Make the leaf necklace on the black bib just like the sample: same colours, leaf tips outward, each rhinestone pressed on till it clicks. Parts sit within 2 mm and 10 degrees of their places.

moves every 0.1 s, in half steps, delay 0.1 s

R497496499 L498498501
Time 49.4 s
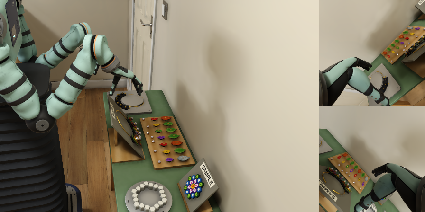C532 R480620468500600500596500528081t513490603i518589604m503590605e416629434 L452634536500600500404500472080t513510603i518411604m503411605e371633536

R498490501e510492480 L497492499e502494519
R498476501e527472448 L497476499e507480552
R497462499e532450432 L498460501e511460572
R497452499e522444457 L498452501e515448575
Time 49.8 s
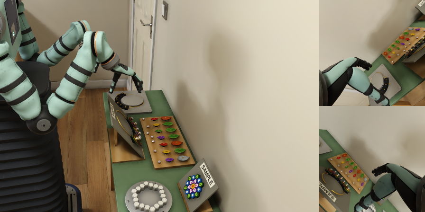C532 R480616468500600499596500528081t513490603i518589604m503590605e419626429 L452630536500600500404500472080t513510603i518411604m503411605e372631542

R497448499e508450488 L498448501e515442570
R498452501e500454496 L498454501e513442560
R496456502e498456496 L498458501e505446540
R497466499e496458491 L498466501e498454519
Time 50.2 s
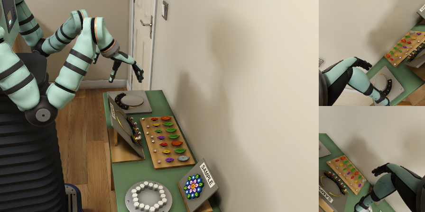C532 R480606468500600500596500528081t513490603i518589604m503590605e422615424 L452620536500600500404500472080t513510603i518411604m503411605e375619556

R497480499e495468485 L497478499e492464512
hold
hold
hold
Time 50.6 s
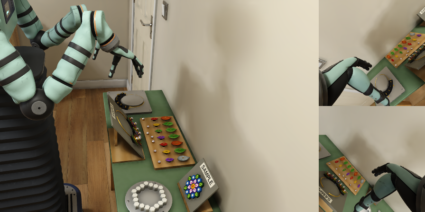C532 R480603468500600500596500528081t513490603i518589604m503590605e421608421 L452616536500600500404500472080t513510603i518411604m503411605e374611560

hold
hold
B500500498
R497496499 B502500492
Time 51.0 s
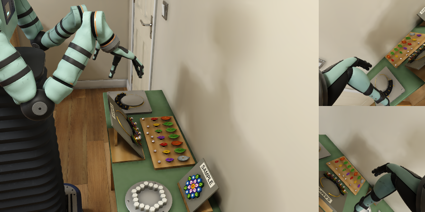C532 R480603468500600500596500527081t513490603i518589604m503590605e421608422 L452616536500600500404500472080t513510603i518411604m503411605e374612559

B504501483
B506502475
B508502466
B510502458
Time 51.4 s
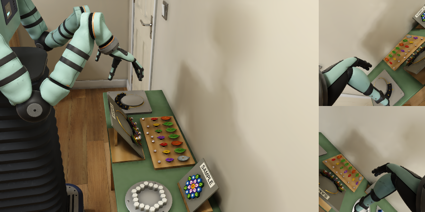C532 R480602463500600500597500523081t513490603i518589604m503590605e420608420 L456616532500600500403500477080t513510603i518411604m503411605e380612560

B512502451
B513502444
B515503438
B516503433
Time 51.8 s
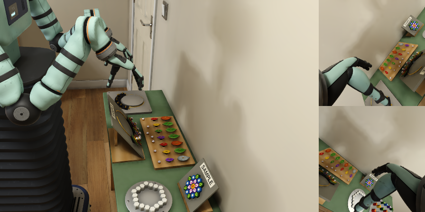C532 R481603446500600500600500505081t513490603i518589604m503590605e414608415 L469616518500600500400500494080t513510603i518411604m503411605e396612559

B517503429
B518503425
B518503422
B519503421
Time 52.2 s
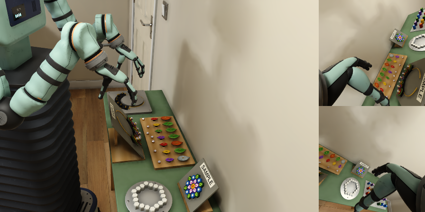C532 R477602425500600500599500483081t513490603i518589604m503590605e405608409 L481616497500600500401500517080t513510603i518411604m503411605e419612553

B519503421
B519503421
B518503422
B518503425
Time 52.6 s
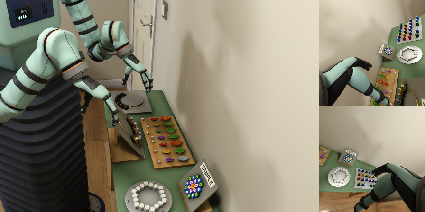C532 R467603402500600500591500459081t513490603i518589604m503590605e394608404 L490616472500600500409500541080t513510603i518411604m503411605e443612541

B517503429
B516503433
B515502438
B513502444
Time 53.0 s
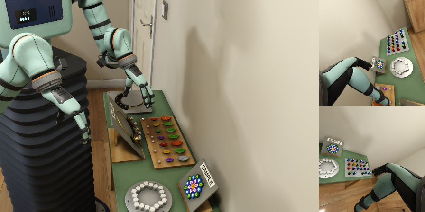C532 R454602385500600500580500440081t513490603i518589604m503590605e383608403 L491616448500600500420500560080t513510603i518411604m503411605e461612526

B512502450
B510502458
B508502466
B506502474
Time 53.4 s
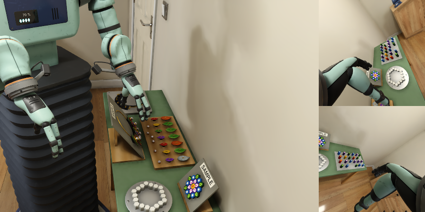C532 R443603375500600500571500429081t513490603i518589604m503590605e375608404 L489616432500600500429500571080t513510603i518411604m503411605e471612513

B504501482
B502500491
hold
hold
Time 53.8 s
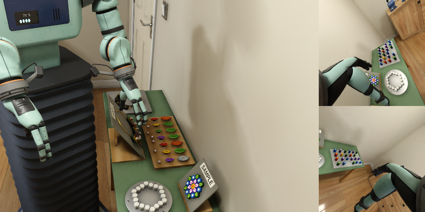C532 R440603373500600500567500426081t513490603i518589604m503590605e372608405 L488616427500600500433500574080t513510603i518411604m503411605e475612507

hold
hold
hold
Lm500501500
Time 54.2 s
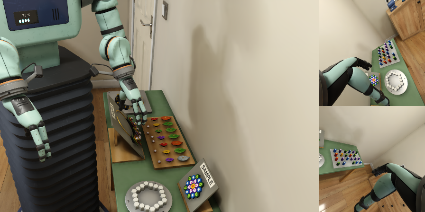C532 R440602373500600500567500426081t513490603i518589604m503590605e372608404 L488616427500600500433500574080t513510603i518411604m503411605e475612507

Li498500500m500516499
Li497500500m500537488
Li496500500m501548468
Li497500500m502537463
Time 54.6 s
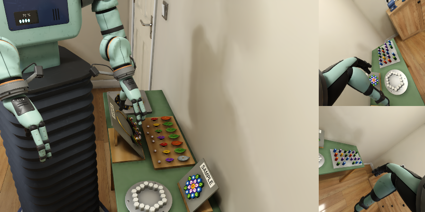C532 R440602373500600500567500426081t513490603i518589604m503590605e372608404 L488616427500600500433500574074t513510603i516411604m503437600e475612507

Li498500500m501517472
hold
Lm500502494
Li500501500m500500496
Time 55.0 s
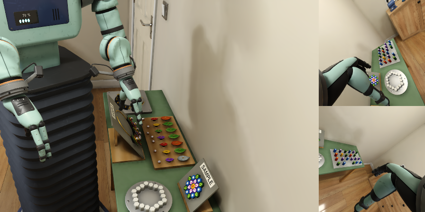C532 R440602373500600500567500426081t513490603i518589604m503590605e372608404 L488616427500600500433500574061t513511603i513411604m505463567e475612507

L500502504t500494501i500506501
L503512512500502500500t500489501i500511501
L514526526500506500500t500488501i500515501
L528540546500510500500t500487500i500514500
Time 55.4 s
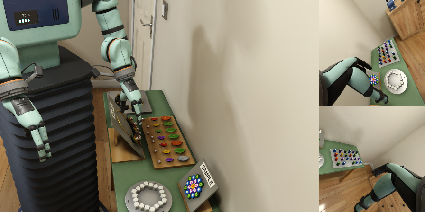C532 R440603372500600500567500426081t513490603i518589604m503590605e372608404 L489619429500600500434500575049t513503604i513420605m505463563e475612509

L543556568498514501500t500488500i500513500
L554568587498518501500t500488500i500507500
L559578598500520500500t500494500i500505500
L560586600500520500500t500496500i500504500
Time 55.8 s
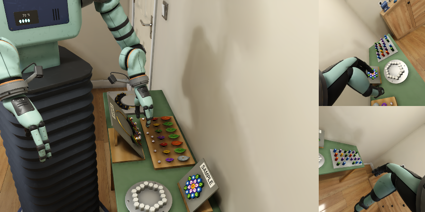C532 R440602373500600500567500426081t513490603i518589604m503590605e372608404 L499633445500600500443500582028t513489605i513434605m505463563e484607533

L559590598498522501500t500498500
L560592596498522501500t500497500
L560592596500520500500t500496500i500505500m500500499
L558590597500520500500t501488498i501513498m501500497
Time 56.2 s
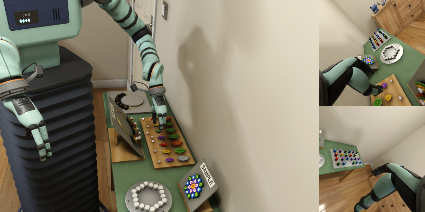C532 R440602373500600500567500426081t513490603i518589604m503590605e372608404 L513654467500600500458500591023t513486605i513437605m505463563e488594556

L556584593498522501500t500497500i500503500m501500500
L552576588498520501500t499502500i499496500m500500501
L544558572498516501500t499505501
L532536545499510498500
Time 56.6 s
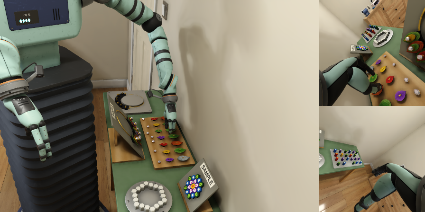C532 R440602373500600500567500426081t513490603i518589604m503590605e372608404 L525673487499600500473500596018t513482604i513440605m505463562e499581560

L524520533501504497500
L518516529502504499500
L513518527501506502500
L506518522501506502500
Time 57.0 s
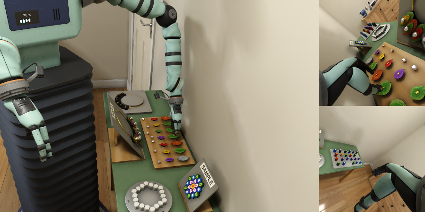C532 R440602373500600500567500426081t513490603i518589604m503590605e372608404 L532679495501600499476501597021t513484605i513437605m505463563e513570547

L503516516
L500512509
hold
hold
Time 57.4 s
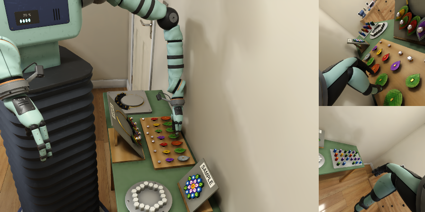C532 R440602373500600500567500426081t513490603i518589604m503590605e372608404 L533682498500600500478500598021t512484605i513437605m505463563e515571542

hold
hold
hold
L496492500
hold
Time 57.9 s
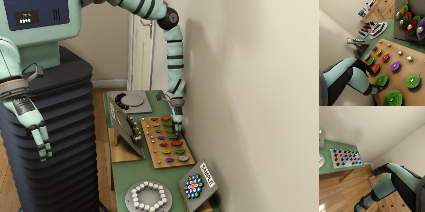C532 R440602373500600500567500426081t513490603i518589604m503590605e372608404 L533682497500600500478500598021t512484605i513437605m505463563e515571542

hold
hold
hold
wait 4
L496504500
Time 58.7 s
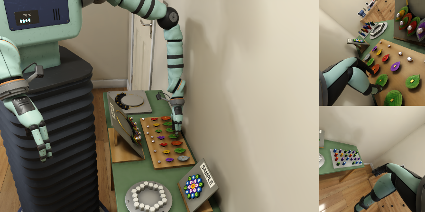C532 R440602373500600500567500426081t513490603i518589604m503590605e372608404 L533682497500600500478500598021t512484605i513437605m505463563e515570542

L495510498500498500500
L497514499
L498514501
L497512499
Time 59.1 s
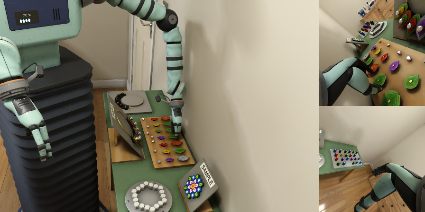C532 R440602373500600500567500426081t513490603i518589604m503590605e372608404 L532685497500600500478500597021t512484605i513437605m505463563e514573541

L498510501
L498506501
L497504499t500495500i500502500
Li500504500
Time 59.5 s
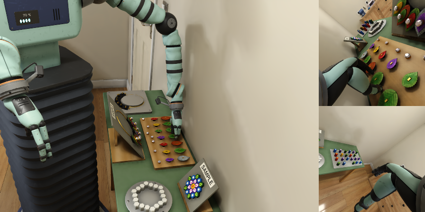C532 R440602373500600500567500426081t513490603i518589604m503590605e372608404 L532687497500600500478500597021t512484605i513437605m505463563e514575539

Li500504500
Li500501500
Lt500495499i500502500m500500498
Lm500500497
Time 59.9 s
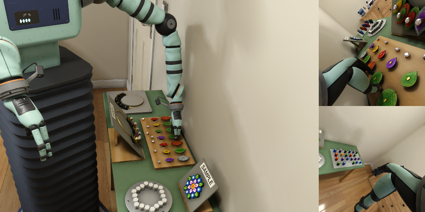C532 R440602373500600500567500426081t513490603i518589604m503590605e372608404 L532688497500600500478500597017t513482605i513440605m505463563e513576539

Lt500494499i500503500
L497492499m500500497
L497488499
L497482499i500502499m500500498
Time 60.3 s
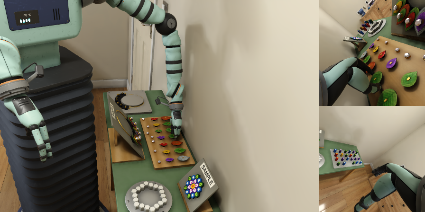C532 R440602373500600500567500426081t513490603i518589604m503590605e372608404 L532688497500600500478500597016t513481605i513441605m505463559e514576539

L497476499500498500500
L494466505500496500500e505474524
L487460515500492500500i501504499e497470541
L475464531499480498500e470484578
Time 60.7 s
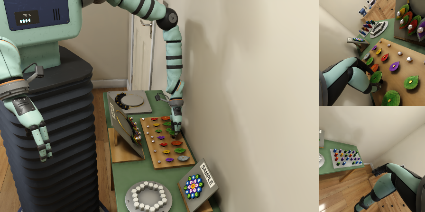C532 R440603373500600500567500426081t513490603i518589604m503590605e372608404 L532682498500600500475500597015t513479605i513440605m505463558e514571543

L460468547497468499500e457488588
L443478568498454501500
L432490587500442500500
L430498596502436499500
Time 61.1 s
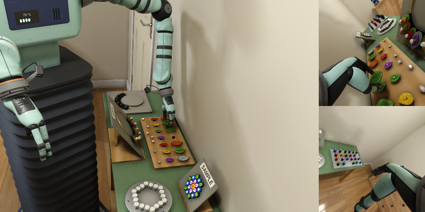C532 R440602373500600500567500426081t513490603i518589604m503590605e372608404 L522676510500600499448501586015t512479605i513441605m505463558e508566559

L428498597500434500500
L426498598500434500500
L426500598500434500500
L426500598502434499500
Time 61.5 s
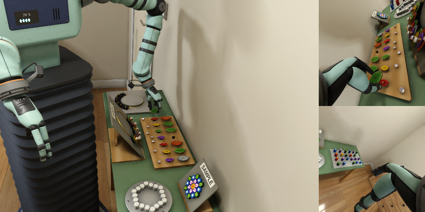C532 R440602373500600500567500426081t513490603i518589604m503590605e372608404 L507676532499600500413500550015t512479605i513441605m505463558e502565568

L426498598502434499500
L426498598499434498500
L426500596499434498500
L426502596502434499500
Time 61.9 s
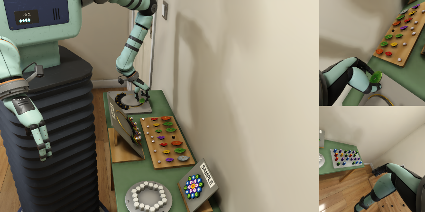C532 R440602373500600500567500426081t513490603i518589604m503590605e372608404 L493676551499600499400499508015t512479605i513441605m505463558e493567576

L427504595502434499500
L427510595502434499500
L428516593502436499500
L438518580502446499500
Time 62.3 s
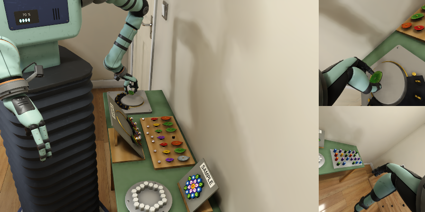C532 R440602373500600500567500426081t513490603i518589604m503590605e372608404 L476679575500600499411499454015t512479605i513441605m505463558e483570581

L452518564502456499500
L468514541500470500500e485516500
L483508521500486500500
L494504505502494499500
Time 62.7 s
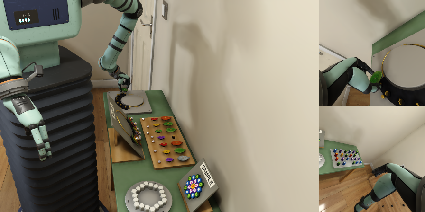C532 R440602373500600500567500426081t513490603i518589604m503590605e372608404 L467683588500600499428499431015t512479605i513441605m505463558e476573583

hold
Lt502496499i500503500
hold
hold
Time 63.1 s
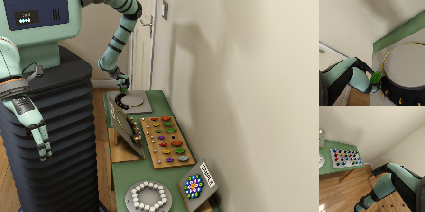C532 R440602373500600500567500426081t513490603i518589604m503590605e372608404 L466683588500600500429500429015t513479605i513440605m505463558e476574583

hold
L502496499
hold
Lt499497499i500504499
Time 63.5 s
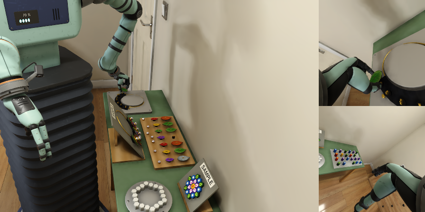C532 R440602373500600500567500426081t513490603i518589604m503590605e372608404 L467683588500600500429500429015t514479604i513440605m505463557e476574583

L499498498
hold
hold
hold
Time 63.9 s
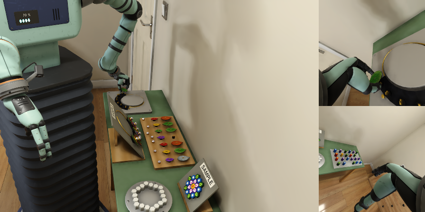C532 R440602373500600500567500426081t513490603i518589604m503590605e372608404 L467683588500600500429500429015t513479604i513440605m505463557e476574583

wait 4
L497498497
L496500495
L494500496500498500500
L494500496
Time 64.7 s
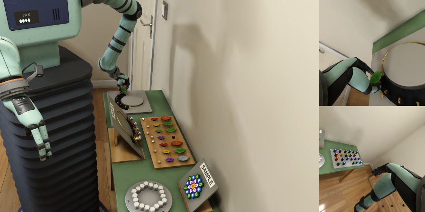C532 R440602373500600500567500426081t513490603i518589604m503590605e372608404 L466684588500600500429500429015t513479604i513440605m505463557e476575583

L494502496
L494504496500498500500
L497506497
L498508496
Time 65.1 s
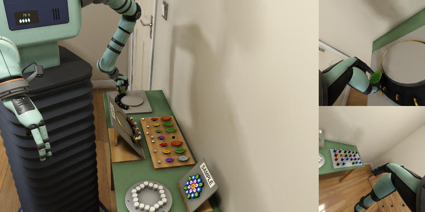C532 R440602373500600500567500426081t513490603i518589604m503590605e372608404 L465685587500600500430500428015t513479604i513440605m505463557e475576582

L499506498
L499502498t499498500
L499500498t500502500i500499500m500500502
Lt500506501i500495501
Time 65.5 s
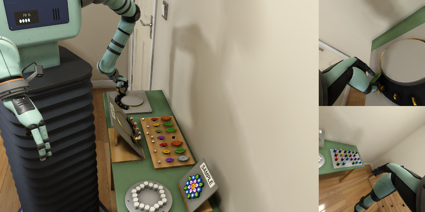C532 R440602373500600500567500426081t513490603i518589604m503590605e372608404 L465687587500600500430500428011t513477604i513443604m505463557e474577582

hold
Lm500500502
Lm500500502
L497496499t500504500m500500502
L497492499
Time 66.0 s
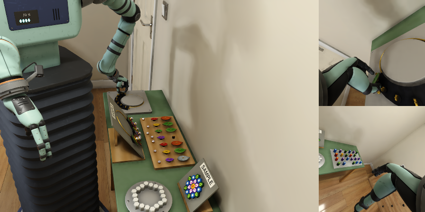C532 R440602373500600500567500426081t513490603i518589604m503590605e372608404 L465687587500600500430500428017t513480604i513438605m505463560e474577582

L499488498t500505501
L499484498
L499478498500502500500t501504501i500499500
L504470494500506500500t500501500
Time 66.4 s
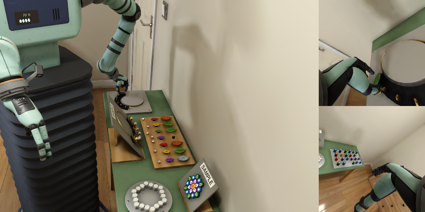C532 R440602373500600500567500426081t513490603i518589604m503590605e372608404 L465685587500600500430500428021t512485605i513438605m505463561e475576582

L508464485500512500500t500499500m500500501
L523466463500530500500
L538474440500552500500
L552484418500570500500
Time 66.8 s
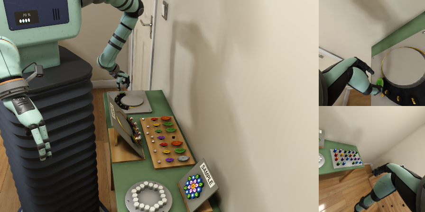C532 R440602373500600500567500426081t513490603i518589604m503590605e372608404 L467679583500600500422500438022t513485605i513437606m505463562e478571583

L562492401500582500500
L568496394499584498500
L569496391497582499500
L570496390498580501500
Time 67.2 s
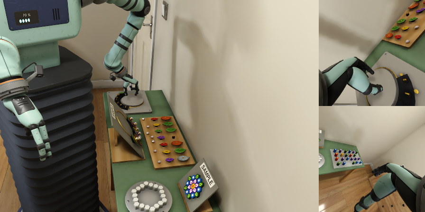C532 R440602373500600500567500426081t513490603i518589604m503590605e372608404 L481677563500600501400500491021t513484605i513437606m505463562e486569579

L570498390498578501500
L570498390498572501500
L570496390500568500500
L569496391500564500500e549492453
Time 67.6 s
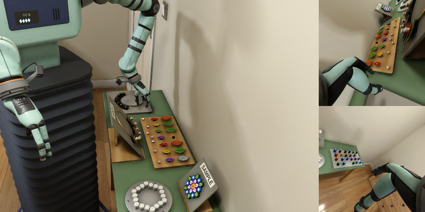C532 R440602373500600500567500426081t513490603i518589604m503590605e372608404 L496677538500600500412500548021t513484605i513437606m505463562e497566572

L570496390498560501500
L570496390498552501500
L569496393500548500500
L569498393500544500500
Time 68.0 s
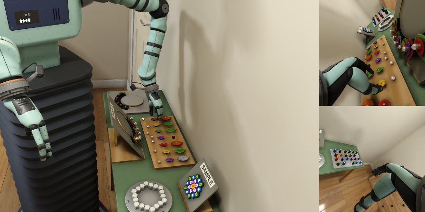C532 R440602373500600500567500426081t513490603i518589604m503590605e372608404 L512677514500600500442500582021t513484605i513437606m505463562e506566562

L567502392500538500500
L565508393498532501500
L564514395498524501500
L555520415502516499500
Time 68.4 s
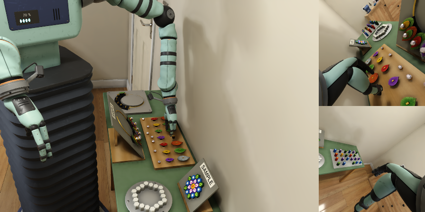C532 R440602373500600500567500426081t513490603i518589604m503590605e372608404 L528679490499600500470500595021t513484605i513437606m505463562e511573549

L541520437501508497500
L525516460499504498500
L510510480
L501504493
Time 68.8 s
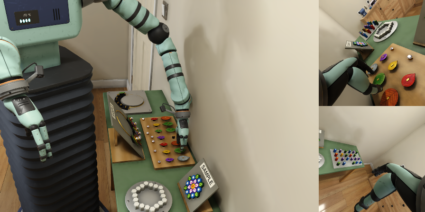C532 R440602373500600500567500426081t513490603i518589604m503590605e372608404 L537683475499600500478500598021t513484605i513437606m505463562e506587539

hold
hold
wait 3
L496496502
hold
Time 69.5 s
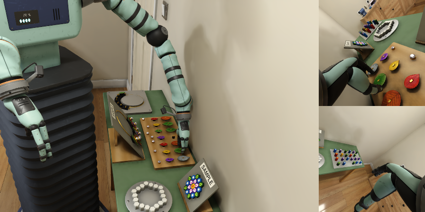C532 R440602373500600500567500426081t513490603i518589604m503590605e372608404 L538684474500600500478500598021t513484605i513437606m505463562e505588538

hold
hold
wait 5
L498502501500498500500
L498508501500496500500
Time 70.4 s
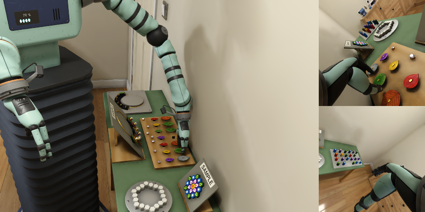C532 R440602373500600500567500426081t513490603i518589604m503590605e372608404 L538684474500600500478500598021t513484605i513437606m505463562e505588538

L498510501
L498508501
L497506499
L498504501t500495500i500503500
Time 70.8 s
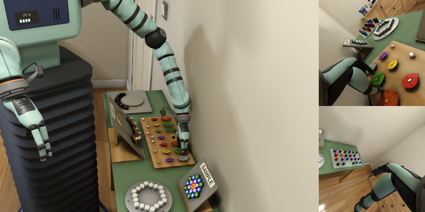C532 R440602373500600500567500426081t513490603i518589604m503590605e372608404 L538687474499600500476500597021t513484605i513437606m505463562e504591537

Lt500496499
Lt500494499i500505499m500500498
Lt500499500i500504500m500500501
Lt500495499i500504499m500500499
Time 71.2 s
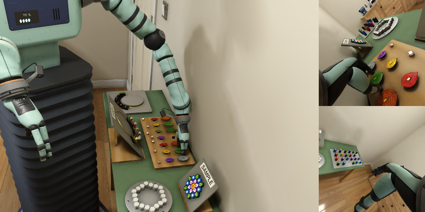C532 R440602373500600500567500426081t513490603i518589604m503590605e372608404 L538688474500600500476500597017t513481605i513440605m505463562e503592536

Lm500500498
Lt500494499
L497492499m500500497
L497488499
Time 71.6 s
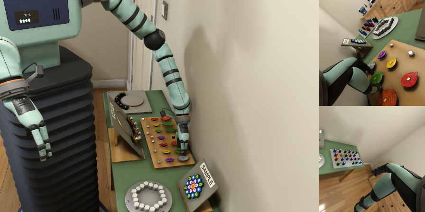C532 R440602373500600500567500426081t513490603i518589604m503590605e372608404 L538688474500600500476500597016t513481604i513441605m505463560e503592536

L497482499i500503500m500500498
L498476501
L495468504500496500500e531456510
L490460507500492500500
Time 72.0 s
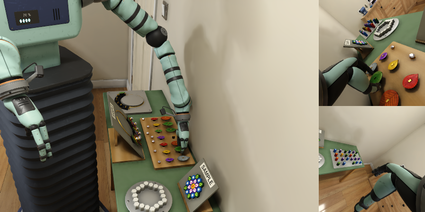C532 R440602373500600500567500426081t513490603i518589604m503590605e372608404 L538685474500600500476500597015t513480604i513441605m505463558e505588538

L482466517500486500500
L478476532498478501500
L477480541501472502500
L466484555501462502500
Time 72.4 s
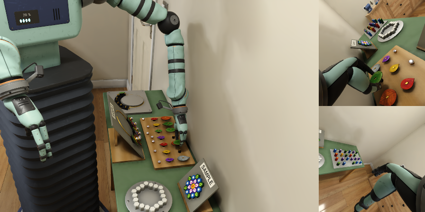C532 R440602373500600500567500426081t513490603i518589604m503590605e372608404 L535678478500600499465501594015t513480604i513440605m505463557e517571535

L449490581502444499500
L437496597502430499500
L431498603503424501500
L427498600501424502500
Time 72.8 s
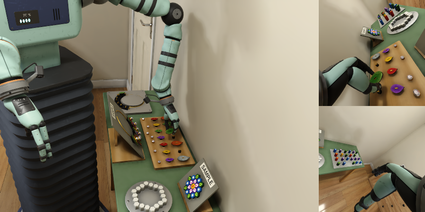C532 R440602373500600500567500426081t513490603i518589604m503590605e372608404 L525676495500600499430501572015t513480604i513440605m505463557e518565539

L426500598500424500500
L426500596502424499500
L425500594502424499500
L424500593499424498500
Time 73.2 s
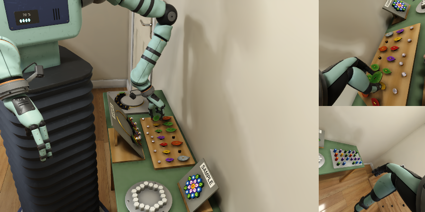C532 R440602373500600500567500426081t513490603i518589604m503590605e372608404 L509676517499600500402499520015t513480604i513440605m505463557e513569548

L420498594500424500500
L419498592500424500500
L419500591502422499500e467524529
L415502588502422499500e467520529
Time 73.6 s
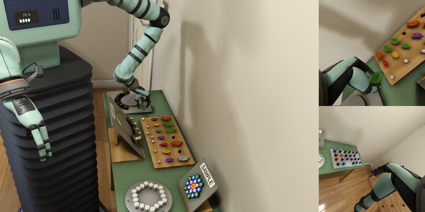C532 R440602373500600500567500426081t513490603i518589604m503590605e372608404 L493676539500600500407499462015t513480604i513440605m505463557e506575556

L415504588500424500500e462514537
L414508586500424500500
L415514583500424500500
L422520574500432500500e436506556
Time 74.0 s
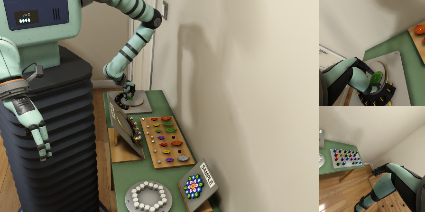C532 R440602373500600500567500426081t513490603i518589604m503590605e372608404 L474677559500600500444500417015t513480604i513440605m505463557e497578564

L432522558498444501500e399496582
L452516544500460500500e391490579
L476508529502478499500e423494547
L488504512500490500500e459498521
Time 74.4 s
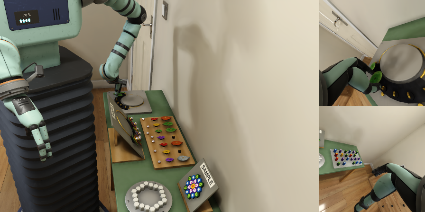C532 R440602373500600500567500426081t513490603i518589604m503590605e372608404 L460682573500600500484500401015t513480604i513440605m505463557e478578579

hold
hold
hold
hold
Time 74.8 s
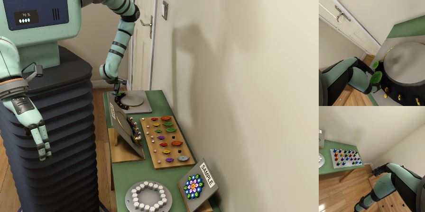C532 R439602373500600500567500426081t513490603i518589604m503590605e372608404 L458683575500600500489500401015t513480604i513440605m505463557e473578582

hold
hold
hold
hold
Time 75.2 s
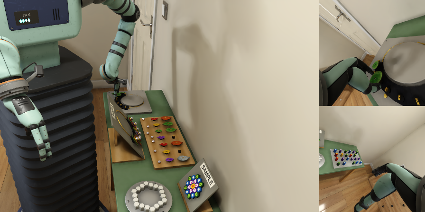C532 R440602373500600500567500426081t513490603i518589604m503590605e372608404 L459683574500600500489500401015t513480604i513440605m505463557e473578582

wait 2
L500506496500496500500e478504506
L499512494499492498500e460510510
L498510496499494498500e469508505
L497508499
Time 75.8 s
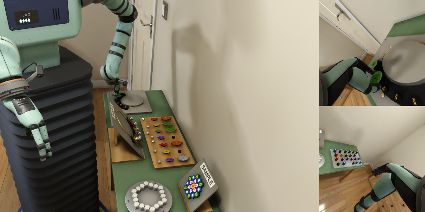C532 R440602373500600500567500426081t513490603i518589604m503590605e372608404 L459685574500600500492500400015t513480604i513440605m505463557e469579583

L498504501
L500504500t500498499
Lt500499500i500501500
Lt500501500i500499500
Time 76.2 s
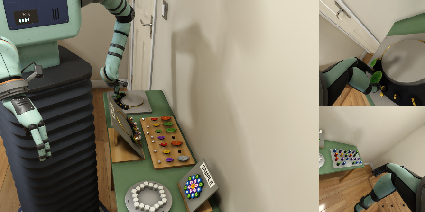C532 R439602373500600500567500426081t513490603i518589604m503590605e372608404 L459686574500600499493499400015t513479604i513440605m505463557e467579583

Lt500502501i500498500
Lt500503501i500497500
hold
Lt500504500i500497500
Li500496500
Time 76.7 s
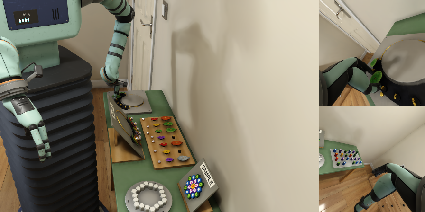C532 R439602373500600500567500426081t513490603i518589604m503590605e372608404 L458686574500600499493499400015t513480604i513440605m505463557e467579583

Lt499505500
Lt499505501
Lt499506501i500495501
L502498499i500494501
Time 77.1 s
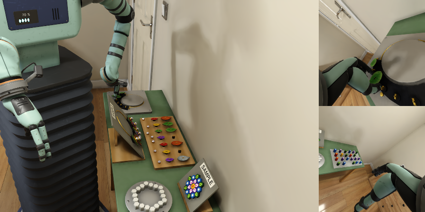C532 R439602373500600500567500426081t513490603i518589604m503590605e372608404 L458686574500600499493499400016t513480604i513440605m505463557e467579583

L502494499t499507501
L501488497
L499480498t500506501
L500478500501504497500i500501500
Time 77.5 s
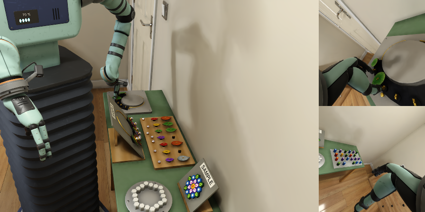C532 R440602373500600500567500426081t513490603i518589604m503590605e372608404 L459685574500600499493499400023t512485605i513434606m505463557e467579583

L500480504501508493500t501499500i500502500m500500502
L500484513499520487500t501497499i500503499m500500504
L501488522496536482500
L504494531494550477500i500501500m500500503
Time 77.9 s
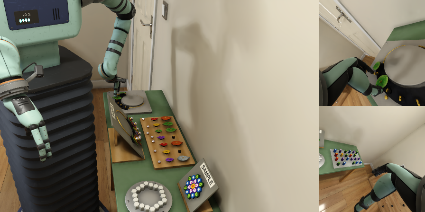C532 R440602373500600500567500426081t513490603i518589604m503590605e372608404 L459681575505600499484500401024t512487605i513436606m505464559e467576585

L504498538490560474500t500499500
L505502540488562475500
L505504540485562478500
L505506535484554481500
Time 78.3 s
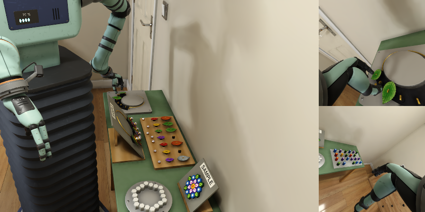C532 R440602373500600500567500426081t513490603i518589604m503590605e372608404 L461682583521597487445500417022t512485604i513436606m505464562e461574588

L504506527484542485500
L501504517489528490500
L501502506493514494500
L501498502
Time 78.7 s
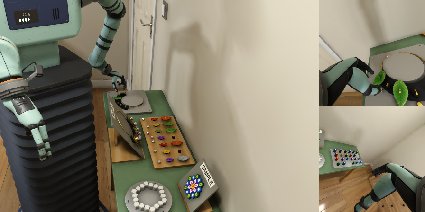C532 R440602373500600500567500426081t513490603i518589604m503590605e372608404 L462683589524592469421500439022t512485604i513437606m505464562e456577587

hold
hold
hold
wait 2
L503498497
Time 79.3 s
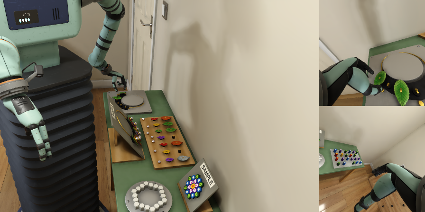C532 R440602373500600500567500426081t513490603i518589604m503590605e372608404 L462683589524591467419500441022t512485604i513437606m505464562e455577587

hold
hold
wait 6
L505502496497498497500
L508508494496494495500
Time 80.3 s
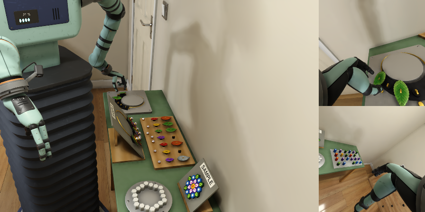C532 R440602373500600500567500426081t513490603i518589604m503590605e372608404 L463684589524591467420500441022t512485604i513437606m505464562e456577587

L506510495
L504510494499498498500
L502506495
L501502497t500497500i500504500
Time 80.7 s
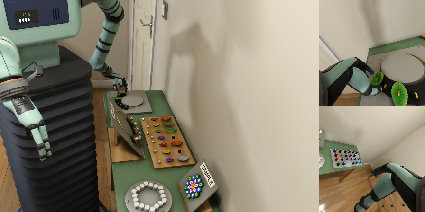C532 R440602373500600500567500426081t513490603i518589604m503590605e372608404 L464686588527590465421500438022t512485604i513437606m505464562e454580585

L501500497t500495500i500506500
hold
Lt501498500i500504499
Lt501497500i501505499m500500498
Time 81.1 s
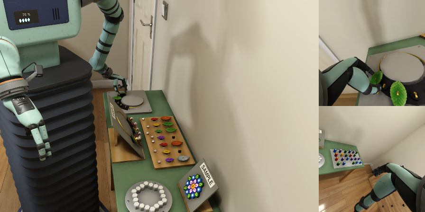C532 R440602373500600500567500426081t513490603i518589604m503590605e372608404 L464687587527590465421500438016t512481604i513440606m505464562e454581585

L499494498t501496499i501506499
L501488497503500501500t501495499m500500497
L503486497511498510500i500504499e524480509
L502486495522494519500m500500498e536474510
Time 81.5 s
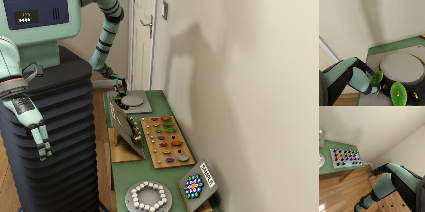C532 R440602373500600500567500426081t513490603i518589604m503590605e372608404 L464686587527590466421501438015t512481604i513442605m505464560e455580586

L504486494528490522500
L506486493527486525500
L506488493525486526500
L504492494524488524500
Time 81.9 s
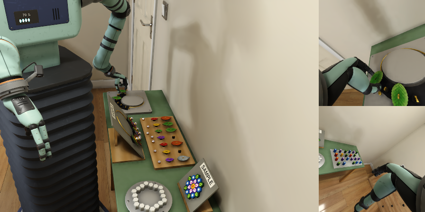C532 R440602373500600500567500426081t513490603i518589604m503590605e372608404 L465684587513598486426500432015t513481604i513442605m505464558e463574587

L500494496517494517500
L500496496509498509500
L499496498504500505500
hold
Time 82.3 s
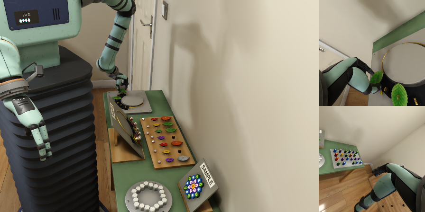C532 R440602373500600500567500426081t513490603i518589604m503590605e372608404 L465683587501600499430500428015t513481604i513442605m505464558e468573587

hold
hold
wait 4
L500504500502502499500
L498510501502506499500
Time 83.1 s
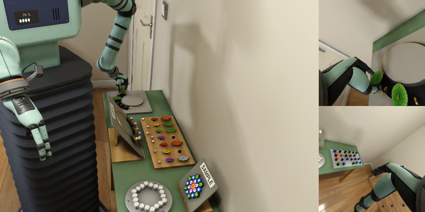C532 R440602373500600500567500426081t513490603i518589604m503590605e372608404 L465683587500600500430500429015t513481604i513442605m505464558e468572587

L497510499
L499508498
L501504497
L499502498t499497500i500503500
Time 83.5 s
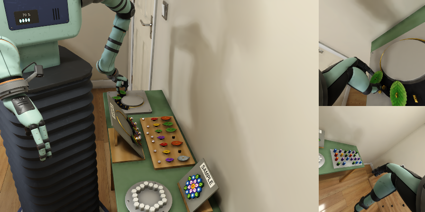C532 R440602373500600500567500426081t513490603i518589604m503590605e372608404 L465686587500600500428500431015t513481604i513442605m505464558e467575586

Lt500499500i500501500
Lt500501500i500499500
Lt501502500i500499500
Lt501502500i500498500
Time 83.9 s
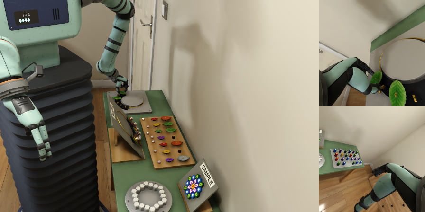C532 R440602373500600500567500426081t513490603i518589604m503590605e372608404 L465687587500600500428500431016t512481604i513441605m505464558e467575585

Lt501502500
Lt501502500
Lt501502500
Lt501502500
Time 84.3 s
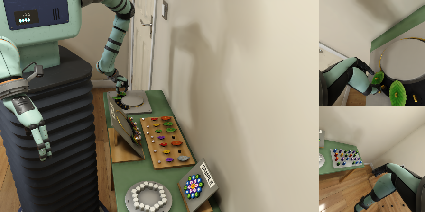C532 R440602373500600500567500426081t513490603i518589604m503590605e372608404 L465687587500600500428500431018t512482604i513439606m505464558e467575586

L501494497
L501488497t502502500
L499482498t502502500
L499478498i500498500m500500501
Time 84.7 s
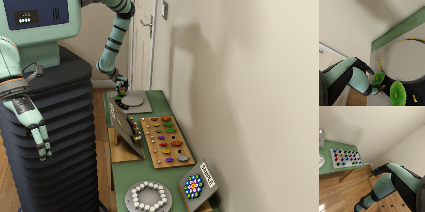C532 R440602373500600500567500426081t513490603i518589604m503590605e372608404 L465685587500600500428500431020t513484604i513439606m505464558e467575586

L504470494500504500500t500501500m500500502
L512466488500512500500t499500500m500500503
L528468469500528500500m500500503
L547474449500546500500
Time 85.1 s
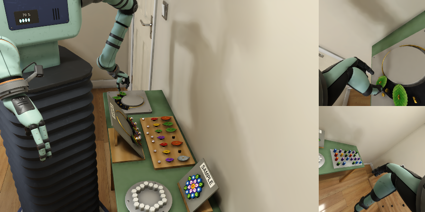C532 R440602373500600500567500426081t513490603i518589604m503590605e372608404 L467679585500600500423500436022t513485604i513437606m505464560e470570587

L565484430500564500500
L577492414500578500500m500500501
L585496408498584501500
L587496407498584501500
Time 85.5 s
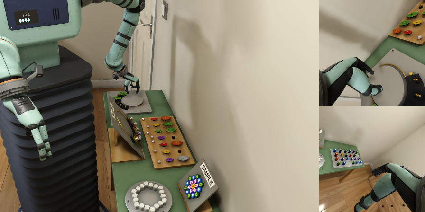C532 R440602373500600500567500426081t513490603i518589604m503590605e372608404 L482677568500600501402500483022t513485604i513437606m505464562e478567585

L587496407499586498500
L586498405499586498500
L584500406498586501500
L586502405498586501500
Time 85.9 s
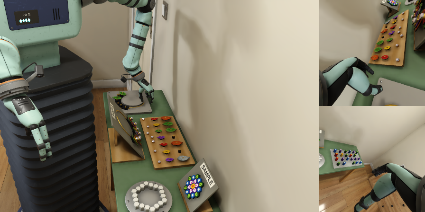C532 R440602373500600500567500426081t513490603i518589604m503590605e372608404 L501677547501600500411500546022t513485604i513437606m505464562e490564579

L587510407498584501500
L582516411498582501500e550522442
L569520426502570499500e555524428
L557520443503554501500
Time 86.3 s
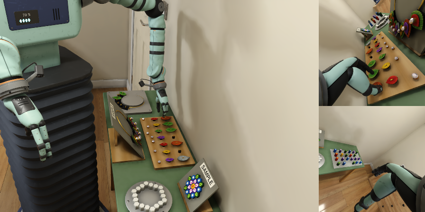C532 R440602373500600500567500426081t513490603i518589604m503590605e372608404 L520681528501600499456501590022t512485604i513437606m505464562e500566569

L536514463503534501500
L515508480502518499500
L503502492
L499498498
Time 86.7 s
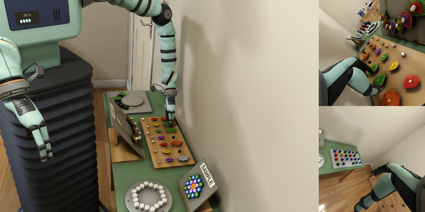C532 R440603373500600500567500426081t513490603i518589604m503590605e372608404 L527684520500600500478500598022t512485604i513437606m505464562e508570556

L498496501500500500500
hold
L498498501
hold
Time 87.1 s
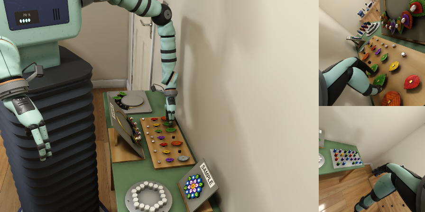C532 R440602373500600500567500426081t513490603i518589604m503590605e372608404 L527684520500600500478500598022t512485604i513437606m505464562e509570555

hold
hold
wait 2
L496502502
L495508503
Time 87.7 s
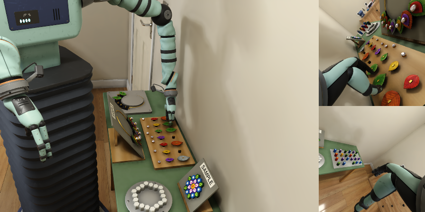C532 R440602373500600500567500426081t513490603i518589604m503590605e372608404 L527684520500600500478500598022t512485604i513437606m505464562e509571555

L496510502500498500500
L498510501
L498508501500500500500
L497504499t500497500i500504500
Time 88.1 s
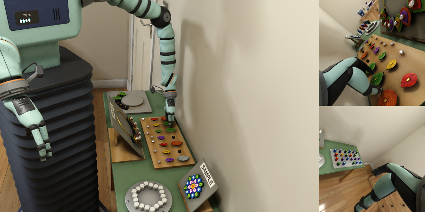C532 R440602373500600500567500426081t513490603i518589604m503590605e372608404 L526687521500600500477500597022t512485604i513437606m505464562e508573554

L497500499t500495500i500505500
Li500505500
Lt500500501i500502499
Lt500498500i500505499m500500499
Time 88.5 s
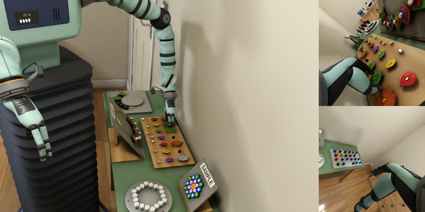C532 R440602373500600500567500426081t513490603i518589604m503590605e372608404 L526688521500600500477500597016t513481604i513440606m505464562e508574554

Lm500500498
Lt501496499i501505499m500500497
L498492501i501505499
L498488501t500497499m500500498
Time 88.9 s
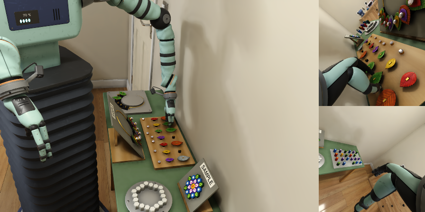C532 R440602373500600500567500426081t513490603i518589604m503590605e372608404 L527688521500600500477500597016t513481605i512441605m505464560e508574554

L496482500m500500498
L496476500
L493468503
L485462509500498500500
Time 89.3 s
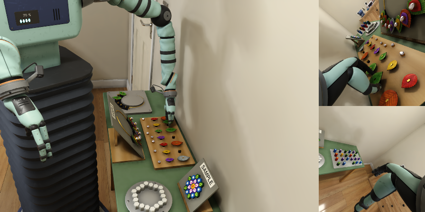C532 R440602373500600500567500426081t513490603i518589604m503590605e372608404 L526685521500600500477500597016t513481604i513442605m505464558e508571556

L462464522500494500500
L439472535498492501500
L416482548498488501500
L399490558500486500500e456488553
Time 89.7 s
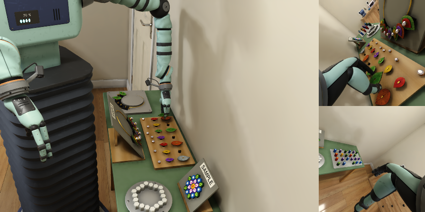C532 R440602373500600500567500426081t513490603i518589604m503590605e372608404 L519678526500600500474500596016t513481604i513442605m505464558e505564565

L393494565500486500500e456492547
L393498563499484498500e450498545
L393502563499484498500e451506538
L393504563500484500500
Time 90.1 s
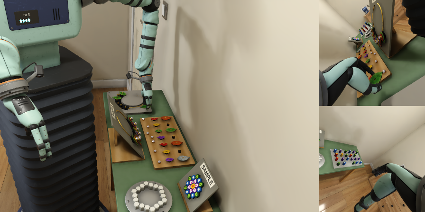C532 R440602373500600500567500426081t513490603i518589604m503590605e372608404 L496677540500600500462500593016t513481604i513442605m505464558e494562576

L393510563498484501500
L398514561500486500500
L412516552500488500500
L431516541500490500500
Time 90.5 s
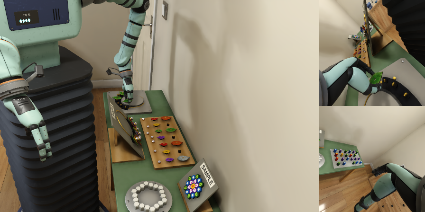C532 R440602373500600500567500426081t513490603i518589604m503590605e372608404 L473680554500600500451500587016t513481604i513442605m505464558e482566583

L455512523
L478508510503498501500
L493502503
hold
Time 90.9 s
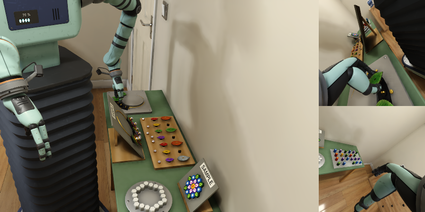C532 R439602373500600500567500426081t513490603i518589604m503590605e372608404 L462683560500600500447500585016t513481604i513442605m505464558e474571585

L499496498500500500500
hold
L499498498
hold
hold
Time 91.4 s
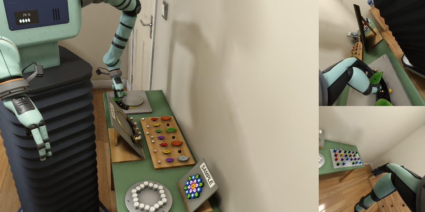C532 R440602373500600500567500426081t513490603i518589604m503590605e372608404 L462683561500600500447500585016t513481604i513442605m505464558e474571585

hold
Lt501496500
hold
L499502498
L501508497500498500500
L501510497
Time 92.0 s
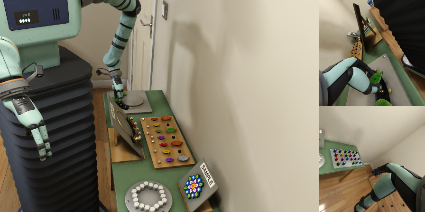C532 R440602373500600500567500426081t513490603i518589604m503590605e372608404 L462684561500600500447500585016t513481605i513442605m505464558e474571585

L499508498
L499506498
L499504498t500497499i500503499
Lt500499500i500501500
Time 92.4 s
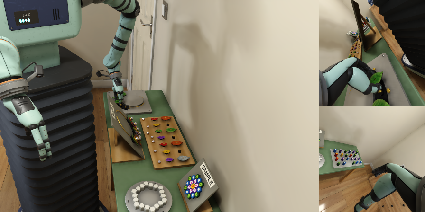C532 R440602373500600500567500426081t513490603i518589604m503590605e372608404 L462686560500600500446500584016t513481605i513442605m505464558e473573584

Lt500501500i500499500
Li500499500
Lt500502500i500498500
Lt500503500
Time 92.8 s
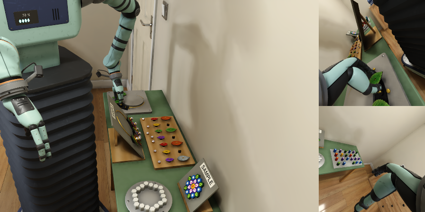C532 R440602373500600500567500426081t513490603i518589604m503590605e372608404 L462686560500600501446499584017t513482604i513441605m505464558e473573584

hold
L499498498t501503501i500498500
L499494498t501504501
L500486500
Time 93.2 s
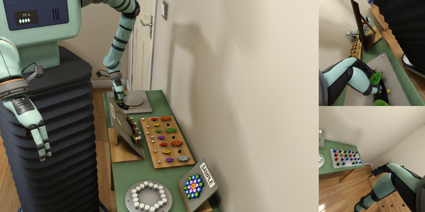C532 R440602373500600500567500426081t513490603i518589604m503590605e372608404 L462686560500600500446500584018t513483604i513441605m505464558e473573584

L500478500t500505500i500497500
L503472497t500502500m500500501
L510466489500502500500t500499500m500500502
L528466476500504500500t500498500m500500503
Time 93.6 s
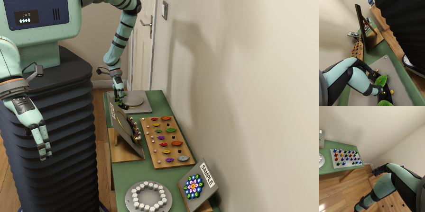C532 R440602373500600500567500426081t513490603i518589604m503590605e372608404 L463681560500600500446500584023t513487605i513438605m505464558e474570586

L549474462500508500500m500500503
L570484446500510500500m500500503
L586490434497512499500
L591494429497514499500e556492468
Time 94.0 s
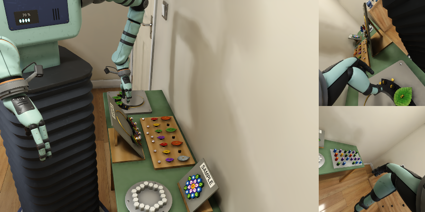C532 R440602373500600500567500426081t513490603i518589604m503590605e372608404 L473677552500600501451499587022t513485605i513438605m505464561e482564584

L592496428500514500500
L592496428500514500500
L592496428500514500500
L592498428500514500500
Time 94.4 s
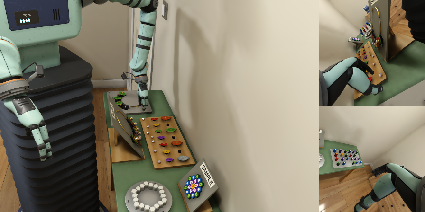C532 R440602373500600500567500426081t513490603i518589604m503590605e372608404 L497677534500600500462500592022t513485605i513437605m505464562e493563577

L592502428500514500500
L591510429500512500500
L590516432500512500500
L577520442502510499500
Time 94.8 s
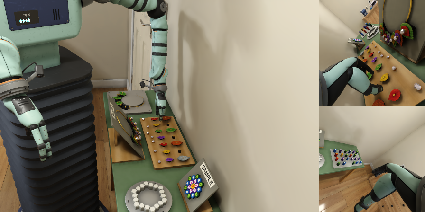C532 R440602373500600500567500426081t513490603i518589604m503590605e372608404 L518679518500600499472500596022t513485605i513437605m505464562e503566566

L561518452502508499500
L538514469500506500500
L517508485
L506502493
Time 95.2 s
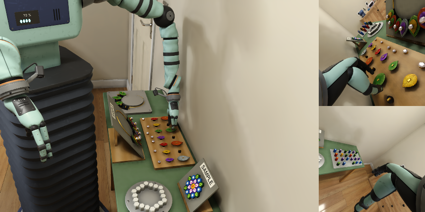C532 R440603373500600500567500426081t513490603i518589604m503590605e372608404 L530684509499600500478500597022t513485605i513437605m505464562e511571551

L500498500501500497500
hold
hold
hold
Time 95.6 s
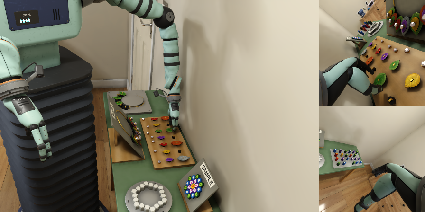C532 R440602373500600500567500426081t513490603i518589604m503590605e372608404 L530684509500600500478500598022t513485605i513437605m505464562e511572550

hold
L496496500
L494496501
hold
hold
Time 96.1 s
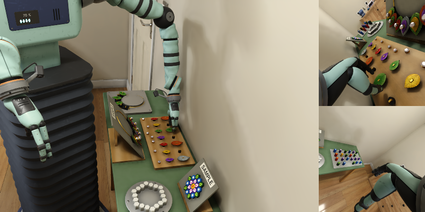C532 R440602373500600500567500426081t513490603i518589604m503590605e372608404 L530684509500600500478500598022t513485605i513437605m505464562e511572550

hold
hold
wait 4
L496502502500498500500
L497508503
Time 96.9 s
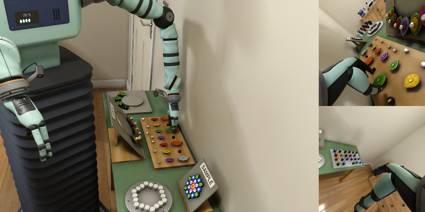C532 R440602373500600500567500426081t513490603i518589604m503590605e372608404 L530684509500600500478500597022t513485605i513437605m505464562e511572550

L496510502
L497510499
L498506501
L498502501t500496500i500502501
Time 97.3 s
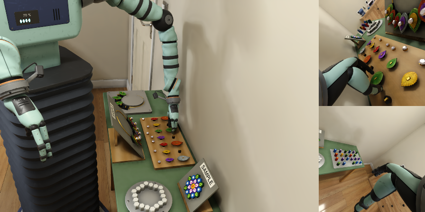C532 R440602373500600500567500426081t513490603i518589604m503590605e372608404 L530687509500600500477500597022t513485605i513437605m505464562e510575549

L498500501t500494500i500504501
Li500504500
Lt499496499i500504499
Lt499495499i500505499m500500498
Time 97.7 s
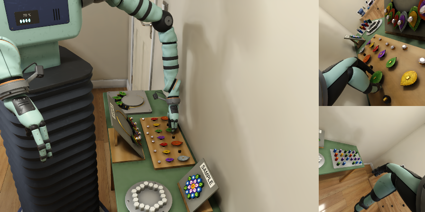C532 R440602373500600500567500426081t513490603i518589604m503590605e372608404 L530688509500600500477500597016t513481605i513440606m505464562e510575548

L497492499t500495499m500500497
L497488499
L497482499m500500498
L496476502m500500498
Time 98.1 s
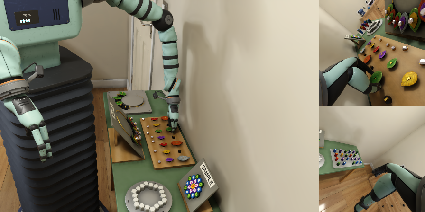C532 R440602373500600500567500426081t513490603i518589604m503590605e372608404 L530687509500600500477500597015t513480604i513441605m505464560e510575549

L495468503
L489462505t500501500i500499500m500500502
L478464515500502500500m500501503
L464472523498506501500e497472526
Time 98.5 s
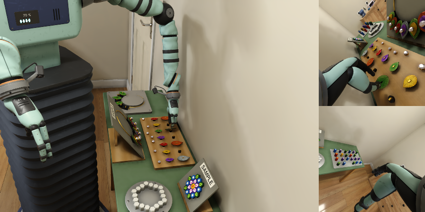C532 R440602373500600500567500426081t513490603i518589604m503590605e372608404 L529681510500600500477500597010t513476604i513444605m506464558e511569553

L452482533498514501500m500500502e496478520
L444490541500522500500
L437496545500532500500
L436498543500540500500m500499501
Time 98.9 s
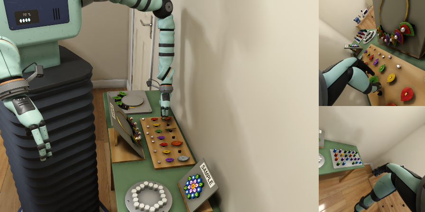C532 R440602373500600500567500426081t513490603i518589604m503590605e372608404 L518677519500600500490500600013t513478604i513442605m506464562e509564559

L439498544501546502500
L439496544501554502500
L439496544500562500500
L438498542501566502500
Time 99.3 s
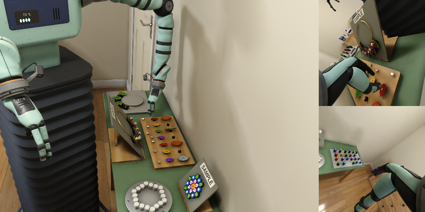C532 R440602373500600500567500426081t513490603i518589604m503590605e372608404 L504677529501600500528500596013t513478604i513442605m506464562e510562559

L436498543501574502500
L437498545501580502500
L439500544503586501500
L441504543503594501500e529508443
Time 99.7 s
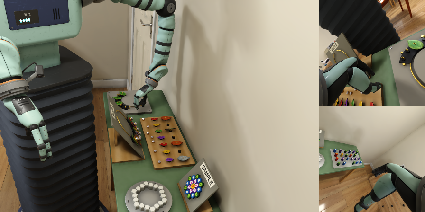C532 R440602373500600500567500426081t513490603i518589604m503590605e372608404 L492677537500600499571500571013t513478604i513442605m506464562e512561556

L441510543501598502500e530520427
L442514540503600501500
L452516533502590499500
L463516526502574499500
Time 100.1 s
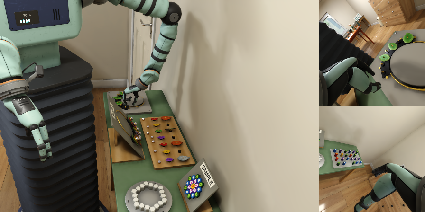C532 R440602373500600500567500426081t513490603i518589604m503590605e372608404 L477680548500600499600500496013t513478604i513442605m506464562e517565542

L477512517502548499500
L488506508502524499500
L495504503502510499500
hold
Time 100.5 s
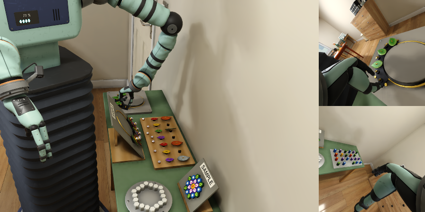C532 R440602373500600500567500426081t513490603i518589604m503590605e372608404 L473683551500600499594500466013t513478604i513442605m506464562e518572528

L498498501
hold
hold
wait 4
L498494501
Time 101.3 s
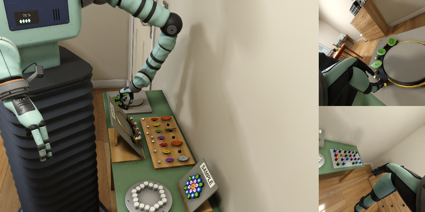C532 R440602373500600500567500426081t513490603i518589604m503590605e372608404 L473683551500600500594500466013t513478604i513442605m506464562e518572527

L499490498
L501482497500494500500e505482515
L506474493500484500500e505472531
L517476483500462500500e501464559
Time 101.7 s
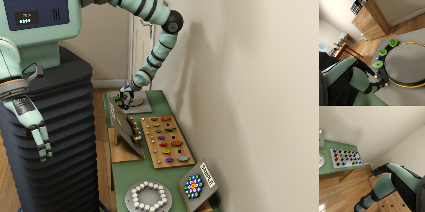C532 R440602373500600500567500426081t513490603i518589604m503590605e372608404 L474681551500600500595500469013t513478604i513442605m506464562e519570529

L532482474500438500500e490464584
L546488466500418500500e478470594
L558492458498404501500e471478589
L564494453497400499500
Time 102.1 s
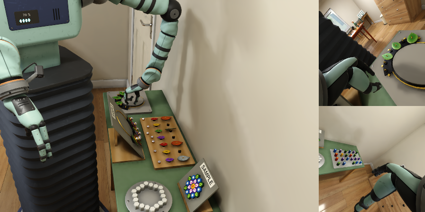C532 R440602373500600500567500426081t513490603i518589604m503590605e372608404 L482678544500600501598500521013t513478604i513442605m506464562e517563544

L565496450499404498500
L565496450499410498500
L564496448497414497500
L562496449497422497500
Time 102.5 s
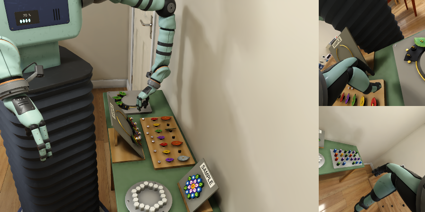C532 R440602373500600500567500426081t513490603i518589604m503590605e372608404 L497677533499600501561500579013t513478604i513442605m506464562e512561556

L563498451499428498500
L563500451499436498500
L563502451499444498500
L561506452499454498500
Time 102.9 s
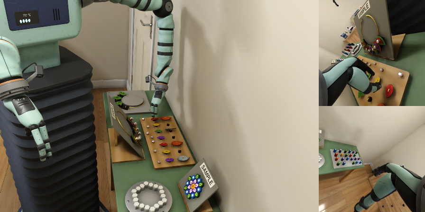C532 R440602373500600500567500426081t513490603i518589604m503590605e372608404 L511678522499600501513500599013t513478604i513442605m506464562e509563560

L560510453499462498500
L551512459499474498500
L539512466499484498500
L523510478
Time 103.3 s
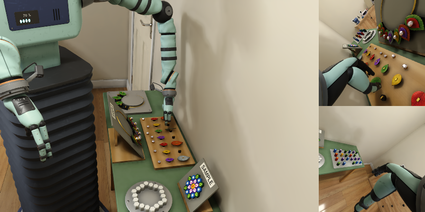C532 R440602373500600500567500426081t513490603i518589604m503590605e372608404 L524680512499600500489500599013t513478604i513442605m506464562e509568556

L511506490
hold
hold
L497496499
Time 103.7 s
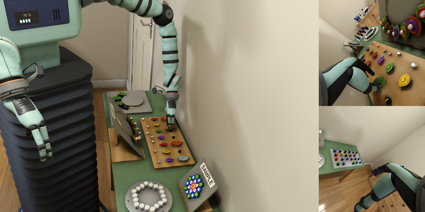C532 R440602373500600500567500426081t513490603i518589604m503590605e372608404 L526682510499600500487500599013t513478604i513442605m506464562e510570553

hold
hold
hold
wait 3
L497502503500490500500t500504500i500497500
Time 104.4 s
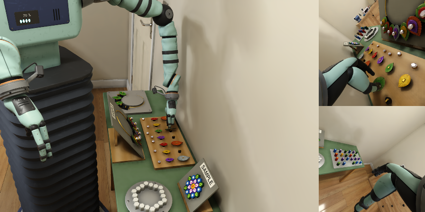C532 R440602373500600500567500426081t513490603i518589604m503590605e372608404 L526682510500600500487500599013t513478604i513442605m506464562e510570553

L497508503500482500500
L497510503499488498500t500503500i500498500
L498510501
L497508499
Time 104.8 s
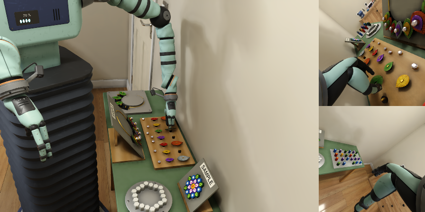C532 R440602373500600500567500426081t513490603i518589604m503590605e372608404 L526685511500600500478500598018t513482604i513439605m506464562e507573555

L497506499e502506490
L497504499
L497502499t500497500i500502500
Lt500495500i500504500
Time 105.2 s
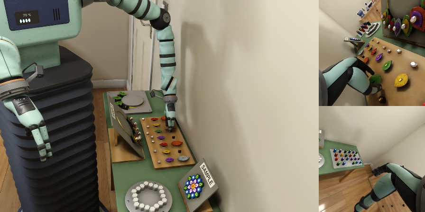C532 R440602373500600500567500426081t513490603i518589604m503590605e372608404 L526687510500600500478500598018t513482604i513439605m506464562e507575554

Li500504500
L498496501t500496500i500504500
Lt500497500i500504500
L497496499500498500500t500497500i500504500
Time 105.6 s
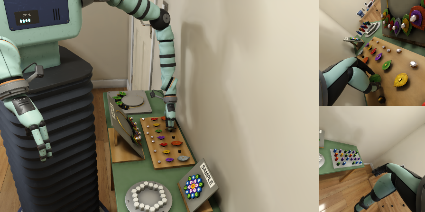C532 R440602373500600500567500426081t513490603i518589604m503590605e372608404 L526687511500600500478500598010t513477604i513444605m506464562e507575554

Lt500497500i500504500
Lt500497500i500504500
L498496501t499497500i500505500
Lt499497500i500505500
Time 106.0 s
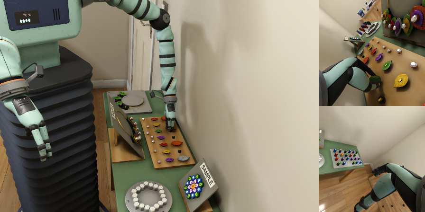C532 R440602373500600500567500426081t513490603i518589604m503590605e372608404 L526687510500600500477500597005t513474604i513448605m506464562e507575554

Lt500496500i501505500
Lt500496500i501505500
Lt500496500i501505500
Lt500500499
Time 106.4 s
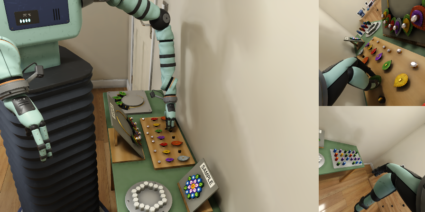C532 R440602373500600500567500426081t513490603i518589604m503590605e372608404 L526687511500600500477500597000t513470604i514453606m506464562e507575554

Lt500496499i500504498m500500499
Lm500500497
Lt500494499i500504498
L497492499m500500497
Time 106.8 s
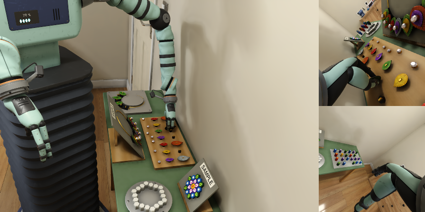C532 R440602373500600500567500426081t513490603i518589604m503590605e372608404 L526687511500600500477500597000t513469604i514457605m506463561e507575554

L497488499m500500498
L498484501t501497499m500500498
L496480502i501504499
L496476500
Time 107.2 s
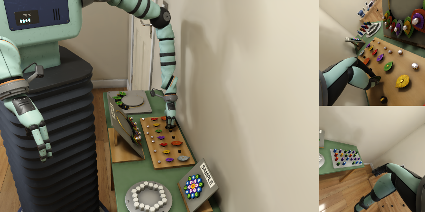C532 R440602373500600500567500426081t513490603i518589604m503590605e372608404 L526685510500600500477500597000t512468604i514456605m506463558e507574555

L497474499
L496476502
L493476508500502500500
L481478522500504500500
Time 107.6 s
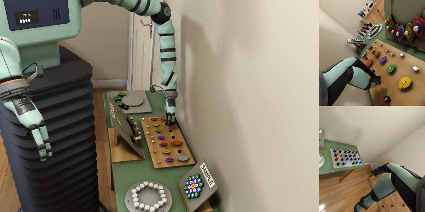C532 R440602373500600500567500426081t513490603i518589604m503590605e372608404 L526680511500600500478500597000t513469604i514457605m506463558e508570557

L472482535500506500500
L463488548500514500500
L456494558500522500500
L454496563500530500500
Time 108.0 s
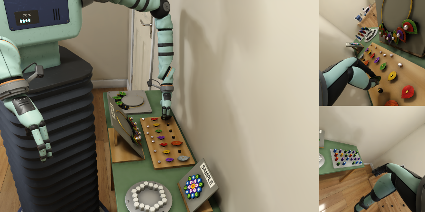C532 R440602373500600500567500426081t513490603i518589604m503590605e372608404 L520677520500600500486500599000t513469604i514457605m506463558e506565562

L452496562500536500500
L452496564501544502500
L454498563501550502500
L454498563500558500500
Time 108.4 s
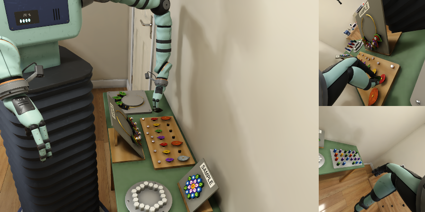C532 R440602373500600500567500426081t513490603i518589604m503590605e372608404 L509677534500600500516500599000t513469604i514457605m506463558e506562564

L452498564500564500500
L453498561501570502500
L454498563503576501500
L454500563503582501500
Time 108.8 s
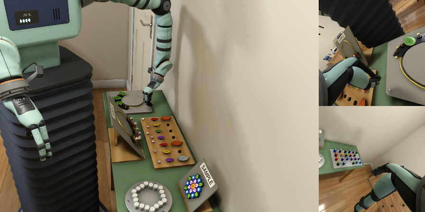C532 R440602373500600500567500426081t513490603i518589604m503590605e372608404 L499677549500600499563500578000t513469604i514457605m506463558e507562563

L454502563503588501500e517506475
L453506561501594502500e517510470
L457510560500594500500e517514466
L465512549502586499500e516516464
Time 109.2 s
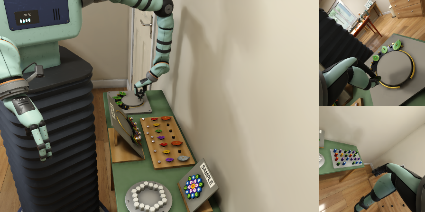C532 R440602373500600500567500426081t513490603i518589604m503590605e372608404 L489678563500600499598500521000t513469604i514457605m506463558e510562559

L471512538502570499500e514518465
L482510524502546499500e510518473
L492506510502524499500e507512481
L496502502e504508489
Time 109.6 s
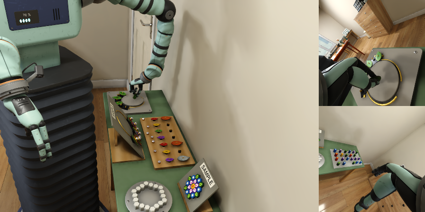C532 R440602373500600500567500426081t513490603i518589604m503590605e372608404 L484681571500600499598500478000t513469604i514457605m506463558e512566553

Le502504495
hold
L497498499
hold
hold
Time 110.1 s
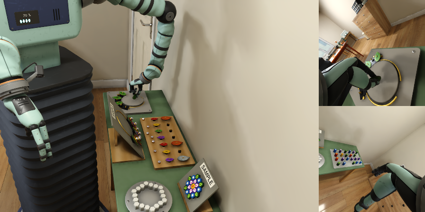C532 R440602373500600500567500426081t513490603i518589604m503590605e372608404 L484682571500600500597500474000t513469604i514457605m506463558e513566551

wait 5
L497502499
L497508499
L498508501
L498508501
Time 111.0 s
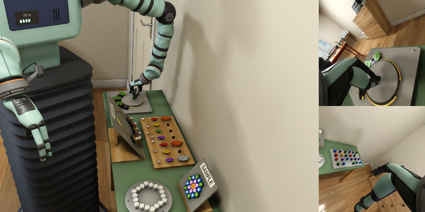C532 R440602373500600500567500426081t513490603i518589604m503590605e372608404 L484683571500600500597500474000t513469604i514457605m506463558e512568551

L498506501
L497502499
L497500499
L499500498
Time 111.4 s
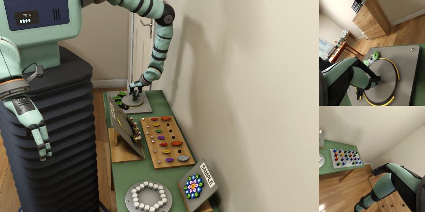C532 R440602373500600500567500426081t513490603i518589604m503590605e372608404 L484685571500600500597500474000t513469604i514457605m506463558e511570551

L497500499
Lt502496499i500503499
L496498502
L494498501
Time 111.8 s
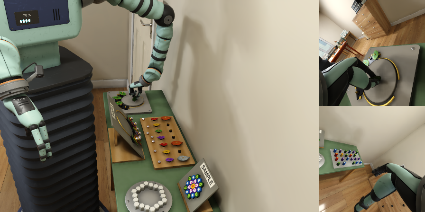C532 R440602373500600500567500426081t513490603i518589604m503590605e372608404 L484685571500600500597500474000t513469604i514457605m506463558e511570551

hold
L496498500t500497499i500502499
L494498501t500499500i500501500
L494498501t500501500i500499500
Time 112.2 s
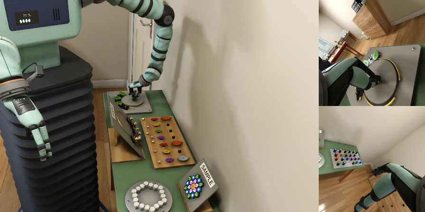C532 R440602373500600500567500426081t513490603i518589604m503590605e372608404 L483685571500600500597500474000t513469604i514456605m506463558e511570551

L494498501t500502500i500499500
L494498501t500502500i500498500
L494498501t500503500i500497500
L494498501i500498500
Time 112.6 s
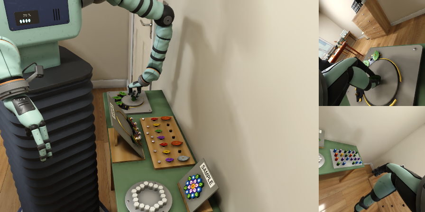C532 R440602373500600500567500426081t513490603i518589604m503590605e372608404 L482686571500600500597500474000t513470604i514455605m506463558e511570551

L494498501t500507500i499491500m500500501
L494498501t500511500i499487500m500500502
L494496501t500509500i499488500
L492496502t500505500m500500502
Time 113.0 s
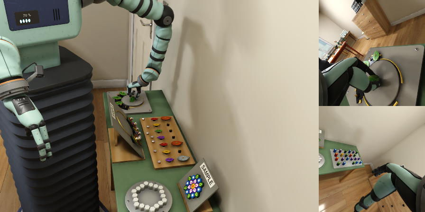C532 R440602373500600500567500426081t513490603i518589604m503590605e372608404 L481686572500600500597500474009t513477604i513447605m506464558e511571552

L493498503m500500502
L495498503
L496488500t500505500i500494500m500500502
L497478499
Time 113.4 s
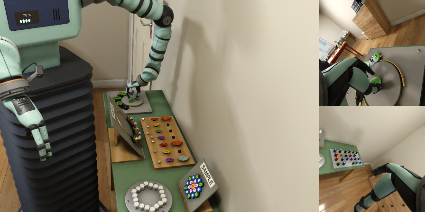C532 R440602373500600500567500426081t513490603i518589604m503590605e372608404 L480686572500600500597500474017t513482604i513440605m506464561e510571552

L499476498
L499478498
L497486499
Lt500501500
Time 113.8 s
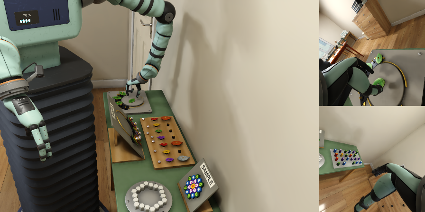C532 R440602373500600500567500426081t513490603i518589604m503590605e372608404 L480681572500600500597500474024t513486604i513434605m506464562e512567552

hold
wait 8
Lt500502500i500497500
Lt500509501i500490501
Lt500517501i500482500
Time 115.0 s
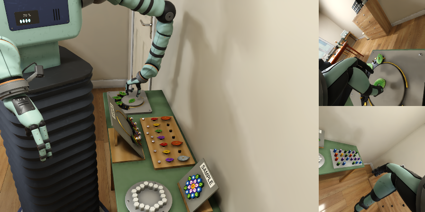C532 R440602373500600500567500426081t513490603i518589604m503590605e372608404 L480681572500600500597500474026t513487604i513434605m506464562e512566552

Lt500520499i500481498
Lt500516498i500487498
hold
hold
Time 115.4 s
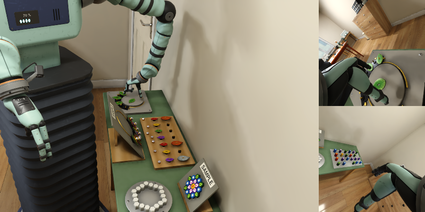C532 R440602373500600500567500426081t513490603i518589604m503590605e372608404 L480681572500600500597500474057t513508604i513413605m506464562e512566552

hold
L498496501500502500500t500498500i500506501
L499496498t500493501i500512495
L498498496500502500500t500490498i500516489
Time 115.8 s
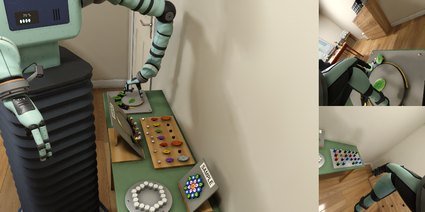C532 R440602373500600500567500426081t513490603i518589604m503590605e372608404 L480681572500600500596500474057t513509603i513415605m506464562e512566552

L497498495500504500500t500487493i500513487
L497498495500504500500t500487487i501509491
L497500493500506500500t500489488i500503496
L498506490500506500500t500493494i500499499
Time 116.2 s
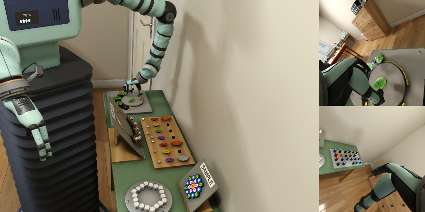C532 R440602373500600500567500426081t513490603i518589604m503590605e372608404 L480681571500600500596500471033t513493596i513432592m506464562e513567551

L498508492502506499500t500496500i501505499m500500499
L497508495t500501500i500502500m499500500
L497510495500504500500t500497499i500501500
L498506496t501490496i501506498m500500499
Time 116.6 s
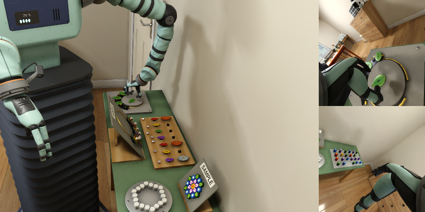C532 R440602373500600500567500426081t513490603i518589604m503590605e372608404 L480684569500600500594500467027t513489592i513435591m505464562e513569548

L497502497t500498498i500499500m500500501
L497500499i500499501
Lm500500501
hold
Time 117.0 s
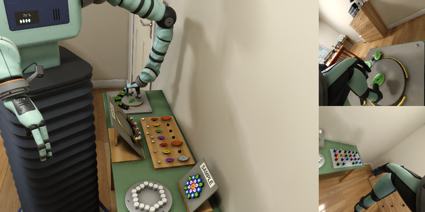C532 R440602373500600500567500426081t513490603i518589604m503590605e372608404 L480685569500600500594500466024t513486590i513435591m505464563e513571547

hold
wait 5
L496500500500506500500
L496504500500512500500
L496508500500514500500
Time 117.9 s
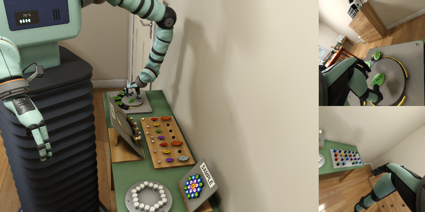C532 R440602373500600500567500426081t513490603i518589604m503590605e372608404 L479686569500600500593500463025t513487590i513434592m505464563e513571546

L495512498499514498500
L497514499e493518494
L497512499e490512507
L498508501e492510506
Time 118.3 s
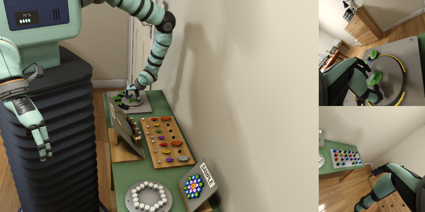C532 R440602373500600500567500426081t513490603i518589604m503590605e372608404 L479689569500600500590500456025t513487590i513434592m505464563e513575544

L498506501500502500500e496508500
L497504499e497506499
Le498504501
Lt501500500
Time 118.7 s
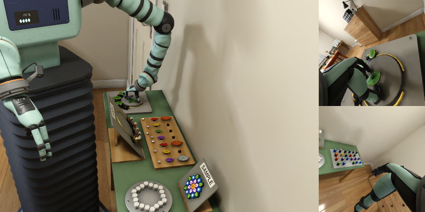C532 R440602373500600500567500426081t513490603i518589604m503590605e372608404 L479690569500600500590500456025t513487590i514435591m505464563e511576544

hold
Lt500499501i500502501
Lt500497500i500505500
hold
Lt500497500i500505500
Lt500497500i500504500
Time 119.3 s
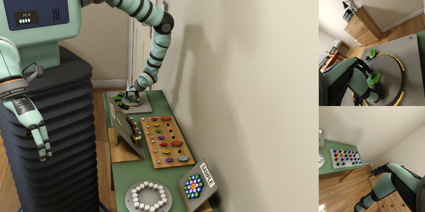C532 R440602373500600500567500426081t513490603i518589604m503590605e372608404 L479691569500600500590500456021t514484590i514439591m505464563e511576544

Li500504501
Lt500497500i500504501
Lt501497500i501504501
Lt501496500i501504500
L500500500t500499500i500501500
Lt500497499i500503499m500500498
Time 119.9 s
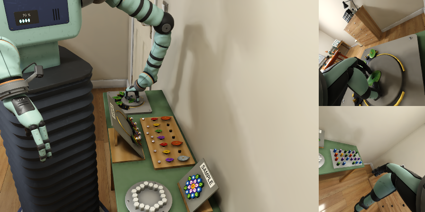C532 R440602373500600500567500426081t513490603i518589604m503590605e372608404 L479690569500600500590500456015t514481591i515443591m505464563e511576544

Lm500500497
Lt500496499i500505499
L498494501i501505499m500500497
L497488499
L497482499
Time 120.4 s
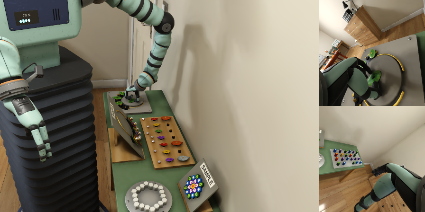C532 R440602373500600500567500426081t513490603i518589604m503590605e372608404 L479690569500600500590500456015t514480591i514443592m505464559e511576545

L499478498m500500497
L497470493500498500500
L491466485500496500500e513472500
L484472466500494500500m500499498e512478497
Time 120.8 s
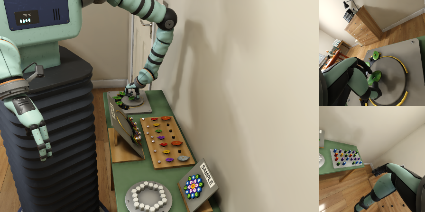C532 R440602373500600500567500426081t513490603i518589604m503590605e372608404 L479686568500600500590500456014t514480591i515443592m505463556e514572544

L477484447500492500500e509490487
L474498439500490500500e504504485
L475506441501490502500e499512487
L481506458e498514490
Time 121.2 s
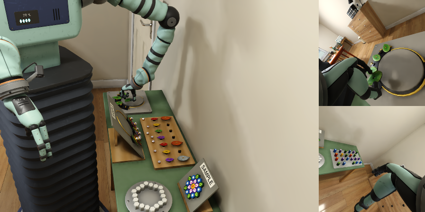C532 R440602373500600500567500426081t513490603i518589604m503590605e372608404 L474683556500600500593500462015t514480591i515443592m505462554e516569541

L489504476500496500500
L494502492
hold
hold
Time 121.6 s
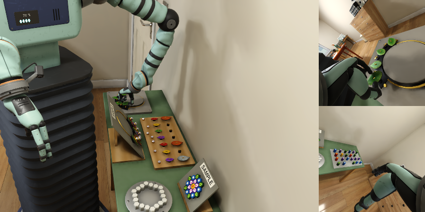C532 R440602373500600500567500426081t513490603i518589604m503590605e372608404 L472684552500600500594500465015t514480591i515443592m505462554e515572540

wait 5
L497498499
hold
L497500499499496498500
L499506498499490498500
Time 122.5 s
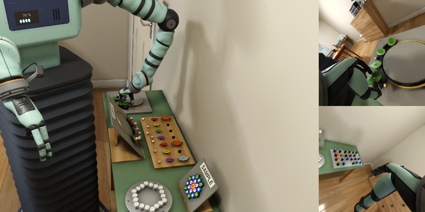C532 R440602373500600500567500426081t513490603i518589604m503590605e372608404 L472684552500600500594500465015t514480591i515443592m505462554e515572540

L499512498500488500500
L497512499
L497508499
L497504499
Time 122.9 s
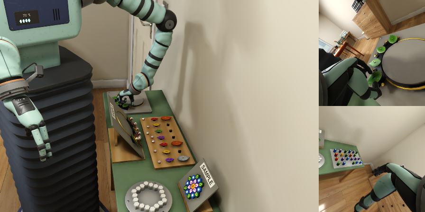C532 R440602373500600500567500426081t513490603i518589604m503590605e372608404 L473687551500600500596500471015t514480591i515443592m505462554e513574543

Lt500498499i500503499
L499498498t500499500i500501500
Lt500501500i500499500
L498498501t500502500i500498500
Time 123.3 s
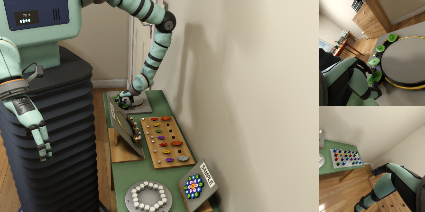C532 R440602373500600500567500426081t513490603i518589604m503590605e372608404 L472688551500600500596500471015t514480591i514443592m505462554e513574543

Lt500503500i500497500
Lt499507500i499492499m500501503
Lm500500505
Lt500504500m500501506
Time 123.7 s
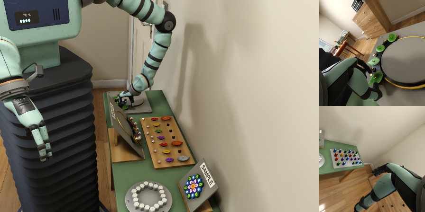C532 R440602373500600500567500426081t513490603i518589604m503590605e372608404 L473688551500600500596500471020t514483591i514439592m505463555e513575543

Lm500500505
hold
L497494499
L497492499m500500501
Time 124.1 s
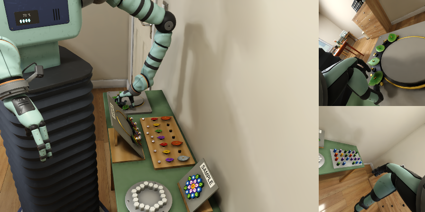C532 R440602373500600500567500426081t513490603i518589604m503590605e372608404 L472688551500600500596500471026t513487591i513434591m505463561e513575543

L498488501
L498480501
L497474499
L497470499
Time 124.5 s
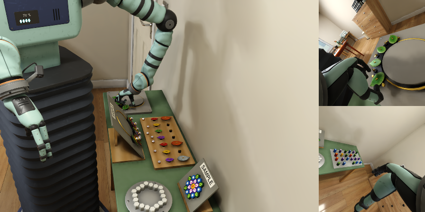C532 R440602373500600500567500426081t513490603i518589604m503590605e372608404 L472687551500600500596500471026t514487591i513434591m505463562e514572543

L499468498500498500500
L498474501
L498482501
hold
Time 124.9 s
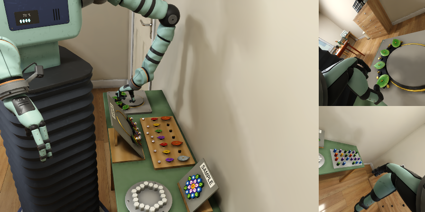C532 R440602373500600500567500426081t513490603i518589604m503590605e372608404 L473680551500600500596500472026t514487591i513434591m505463562e516567543

L497496499
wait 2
Li500500501
Lt500503505i499495507
Lt501510512i499487513
Lt502518512i500483512
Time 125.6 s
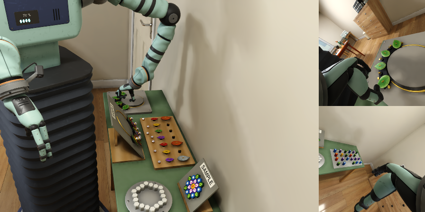C532 R440602373500600500567500426081t513490603i518589604m503590605e372608404 L472679551500600500596500472027t514488592i513433593m505463562e516567543

Lt499519507i501484505
Lt499514502
Li500495499
Lt499503500
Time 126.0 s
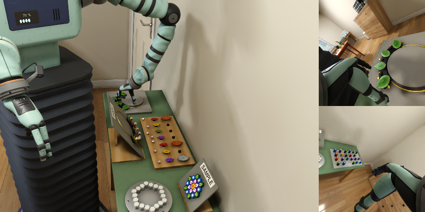C532 R440602373500600500567500426081t513490603i518589604m503590605e372608404 L472679551500600500596500472057t514508604i513413604m505463562e516567543

hold
hold
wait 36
L497492499t500496502i500507502
L499490498t500490502i500513502
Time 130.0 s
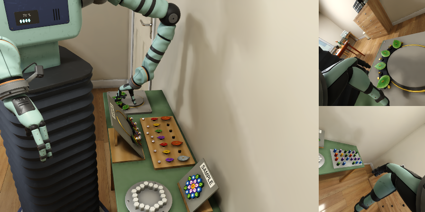C532 R440602373500600500567500426081t513490603i518589604m503590605e372608404 L472679551500600500596500472061t513511603i513411604m505463562e516567543

L501492497500496500500t500487501i500517501
L505494496500490500500t500488500i500513500
L516496486500472500500t500491500i500511500
L528496474500454500500t500490500i500512500
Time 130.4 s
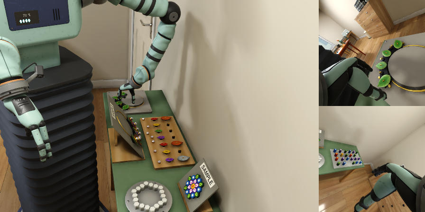C532 R440602373500600500567500426081t513490603i518589604m503590605e372608404 L473678551500600500597500475040t513498605i513427605m505463562e516565544

L541496465500438500500t500488500i500512500
L550496457499424498500i500505500
L554496455499418498500t500491500i500505500
L556496454497416499500t500501500
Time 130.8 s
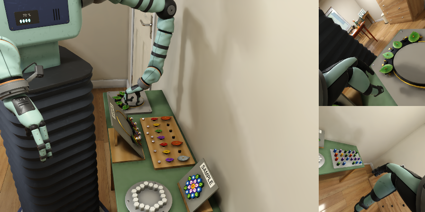C532 R440602373500600500567500426081t513490603i518589604m503590605e372608404 L482678543500600501598500521022t513486605i513439605m505463562e512563555

L555496452497414499500t500497499i501509499m500500498
L555498452499414498500t500496500i500501500m500500501
L555500452499416498500t500495499i500502499m500500501
L555502452499416498500t500492499i500505499m500500498
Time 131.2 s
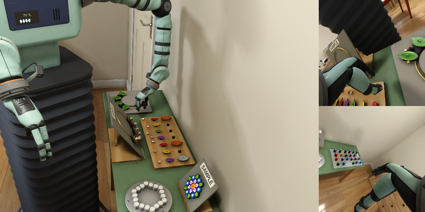C532 R440602373500600500567500426081t513490603i518589604m503590605e372608404 L495678533499600501565500576015t513482604i513445605m505463561e507563562

L553508453498416496500t500499500i500499500m500499500
L550514455498418496500m500500501
L543518460499430498500m500500502
L534516469499444498500t500501500
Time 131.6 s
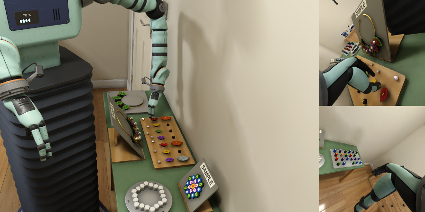C532 R440602373500600500567500426081t513490603i518589604m503590605e372608404 L507680522500600501507499600012t513478604i513445605m505463562e500568568

L520512482499464498500
L507508492499482498500
L501504497499492498500
L499500498
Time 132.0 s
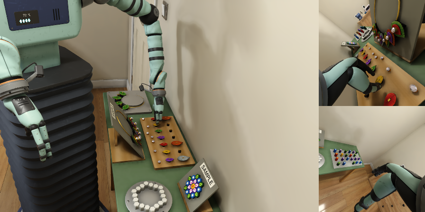C532 R440602373500600500567500426081t513490603i518589604m503590605e372608404 L512684518499600500479500598013t513479604i513443605m505463563e495575569

hold
hold
hold
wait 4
L498502501
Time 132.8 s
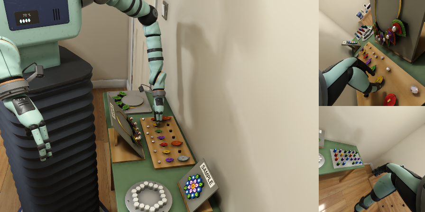C532 R440602373500600500567500426081t513490603i518589604m503590605e372608404 L513684517500600500478500597013t513479604i513443605m505463563e494576570

L498508501
L497510499
L497510499
L500506500
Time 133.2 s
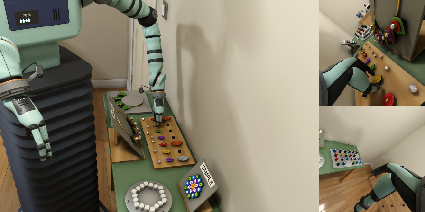C532 R440602373500600500567500426081t513490603i518589604m503590605e372608404 L513686518500600500478500597013t513479604i513443605m505463563e493577569

L499502498t500497500i500501500
L497500499t500495500i500504500
hold
Lt500499500i499500500
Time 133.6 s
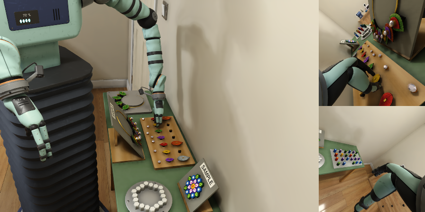C532 R440602373500600500567500426081t513490603i518589604m503590605e372608404 L513688518500600500478500597011t513477604i513444605m505463563e493579568

Lt500497499i500503499m500500498
Lm500500497
Lt500496499
Lm500500497e505498496
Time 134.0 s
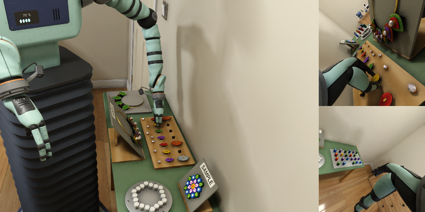C532 R440602373500600500567500426081t513490603i518589604m503590605e372608404 L513688518500600500478500597008t513475604i513446605m505463562e493579568

Le514494491
Lm500500498e519492489
Le522490485
Le525488482
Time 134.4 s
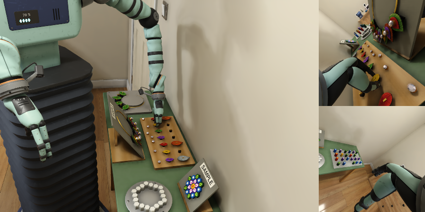C532 R440602373500600500567500426081t513490603i518589604m503590605e372608404 L512688518500600500478500597007t513475604i513446605m505463558e496578566

Le527488478
Le530488475
Le529488473
L499492498
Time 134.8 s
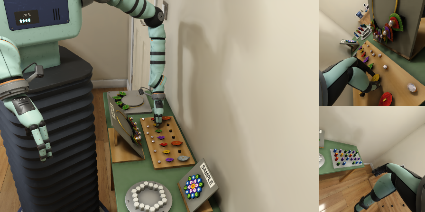C532 R440602373500600500567500426081t513490603i518589604m503590605e372608404 L513688518500600500478500597007t513475604i513446605m505463558e502575562

L499488498
L497482499
L496476502500498500500
L494468505500494500500
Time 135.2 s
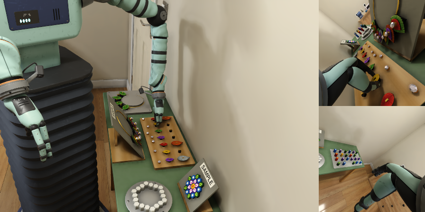C532 R440602373500600500567500426081t513490603i518589604m503590605e372608404 L513686518500600500478500597007t513475604i513446605m505463558e504573561

L488460512500490500500
L474462530498472501500
L459470550497454499500e461476553
L448480573499436498500
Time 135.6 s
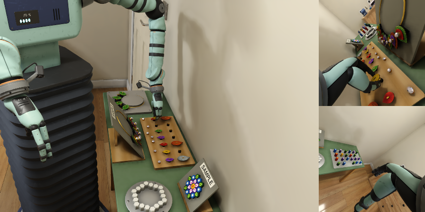C532 R440603373500600500567500426081t513490603i518589604m503590605e372608404 L510679521499600500466500594007t513475604i513446605m505463558e500567569

L437492589502422499500
L432496596502416499500
L431498598500414500500
L429500599499412498500
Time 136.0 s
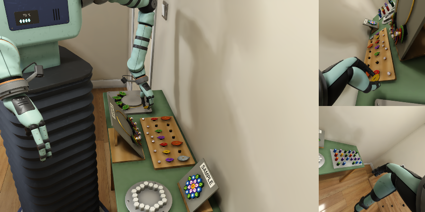C532 R440602373500600500567500426081t513490603i518589604m503590605e372608404 L498676539499600500421500562007t513475604i513446605m505463558e490564579

L430500596501414497500
L430500596502414499500
L429504595502412499500
L431510594502414499500
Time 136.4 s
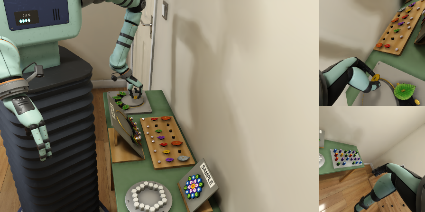C532 R440602373500600500567500426081t513490603i518589604m503590605e372608404 L483677561499600499400499500007t513475604i513446605m505463558e478566585

L434516590502418499500
L444518579502428499500
L454518563502444499500
L469514538502464499500
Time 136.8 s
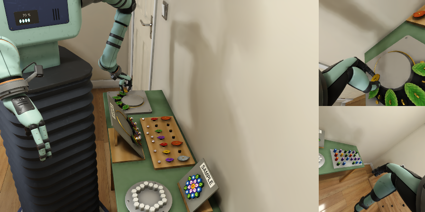C532 R440602373500600500567500426081t513490603i518589604m503590605e372608404 L469681581500600499418499443007t513475604i513446605m505463558e467570588

L486508517502480499500
L496502506
hold
hold
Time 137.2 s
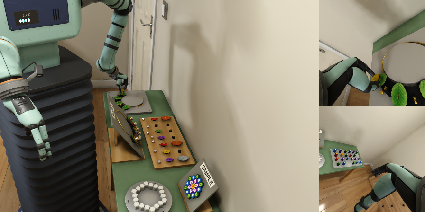C532 R440602373500600500567500426081t513490603i518589604m503590605e372608404 L465683587500600500430500429007t513475604i513446605m505463558e464571588

hold
hold
hold
L501498497
hold
hold
hold
L499496498
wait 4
L501502497500502500500
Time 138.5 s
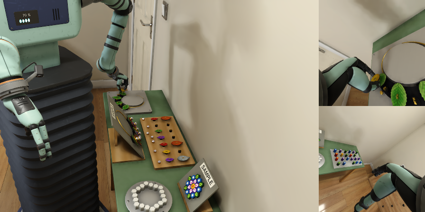C532 R440602373500600500567500426081t513490603i518589604m503590605e372608404 L465683587500600500430500429007t513475604i513446605m505463558e464572588

L501506497
L499506498500502500500
L500506500t501497500
L500504500
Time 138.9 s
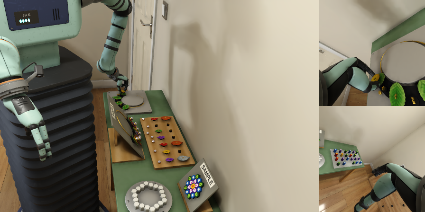C532 R440602373500600500567500426081t513490603i518589604m503590605e372608404 L465685586500600500429500430007t513475604i513446605m505463558e463573588

L499502498t501498500i500502500
L499500498t500499500i500501500
Lt499501500i500499500
Lt499502500
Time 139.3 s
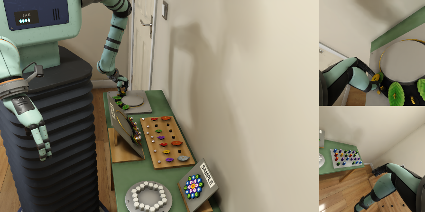C532 R440602373500600500567500426081t513490603i518589604m503590605e372608404 L465686586500600500428500430007t513475605i513446605m505463558e463574587

Li500498500
Li500499500
Lt500502500m500500501
Li500499500m500500502
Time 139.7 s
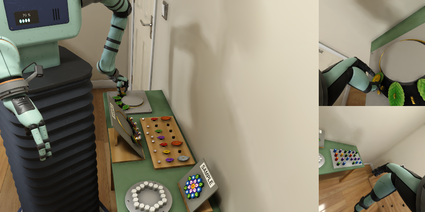C532 R440602373500600500567500426081t513490603i518589604m503590605e372608404 L465686586500600500428500430010t513477605i513444605m505463558e463574587

Lt500502500
L499494498i500499500m500500502
L499488498m500500502
L499482498
L499478498m500500502
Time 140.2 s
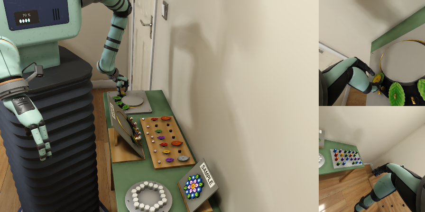C532 R440602373500600500567500426081t513490603i518589604m503590605e372608404 L465685586500600500429500430013t513478605i513443605m505463560e463573588

L503474497500504500500
L508470488500512500500
L520472473500528500500
L534478455500546500500
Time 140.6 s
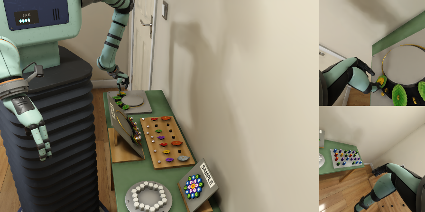C532 R440602373500600500567500426081t513490603i518589604m503590605e372608404 L466680585500600500426500433013t513479605i513443605m505463562e465569589

L548486438500564500500
L558492425500578500500
L560496419500584500500
L561498419497586499500
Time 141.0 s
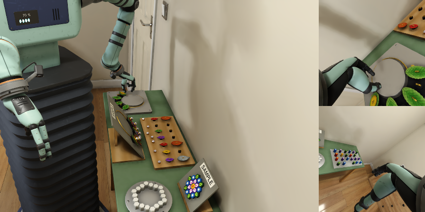C532 R440602373500600500567500426081t513490603i518589604m503590605e372608404 L476677573500600501403500474013t513479605i513443605m505463562e472567588

L564496420498586501500
L564496420500586500500
L561500419498586501500
L561504419498586501500
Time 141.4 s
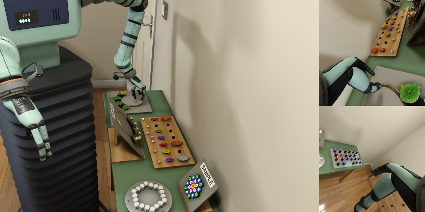C532 R440602373500600500567500426081t513490603i518589604m503590605e372608404 L490677555500600501408500539013t513479605i513443605m505463562e483565583

L561510419498586501500
L560514421498582501500
L551518434500568500500
L540518448503554501500
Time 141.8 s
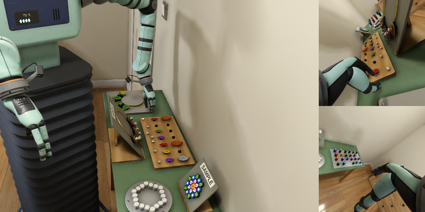C532 R440602373500600500567500426081t513490603i518589604m503590605e372608404 L504680537500600499450501587013t513479605i513443605m505463562e494566575

L525514469503534501500
L513508485500518500500
L503502492
hold
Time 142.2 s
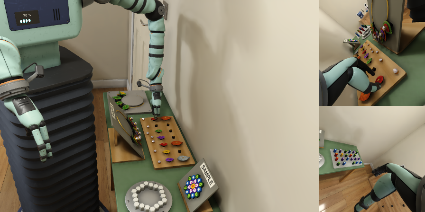C532 R440602373500600500567500426081t513490603i518589604m503590605e372608404 L510684529500600500477500597013t513479605i513443605m505463562e501569567

hold
hold
hold
hold
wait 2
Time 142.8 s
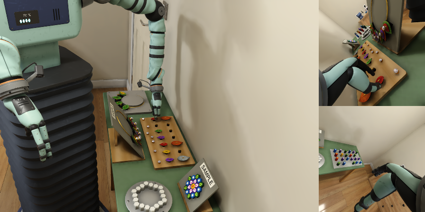C532 R440602373500600500567500426081t513490603i518589604m503590605e372608404 L510684529500600500478500597013t513479605i513443605m505463562e501570566

hold
L496498502
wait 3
L499496498
L497498499500498500500
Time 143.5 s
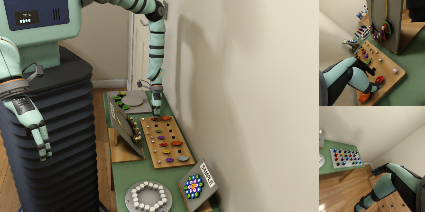C532 R440602373500600500567500426081t513490603i518589604m503590605e372608404 L510684529500600500478500597013t513479605i513443605m505463562e501570566

L496506502500496500500
L497510503500494500500
L497510503
L497510499
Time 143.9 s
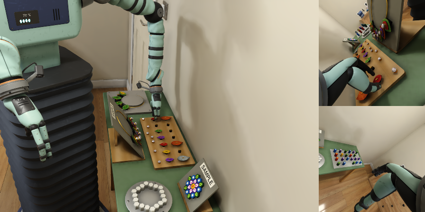C532 R440602373500600500567500426081t513490603i518589604m503590605e372608404 L510686530500600500474500597013t513479605i513443605m505463562e500571566

L499506498
Lt500495500i500504500
L497498499
Lt500496500
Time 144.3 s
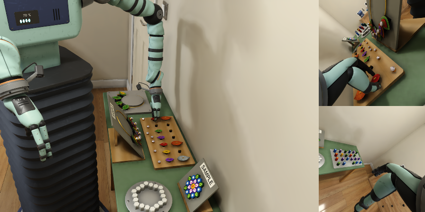C532 R440602373500600500567500426081t513490603i518589604m503590605e372608404 L510688529500600500474500597010t513477605i513444605m505463562e499573566

L498498501t500496499i500503499
L498496501m500500498
L497492499t500496499i500504499m500500497
L497486499
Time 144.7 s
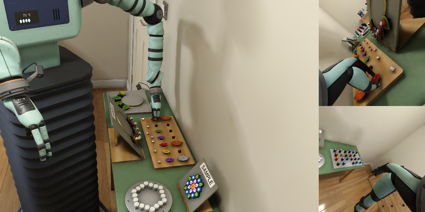C532 R440602373500600500567500426081t513490603i518589604m503590605e372608404 L510688530500600500474500597007t513474604i513446605m506463561e499573566

L498480501m500500497
L498474501502498499500
L494466501500494500500e502470514
L486462509500484500500
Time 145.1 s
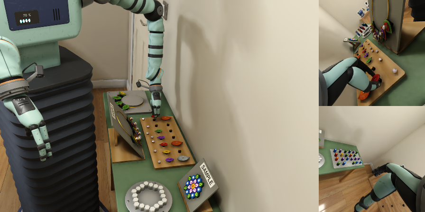C532 R440602373500600500567500426081t513490603i518589604m503590605e372608404 L510683530500600500473500596007t513475604i513446605m506463558e499570568

L475468518500466500500
L462476528497446499500
L454486539497430499500e456496538
L448494544500420500500
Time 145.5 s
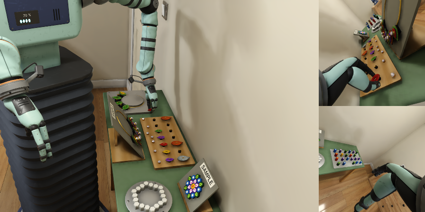C532 R440602373500600500567500426081t513490603i518589604m503590605e372608404 L504677535500600499444500583007t513475604i513446605m506463558e493564576

L445498548502416499500
L443498548502416499500
L442498547501414497500
L444500546501414497500
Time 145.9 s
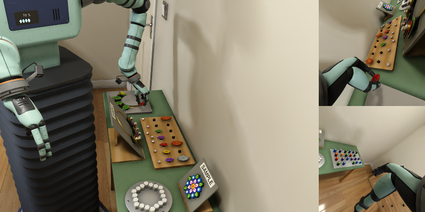C532 R440602373500600500567500426081t513490603i518589604m503590605e372608404 L492677545499600500405499533007t513475604i513446605m506463558e484566582

L444500546500414500500
L444498546500414500500
L444498546502414499500
L443500544501414497500
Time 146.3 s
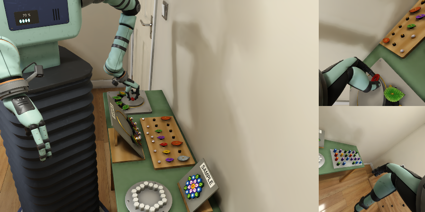C532 R440602373500600500567500426081t513490603i518589604m503590605e372608404 L481677555499600499403499475007t513475604i513446605m506463558e473571586

L445502543501414497500
L446506545502416499500
L446512545502416499500
L450514541502422499500
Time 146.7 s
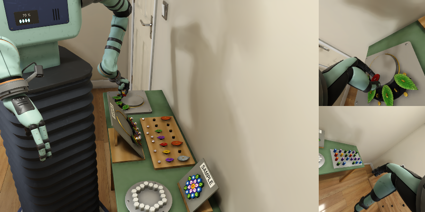C532 R440602373500600500567500426081t513490603i518589604m503590605e372608404 L467679567500600500444499417007t513475604i513446605m506463558e463574587

L461516534502434499500
L472516524502452499500
L484510512500474500500
L492504506500488500500
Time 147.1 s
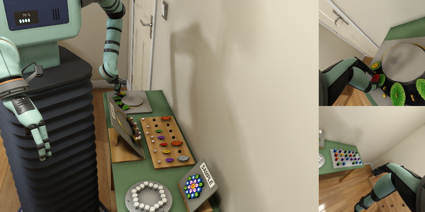C532 R440602373500600500567500426081t513490603i518589604m503590605e372608404 L459683574500600500485500401007t513475604i513446605m506463558e456577587

hold
hold
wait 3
L501498497
hold
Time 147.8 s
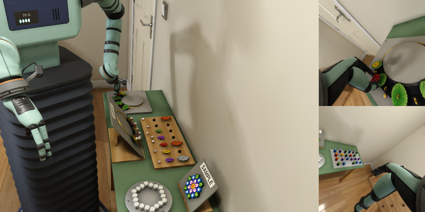C532 R440602373500600500567500426081t513490603i518589604m503590605e372608404 L459683574500600500488500401007t513475604i513446605m506463558e455577587

hold
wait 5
L502502499
L502506499
L502506499
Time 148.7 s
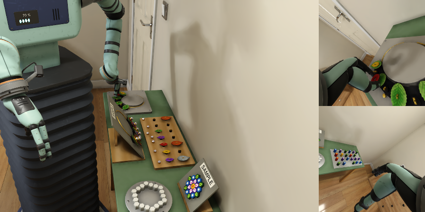C532 R440602373500600500567500426081t513490603i518589604m503590605e372608404 L459684574500600500488500401007t513475604i513446605m506463558e455578587

L502506499
L499506498
L499504498t500497499i501502499
Lt500499500i500501500
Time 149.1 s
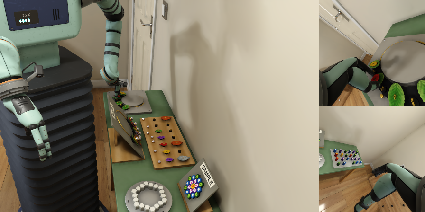C532 R440602373500600500567500426081t513490603i518589604m503590605e372608404 L459686574500600500488500401007t513475604i513446605m506463558e454579586

Lt500501500i500499500
Lt500502500i500499500
Lt500502500i500498500
Lt500502500i500498500
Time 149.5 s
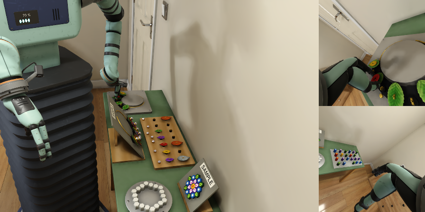C532 R440602373500600500567500426081t513490603i518589604m503590605e372608404 L460686574500600500488500401009t512476605i513445605m506463558e454580586

Lt500503500m500500501
Lm500500502
hold
L500494500m500500502
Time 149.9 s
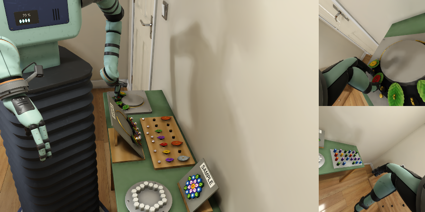C532 R440602373500600500567500426081t513490603i518589604m503590605e372608404 L460686574500600500488500401012t512478604i513443605m506463559e454580586

L499488498
L499484498m500500502
L500478500i500499500
L505472496500504500500
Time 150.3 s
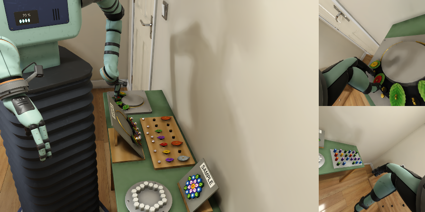C532 R440602373500600500567500426081t513490603i518589604m503590605e372608404 L459684574500600500488500401013t512479604i513443605m506463560e455578587

L512468488500512500500m500500501
L533470471500530500500
L554476455500546500500
L572484436500564500500
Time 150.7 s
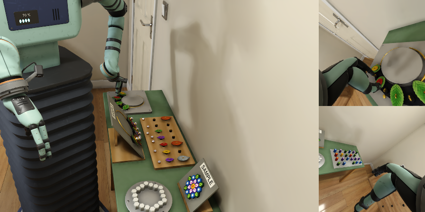C532 R439602373500600500567500426081t513490603i518589604m503590605e372608404 L463678571500600500476500403013t512479604i513442605m506464562e459575588

L586492418500578500500
L588496409500582500500
L584498406500584500500
L578498402499586498500
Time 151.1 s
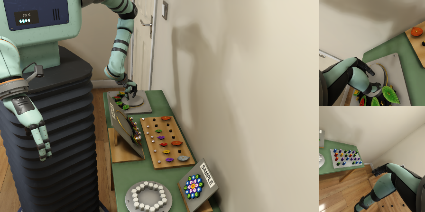C532 R440602373500600500567500426081t513490603i518589604m503590605e372608404 L481677554499600500428500430013t512479604i513442605m506464562e471577583

L576496398499586498500
L572496394498586501500
L569496391498586501500
L564496386498586501500
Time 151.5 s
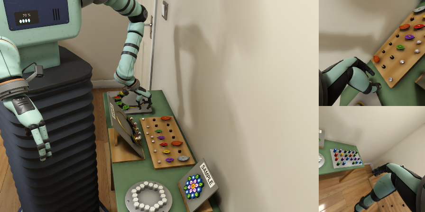C532 R440602373500600500567500426081t513490603i518589604m503590605e372608404 L497677534500600501402500481013t512479604i513442605m506464562e484577576

L558498383498586501500
L555500380498586501500
L550504375498586501500
L547510373499584503500
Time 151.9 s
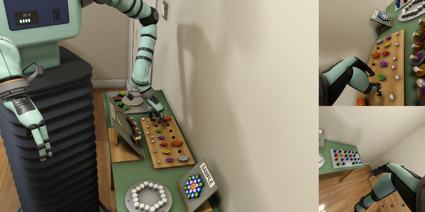C532 R440602373500600500567500426081t513490603i518589604m503590605e372608404 L512677505501600501415500553014t512479604i513442605m506464562e497577566

L540516373499580503500e567504392
L532518388499570503500e558502387
L523516412499554503500e538504401
L514512445499534503500e518508434
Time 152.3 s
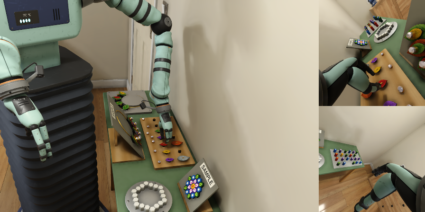C532 R440602373500600500567500426081t513490603i518589604m503590605e372608404 L521682479501600500461500592014t512479604i513442605m506464562e510579544

L503506474500518500500
L498502492
hold
hold
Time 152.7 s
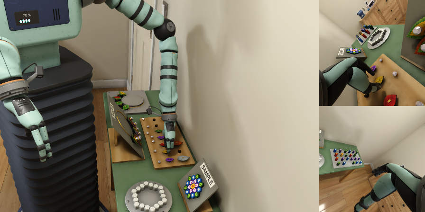C532 R440602373500600500567500426081t513490603i518589604m503590605e372608404 L523684471500600500478500598014t512479604i513442605m506464562e512580535

hold
L499498498
hold
L498496501500500500500
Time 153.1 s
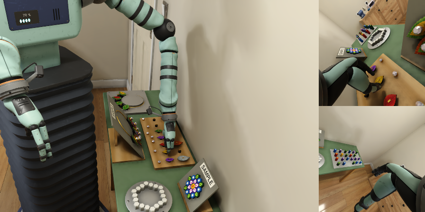C532 R440602373500600500567500426081t513490603i518589604m503590605e372608404 L524684470500600500478500597014t512479604i513442605m506464562e512580534

hold
hold
L496502502500496500500
L496508502500492500500
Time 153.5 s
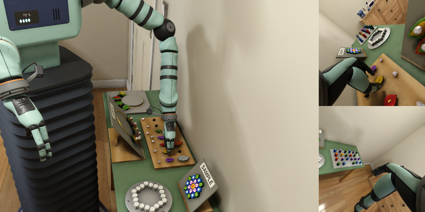C532 R440602373500600500567500426081t513490603i518589604m503590605e372608404 L524684471500600500477500597014t512479604i513442605m506464562e512580534

L498512501
L498512501
L498508501
L498502501t501497500i500502500
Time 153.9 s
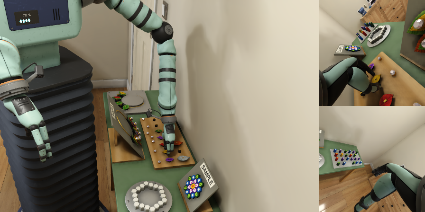C532 R440602373500600500567500426081t513490603i518589604m503590605e372608404 L523688471500600500474500597014t512479604i513442605m506464562e510583534

Lt501495500i500504500
Lt500495500
Lt500499500
Lt500497499i500503499m500500499
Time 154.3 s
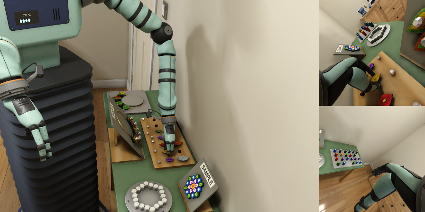C532 R440602373500600500567500426081t513490603i518589604m503590605e372608404 L524688471500600500474500597008t513475605i513445605m506464562e510584534

Lm500500498
Lt500496499i500503499m500500497
L497494499
L497488499m500500498e511488495
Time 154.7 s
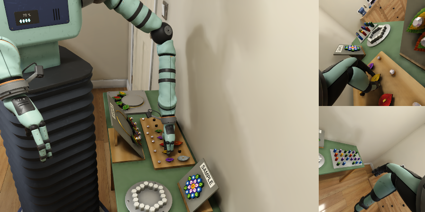C532 R440602373500600500567500426081t513490603i518589604m503590605e372608404 L523688471500600500474500597007t513475604i513446605m506463560e510584534

L498482501m500500498e515480493
L498476501
L496466506
L491462519500498500500
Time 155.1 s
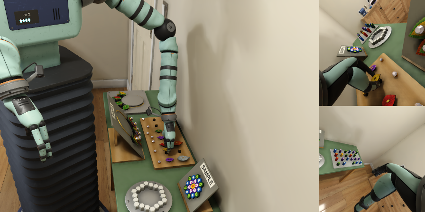C532 R440602373500600500567500426081t513490603i518589604m503590605e372608404 L523684471500600500474500597007t513475604i513446605m506463558e513580533

L482462546500496500500
L468470574500496500500
L454482601500494500500
L445490620500490500500
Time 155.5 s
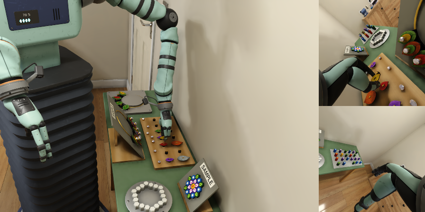C532 R440603373500600500567500426081t513490603i518589604m503590605e372608404 L520678481501600500472500596007t513474604i513446605m506463558e514572542

L438496623498490501500
L433498622498492501500e439490597
L431498618500490500500e441486582
L427498613500490500500e447482566
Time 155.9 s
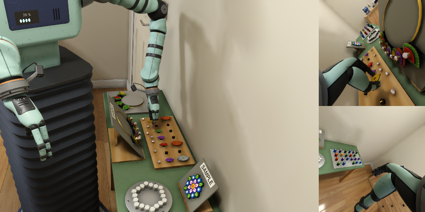C532 R440602373500600500567500426081t513490603i518589604m503590605e372608404 L505677511500600500464500593007t513474604i513446605m506463558e504568564

L423498611500490500500e451482556
L421500605500490500500
L417502600500490500500
L413504598500490500500
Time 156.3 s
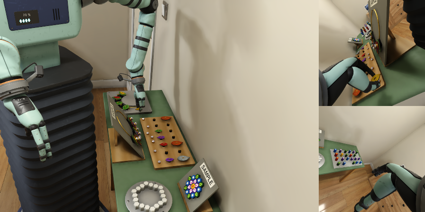C532 R440602373500600500567500426081t513490603i518589604m503590605e372608404 L488677535500600500457500590007t513474604i513446605m506463558e493564576

L411510592500490500500
L413516582502492499500
L423518567502492499500
L438518551500494500500
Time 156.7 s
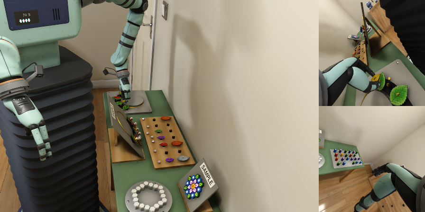C532 R440602373500600500567500426081t513490603i518589604m503590605e372608404 L469680555500600500451500587007t513474604i513446605m506463558e482566583

L460514532501496502500
L482508513
L493502503
L498498501502500499500
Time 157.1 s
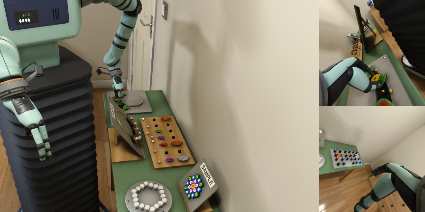C532 R440602373500600500567500426081t513490603i518589604m503590605e372608404 L462683561500600499448500585007t513474604i513446605m506463558e475571585

hold
hold
hold
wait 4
L501502497500496500500
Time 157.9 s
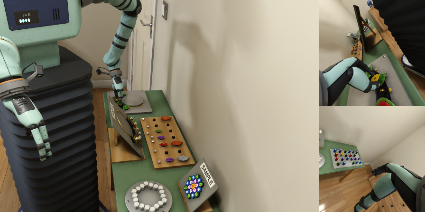C532 R440602373500600500567500426081t513490603i518589604m503590605e372608404 L462683561500600500448500585007t513474604i513446605m506463558e475571585

L502506495500492500500
L500508496500494500500
L499508498
L499506498
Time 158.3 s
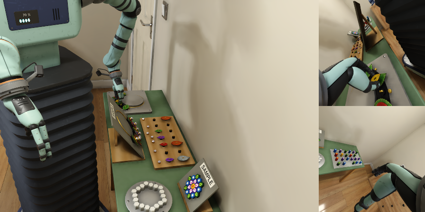C532 R440602373500600500567500426081t513490603i518589604m503590605e372608404 L462685560500600500445500583007t513474604i513446605m506463558e474572585

L499502498t500498500
Lt500499500i500501500
Lt500501500i500499500
Lt500501500i500498500
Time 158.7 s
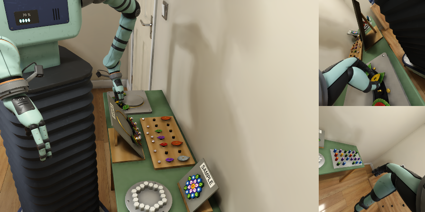C532 R440602373500600500567500426081t513490603i518589604m503590605e372608404 L462686560500600500445500583007t512475604i513446605m506463558e473573584

Lt500502500
hold
Lt500502500m500500501
L500494500t500502500i500499500m500500502
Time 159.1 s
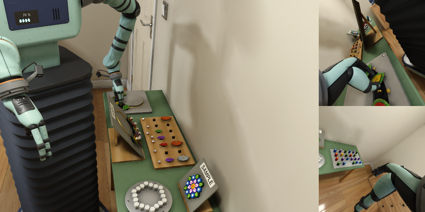C532 R440602373500600500567500426081t513490603i518589604m503590605e372608404 L462686560500600500445500583010t512477604i513444605m506463558e473573584

L499490498
L499484498m500500502
L500478500
L505470496i500499500m499500502
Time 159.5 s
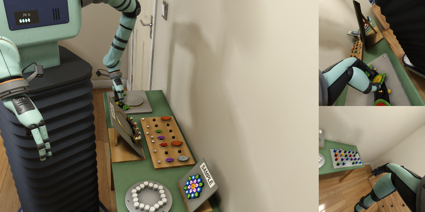C532 R440602373500600500567500426081t513490603i518589604m503590605e372608404 L462685560500600500445500583012t512478604i513443605m506464559e474572585

L512466488500504500500
L530470475500510500500m500500502
L550476459500516500500
L568486442500520500500m500500501
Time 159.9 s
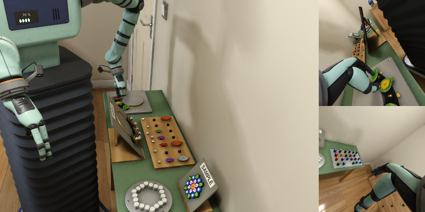C532 R440602373500600500567500426081t513490603i518589604m503590605e372608404 L465679559500600500447500585013t512478604i513442605m505464561e479566585

L581492427500522500500e556490469
L582494420498520501500e555494466
L580496416498518501500e547496467
L578496411500516500500e541504465
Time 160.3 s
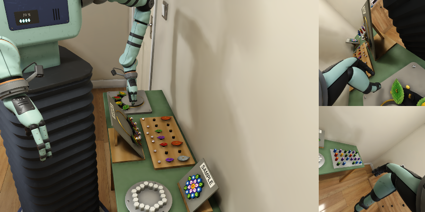C532 R440602373500600500567500426081t513490603i518589604m503590605e372608404 L483677543500600500462500592013t512478604i513442605m505464562e490563579

L572496409500514500500
L569496406500512500500
L565496403500510500500
L562498401499506498500
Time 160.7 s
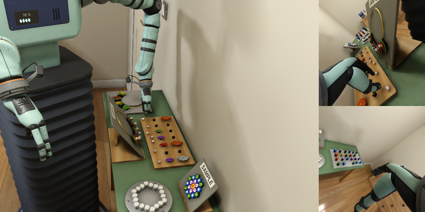C532 R440602373500600500567500426081t513490603i518589604m503590605e372608404 L498677525500600500472500596013t512478604i513442605m505464562e498565571

L558504396499506498500
L554510393
L549516396
L540520411
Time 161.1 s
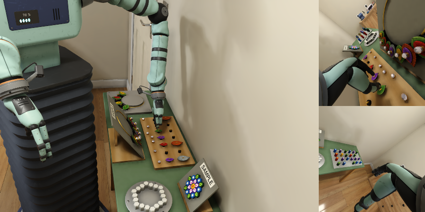C532 R440602373500600500567500426081t513490603i518589604m503590605e372608404 L513679499500600500477500597013t512478604i513442605m505464562e506572558

L531518428
L517514455
L506508480
L501502493
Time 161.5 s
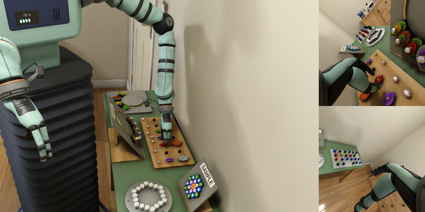C532 R440603373500600500567500426081t513490603i518589604m503590605e372608404 L520683483500600500477500597013t512478604i513442605m505464562e511577544

hold
L498498501500502500500
hold
hold
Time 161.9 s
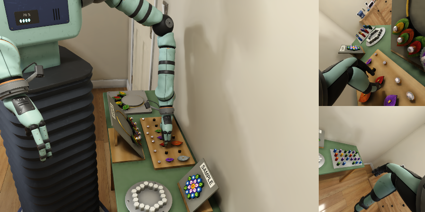C532 R440602373500600500567500426081t513490603i518589604m503590605e372608404 L521684482500600500478500597013t512478604i513442605m505464562e511578543

hold
hold
L495496503
L495496503
L496496502
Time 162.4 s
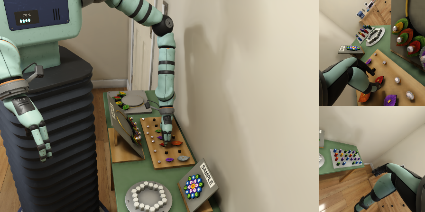C532 R440602373500600500567500426081t513490603i518589604m503590605e372608404 L521684482500600500478500598013t512478604i513442605m505464562e510578543

hold
hold
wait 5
L498502501500498500500
L498508501
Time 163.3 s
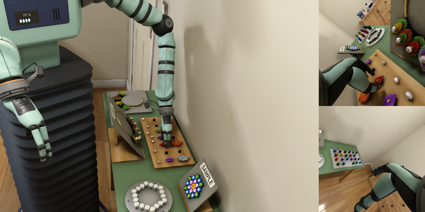C532 R440602373500600500567500426081t513490603i518589604m503590605e372608404 L521684482500600500478500598013t512478604i513442605m505464562e510578543

L498510501
L498510501
L496506502
L496502500t501497500i500501500
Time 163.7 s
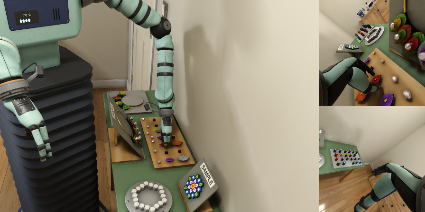C532 R440602373500600500567500426081t513490603i518589604m503590605e372608404 L521687483499600500477500597013t512478604i513442605m505464562e508582544

Lt501496500i500503500
L498498501
Li500503500
Lt500499500i500503500
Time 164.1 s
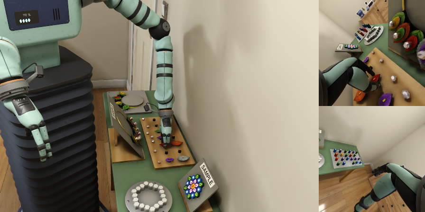C532 R440602373500600500567500426081t513490603i518589604m503590605e372608404 L520688483500600500477500597009t513475604i513444605m505464562e507583544

Lt500497499
Lm500500498
L498492501t500496499i500503499m500500497
L498488501
L497482499m500500498
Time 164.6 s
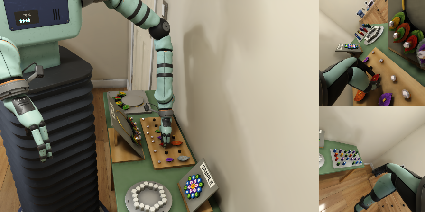C532 R440602373500600500567500426081t513490603i518589604m503590605e372608404 L520688483500600500477500597007t513474604i513445605m505464561e508582544

L497476499m500500498
L496468506
L490460516
L477462537
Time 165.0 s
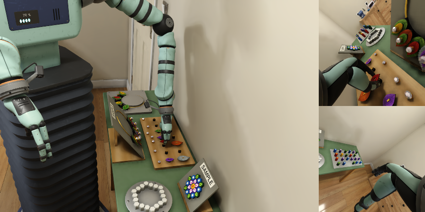C532 R440602373500600500567500426081t513490603i518589604m503590605e372608404 L520683483500600500477500597007t513474604i513446605m505464558e511577543

L466470560500498500500
L452480582500496500500
L442490598500494500500e463484577
L438496604500490500500
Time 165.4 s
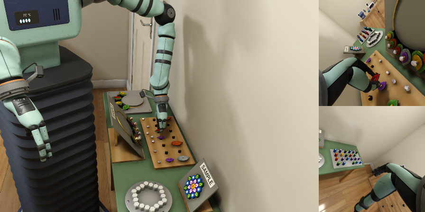C532 R440602373500600500567500426081t513490603i518589604m503590605e372608404 L514677496500600500475500597007t513474604i513445605m505464558e511568553

L435498603500486500500
L432498600500478500500
L430498596500470500500
L428502593500460500500
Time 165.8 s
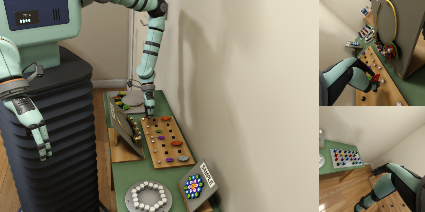C532 R440602373500600500567500426081t513490603i518589604m503590605e372608404 L500677519500600500464500593007t513474604i513445605m505464558e502565567

L428504591500450500500
L426510587500440500500
L427516580500432500500
L437518569501432497500
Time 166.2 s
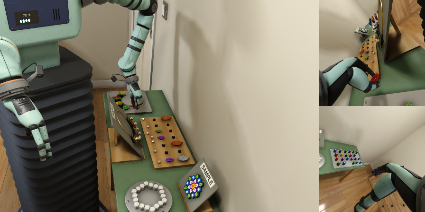C532 R440602373500600500567500426081t513490603i518589604m503590605e372608404 L484678539499600500432500573007t513474604i513445605m505464558e491567577

L449518552502440499500
L468514530502460499500
L484510514502480499500
L495504503502492499500
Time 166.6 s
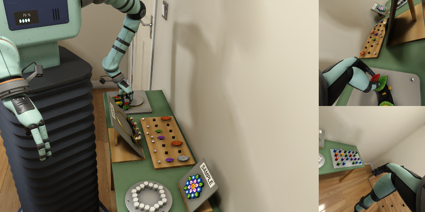C532 R440602373500600500567500426081t513490603i518589604m503590605e372608404 L474682551500600500408500540007t513474604i513445605m505464558e480574581

L499500498
hold
hold
hold
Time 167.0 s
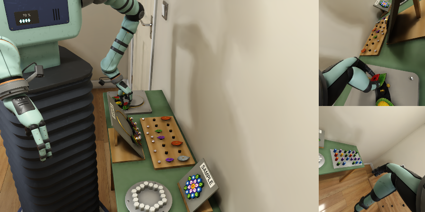C532 R440602373500600500567500426081t513490603i518589604m503590605e372608404 L473683552500600500406500534007t513474604i513445605m505464558e478575581

hold
hold
L501498497
hold
hold
L499496498
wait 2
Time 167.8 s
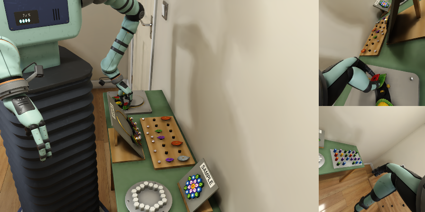C532 R440602373500600500567500426081t513490603i518589604m503590605e372608404 L473683552500600500406500534007t513474604i513445605m505464558e478575581

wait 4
L499502498
L499506498500498500500
L499508498
L499508498
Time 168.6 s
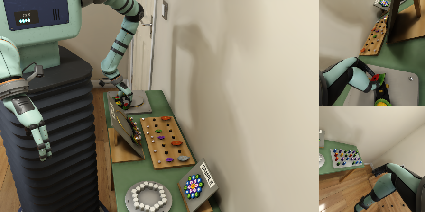C532 R440602373500600500567500426081t513490603i518589604m503590605e372608404 L473685552500600500406500534007t513474604i513445605m505464558e478576581

L499506498
Lt500498500
L498500501t500499500i500501500
Lt500501500i500499500
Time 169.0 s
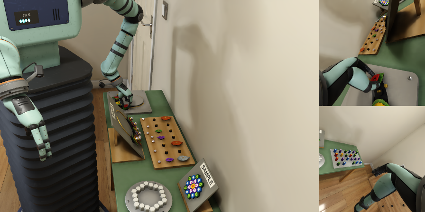C532 R440602373500600500567500426081t513490603i518589604m503590605e372608404 L473686551500600500406500534007t513474604i513446605m505464558e477578580

Lt500501500i500498500
Lt500502500i500498500
hold
L499496498
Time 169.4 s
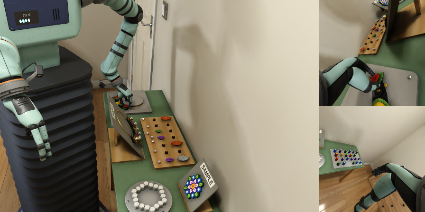C532 R440602373500600500567500426081t513490603i518589604m503590605e372608404 L473686552500600500406500534009t513476604i513444605m505464558e477578580

L499492498
L499488498t500502500m500500501
L499484498m500500502
L501480497t500504500i500498500
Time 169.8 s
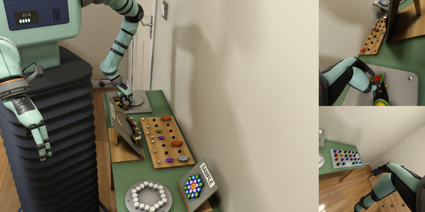C532 R440602373500600500567500426081t513490603i518589604m503590605e372608404 L473685551500600500406500534011t513477604i513443605m505464558e478577580

L505472496500506500500t500507500i500494500m500500502
L515466493500514500500m500500502
L539470480500530500500m500500502
L564476466500548500500m500500502
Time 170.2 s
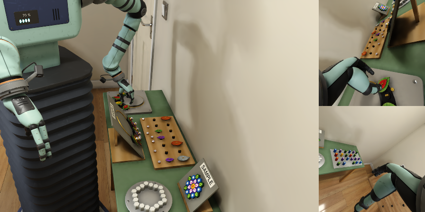C532 R440602373500600500567500426081t513490603i518589604m503590605e372608404 L474680551500600500408500538019t512482604i513439605m505464560e481572581

L583484451498562501500
L598492437498568501500
L602494426500562500500
L600496421500554500500
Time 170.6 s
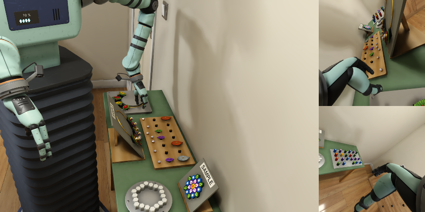C532 R440602373500600500567500426081t513490603i518589604m503590605e372608404 L495677538500600500438500578021t512484604i513437605m505464562e494564576

L593496415500546500500
L587494411500538500500
L581498403501530502500e545514440
L576504398500522500500e547520425
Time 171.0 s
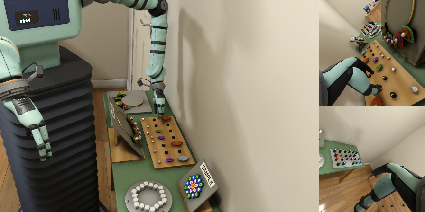C532 R440602373500600500567500426081t513490603i518589604m503590605e372608404 L516677519500600500467500594021t512484604i513437605m505464562e503564566

L569510393500514500500
L562516392500508500500
L550520404500504500500
L536518421
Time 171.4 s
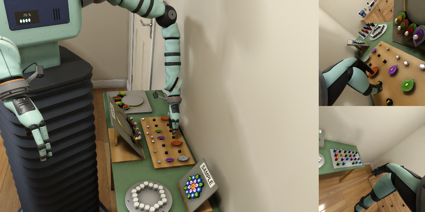C532 R440602373500600500567500426081t513490603i518589604m503590605e372608404 L531681495500600500477500597021t512484604i513437605m505464562e513570547

L521514451
L509508476501500497500
L503502492
hold
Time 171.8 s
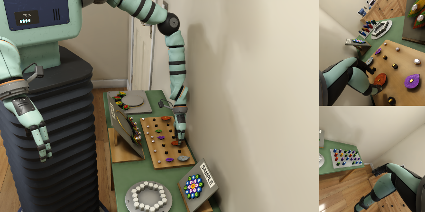C532 R440602373500600500567500426081t513490603i518589604m503590605e372608404 L535684485500600500478500598021t512484604i513437605m505464562e516574534

L497496499500500500500
hold
hold
L496498502
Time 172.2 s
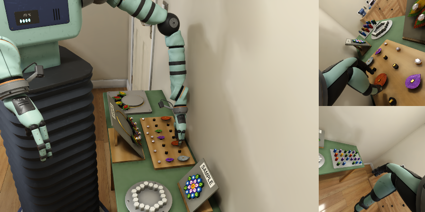C532 R440602373500600500567500426081t513490603i518589604m503590605e372608404 L536684485500600500478500598021t512484604i513437605m505464562e516574534

hold
hold
hold
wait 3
L496502502500498500500
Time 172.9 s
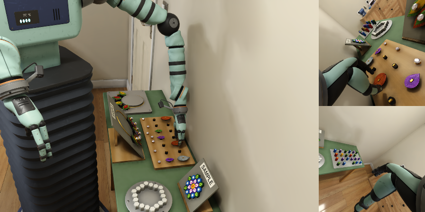C532 R440602373500600500567500426081t513490603i518589604m503590605e372608404 L535684486500600500478500598021t512484604i513437605m505464562e516574534

L495508504
L497510503
L498510501
L497506499
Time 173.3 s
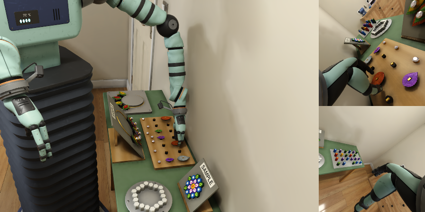C532 R440602373500600500567500426081t513490603i518589604m503590605e372608404 L535686486500600500477500597021t512484604i513437605m505464562e515576533

L497502499t500497500i500502500
Lt500495500i500504500
L498498501
Lt500499500i500502500
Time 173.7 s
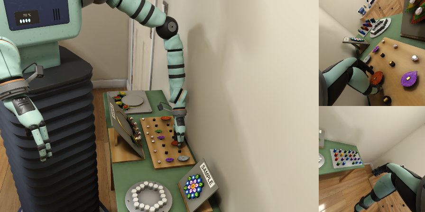C532 R440602373500600500567500426081t513490603i518589604m503590605e372608404 L535688486500600500477500597018t513482604i513439605m505464562e515577532

Lt500497500i500503500m500500499
Lm500500498
Lt500496499m500500497
Lt500495499i500504499e505496491
Lm500500498e506494484
L497496499m500500498
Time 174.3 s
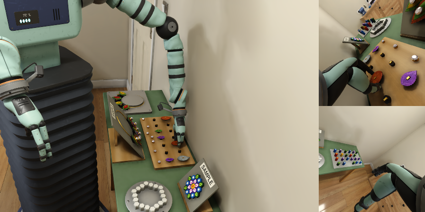C532 R440602373500600500567500426081t513490603i518589604m503590605e372608404 L535688486500600500477500597015t513480604i513440605m505464560e515577531

L497492499m500499498e504492494
L497488499
L498480501
L496474502500498500500
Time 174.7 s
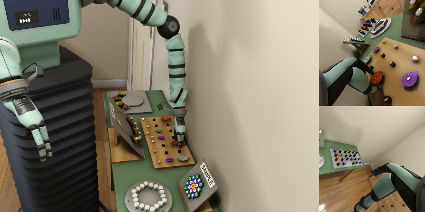C532 R440602373500600500567500426081t513490603i518589604m503590605e372608404 L535687486500600500477500597015t512480604i512441605m505463557e516576530

L494466507500494500500
L491462518500488500500
L482466533498478501500e482486575
L475472545498472501500e489478556
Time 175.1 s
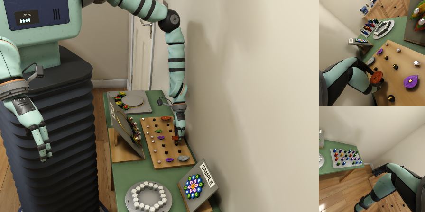C532 R440602373500600500567500426081t513490603i518589604m503590605e372608404 L535681488500600501472499596015t512480604i512441605m505463557e516571539

L466480560497460499500e500468533
L453488584499440498500e495470533
L444494603502428499500
L437496611503424501500
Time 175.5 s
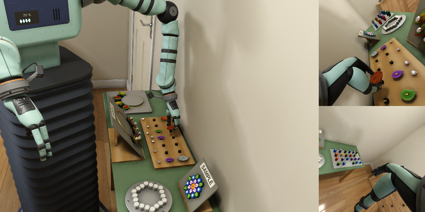C532 R440602373500600500567500426081t513490603i518589604m503590605e372608404 L527677502500600499442501582015t512480604i512441605m505463557e514565549

L431500609500424500500
L428498606499424498500
L423498604502424499500
L419500601502424499500
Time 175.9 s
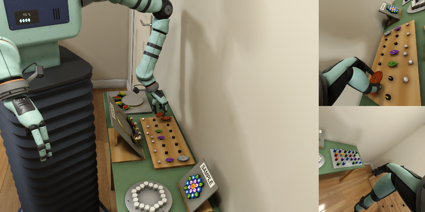C532 R440602373500600500567500426081t513490603i518589604m503590605e372608404 L513676526500600499407500536015t512480604i512441605m505463557e508566559

L416498599500424500500
L412498596500424500500
L410500595501424497500
L405502595501424497500e462528522
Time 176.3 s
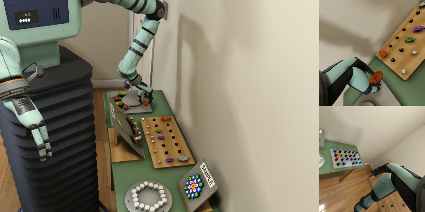C532 R440602373500600500567500426081t513490603i518589604m503590605e372608404 L495676548499600500402499479015t512480604i512441605m505463557e500570567

L402508592500424500500
L401514590500424500500
L407518581502430499500
L420520566502442499500
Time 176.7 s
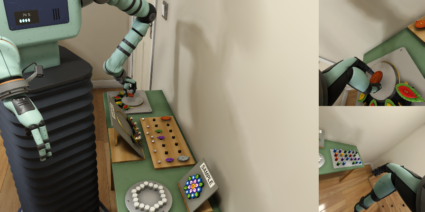C532 R440602373500600500567500426081t513490603i518589604m503590605e372608404 L474679569499600499430499428015t512480604i512441605m505463557e491575573

L441516545502460499500
L467510524500478500500
L485506509500490500500
hold
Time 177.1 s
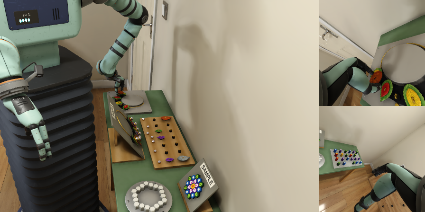C532 R440602373500600500567500426081t513490603i518589604m503590605e372608404 L461683580500600500456500410015t512480604i512441605m505463557e483578576

hold
hold
hold
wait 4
L500500500500498500500
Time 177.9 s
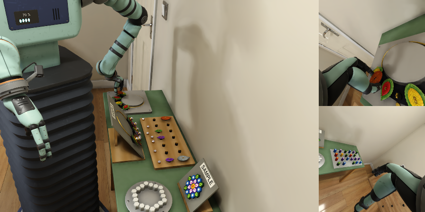C532 R440602373500600500567500426081t513490603i518589604m503590605e372608404 L461683580500600500457500410015t512480604i512441605m505463557e483578576

L500502500500496500500
L499506498
L497508499
L497504499
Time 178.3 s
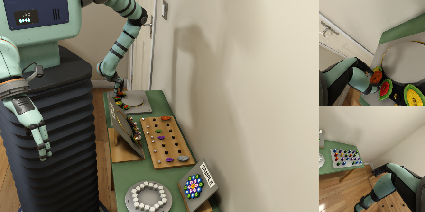C532 R440602373500600500567500426081t513490603i518589604m503590605e372608404 L461685581500600500459500409015t512480604i512441605m505463557e482579576

L500502500t500497500i501503500
Lt500499500i500501500
Lt500501500i500499500
Lt500502500
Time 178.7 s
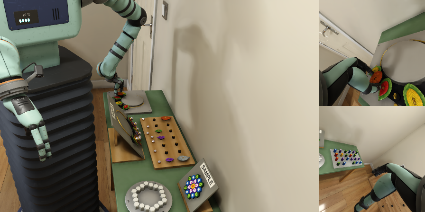C532 R440602373500600500567500426081t513490603i518589604m503590605e372608404 L461685581500600500459500409016t512480605i512440605m505463557e482580576

Lt500502500i500498500
hold
hold
L499496498t501502500
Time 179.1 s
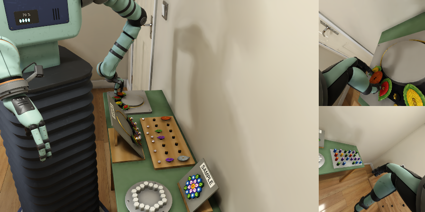C532 R440602373500600500567500426081t513490603i518589604m503590605e372608404 L461685581500600500459500409017t512481604i512439605m505463557e482580576

L499490498
L497484499t500502500m500500501
L499478498t500502500i500499500m500500503
L504472494500504500500m500500504
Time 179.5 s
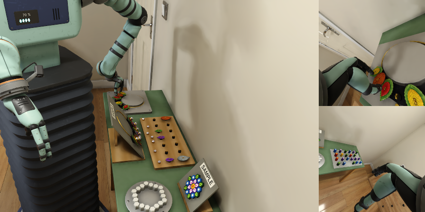C532 R440602373500600500567500426081t513490603i518589604m503590605e372608404 L461683581500600500459500409020t513483604i512438605m505463558e482579576

L508470485499514498500e518488496
L522474466500534500500m500500502
L536478446500554500500m500500502
L550486422500572500500
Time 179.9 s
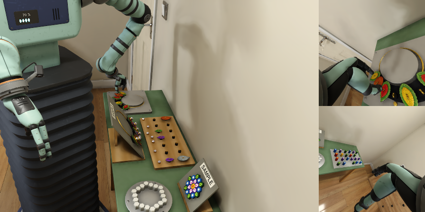C532 R440602373500600500567500426081t513490603i518589604m503590605e372608404 L464678575500600500442500418021t512484604i512437605m505463561e486576575

L561494408500586500500
L566496401499590498500
L569496397499588498500
L567498398499584498500
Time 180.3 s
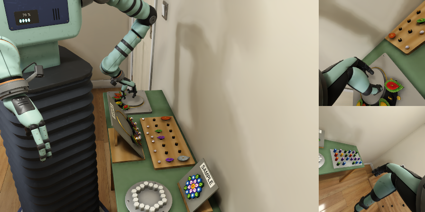C532 R440602373500600500567500426081t513490603i518589604m503590605e372608404 L478677554500600500405500470021t512484604i512437605m505463562e493576570

L567498396497582499500e547482463
L567496398498578501500e549476462
L569496397500574500500
L569498397500570500500
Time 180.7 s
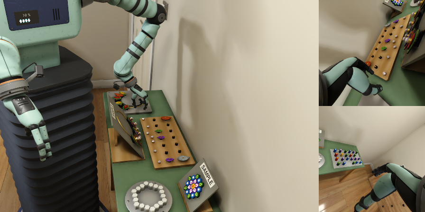C532 R440602373500600500567500426081t513490603i518589604m503590605e372608404 L494677532500600500405500530021t512484604i512437605m505463562e503572562

L567498398498566501500
L567496398498562501500
L568496400501558502500
L567496398501552502500
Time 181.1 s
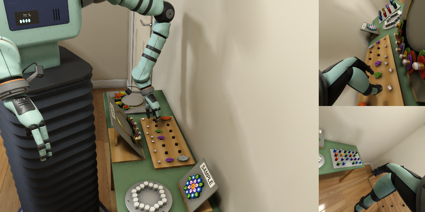C532 R440602373500600500567500426081t513490603i518589604m503590605e372608404 L507677512501600500427500569021t512484604i512437605m505463563e511568553

L567496398498548501500
L567498398498542501500
L567502398500536500500
L566508399500530500500
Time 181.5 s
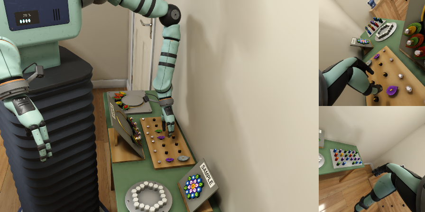C532 R440602373500600500567500426081t513490603i518589604m503590605e372608404 L525678486500600500461500592021t512484604i512437605m505463563e517567541

L562514401500526500500
L552518418499516498500
L542520443499508498500
L526516466
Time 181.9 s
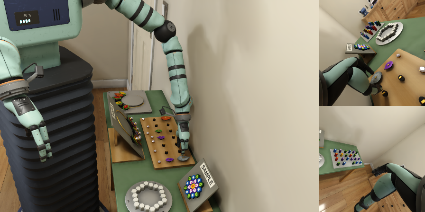C532 R440602373500600500567500426081t513490603i518589604m503590605e372608404 L538682466500600500477500597021t512484604i512437605m505463563e513581532

L508512485
L501504493
L499500498
hold
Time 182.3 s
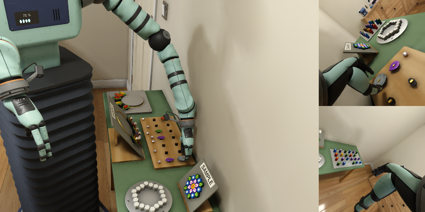C532 R440602373500600500567500426081t513490603i518589604m503590605e372608404 L541684462500600500478500598021t512484604i512437605m505463563e508589527

hold
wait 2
L496496502
L495496503
hold
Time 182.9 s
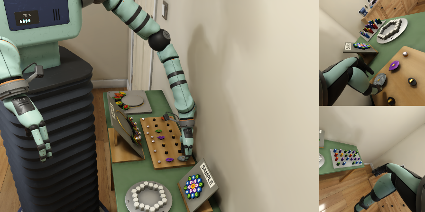C532 R440602373500600500567500426081t513490603i518589604m503590605e372608404 L541684462500600500478500597021t512484604i512437605m505463563e508589527

L498496501
hold
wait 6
L498502501500498500500
L497508503500494500500
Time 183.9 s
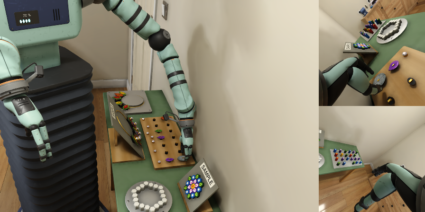C532 R440602373500600500567500426081t513490603i518589604m503590605e372608404 L541684462500600500477500597021t512484604i512437605m505463563e508589527

L496510502
L497510499
L498506501
L498502501t500497500i500502500
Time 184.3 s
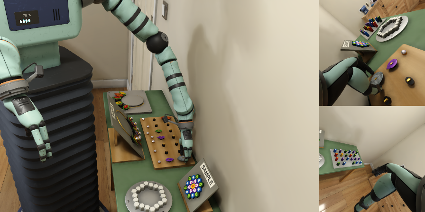C532 R440602373500600500567500426081t513490603i518589604m503590605e372608404 L540687463500600500475500597021t512484604i512437605m505463563e506591526

Lt500495500i500505500
hold
Lt500498500i500502500
Lt501497499i501503499m500500498
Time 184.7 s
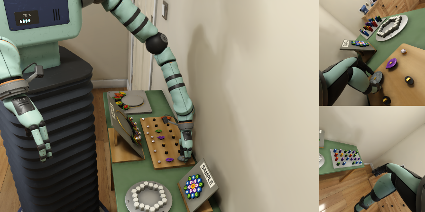C532 R440602373500600500567500426081t513490603i518589604m503590605e372608404 L540688463500600500475500597016t513481604i512440605m505463563e505592526

L498494501m500500497
L498488501t500496499i500504499
L497482499m500500497
L497476499
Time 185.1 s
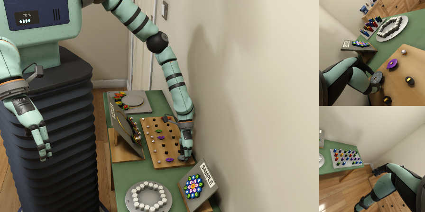C532 R440602373500600500567500426081t513490603i518589604m503590605e372608404 L540687463500600500475500597016t513480604i513441605m505463560e506591526

L495466504502496499500m500500498
L488460508500492500500i501503500
L478468515499486503500e556414468
L479478530499478503500e547420454
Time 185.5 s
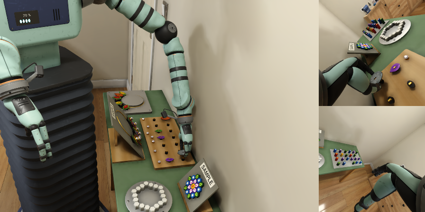C532 R440602373500600500567500426081t513490603i518589604m503590605e372608404 L539680463500600499471501596016t513480604i513441605m506463558e514580527

L485482540502476499500e529442471
L484484536502476499500
L467488553501460502500
L448492583501436502500
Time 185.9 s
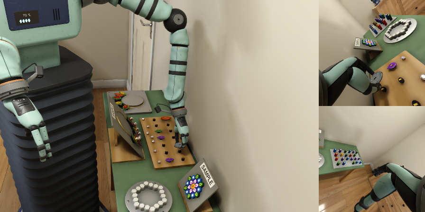C532 R440603373500600500567500426081t513490603i518589604m503590605e372608404 L535677472500600499452501588015t513480604i513441605m506463558e521567521

L435496603502420499500
L429498608502416499500
L426498607502416499500
L425500603502414499500e483530530
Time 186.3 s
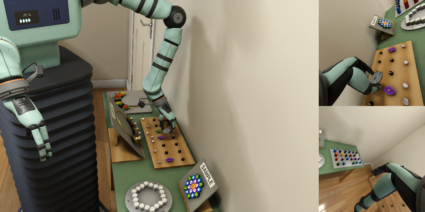C532 R440602373500600500567500426081t513490603i518589604m503590605e372608404 L521676494500600499410500544015t513480604i513441605m506463557e521565527

L421500601500414500500e480534524
L420498599500416500500e478536528
L420498599500414500500e476534533
L419500597500414500500
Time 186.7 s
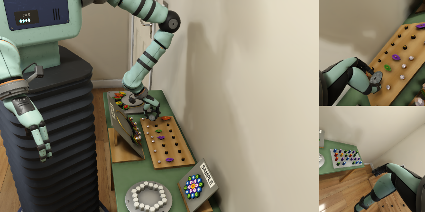C532 R440603373500600500567500426081t513490603i518589604m503590605e372608404 L504676518500600499402500480015t513480604i513441605m506463557e517572535

L418500593502414499500
L415500592503414501500e457524569
L413502589500416500500e427520613
L416504585498418501500e389514646
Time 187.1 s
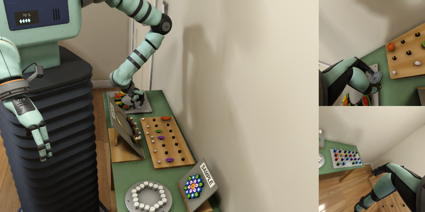C532 R440602373500600500567500426081t513490603i518589604m503590605e372608404 L486677539500600500435500424015t513480604i513441605m506463557e509578546

L419508586500418500500e355508649
L417512587499418498500e321506632
L422516580499426498500t501496500e312504598
L436516567501438497500e327504556
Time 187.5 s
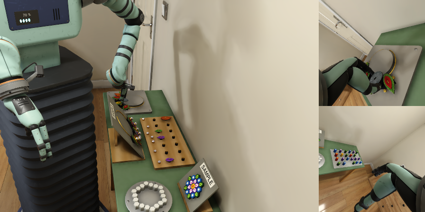C532 R440602373500600500567500426081t513490603i518589604m503590605e372608404 L468679557499600500493500400015t513480604i513441605m506463557e478581577

L454514548501456497500e369504526
L474510525501476497500e421506506
L491508509501490497500e462506500
L498502501
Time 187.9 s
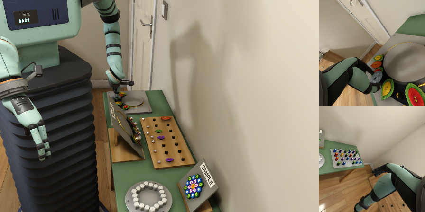C532 R439602373500600500567500426081t513490603i518589604m503590605e372608404 L459683567499600500522500402015t513480605i513441605m506463557e450582585

hold
L499498498
hold
hold
hold
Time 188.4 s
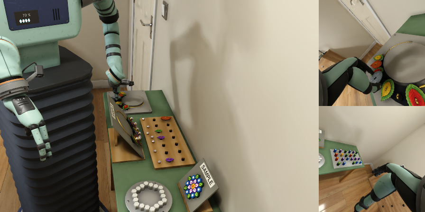C532 R440602373500600500567500426081t513490603i518589604m503590605e372608404 L459683567500600500522500403015t513480605i513441605m506463557e448582585

L501498497
L503498497
hold
hold
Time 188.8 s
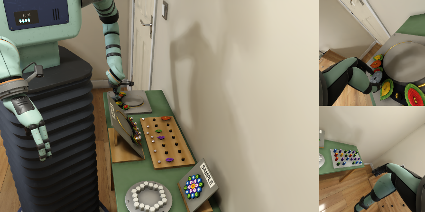C532 R440602373500600500567500426081t513490603i518589604m503590605e372608404 L459683567500600500522500403015t513480605i513441605m506463557e449583585

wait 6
L498498501500496500500
L498500501500494500500e486504498
L499504498e480508494
L499508498e483510492
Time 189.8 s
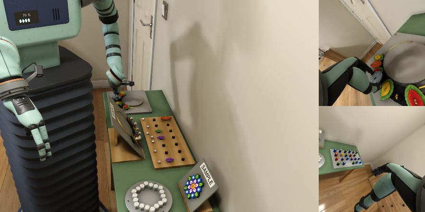C532 R440602373500600500567500426081t513490603i518589604m503590605e372608404 L459684567500600500525500403015t513480605i513441605m506463557e447583584

L502506499e484508494
L500504500t501498500e485506496
L499500498t500499500i500501500e490502498
Lt500501500i500499500
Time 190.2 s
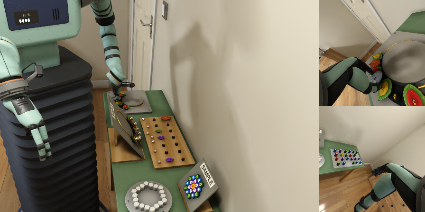C532 R440602373500600500567500426081t513490603i518589604m503590605e372608404 L459685567500600500525500403015t513480605i513441605m506463557e444585583

Li500498500
Lt500502500i500498500
Lt500502500
Lt500502500
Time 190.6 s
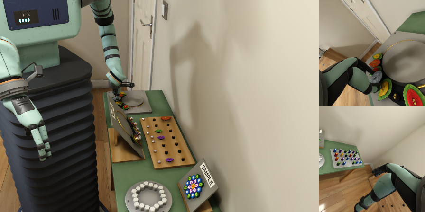C532 R440602373500600500567500426081t513490603i518589604m503590605e372608404 L459685567500600500525500403017t513480605i513439605m506463557e443585583

L499496498t500503500i500498500
L499490498e487498501
L500484500i500499500m500500501e482494504
L500478500t500502500m500500503e487490506
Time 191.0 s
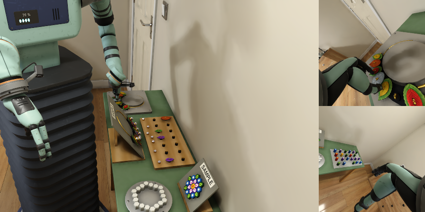C532 R440602373500600500567500426081t513490603i518589604m503590605e372608404 L459685567500600500525500403020t513483604i513437605m506463557e442585583

L503474497500504500500m500500504
L509474496500512500500
L519476489500530500500m500500502
L533480480500548500500
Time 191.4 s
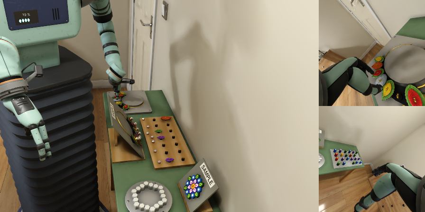C532 R439602373500600500567500426081t513490603i518589604m503590605e372608404 L460680566500600500521500402022t513484604i513437605m506463561e442582585

L547488474500564500500
L556494469500578500500
L560496468500584500500
L562496467500586500500
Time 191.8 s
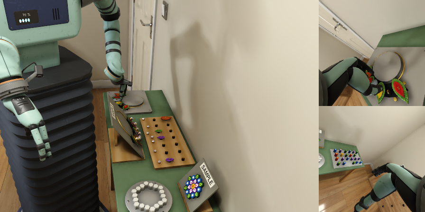C532 R440602373500600500567500426081t513490603i518589604m503590605e372608404 L470677561500600500473500404022t513485604i513437605m506463562e451580586

L562496467500586500500
L560496468497586499500
L560498468497586499500
L560498468500586500500
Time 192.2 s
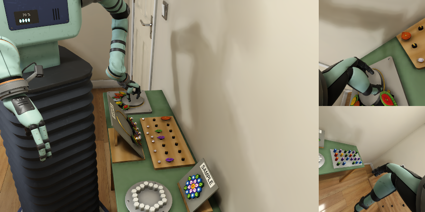C532 R440602373500600500567500426081t513490603i518589604m503590605e372608404 L484677554500600500419500442022t513485604i513437605m506463562e462577586

L562496467498586501500
L562496467498586501500
L562496467498586501500
L564496466498586501500
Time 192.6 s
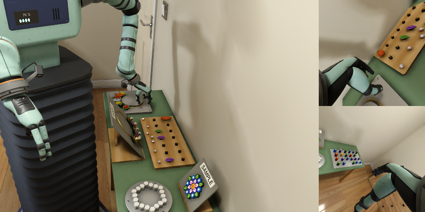C532 R440602373500600500567500426081t513490603i518589604m503590605e372608404 L496677547500600501400500496022t513485604i513437605m506463562e475570585

L564500466498586501500
L559502466497584499500
L547504474498568501500
L536508483501552502500e531508477
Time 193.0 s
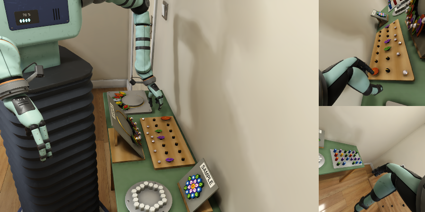C532 R440602373500600500567500426081t513490603i518589604m503590605e372608404 L512678538501600499425501566022t513485604i513437605m506463562e484567582

L533510485502546499500
L534512482500548500500
L537514481501550502500
L532512483501544502500
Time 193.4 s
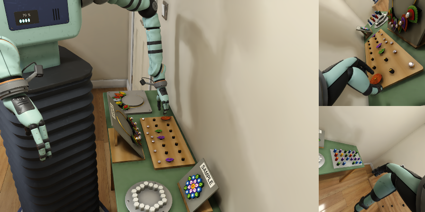C532 R440602373500600500567500426081t513490603i518589604m503590605e372608404 L520681535501600499456501590022t513485604i513437605m506463562e495569572

L516508488501528502500
L504504494501514502500
L499500498
hold
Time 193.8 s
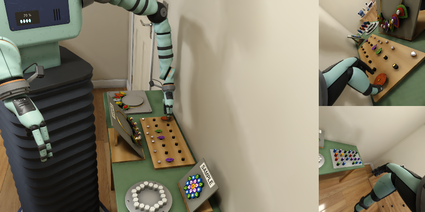C532 R440602373500600500567500426081t513490603i518589604m503590605e372608404 L525684532500600500477500597022t513485604i513437605m506463562e503570563

hold
hold
hold
hold
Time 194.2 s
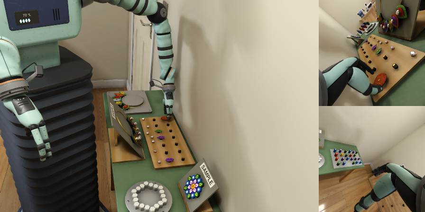C532 R440602373500600500567500426081t513490603i518589604m503590605e372608404 L525684532500600500478500598022t513485604i513437605m506463562e504571562

hold
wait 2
L496502502
L495510503500498500500
L496512502
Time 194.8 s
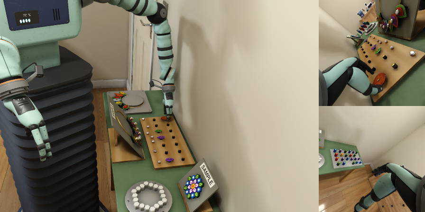C532 R440602373500600500567500426081t513490603i518589604m503590605e372608404 L525685532499600500478500598022t513485604i513437605m506463562e503571562

L498510501
L498506501
L497504499t500497500i500502500
Lt500495500i500505500
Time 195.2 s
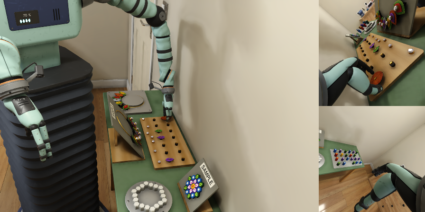C532 R440602373500600500567500426081t513490603i518589604m503590605e372608404 L524688533499600500477500597022t513485604i513437605m506463562e503574561

hold
Lt500498500i500502500
Lt500496499i500503499m500500498
Li500504499m500500497
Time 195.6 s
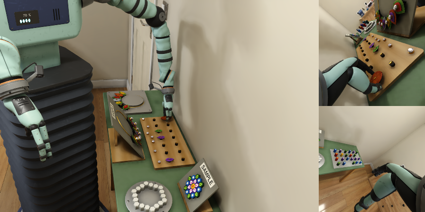C532 R440602373500600500567500426081t513490603i518589604m503590605e372608404 L524688533499600500477500597017t513481605i513440605m506463562e502575561

hold
L497492499m500500498
L497488499m500500498
L498484501
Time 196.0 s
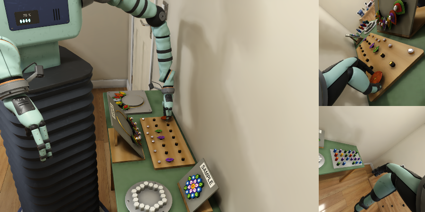C532 R440602373500600500567500426081t513490603i518589604m503590605e372608404 L524687533499600500477500597015t513480604i513441605m506463559e502574561

L497478499
L496468500
L491464504
L483466506499502498500
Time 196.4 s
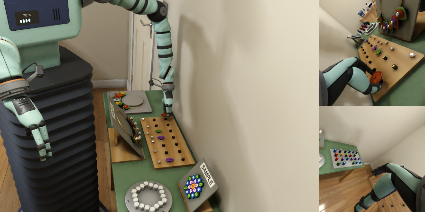C532 R440602373500600500567500426081t513490603i518589604m503590605e372608404 L524682533500600500477500597015t513480604i513441605m506463557e503569564

L471472509500504500500
L460482514500510500500
L453492517500518500500
L449496519498526501500
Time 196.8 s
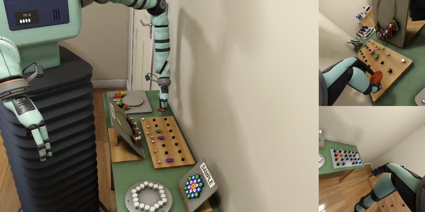C532 R440602373500600500567500426081t513490603i518589604m503590605e372608404 L517678536500600501483499598015t513480604i513441605m506463557e502564568

L448496517498530501500
L448496517500536500500
L449498519500542500500
L448498517501548502500
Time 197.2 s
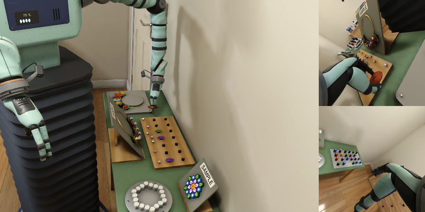C532 R440602373500600500567500426081t513490603i518589604m503590605e372608404 L506677540501600500508500600015t513480604i513441605m506463557e501562570

L448498517501552502500
L451496518501558502500
L451496518500562500500
L450498516500568500500
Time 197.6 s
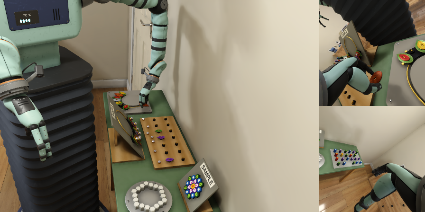C532 R440602373500600500567500426081t513490603i518589604m503590605e372608404 L495678544500600500549500587015t513480604i513441605m506463557e503562568

L450498516501572502500
L450496516503578501500
L448498517503582501500
L451500518503586501500
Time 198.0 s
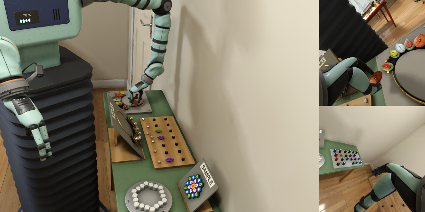C532 R440602373500600500567500426081t513490603i518589604m503590605e372608404 L484678548500600500588500547015t513480604i513441605m506463557e508561562

L450504516503592501500e543518416
L448510515503594501500e546534380
L454512515502592499500e537548351
L471508513502574499500e519542379
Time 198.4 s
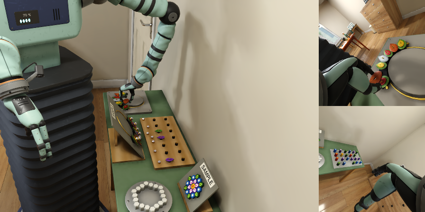C532 R440602373500600500567500426081t513490603i518589604m503590605e372608404 L472680553500600500598500479015t513480604i513441605m506463557e516566545

L482506508503550501500e502532433
L483508506503540501500e494528463
L485508505502532499500e493522479
L488508503499522498500
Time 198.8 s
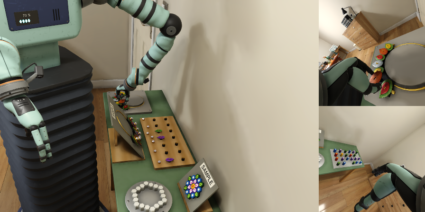C532 R440602373500600500567500426081t513490603i518589604m503590605e372608404 L468682554499600500583501444015t513480604i513441605m506463557e518573528

L494506501499512498500
hold
hold
hold
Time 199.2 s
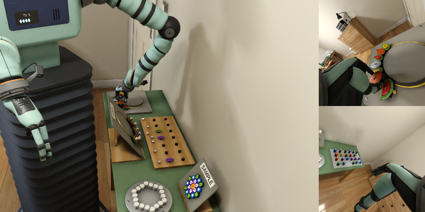C532 R440602373500600500567500426081t513490603i518589604m503590605e372608404 L467683555500600500578500437015t513480604i513441605m506463557e516576527

hold
hold
Lt499497500
L496498502
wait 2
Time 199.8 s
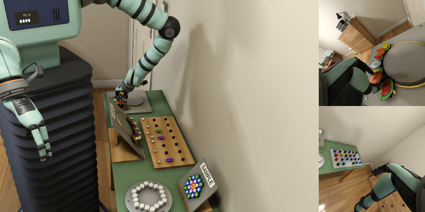C532 R440602373500600500567500426081t513490603i518589604m503590605e372608404 L467683555500600500578500437016t512480604i513441605m506463557e516576527

L498496501
hold
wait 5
L498500501500502500500
L499502503e496502511
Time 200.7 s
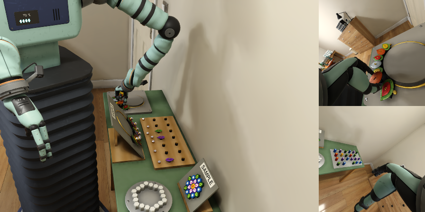C532 R440602373500600500567500426081t513490603i518589604m503590605e372608404 L467683555500600500578500437016t512480604i513441605m506463557e516576527

L498504501500502500500e496504515
L498506501t501496499e495506509
L498506501e495506509
L498502501t501497500e496502511
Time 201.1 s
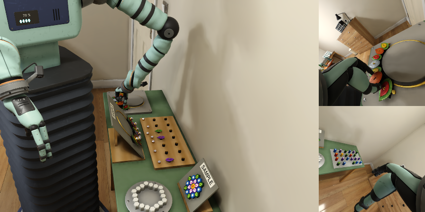C532 R440602373500600500567500426081t513490603i518589604m503590605e372608404 L467685555500600500577500436015t512480604i513441605m506463557e516577529

Lt500499500i500501500
Lt499501500i500499500
Lt499502500i500499500
L498500501t500503500i500498500
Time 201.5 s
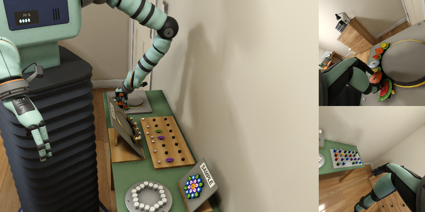C532 R440602373500600500567500426081t513490603i518589604m503590605e372608404 L467685555500600500577500436016t512481604i512440605m506463557e515577531

Lt500502500
Lt500502500
L498496501t500502500
L498490501t500502500i500498500e501492513
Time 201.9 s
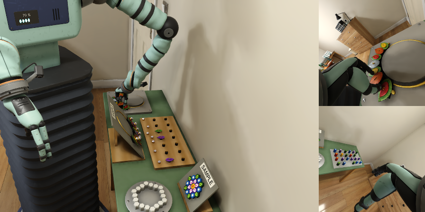C532 R440602373500600500567500426081t513490603i518589604m503590605e372608404 L467685555500600500577500436018t512482604i512439605m506463557e515577531

L497484499i500499500m500500501e503486521
L497478499t500497500i500502500m500500505e504482522
L501474497500496500500t501497500e506476526
L506472493500488500500t501496500i501504500m500500501e505470531
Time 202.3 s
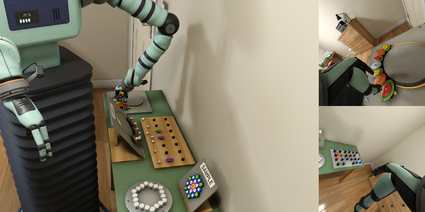C532 R440602373500600500567500426081t513490603i518589604m503590605e372608404 L467682555500600500577500437018t512482604i512439605m506463560e516574534

L516476482500470500500i500503500m500500501e503466540
L530482469500452500500t500497500i500503500e497462554
L543488454500436500500t500499500i500501500e487466563
L552492445499422498500t500497500i500503500
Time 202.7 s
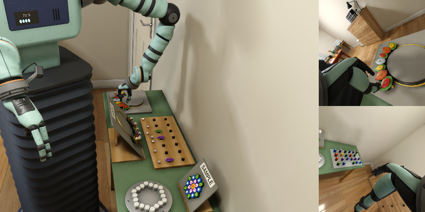C532 R440603373500600500567500426081t513490603i518589604m503590605e372608404 L471678551500600501589501455014t513479604i513442605m506463562e516567543

L555496443497414499500t500501500i500500501
L557498443497414499500t500501500i500499500
L558498440497414499500i500499500
L557498438497412499500
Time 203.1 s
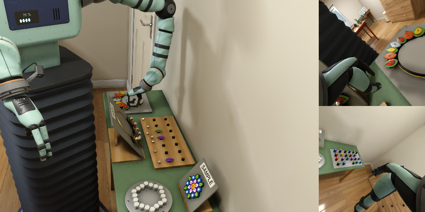C532 R440602373500600500567500426081t513490603i518589604m503590605e372608404 L485677537500600501597500524013t513479604i513443606m506463562e512563555

L558496440499412498500
L556498441499412498500
L556502441499412498500
L556504441499412498500
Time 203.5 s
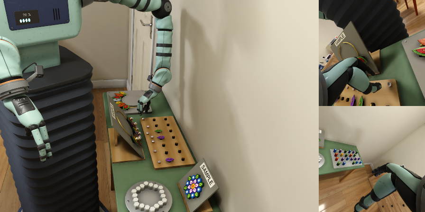C532 R440602373500600500567500426081t513490603i518589604m503590605e372608404 L497677525499600501568500574014t513479604i513442605m506463562e508564560

L554510442499412498500
L554516444498416496500
L546520452498428496500
L533520462499444498500
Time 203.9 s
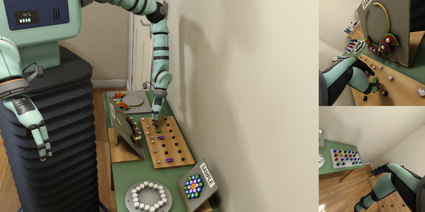C532 R440602373500600500567500426081t513490603i518589604m503590605e372608404 L511680510500600501502499600014t513479604i513442605m506463562e502571564

L520516476499464498500
L508510490499480498500
L500504496
hold
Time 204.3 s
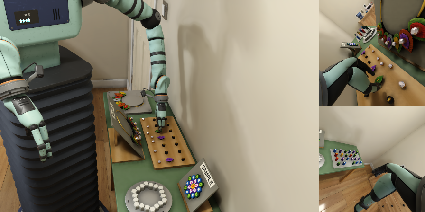C532 R440602373500600500567500426081t513490603i518589604m503590605e372608404 L515684506499600500478500598014t513479604i513442605m506463562e497578564

hold
hold
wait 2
L498496496
hold
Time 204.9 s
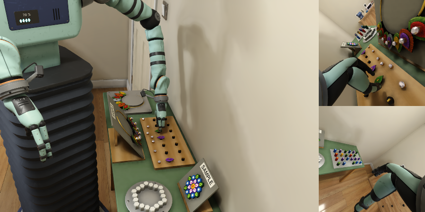C532 R440602373500600500567500426081t513490603i518589604m503590605e372608404 L515684506500600500478500598014t513479604i513442605m506463562e497579564

hold
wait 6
L496502502500498500500
L497508503500496500500
L499512503
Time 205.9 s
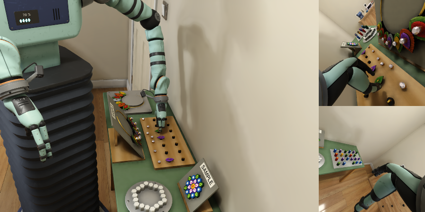C532 R440602373500600500567500426081t513490603i518589604m503590605e372608404 L515685506500600500477500597014t513479604i513442605m506463562e496579564

L498510501
L497506499
L497504499t500498500i500503500
Lt500495500i500505500
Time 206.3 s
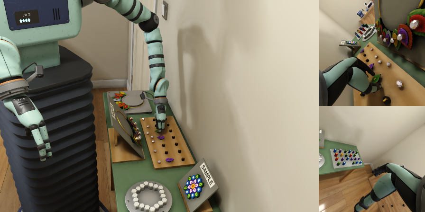C532 R440602373500600500567500426081t513490603i518589604m503590605e372608404 L515687506500600500476500597014t513479604i513442605m506463562e495582563

hold
Lt500498500
Lt500498499i500504499m500500498
Lt500496499i500505499m500500497
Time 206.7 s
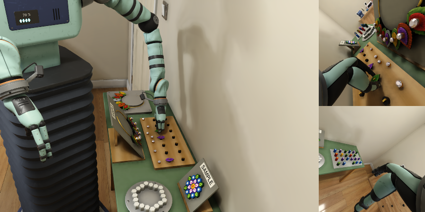C532 R440602373500600500567500426081t513490603i518589604m503590605e372608404 L515688506500600500476500597008t513476604i513446606m506463562e495582563

hold
L498492501m500500497
L498488501
L498484501
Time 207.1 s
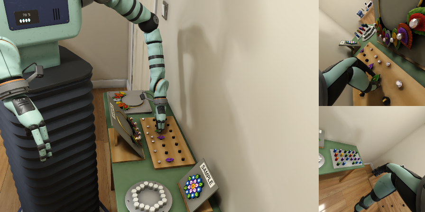C532 R440602373500600500567500426081t513490603i518589604m503590605e372608404 L515688506500600500476500597007t513475604i513446606m506463559e495582563

L498476501
L494466505i501504499
L486460513500502500500
L473462532500510500500
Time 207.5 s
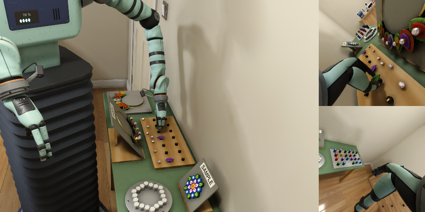C532 R440602373500600500567500426081t513490603i518589604m503590605e372608404 L515684506500600500476500597007t513475604i513447606m506463558e496578566

L455470556500516500500
L440482579500520500500
L427490595498524501500
L423494604498528501500
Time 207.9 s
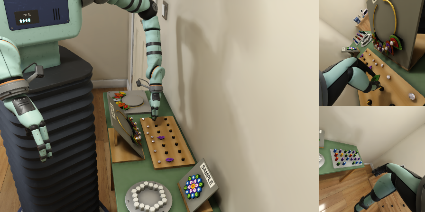C532 R440602373500600500567500426081t513490603i518589604m503590605e372608404 L508677516500600500485500599007t513475604i513447606m506463558e492570575

L422498607500528500500
L423500604500528500500
L422498602500528500500
L422500602501526502500
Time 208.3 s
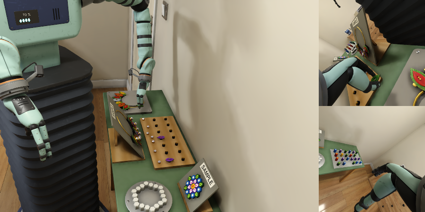C532 R440602373500600500567500426081t513490603i518589604m503590605e372608404 L489676542500600500508500600007t513475604i513447606m506463558e482564584

L423504604501526502500
L424510602500528500500
L426516598502526499500
L437518582503522501500
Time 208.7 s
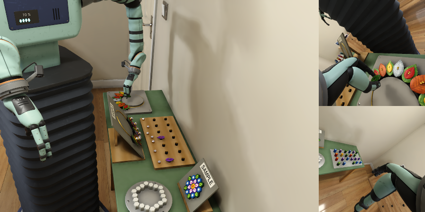C532 R440602373500600500567500426081t513490603i518589604m503590605e372608404 L472678565500600499529501596007t513475604i513447606m506463558e473563589

L450518563503518501500
L469514538502512499500
L486508517
L494502507
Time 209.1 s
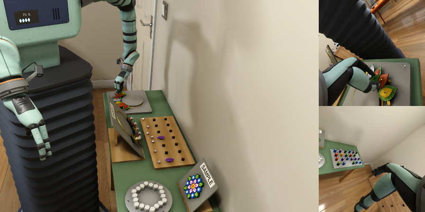C532 R440602373500600500567500426081t513490603i518589604m503590605e372608404 L461682580500600499542500591007t513475604i513447606m506463558e467568589

hold
hold
hold
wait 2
L501498497
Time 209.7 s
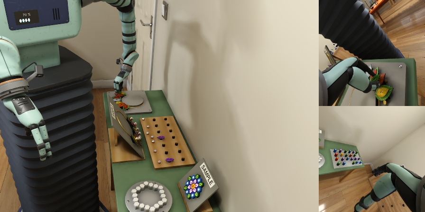C532 R440602373500600500567500426081t513490603i518589604m503590605e372608404 L461683581500600500542500591007t513475604i513447606m506463558e466568589

hold
hold
L499496498
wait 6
L498498496500498500500
L498500496500496500500
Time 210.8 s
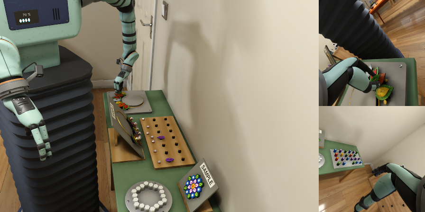C532 R440602373500600500567500426081t513490603i518589604m503590605e372608404 L461683581500600500542500591007t513475604i513447606m506463558e466568589

L498502496
L498506496
L499506498
L499502498t501497500i500503499
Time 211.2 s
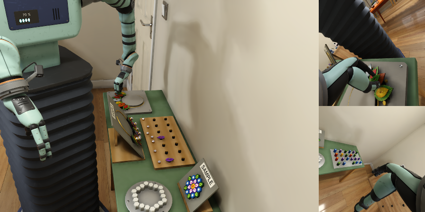C532 R440602373500600500567500426081t513490603i518589604m503590605e372608404 L461685581500600500540500592007t513475604i513447606m506463558e466570589

Lt500499500i500501500
L499498498t500501500i500499500
Li500498500
Lt500502500i500498500
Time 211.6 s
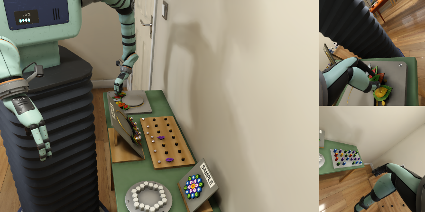C532 R440602373500600500567500426081t513490603i518589604m503590605e372608404 L461685581500600500540500591008t513476605i513446606m506463558e466571588

Lt500503500i500497500
Li500497500
hold
Li500499500
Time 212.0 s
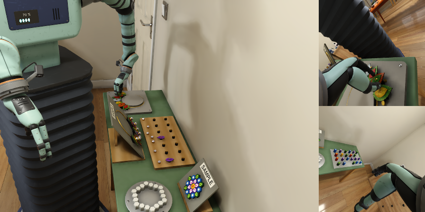C532 R440602373500600500567500426081t513490603i518589604m503590605e372608404 L461685581500600500540500591012t513478604i513444606m506463558e466571588

hold
hold
L499492498
L499488498
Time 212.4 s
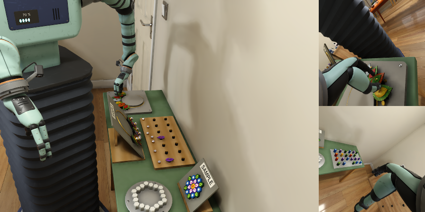C532 R440602373500600500567500426081t513490603i518589604m503590605e372608404 L461685581500600500540500591013t513479604i513443606m506463558e466571588

L499484498t500499500i500499500m500500502
L499478498t500499500m500500503
L501472493t501500500m500500504
L508470485t500501500
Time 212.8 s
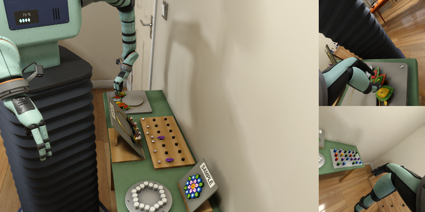C532 R440602373500600500567500426081t513490603i518589604m503590605e372608404 L461682581500600500540500591013t513478604i513442606m506463559e466567589

L523474463
L537478441i500501500
L552484421498498501500
L564492404
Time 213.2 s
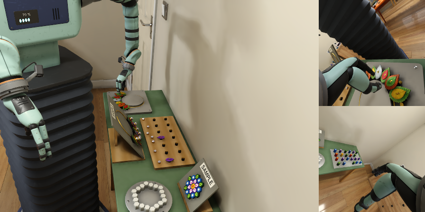C532 R440602373500600500567500426081t513490603i518589604m503590605e372608404 L466677573501600500540499591014t513479604i513442606m506463562e471561590

L567496396500496500500
L568496394500492500500
L568496396500490500500
L568496396500486500500
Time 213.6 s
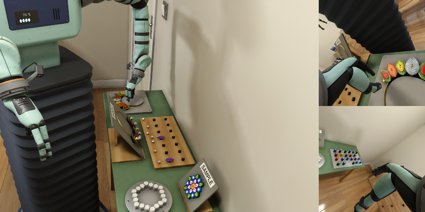C532 R440602373500600500567500426081t513490603i518589604m503590605e372608404 L479677554500600500538500593014t513479604i513443606m506463562e483562584

L568496396500482500500
L567496396500478500500
L567500396500474500500
L567504396499470498500
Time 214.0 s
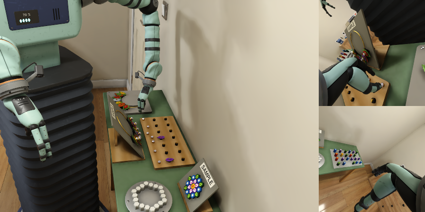C532 R440602373500600500567500426081t513490603i518589604m503590605e372608404 L496677527500600501524499597014t513479604i513443606m506463562e495566575

L567510396499462498500
L562516401499458498500
L553520416499462498500
L541520432499466498500
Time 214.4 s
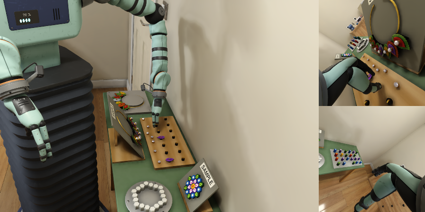C532 R440602373500600500567500426081t513490603i518589604m503590605e372608404 L511680504500600500496500600014t513479604i513443606m506463562e501573563

L523516459499476498500
L509510482500488500500
L502502495
hold
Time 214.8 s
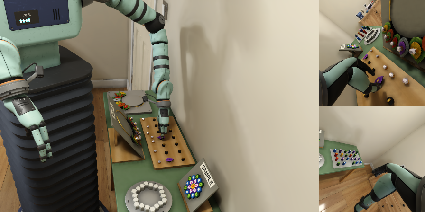C532 R440602373500600500567500426081t513490603i518589604m503590605e372608404 L518684494499600500478500598014t513479604i513443606m506463562e502580556

hold
hold
hold
L496498502
hold
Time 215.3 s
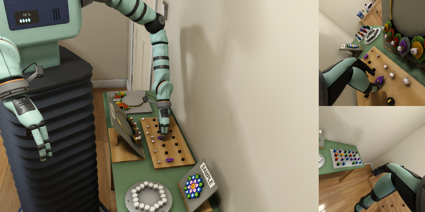C532 R440602373500600500567500426081t513490603i518589604m503590605e372608404 L518684494499600500478500598014t513479604i513443606m506463562e502580556

hold
hold
hold
L497496499
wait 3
L498502501499496498500
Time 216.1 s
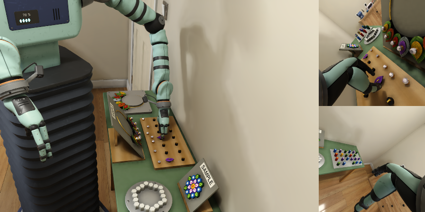C532 R440602373500600500567500426081t513490603i518589604m503590605e372608404 L518684494499600500478500598014t513479604i513443606m506463562e502580556

L496508502
L496510502502498499500
L498510501
L498506501
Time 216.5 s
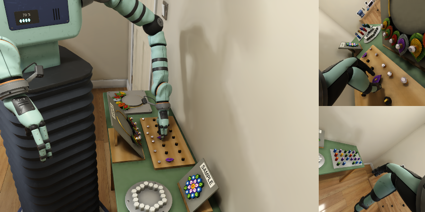C532 R440602373500600500567500426081t513490603i518589604m503590605e372608404 L518687494500600500476500597014t513479604i513443606m506463562e500582556

L498502501t500497500i500503500
L498500501t500495500i500505500
Lt500497500i500503500
Lt500496499i500505499
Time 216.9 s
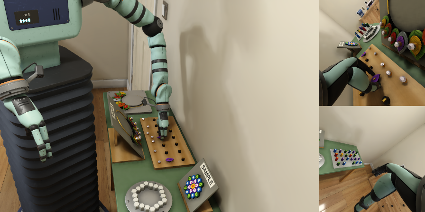C532 R440602373500600500567500426081t513490603i518589604m503590605e372608404 L518688494500600500476500597009t513476604i513445606m506463562e500584556

Lm500500498
L498492501t500496499i500505498m500500497
L498488501
L498484501m500500497
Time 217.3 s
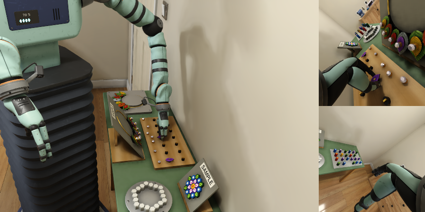C532 R440602373500600500567500426081t513490603i518589604m503590605e372608404 L518687494500600500476500597007t513475604i513446605m506463560e500583556

L496478502i501504499
L494466505
L486458513
L470462531
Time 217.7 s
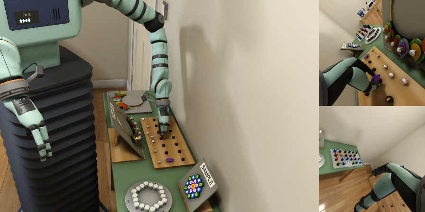C532 R440602373500600500567500426081t513490603i518589604m503590605e372608404 L517683495500600501476499597007t513475604i513447605m506463558e501579558

L455470554
L436482576
L422490593
L417496600
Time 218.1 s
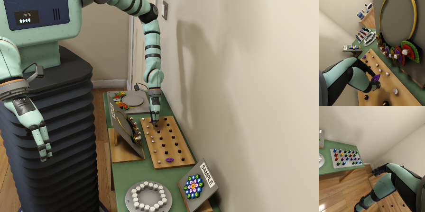C532 R440603373500600500567500426081t513490603i518589604m503590605e372608404 L506677509500600501476499597007t513475604i513447605m506463557e494574571

L416498603
L415498601
L415500601500502500500
L416502603
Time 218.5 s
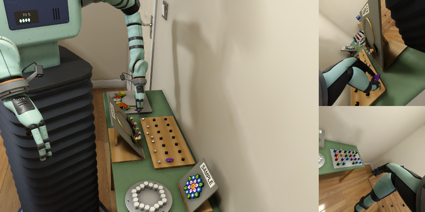C532 R440602373500600500567500426081t513490603i518589604m503590605e372608404 L488676532500600500476500597007t513475604i513447605m506463557e472570586

L416506603
L417512600e395494516
L421516596500500500500e408502505
L432518582e433504498
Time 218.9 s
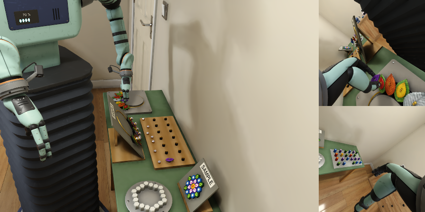C532 R440602373500600500567500426081t513490603i518589604m503590605e372608404 L469679554500600500477500597007t513475604i513447605m506463557e450567593

L445518563e455512494
L468514539
L486510517
L495504504
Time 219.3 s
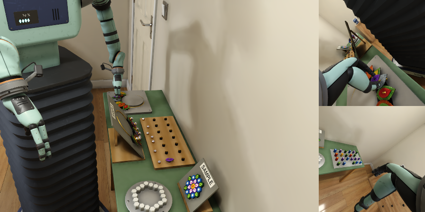C532 R439602373500600500567500426081t513490603i518589604m503590605e372608404 L459683567500600500477500597007t513475604i513447605m506463557e439569592

hold
L499496498
hold
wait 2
L503498497
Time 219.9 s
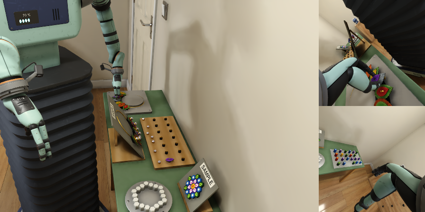C532 R440602373500600500567500426081t513490603i518589604m503590605e372608404 L459683567500600500477500597007t513475604i513447605m506463557e438569592

hold
hold
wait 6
L501498497
L500500496500498500500
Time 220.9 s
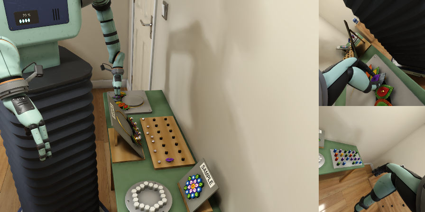C532 R440602373500600500567500426081t513490603i518589604m503590605e372608404 L459683567500600500477500597007t513475604i513447605m506463557e438569591

L500504496
L499506498
L499504498
L501502497i500502500
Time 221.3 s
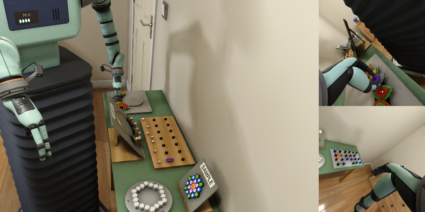C532 R440602373500600500567500426081t513490603i518589604m503590605e372608404 L459685567500600500476500597007t513475604i513447605m506463557e438571591

Lt500499500i500501500
L500498500t500501500i500499500
Lt500502500
Lt500502500i500498500
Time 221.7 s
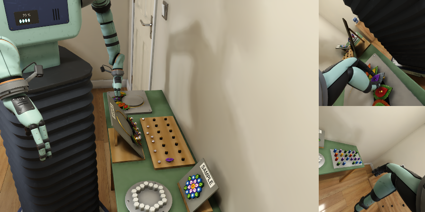C532 R440602373500600500567500426081t513490603i518589604m503590605e372608404 L459685567500600500476500597008t513476604i513446605m506463557e438572591

hold
Lt500501500
L499494498
L499488498m500500501
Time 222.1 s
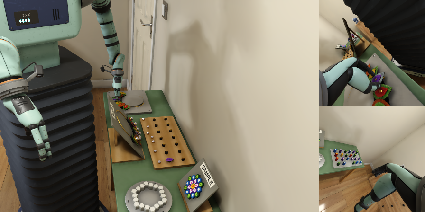C532 R440602373500600500567500426081t513490603i518589604m503590605e372608404 L459685567500600500476500597011t513477604i513444605m506463557e438572591

L501482497t500501500i500499500m500500502
L501478497
L505474496t500501500
L514472491m499500502
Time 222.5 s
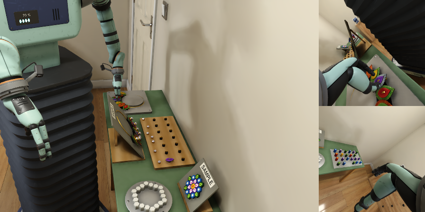C532 R440602373500600500567500426081t513490603i518589604m503590605e372608404 L460682567500600500476500597012t512478604i513443605m506463559e438568592

L532474483
L555478470
L574486455i499499500m500500502
L584492443
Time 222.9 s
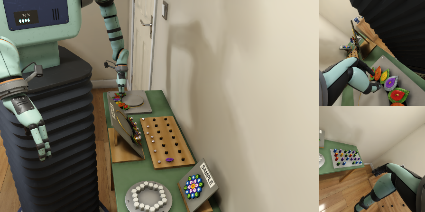C532 R439602373500600500567500426081t513490603i518589604m503590605e372608404 L467677563500600500476500597012t512478604i513443605m505463561e444564594

L588496433
L585496427
L580496421
L575496414
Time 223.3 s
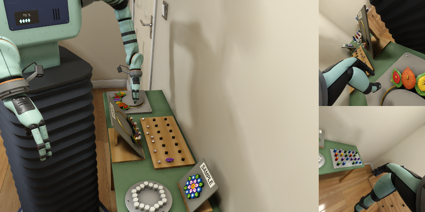C532 R440602373500600500567500426081t513490603i518589604m503590605e372608404 L486677549500600500476500597013t512478604i512442605m505464562e461567591

L571496410
L568494404500502500500
L563494398
L559496393
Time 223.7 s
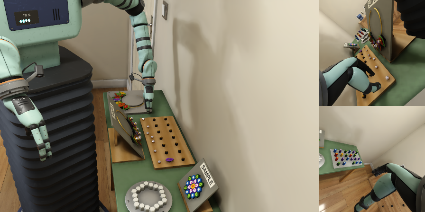C532 R440602373500600500567500426081t513490603i518589604m503590605e372608404 L502677529500600500477500597013t512478604i512442605m505464562e480570583

L553496387
L550494380
L546496375
L541502371
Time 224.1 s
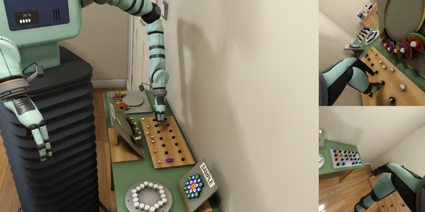C532 R440602373500600500567500426081t513490603i518589604m503590605e372608404 L513677507500600500477500597013t512478604i512442605m505464562e499573566

L539510365
L532516364
L523516379499502498500
L517514404
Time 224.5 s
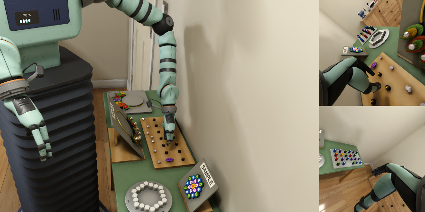C532 R440602373500600500567500426081t513490603i518589604m503590605e372608404 L523680478499600500477500597013t512478604i512442605m505464562e511579541

L509512439
L502508471
L499502489
hold
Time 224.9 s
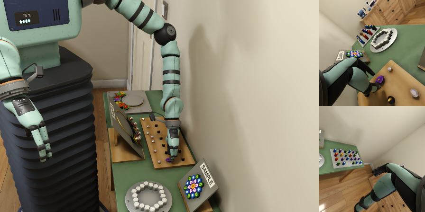C532 R440603373500600500567500426081t513490603i518589604m503590605e372608404 L526684459500600500478500598013t512478604i512442605m505464562e513582526

hold
hold
hold
hold
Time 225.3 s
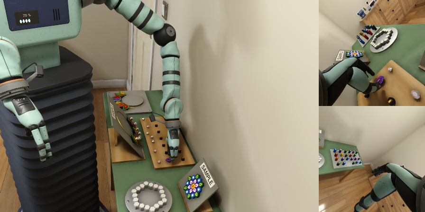C532 R440602373500600500567500426081t513490603i518589604m503590605e372608404 L527684459500600500478500598013t512478604i512442605m505464562e513583525

L495496503
hold
hold
hold
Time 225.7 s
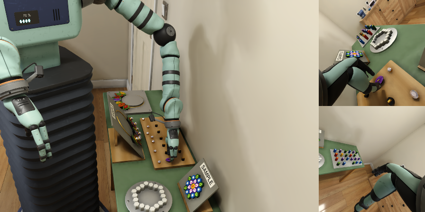C532 R440602373500600500567500426081t513490603i518589604m503590605e372608404 L526684459500600500478500598013t512478604i512442605m505464562e513583526

hold
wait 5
L497504503500496500500
L497510503500494500500
L498510501
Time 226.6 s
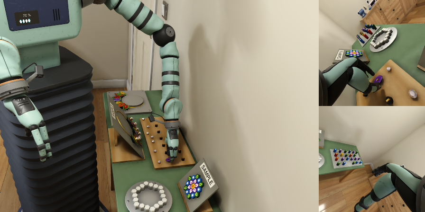C532 R440602373500600500567500426081t513490603i518589604m503590605e372608404 L526685459500600500476500597013t512478604i512442605m505464562e512583526

L498510501502498499500
L497508499
L498504501t500498500i500503500
Lt500496500i500505500
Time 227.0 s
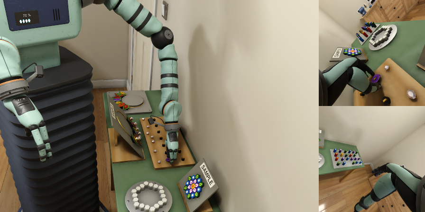C532 R440602373500600500567500426081t513490603i518589604m503590605e372608404 L526688459500600500475499597013t512478604i512442605m505464562e511586525

Lt500498500i500503500
Lt501496499i501504499m500500499
Li501504499m500500498
Lm500500497
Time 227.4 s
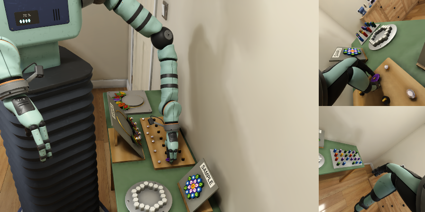C532 R440602373500600500567500426081t513490603i518589604m503590605e372608404 L526688459500600500475500597008t513475604i513446605m505464562e510586525

hold
L498492501t500498500m500500498
L498488501m500500498
L498484501
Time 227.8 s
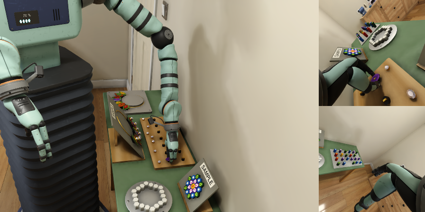C532 R440602373500600500567500426081t513490603i518589604m503590605e372608404 L526687459500600500475500597007t513475604i513446605m505463559e511586525

L496476502
L495466509500504500500t500497499
L494460520500510500500
L488462550498526501500
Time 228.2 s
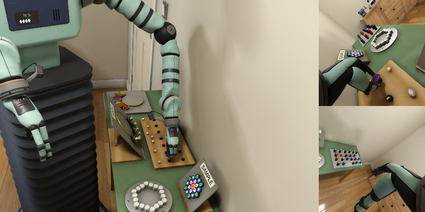C532 R440602373500600500567500426081t513490603i518589604m503590605e372608404 L526682461500600501477500597007t513475604i513446605m505463558e513582527

L477470583498542501500
L465482611500558500500
L459490629501570502500e496466559
L452496635501576502500e491472553
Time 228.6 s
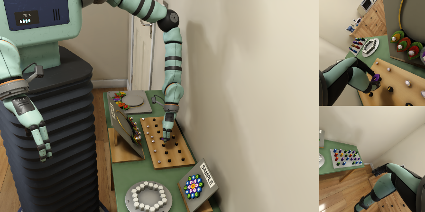C532 R440602373500600500567500426081t513490603i518589604m503590605e372608404 L520677481501600500513500599007t513475604i513446605m505463558e515572539

L447498633501578502500
L445498625501578502500
L442498617503578501500
L439498610503578501500
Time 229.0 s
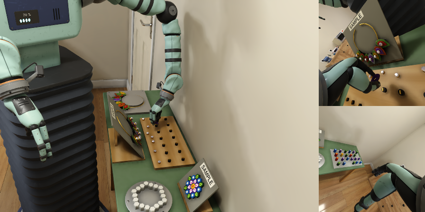C532 R440602373500600500567500426081t513490603i518589604m503590605e372608404 L509677509501600499566500575007t513475604i513446605m505463558e514566549

L435498603502578504500
L431498598502578504500
L428498593503578501500
L424500584502578499500
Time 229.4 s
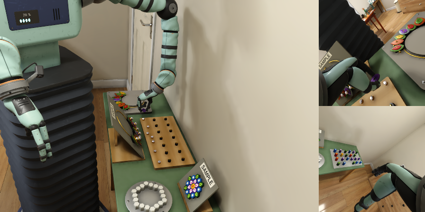C532 R440602373500600500567500426081t513490603i518589604m503590605e372608404 L495677532500600499597500525007t513475604i513446605m505463558e514563552

L421504576503578501500
L420510570503578501500
L422516560503576501500
L430518548503564501500e500546458
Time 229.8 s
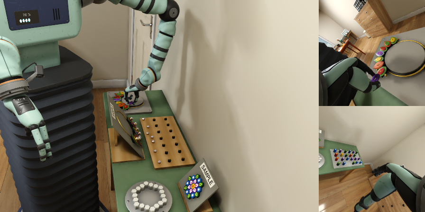C532 R440602373500600500567500426081t513490603i518589604m503590605e372608404 L480678547500600499597499474007t513475604i513446605m505463558e515564548

L443518535502550499500e488544484
L463514519502532499500e488534492
L480508509502516499500
L491504504500508500500
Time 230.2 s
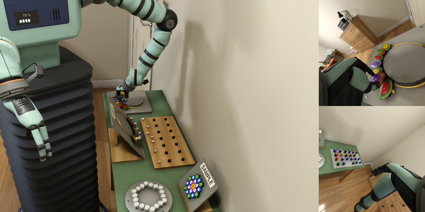C532 R440602373500600500567500426081t513490603i518589604m503590605e372608404 L468683555500600500579500439007t513475604i513446605m505463558e514572542

L496500502500502500500
hold
hold
L497496499
hold
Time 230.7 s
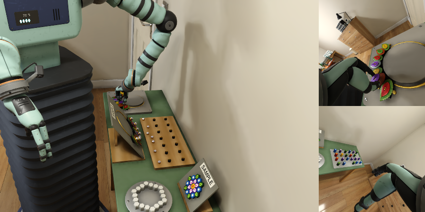C532 R440602373500600500567500426081t513490603i518589604m503590605e372608404 L467683555500600500578500437007t513475604i513446605m505463558e514574542

hold
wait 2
L498498501500498500500
L498502501500496500500
L498504501500496500500
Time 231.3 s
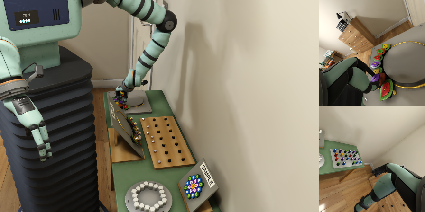C532 R440602373500600500567500426081t513490603i518589604m503590605e372608404 L467683555500600500578500438007t513475604i513446605m505463558e514574542

L498506501
L498506501
L498504501i500502500
Lt500499500i500501500
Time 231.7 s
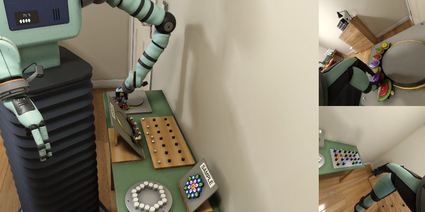C532 R440602373500600500567500426081t513490603i518589604m503590605e372608404 L467685555500600500579500439007t513475604i513446605m505463558e513575542

Lt500501500i500499500
Lt500502500
Lt500502500i500498500
hold
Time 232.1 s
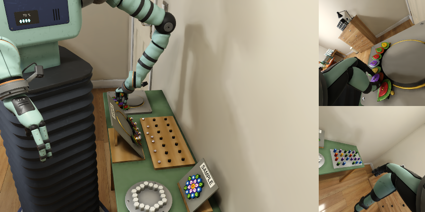C532 R440602373500600500567500426081t513490603i518589604m503590605e372608404 L467685555500600500579500439009t513476604i513445605m505463558e513575542

L497496499
L497494499
L498490501
L498482501t500501500i500499500m500500502
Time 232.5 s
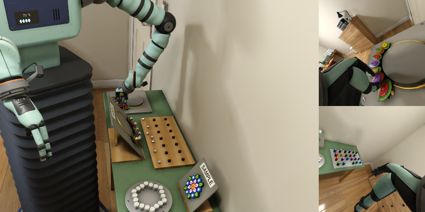C532 R440602373500600500567500426081t513490603i518589604m503590605e372608404 L467685555500600500579500439010t513477604i513444605m505463558e513575542

L499478498m500501503
L501478497500496500500t500501501m500500504
L503478497500488500500m500500502
L510482489500472500500m500500502
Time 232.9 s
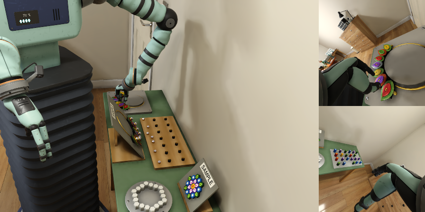C532 R440602373500600500567500426081t513490603i518589604m503590605e372608404 L467681555500600500581500441012t513478604i513443605m505464561e514572543

L519486480500454500500m500500501
L531490472500436500500
L538494467500424500500
L540496464499418498500
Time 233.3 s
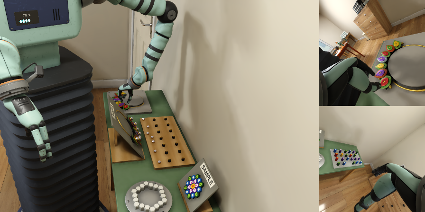C532 R440602373500600500567500426081t513490603i518589604m503590605e372608404 L473679550500600501597500478012t513478605i513443605m505464562e514566549

L540496464497416499500
L540496464497414499500
L540498464499414498500
L540500464497414499500
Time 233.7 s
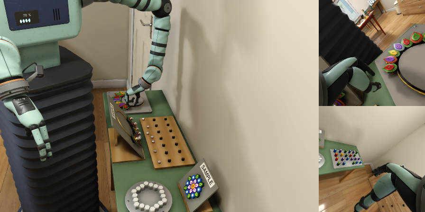C532 R440602373500600500567500426081t513490603i518589604m503590605e372608404 L483679542500600501591500541012t513478605i513443605m505464562e508564561

L540502464497416499500
L540506464499416498500
L539512464499418498500
L530514470499430498500
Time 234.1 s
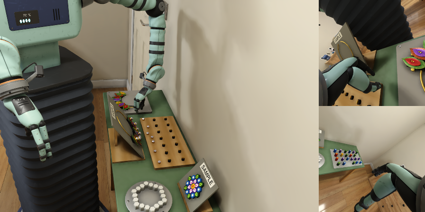C532 R440602373500600500567500426081t513490603i518589604m503590605e372608404 L491680534499600501555500584012t513478605i513443605m505464562e501565568

L522514476499444498500
L515510484498464496500
L506506493499482498500
L501502497
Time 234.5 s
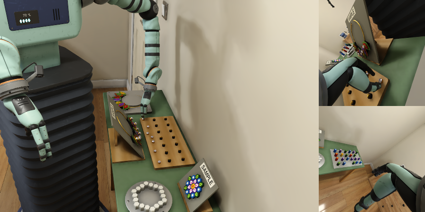C532 R440602373500600500567500426081t513490603i518589604m503590605e372608404 L497683529500600501514500599012t513478605i513443605m505464562e494570573

L499500498499498498500
hold
hold
hold
hold
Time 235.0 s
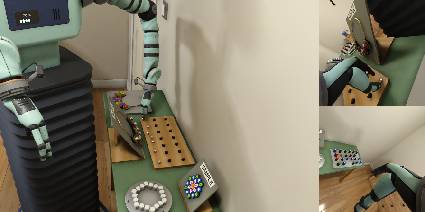C532 R440602373500600500567500426081t513490603i518589604m503590605e372608404 L497684529500600500512500599012t513478605i513443605m505464562e493571573

hold
L498496496
hold
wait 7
L496498502t500497500i500502500
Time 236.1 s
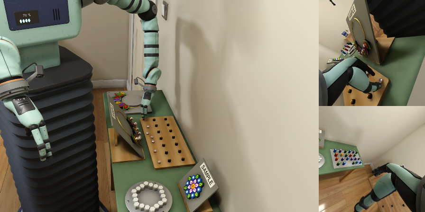C532 R440602373500600500567500426081t513490603i518589604m503590605e372608404 L497684529500600500513500599012t513478605i513443605m505464562e493571573

L495500503t500493499i500506499m500499499
L494504501t500497500i500502500m500499500
L496508500t500501500
L498512501m500500501
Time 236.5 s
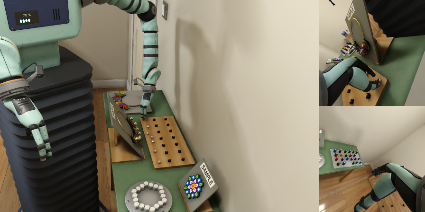C532 R440602373500600500567500426081t513490603i518589604m503590605e372608404 L497685529500600500512500599006t513474604i513447605m505463561e492572573

L498512501
L497510499
L497506499
L499502498
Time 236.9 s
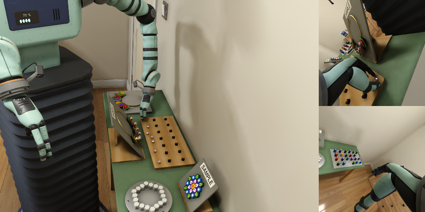C532 R440602373500600500567500426081t513490603i518589604m503590605e372608404 L497688529500600500513500599009t513476605i513445605m505463562e491575572

L499500498t500496500i499503500
Lt500494500i500504500
Li500504500
Lt500497499
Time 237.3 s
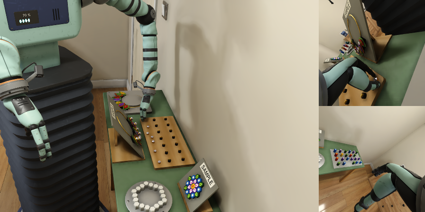C532 R440602373500600500567500426081t513490603i518589604m503590605e372608404 L497688529500600500513500599005t513473605i513447606m505463562e491576572

Lt501494498i501508498m500500499
Lt501493498i501509498m500500497
hold
L498494501i501507498m500500497
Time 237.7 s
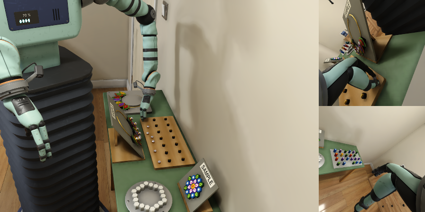C532 R440602373500600500567500426081t513490603i518589604m503590605e372608404 L497688529500600500513500599001t513470604i513449605m505463561e491576572

L498488501i501508498m500500497
L498480501i501506498
L498474501t500496499i501504499m500500497
L495468504m500500499
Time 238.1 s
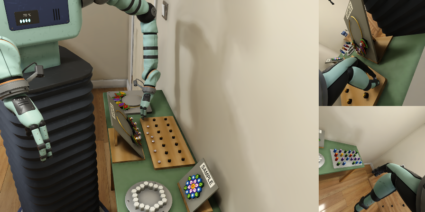C532 R440602373500600500567500426081t513490603i518589604m503590605e372608404 L497686529500600500512500599001t513470604i513450606m506463557e492574573

L489462514500498500500
L476466538498492501500
L461474564498488501500
L449482590500484500500
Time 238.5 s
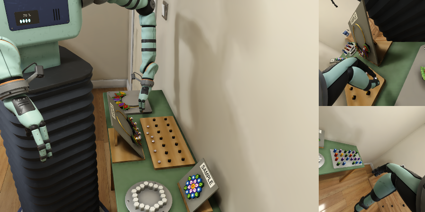C532 R440602373500600500567500426081t513490603i518589604m503590605e372608404 L493679535500600500508500600001t513470604i514450606m506463556e490567578

L440492607500482500500t500495498i500505498
L434498614499480498500t500494498
L432502615499480498500t501493498i501507498m500500499
L434508614502480499500
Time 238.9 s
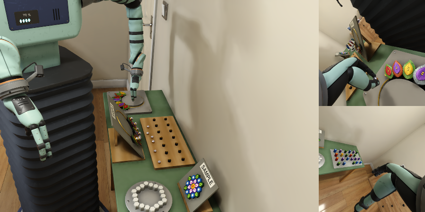C532 R440602373500600500567500426081t513490603i518589604m503590605e372608404 L480678559500600500494500600001t513470604i513450605m506463556e474563588

L437514611502480499500m500500498
L446516593500482500500i501506498
L458514570500488500500
L472512544502492499500i501507498
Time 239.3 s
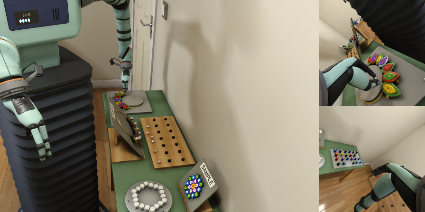C532 R440602373500600500567500426081t513490603i518589604m503590605e372608404 L467681582500600499480501598001t513470604i514450605m506463555e460566592

L486508522
L496502506503498501500i501506498
Lt500496499i500504499m500500501
hold
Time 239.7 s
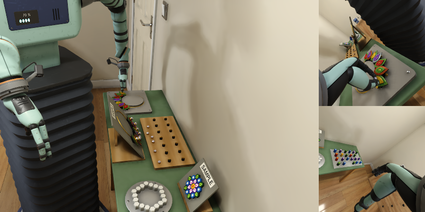C532 R440602373500600500567500426081t513490603i518589604m503590605e372608404 L465683587500600500478500597001t513470604i514450606m506463555e456570591

Lm500500502
Lt501496499
hold
hold
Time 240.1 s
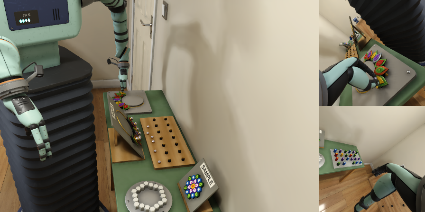C532 R440602373500600500567500426081t513490603i518589604m503590605e372608404 L465683587500600500478500597001t513470604i513450606m506463556e457570591

L502498499
hold
hold
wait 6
L500498496
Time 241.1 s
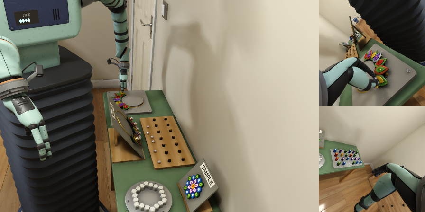C532 R440602373500600500567500426081t513490603i518589604m503590605e372608404 L465683587500600500478500597001t513470604i513450606m506463556e457570591

L499500494
L499502494
hold
L499500498
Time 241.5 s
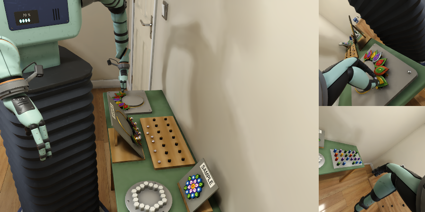C532 R440602373500600500567500426081t513490603i518589604m503590605e372608404 L465684586500600500478500597001t513470604i513450606m506463556e457571590

L499502498
L499502498
hold
hold
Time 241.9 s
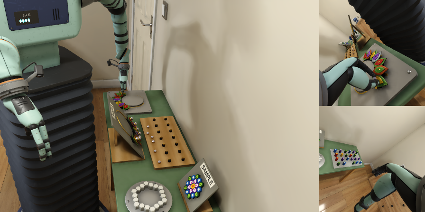C532 R440602373500600500567500426081t513490603i518589604m503590605e372608404 L465685586500600500478500597001t513470604i513450606m506463556e457572590

Lt500495498i501506498
Lt500494498
Lt500493498i501507498m500500499
Lt500494498i501506498
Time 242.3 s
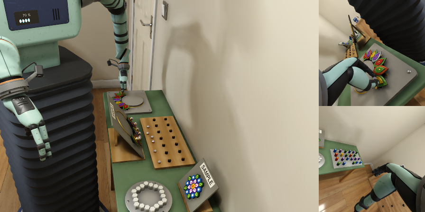C532 R440602373500600500567500426081t513490603i518589604m503590605e372608404 L465685586500600500478500597001t513470604i513450605m506463556e457572590

Lt500495499i501505499
Li501506498
L499496498t500496499i501504499
L499490498m500500501
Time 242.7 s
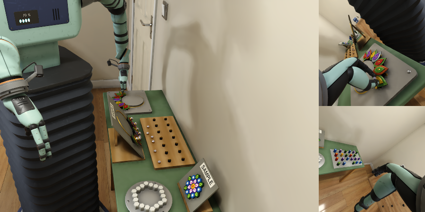C532 R440602373500600500567500426081t513490603i518589604m503590605e372608404 L465685586500600500478500597001t513470604i513450606m506463556e457572590

L499484498
L499482498
L504484494
L509486487
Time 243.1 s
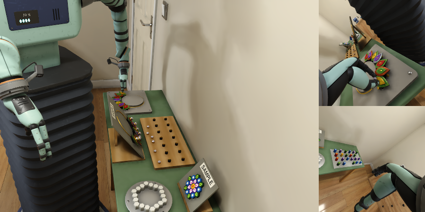C532 R440602373500600500567500426081t513490603i518589604m503590605e372608404 L465682586500600500478500597001t512470604i514450606m506463556e457569591

L521494470
L535502453
L540508444
L539512447
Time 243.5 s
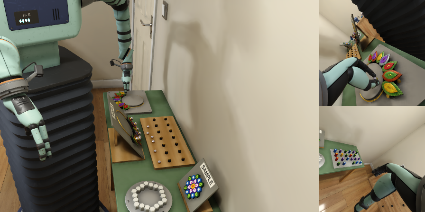C532 R440602373500600500567500426081t513490603i518589604m503590605e372608404 L471682579500600500478500597001t512470604i514450606m506463557e460567591

L528510461
L516506477
L507506490
L500508496
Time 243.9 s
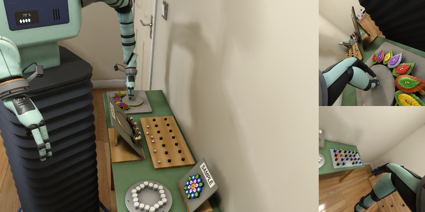C532 R440602373500600500567500426081t513490603i518589604m503590605e372608404 L477685572500600500478500597001t512470604i514450606m506463557e463570589

L497506499
L497502499t501496499i500503499
L499500498t500499500i500501500
Lt500501500i500499500
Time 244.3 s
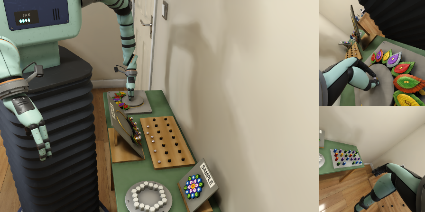C532 R440602373500600500567500426081t513490603i518589604m503590605e372608404 L476687571500600500478500597001t513470604i514450606m506463557e463572589

Lt500501500i500498500
Lt500502500i500497500
Lt500502500i500496500
Lt500505500i499493500
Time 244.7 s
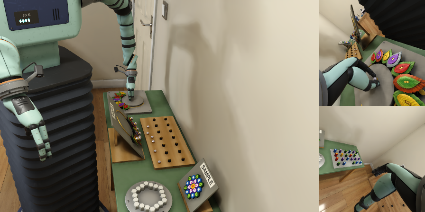C532 R440602373500600500567500426081t513490603i518589604m503590605e372608404 L476687571500600500478500597003t512472604i514449605m506463557e463572588

Lt500506500i499493500m500501503
Lt501507500i499494500
Lt501506500i499496500m500501503
Li499497501
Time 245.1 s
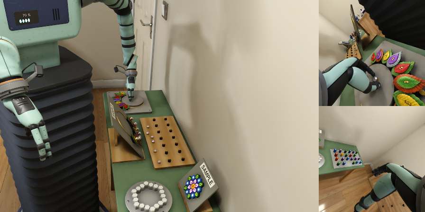C532 R440602373500600500567500426081t513490603i518589604m503590605e372608404 L476687571500600500478500597011t513477604i513443605m506464559e463572588

L499494498t500501500i499497500m499499503
L499488498t500494500i500502500m500499502
L499482498t500491499i501507499m500499498
L499476498t500494499i501505499m500500497
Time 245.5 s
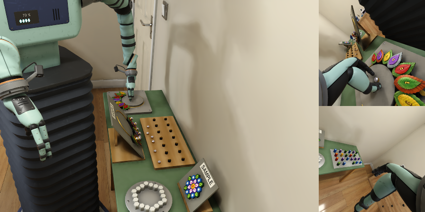C532 R440602373500600500567500426081t513490603i518589604m503590605e372608404 L476686571500600500478500597011t513477604i513442605m505464561e463571589

L502478499t500503500i500499500m500500501
L505484497
L504490498m500500502
L501494497m500500501
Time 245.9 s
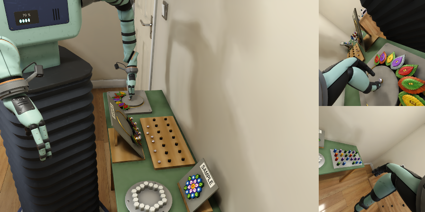C532 R440602373500600500567500426081t513490603i518589604m503590605e372608404 L477682571500600500478500597011t513477604i513444605m506464561e464567590

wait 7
L497498499t500499500
L496502500
L496506500t500494499i500504499m500500499
L496508500t500501500i500500501m500500501
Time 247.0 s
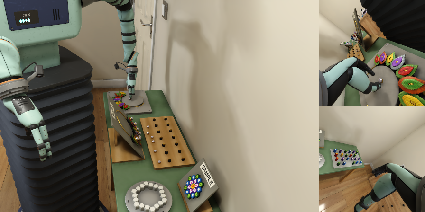C532 R440602373500600500567500426081t513490603i518589604m503590605e372608404 L477682571500600500478500597012t513478604i513443605m506464562e464567590

L496510500t500497500i500502500m499500500
L497512499t500501501i500499501m500500501
L499510498t500499500i500502499
L499506498t500495499i500506499m500500498
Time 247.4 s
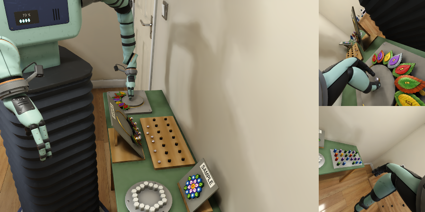C532 R440602373500600500567500426081t513490603i518589604m503590605e372608404 L476686572500600500478500597009t513475604i513444605m505464562e463570589

L499502498t500501500i500501500m500499500
L499500498
Lm500500501
Lt500499501i500500501
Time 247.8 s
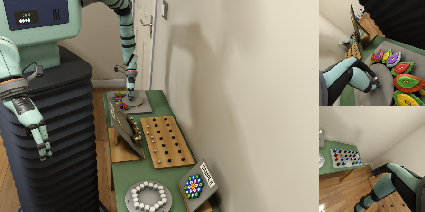C532 R440602373500600500567500426081t513490603i518589604m503590605e372608404 L476687572500600500478500597007t513474604i513447605m505463562e463572588

Lt500497500i500503500
Lt500496500
Lt500497499
Lt501494498i501506498m500500499
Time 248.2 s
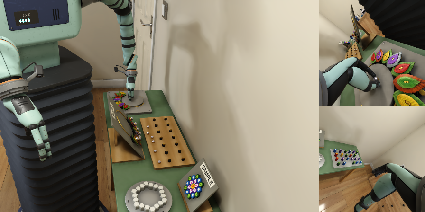C532 R440602373500600500567500426081t513490603i518589604m503590605e372608404 L476687571500600500478500597004t513473604i513448605m505464562e463572588

Lt500494498i501506498m500500497
hold
L499494498m500500497
L499488498m500500497
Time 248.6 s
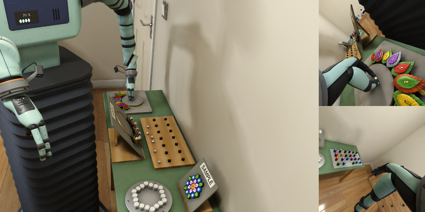C532 R440602373500600500567500426081t513490603i518589604m503590605e372608404 L476687571500600500478500597001t513471604i513450605m505463560e463572588

L499480498
L498474501t501496499m500500497
L495476504
L490480511
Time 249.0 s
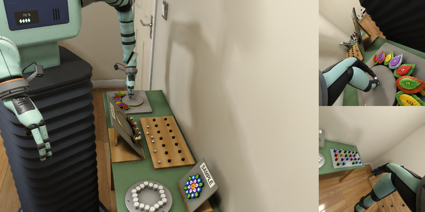C532 R440602373500600500567500426081t513490603i518589604m503590605e372608404 L476683572500600500478500597001t513471604i513450605m506463556e464568590

L476488529m500499498
L462494546
L458500552
L459506550
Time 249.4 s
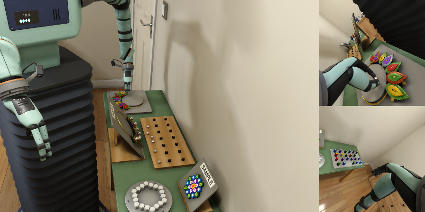C532 R440602373500600500567500426081t513490603i518589604m503590605e372608404 L470681580500600500478500597002t513471604i513450605m506462554e461566591

L470506536
L484504518
hold
hold
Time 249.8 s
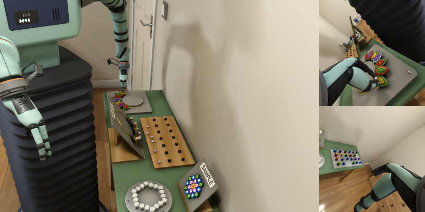C532 R440602373500600500567500426081t513490603i518589604m503590605e372608404 L465683587500600500478500597002t513471604i513450605m506462554e456570591

hold
hold
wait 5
L499498498
L499500498
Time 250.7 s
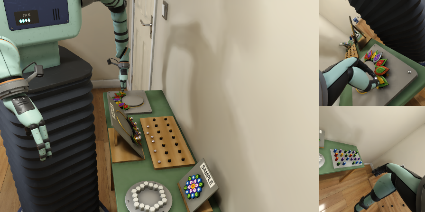C532 R440602373500600500567500426081t513490603i518589604m503590605e372608404 L465683587500600500478500597002t513471604i513450605m506462554e456570591

L499502498
L499502498
L499502498
hold
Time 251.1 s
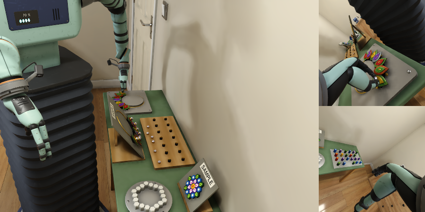C532 R440602373500600500567500426081t513490603i518589604m503590605e372608404 L465684587500600500478500597002t513471604i513450605m506462554e456571590

L499500498
L499500498
hold
hold
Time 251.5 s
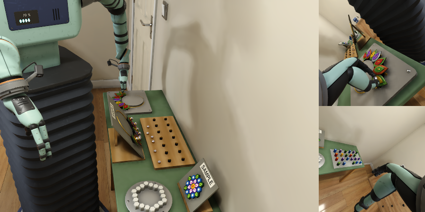C532 R440602373500600500567500426081t513490603i518589604m503590605e372608404 L465685587500600500478500597002t513471604i513450605m506462554e456572590

Li500503499
Lt500499500i500501500
Lt500501500i500499500
L499492498
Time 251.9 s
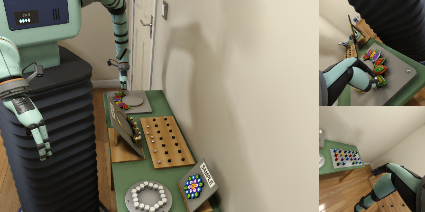C532 R440602373500600500567500426081t513490603i518589604m503590605e372608404 L465685587500600500478500597003t513471604i513450605m506462554e456572590

L499486498
L499480498
L501474497t500502500i500498500
L503470492t500503500i500497500
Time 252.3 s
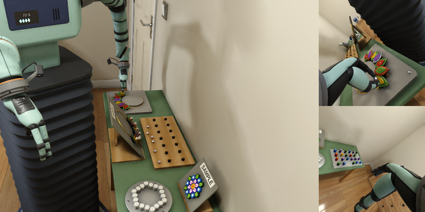C532 R440602373500600500567500426081t513490603i518589604m503590605e372608404 L465682587500600500478500597004t513472604i513449605m506462554e456570591

L507468481500502500500
L520472458500506500500t500504500i500497500m500500502
L535478433499508498500m500502504
L547484407498512501500t500503501i499498501m500501506
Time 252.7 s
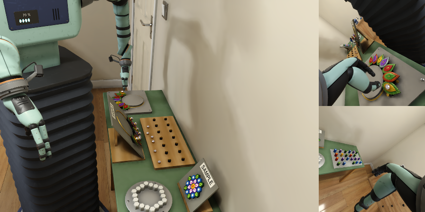C532 R440602373500600500567500426081t513490603i518589604m503590605e372608404 L468677582500600501480499598009t513475604i513446605m506462554e459562593

L558490387498514501500i499498501m500501506
L562496381500514500500m500500502
L563496380500514500500m500500502
L564498378498516501500m500500502
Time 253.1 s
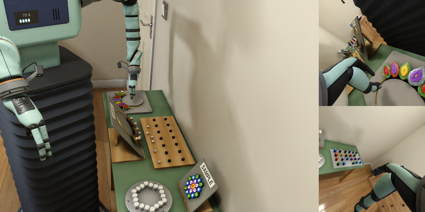C532 R440602373500600500567500426081t513490603i518589604m503590605e372608404 L481676555500600501491499600012t513478605i513443606m506464560e470560591

L563504378498516501500
L562512381500514500500
L559518384500514500500
L551520401500512500500
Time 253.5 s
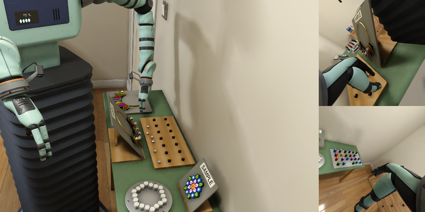C532 R440602373500600500567500426081t513490603i518589604m503590605e372608404 L495678529500600500502500600012t513478605i512443606m506464562e487566580

L542520423500510500500
L526516451500506500500
L511510475
hold
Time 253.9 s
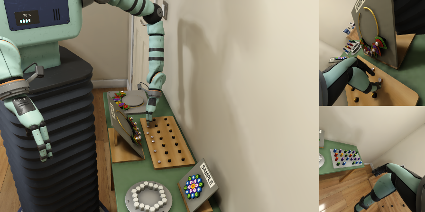C532 R440603373500600500567500426081t513490603i518589604m503590605e372608404 L504683514500600500509500600012t513478605i512443606m506464562e499573567

L497498499
hold
hold
hold
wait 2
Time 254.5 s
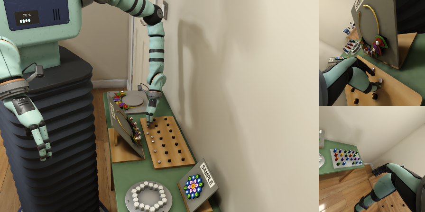C532 R440602373500600500567500426081t513490603i518589604m503590605e372608404 L504684513500600500508500600012t513478605i512443606m506464562e499574565

L496496500
hold
hold
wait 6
L496504502t500498500i500502500
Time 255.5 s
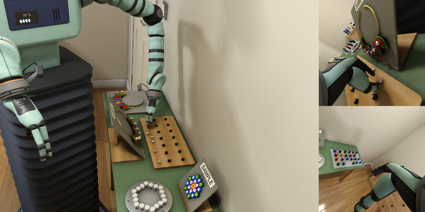C532 R440602373500600500567500426081t513490603i518589604m503590605e372608404 L503684514500600500508500600012t513478605i512443606m506464562e499574565

L493512503
L495514503
L498514501
L497510499
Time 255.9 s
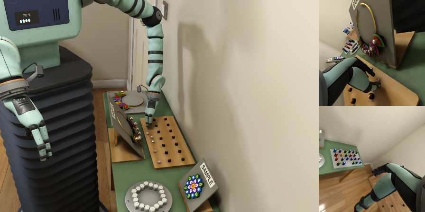C532 R440602373500600500567500426081t513490603i518589604m503590605e372608404 L503686514500600500509500600010t513477605i513444606m506464562e498576565

L497506499
L497502499
L500500500t500497500i500504500
Lt500494500i501506500
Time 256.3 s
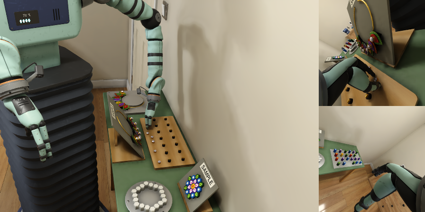C532 R440602373500600500567500426081t513490603i518589604m503590605e372608404 L503688514500600500508500600009t513477605i513445606m506464562e498578564

hold
Lt500496499i501505499
L499500503t500493498i501510497m500500498
L499496503t500499500i500505499m500499500
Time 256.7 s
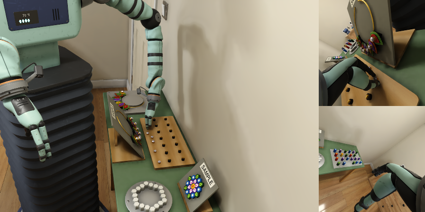C532 R440602373500600500567500426081t513490603i518589604m503590605e372608404 L503688514500600500508500600003t513471605i513447606m506464562e498578564

L499490503t500498500i501505499
L498480501t501494498i501506498m500500499
L496472500t501495498i501504499m500500497
L494462505t501494498
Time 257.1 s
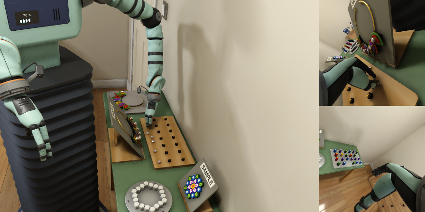C532 R440602373500600500567500426081t513490603i518589604m503590605e372608404 L503687514500600500509500600002t513471605i513451605m506463562e498576565

L489454514500498500500m500500497
L477456535500492500500t500495499i500505499
L460466561500486500500
L444478583498482501500m500500499
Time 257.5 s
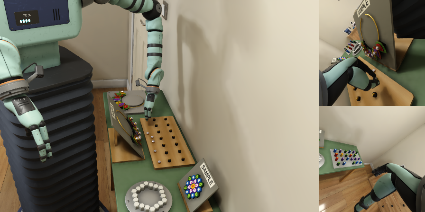C532 R440603373500600500567500426081t513490603i518589604m503590605e372608404 L500678518500600501505499600001t513470604i513450606m506463558e496569572

L433490602497478499500i501506498
L428496611499476498500i501505498
L426498611500474500500t501496499
L428500611500474500500t501497499i501503499
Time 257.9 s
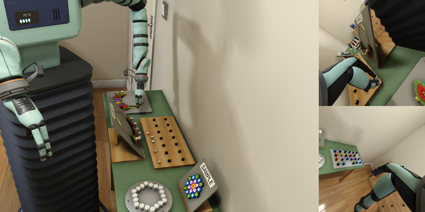C532 R440602373500600500567500426081t513490603i518589604m503590605e372608404 L487675539500600500490500599001t513471604i513450606m506463557e477564587

L430506610501474497500t501494498i501505498
L430512610501474497500t501492498i501507498m500500499
L432516604502476499500m500500498
L442518589502480499500
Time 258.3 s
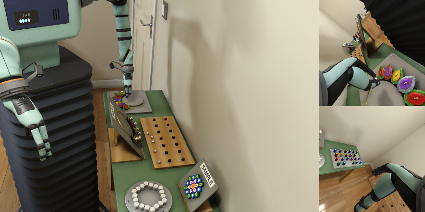C532 R440602373500600500567500426081t513490603i518589604m503590605e372608404 L473677561500600500472500596001t513470604i514450605m506463557e456562594

L454518568500484500500m500500498
L470514540500490500500t500494498
L487510519t500496499i500505499
L494504507503498501500m500500501
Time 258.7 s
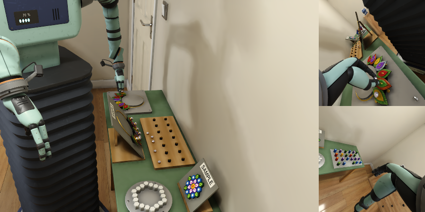C532 R439602373500600500567500426081t513490603i518589604m503590605e372608404 L461681580500600499459501591001t513470604i513450606m506463555e447566593

hold
Lt500496499m500500502
Lt500497499i500503499
Lm499500502
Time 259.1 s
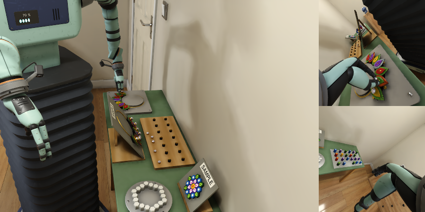C532 R440602373500600500567500426081t513490603i518589604m503590605e372608404 L461682581500600500458500591001t513471605i513450606m506463556e446567593

Lt500498499i500502499m499500502
L501498497m500500503
L503498497
Lt501495499i501505499
Lm500500499
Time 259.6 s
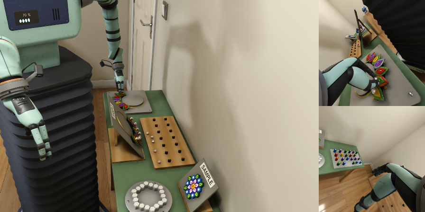C532 R440602373500600500567500426081t513490603i518589604m503590605e372608404 L461682581500600500458500591002t513471604i513450606m506463559e446567593

L499496498
Lt500495499m500500498
hold
Lt500496499i500504499
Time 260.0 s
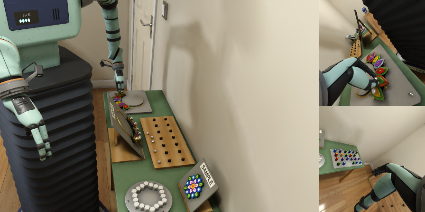C532 R440602373500600500567500426081t513490603i518589604m503590605e372608404 L461682581500600500458500591001t513470605i513450606m506463558e446567593

Lt500497499i500503499
Lt500498499m500500501
hold
Li500502499m500500502
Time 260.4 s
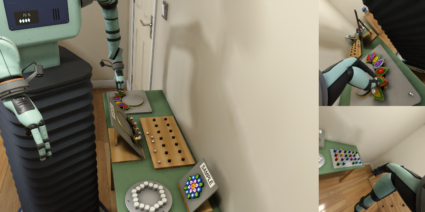C532 R440602373500600500567500426081t513490603i518589604m503590605e372608404 L461682581500600500458500591001t513471605i513450606m506463558e446567593

L499500498t500496499i500503499
Lt501494499i501504499
L499500498m500500499
L499502498i501505499
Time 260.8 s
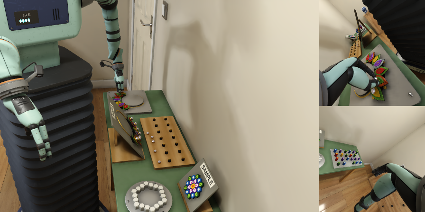C532 R440602373500600500567500426081t513490603i518589604m503590605e372608404 L461683581500600500458500591001t513470604i513450606m506463560e446568592

L501502497t500496499m500500498
L501500497
L499500498t500497499
L499500498i500503499
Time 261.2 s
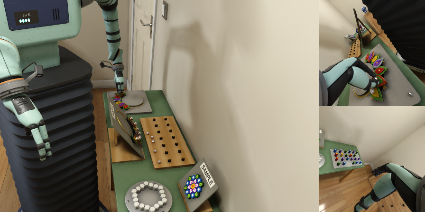C532 R440602373500600500567500426081t513490603i518589604m503590605e372608404 L461684581500600500458500591001t513470605i513450606m506463558e446569592

Lt500498499m500500501
hold
Lt500498499i500502499m500500502
Lt500496499i500503499
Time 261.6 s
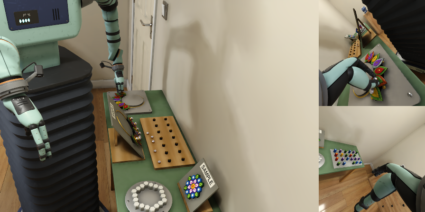C532 R440602373500600500567500426081t513490603i518589604m503590605e372608404 L461684581500600500458500591002t513471604i513450606m506463559e446569592

Lt500498500i500502500
Lt500499500i500501500m500500499
Lt500501500i500499500
Lt500502500i500498500
Lt500503500i500498500
Lt500503500i499497500
Lm500500501
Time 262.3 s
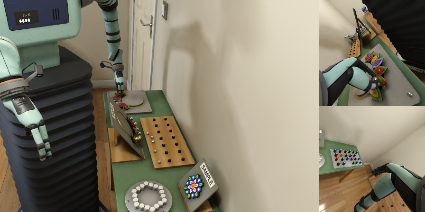C532 R440602373500600500567500426081t513490603i518589604m503590605e372608404 L461684581500600500458500591005t513473605i513448606m506463559e446569592

Li500498500m500500502
hold
Li500500499m499500502
L499494498
L499490498m500500502
L499484498m500500501
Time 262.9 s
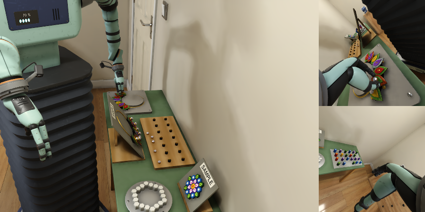C532 R440602373500600500567500426081t513490603i518589604m503590605e372608404 L461684581500600500458500591007t513475605i513446605m505463561e446569592

L501478497
L502474495t500504500i500497500
L503472492
L511472477500504500500
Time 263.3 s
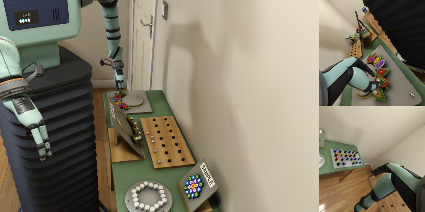C532 R440602373500600500567500426081t513490603i518589604m503590605e372608404 L461680580500600500458500591008t512475605i513446605m505463562e446565594

L525476453500508500500
L539482427500510500500
L551490406499512498500
L557494394498514501500
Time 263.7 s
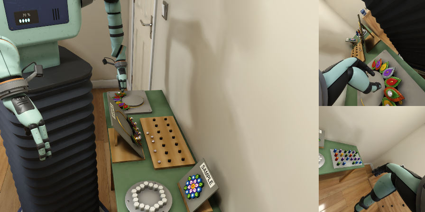C532 R439602373500600500567500426081t513490603i518589604m503590605e372608404 L466676571500600501463499593012t512478605i513444605m505463562e450560595

L558496387498514501500
L558496387500514500500
L561496388500514500500
L561498388498514501500
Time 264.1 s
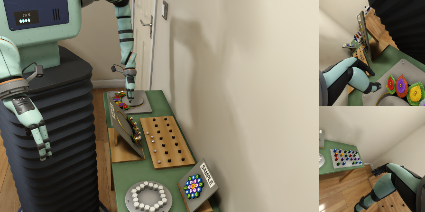C532 R440602373500600500567500426081t513490603i518589604m503590605e372608404 L479675546500600501473500596013t512479605i513443605m505463562e462564592

L558500387500516500500
L559506389500516500500
L557514390500514500500
L553520400500512500500
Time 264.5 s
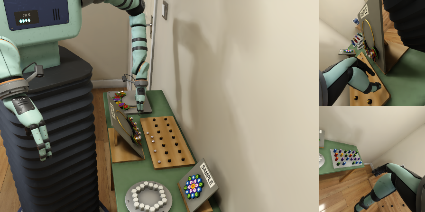C532 R440602373500600500567500426081t513490603i518589604m503590605e372608404 L493677521500600500484500599013t512479605i513443605m505463562e481571582

L545522415500512500500
L533518438500508500500
L517512466500504500500
L504506485
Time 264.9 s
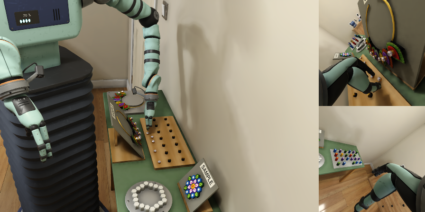C532 R440602373500600500567500426081t513490603i518589604m503590605e372608404 L503682503500600500492500600013t512479605i513443605m505463562e496578566

L499500494
hold
hold
hold
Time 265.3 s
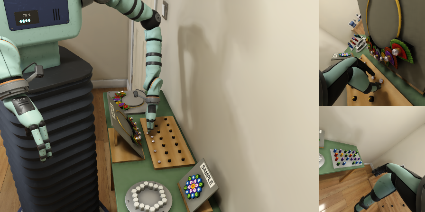C532 R440602373500600500567500426081t513490603i518589604m503590605e372608404 L504684501500600500493500600013t512479605i513443605m505463562e497579564

hold
hold
L496498502
L495498503
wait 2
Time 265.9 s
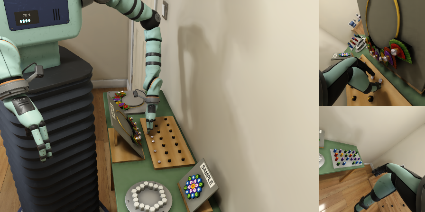C532 R440602373500600500567500426081t513490603i518589604m503590605e372608404 L503684501500600500493500600013t512479605i513443605m505463562e497579564

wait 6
L496498500t500498500
L495500503t501494499i501503500m500500499
L495504503t500498500i500501500m500500501
L496508502t500497499i500502500m500501500
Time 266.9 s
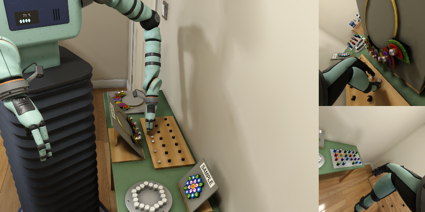C532 R440602373500600500567500426081t513490603i518589604m503590605e372608404 L503684501500600500493500600009t513476604i513445605m505463562e496580564

L498510501t500501500i499500500m500500501
L497512499
L497510499
L498508501
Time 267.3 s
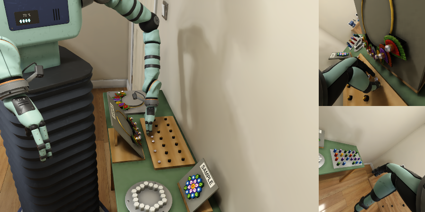C532 R440602373500600500567500426081t513490603i518589604m503590605e372608404 L503687501500600500493500600009t513475604i513445605m505463563e496582563

hold
L497498499t500498500i500502500
Lt500496500i500504500
hold
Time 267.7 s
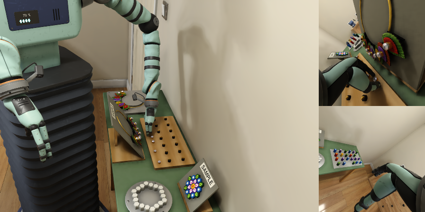C532 R440602373500600500567500426081t513490603i518589604m503590605e372608404 L503689501500600500493500600008t513475604i513446605m505463563e495583562

L498498501t500496500i501504500
Lt500501500i500501500
Lt500496499i501506499m500500498
Lt500495499i501508498m500500497
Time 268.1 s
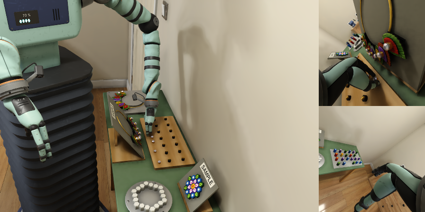C532 R440602373500600500567500426081t513490603i518589604m503590605e372608404 L503688501500600500493500600004t513472604i513447606m505463563e495583562

hold
Lt500495499m500500497
L498494501i501506498m500500497
L498488501t500495498
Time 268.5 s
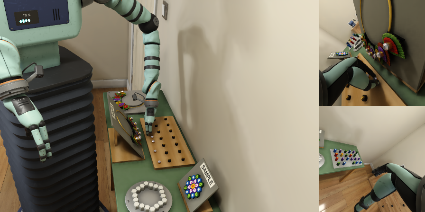C532 R440602373500600500567500426081t513490603i518589604m503590605e372608404 L503688502500600500493500600001t513470604i513450605m505463559e495583562

L499480498t501494498m500500497
L498472501
L494462505
L490454511500498500500m500500498
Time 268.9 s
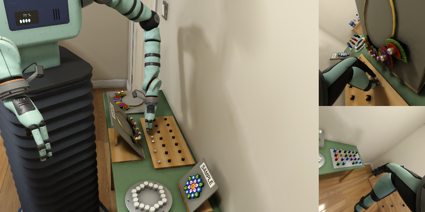C532 R440602373500600500567500426081t513490603i518589604m503590605e372608404 L502684502500600500493500600001t513470604i513450605m505463556e496580564

L478458532498492501500
L464466554498484501500
L449478576500478500500
L442488593499474498500
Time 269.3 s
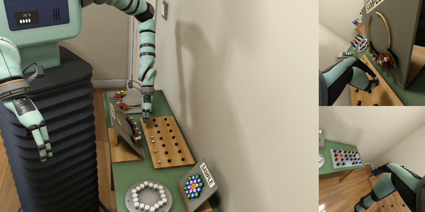C532 R440603373500600500567500426081t513490603i518589604m503590605e372608404 L497676511499600500484500599001t513470604i513450605m506463555e489574575

L437494602499472498500
L435498603500472500500
L437500602502472499500
L437500602501470497500
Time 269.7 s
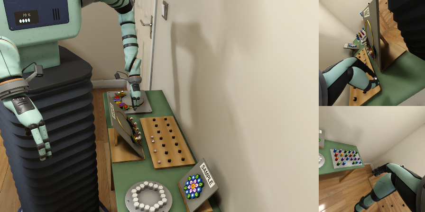C532 R440602373500600500567500426081t513490603i518589604m503590605e372608404 L483675533499600500464500593001t513470604i513450605m506463554e465570589

L437502602499470498500
L437506602502472499500
L436514600502472499500
L440520594500474500500
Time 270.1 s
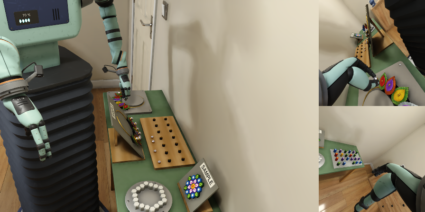C532 R440602373500600500567500426081t513490603i518589604m503590605e372608404 L470676556500600500445500583001t513470604i513450605m506463554e442565593

L449522581500476500500
L461522562502482499500
L474518539502490499500
L488512517502494499500
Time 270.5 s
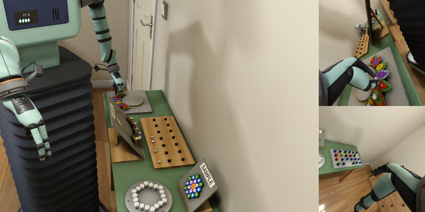C532 R439602373500600500567500426081t513490603i518589604m503590605e372608404 L460681572500600499433501574001t513470604i513450605m506463554e431567591

hold
hold
hold
hold
L500498500
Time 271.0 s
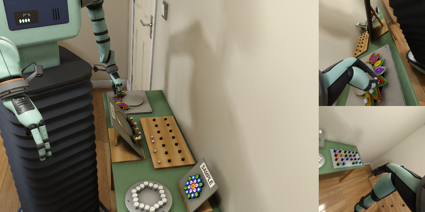C532 R440602373500600500567500426081t513490603i518589604m503590605e372608404 L459683574500600500431500572001t513470604i513450605m506463554e430568590

hold
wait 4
L501498497
L501500497
hold
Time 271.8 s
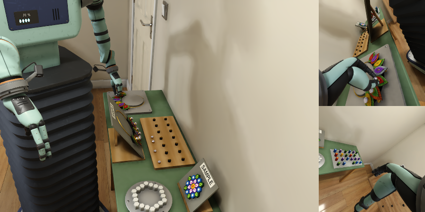C532 R439602373500600500567500426081t513490603i518589604m503590605e372608404 L459683574500600500431500572001t513470604i513450605m506463554e430569590

hold
L501498497
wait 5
L501496497
hold
hold
L502498499
hold
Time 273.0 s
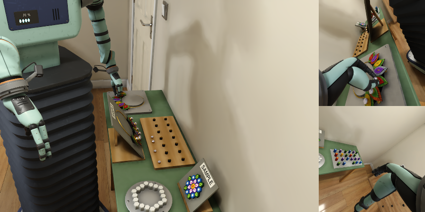C532 R440602373500600500567500426081t513490603i518589604m503590605e372608404 L459684574500600500431500572001t513470604i513450605m506463554e430569590

L500500500
hold
L499500498
L499500498
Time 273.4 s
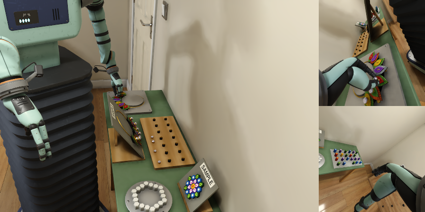C532 R440602373500600500567500426081t513490603i518589604m503590605e372608404 L459684574500600500431500572001t513470604i513450605m506463554e430570590

L501500497
L501500497
hold
hold
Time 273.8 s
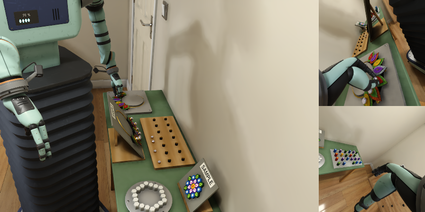C532 R439602373500600500567500426081t513490603i518589604m503590605e372608404 L459685574500600500431500572001t513470604i513450605m506463554e430570590

Lt501495499i500503499
Lt500498500i500501500
Lt500501500i500499500
Lt500502500i500499500
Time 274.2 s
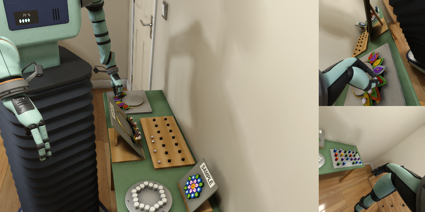C532 R439602373500600500567500426081t513490603i518589604m503590605e372608404 L459685574500600500431500572001t513470604i513450605m506463554e430570590

Li500499500
hold
hold
L499492498
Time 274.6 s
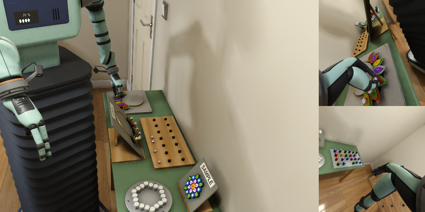C532 R440602373500600500567500426081t513490603i518589604m503590605e372608404 L459685574500600500431500572004t513472604i513448605m506463554e430570590

L499486498t500501500i500499500m500500502
L499480498t500502500m500502503
L501474497t500504500i500497500m500500506
L506470493500502500500t500505500i500496500
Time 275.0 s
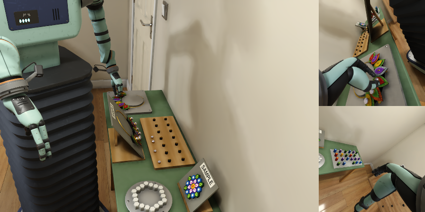C532 R440602373500600500567500426081t513490603i518589604m503590605e372608404 L459683574500600500431500572005t513473604i513448605m506464556e430568591

L511470486500504500500m500499504
L527472463500512500500
L545478440500520500500m500500502
L561486417498528501500
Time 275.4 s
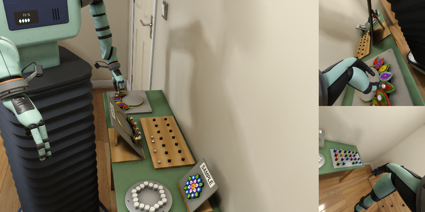C532 R439602373500600500567500426081t513490603i518589604m503590605e372608404 L462677570500600501434500575011t513478604i513444605m506463561e431563593

L573492400498532501500i500499500
L576494394500534500500
L575496390500536500500
L571496388500536500500
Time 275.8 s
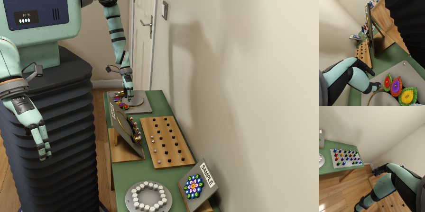C532 R440602373500600500567500426081t513490603i518589604m503590605e372608404 L477675549500600500454500589012t513478604i513443605m506463562e449565593

L569496387498536501500
L567500387499536503500
L565504388501536502500
L561512390500536500500
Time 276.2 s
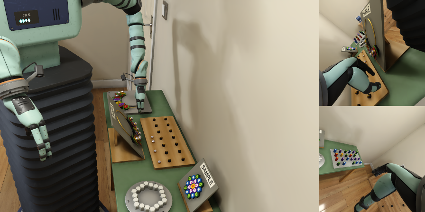C532 R440602373500600500567500426081t513490603i518589604m503590605e372608404 L493676524500600500480500598012t513478604i513443605m506463562e479570583

L557518394500534500500
L548520409501530502500
L537520428501524502500
L522514452500514500500
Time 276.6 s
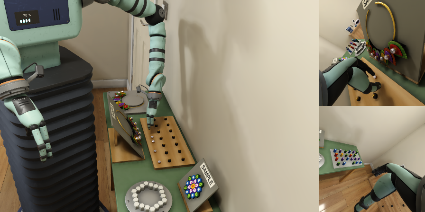C532 R440602373500600500567500426081t513490603i518589604m503590605e372608404 L505681501500600500506500600012t513478604i513443605m506463562e504574560

L509508476500506500500
L501502493
L497500499
hold
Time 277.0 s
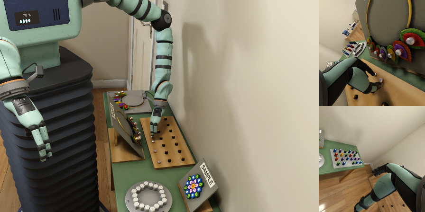C532 R440602373500600500567500426081t513490603i518589604m503590605e372608404 L509683495500600500513500599012t513478604i513443605m506463562e509575551

hold
hold
hold
L496496500
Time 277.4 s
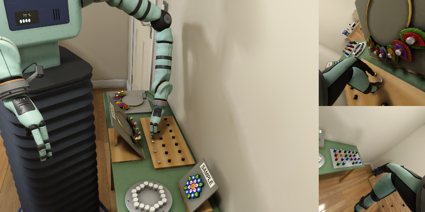C532 R440602373500600500567500426081t513490603i518589604m503590605e372608404 L509684495500600500513500599012t513478604i513443605m506463562e509576551

L494496501
hold
hold
hold
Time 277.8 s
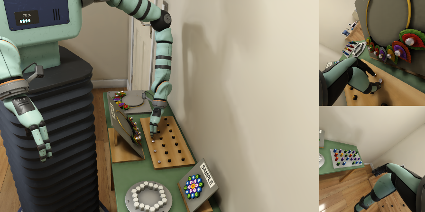C532 R440602373500600500567500426081t513490603i518589604m503590605e372608404 L508684495500600500513500599012t513478604i513443605m506463562e508576551

hold
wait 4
L495504503i500501500
L493512503t500495499i500505499m500500499
L495514503t500499500i500501500m499500500
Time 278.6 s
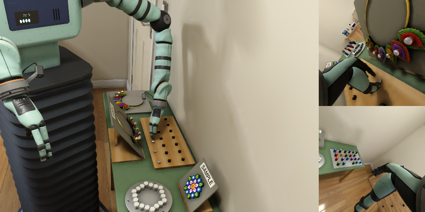C532 R440602373500600500567500426081t513490603i518589604m503590605e372608404 L508685495500600500513500599012t513478604i513443605m506463562e508576551

L496514502t500498500i500502500
L498510501t500495499i500504499m500500498
L498506501t500500501i500501500m500500501
L497502499t500496499i500504499m500500499
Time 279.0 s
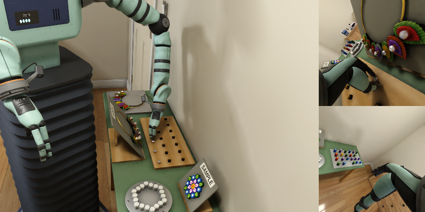C532 R440602373500600500567500426081t513490603i518589604m503590605e372608404 L508688495500600500513500599006t513474604i513447605m505463561e507579550

L498500501t500501501i500500501m500500501
Lt500497501i500502501
Li500502501
Lt499500500i499500500
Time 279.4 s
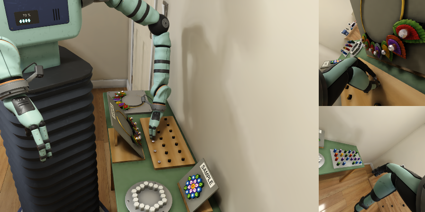C532 R440602373500600500567500426081t513490603i518589604m503590605e372608404 L508688495500600500513500599004t513473605i513449605m505464562e507580550

Lt500494498i500506498m500500499
Lt500491497i501509497m500500497
L497498499i501508498
L497494499i501506499m500500497
L497488499t501493498i501504499m500500497
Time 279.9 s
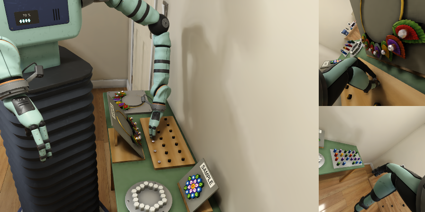C532 R440602373500600500567500426081t513490603i518589604m503590605e372608404 L508689495500600500513500599002t513472604i513451605m505463560e507580550

L497480499t501496499i501504499
L498472501
L496460506500502500500
L492452515500504500500
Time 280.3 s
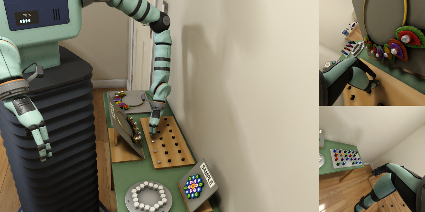C532 R440602373500600500567500426081t513490603i518589604m503590605e372608404 L508686495500600500513500599001t513471604i514451605m505463557e508577551

L484456536500508500500
L475466560500512500500
L464478583500516500500t501495499
L453488599498520501500i500505498
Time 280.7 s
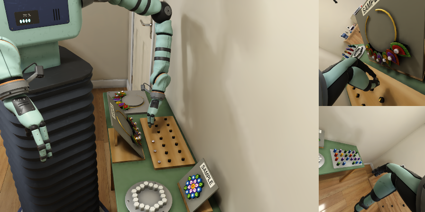C532 R440602373500600500567500426081t513490603i518589604m503590605e372608404 L505676503500600500518499598001t513471604i514451605m505463557e508568559

L444494603498520501500t501494498i500506498m500500499
L440498603500520500500t501493498
L437498602501520502500t501494498m500499498
L432498600501522502500t501495499i501505499
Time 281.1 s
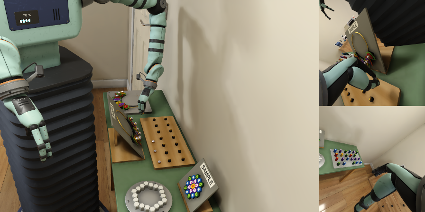C532 R440602373500600500567500426081t513490603i518589604m503590605e372608404 L494675526501600500533500594001t513471604i513451605m505463556e501562570

L428500597500522500500t501496499i501504499m500499500
L424504597502520499500m500501501
L419512592502520499500
L419518586500520500500m500501501
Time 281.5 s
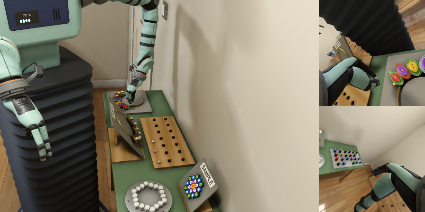C532 R440602373500600500567500426081t513490603i518589604m503590605e372608404 L478676548500600500548500588002t513471604i514451605m505462556e493560578

L428518573501518502500m500500501
L442518556501514502500
L463516535502508499500
L481510516502504499500
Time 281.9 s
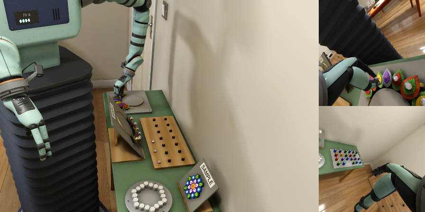C532 R440602373500600500567500426081t513490603i518589604m503590605e372608404 L462681565500600499560501580002t513471604i514451605m505463557e485565582

hold
L497498499
hold
hold
hold
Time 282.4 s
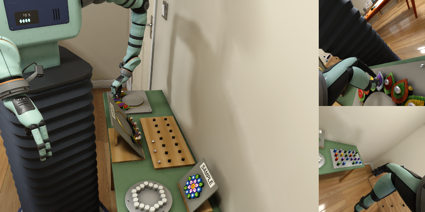C532 R440602373500600500567500426081t513490603i518589604m503590605e372608404 L460682567500600500561500579002t513471604i514451605m505463557e483566583

hold
L501496497
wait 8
L497498497
L497500497
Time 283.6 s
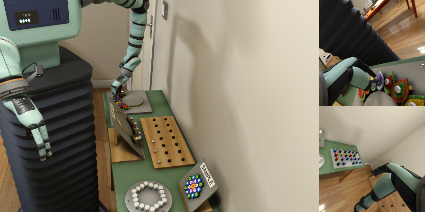C532 R440602373500600500567500426081t513490603i518589604m503590605e372608404 L460682567500600500561500579002t513471604i514451605m505463557e483566582

L497500497
L497500499
hold
hold
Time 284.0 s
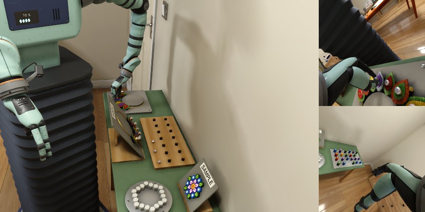C532 R440602373500600500567500426081t513490603i518589604m503590605e372608404 L460683567500600500561500579002t513471604i514451605m505463557e483567582

L499496498
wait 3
L499498498
L499500498
L497500499
L497500499
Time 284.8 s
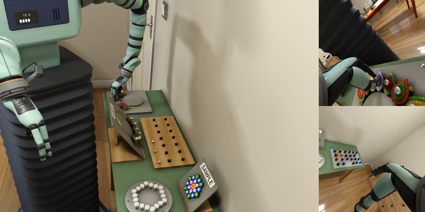C532 R440602373500600500567500426081t513490603i518589604m503590605e372608404 L460683567500600500561500579002t513471604i514451605m505463557e483567582

L499500498
L499500498
hold
L499498498
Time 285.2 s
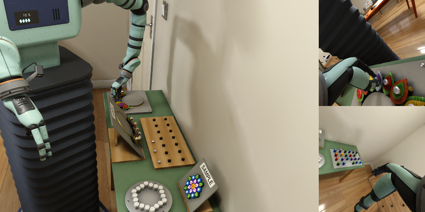C532 R440602373500600500567500426081t513490603i518589604m503590605e372608404 L460684567500600500561500579002t513471604i514451605m505463557e483568582

hold
hold
Lt500497499i500503499
Lt500499500i500501500
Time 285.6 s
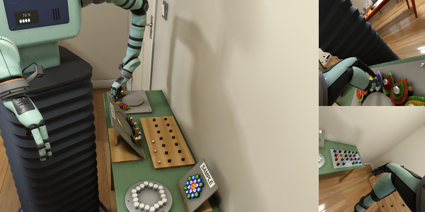C532 R440602373500600500567500426081t513490603i518589604m503590605e372608404 L460684567500600500561500579002t513471604i514451605m505463557e483568582

Lt500501500i500499500
Lt500501500i500499500
Lt500502500i500498500
Lt500503500i500497500
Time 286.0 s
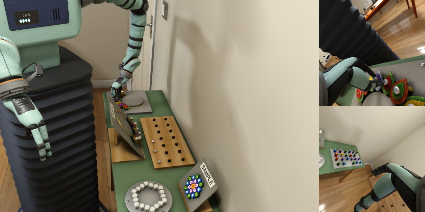C532 R440602373500600500567500426081t513490603i518589604m503590605e372608404 L460684567500600500561500579005t513473605i514449606m505463557e483568582

Lt500502500
Lm500500502
Li499499500m500501503
L499492498m500501503
L499486498m500501503e510490498
L497480499m500500502
L499474498t500503500i500498500
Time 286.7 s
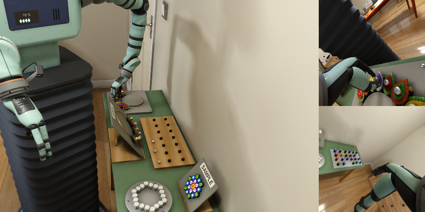C532 R440602373500600500567500426081t513490603i518589604m503590605e372608404 L460683567500600500561500579007t513475605i513446606m505464560e484567582

L504472494500498500500t500504500i500497500m500499501
L512472488500494500500i500497500
L530476469500484500500
L550480446500474500500
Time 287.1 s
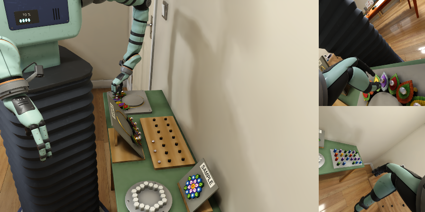C532 R440602373500600500567500426081t513490603i518589604m503590605e372608404 L461678566500600500559500581011t513478605i513444606m505464562e486562583

L567486425500468500500
L578492407498464501500
L581496399500466500500
L578496393499472498500
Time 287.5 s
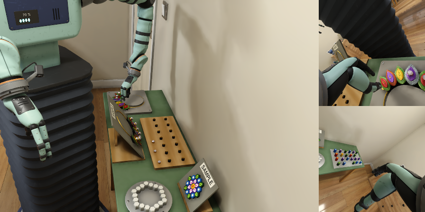C532 R440602373500600500567500426081t513490603i518589604m503590605e372608404 L475675550500600500539500592012t513478605i513443606m505463562e491560580

L573496391499476498500
L569498388500480500500
L566500386499486498500
L561504384499488498500
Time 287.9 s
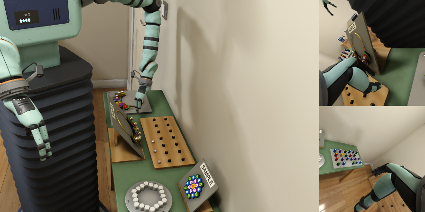C532 R440602373500600500567500426081t513490603i518589604m503590605e372608404 L492675525500600501520500598012t513478605i513443606m505463562e498563572

L555512382500492500500
L550520384500496500500
L541522399499498498500
L529520420499498498500
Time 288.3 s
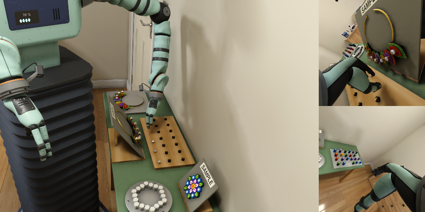C532 R440602373500600500567500426081t513490603i518589604m503590605e372608404 L505679499499600500514500599012t513478605i513443606m505463562e508571556

L516516449
L504510476
L498502492
hold
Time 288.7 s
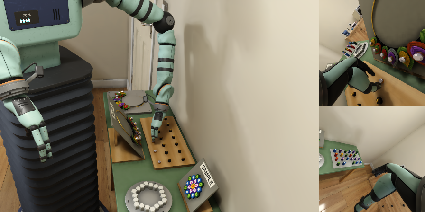C532 R440602373500600500567500426081t513490603i518589604m503590605e372608404 L510683487500600500513500599012t513478605i513443606m505463562e511576545

hold
L498498501
hold
hold
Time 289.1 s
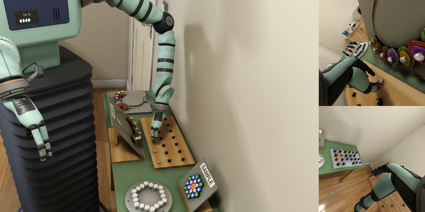C532 R440602373500600500567500426081t513490603i518589604m503590605e372608404 L510684487500600500513500599012t513478605i513443606m505463562e511576544

L498496501
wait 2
L496498502t500499500i500501500
L495502503t500495499i500505499m500500499
L495506503t500499500i500501500m500500501
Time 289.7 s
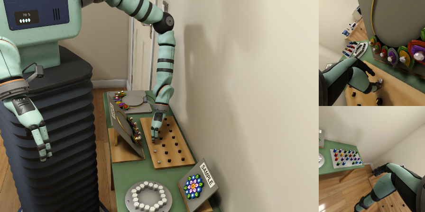C532 R440602373500600500567500426081t513490603i518589604m503590605e372608404 L510684487500600500513500599012t513478605i513443606m505463562e511576545

L495508504t500499500m500500501
L495510503i500499500
L496512502
L498510501
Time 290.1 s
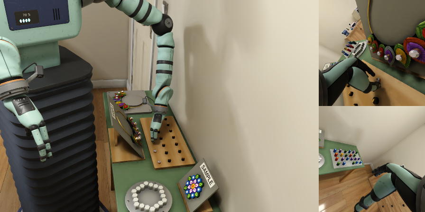C532 R440602373500600500567500426081t513490603i518589604m503590605e372608404 L509686487500600500513500599010t513477604i513445605m505463563e510579544

L497506499
L497502499
Lt500497500i500502500
Lt500495500i500504500
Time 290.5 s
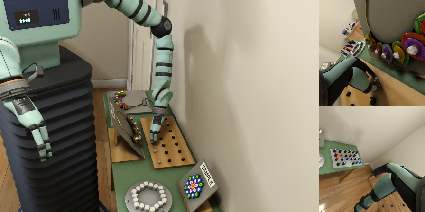C532 R440602373500600500567500426081t513490603i518589604m503590605e372608404 L509689487500600500513500599010t513477604i513445605m505463563e509580543

hold
Lt499495500i500505500
Lt500498499i500502499
Lt500494498i501507498m500500498
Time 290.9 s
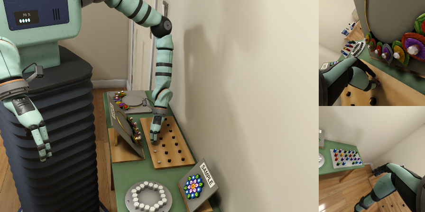C532 R440602373500600500567500426081t513490603i518589604m503590605e372608404 L509688487500600500513500599003t513472605i513448606m505463563e509580543

Lt500493498i501508498m500500497
L498494501t501494499
L498488501m500500497
L497480499m500500497
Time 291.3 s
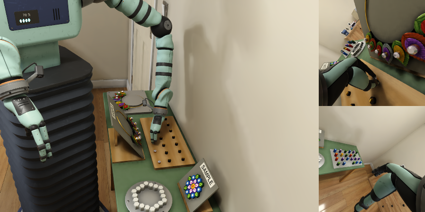C532 R440602373500600500567500426081t513490603i518589604m503590605e372608404 L510688487500600500513500599001t513470604i513450605m506463560e509580543

L496472500
L497460508t500494498m500500497
L493452519
L487456543500502500500
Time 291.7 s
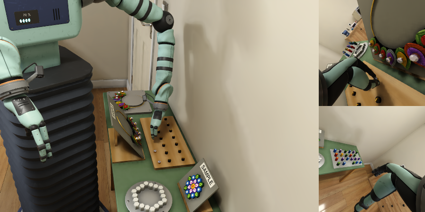C532 R440602373500600500567500426081t513490603i518589604m503590605e372608404 L509683488500600500513500599001t513471604i513450605m506463557e511575546

L478464572500506500500m500500498
L469478594500508500500
L459490612499506503500
L450496616499508503500
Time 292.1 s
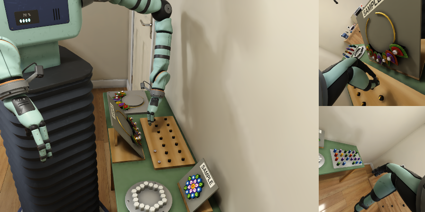C532 R440602373500600500567500426081t513490603i518589604m503590605e372608404 L504675506500600500517500599001t513470604i513450605m506463555e508567559

L444498612500508500500
L438498608500508500500
L433498604500508500500
L428500597500508500500
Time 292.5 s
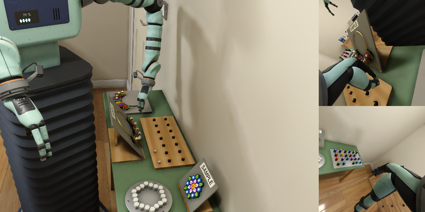C532 R440602373500600500567500426081t513490603i518589604m503590605e372608404 L492675531500600500523500597001t513470604i513450605m506463554e499562572

L421506592500508500500
L416514585500508500500e456508529
L415520579502506499500
L426522563502506499500
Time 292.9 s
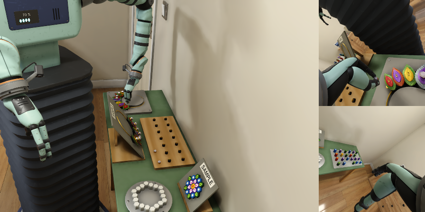C532 R440602373500600500567500426081t513490603i518589604m503590605e372608404 L474678551500600499529500596001t513470604i513450605m506463554e488562581

L438520547
L458516528501504502500
L479510512
L492504502
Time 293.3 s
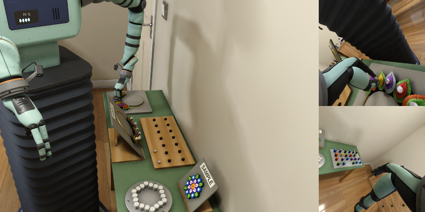C532 R440602373500600500567500426081t513490603i518589604m503590605e372608404 L463682561500600499532501595001t513470604i513450605m506463554e480566584

L497500499502500499500
hold
hold
hold
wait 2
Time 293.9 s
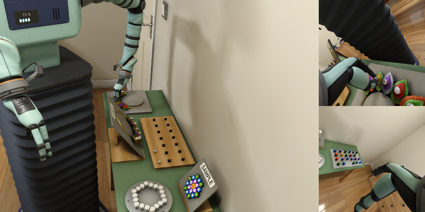C532 R440602373500600500567500426081t513490603i518589604m503590605e372608404 L462683561500600500532500595001t513470604i513450605m506463554e479567584

L499496498
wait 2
L499498498
L501500497
L501502497
L499502498
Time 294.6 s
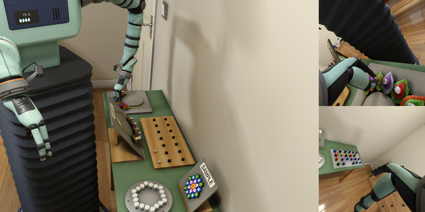C532 R440602373500600500567500426081t513490603i518589604m503590605e372608404 L462683561500600500532500595001t513470604i513450605m506463554e479567584

L499502498
hold
L499500498t502494498i501505498
L499500498
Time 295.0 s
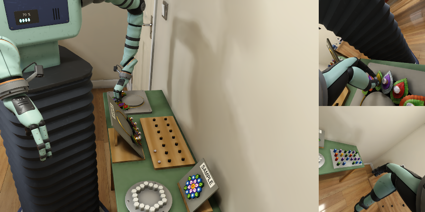C532 R440602373500600500567500426081t513490603i518589604m503590605e372608404 L463684561500600500532500595001t513470604i513450605m506463554e479568584

L499500498
hold
hold
Lt500496499i501504499
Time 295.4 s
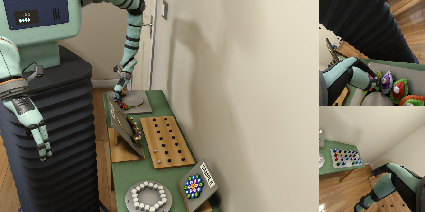C532 R440602373500600500567500426081t513490603i518589604m503590605e372608404 L462685561500600500532500595001t514470604i513450605m506463554e479569584

Lt500498500i500502500
Lt500501500i500499500
Lt500501500
Lt500502500i500498500
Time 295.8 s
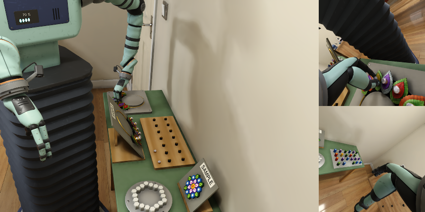C532 R440602373500600500567500426081t513490603i518589604m503590605e372608404 L463685561500600500532500595003t514471604i513449605m506463554e479569584

hold
L499496498
L499492498t500501500m500500502
L499488498t500502500
L499480498t499502500m500500506
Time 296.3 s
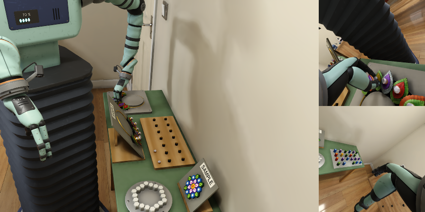C532 R440602373500600500567500426081t513490603i518589604m503590605e372608404 L463685561500600500532500595005t514473604i513448605m506463555e479569584

L497474499t499503500i499498500
L501470497t499504500i499496500
L510468493
L529472482i500497500m499500502
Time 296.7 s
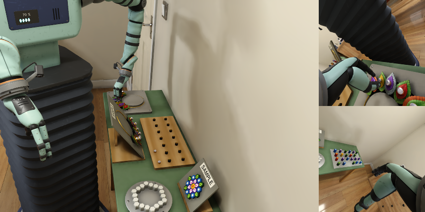C532 R440602373500600500567500426081t513490603i518589604m503590605e372608404 L463680560500600500532500595009t513476604i513446605m506463560e480564585

L549478468
L563484451t500501500
L574490437m500500501
L578494426
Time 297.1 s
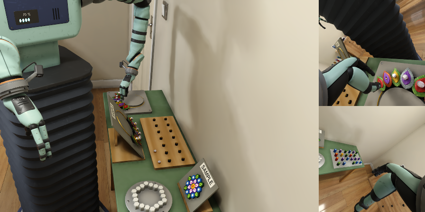C532 R440602373500600500567500426081t513490603i518589604m503590605e372608404 L473675554500600500532500595012t512478604i513443605m505463562e487559582

L576496416
L570498408
L565498402
L559496393
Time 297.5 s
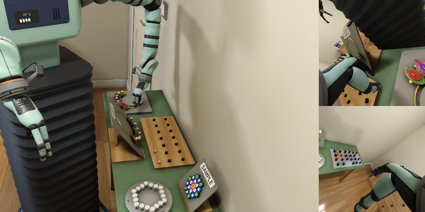C532 R440602373500600500567500426081t513490603i518589604m503590605e372608404 L490675535500600500532500595013t512478604i513443605m505463563e498561573

L553496387
L549500378
L545504373
L540512367
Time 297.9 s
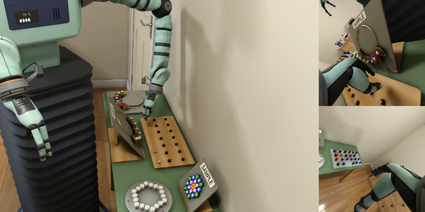C532 R440602373500600500567500426081t513490603i518589604m503590605e372608404 L503676510500600500532500595013t512478604i513443605m505463563e509565558

L534518363
L524520376
L516520398
L509516434
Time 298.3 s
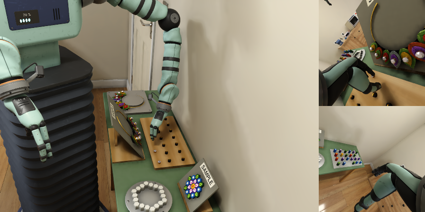C532 R440602373500600500567500426081t513490603i518589604m503590605e372608404 L510679484499600500532500595013t512478604i513443605m505463563e517572535

L503510468
L497504488
hold
L498498501
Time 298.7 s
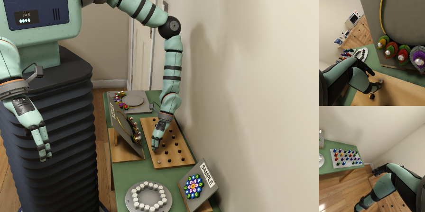C532 R440602373500600500567500426081t513490603i518589604m503590605e372608404 L512683471500600500532500595013t512478604i513443605m505463563e517575526

hold
hold
hold
hold
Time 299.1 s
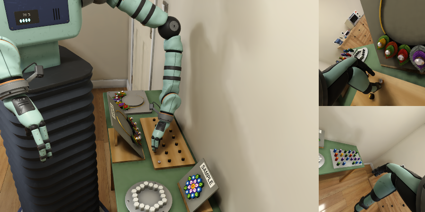C532 R440602373500600500567500426081t513490603i518589604m503590605e372608404 L512684471500600500532500595013t512478604i513443605m505463563e517576526

hold
hold
L497498503t500498500i500502500
L495502504t500497499i500503499m500500499
L495506504t501493499i501507499m500500497
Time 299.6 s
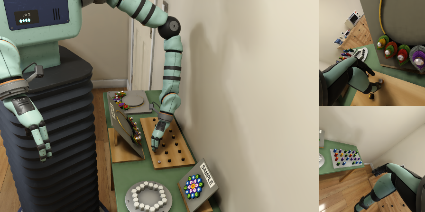C532 R440602373500600500567500426081t513490603i518589604m503590605e372608404 L512684471500600500532500595012t512478604i513443605m505463563e516576526

L495508504t500499500i500501500m500500499
L496510502t500496499i500504499m500500499
L498512501t500503501i499497501m500500502
L498510501
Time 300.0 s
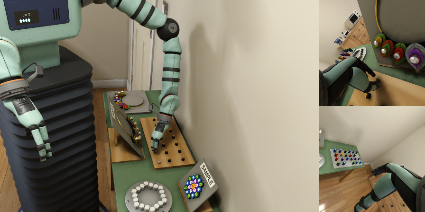C532 R440602373500600500567500426081t513490603i518589604m503590605e372608404 L511686472500600500532500595006t513474604i513447605m505463561e515578526

L496508500t500503501
L498504501
Lt500497500i500504500
Lt500494500i501506500
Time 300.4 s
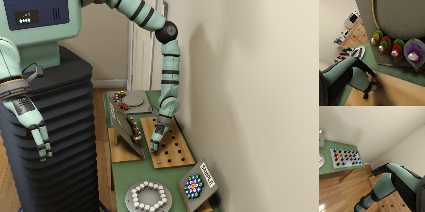C532 R440602373500600500567500426081t513490603i518589604m503590605e372608404 L511688472500600500532500595010t513476605i513445606m505463562e514580525

hold
Lt500497499i501505498
L499500503t500493498i501510497m500500498
Li501509497m500500497
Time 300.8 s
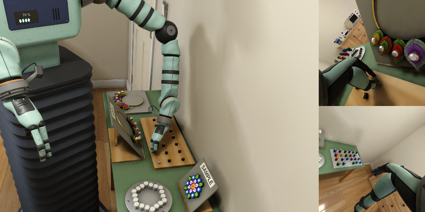C532 R440602373500600500567500426081t513490603i518589604m503590605e372608404 L511688472500600500532500595003t513471604i513448606m505463562e514580525

Lt501493498
L499494503m500500497
L498488501
L497480499t500496499i500505499m500500497
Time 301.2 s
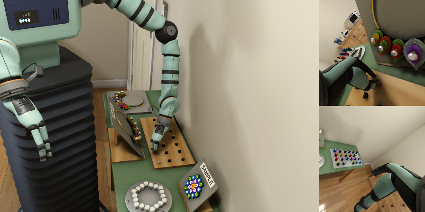C532 R440602373500600500567500426081t513490603i518589604m503590605e372608404 L511688472500600500532500595001t513471604i513450605m505463560e514580526

L498472501i501504499
L497460508
L494452520t500496499
L489456552
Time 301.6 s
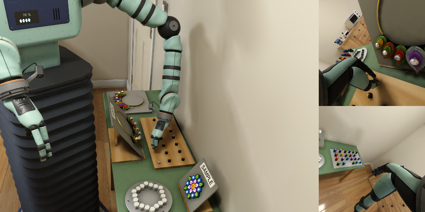C532 R440602373500600500567500426081t513490603i518589604m503590605e372608404 L511682473500600500532500595001t513471604i513450605m505463557e517574528

L484466585
L475478613
L468490632t500494499i500505499
L463496634t501494498i501506498m500500499
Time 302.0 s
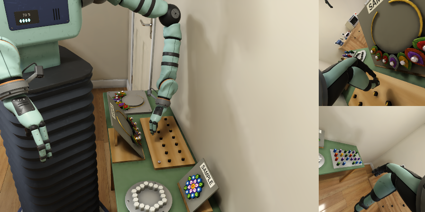C532 R440602373500600500567500426081t513490603i518589604m503590605e372608404 L508675490500600500532499595002t513471604i514450605m505463557e516567544

L458498628t501493498i501507498
L454498619m500500498
L449496609t501494498
L445496600t501496499i500504499m500500499
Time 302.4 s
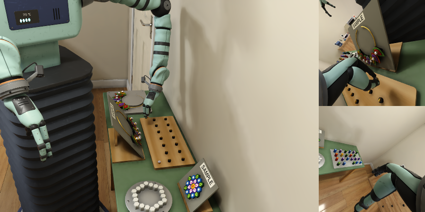C532 R440602373500600500567500426081t513490603i518589604m503590605e372608404 L499675519500600500532500595001t513470604i514450605m505463556e506563564

L440498594m500500501
L436502585m500500502
L433506575t500496499
L429512566
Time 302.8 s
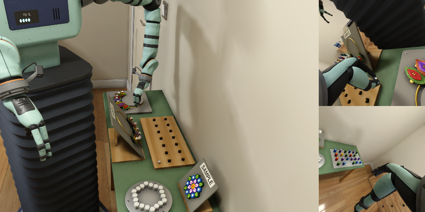C532 R440602373500600500567500426081t513490603i518589604m503590605e372608404 L487675540500600500532500595001t513471604i513450606m505463556e495560576

L429518557e457514526
L436520543e464522517
L448520531
L466514516
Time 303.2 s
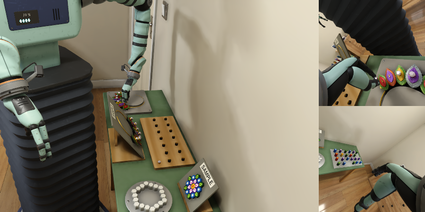C532 R440602373500600500567500426081t513490603i518589604m503590605e372608404 L472679553500600500532500595002t513471604i513450606m505463557e486564582

L483510506
L492502502
hold
hold
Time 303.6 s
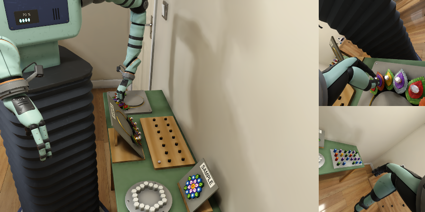C532 R440602373500600500567500426081t513490603i518589604m503590605e372608404 L467682556500600500532500595002t513471604i513450606m505463557e482566583

hold
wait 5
L499500498
L499502498
L498502496
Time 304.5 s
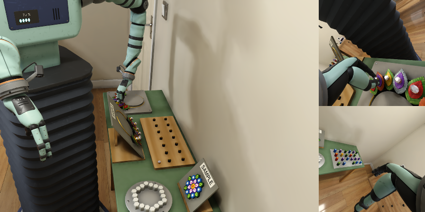C532 R440602373500600500567500426081t513490603i518589604m503590605e372608404 L467683556500600500532500595002t513471604i513450606m505463557e482567583

hold
L497500499
L497502499
L499502498
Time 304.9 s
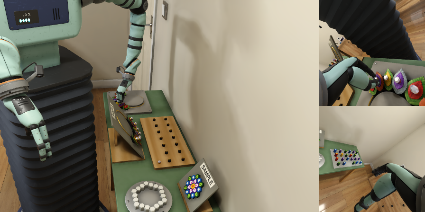C532 R440602373500600500567500426081t513490603i518589604m503590605e372608404 L467683555500600500532500595002t513471604i513450606m505463557e482567583

L499500498
hold
hold
Lt500497499i501503499
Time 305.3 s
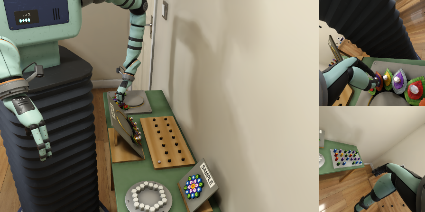C532 R440602373500600500567500426081t513490603i518589604m503590605e372608404 L467684555500600500532500595002t513471604i513450606m505463557e482568583

Lt500499500i500501500
Lt500501500i500499500
Lt500501500
Lt500502500i500498500
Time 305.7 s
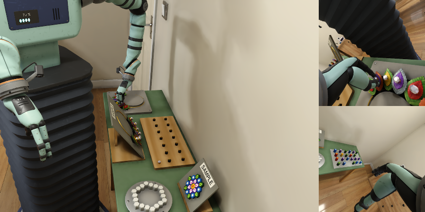C532 R440602373500600500567500426081t513490603i518589604m503590605e372608404 L467684555500600500532500595003t513472605i513449606m505463557e482568583

Lt500503500i499497500
hold
Lm500500502
Li500499500
L499492498m500499503
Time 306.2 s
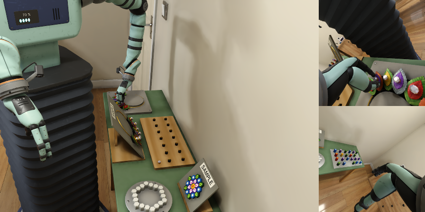C532 R440602373500600500567500426081t513490603i518589604m503590605e372608404 L467684555500600500532500595007t513475605i513446606m505463557e482568583

L499486498m500500502
L500480500m500500502
L499476498t500502500i500498500
L502472499t500504500i500497500m500500502
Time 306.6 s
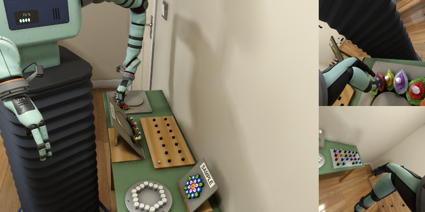C532 R440602373500600500567500426081t513490603i518589604m503590605e372608404 L467682555500600500532500595008t513475604i513446606m505463560e482566583

L508472494
L524476485t500502500
L539480475
L553486462
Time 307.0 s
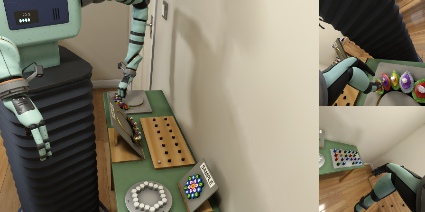C532 R440602373500600500567500426081t513490603i518589604m503590605e372608404 L470676554500600500532500595013t513478604i513443606m505463562e485561583

L563492451
L566496438
L565496430
L560496419
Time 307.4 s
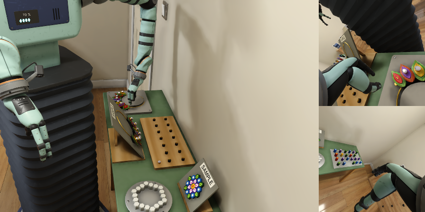C532 R440602373500600500567500426081t513490603i518589604m503590605e372608404 L483675543500600500532500595013t513478604i513443606m505463562e494560578

L558498411
L555498404
L551496397
L549496387
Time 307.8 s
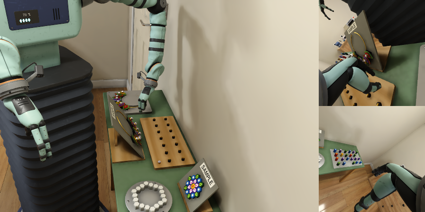C532 R440602373500600500567500426081t513490603i518589604m503590605e372608404 L497675524500600500532500595013t513478604i513443606m505463562e503562567

L545496378
L542500368
L540504362
L536512355
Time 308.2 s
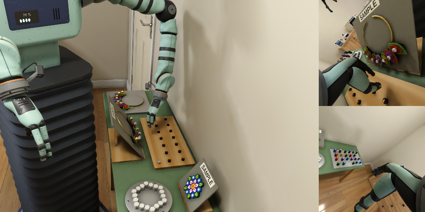C532 R440602373500600500567500426081t513490603i518589604m503590605e372608404 L507676497499600500532500595013t513478604i513443606m505463562e514566549

L533518352
L525520369
L517520393
L508516432
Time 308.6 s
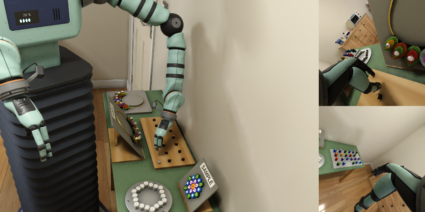C532 R440603373500600500567500426081t513490603i518589604m503590605e372608404 L515680465499600500532500595013t513478604i513443606m505463562e518573521

L501510469
L498504490
hold
hold
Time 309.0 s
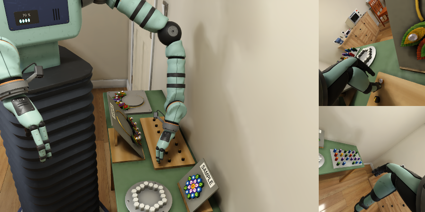C532 R440602373500600500567500426081t513490603i518589604m503590605e372608404 L516683455500600500532500595013t513478604i513443606m505463562e516577511

hold
hold
hold
hold
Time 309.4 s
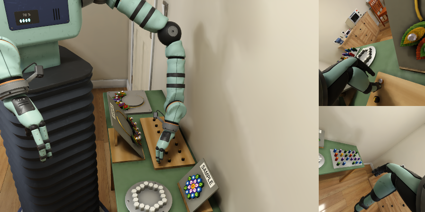C532 R440602373500600500567500426081t513490603i518589604m503590605e372608404 L516684455500600500532500595013t513478604i513443606m505463562e516577511

L497498503
hold
hold
hold
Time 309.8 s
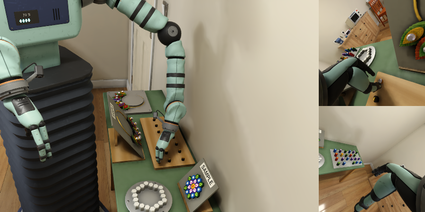C532 R440602373500600500567500426081t513490603i518589604m503590605e372608404 L516684456500600500532500595013t513478604i513443606m505463562e516577512

hold
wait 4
L497504503t500498500i500502500
L495512504
L495514503
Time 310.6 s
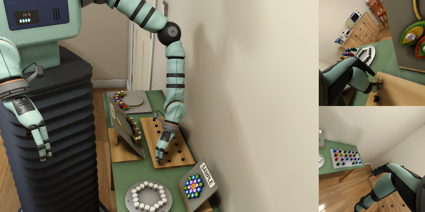C532 R440602373500600500567500426081t513490603i518589604m503590605e372608404 L516684456500600500532500595012t513478604i513443606m505463562e516577512

L495514503
L498510501
L498506501
L498502501
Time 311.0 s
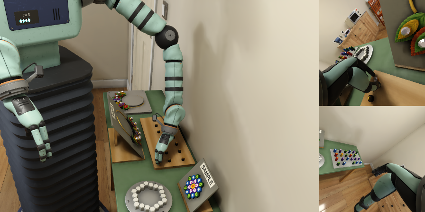C532 R440602373500600500567500426081t513490603i518589604m503590605e372608404 L516688456500600500532500595010t513476604i513445606m505463562e514581511

L498500501t500498500i500505500
Lt500495500i501506500
hold
Lt500495500
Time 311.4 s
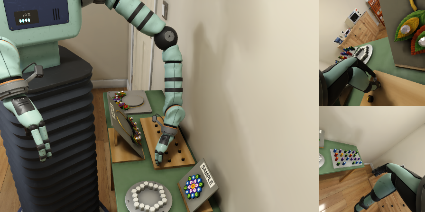C532 R440602373500600500567500426081t513490603i518589604m503590605e372608404 L516688456500600500532500595007t513475605i513446606m505463562e513581511

Lt500497499i501508498m500501500
Lt500494498i501511497m500501498
Li501512497m500500497
L499496503t500494498m500500497
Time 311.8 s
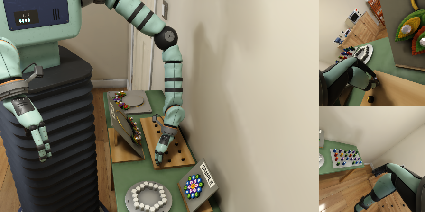C532 R440602373500600500567500426081t513490603i518589604m503590605e372608404 L516688456500600500532500595002t513471604i513449606m506463562e513581511

L499490503m500500497
L498480501i501507497m500500497
L499472503t501495499i501506498
L496462511m500500497
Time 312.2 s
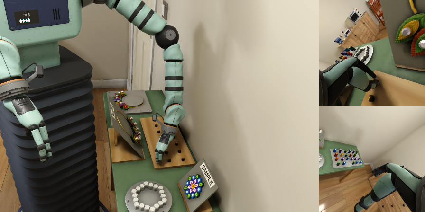C532 R440602373500600500567500426081t513490603i518589604m503590605e372608404 L516687456500600500532500595001t513472604i513452606m506463558e515579511

L491452524500498500500t501494498
L485454558500496500500t501492498
L478464594500492500500t501494498m500499499
L469480627498490501500
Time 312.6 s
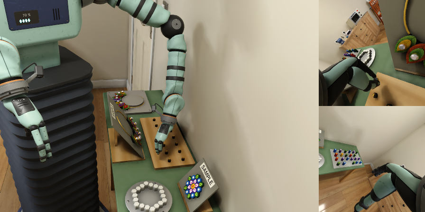C532 R440603372500600500567500426081t513490603i518589604m503590605e372608404 L514678463501600500530499595002t513472604i513451606m506463555e519571521

L460490646499490503500
L455496651499488503500
L453498645500486500500t501493498
L450498635500486500500
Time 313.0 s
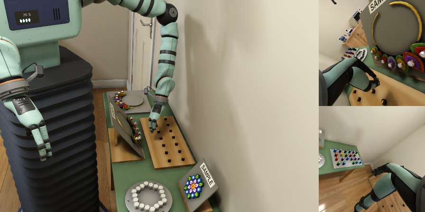C532 R440602373500600500567500426081t513490603i518589604m503590605e372608404 L508675489500600500523500597002t513472604i513451606m506462554e512568551

L447500628500488500500
L445500620500488500500
L444500612500486500500
L442502602500486500500
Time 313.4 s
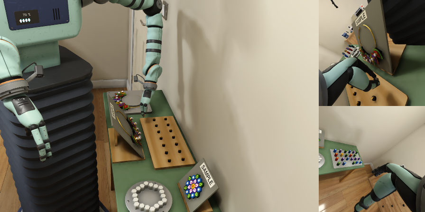C532 R440602373500600500567500426081t513490603i518589604m503590605e372608404 L496675521500600500513500599002t513471604i513451606m506462554e496565574

L440506594500486500500
L438514584499486498500
L439520572501488497500
L446522554502490499500
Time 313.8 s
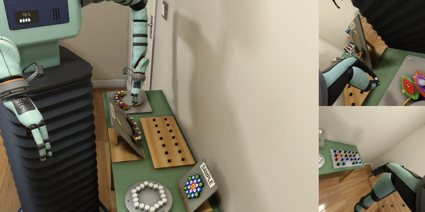C532 R440602373500600500567500426081t513490603i518589604m503590605e372608404 L484676541500600500503500600002t513471604i513451606m506462554e478564586

L456524538500492500500
L473518522500494500500
L486510509
L495504503
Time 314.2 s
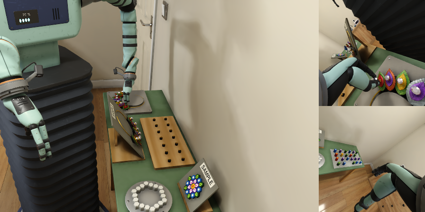C532 R440602373500600500567500426081t513490603i518589604m503590605e372608404 L473682552500600499495501600002t513471604i513451606m506462554e468568589

hold
hold
hold
hold
L500496496
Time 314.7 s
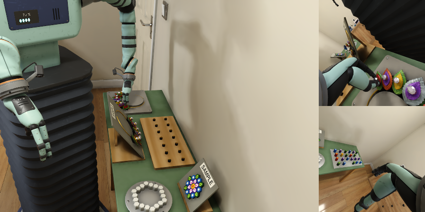C532 R440602373500600500567500426081t513490603i518589604m503590605e372608404 L473683553500600500495500600002t513471604i513451606m506462554e467568589

hold
L501496497
hold
hold
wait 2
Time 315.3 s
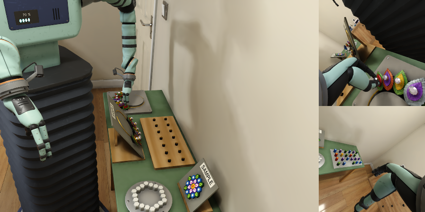C532 R440602373500600500567500426081t513490603i518589604m503590605e372608404 L473683552500600500495500600002t513471604i513451606m506462554e468568589

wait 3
L498498496
L500500496
L500500496
hold
L499498498
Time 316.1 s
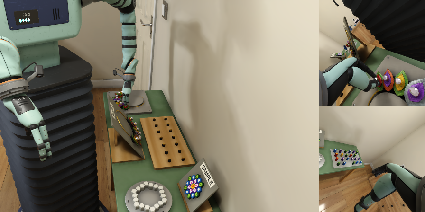C532 R440602373500600500567500426081t513490603i518589604m503590605e372608404 L473684552500600500495500600002t513471604i513451606m506462554e468569588

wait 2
L497498499
hold
L499500498
hold
L499500498
L500500500
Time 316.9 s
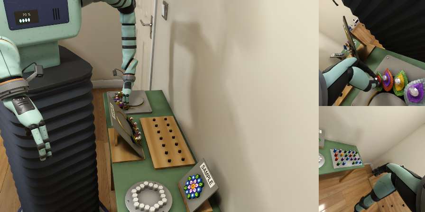C532 R440602373500600500567500426081t513490603i518589604m503590605e372608404 L473684552500600500495500600002t513471604i513451606m506462554e468569588

L500500500
L499500498
hold
hold
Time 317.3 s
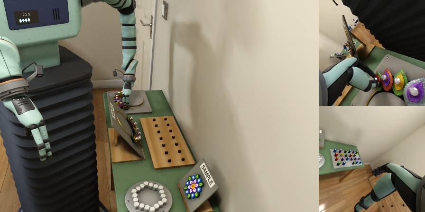C532 R440602373500600500567500426081t513490603i518589604m503590605e372608404 L473685552500600500495500600002t513471604i513451606m506462554e468570588

Lt501495499i501505499
Lt500498500i500502500
Lt500501500i500499500
Lt500501500
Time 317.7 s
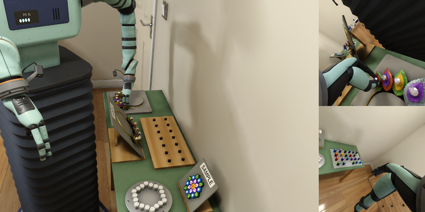C532 R440602373500600500567500426081t513490603i518589604m503590605e372608404 L473685552500600500495500600002t513472604i513451606m506462554e468570588

Lt500502500i500498500
Lt500502500i499497500
Lt500503500
Lt500501500i499496500m500500502
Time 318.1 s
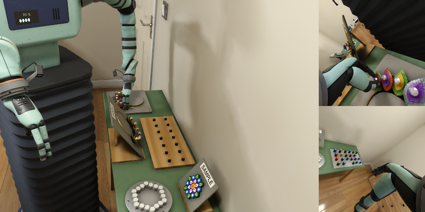C532 R440602373500600500567500426081t513490603i518589604m503590605e372608404 L473685552500600500495500600005t513474604i513449606m506462554e468570588

Li500498499m500501503
hold
Lm500502504
L499492498
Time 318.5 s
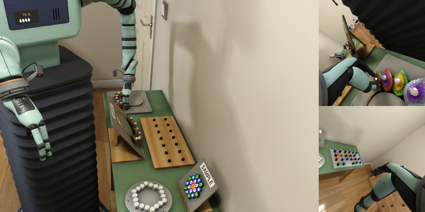C532 R440602373500600500567500426081t513490603i518589604m503590605e372608404 L473685552500600500495500600008t513475604i513447605m506463557e468570588

L499486498m500501503
L497480499
L497476499t500497500i500502500m499499503
L500480500t500495500i500504500
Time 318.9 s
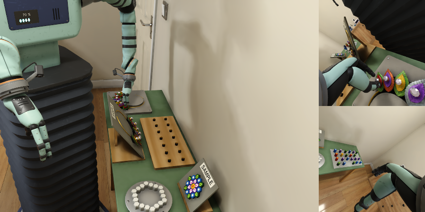C532 R440602373500600500567500426081t513490603i518589604m503590605e372608404 L473683552500600500495500600007t513475604i513446605m506465560e468568589

L500488500
Lt500495500i501504500
Lt500496500i501504500
L499498498t500496500i501504500
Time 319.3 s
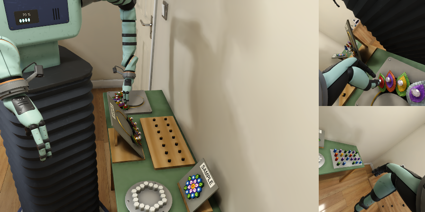C532 R440602373500600500567500426081t513490603i518589604m503590605e372608404 L473680552500600500495500600002t513471604i513449605m505464563e468566590

L499500498t500496500i500504500
Lt500495500i500504500
Li500504500
Lt500498499i500503499m500500499
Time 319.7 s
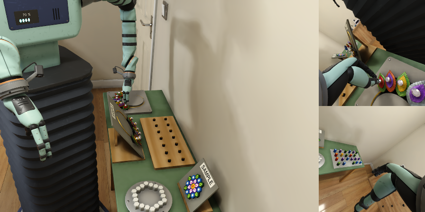C532 R440602373500600500567500426081t513490603i518589604m503590605e372608404 L473681552500600500495500600000t513466605i514454605m505464563e468566589

Lt500493497i501508497m501500498
Lt500494498i501506498m501500497
hold
Lm500500497
hold
Lt501496499i501504499m500500498
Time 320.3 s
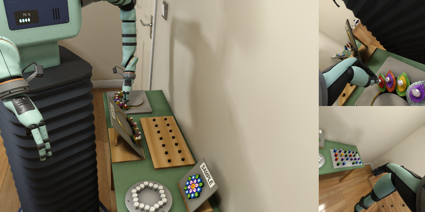C532 R440602373500600500567500426081t513490603i518589604m503590605e372608404 L473681552500600500495500600000t513464605i514456606m506463559e468566589

hold
L500502500
L500508500t500496498
L497512499
L497512499
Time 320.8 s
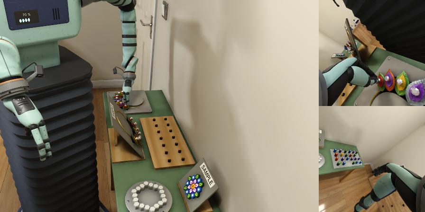C532 R440602373500600500567500426081t513490603i518589604m503590605e372608404 L473682552500600500495500600000t513464605i514456606m506463558e468567589

L500514500t501494498i501506498
L500520500t501493498i501507497m500500498
L502518499
Lt502492498i501508497m500500498
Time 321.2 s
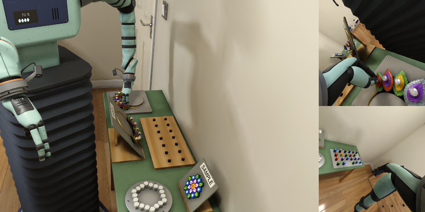C532 R439602373500600500567500426081t513490603i518589604m503590605e372608404 L473684552500600500495500600000t512465604i514456606m506463557e468569588

L503506501t502492498m500499498
L503492501
L497484503
L487480506
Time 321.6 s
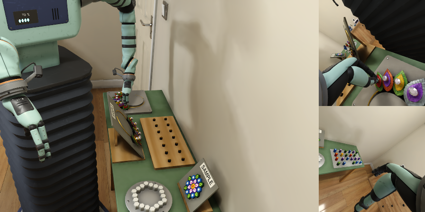C532 R439602373500600500567500426081t513490603i518589604m503590605e372608404 L473683552500600500495500600000t512464604i514456606m506463555e468568589

L476484511
L469492514
L475498512
L486504504
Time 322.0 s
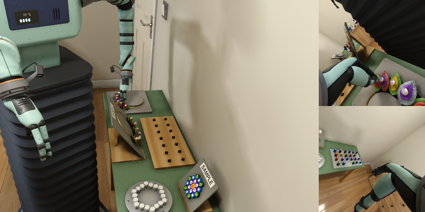C532 R440602373500600500567500426081t513490603i518589604m503590605e372608404 L469680555500600500495500600000t512464604i514456605m506462554e464566591

L496508500
L500512500t501495498i501505498
L500516500t501494498i501506498m500500501
L500520500t501493498i501507498
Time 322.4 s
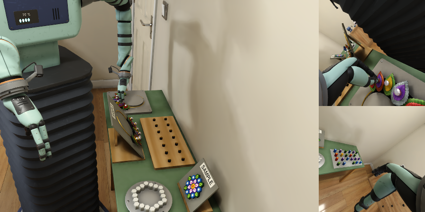C532 R440602373500600500567500426081t513490603i518589604m503590605e372608404 L467682555500600499495501600000t512464604i514456606m506462554e463567590

L500520500
L502518499i501508497m500500499
L504506500
L504494500
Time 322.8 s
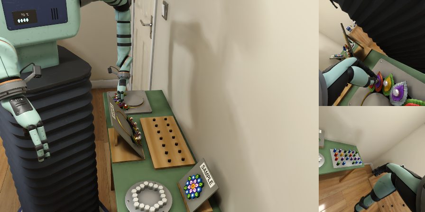C532 R439602373500600500567500426081t513490603i518589604m503590605e372608404 L466683555500600500495500600000t511464604i515456606m506462555e463568590

L500488504
L492486510
L482488517
L477492522
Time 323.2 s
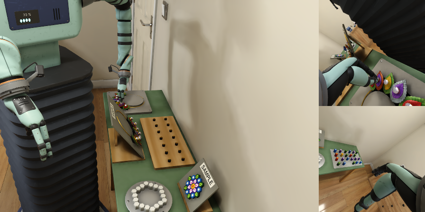C532 R440602373500600500567500426081t513490603i518589604m503590605e372608404 L466681557500600500495500600000t512464605i515456606m506462554e462566591

L482502517
L490510507
L496514502
L500514500
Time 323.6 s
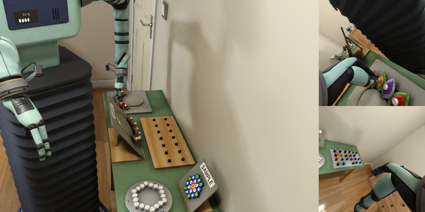C532 R439602373500600500567500426081t513490603i518589604m503590605e372608404 L462682561500600500495500600000t512464605i515456606m506462554e460566591

L499514498i500506498
L500520500i501507498
L500520500
L502518499i501507497
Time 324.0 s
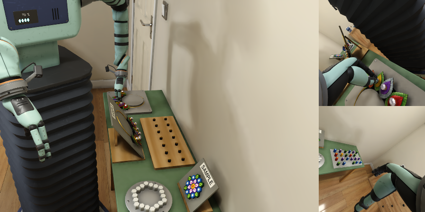C532 R439602373500600500567500426081t513490603i518589604m503590605e372608404 L462683561500600500495500600000t511464604i514456606m506462554e460568591

L504508498
L504494500
L501484506
L495480513
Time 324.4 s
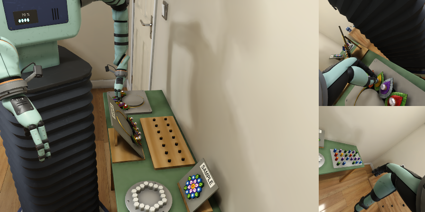C532 R439602373500600500567500426081t513490603i518589604m503590605e372608404 L462683561500600500495500600000t511463604i514456605m506462554e460567591

L490484520
L486492526
L488498521
L494504511
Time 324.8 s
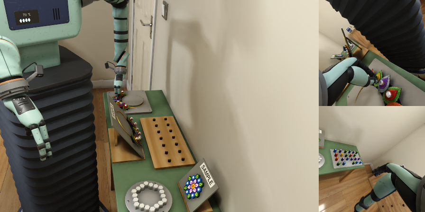C532 R440602373500600500567500426081t513490603i518589604m503590605e372608404 L461681565500600500495500600000t511464604i514456605m506462554e458564592

L500510504
L500512500t502495499i501505499
L499514498t502494498i501506498m500500501
L499522498t502493497i501507497
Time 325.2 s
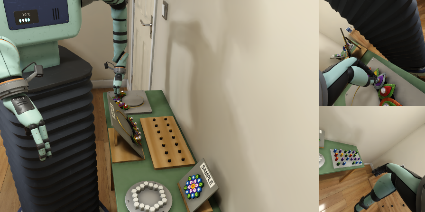C532 R440602373500600500567500426081t513490603i518589604m503590605e372608404 L460682567500600499495501600000t511464605i514456605m506462554e458566592

L500520500
Li501506498
L502508504m500500499
L502494504
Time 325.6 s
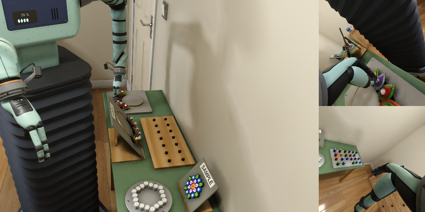C532 R439603372500600500567500426081t513490603i518589604m503590605e372608404 L459683567500600500495500600000t510465604i514457605m506462555e458567592

L502488508
L499486516t503492498
L496488524
L497494528
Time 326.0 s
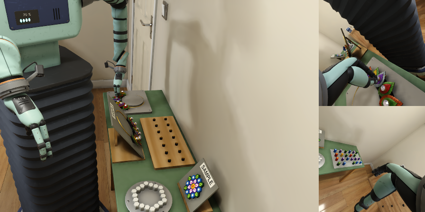C532 R440602373500600500567500426081t513490603i518589604m503590605e372608404 L460681569500600500495500600000t511464604i514457605m506462554e458565592

L499500521
L499504512
L500502504
L500500500
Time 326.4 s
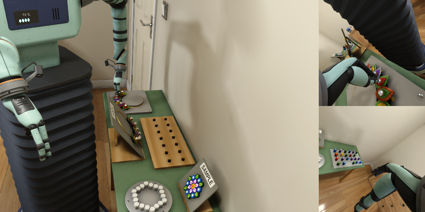C532 R440602373500600500567500426081t513490603i518589604m503590605e372608404 L459681574500600500495500600000t511464604i514456606m506462554e457566592

Lt502496499i500504499m500500501
Lm500500502
Li501504499
Lt502497499i501503499m500501502
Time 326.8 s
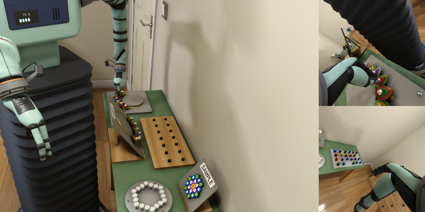C532 R440602373500600500567500426081t513490603i518589604m503590605e372608404 L459682574500600500495500600000t511464605i514456606m506463555e457566592

Lm500501503
hold
Lt501497498m500500502
Li500501500m500500502
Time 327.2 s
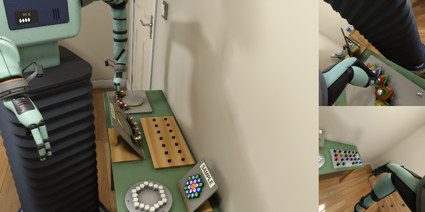C532 R440602373500600500567500426081t513490603i518589604m503590605e372608404 L459682574500600500495500600000t511466605i515458605m506464558e457566592

hold
Lt502495498i501502499
Lm500500499
L499498498m500500498
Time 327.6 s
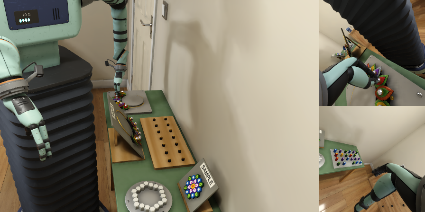C532 R440602373500600500567500426081t513490603i518589604m503590605e372608404 L459682574500600500495500600000t511465604i515457606m506464560e457566592

L498502496
L498506496
L501510497
L501514497t501495499i500504499
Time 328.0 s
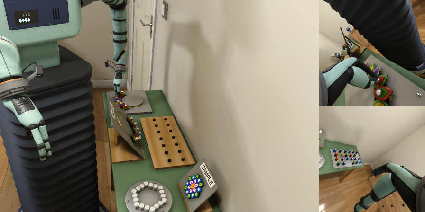C532 R440602373500600500567500426081t513490603i518589604m503590605e372608404 L459683574500600500495500600000t511465604i515457605m506464558e457567592

L499520498t501492499i500507498m500499498
L500520500m500500498
Lt503492498m500500498
Lm500500498
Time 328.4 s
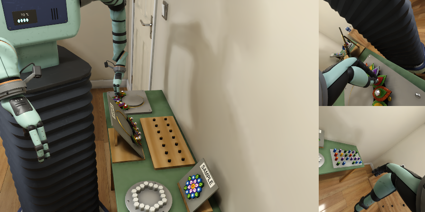C532 R439603372500600500567500426081t513490603i518589604m503590605e372608404 L459683574500600500495500600000t509463604i515457606m506463556e457568591

hold
Lt504492498i501508497
L505510497
L505496497
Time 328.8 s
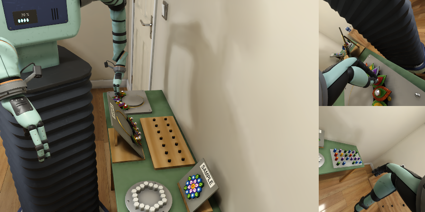C532 R439603373500600500567500426081t513490603i518589604m503590605e372608404 L459683574500600500495500600000t510463604i515456606m506463555e457568591

L506486504i500508497
L506480513t503493498
L506484522i500507497
L506490528t503494498i501507498m500500501
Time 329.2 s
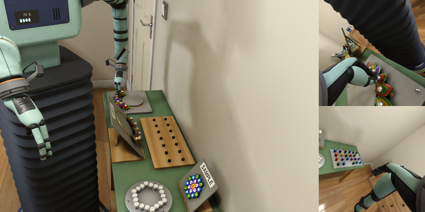C532 R440602373500600500567500426081t513490603i518589604m503590605e372608404 L460681576500600500495500600000t510463604i514457605m506463555e458565592

L506496522t503493498
L503504512
L502510504t503495499i501506498m500500501
L502512499t503497499i500504499m500500502
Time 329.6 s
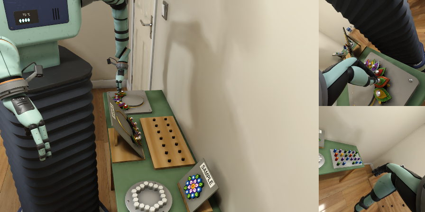C532 R440602373500600500567500426081t513490603i518589604m503590605e372608404 L461682581500600500495500600000t510464605i515457606m506463555e458567592

L501514497t503494498i500506498m500500503
L501520497t504491497i501508497m500500501
L504520498m500500499
L504518498t504491498m500500497
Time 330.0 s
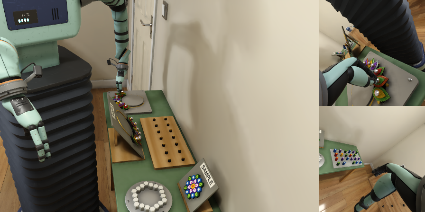C532 R439602372500600500567500426081t513490603i518589604m503590605e372608404 L461683581500600500495500600000t509464604i514458605m506463558e458569591

L502508499
L501496502
L503488505
L506486513t503495498i500505498
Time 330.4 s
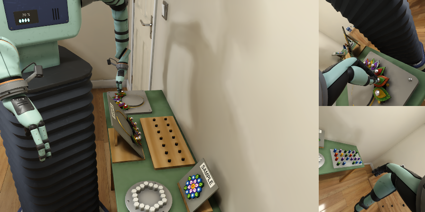C532 R440602373500600500567500426081t513490603i518589604m503590605e372608404 L462682581500600500495500600000t510463605i515457605m506463555e458568591

L510488517m500500501
L516492521m500500502
L515500517t504493498i501507498
L509508509t504492497i502508497m499500500
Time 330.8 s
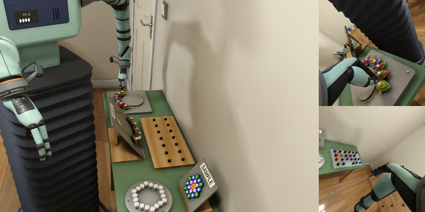C532 R440602373500600500567500426081t513490603i518589604m503590605e372608404 L464681585500600500495500600000t510464604i514457605m506463556e460567591

L503512503m500500499
L500514500t504494498i501506498
L502516499t503495499i500504499
L503520497t503492498i500507497
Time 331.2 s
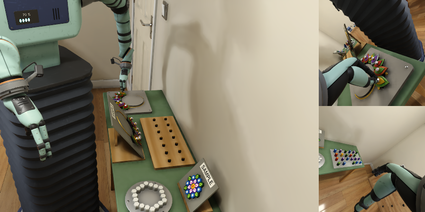C532 R440602373500600500567500426081t513490603i518589604m503590605e372608404 L465683587500600499495501600000t510463604i515457605m506463556e460571590

L503520497
hold
L503510501m500499499
L501496502
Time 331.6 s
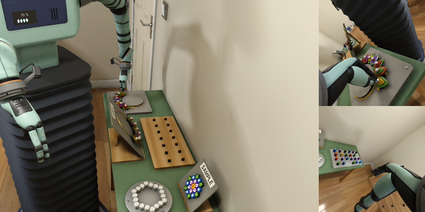C532 R439603372500600500567500426081t513490603i518589604m503590605e372608404 L465683586500600500495500600000t509465605i514458605m506463556e460572589

L501488502
L500486500i501507498
L498486496t504493498i501506498
Li501507498
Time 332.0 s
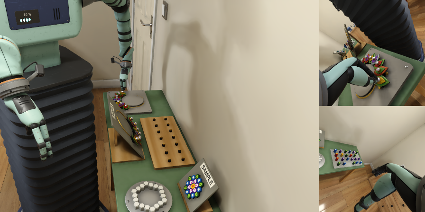C532 R440602374500600500567500426081t513490603i518589604m503590605e372608404 L465682587500600500495500600000t509463604i514457605m506462555e460569590

Lt504496499i501504499m500501501
Lt504499500i500499500m500501504
Lt504497500i500501500m500501505
Lt504496499i500503499
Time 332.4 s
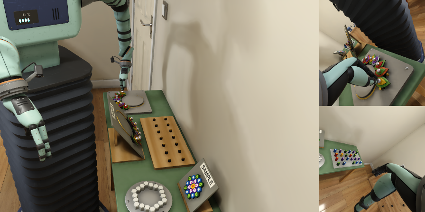C532 R440602373500600500567500426081t513490603i518589604m503590605e372608404 L465681587500600500495500600000t509465605i514458605m506463557e460568591

Lt503496499i500502499m500500503
hold
Lt503495499i500504499
Lt503495498i501504499
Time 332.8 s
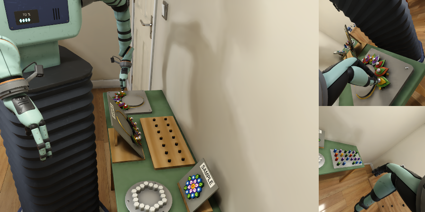C532 R440602373500600500567500426081t513490603i518589604m503590605e372608404 L465681587500600500495500600000t510465605i514457605m506463561e460568591

L499490498t503500499i501499500
L499482498t502514501i499487502m500500501
L502466499t503520500i499477501
L506452499t502523500i498475500m500500502
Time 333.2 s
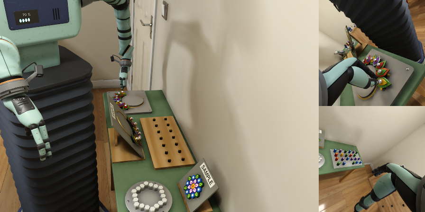C532 R440602373500600500567500426081t513490603i518589604m503590605e372608404 L465679587500600500495500600000t511470605i514453606m506463561e460566591

L511442499
L516434501e528438509
L521434503t500503500i500498499e527438505
L524440504t500501500e530446499
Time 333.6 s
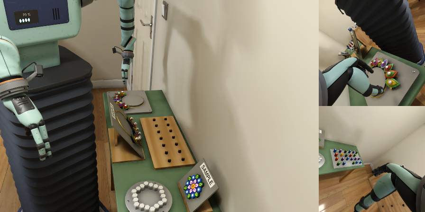C532 R440602373500600500567500426081t513490603i518589604m503590605e372608404 L468666587500600500495500600029t513489605i513432606m506463563e464553594

L524452504e534456493
L523464502e532474492
L516474501e527484492
L507484501e517492494
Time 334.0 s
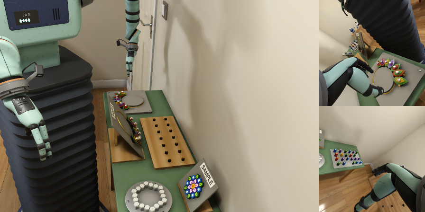C532 R440602373500600500567500426081t513490603i518589604m503590605e372608404 L474657588500600500495500600029t513490605i513432605m506463563e471544593

L504490500
hold
hold
hold
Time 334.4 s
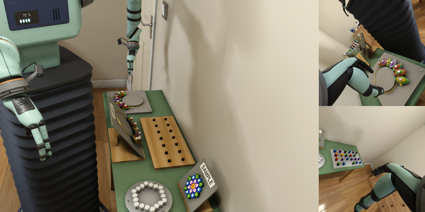C532 R440602373500600500567500426081t513490603i518589604m503590605e372608404 L475655589500600500495500600029t513490605i513432605m506463563e474542592

hold
L499498498
hold
hold
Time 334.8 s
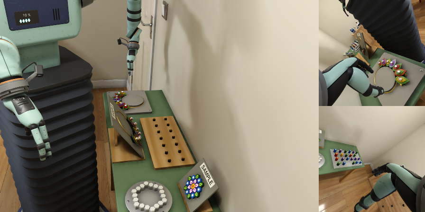C532 R440602373500600500567500426081t513490603i518589604m503590605e372608404 L474655589500600500495500600029t513490605i513432605m506463563e474542592

hold
hold
hold
hold
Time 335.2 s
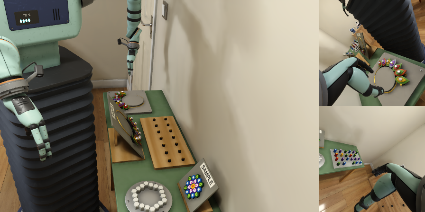C532 R440602373500600500567500426081t513490603i518589604m503590605e372608404 L474655589500600500495500600029t513490605i513432605m506463563e474542592

done
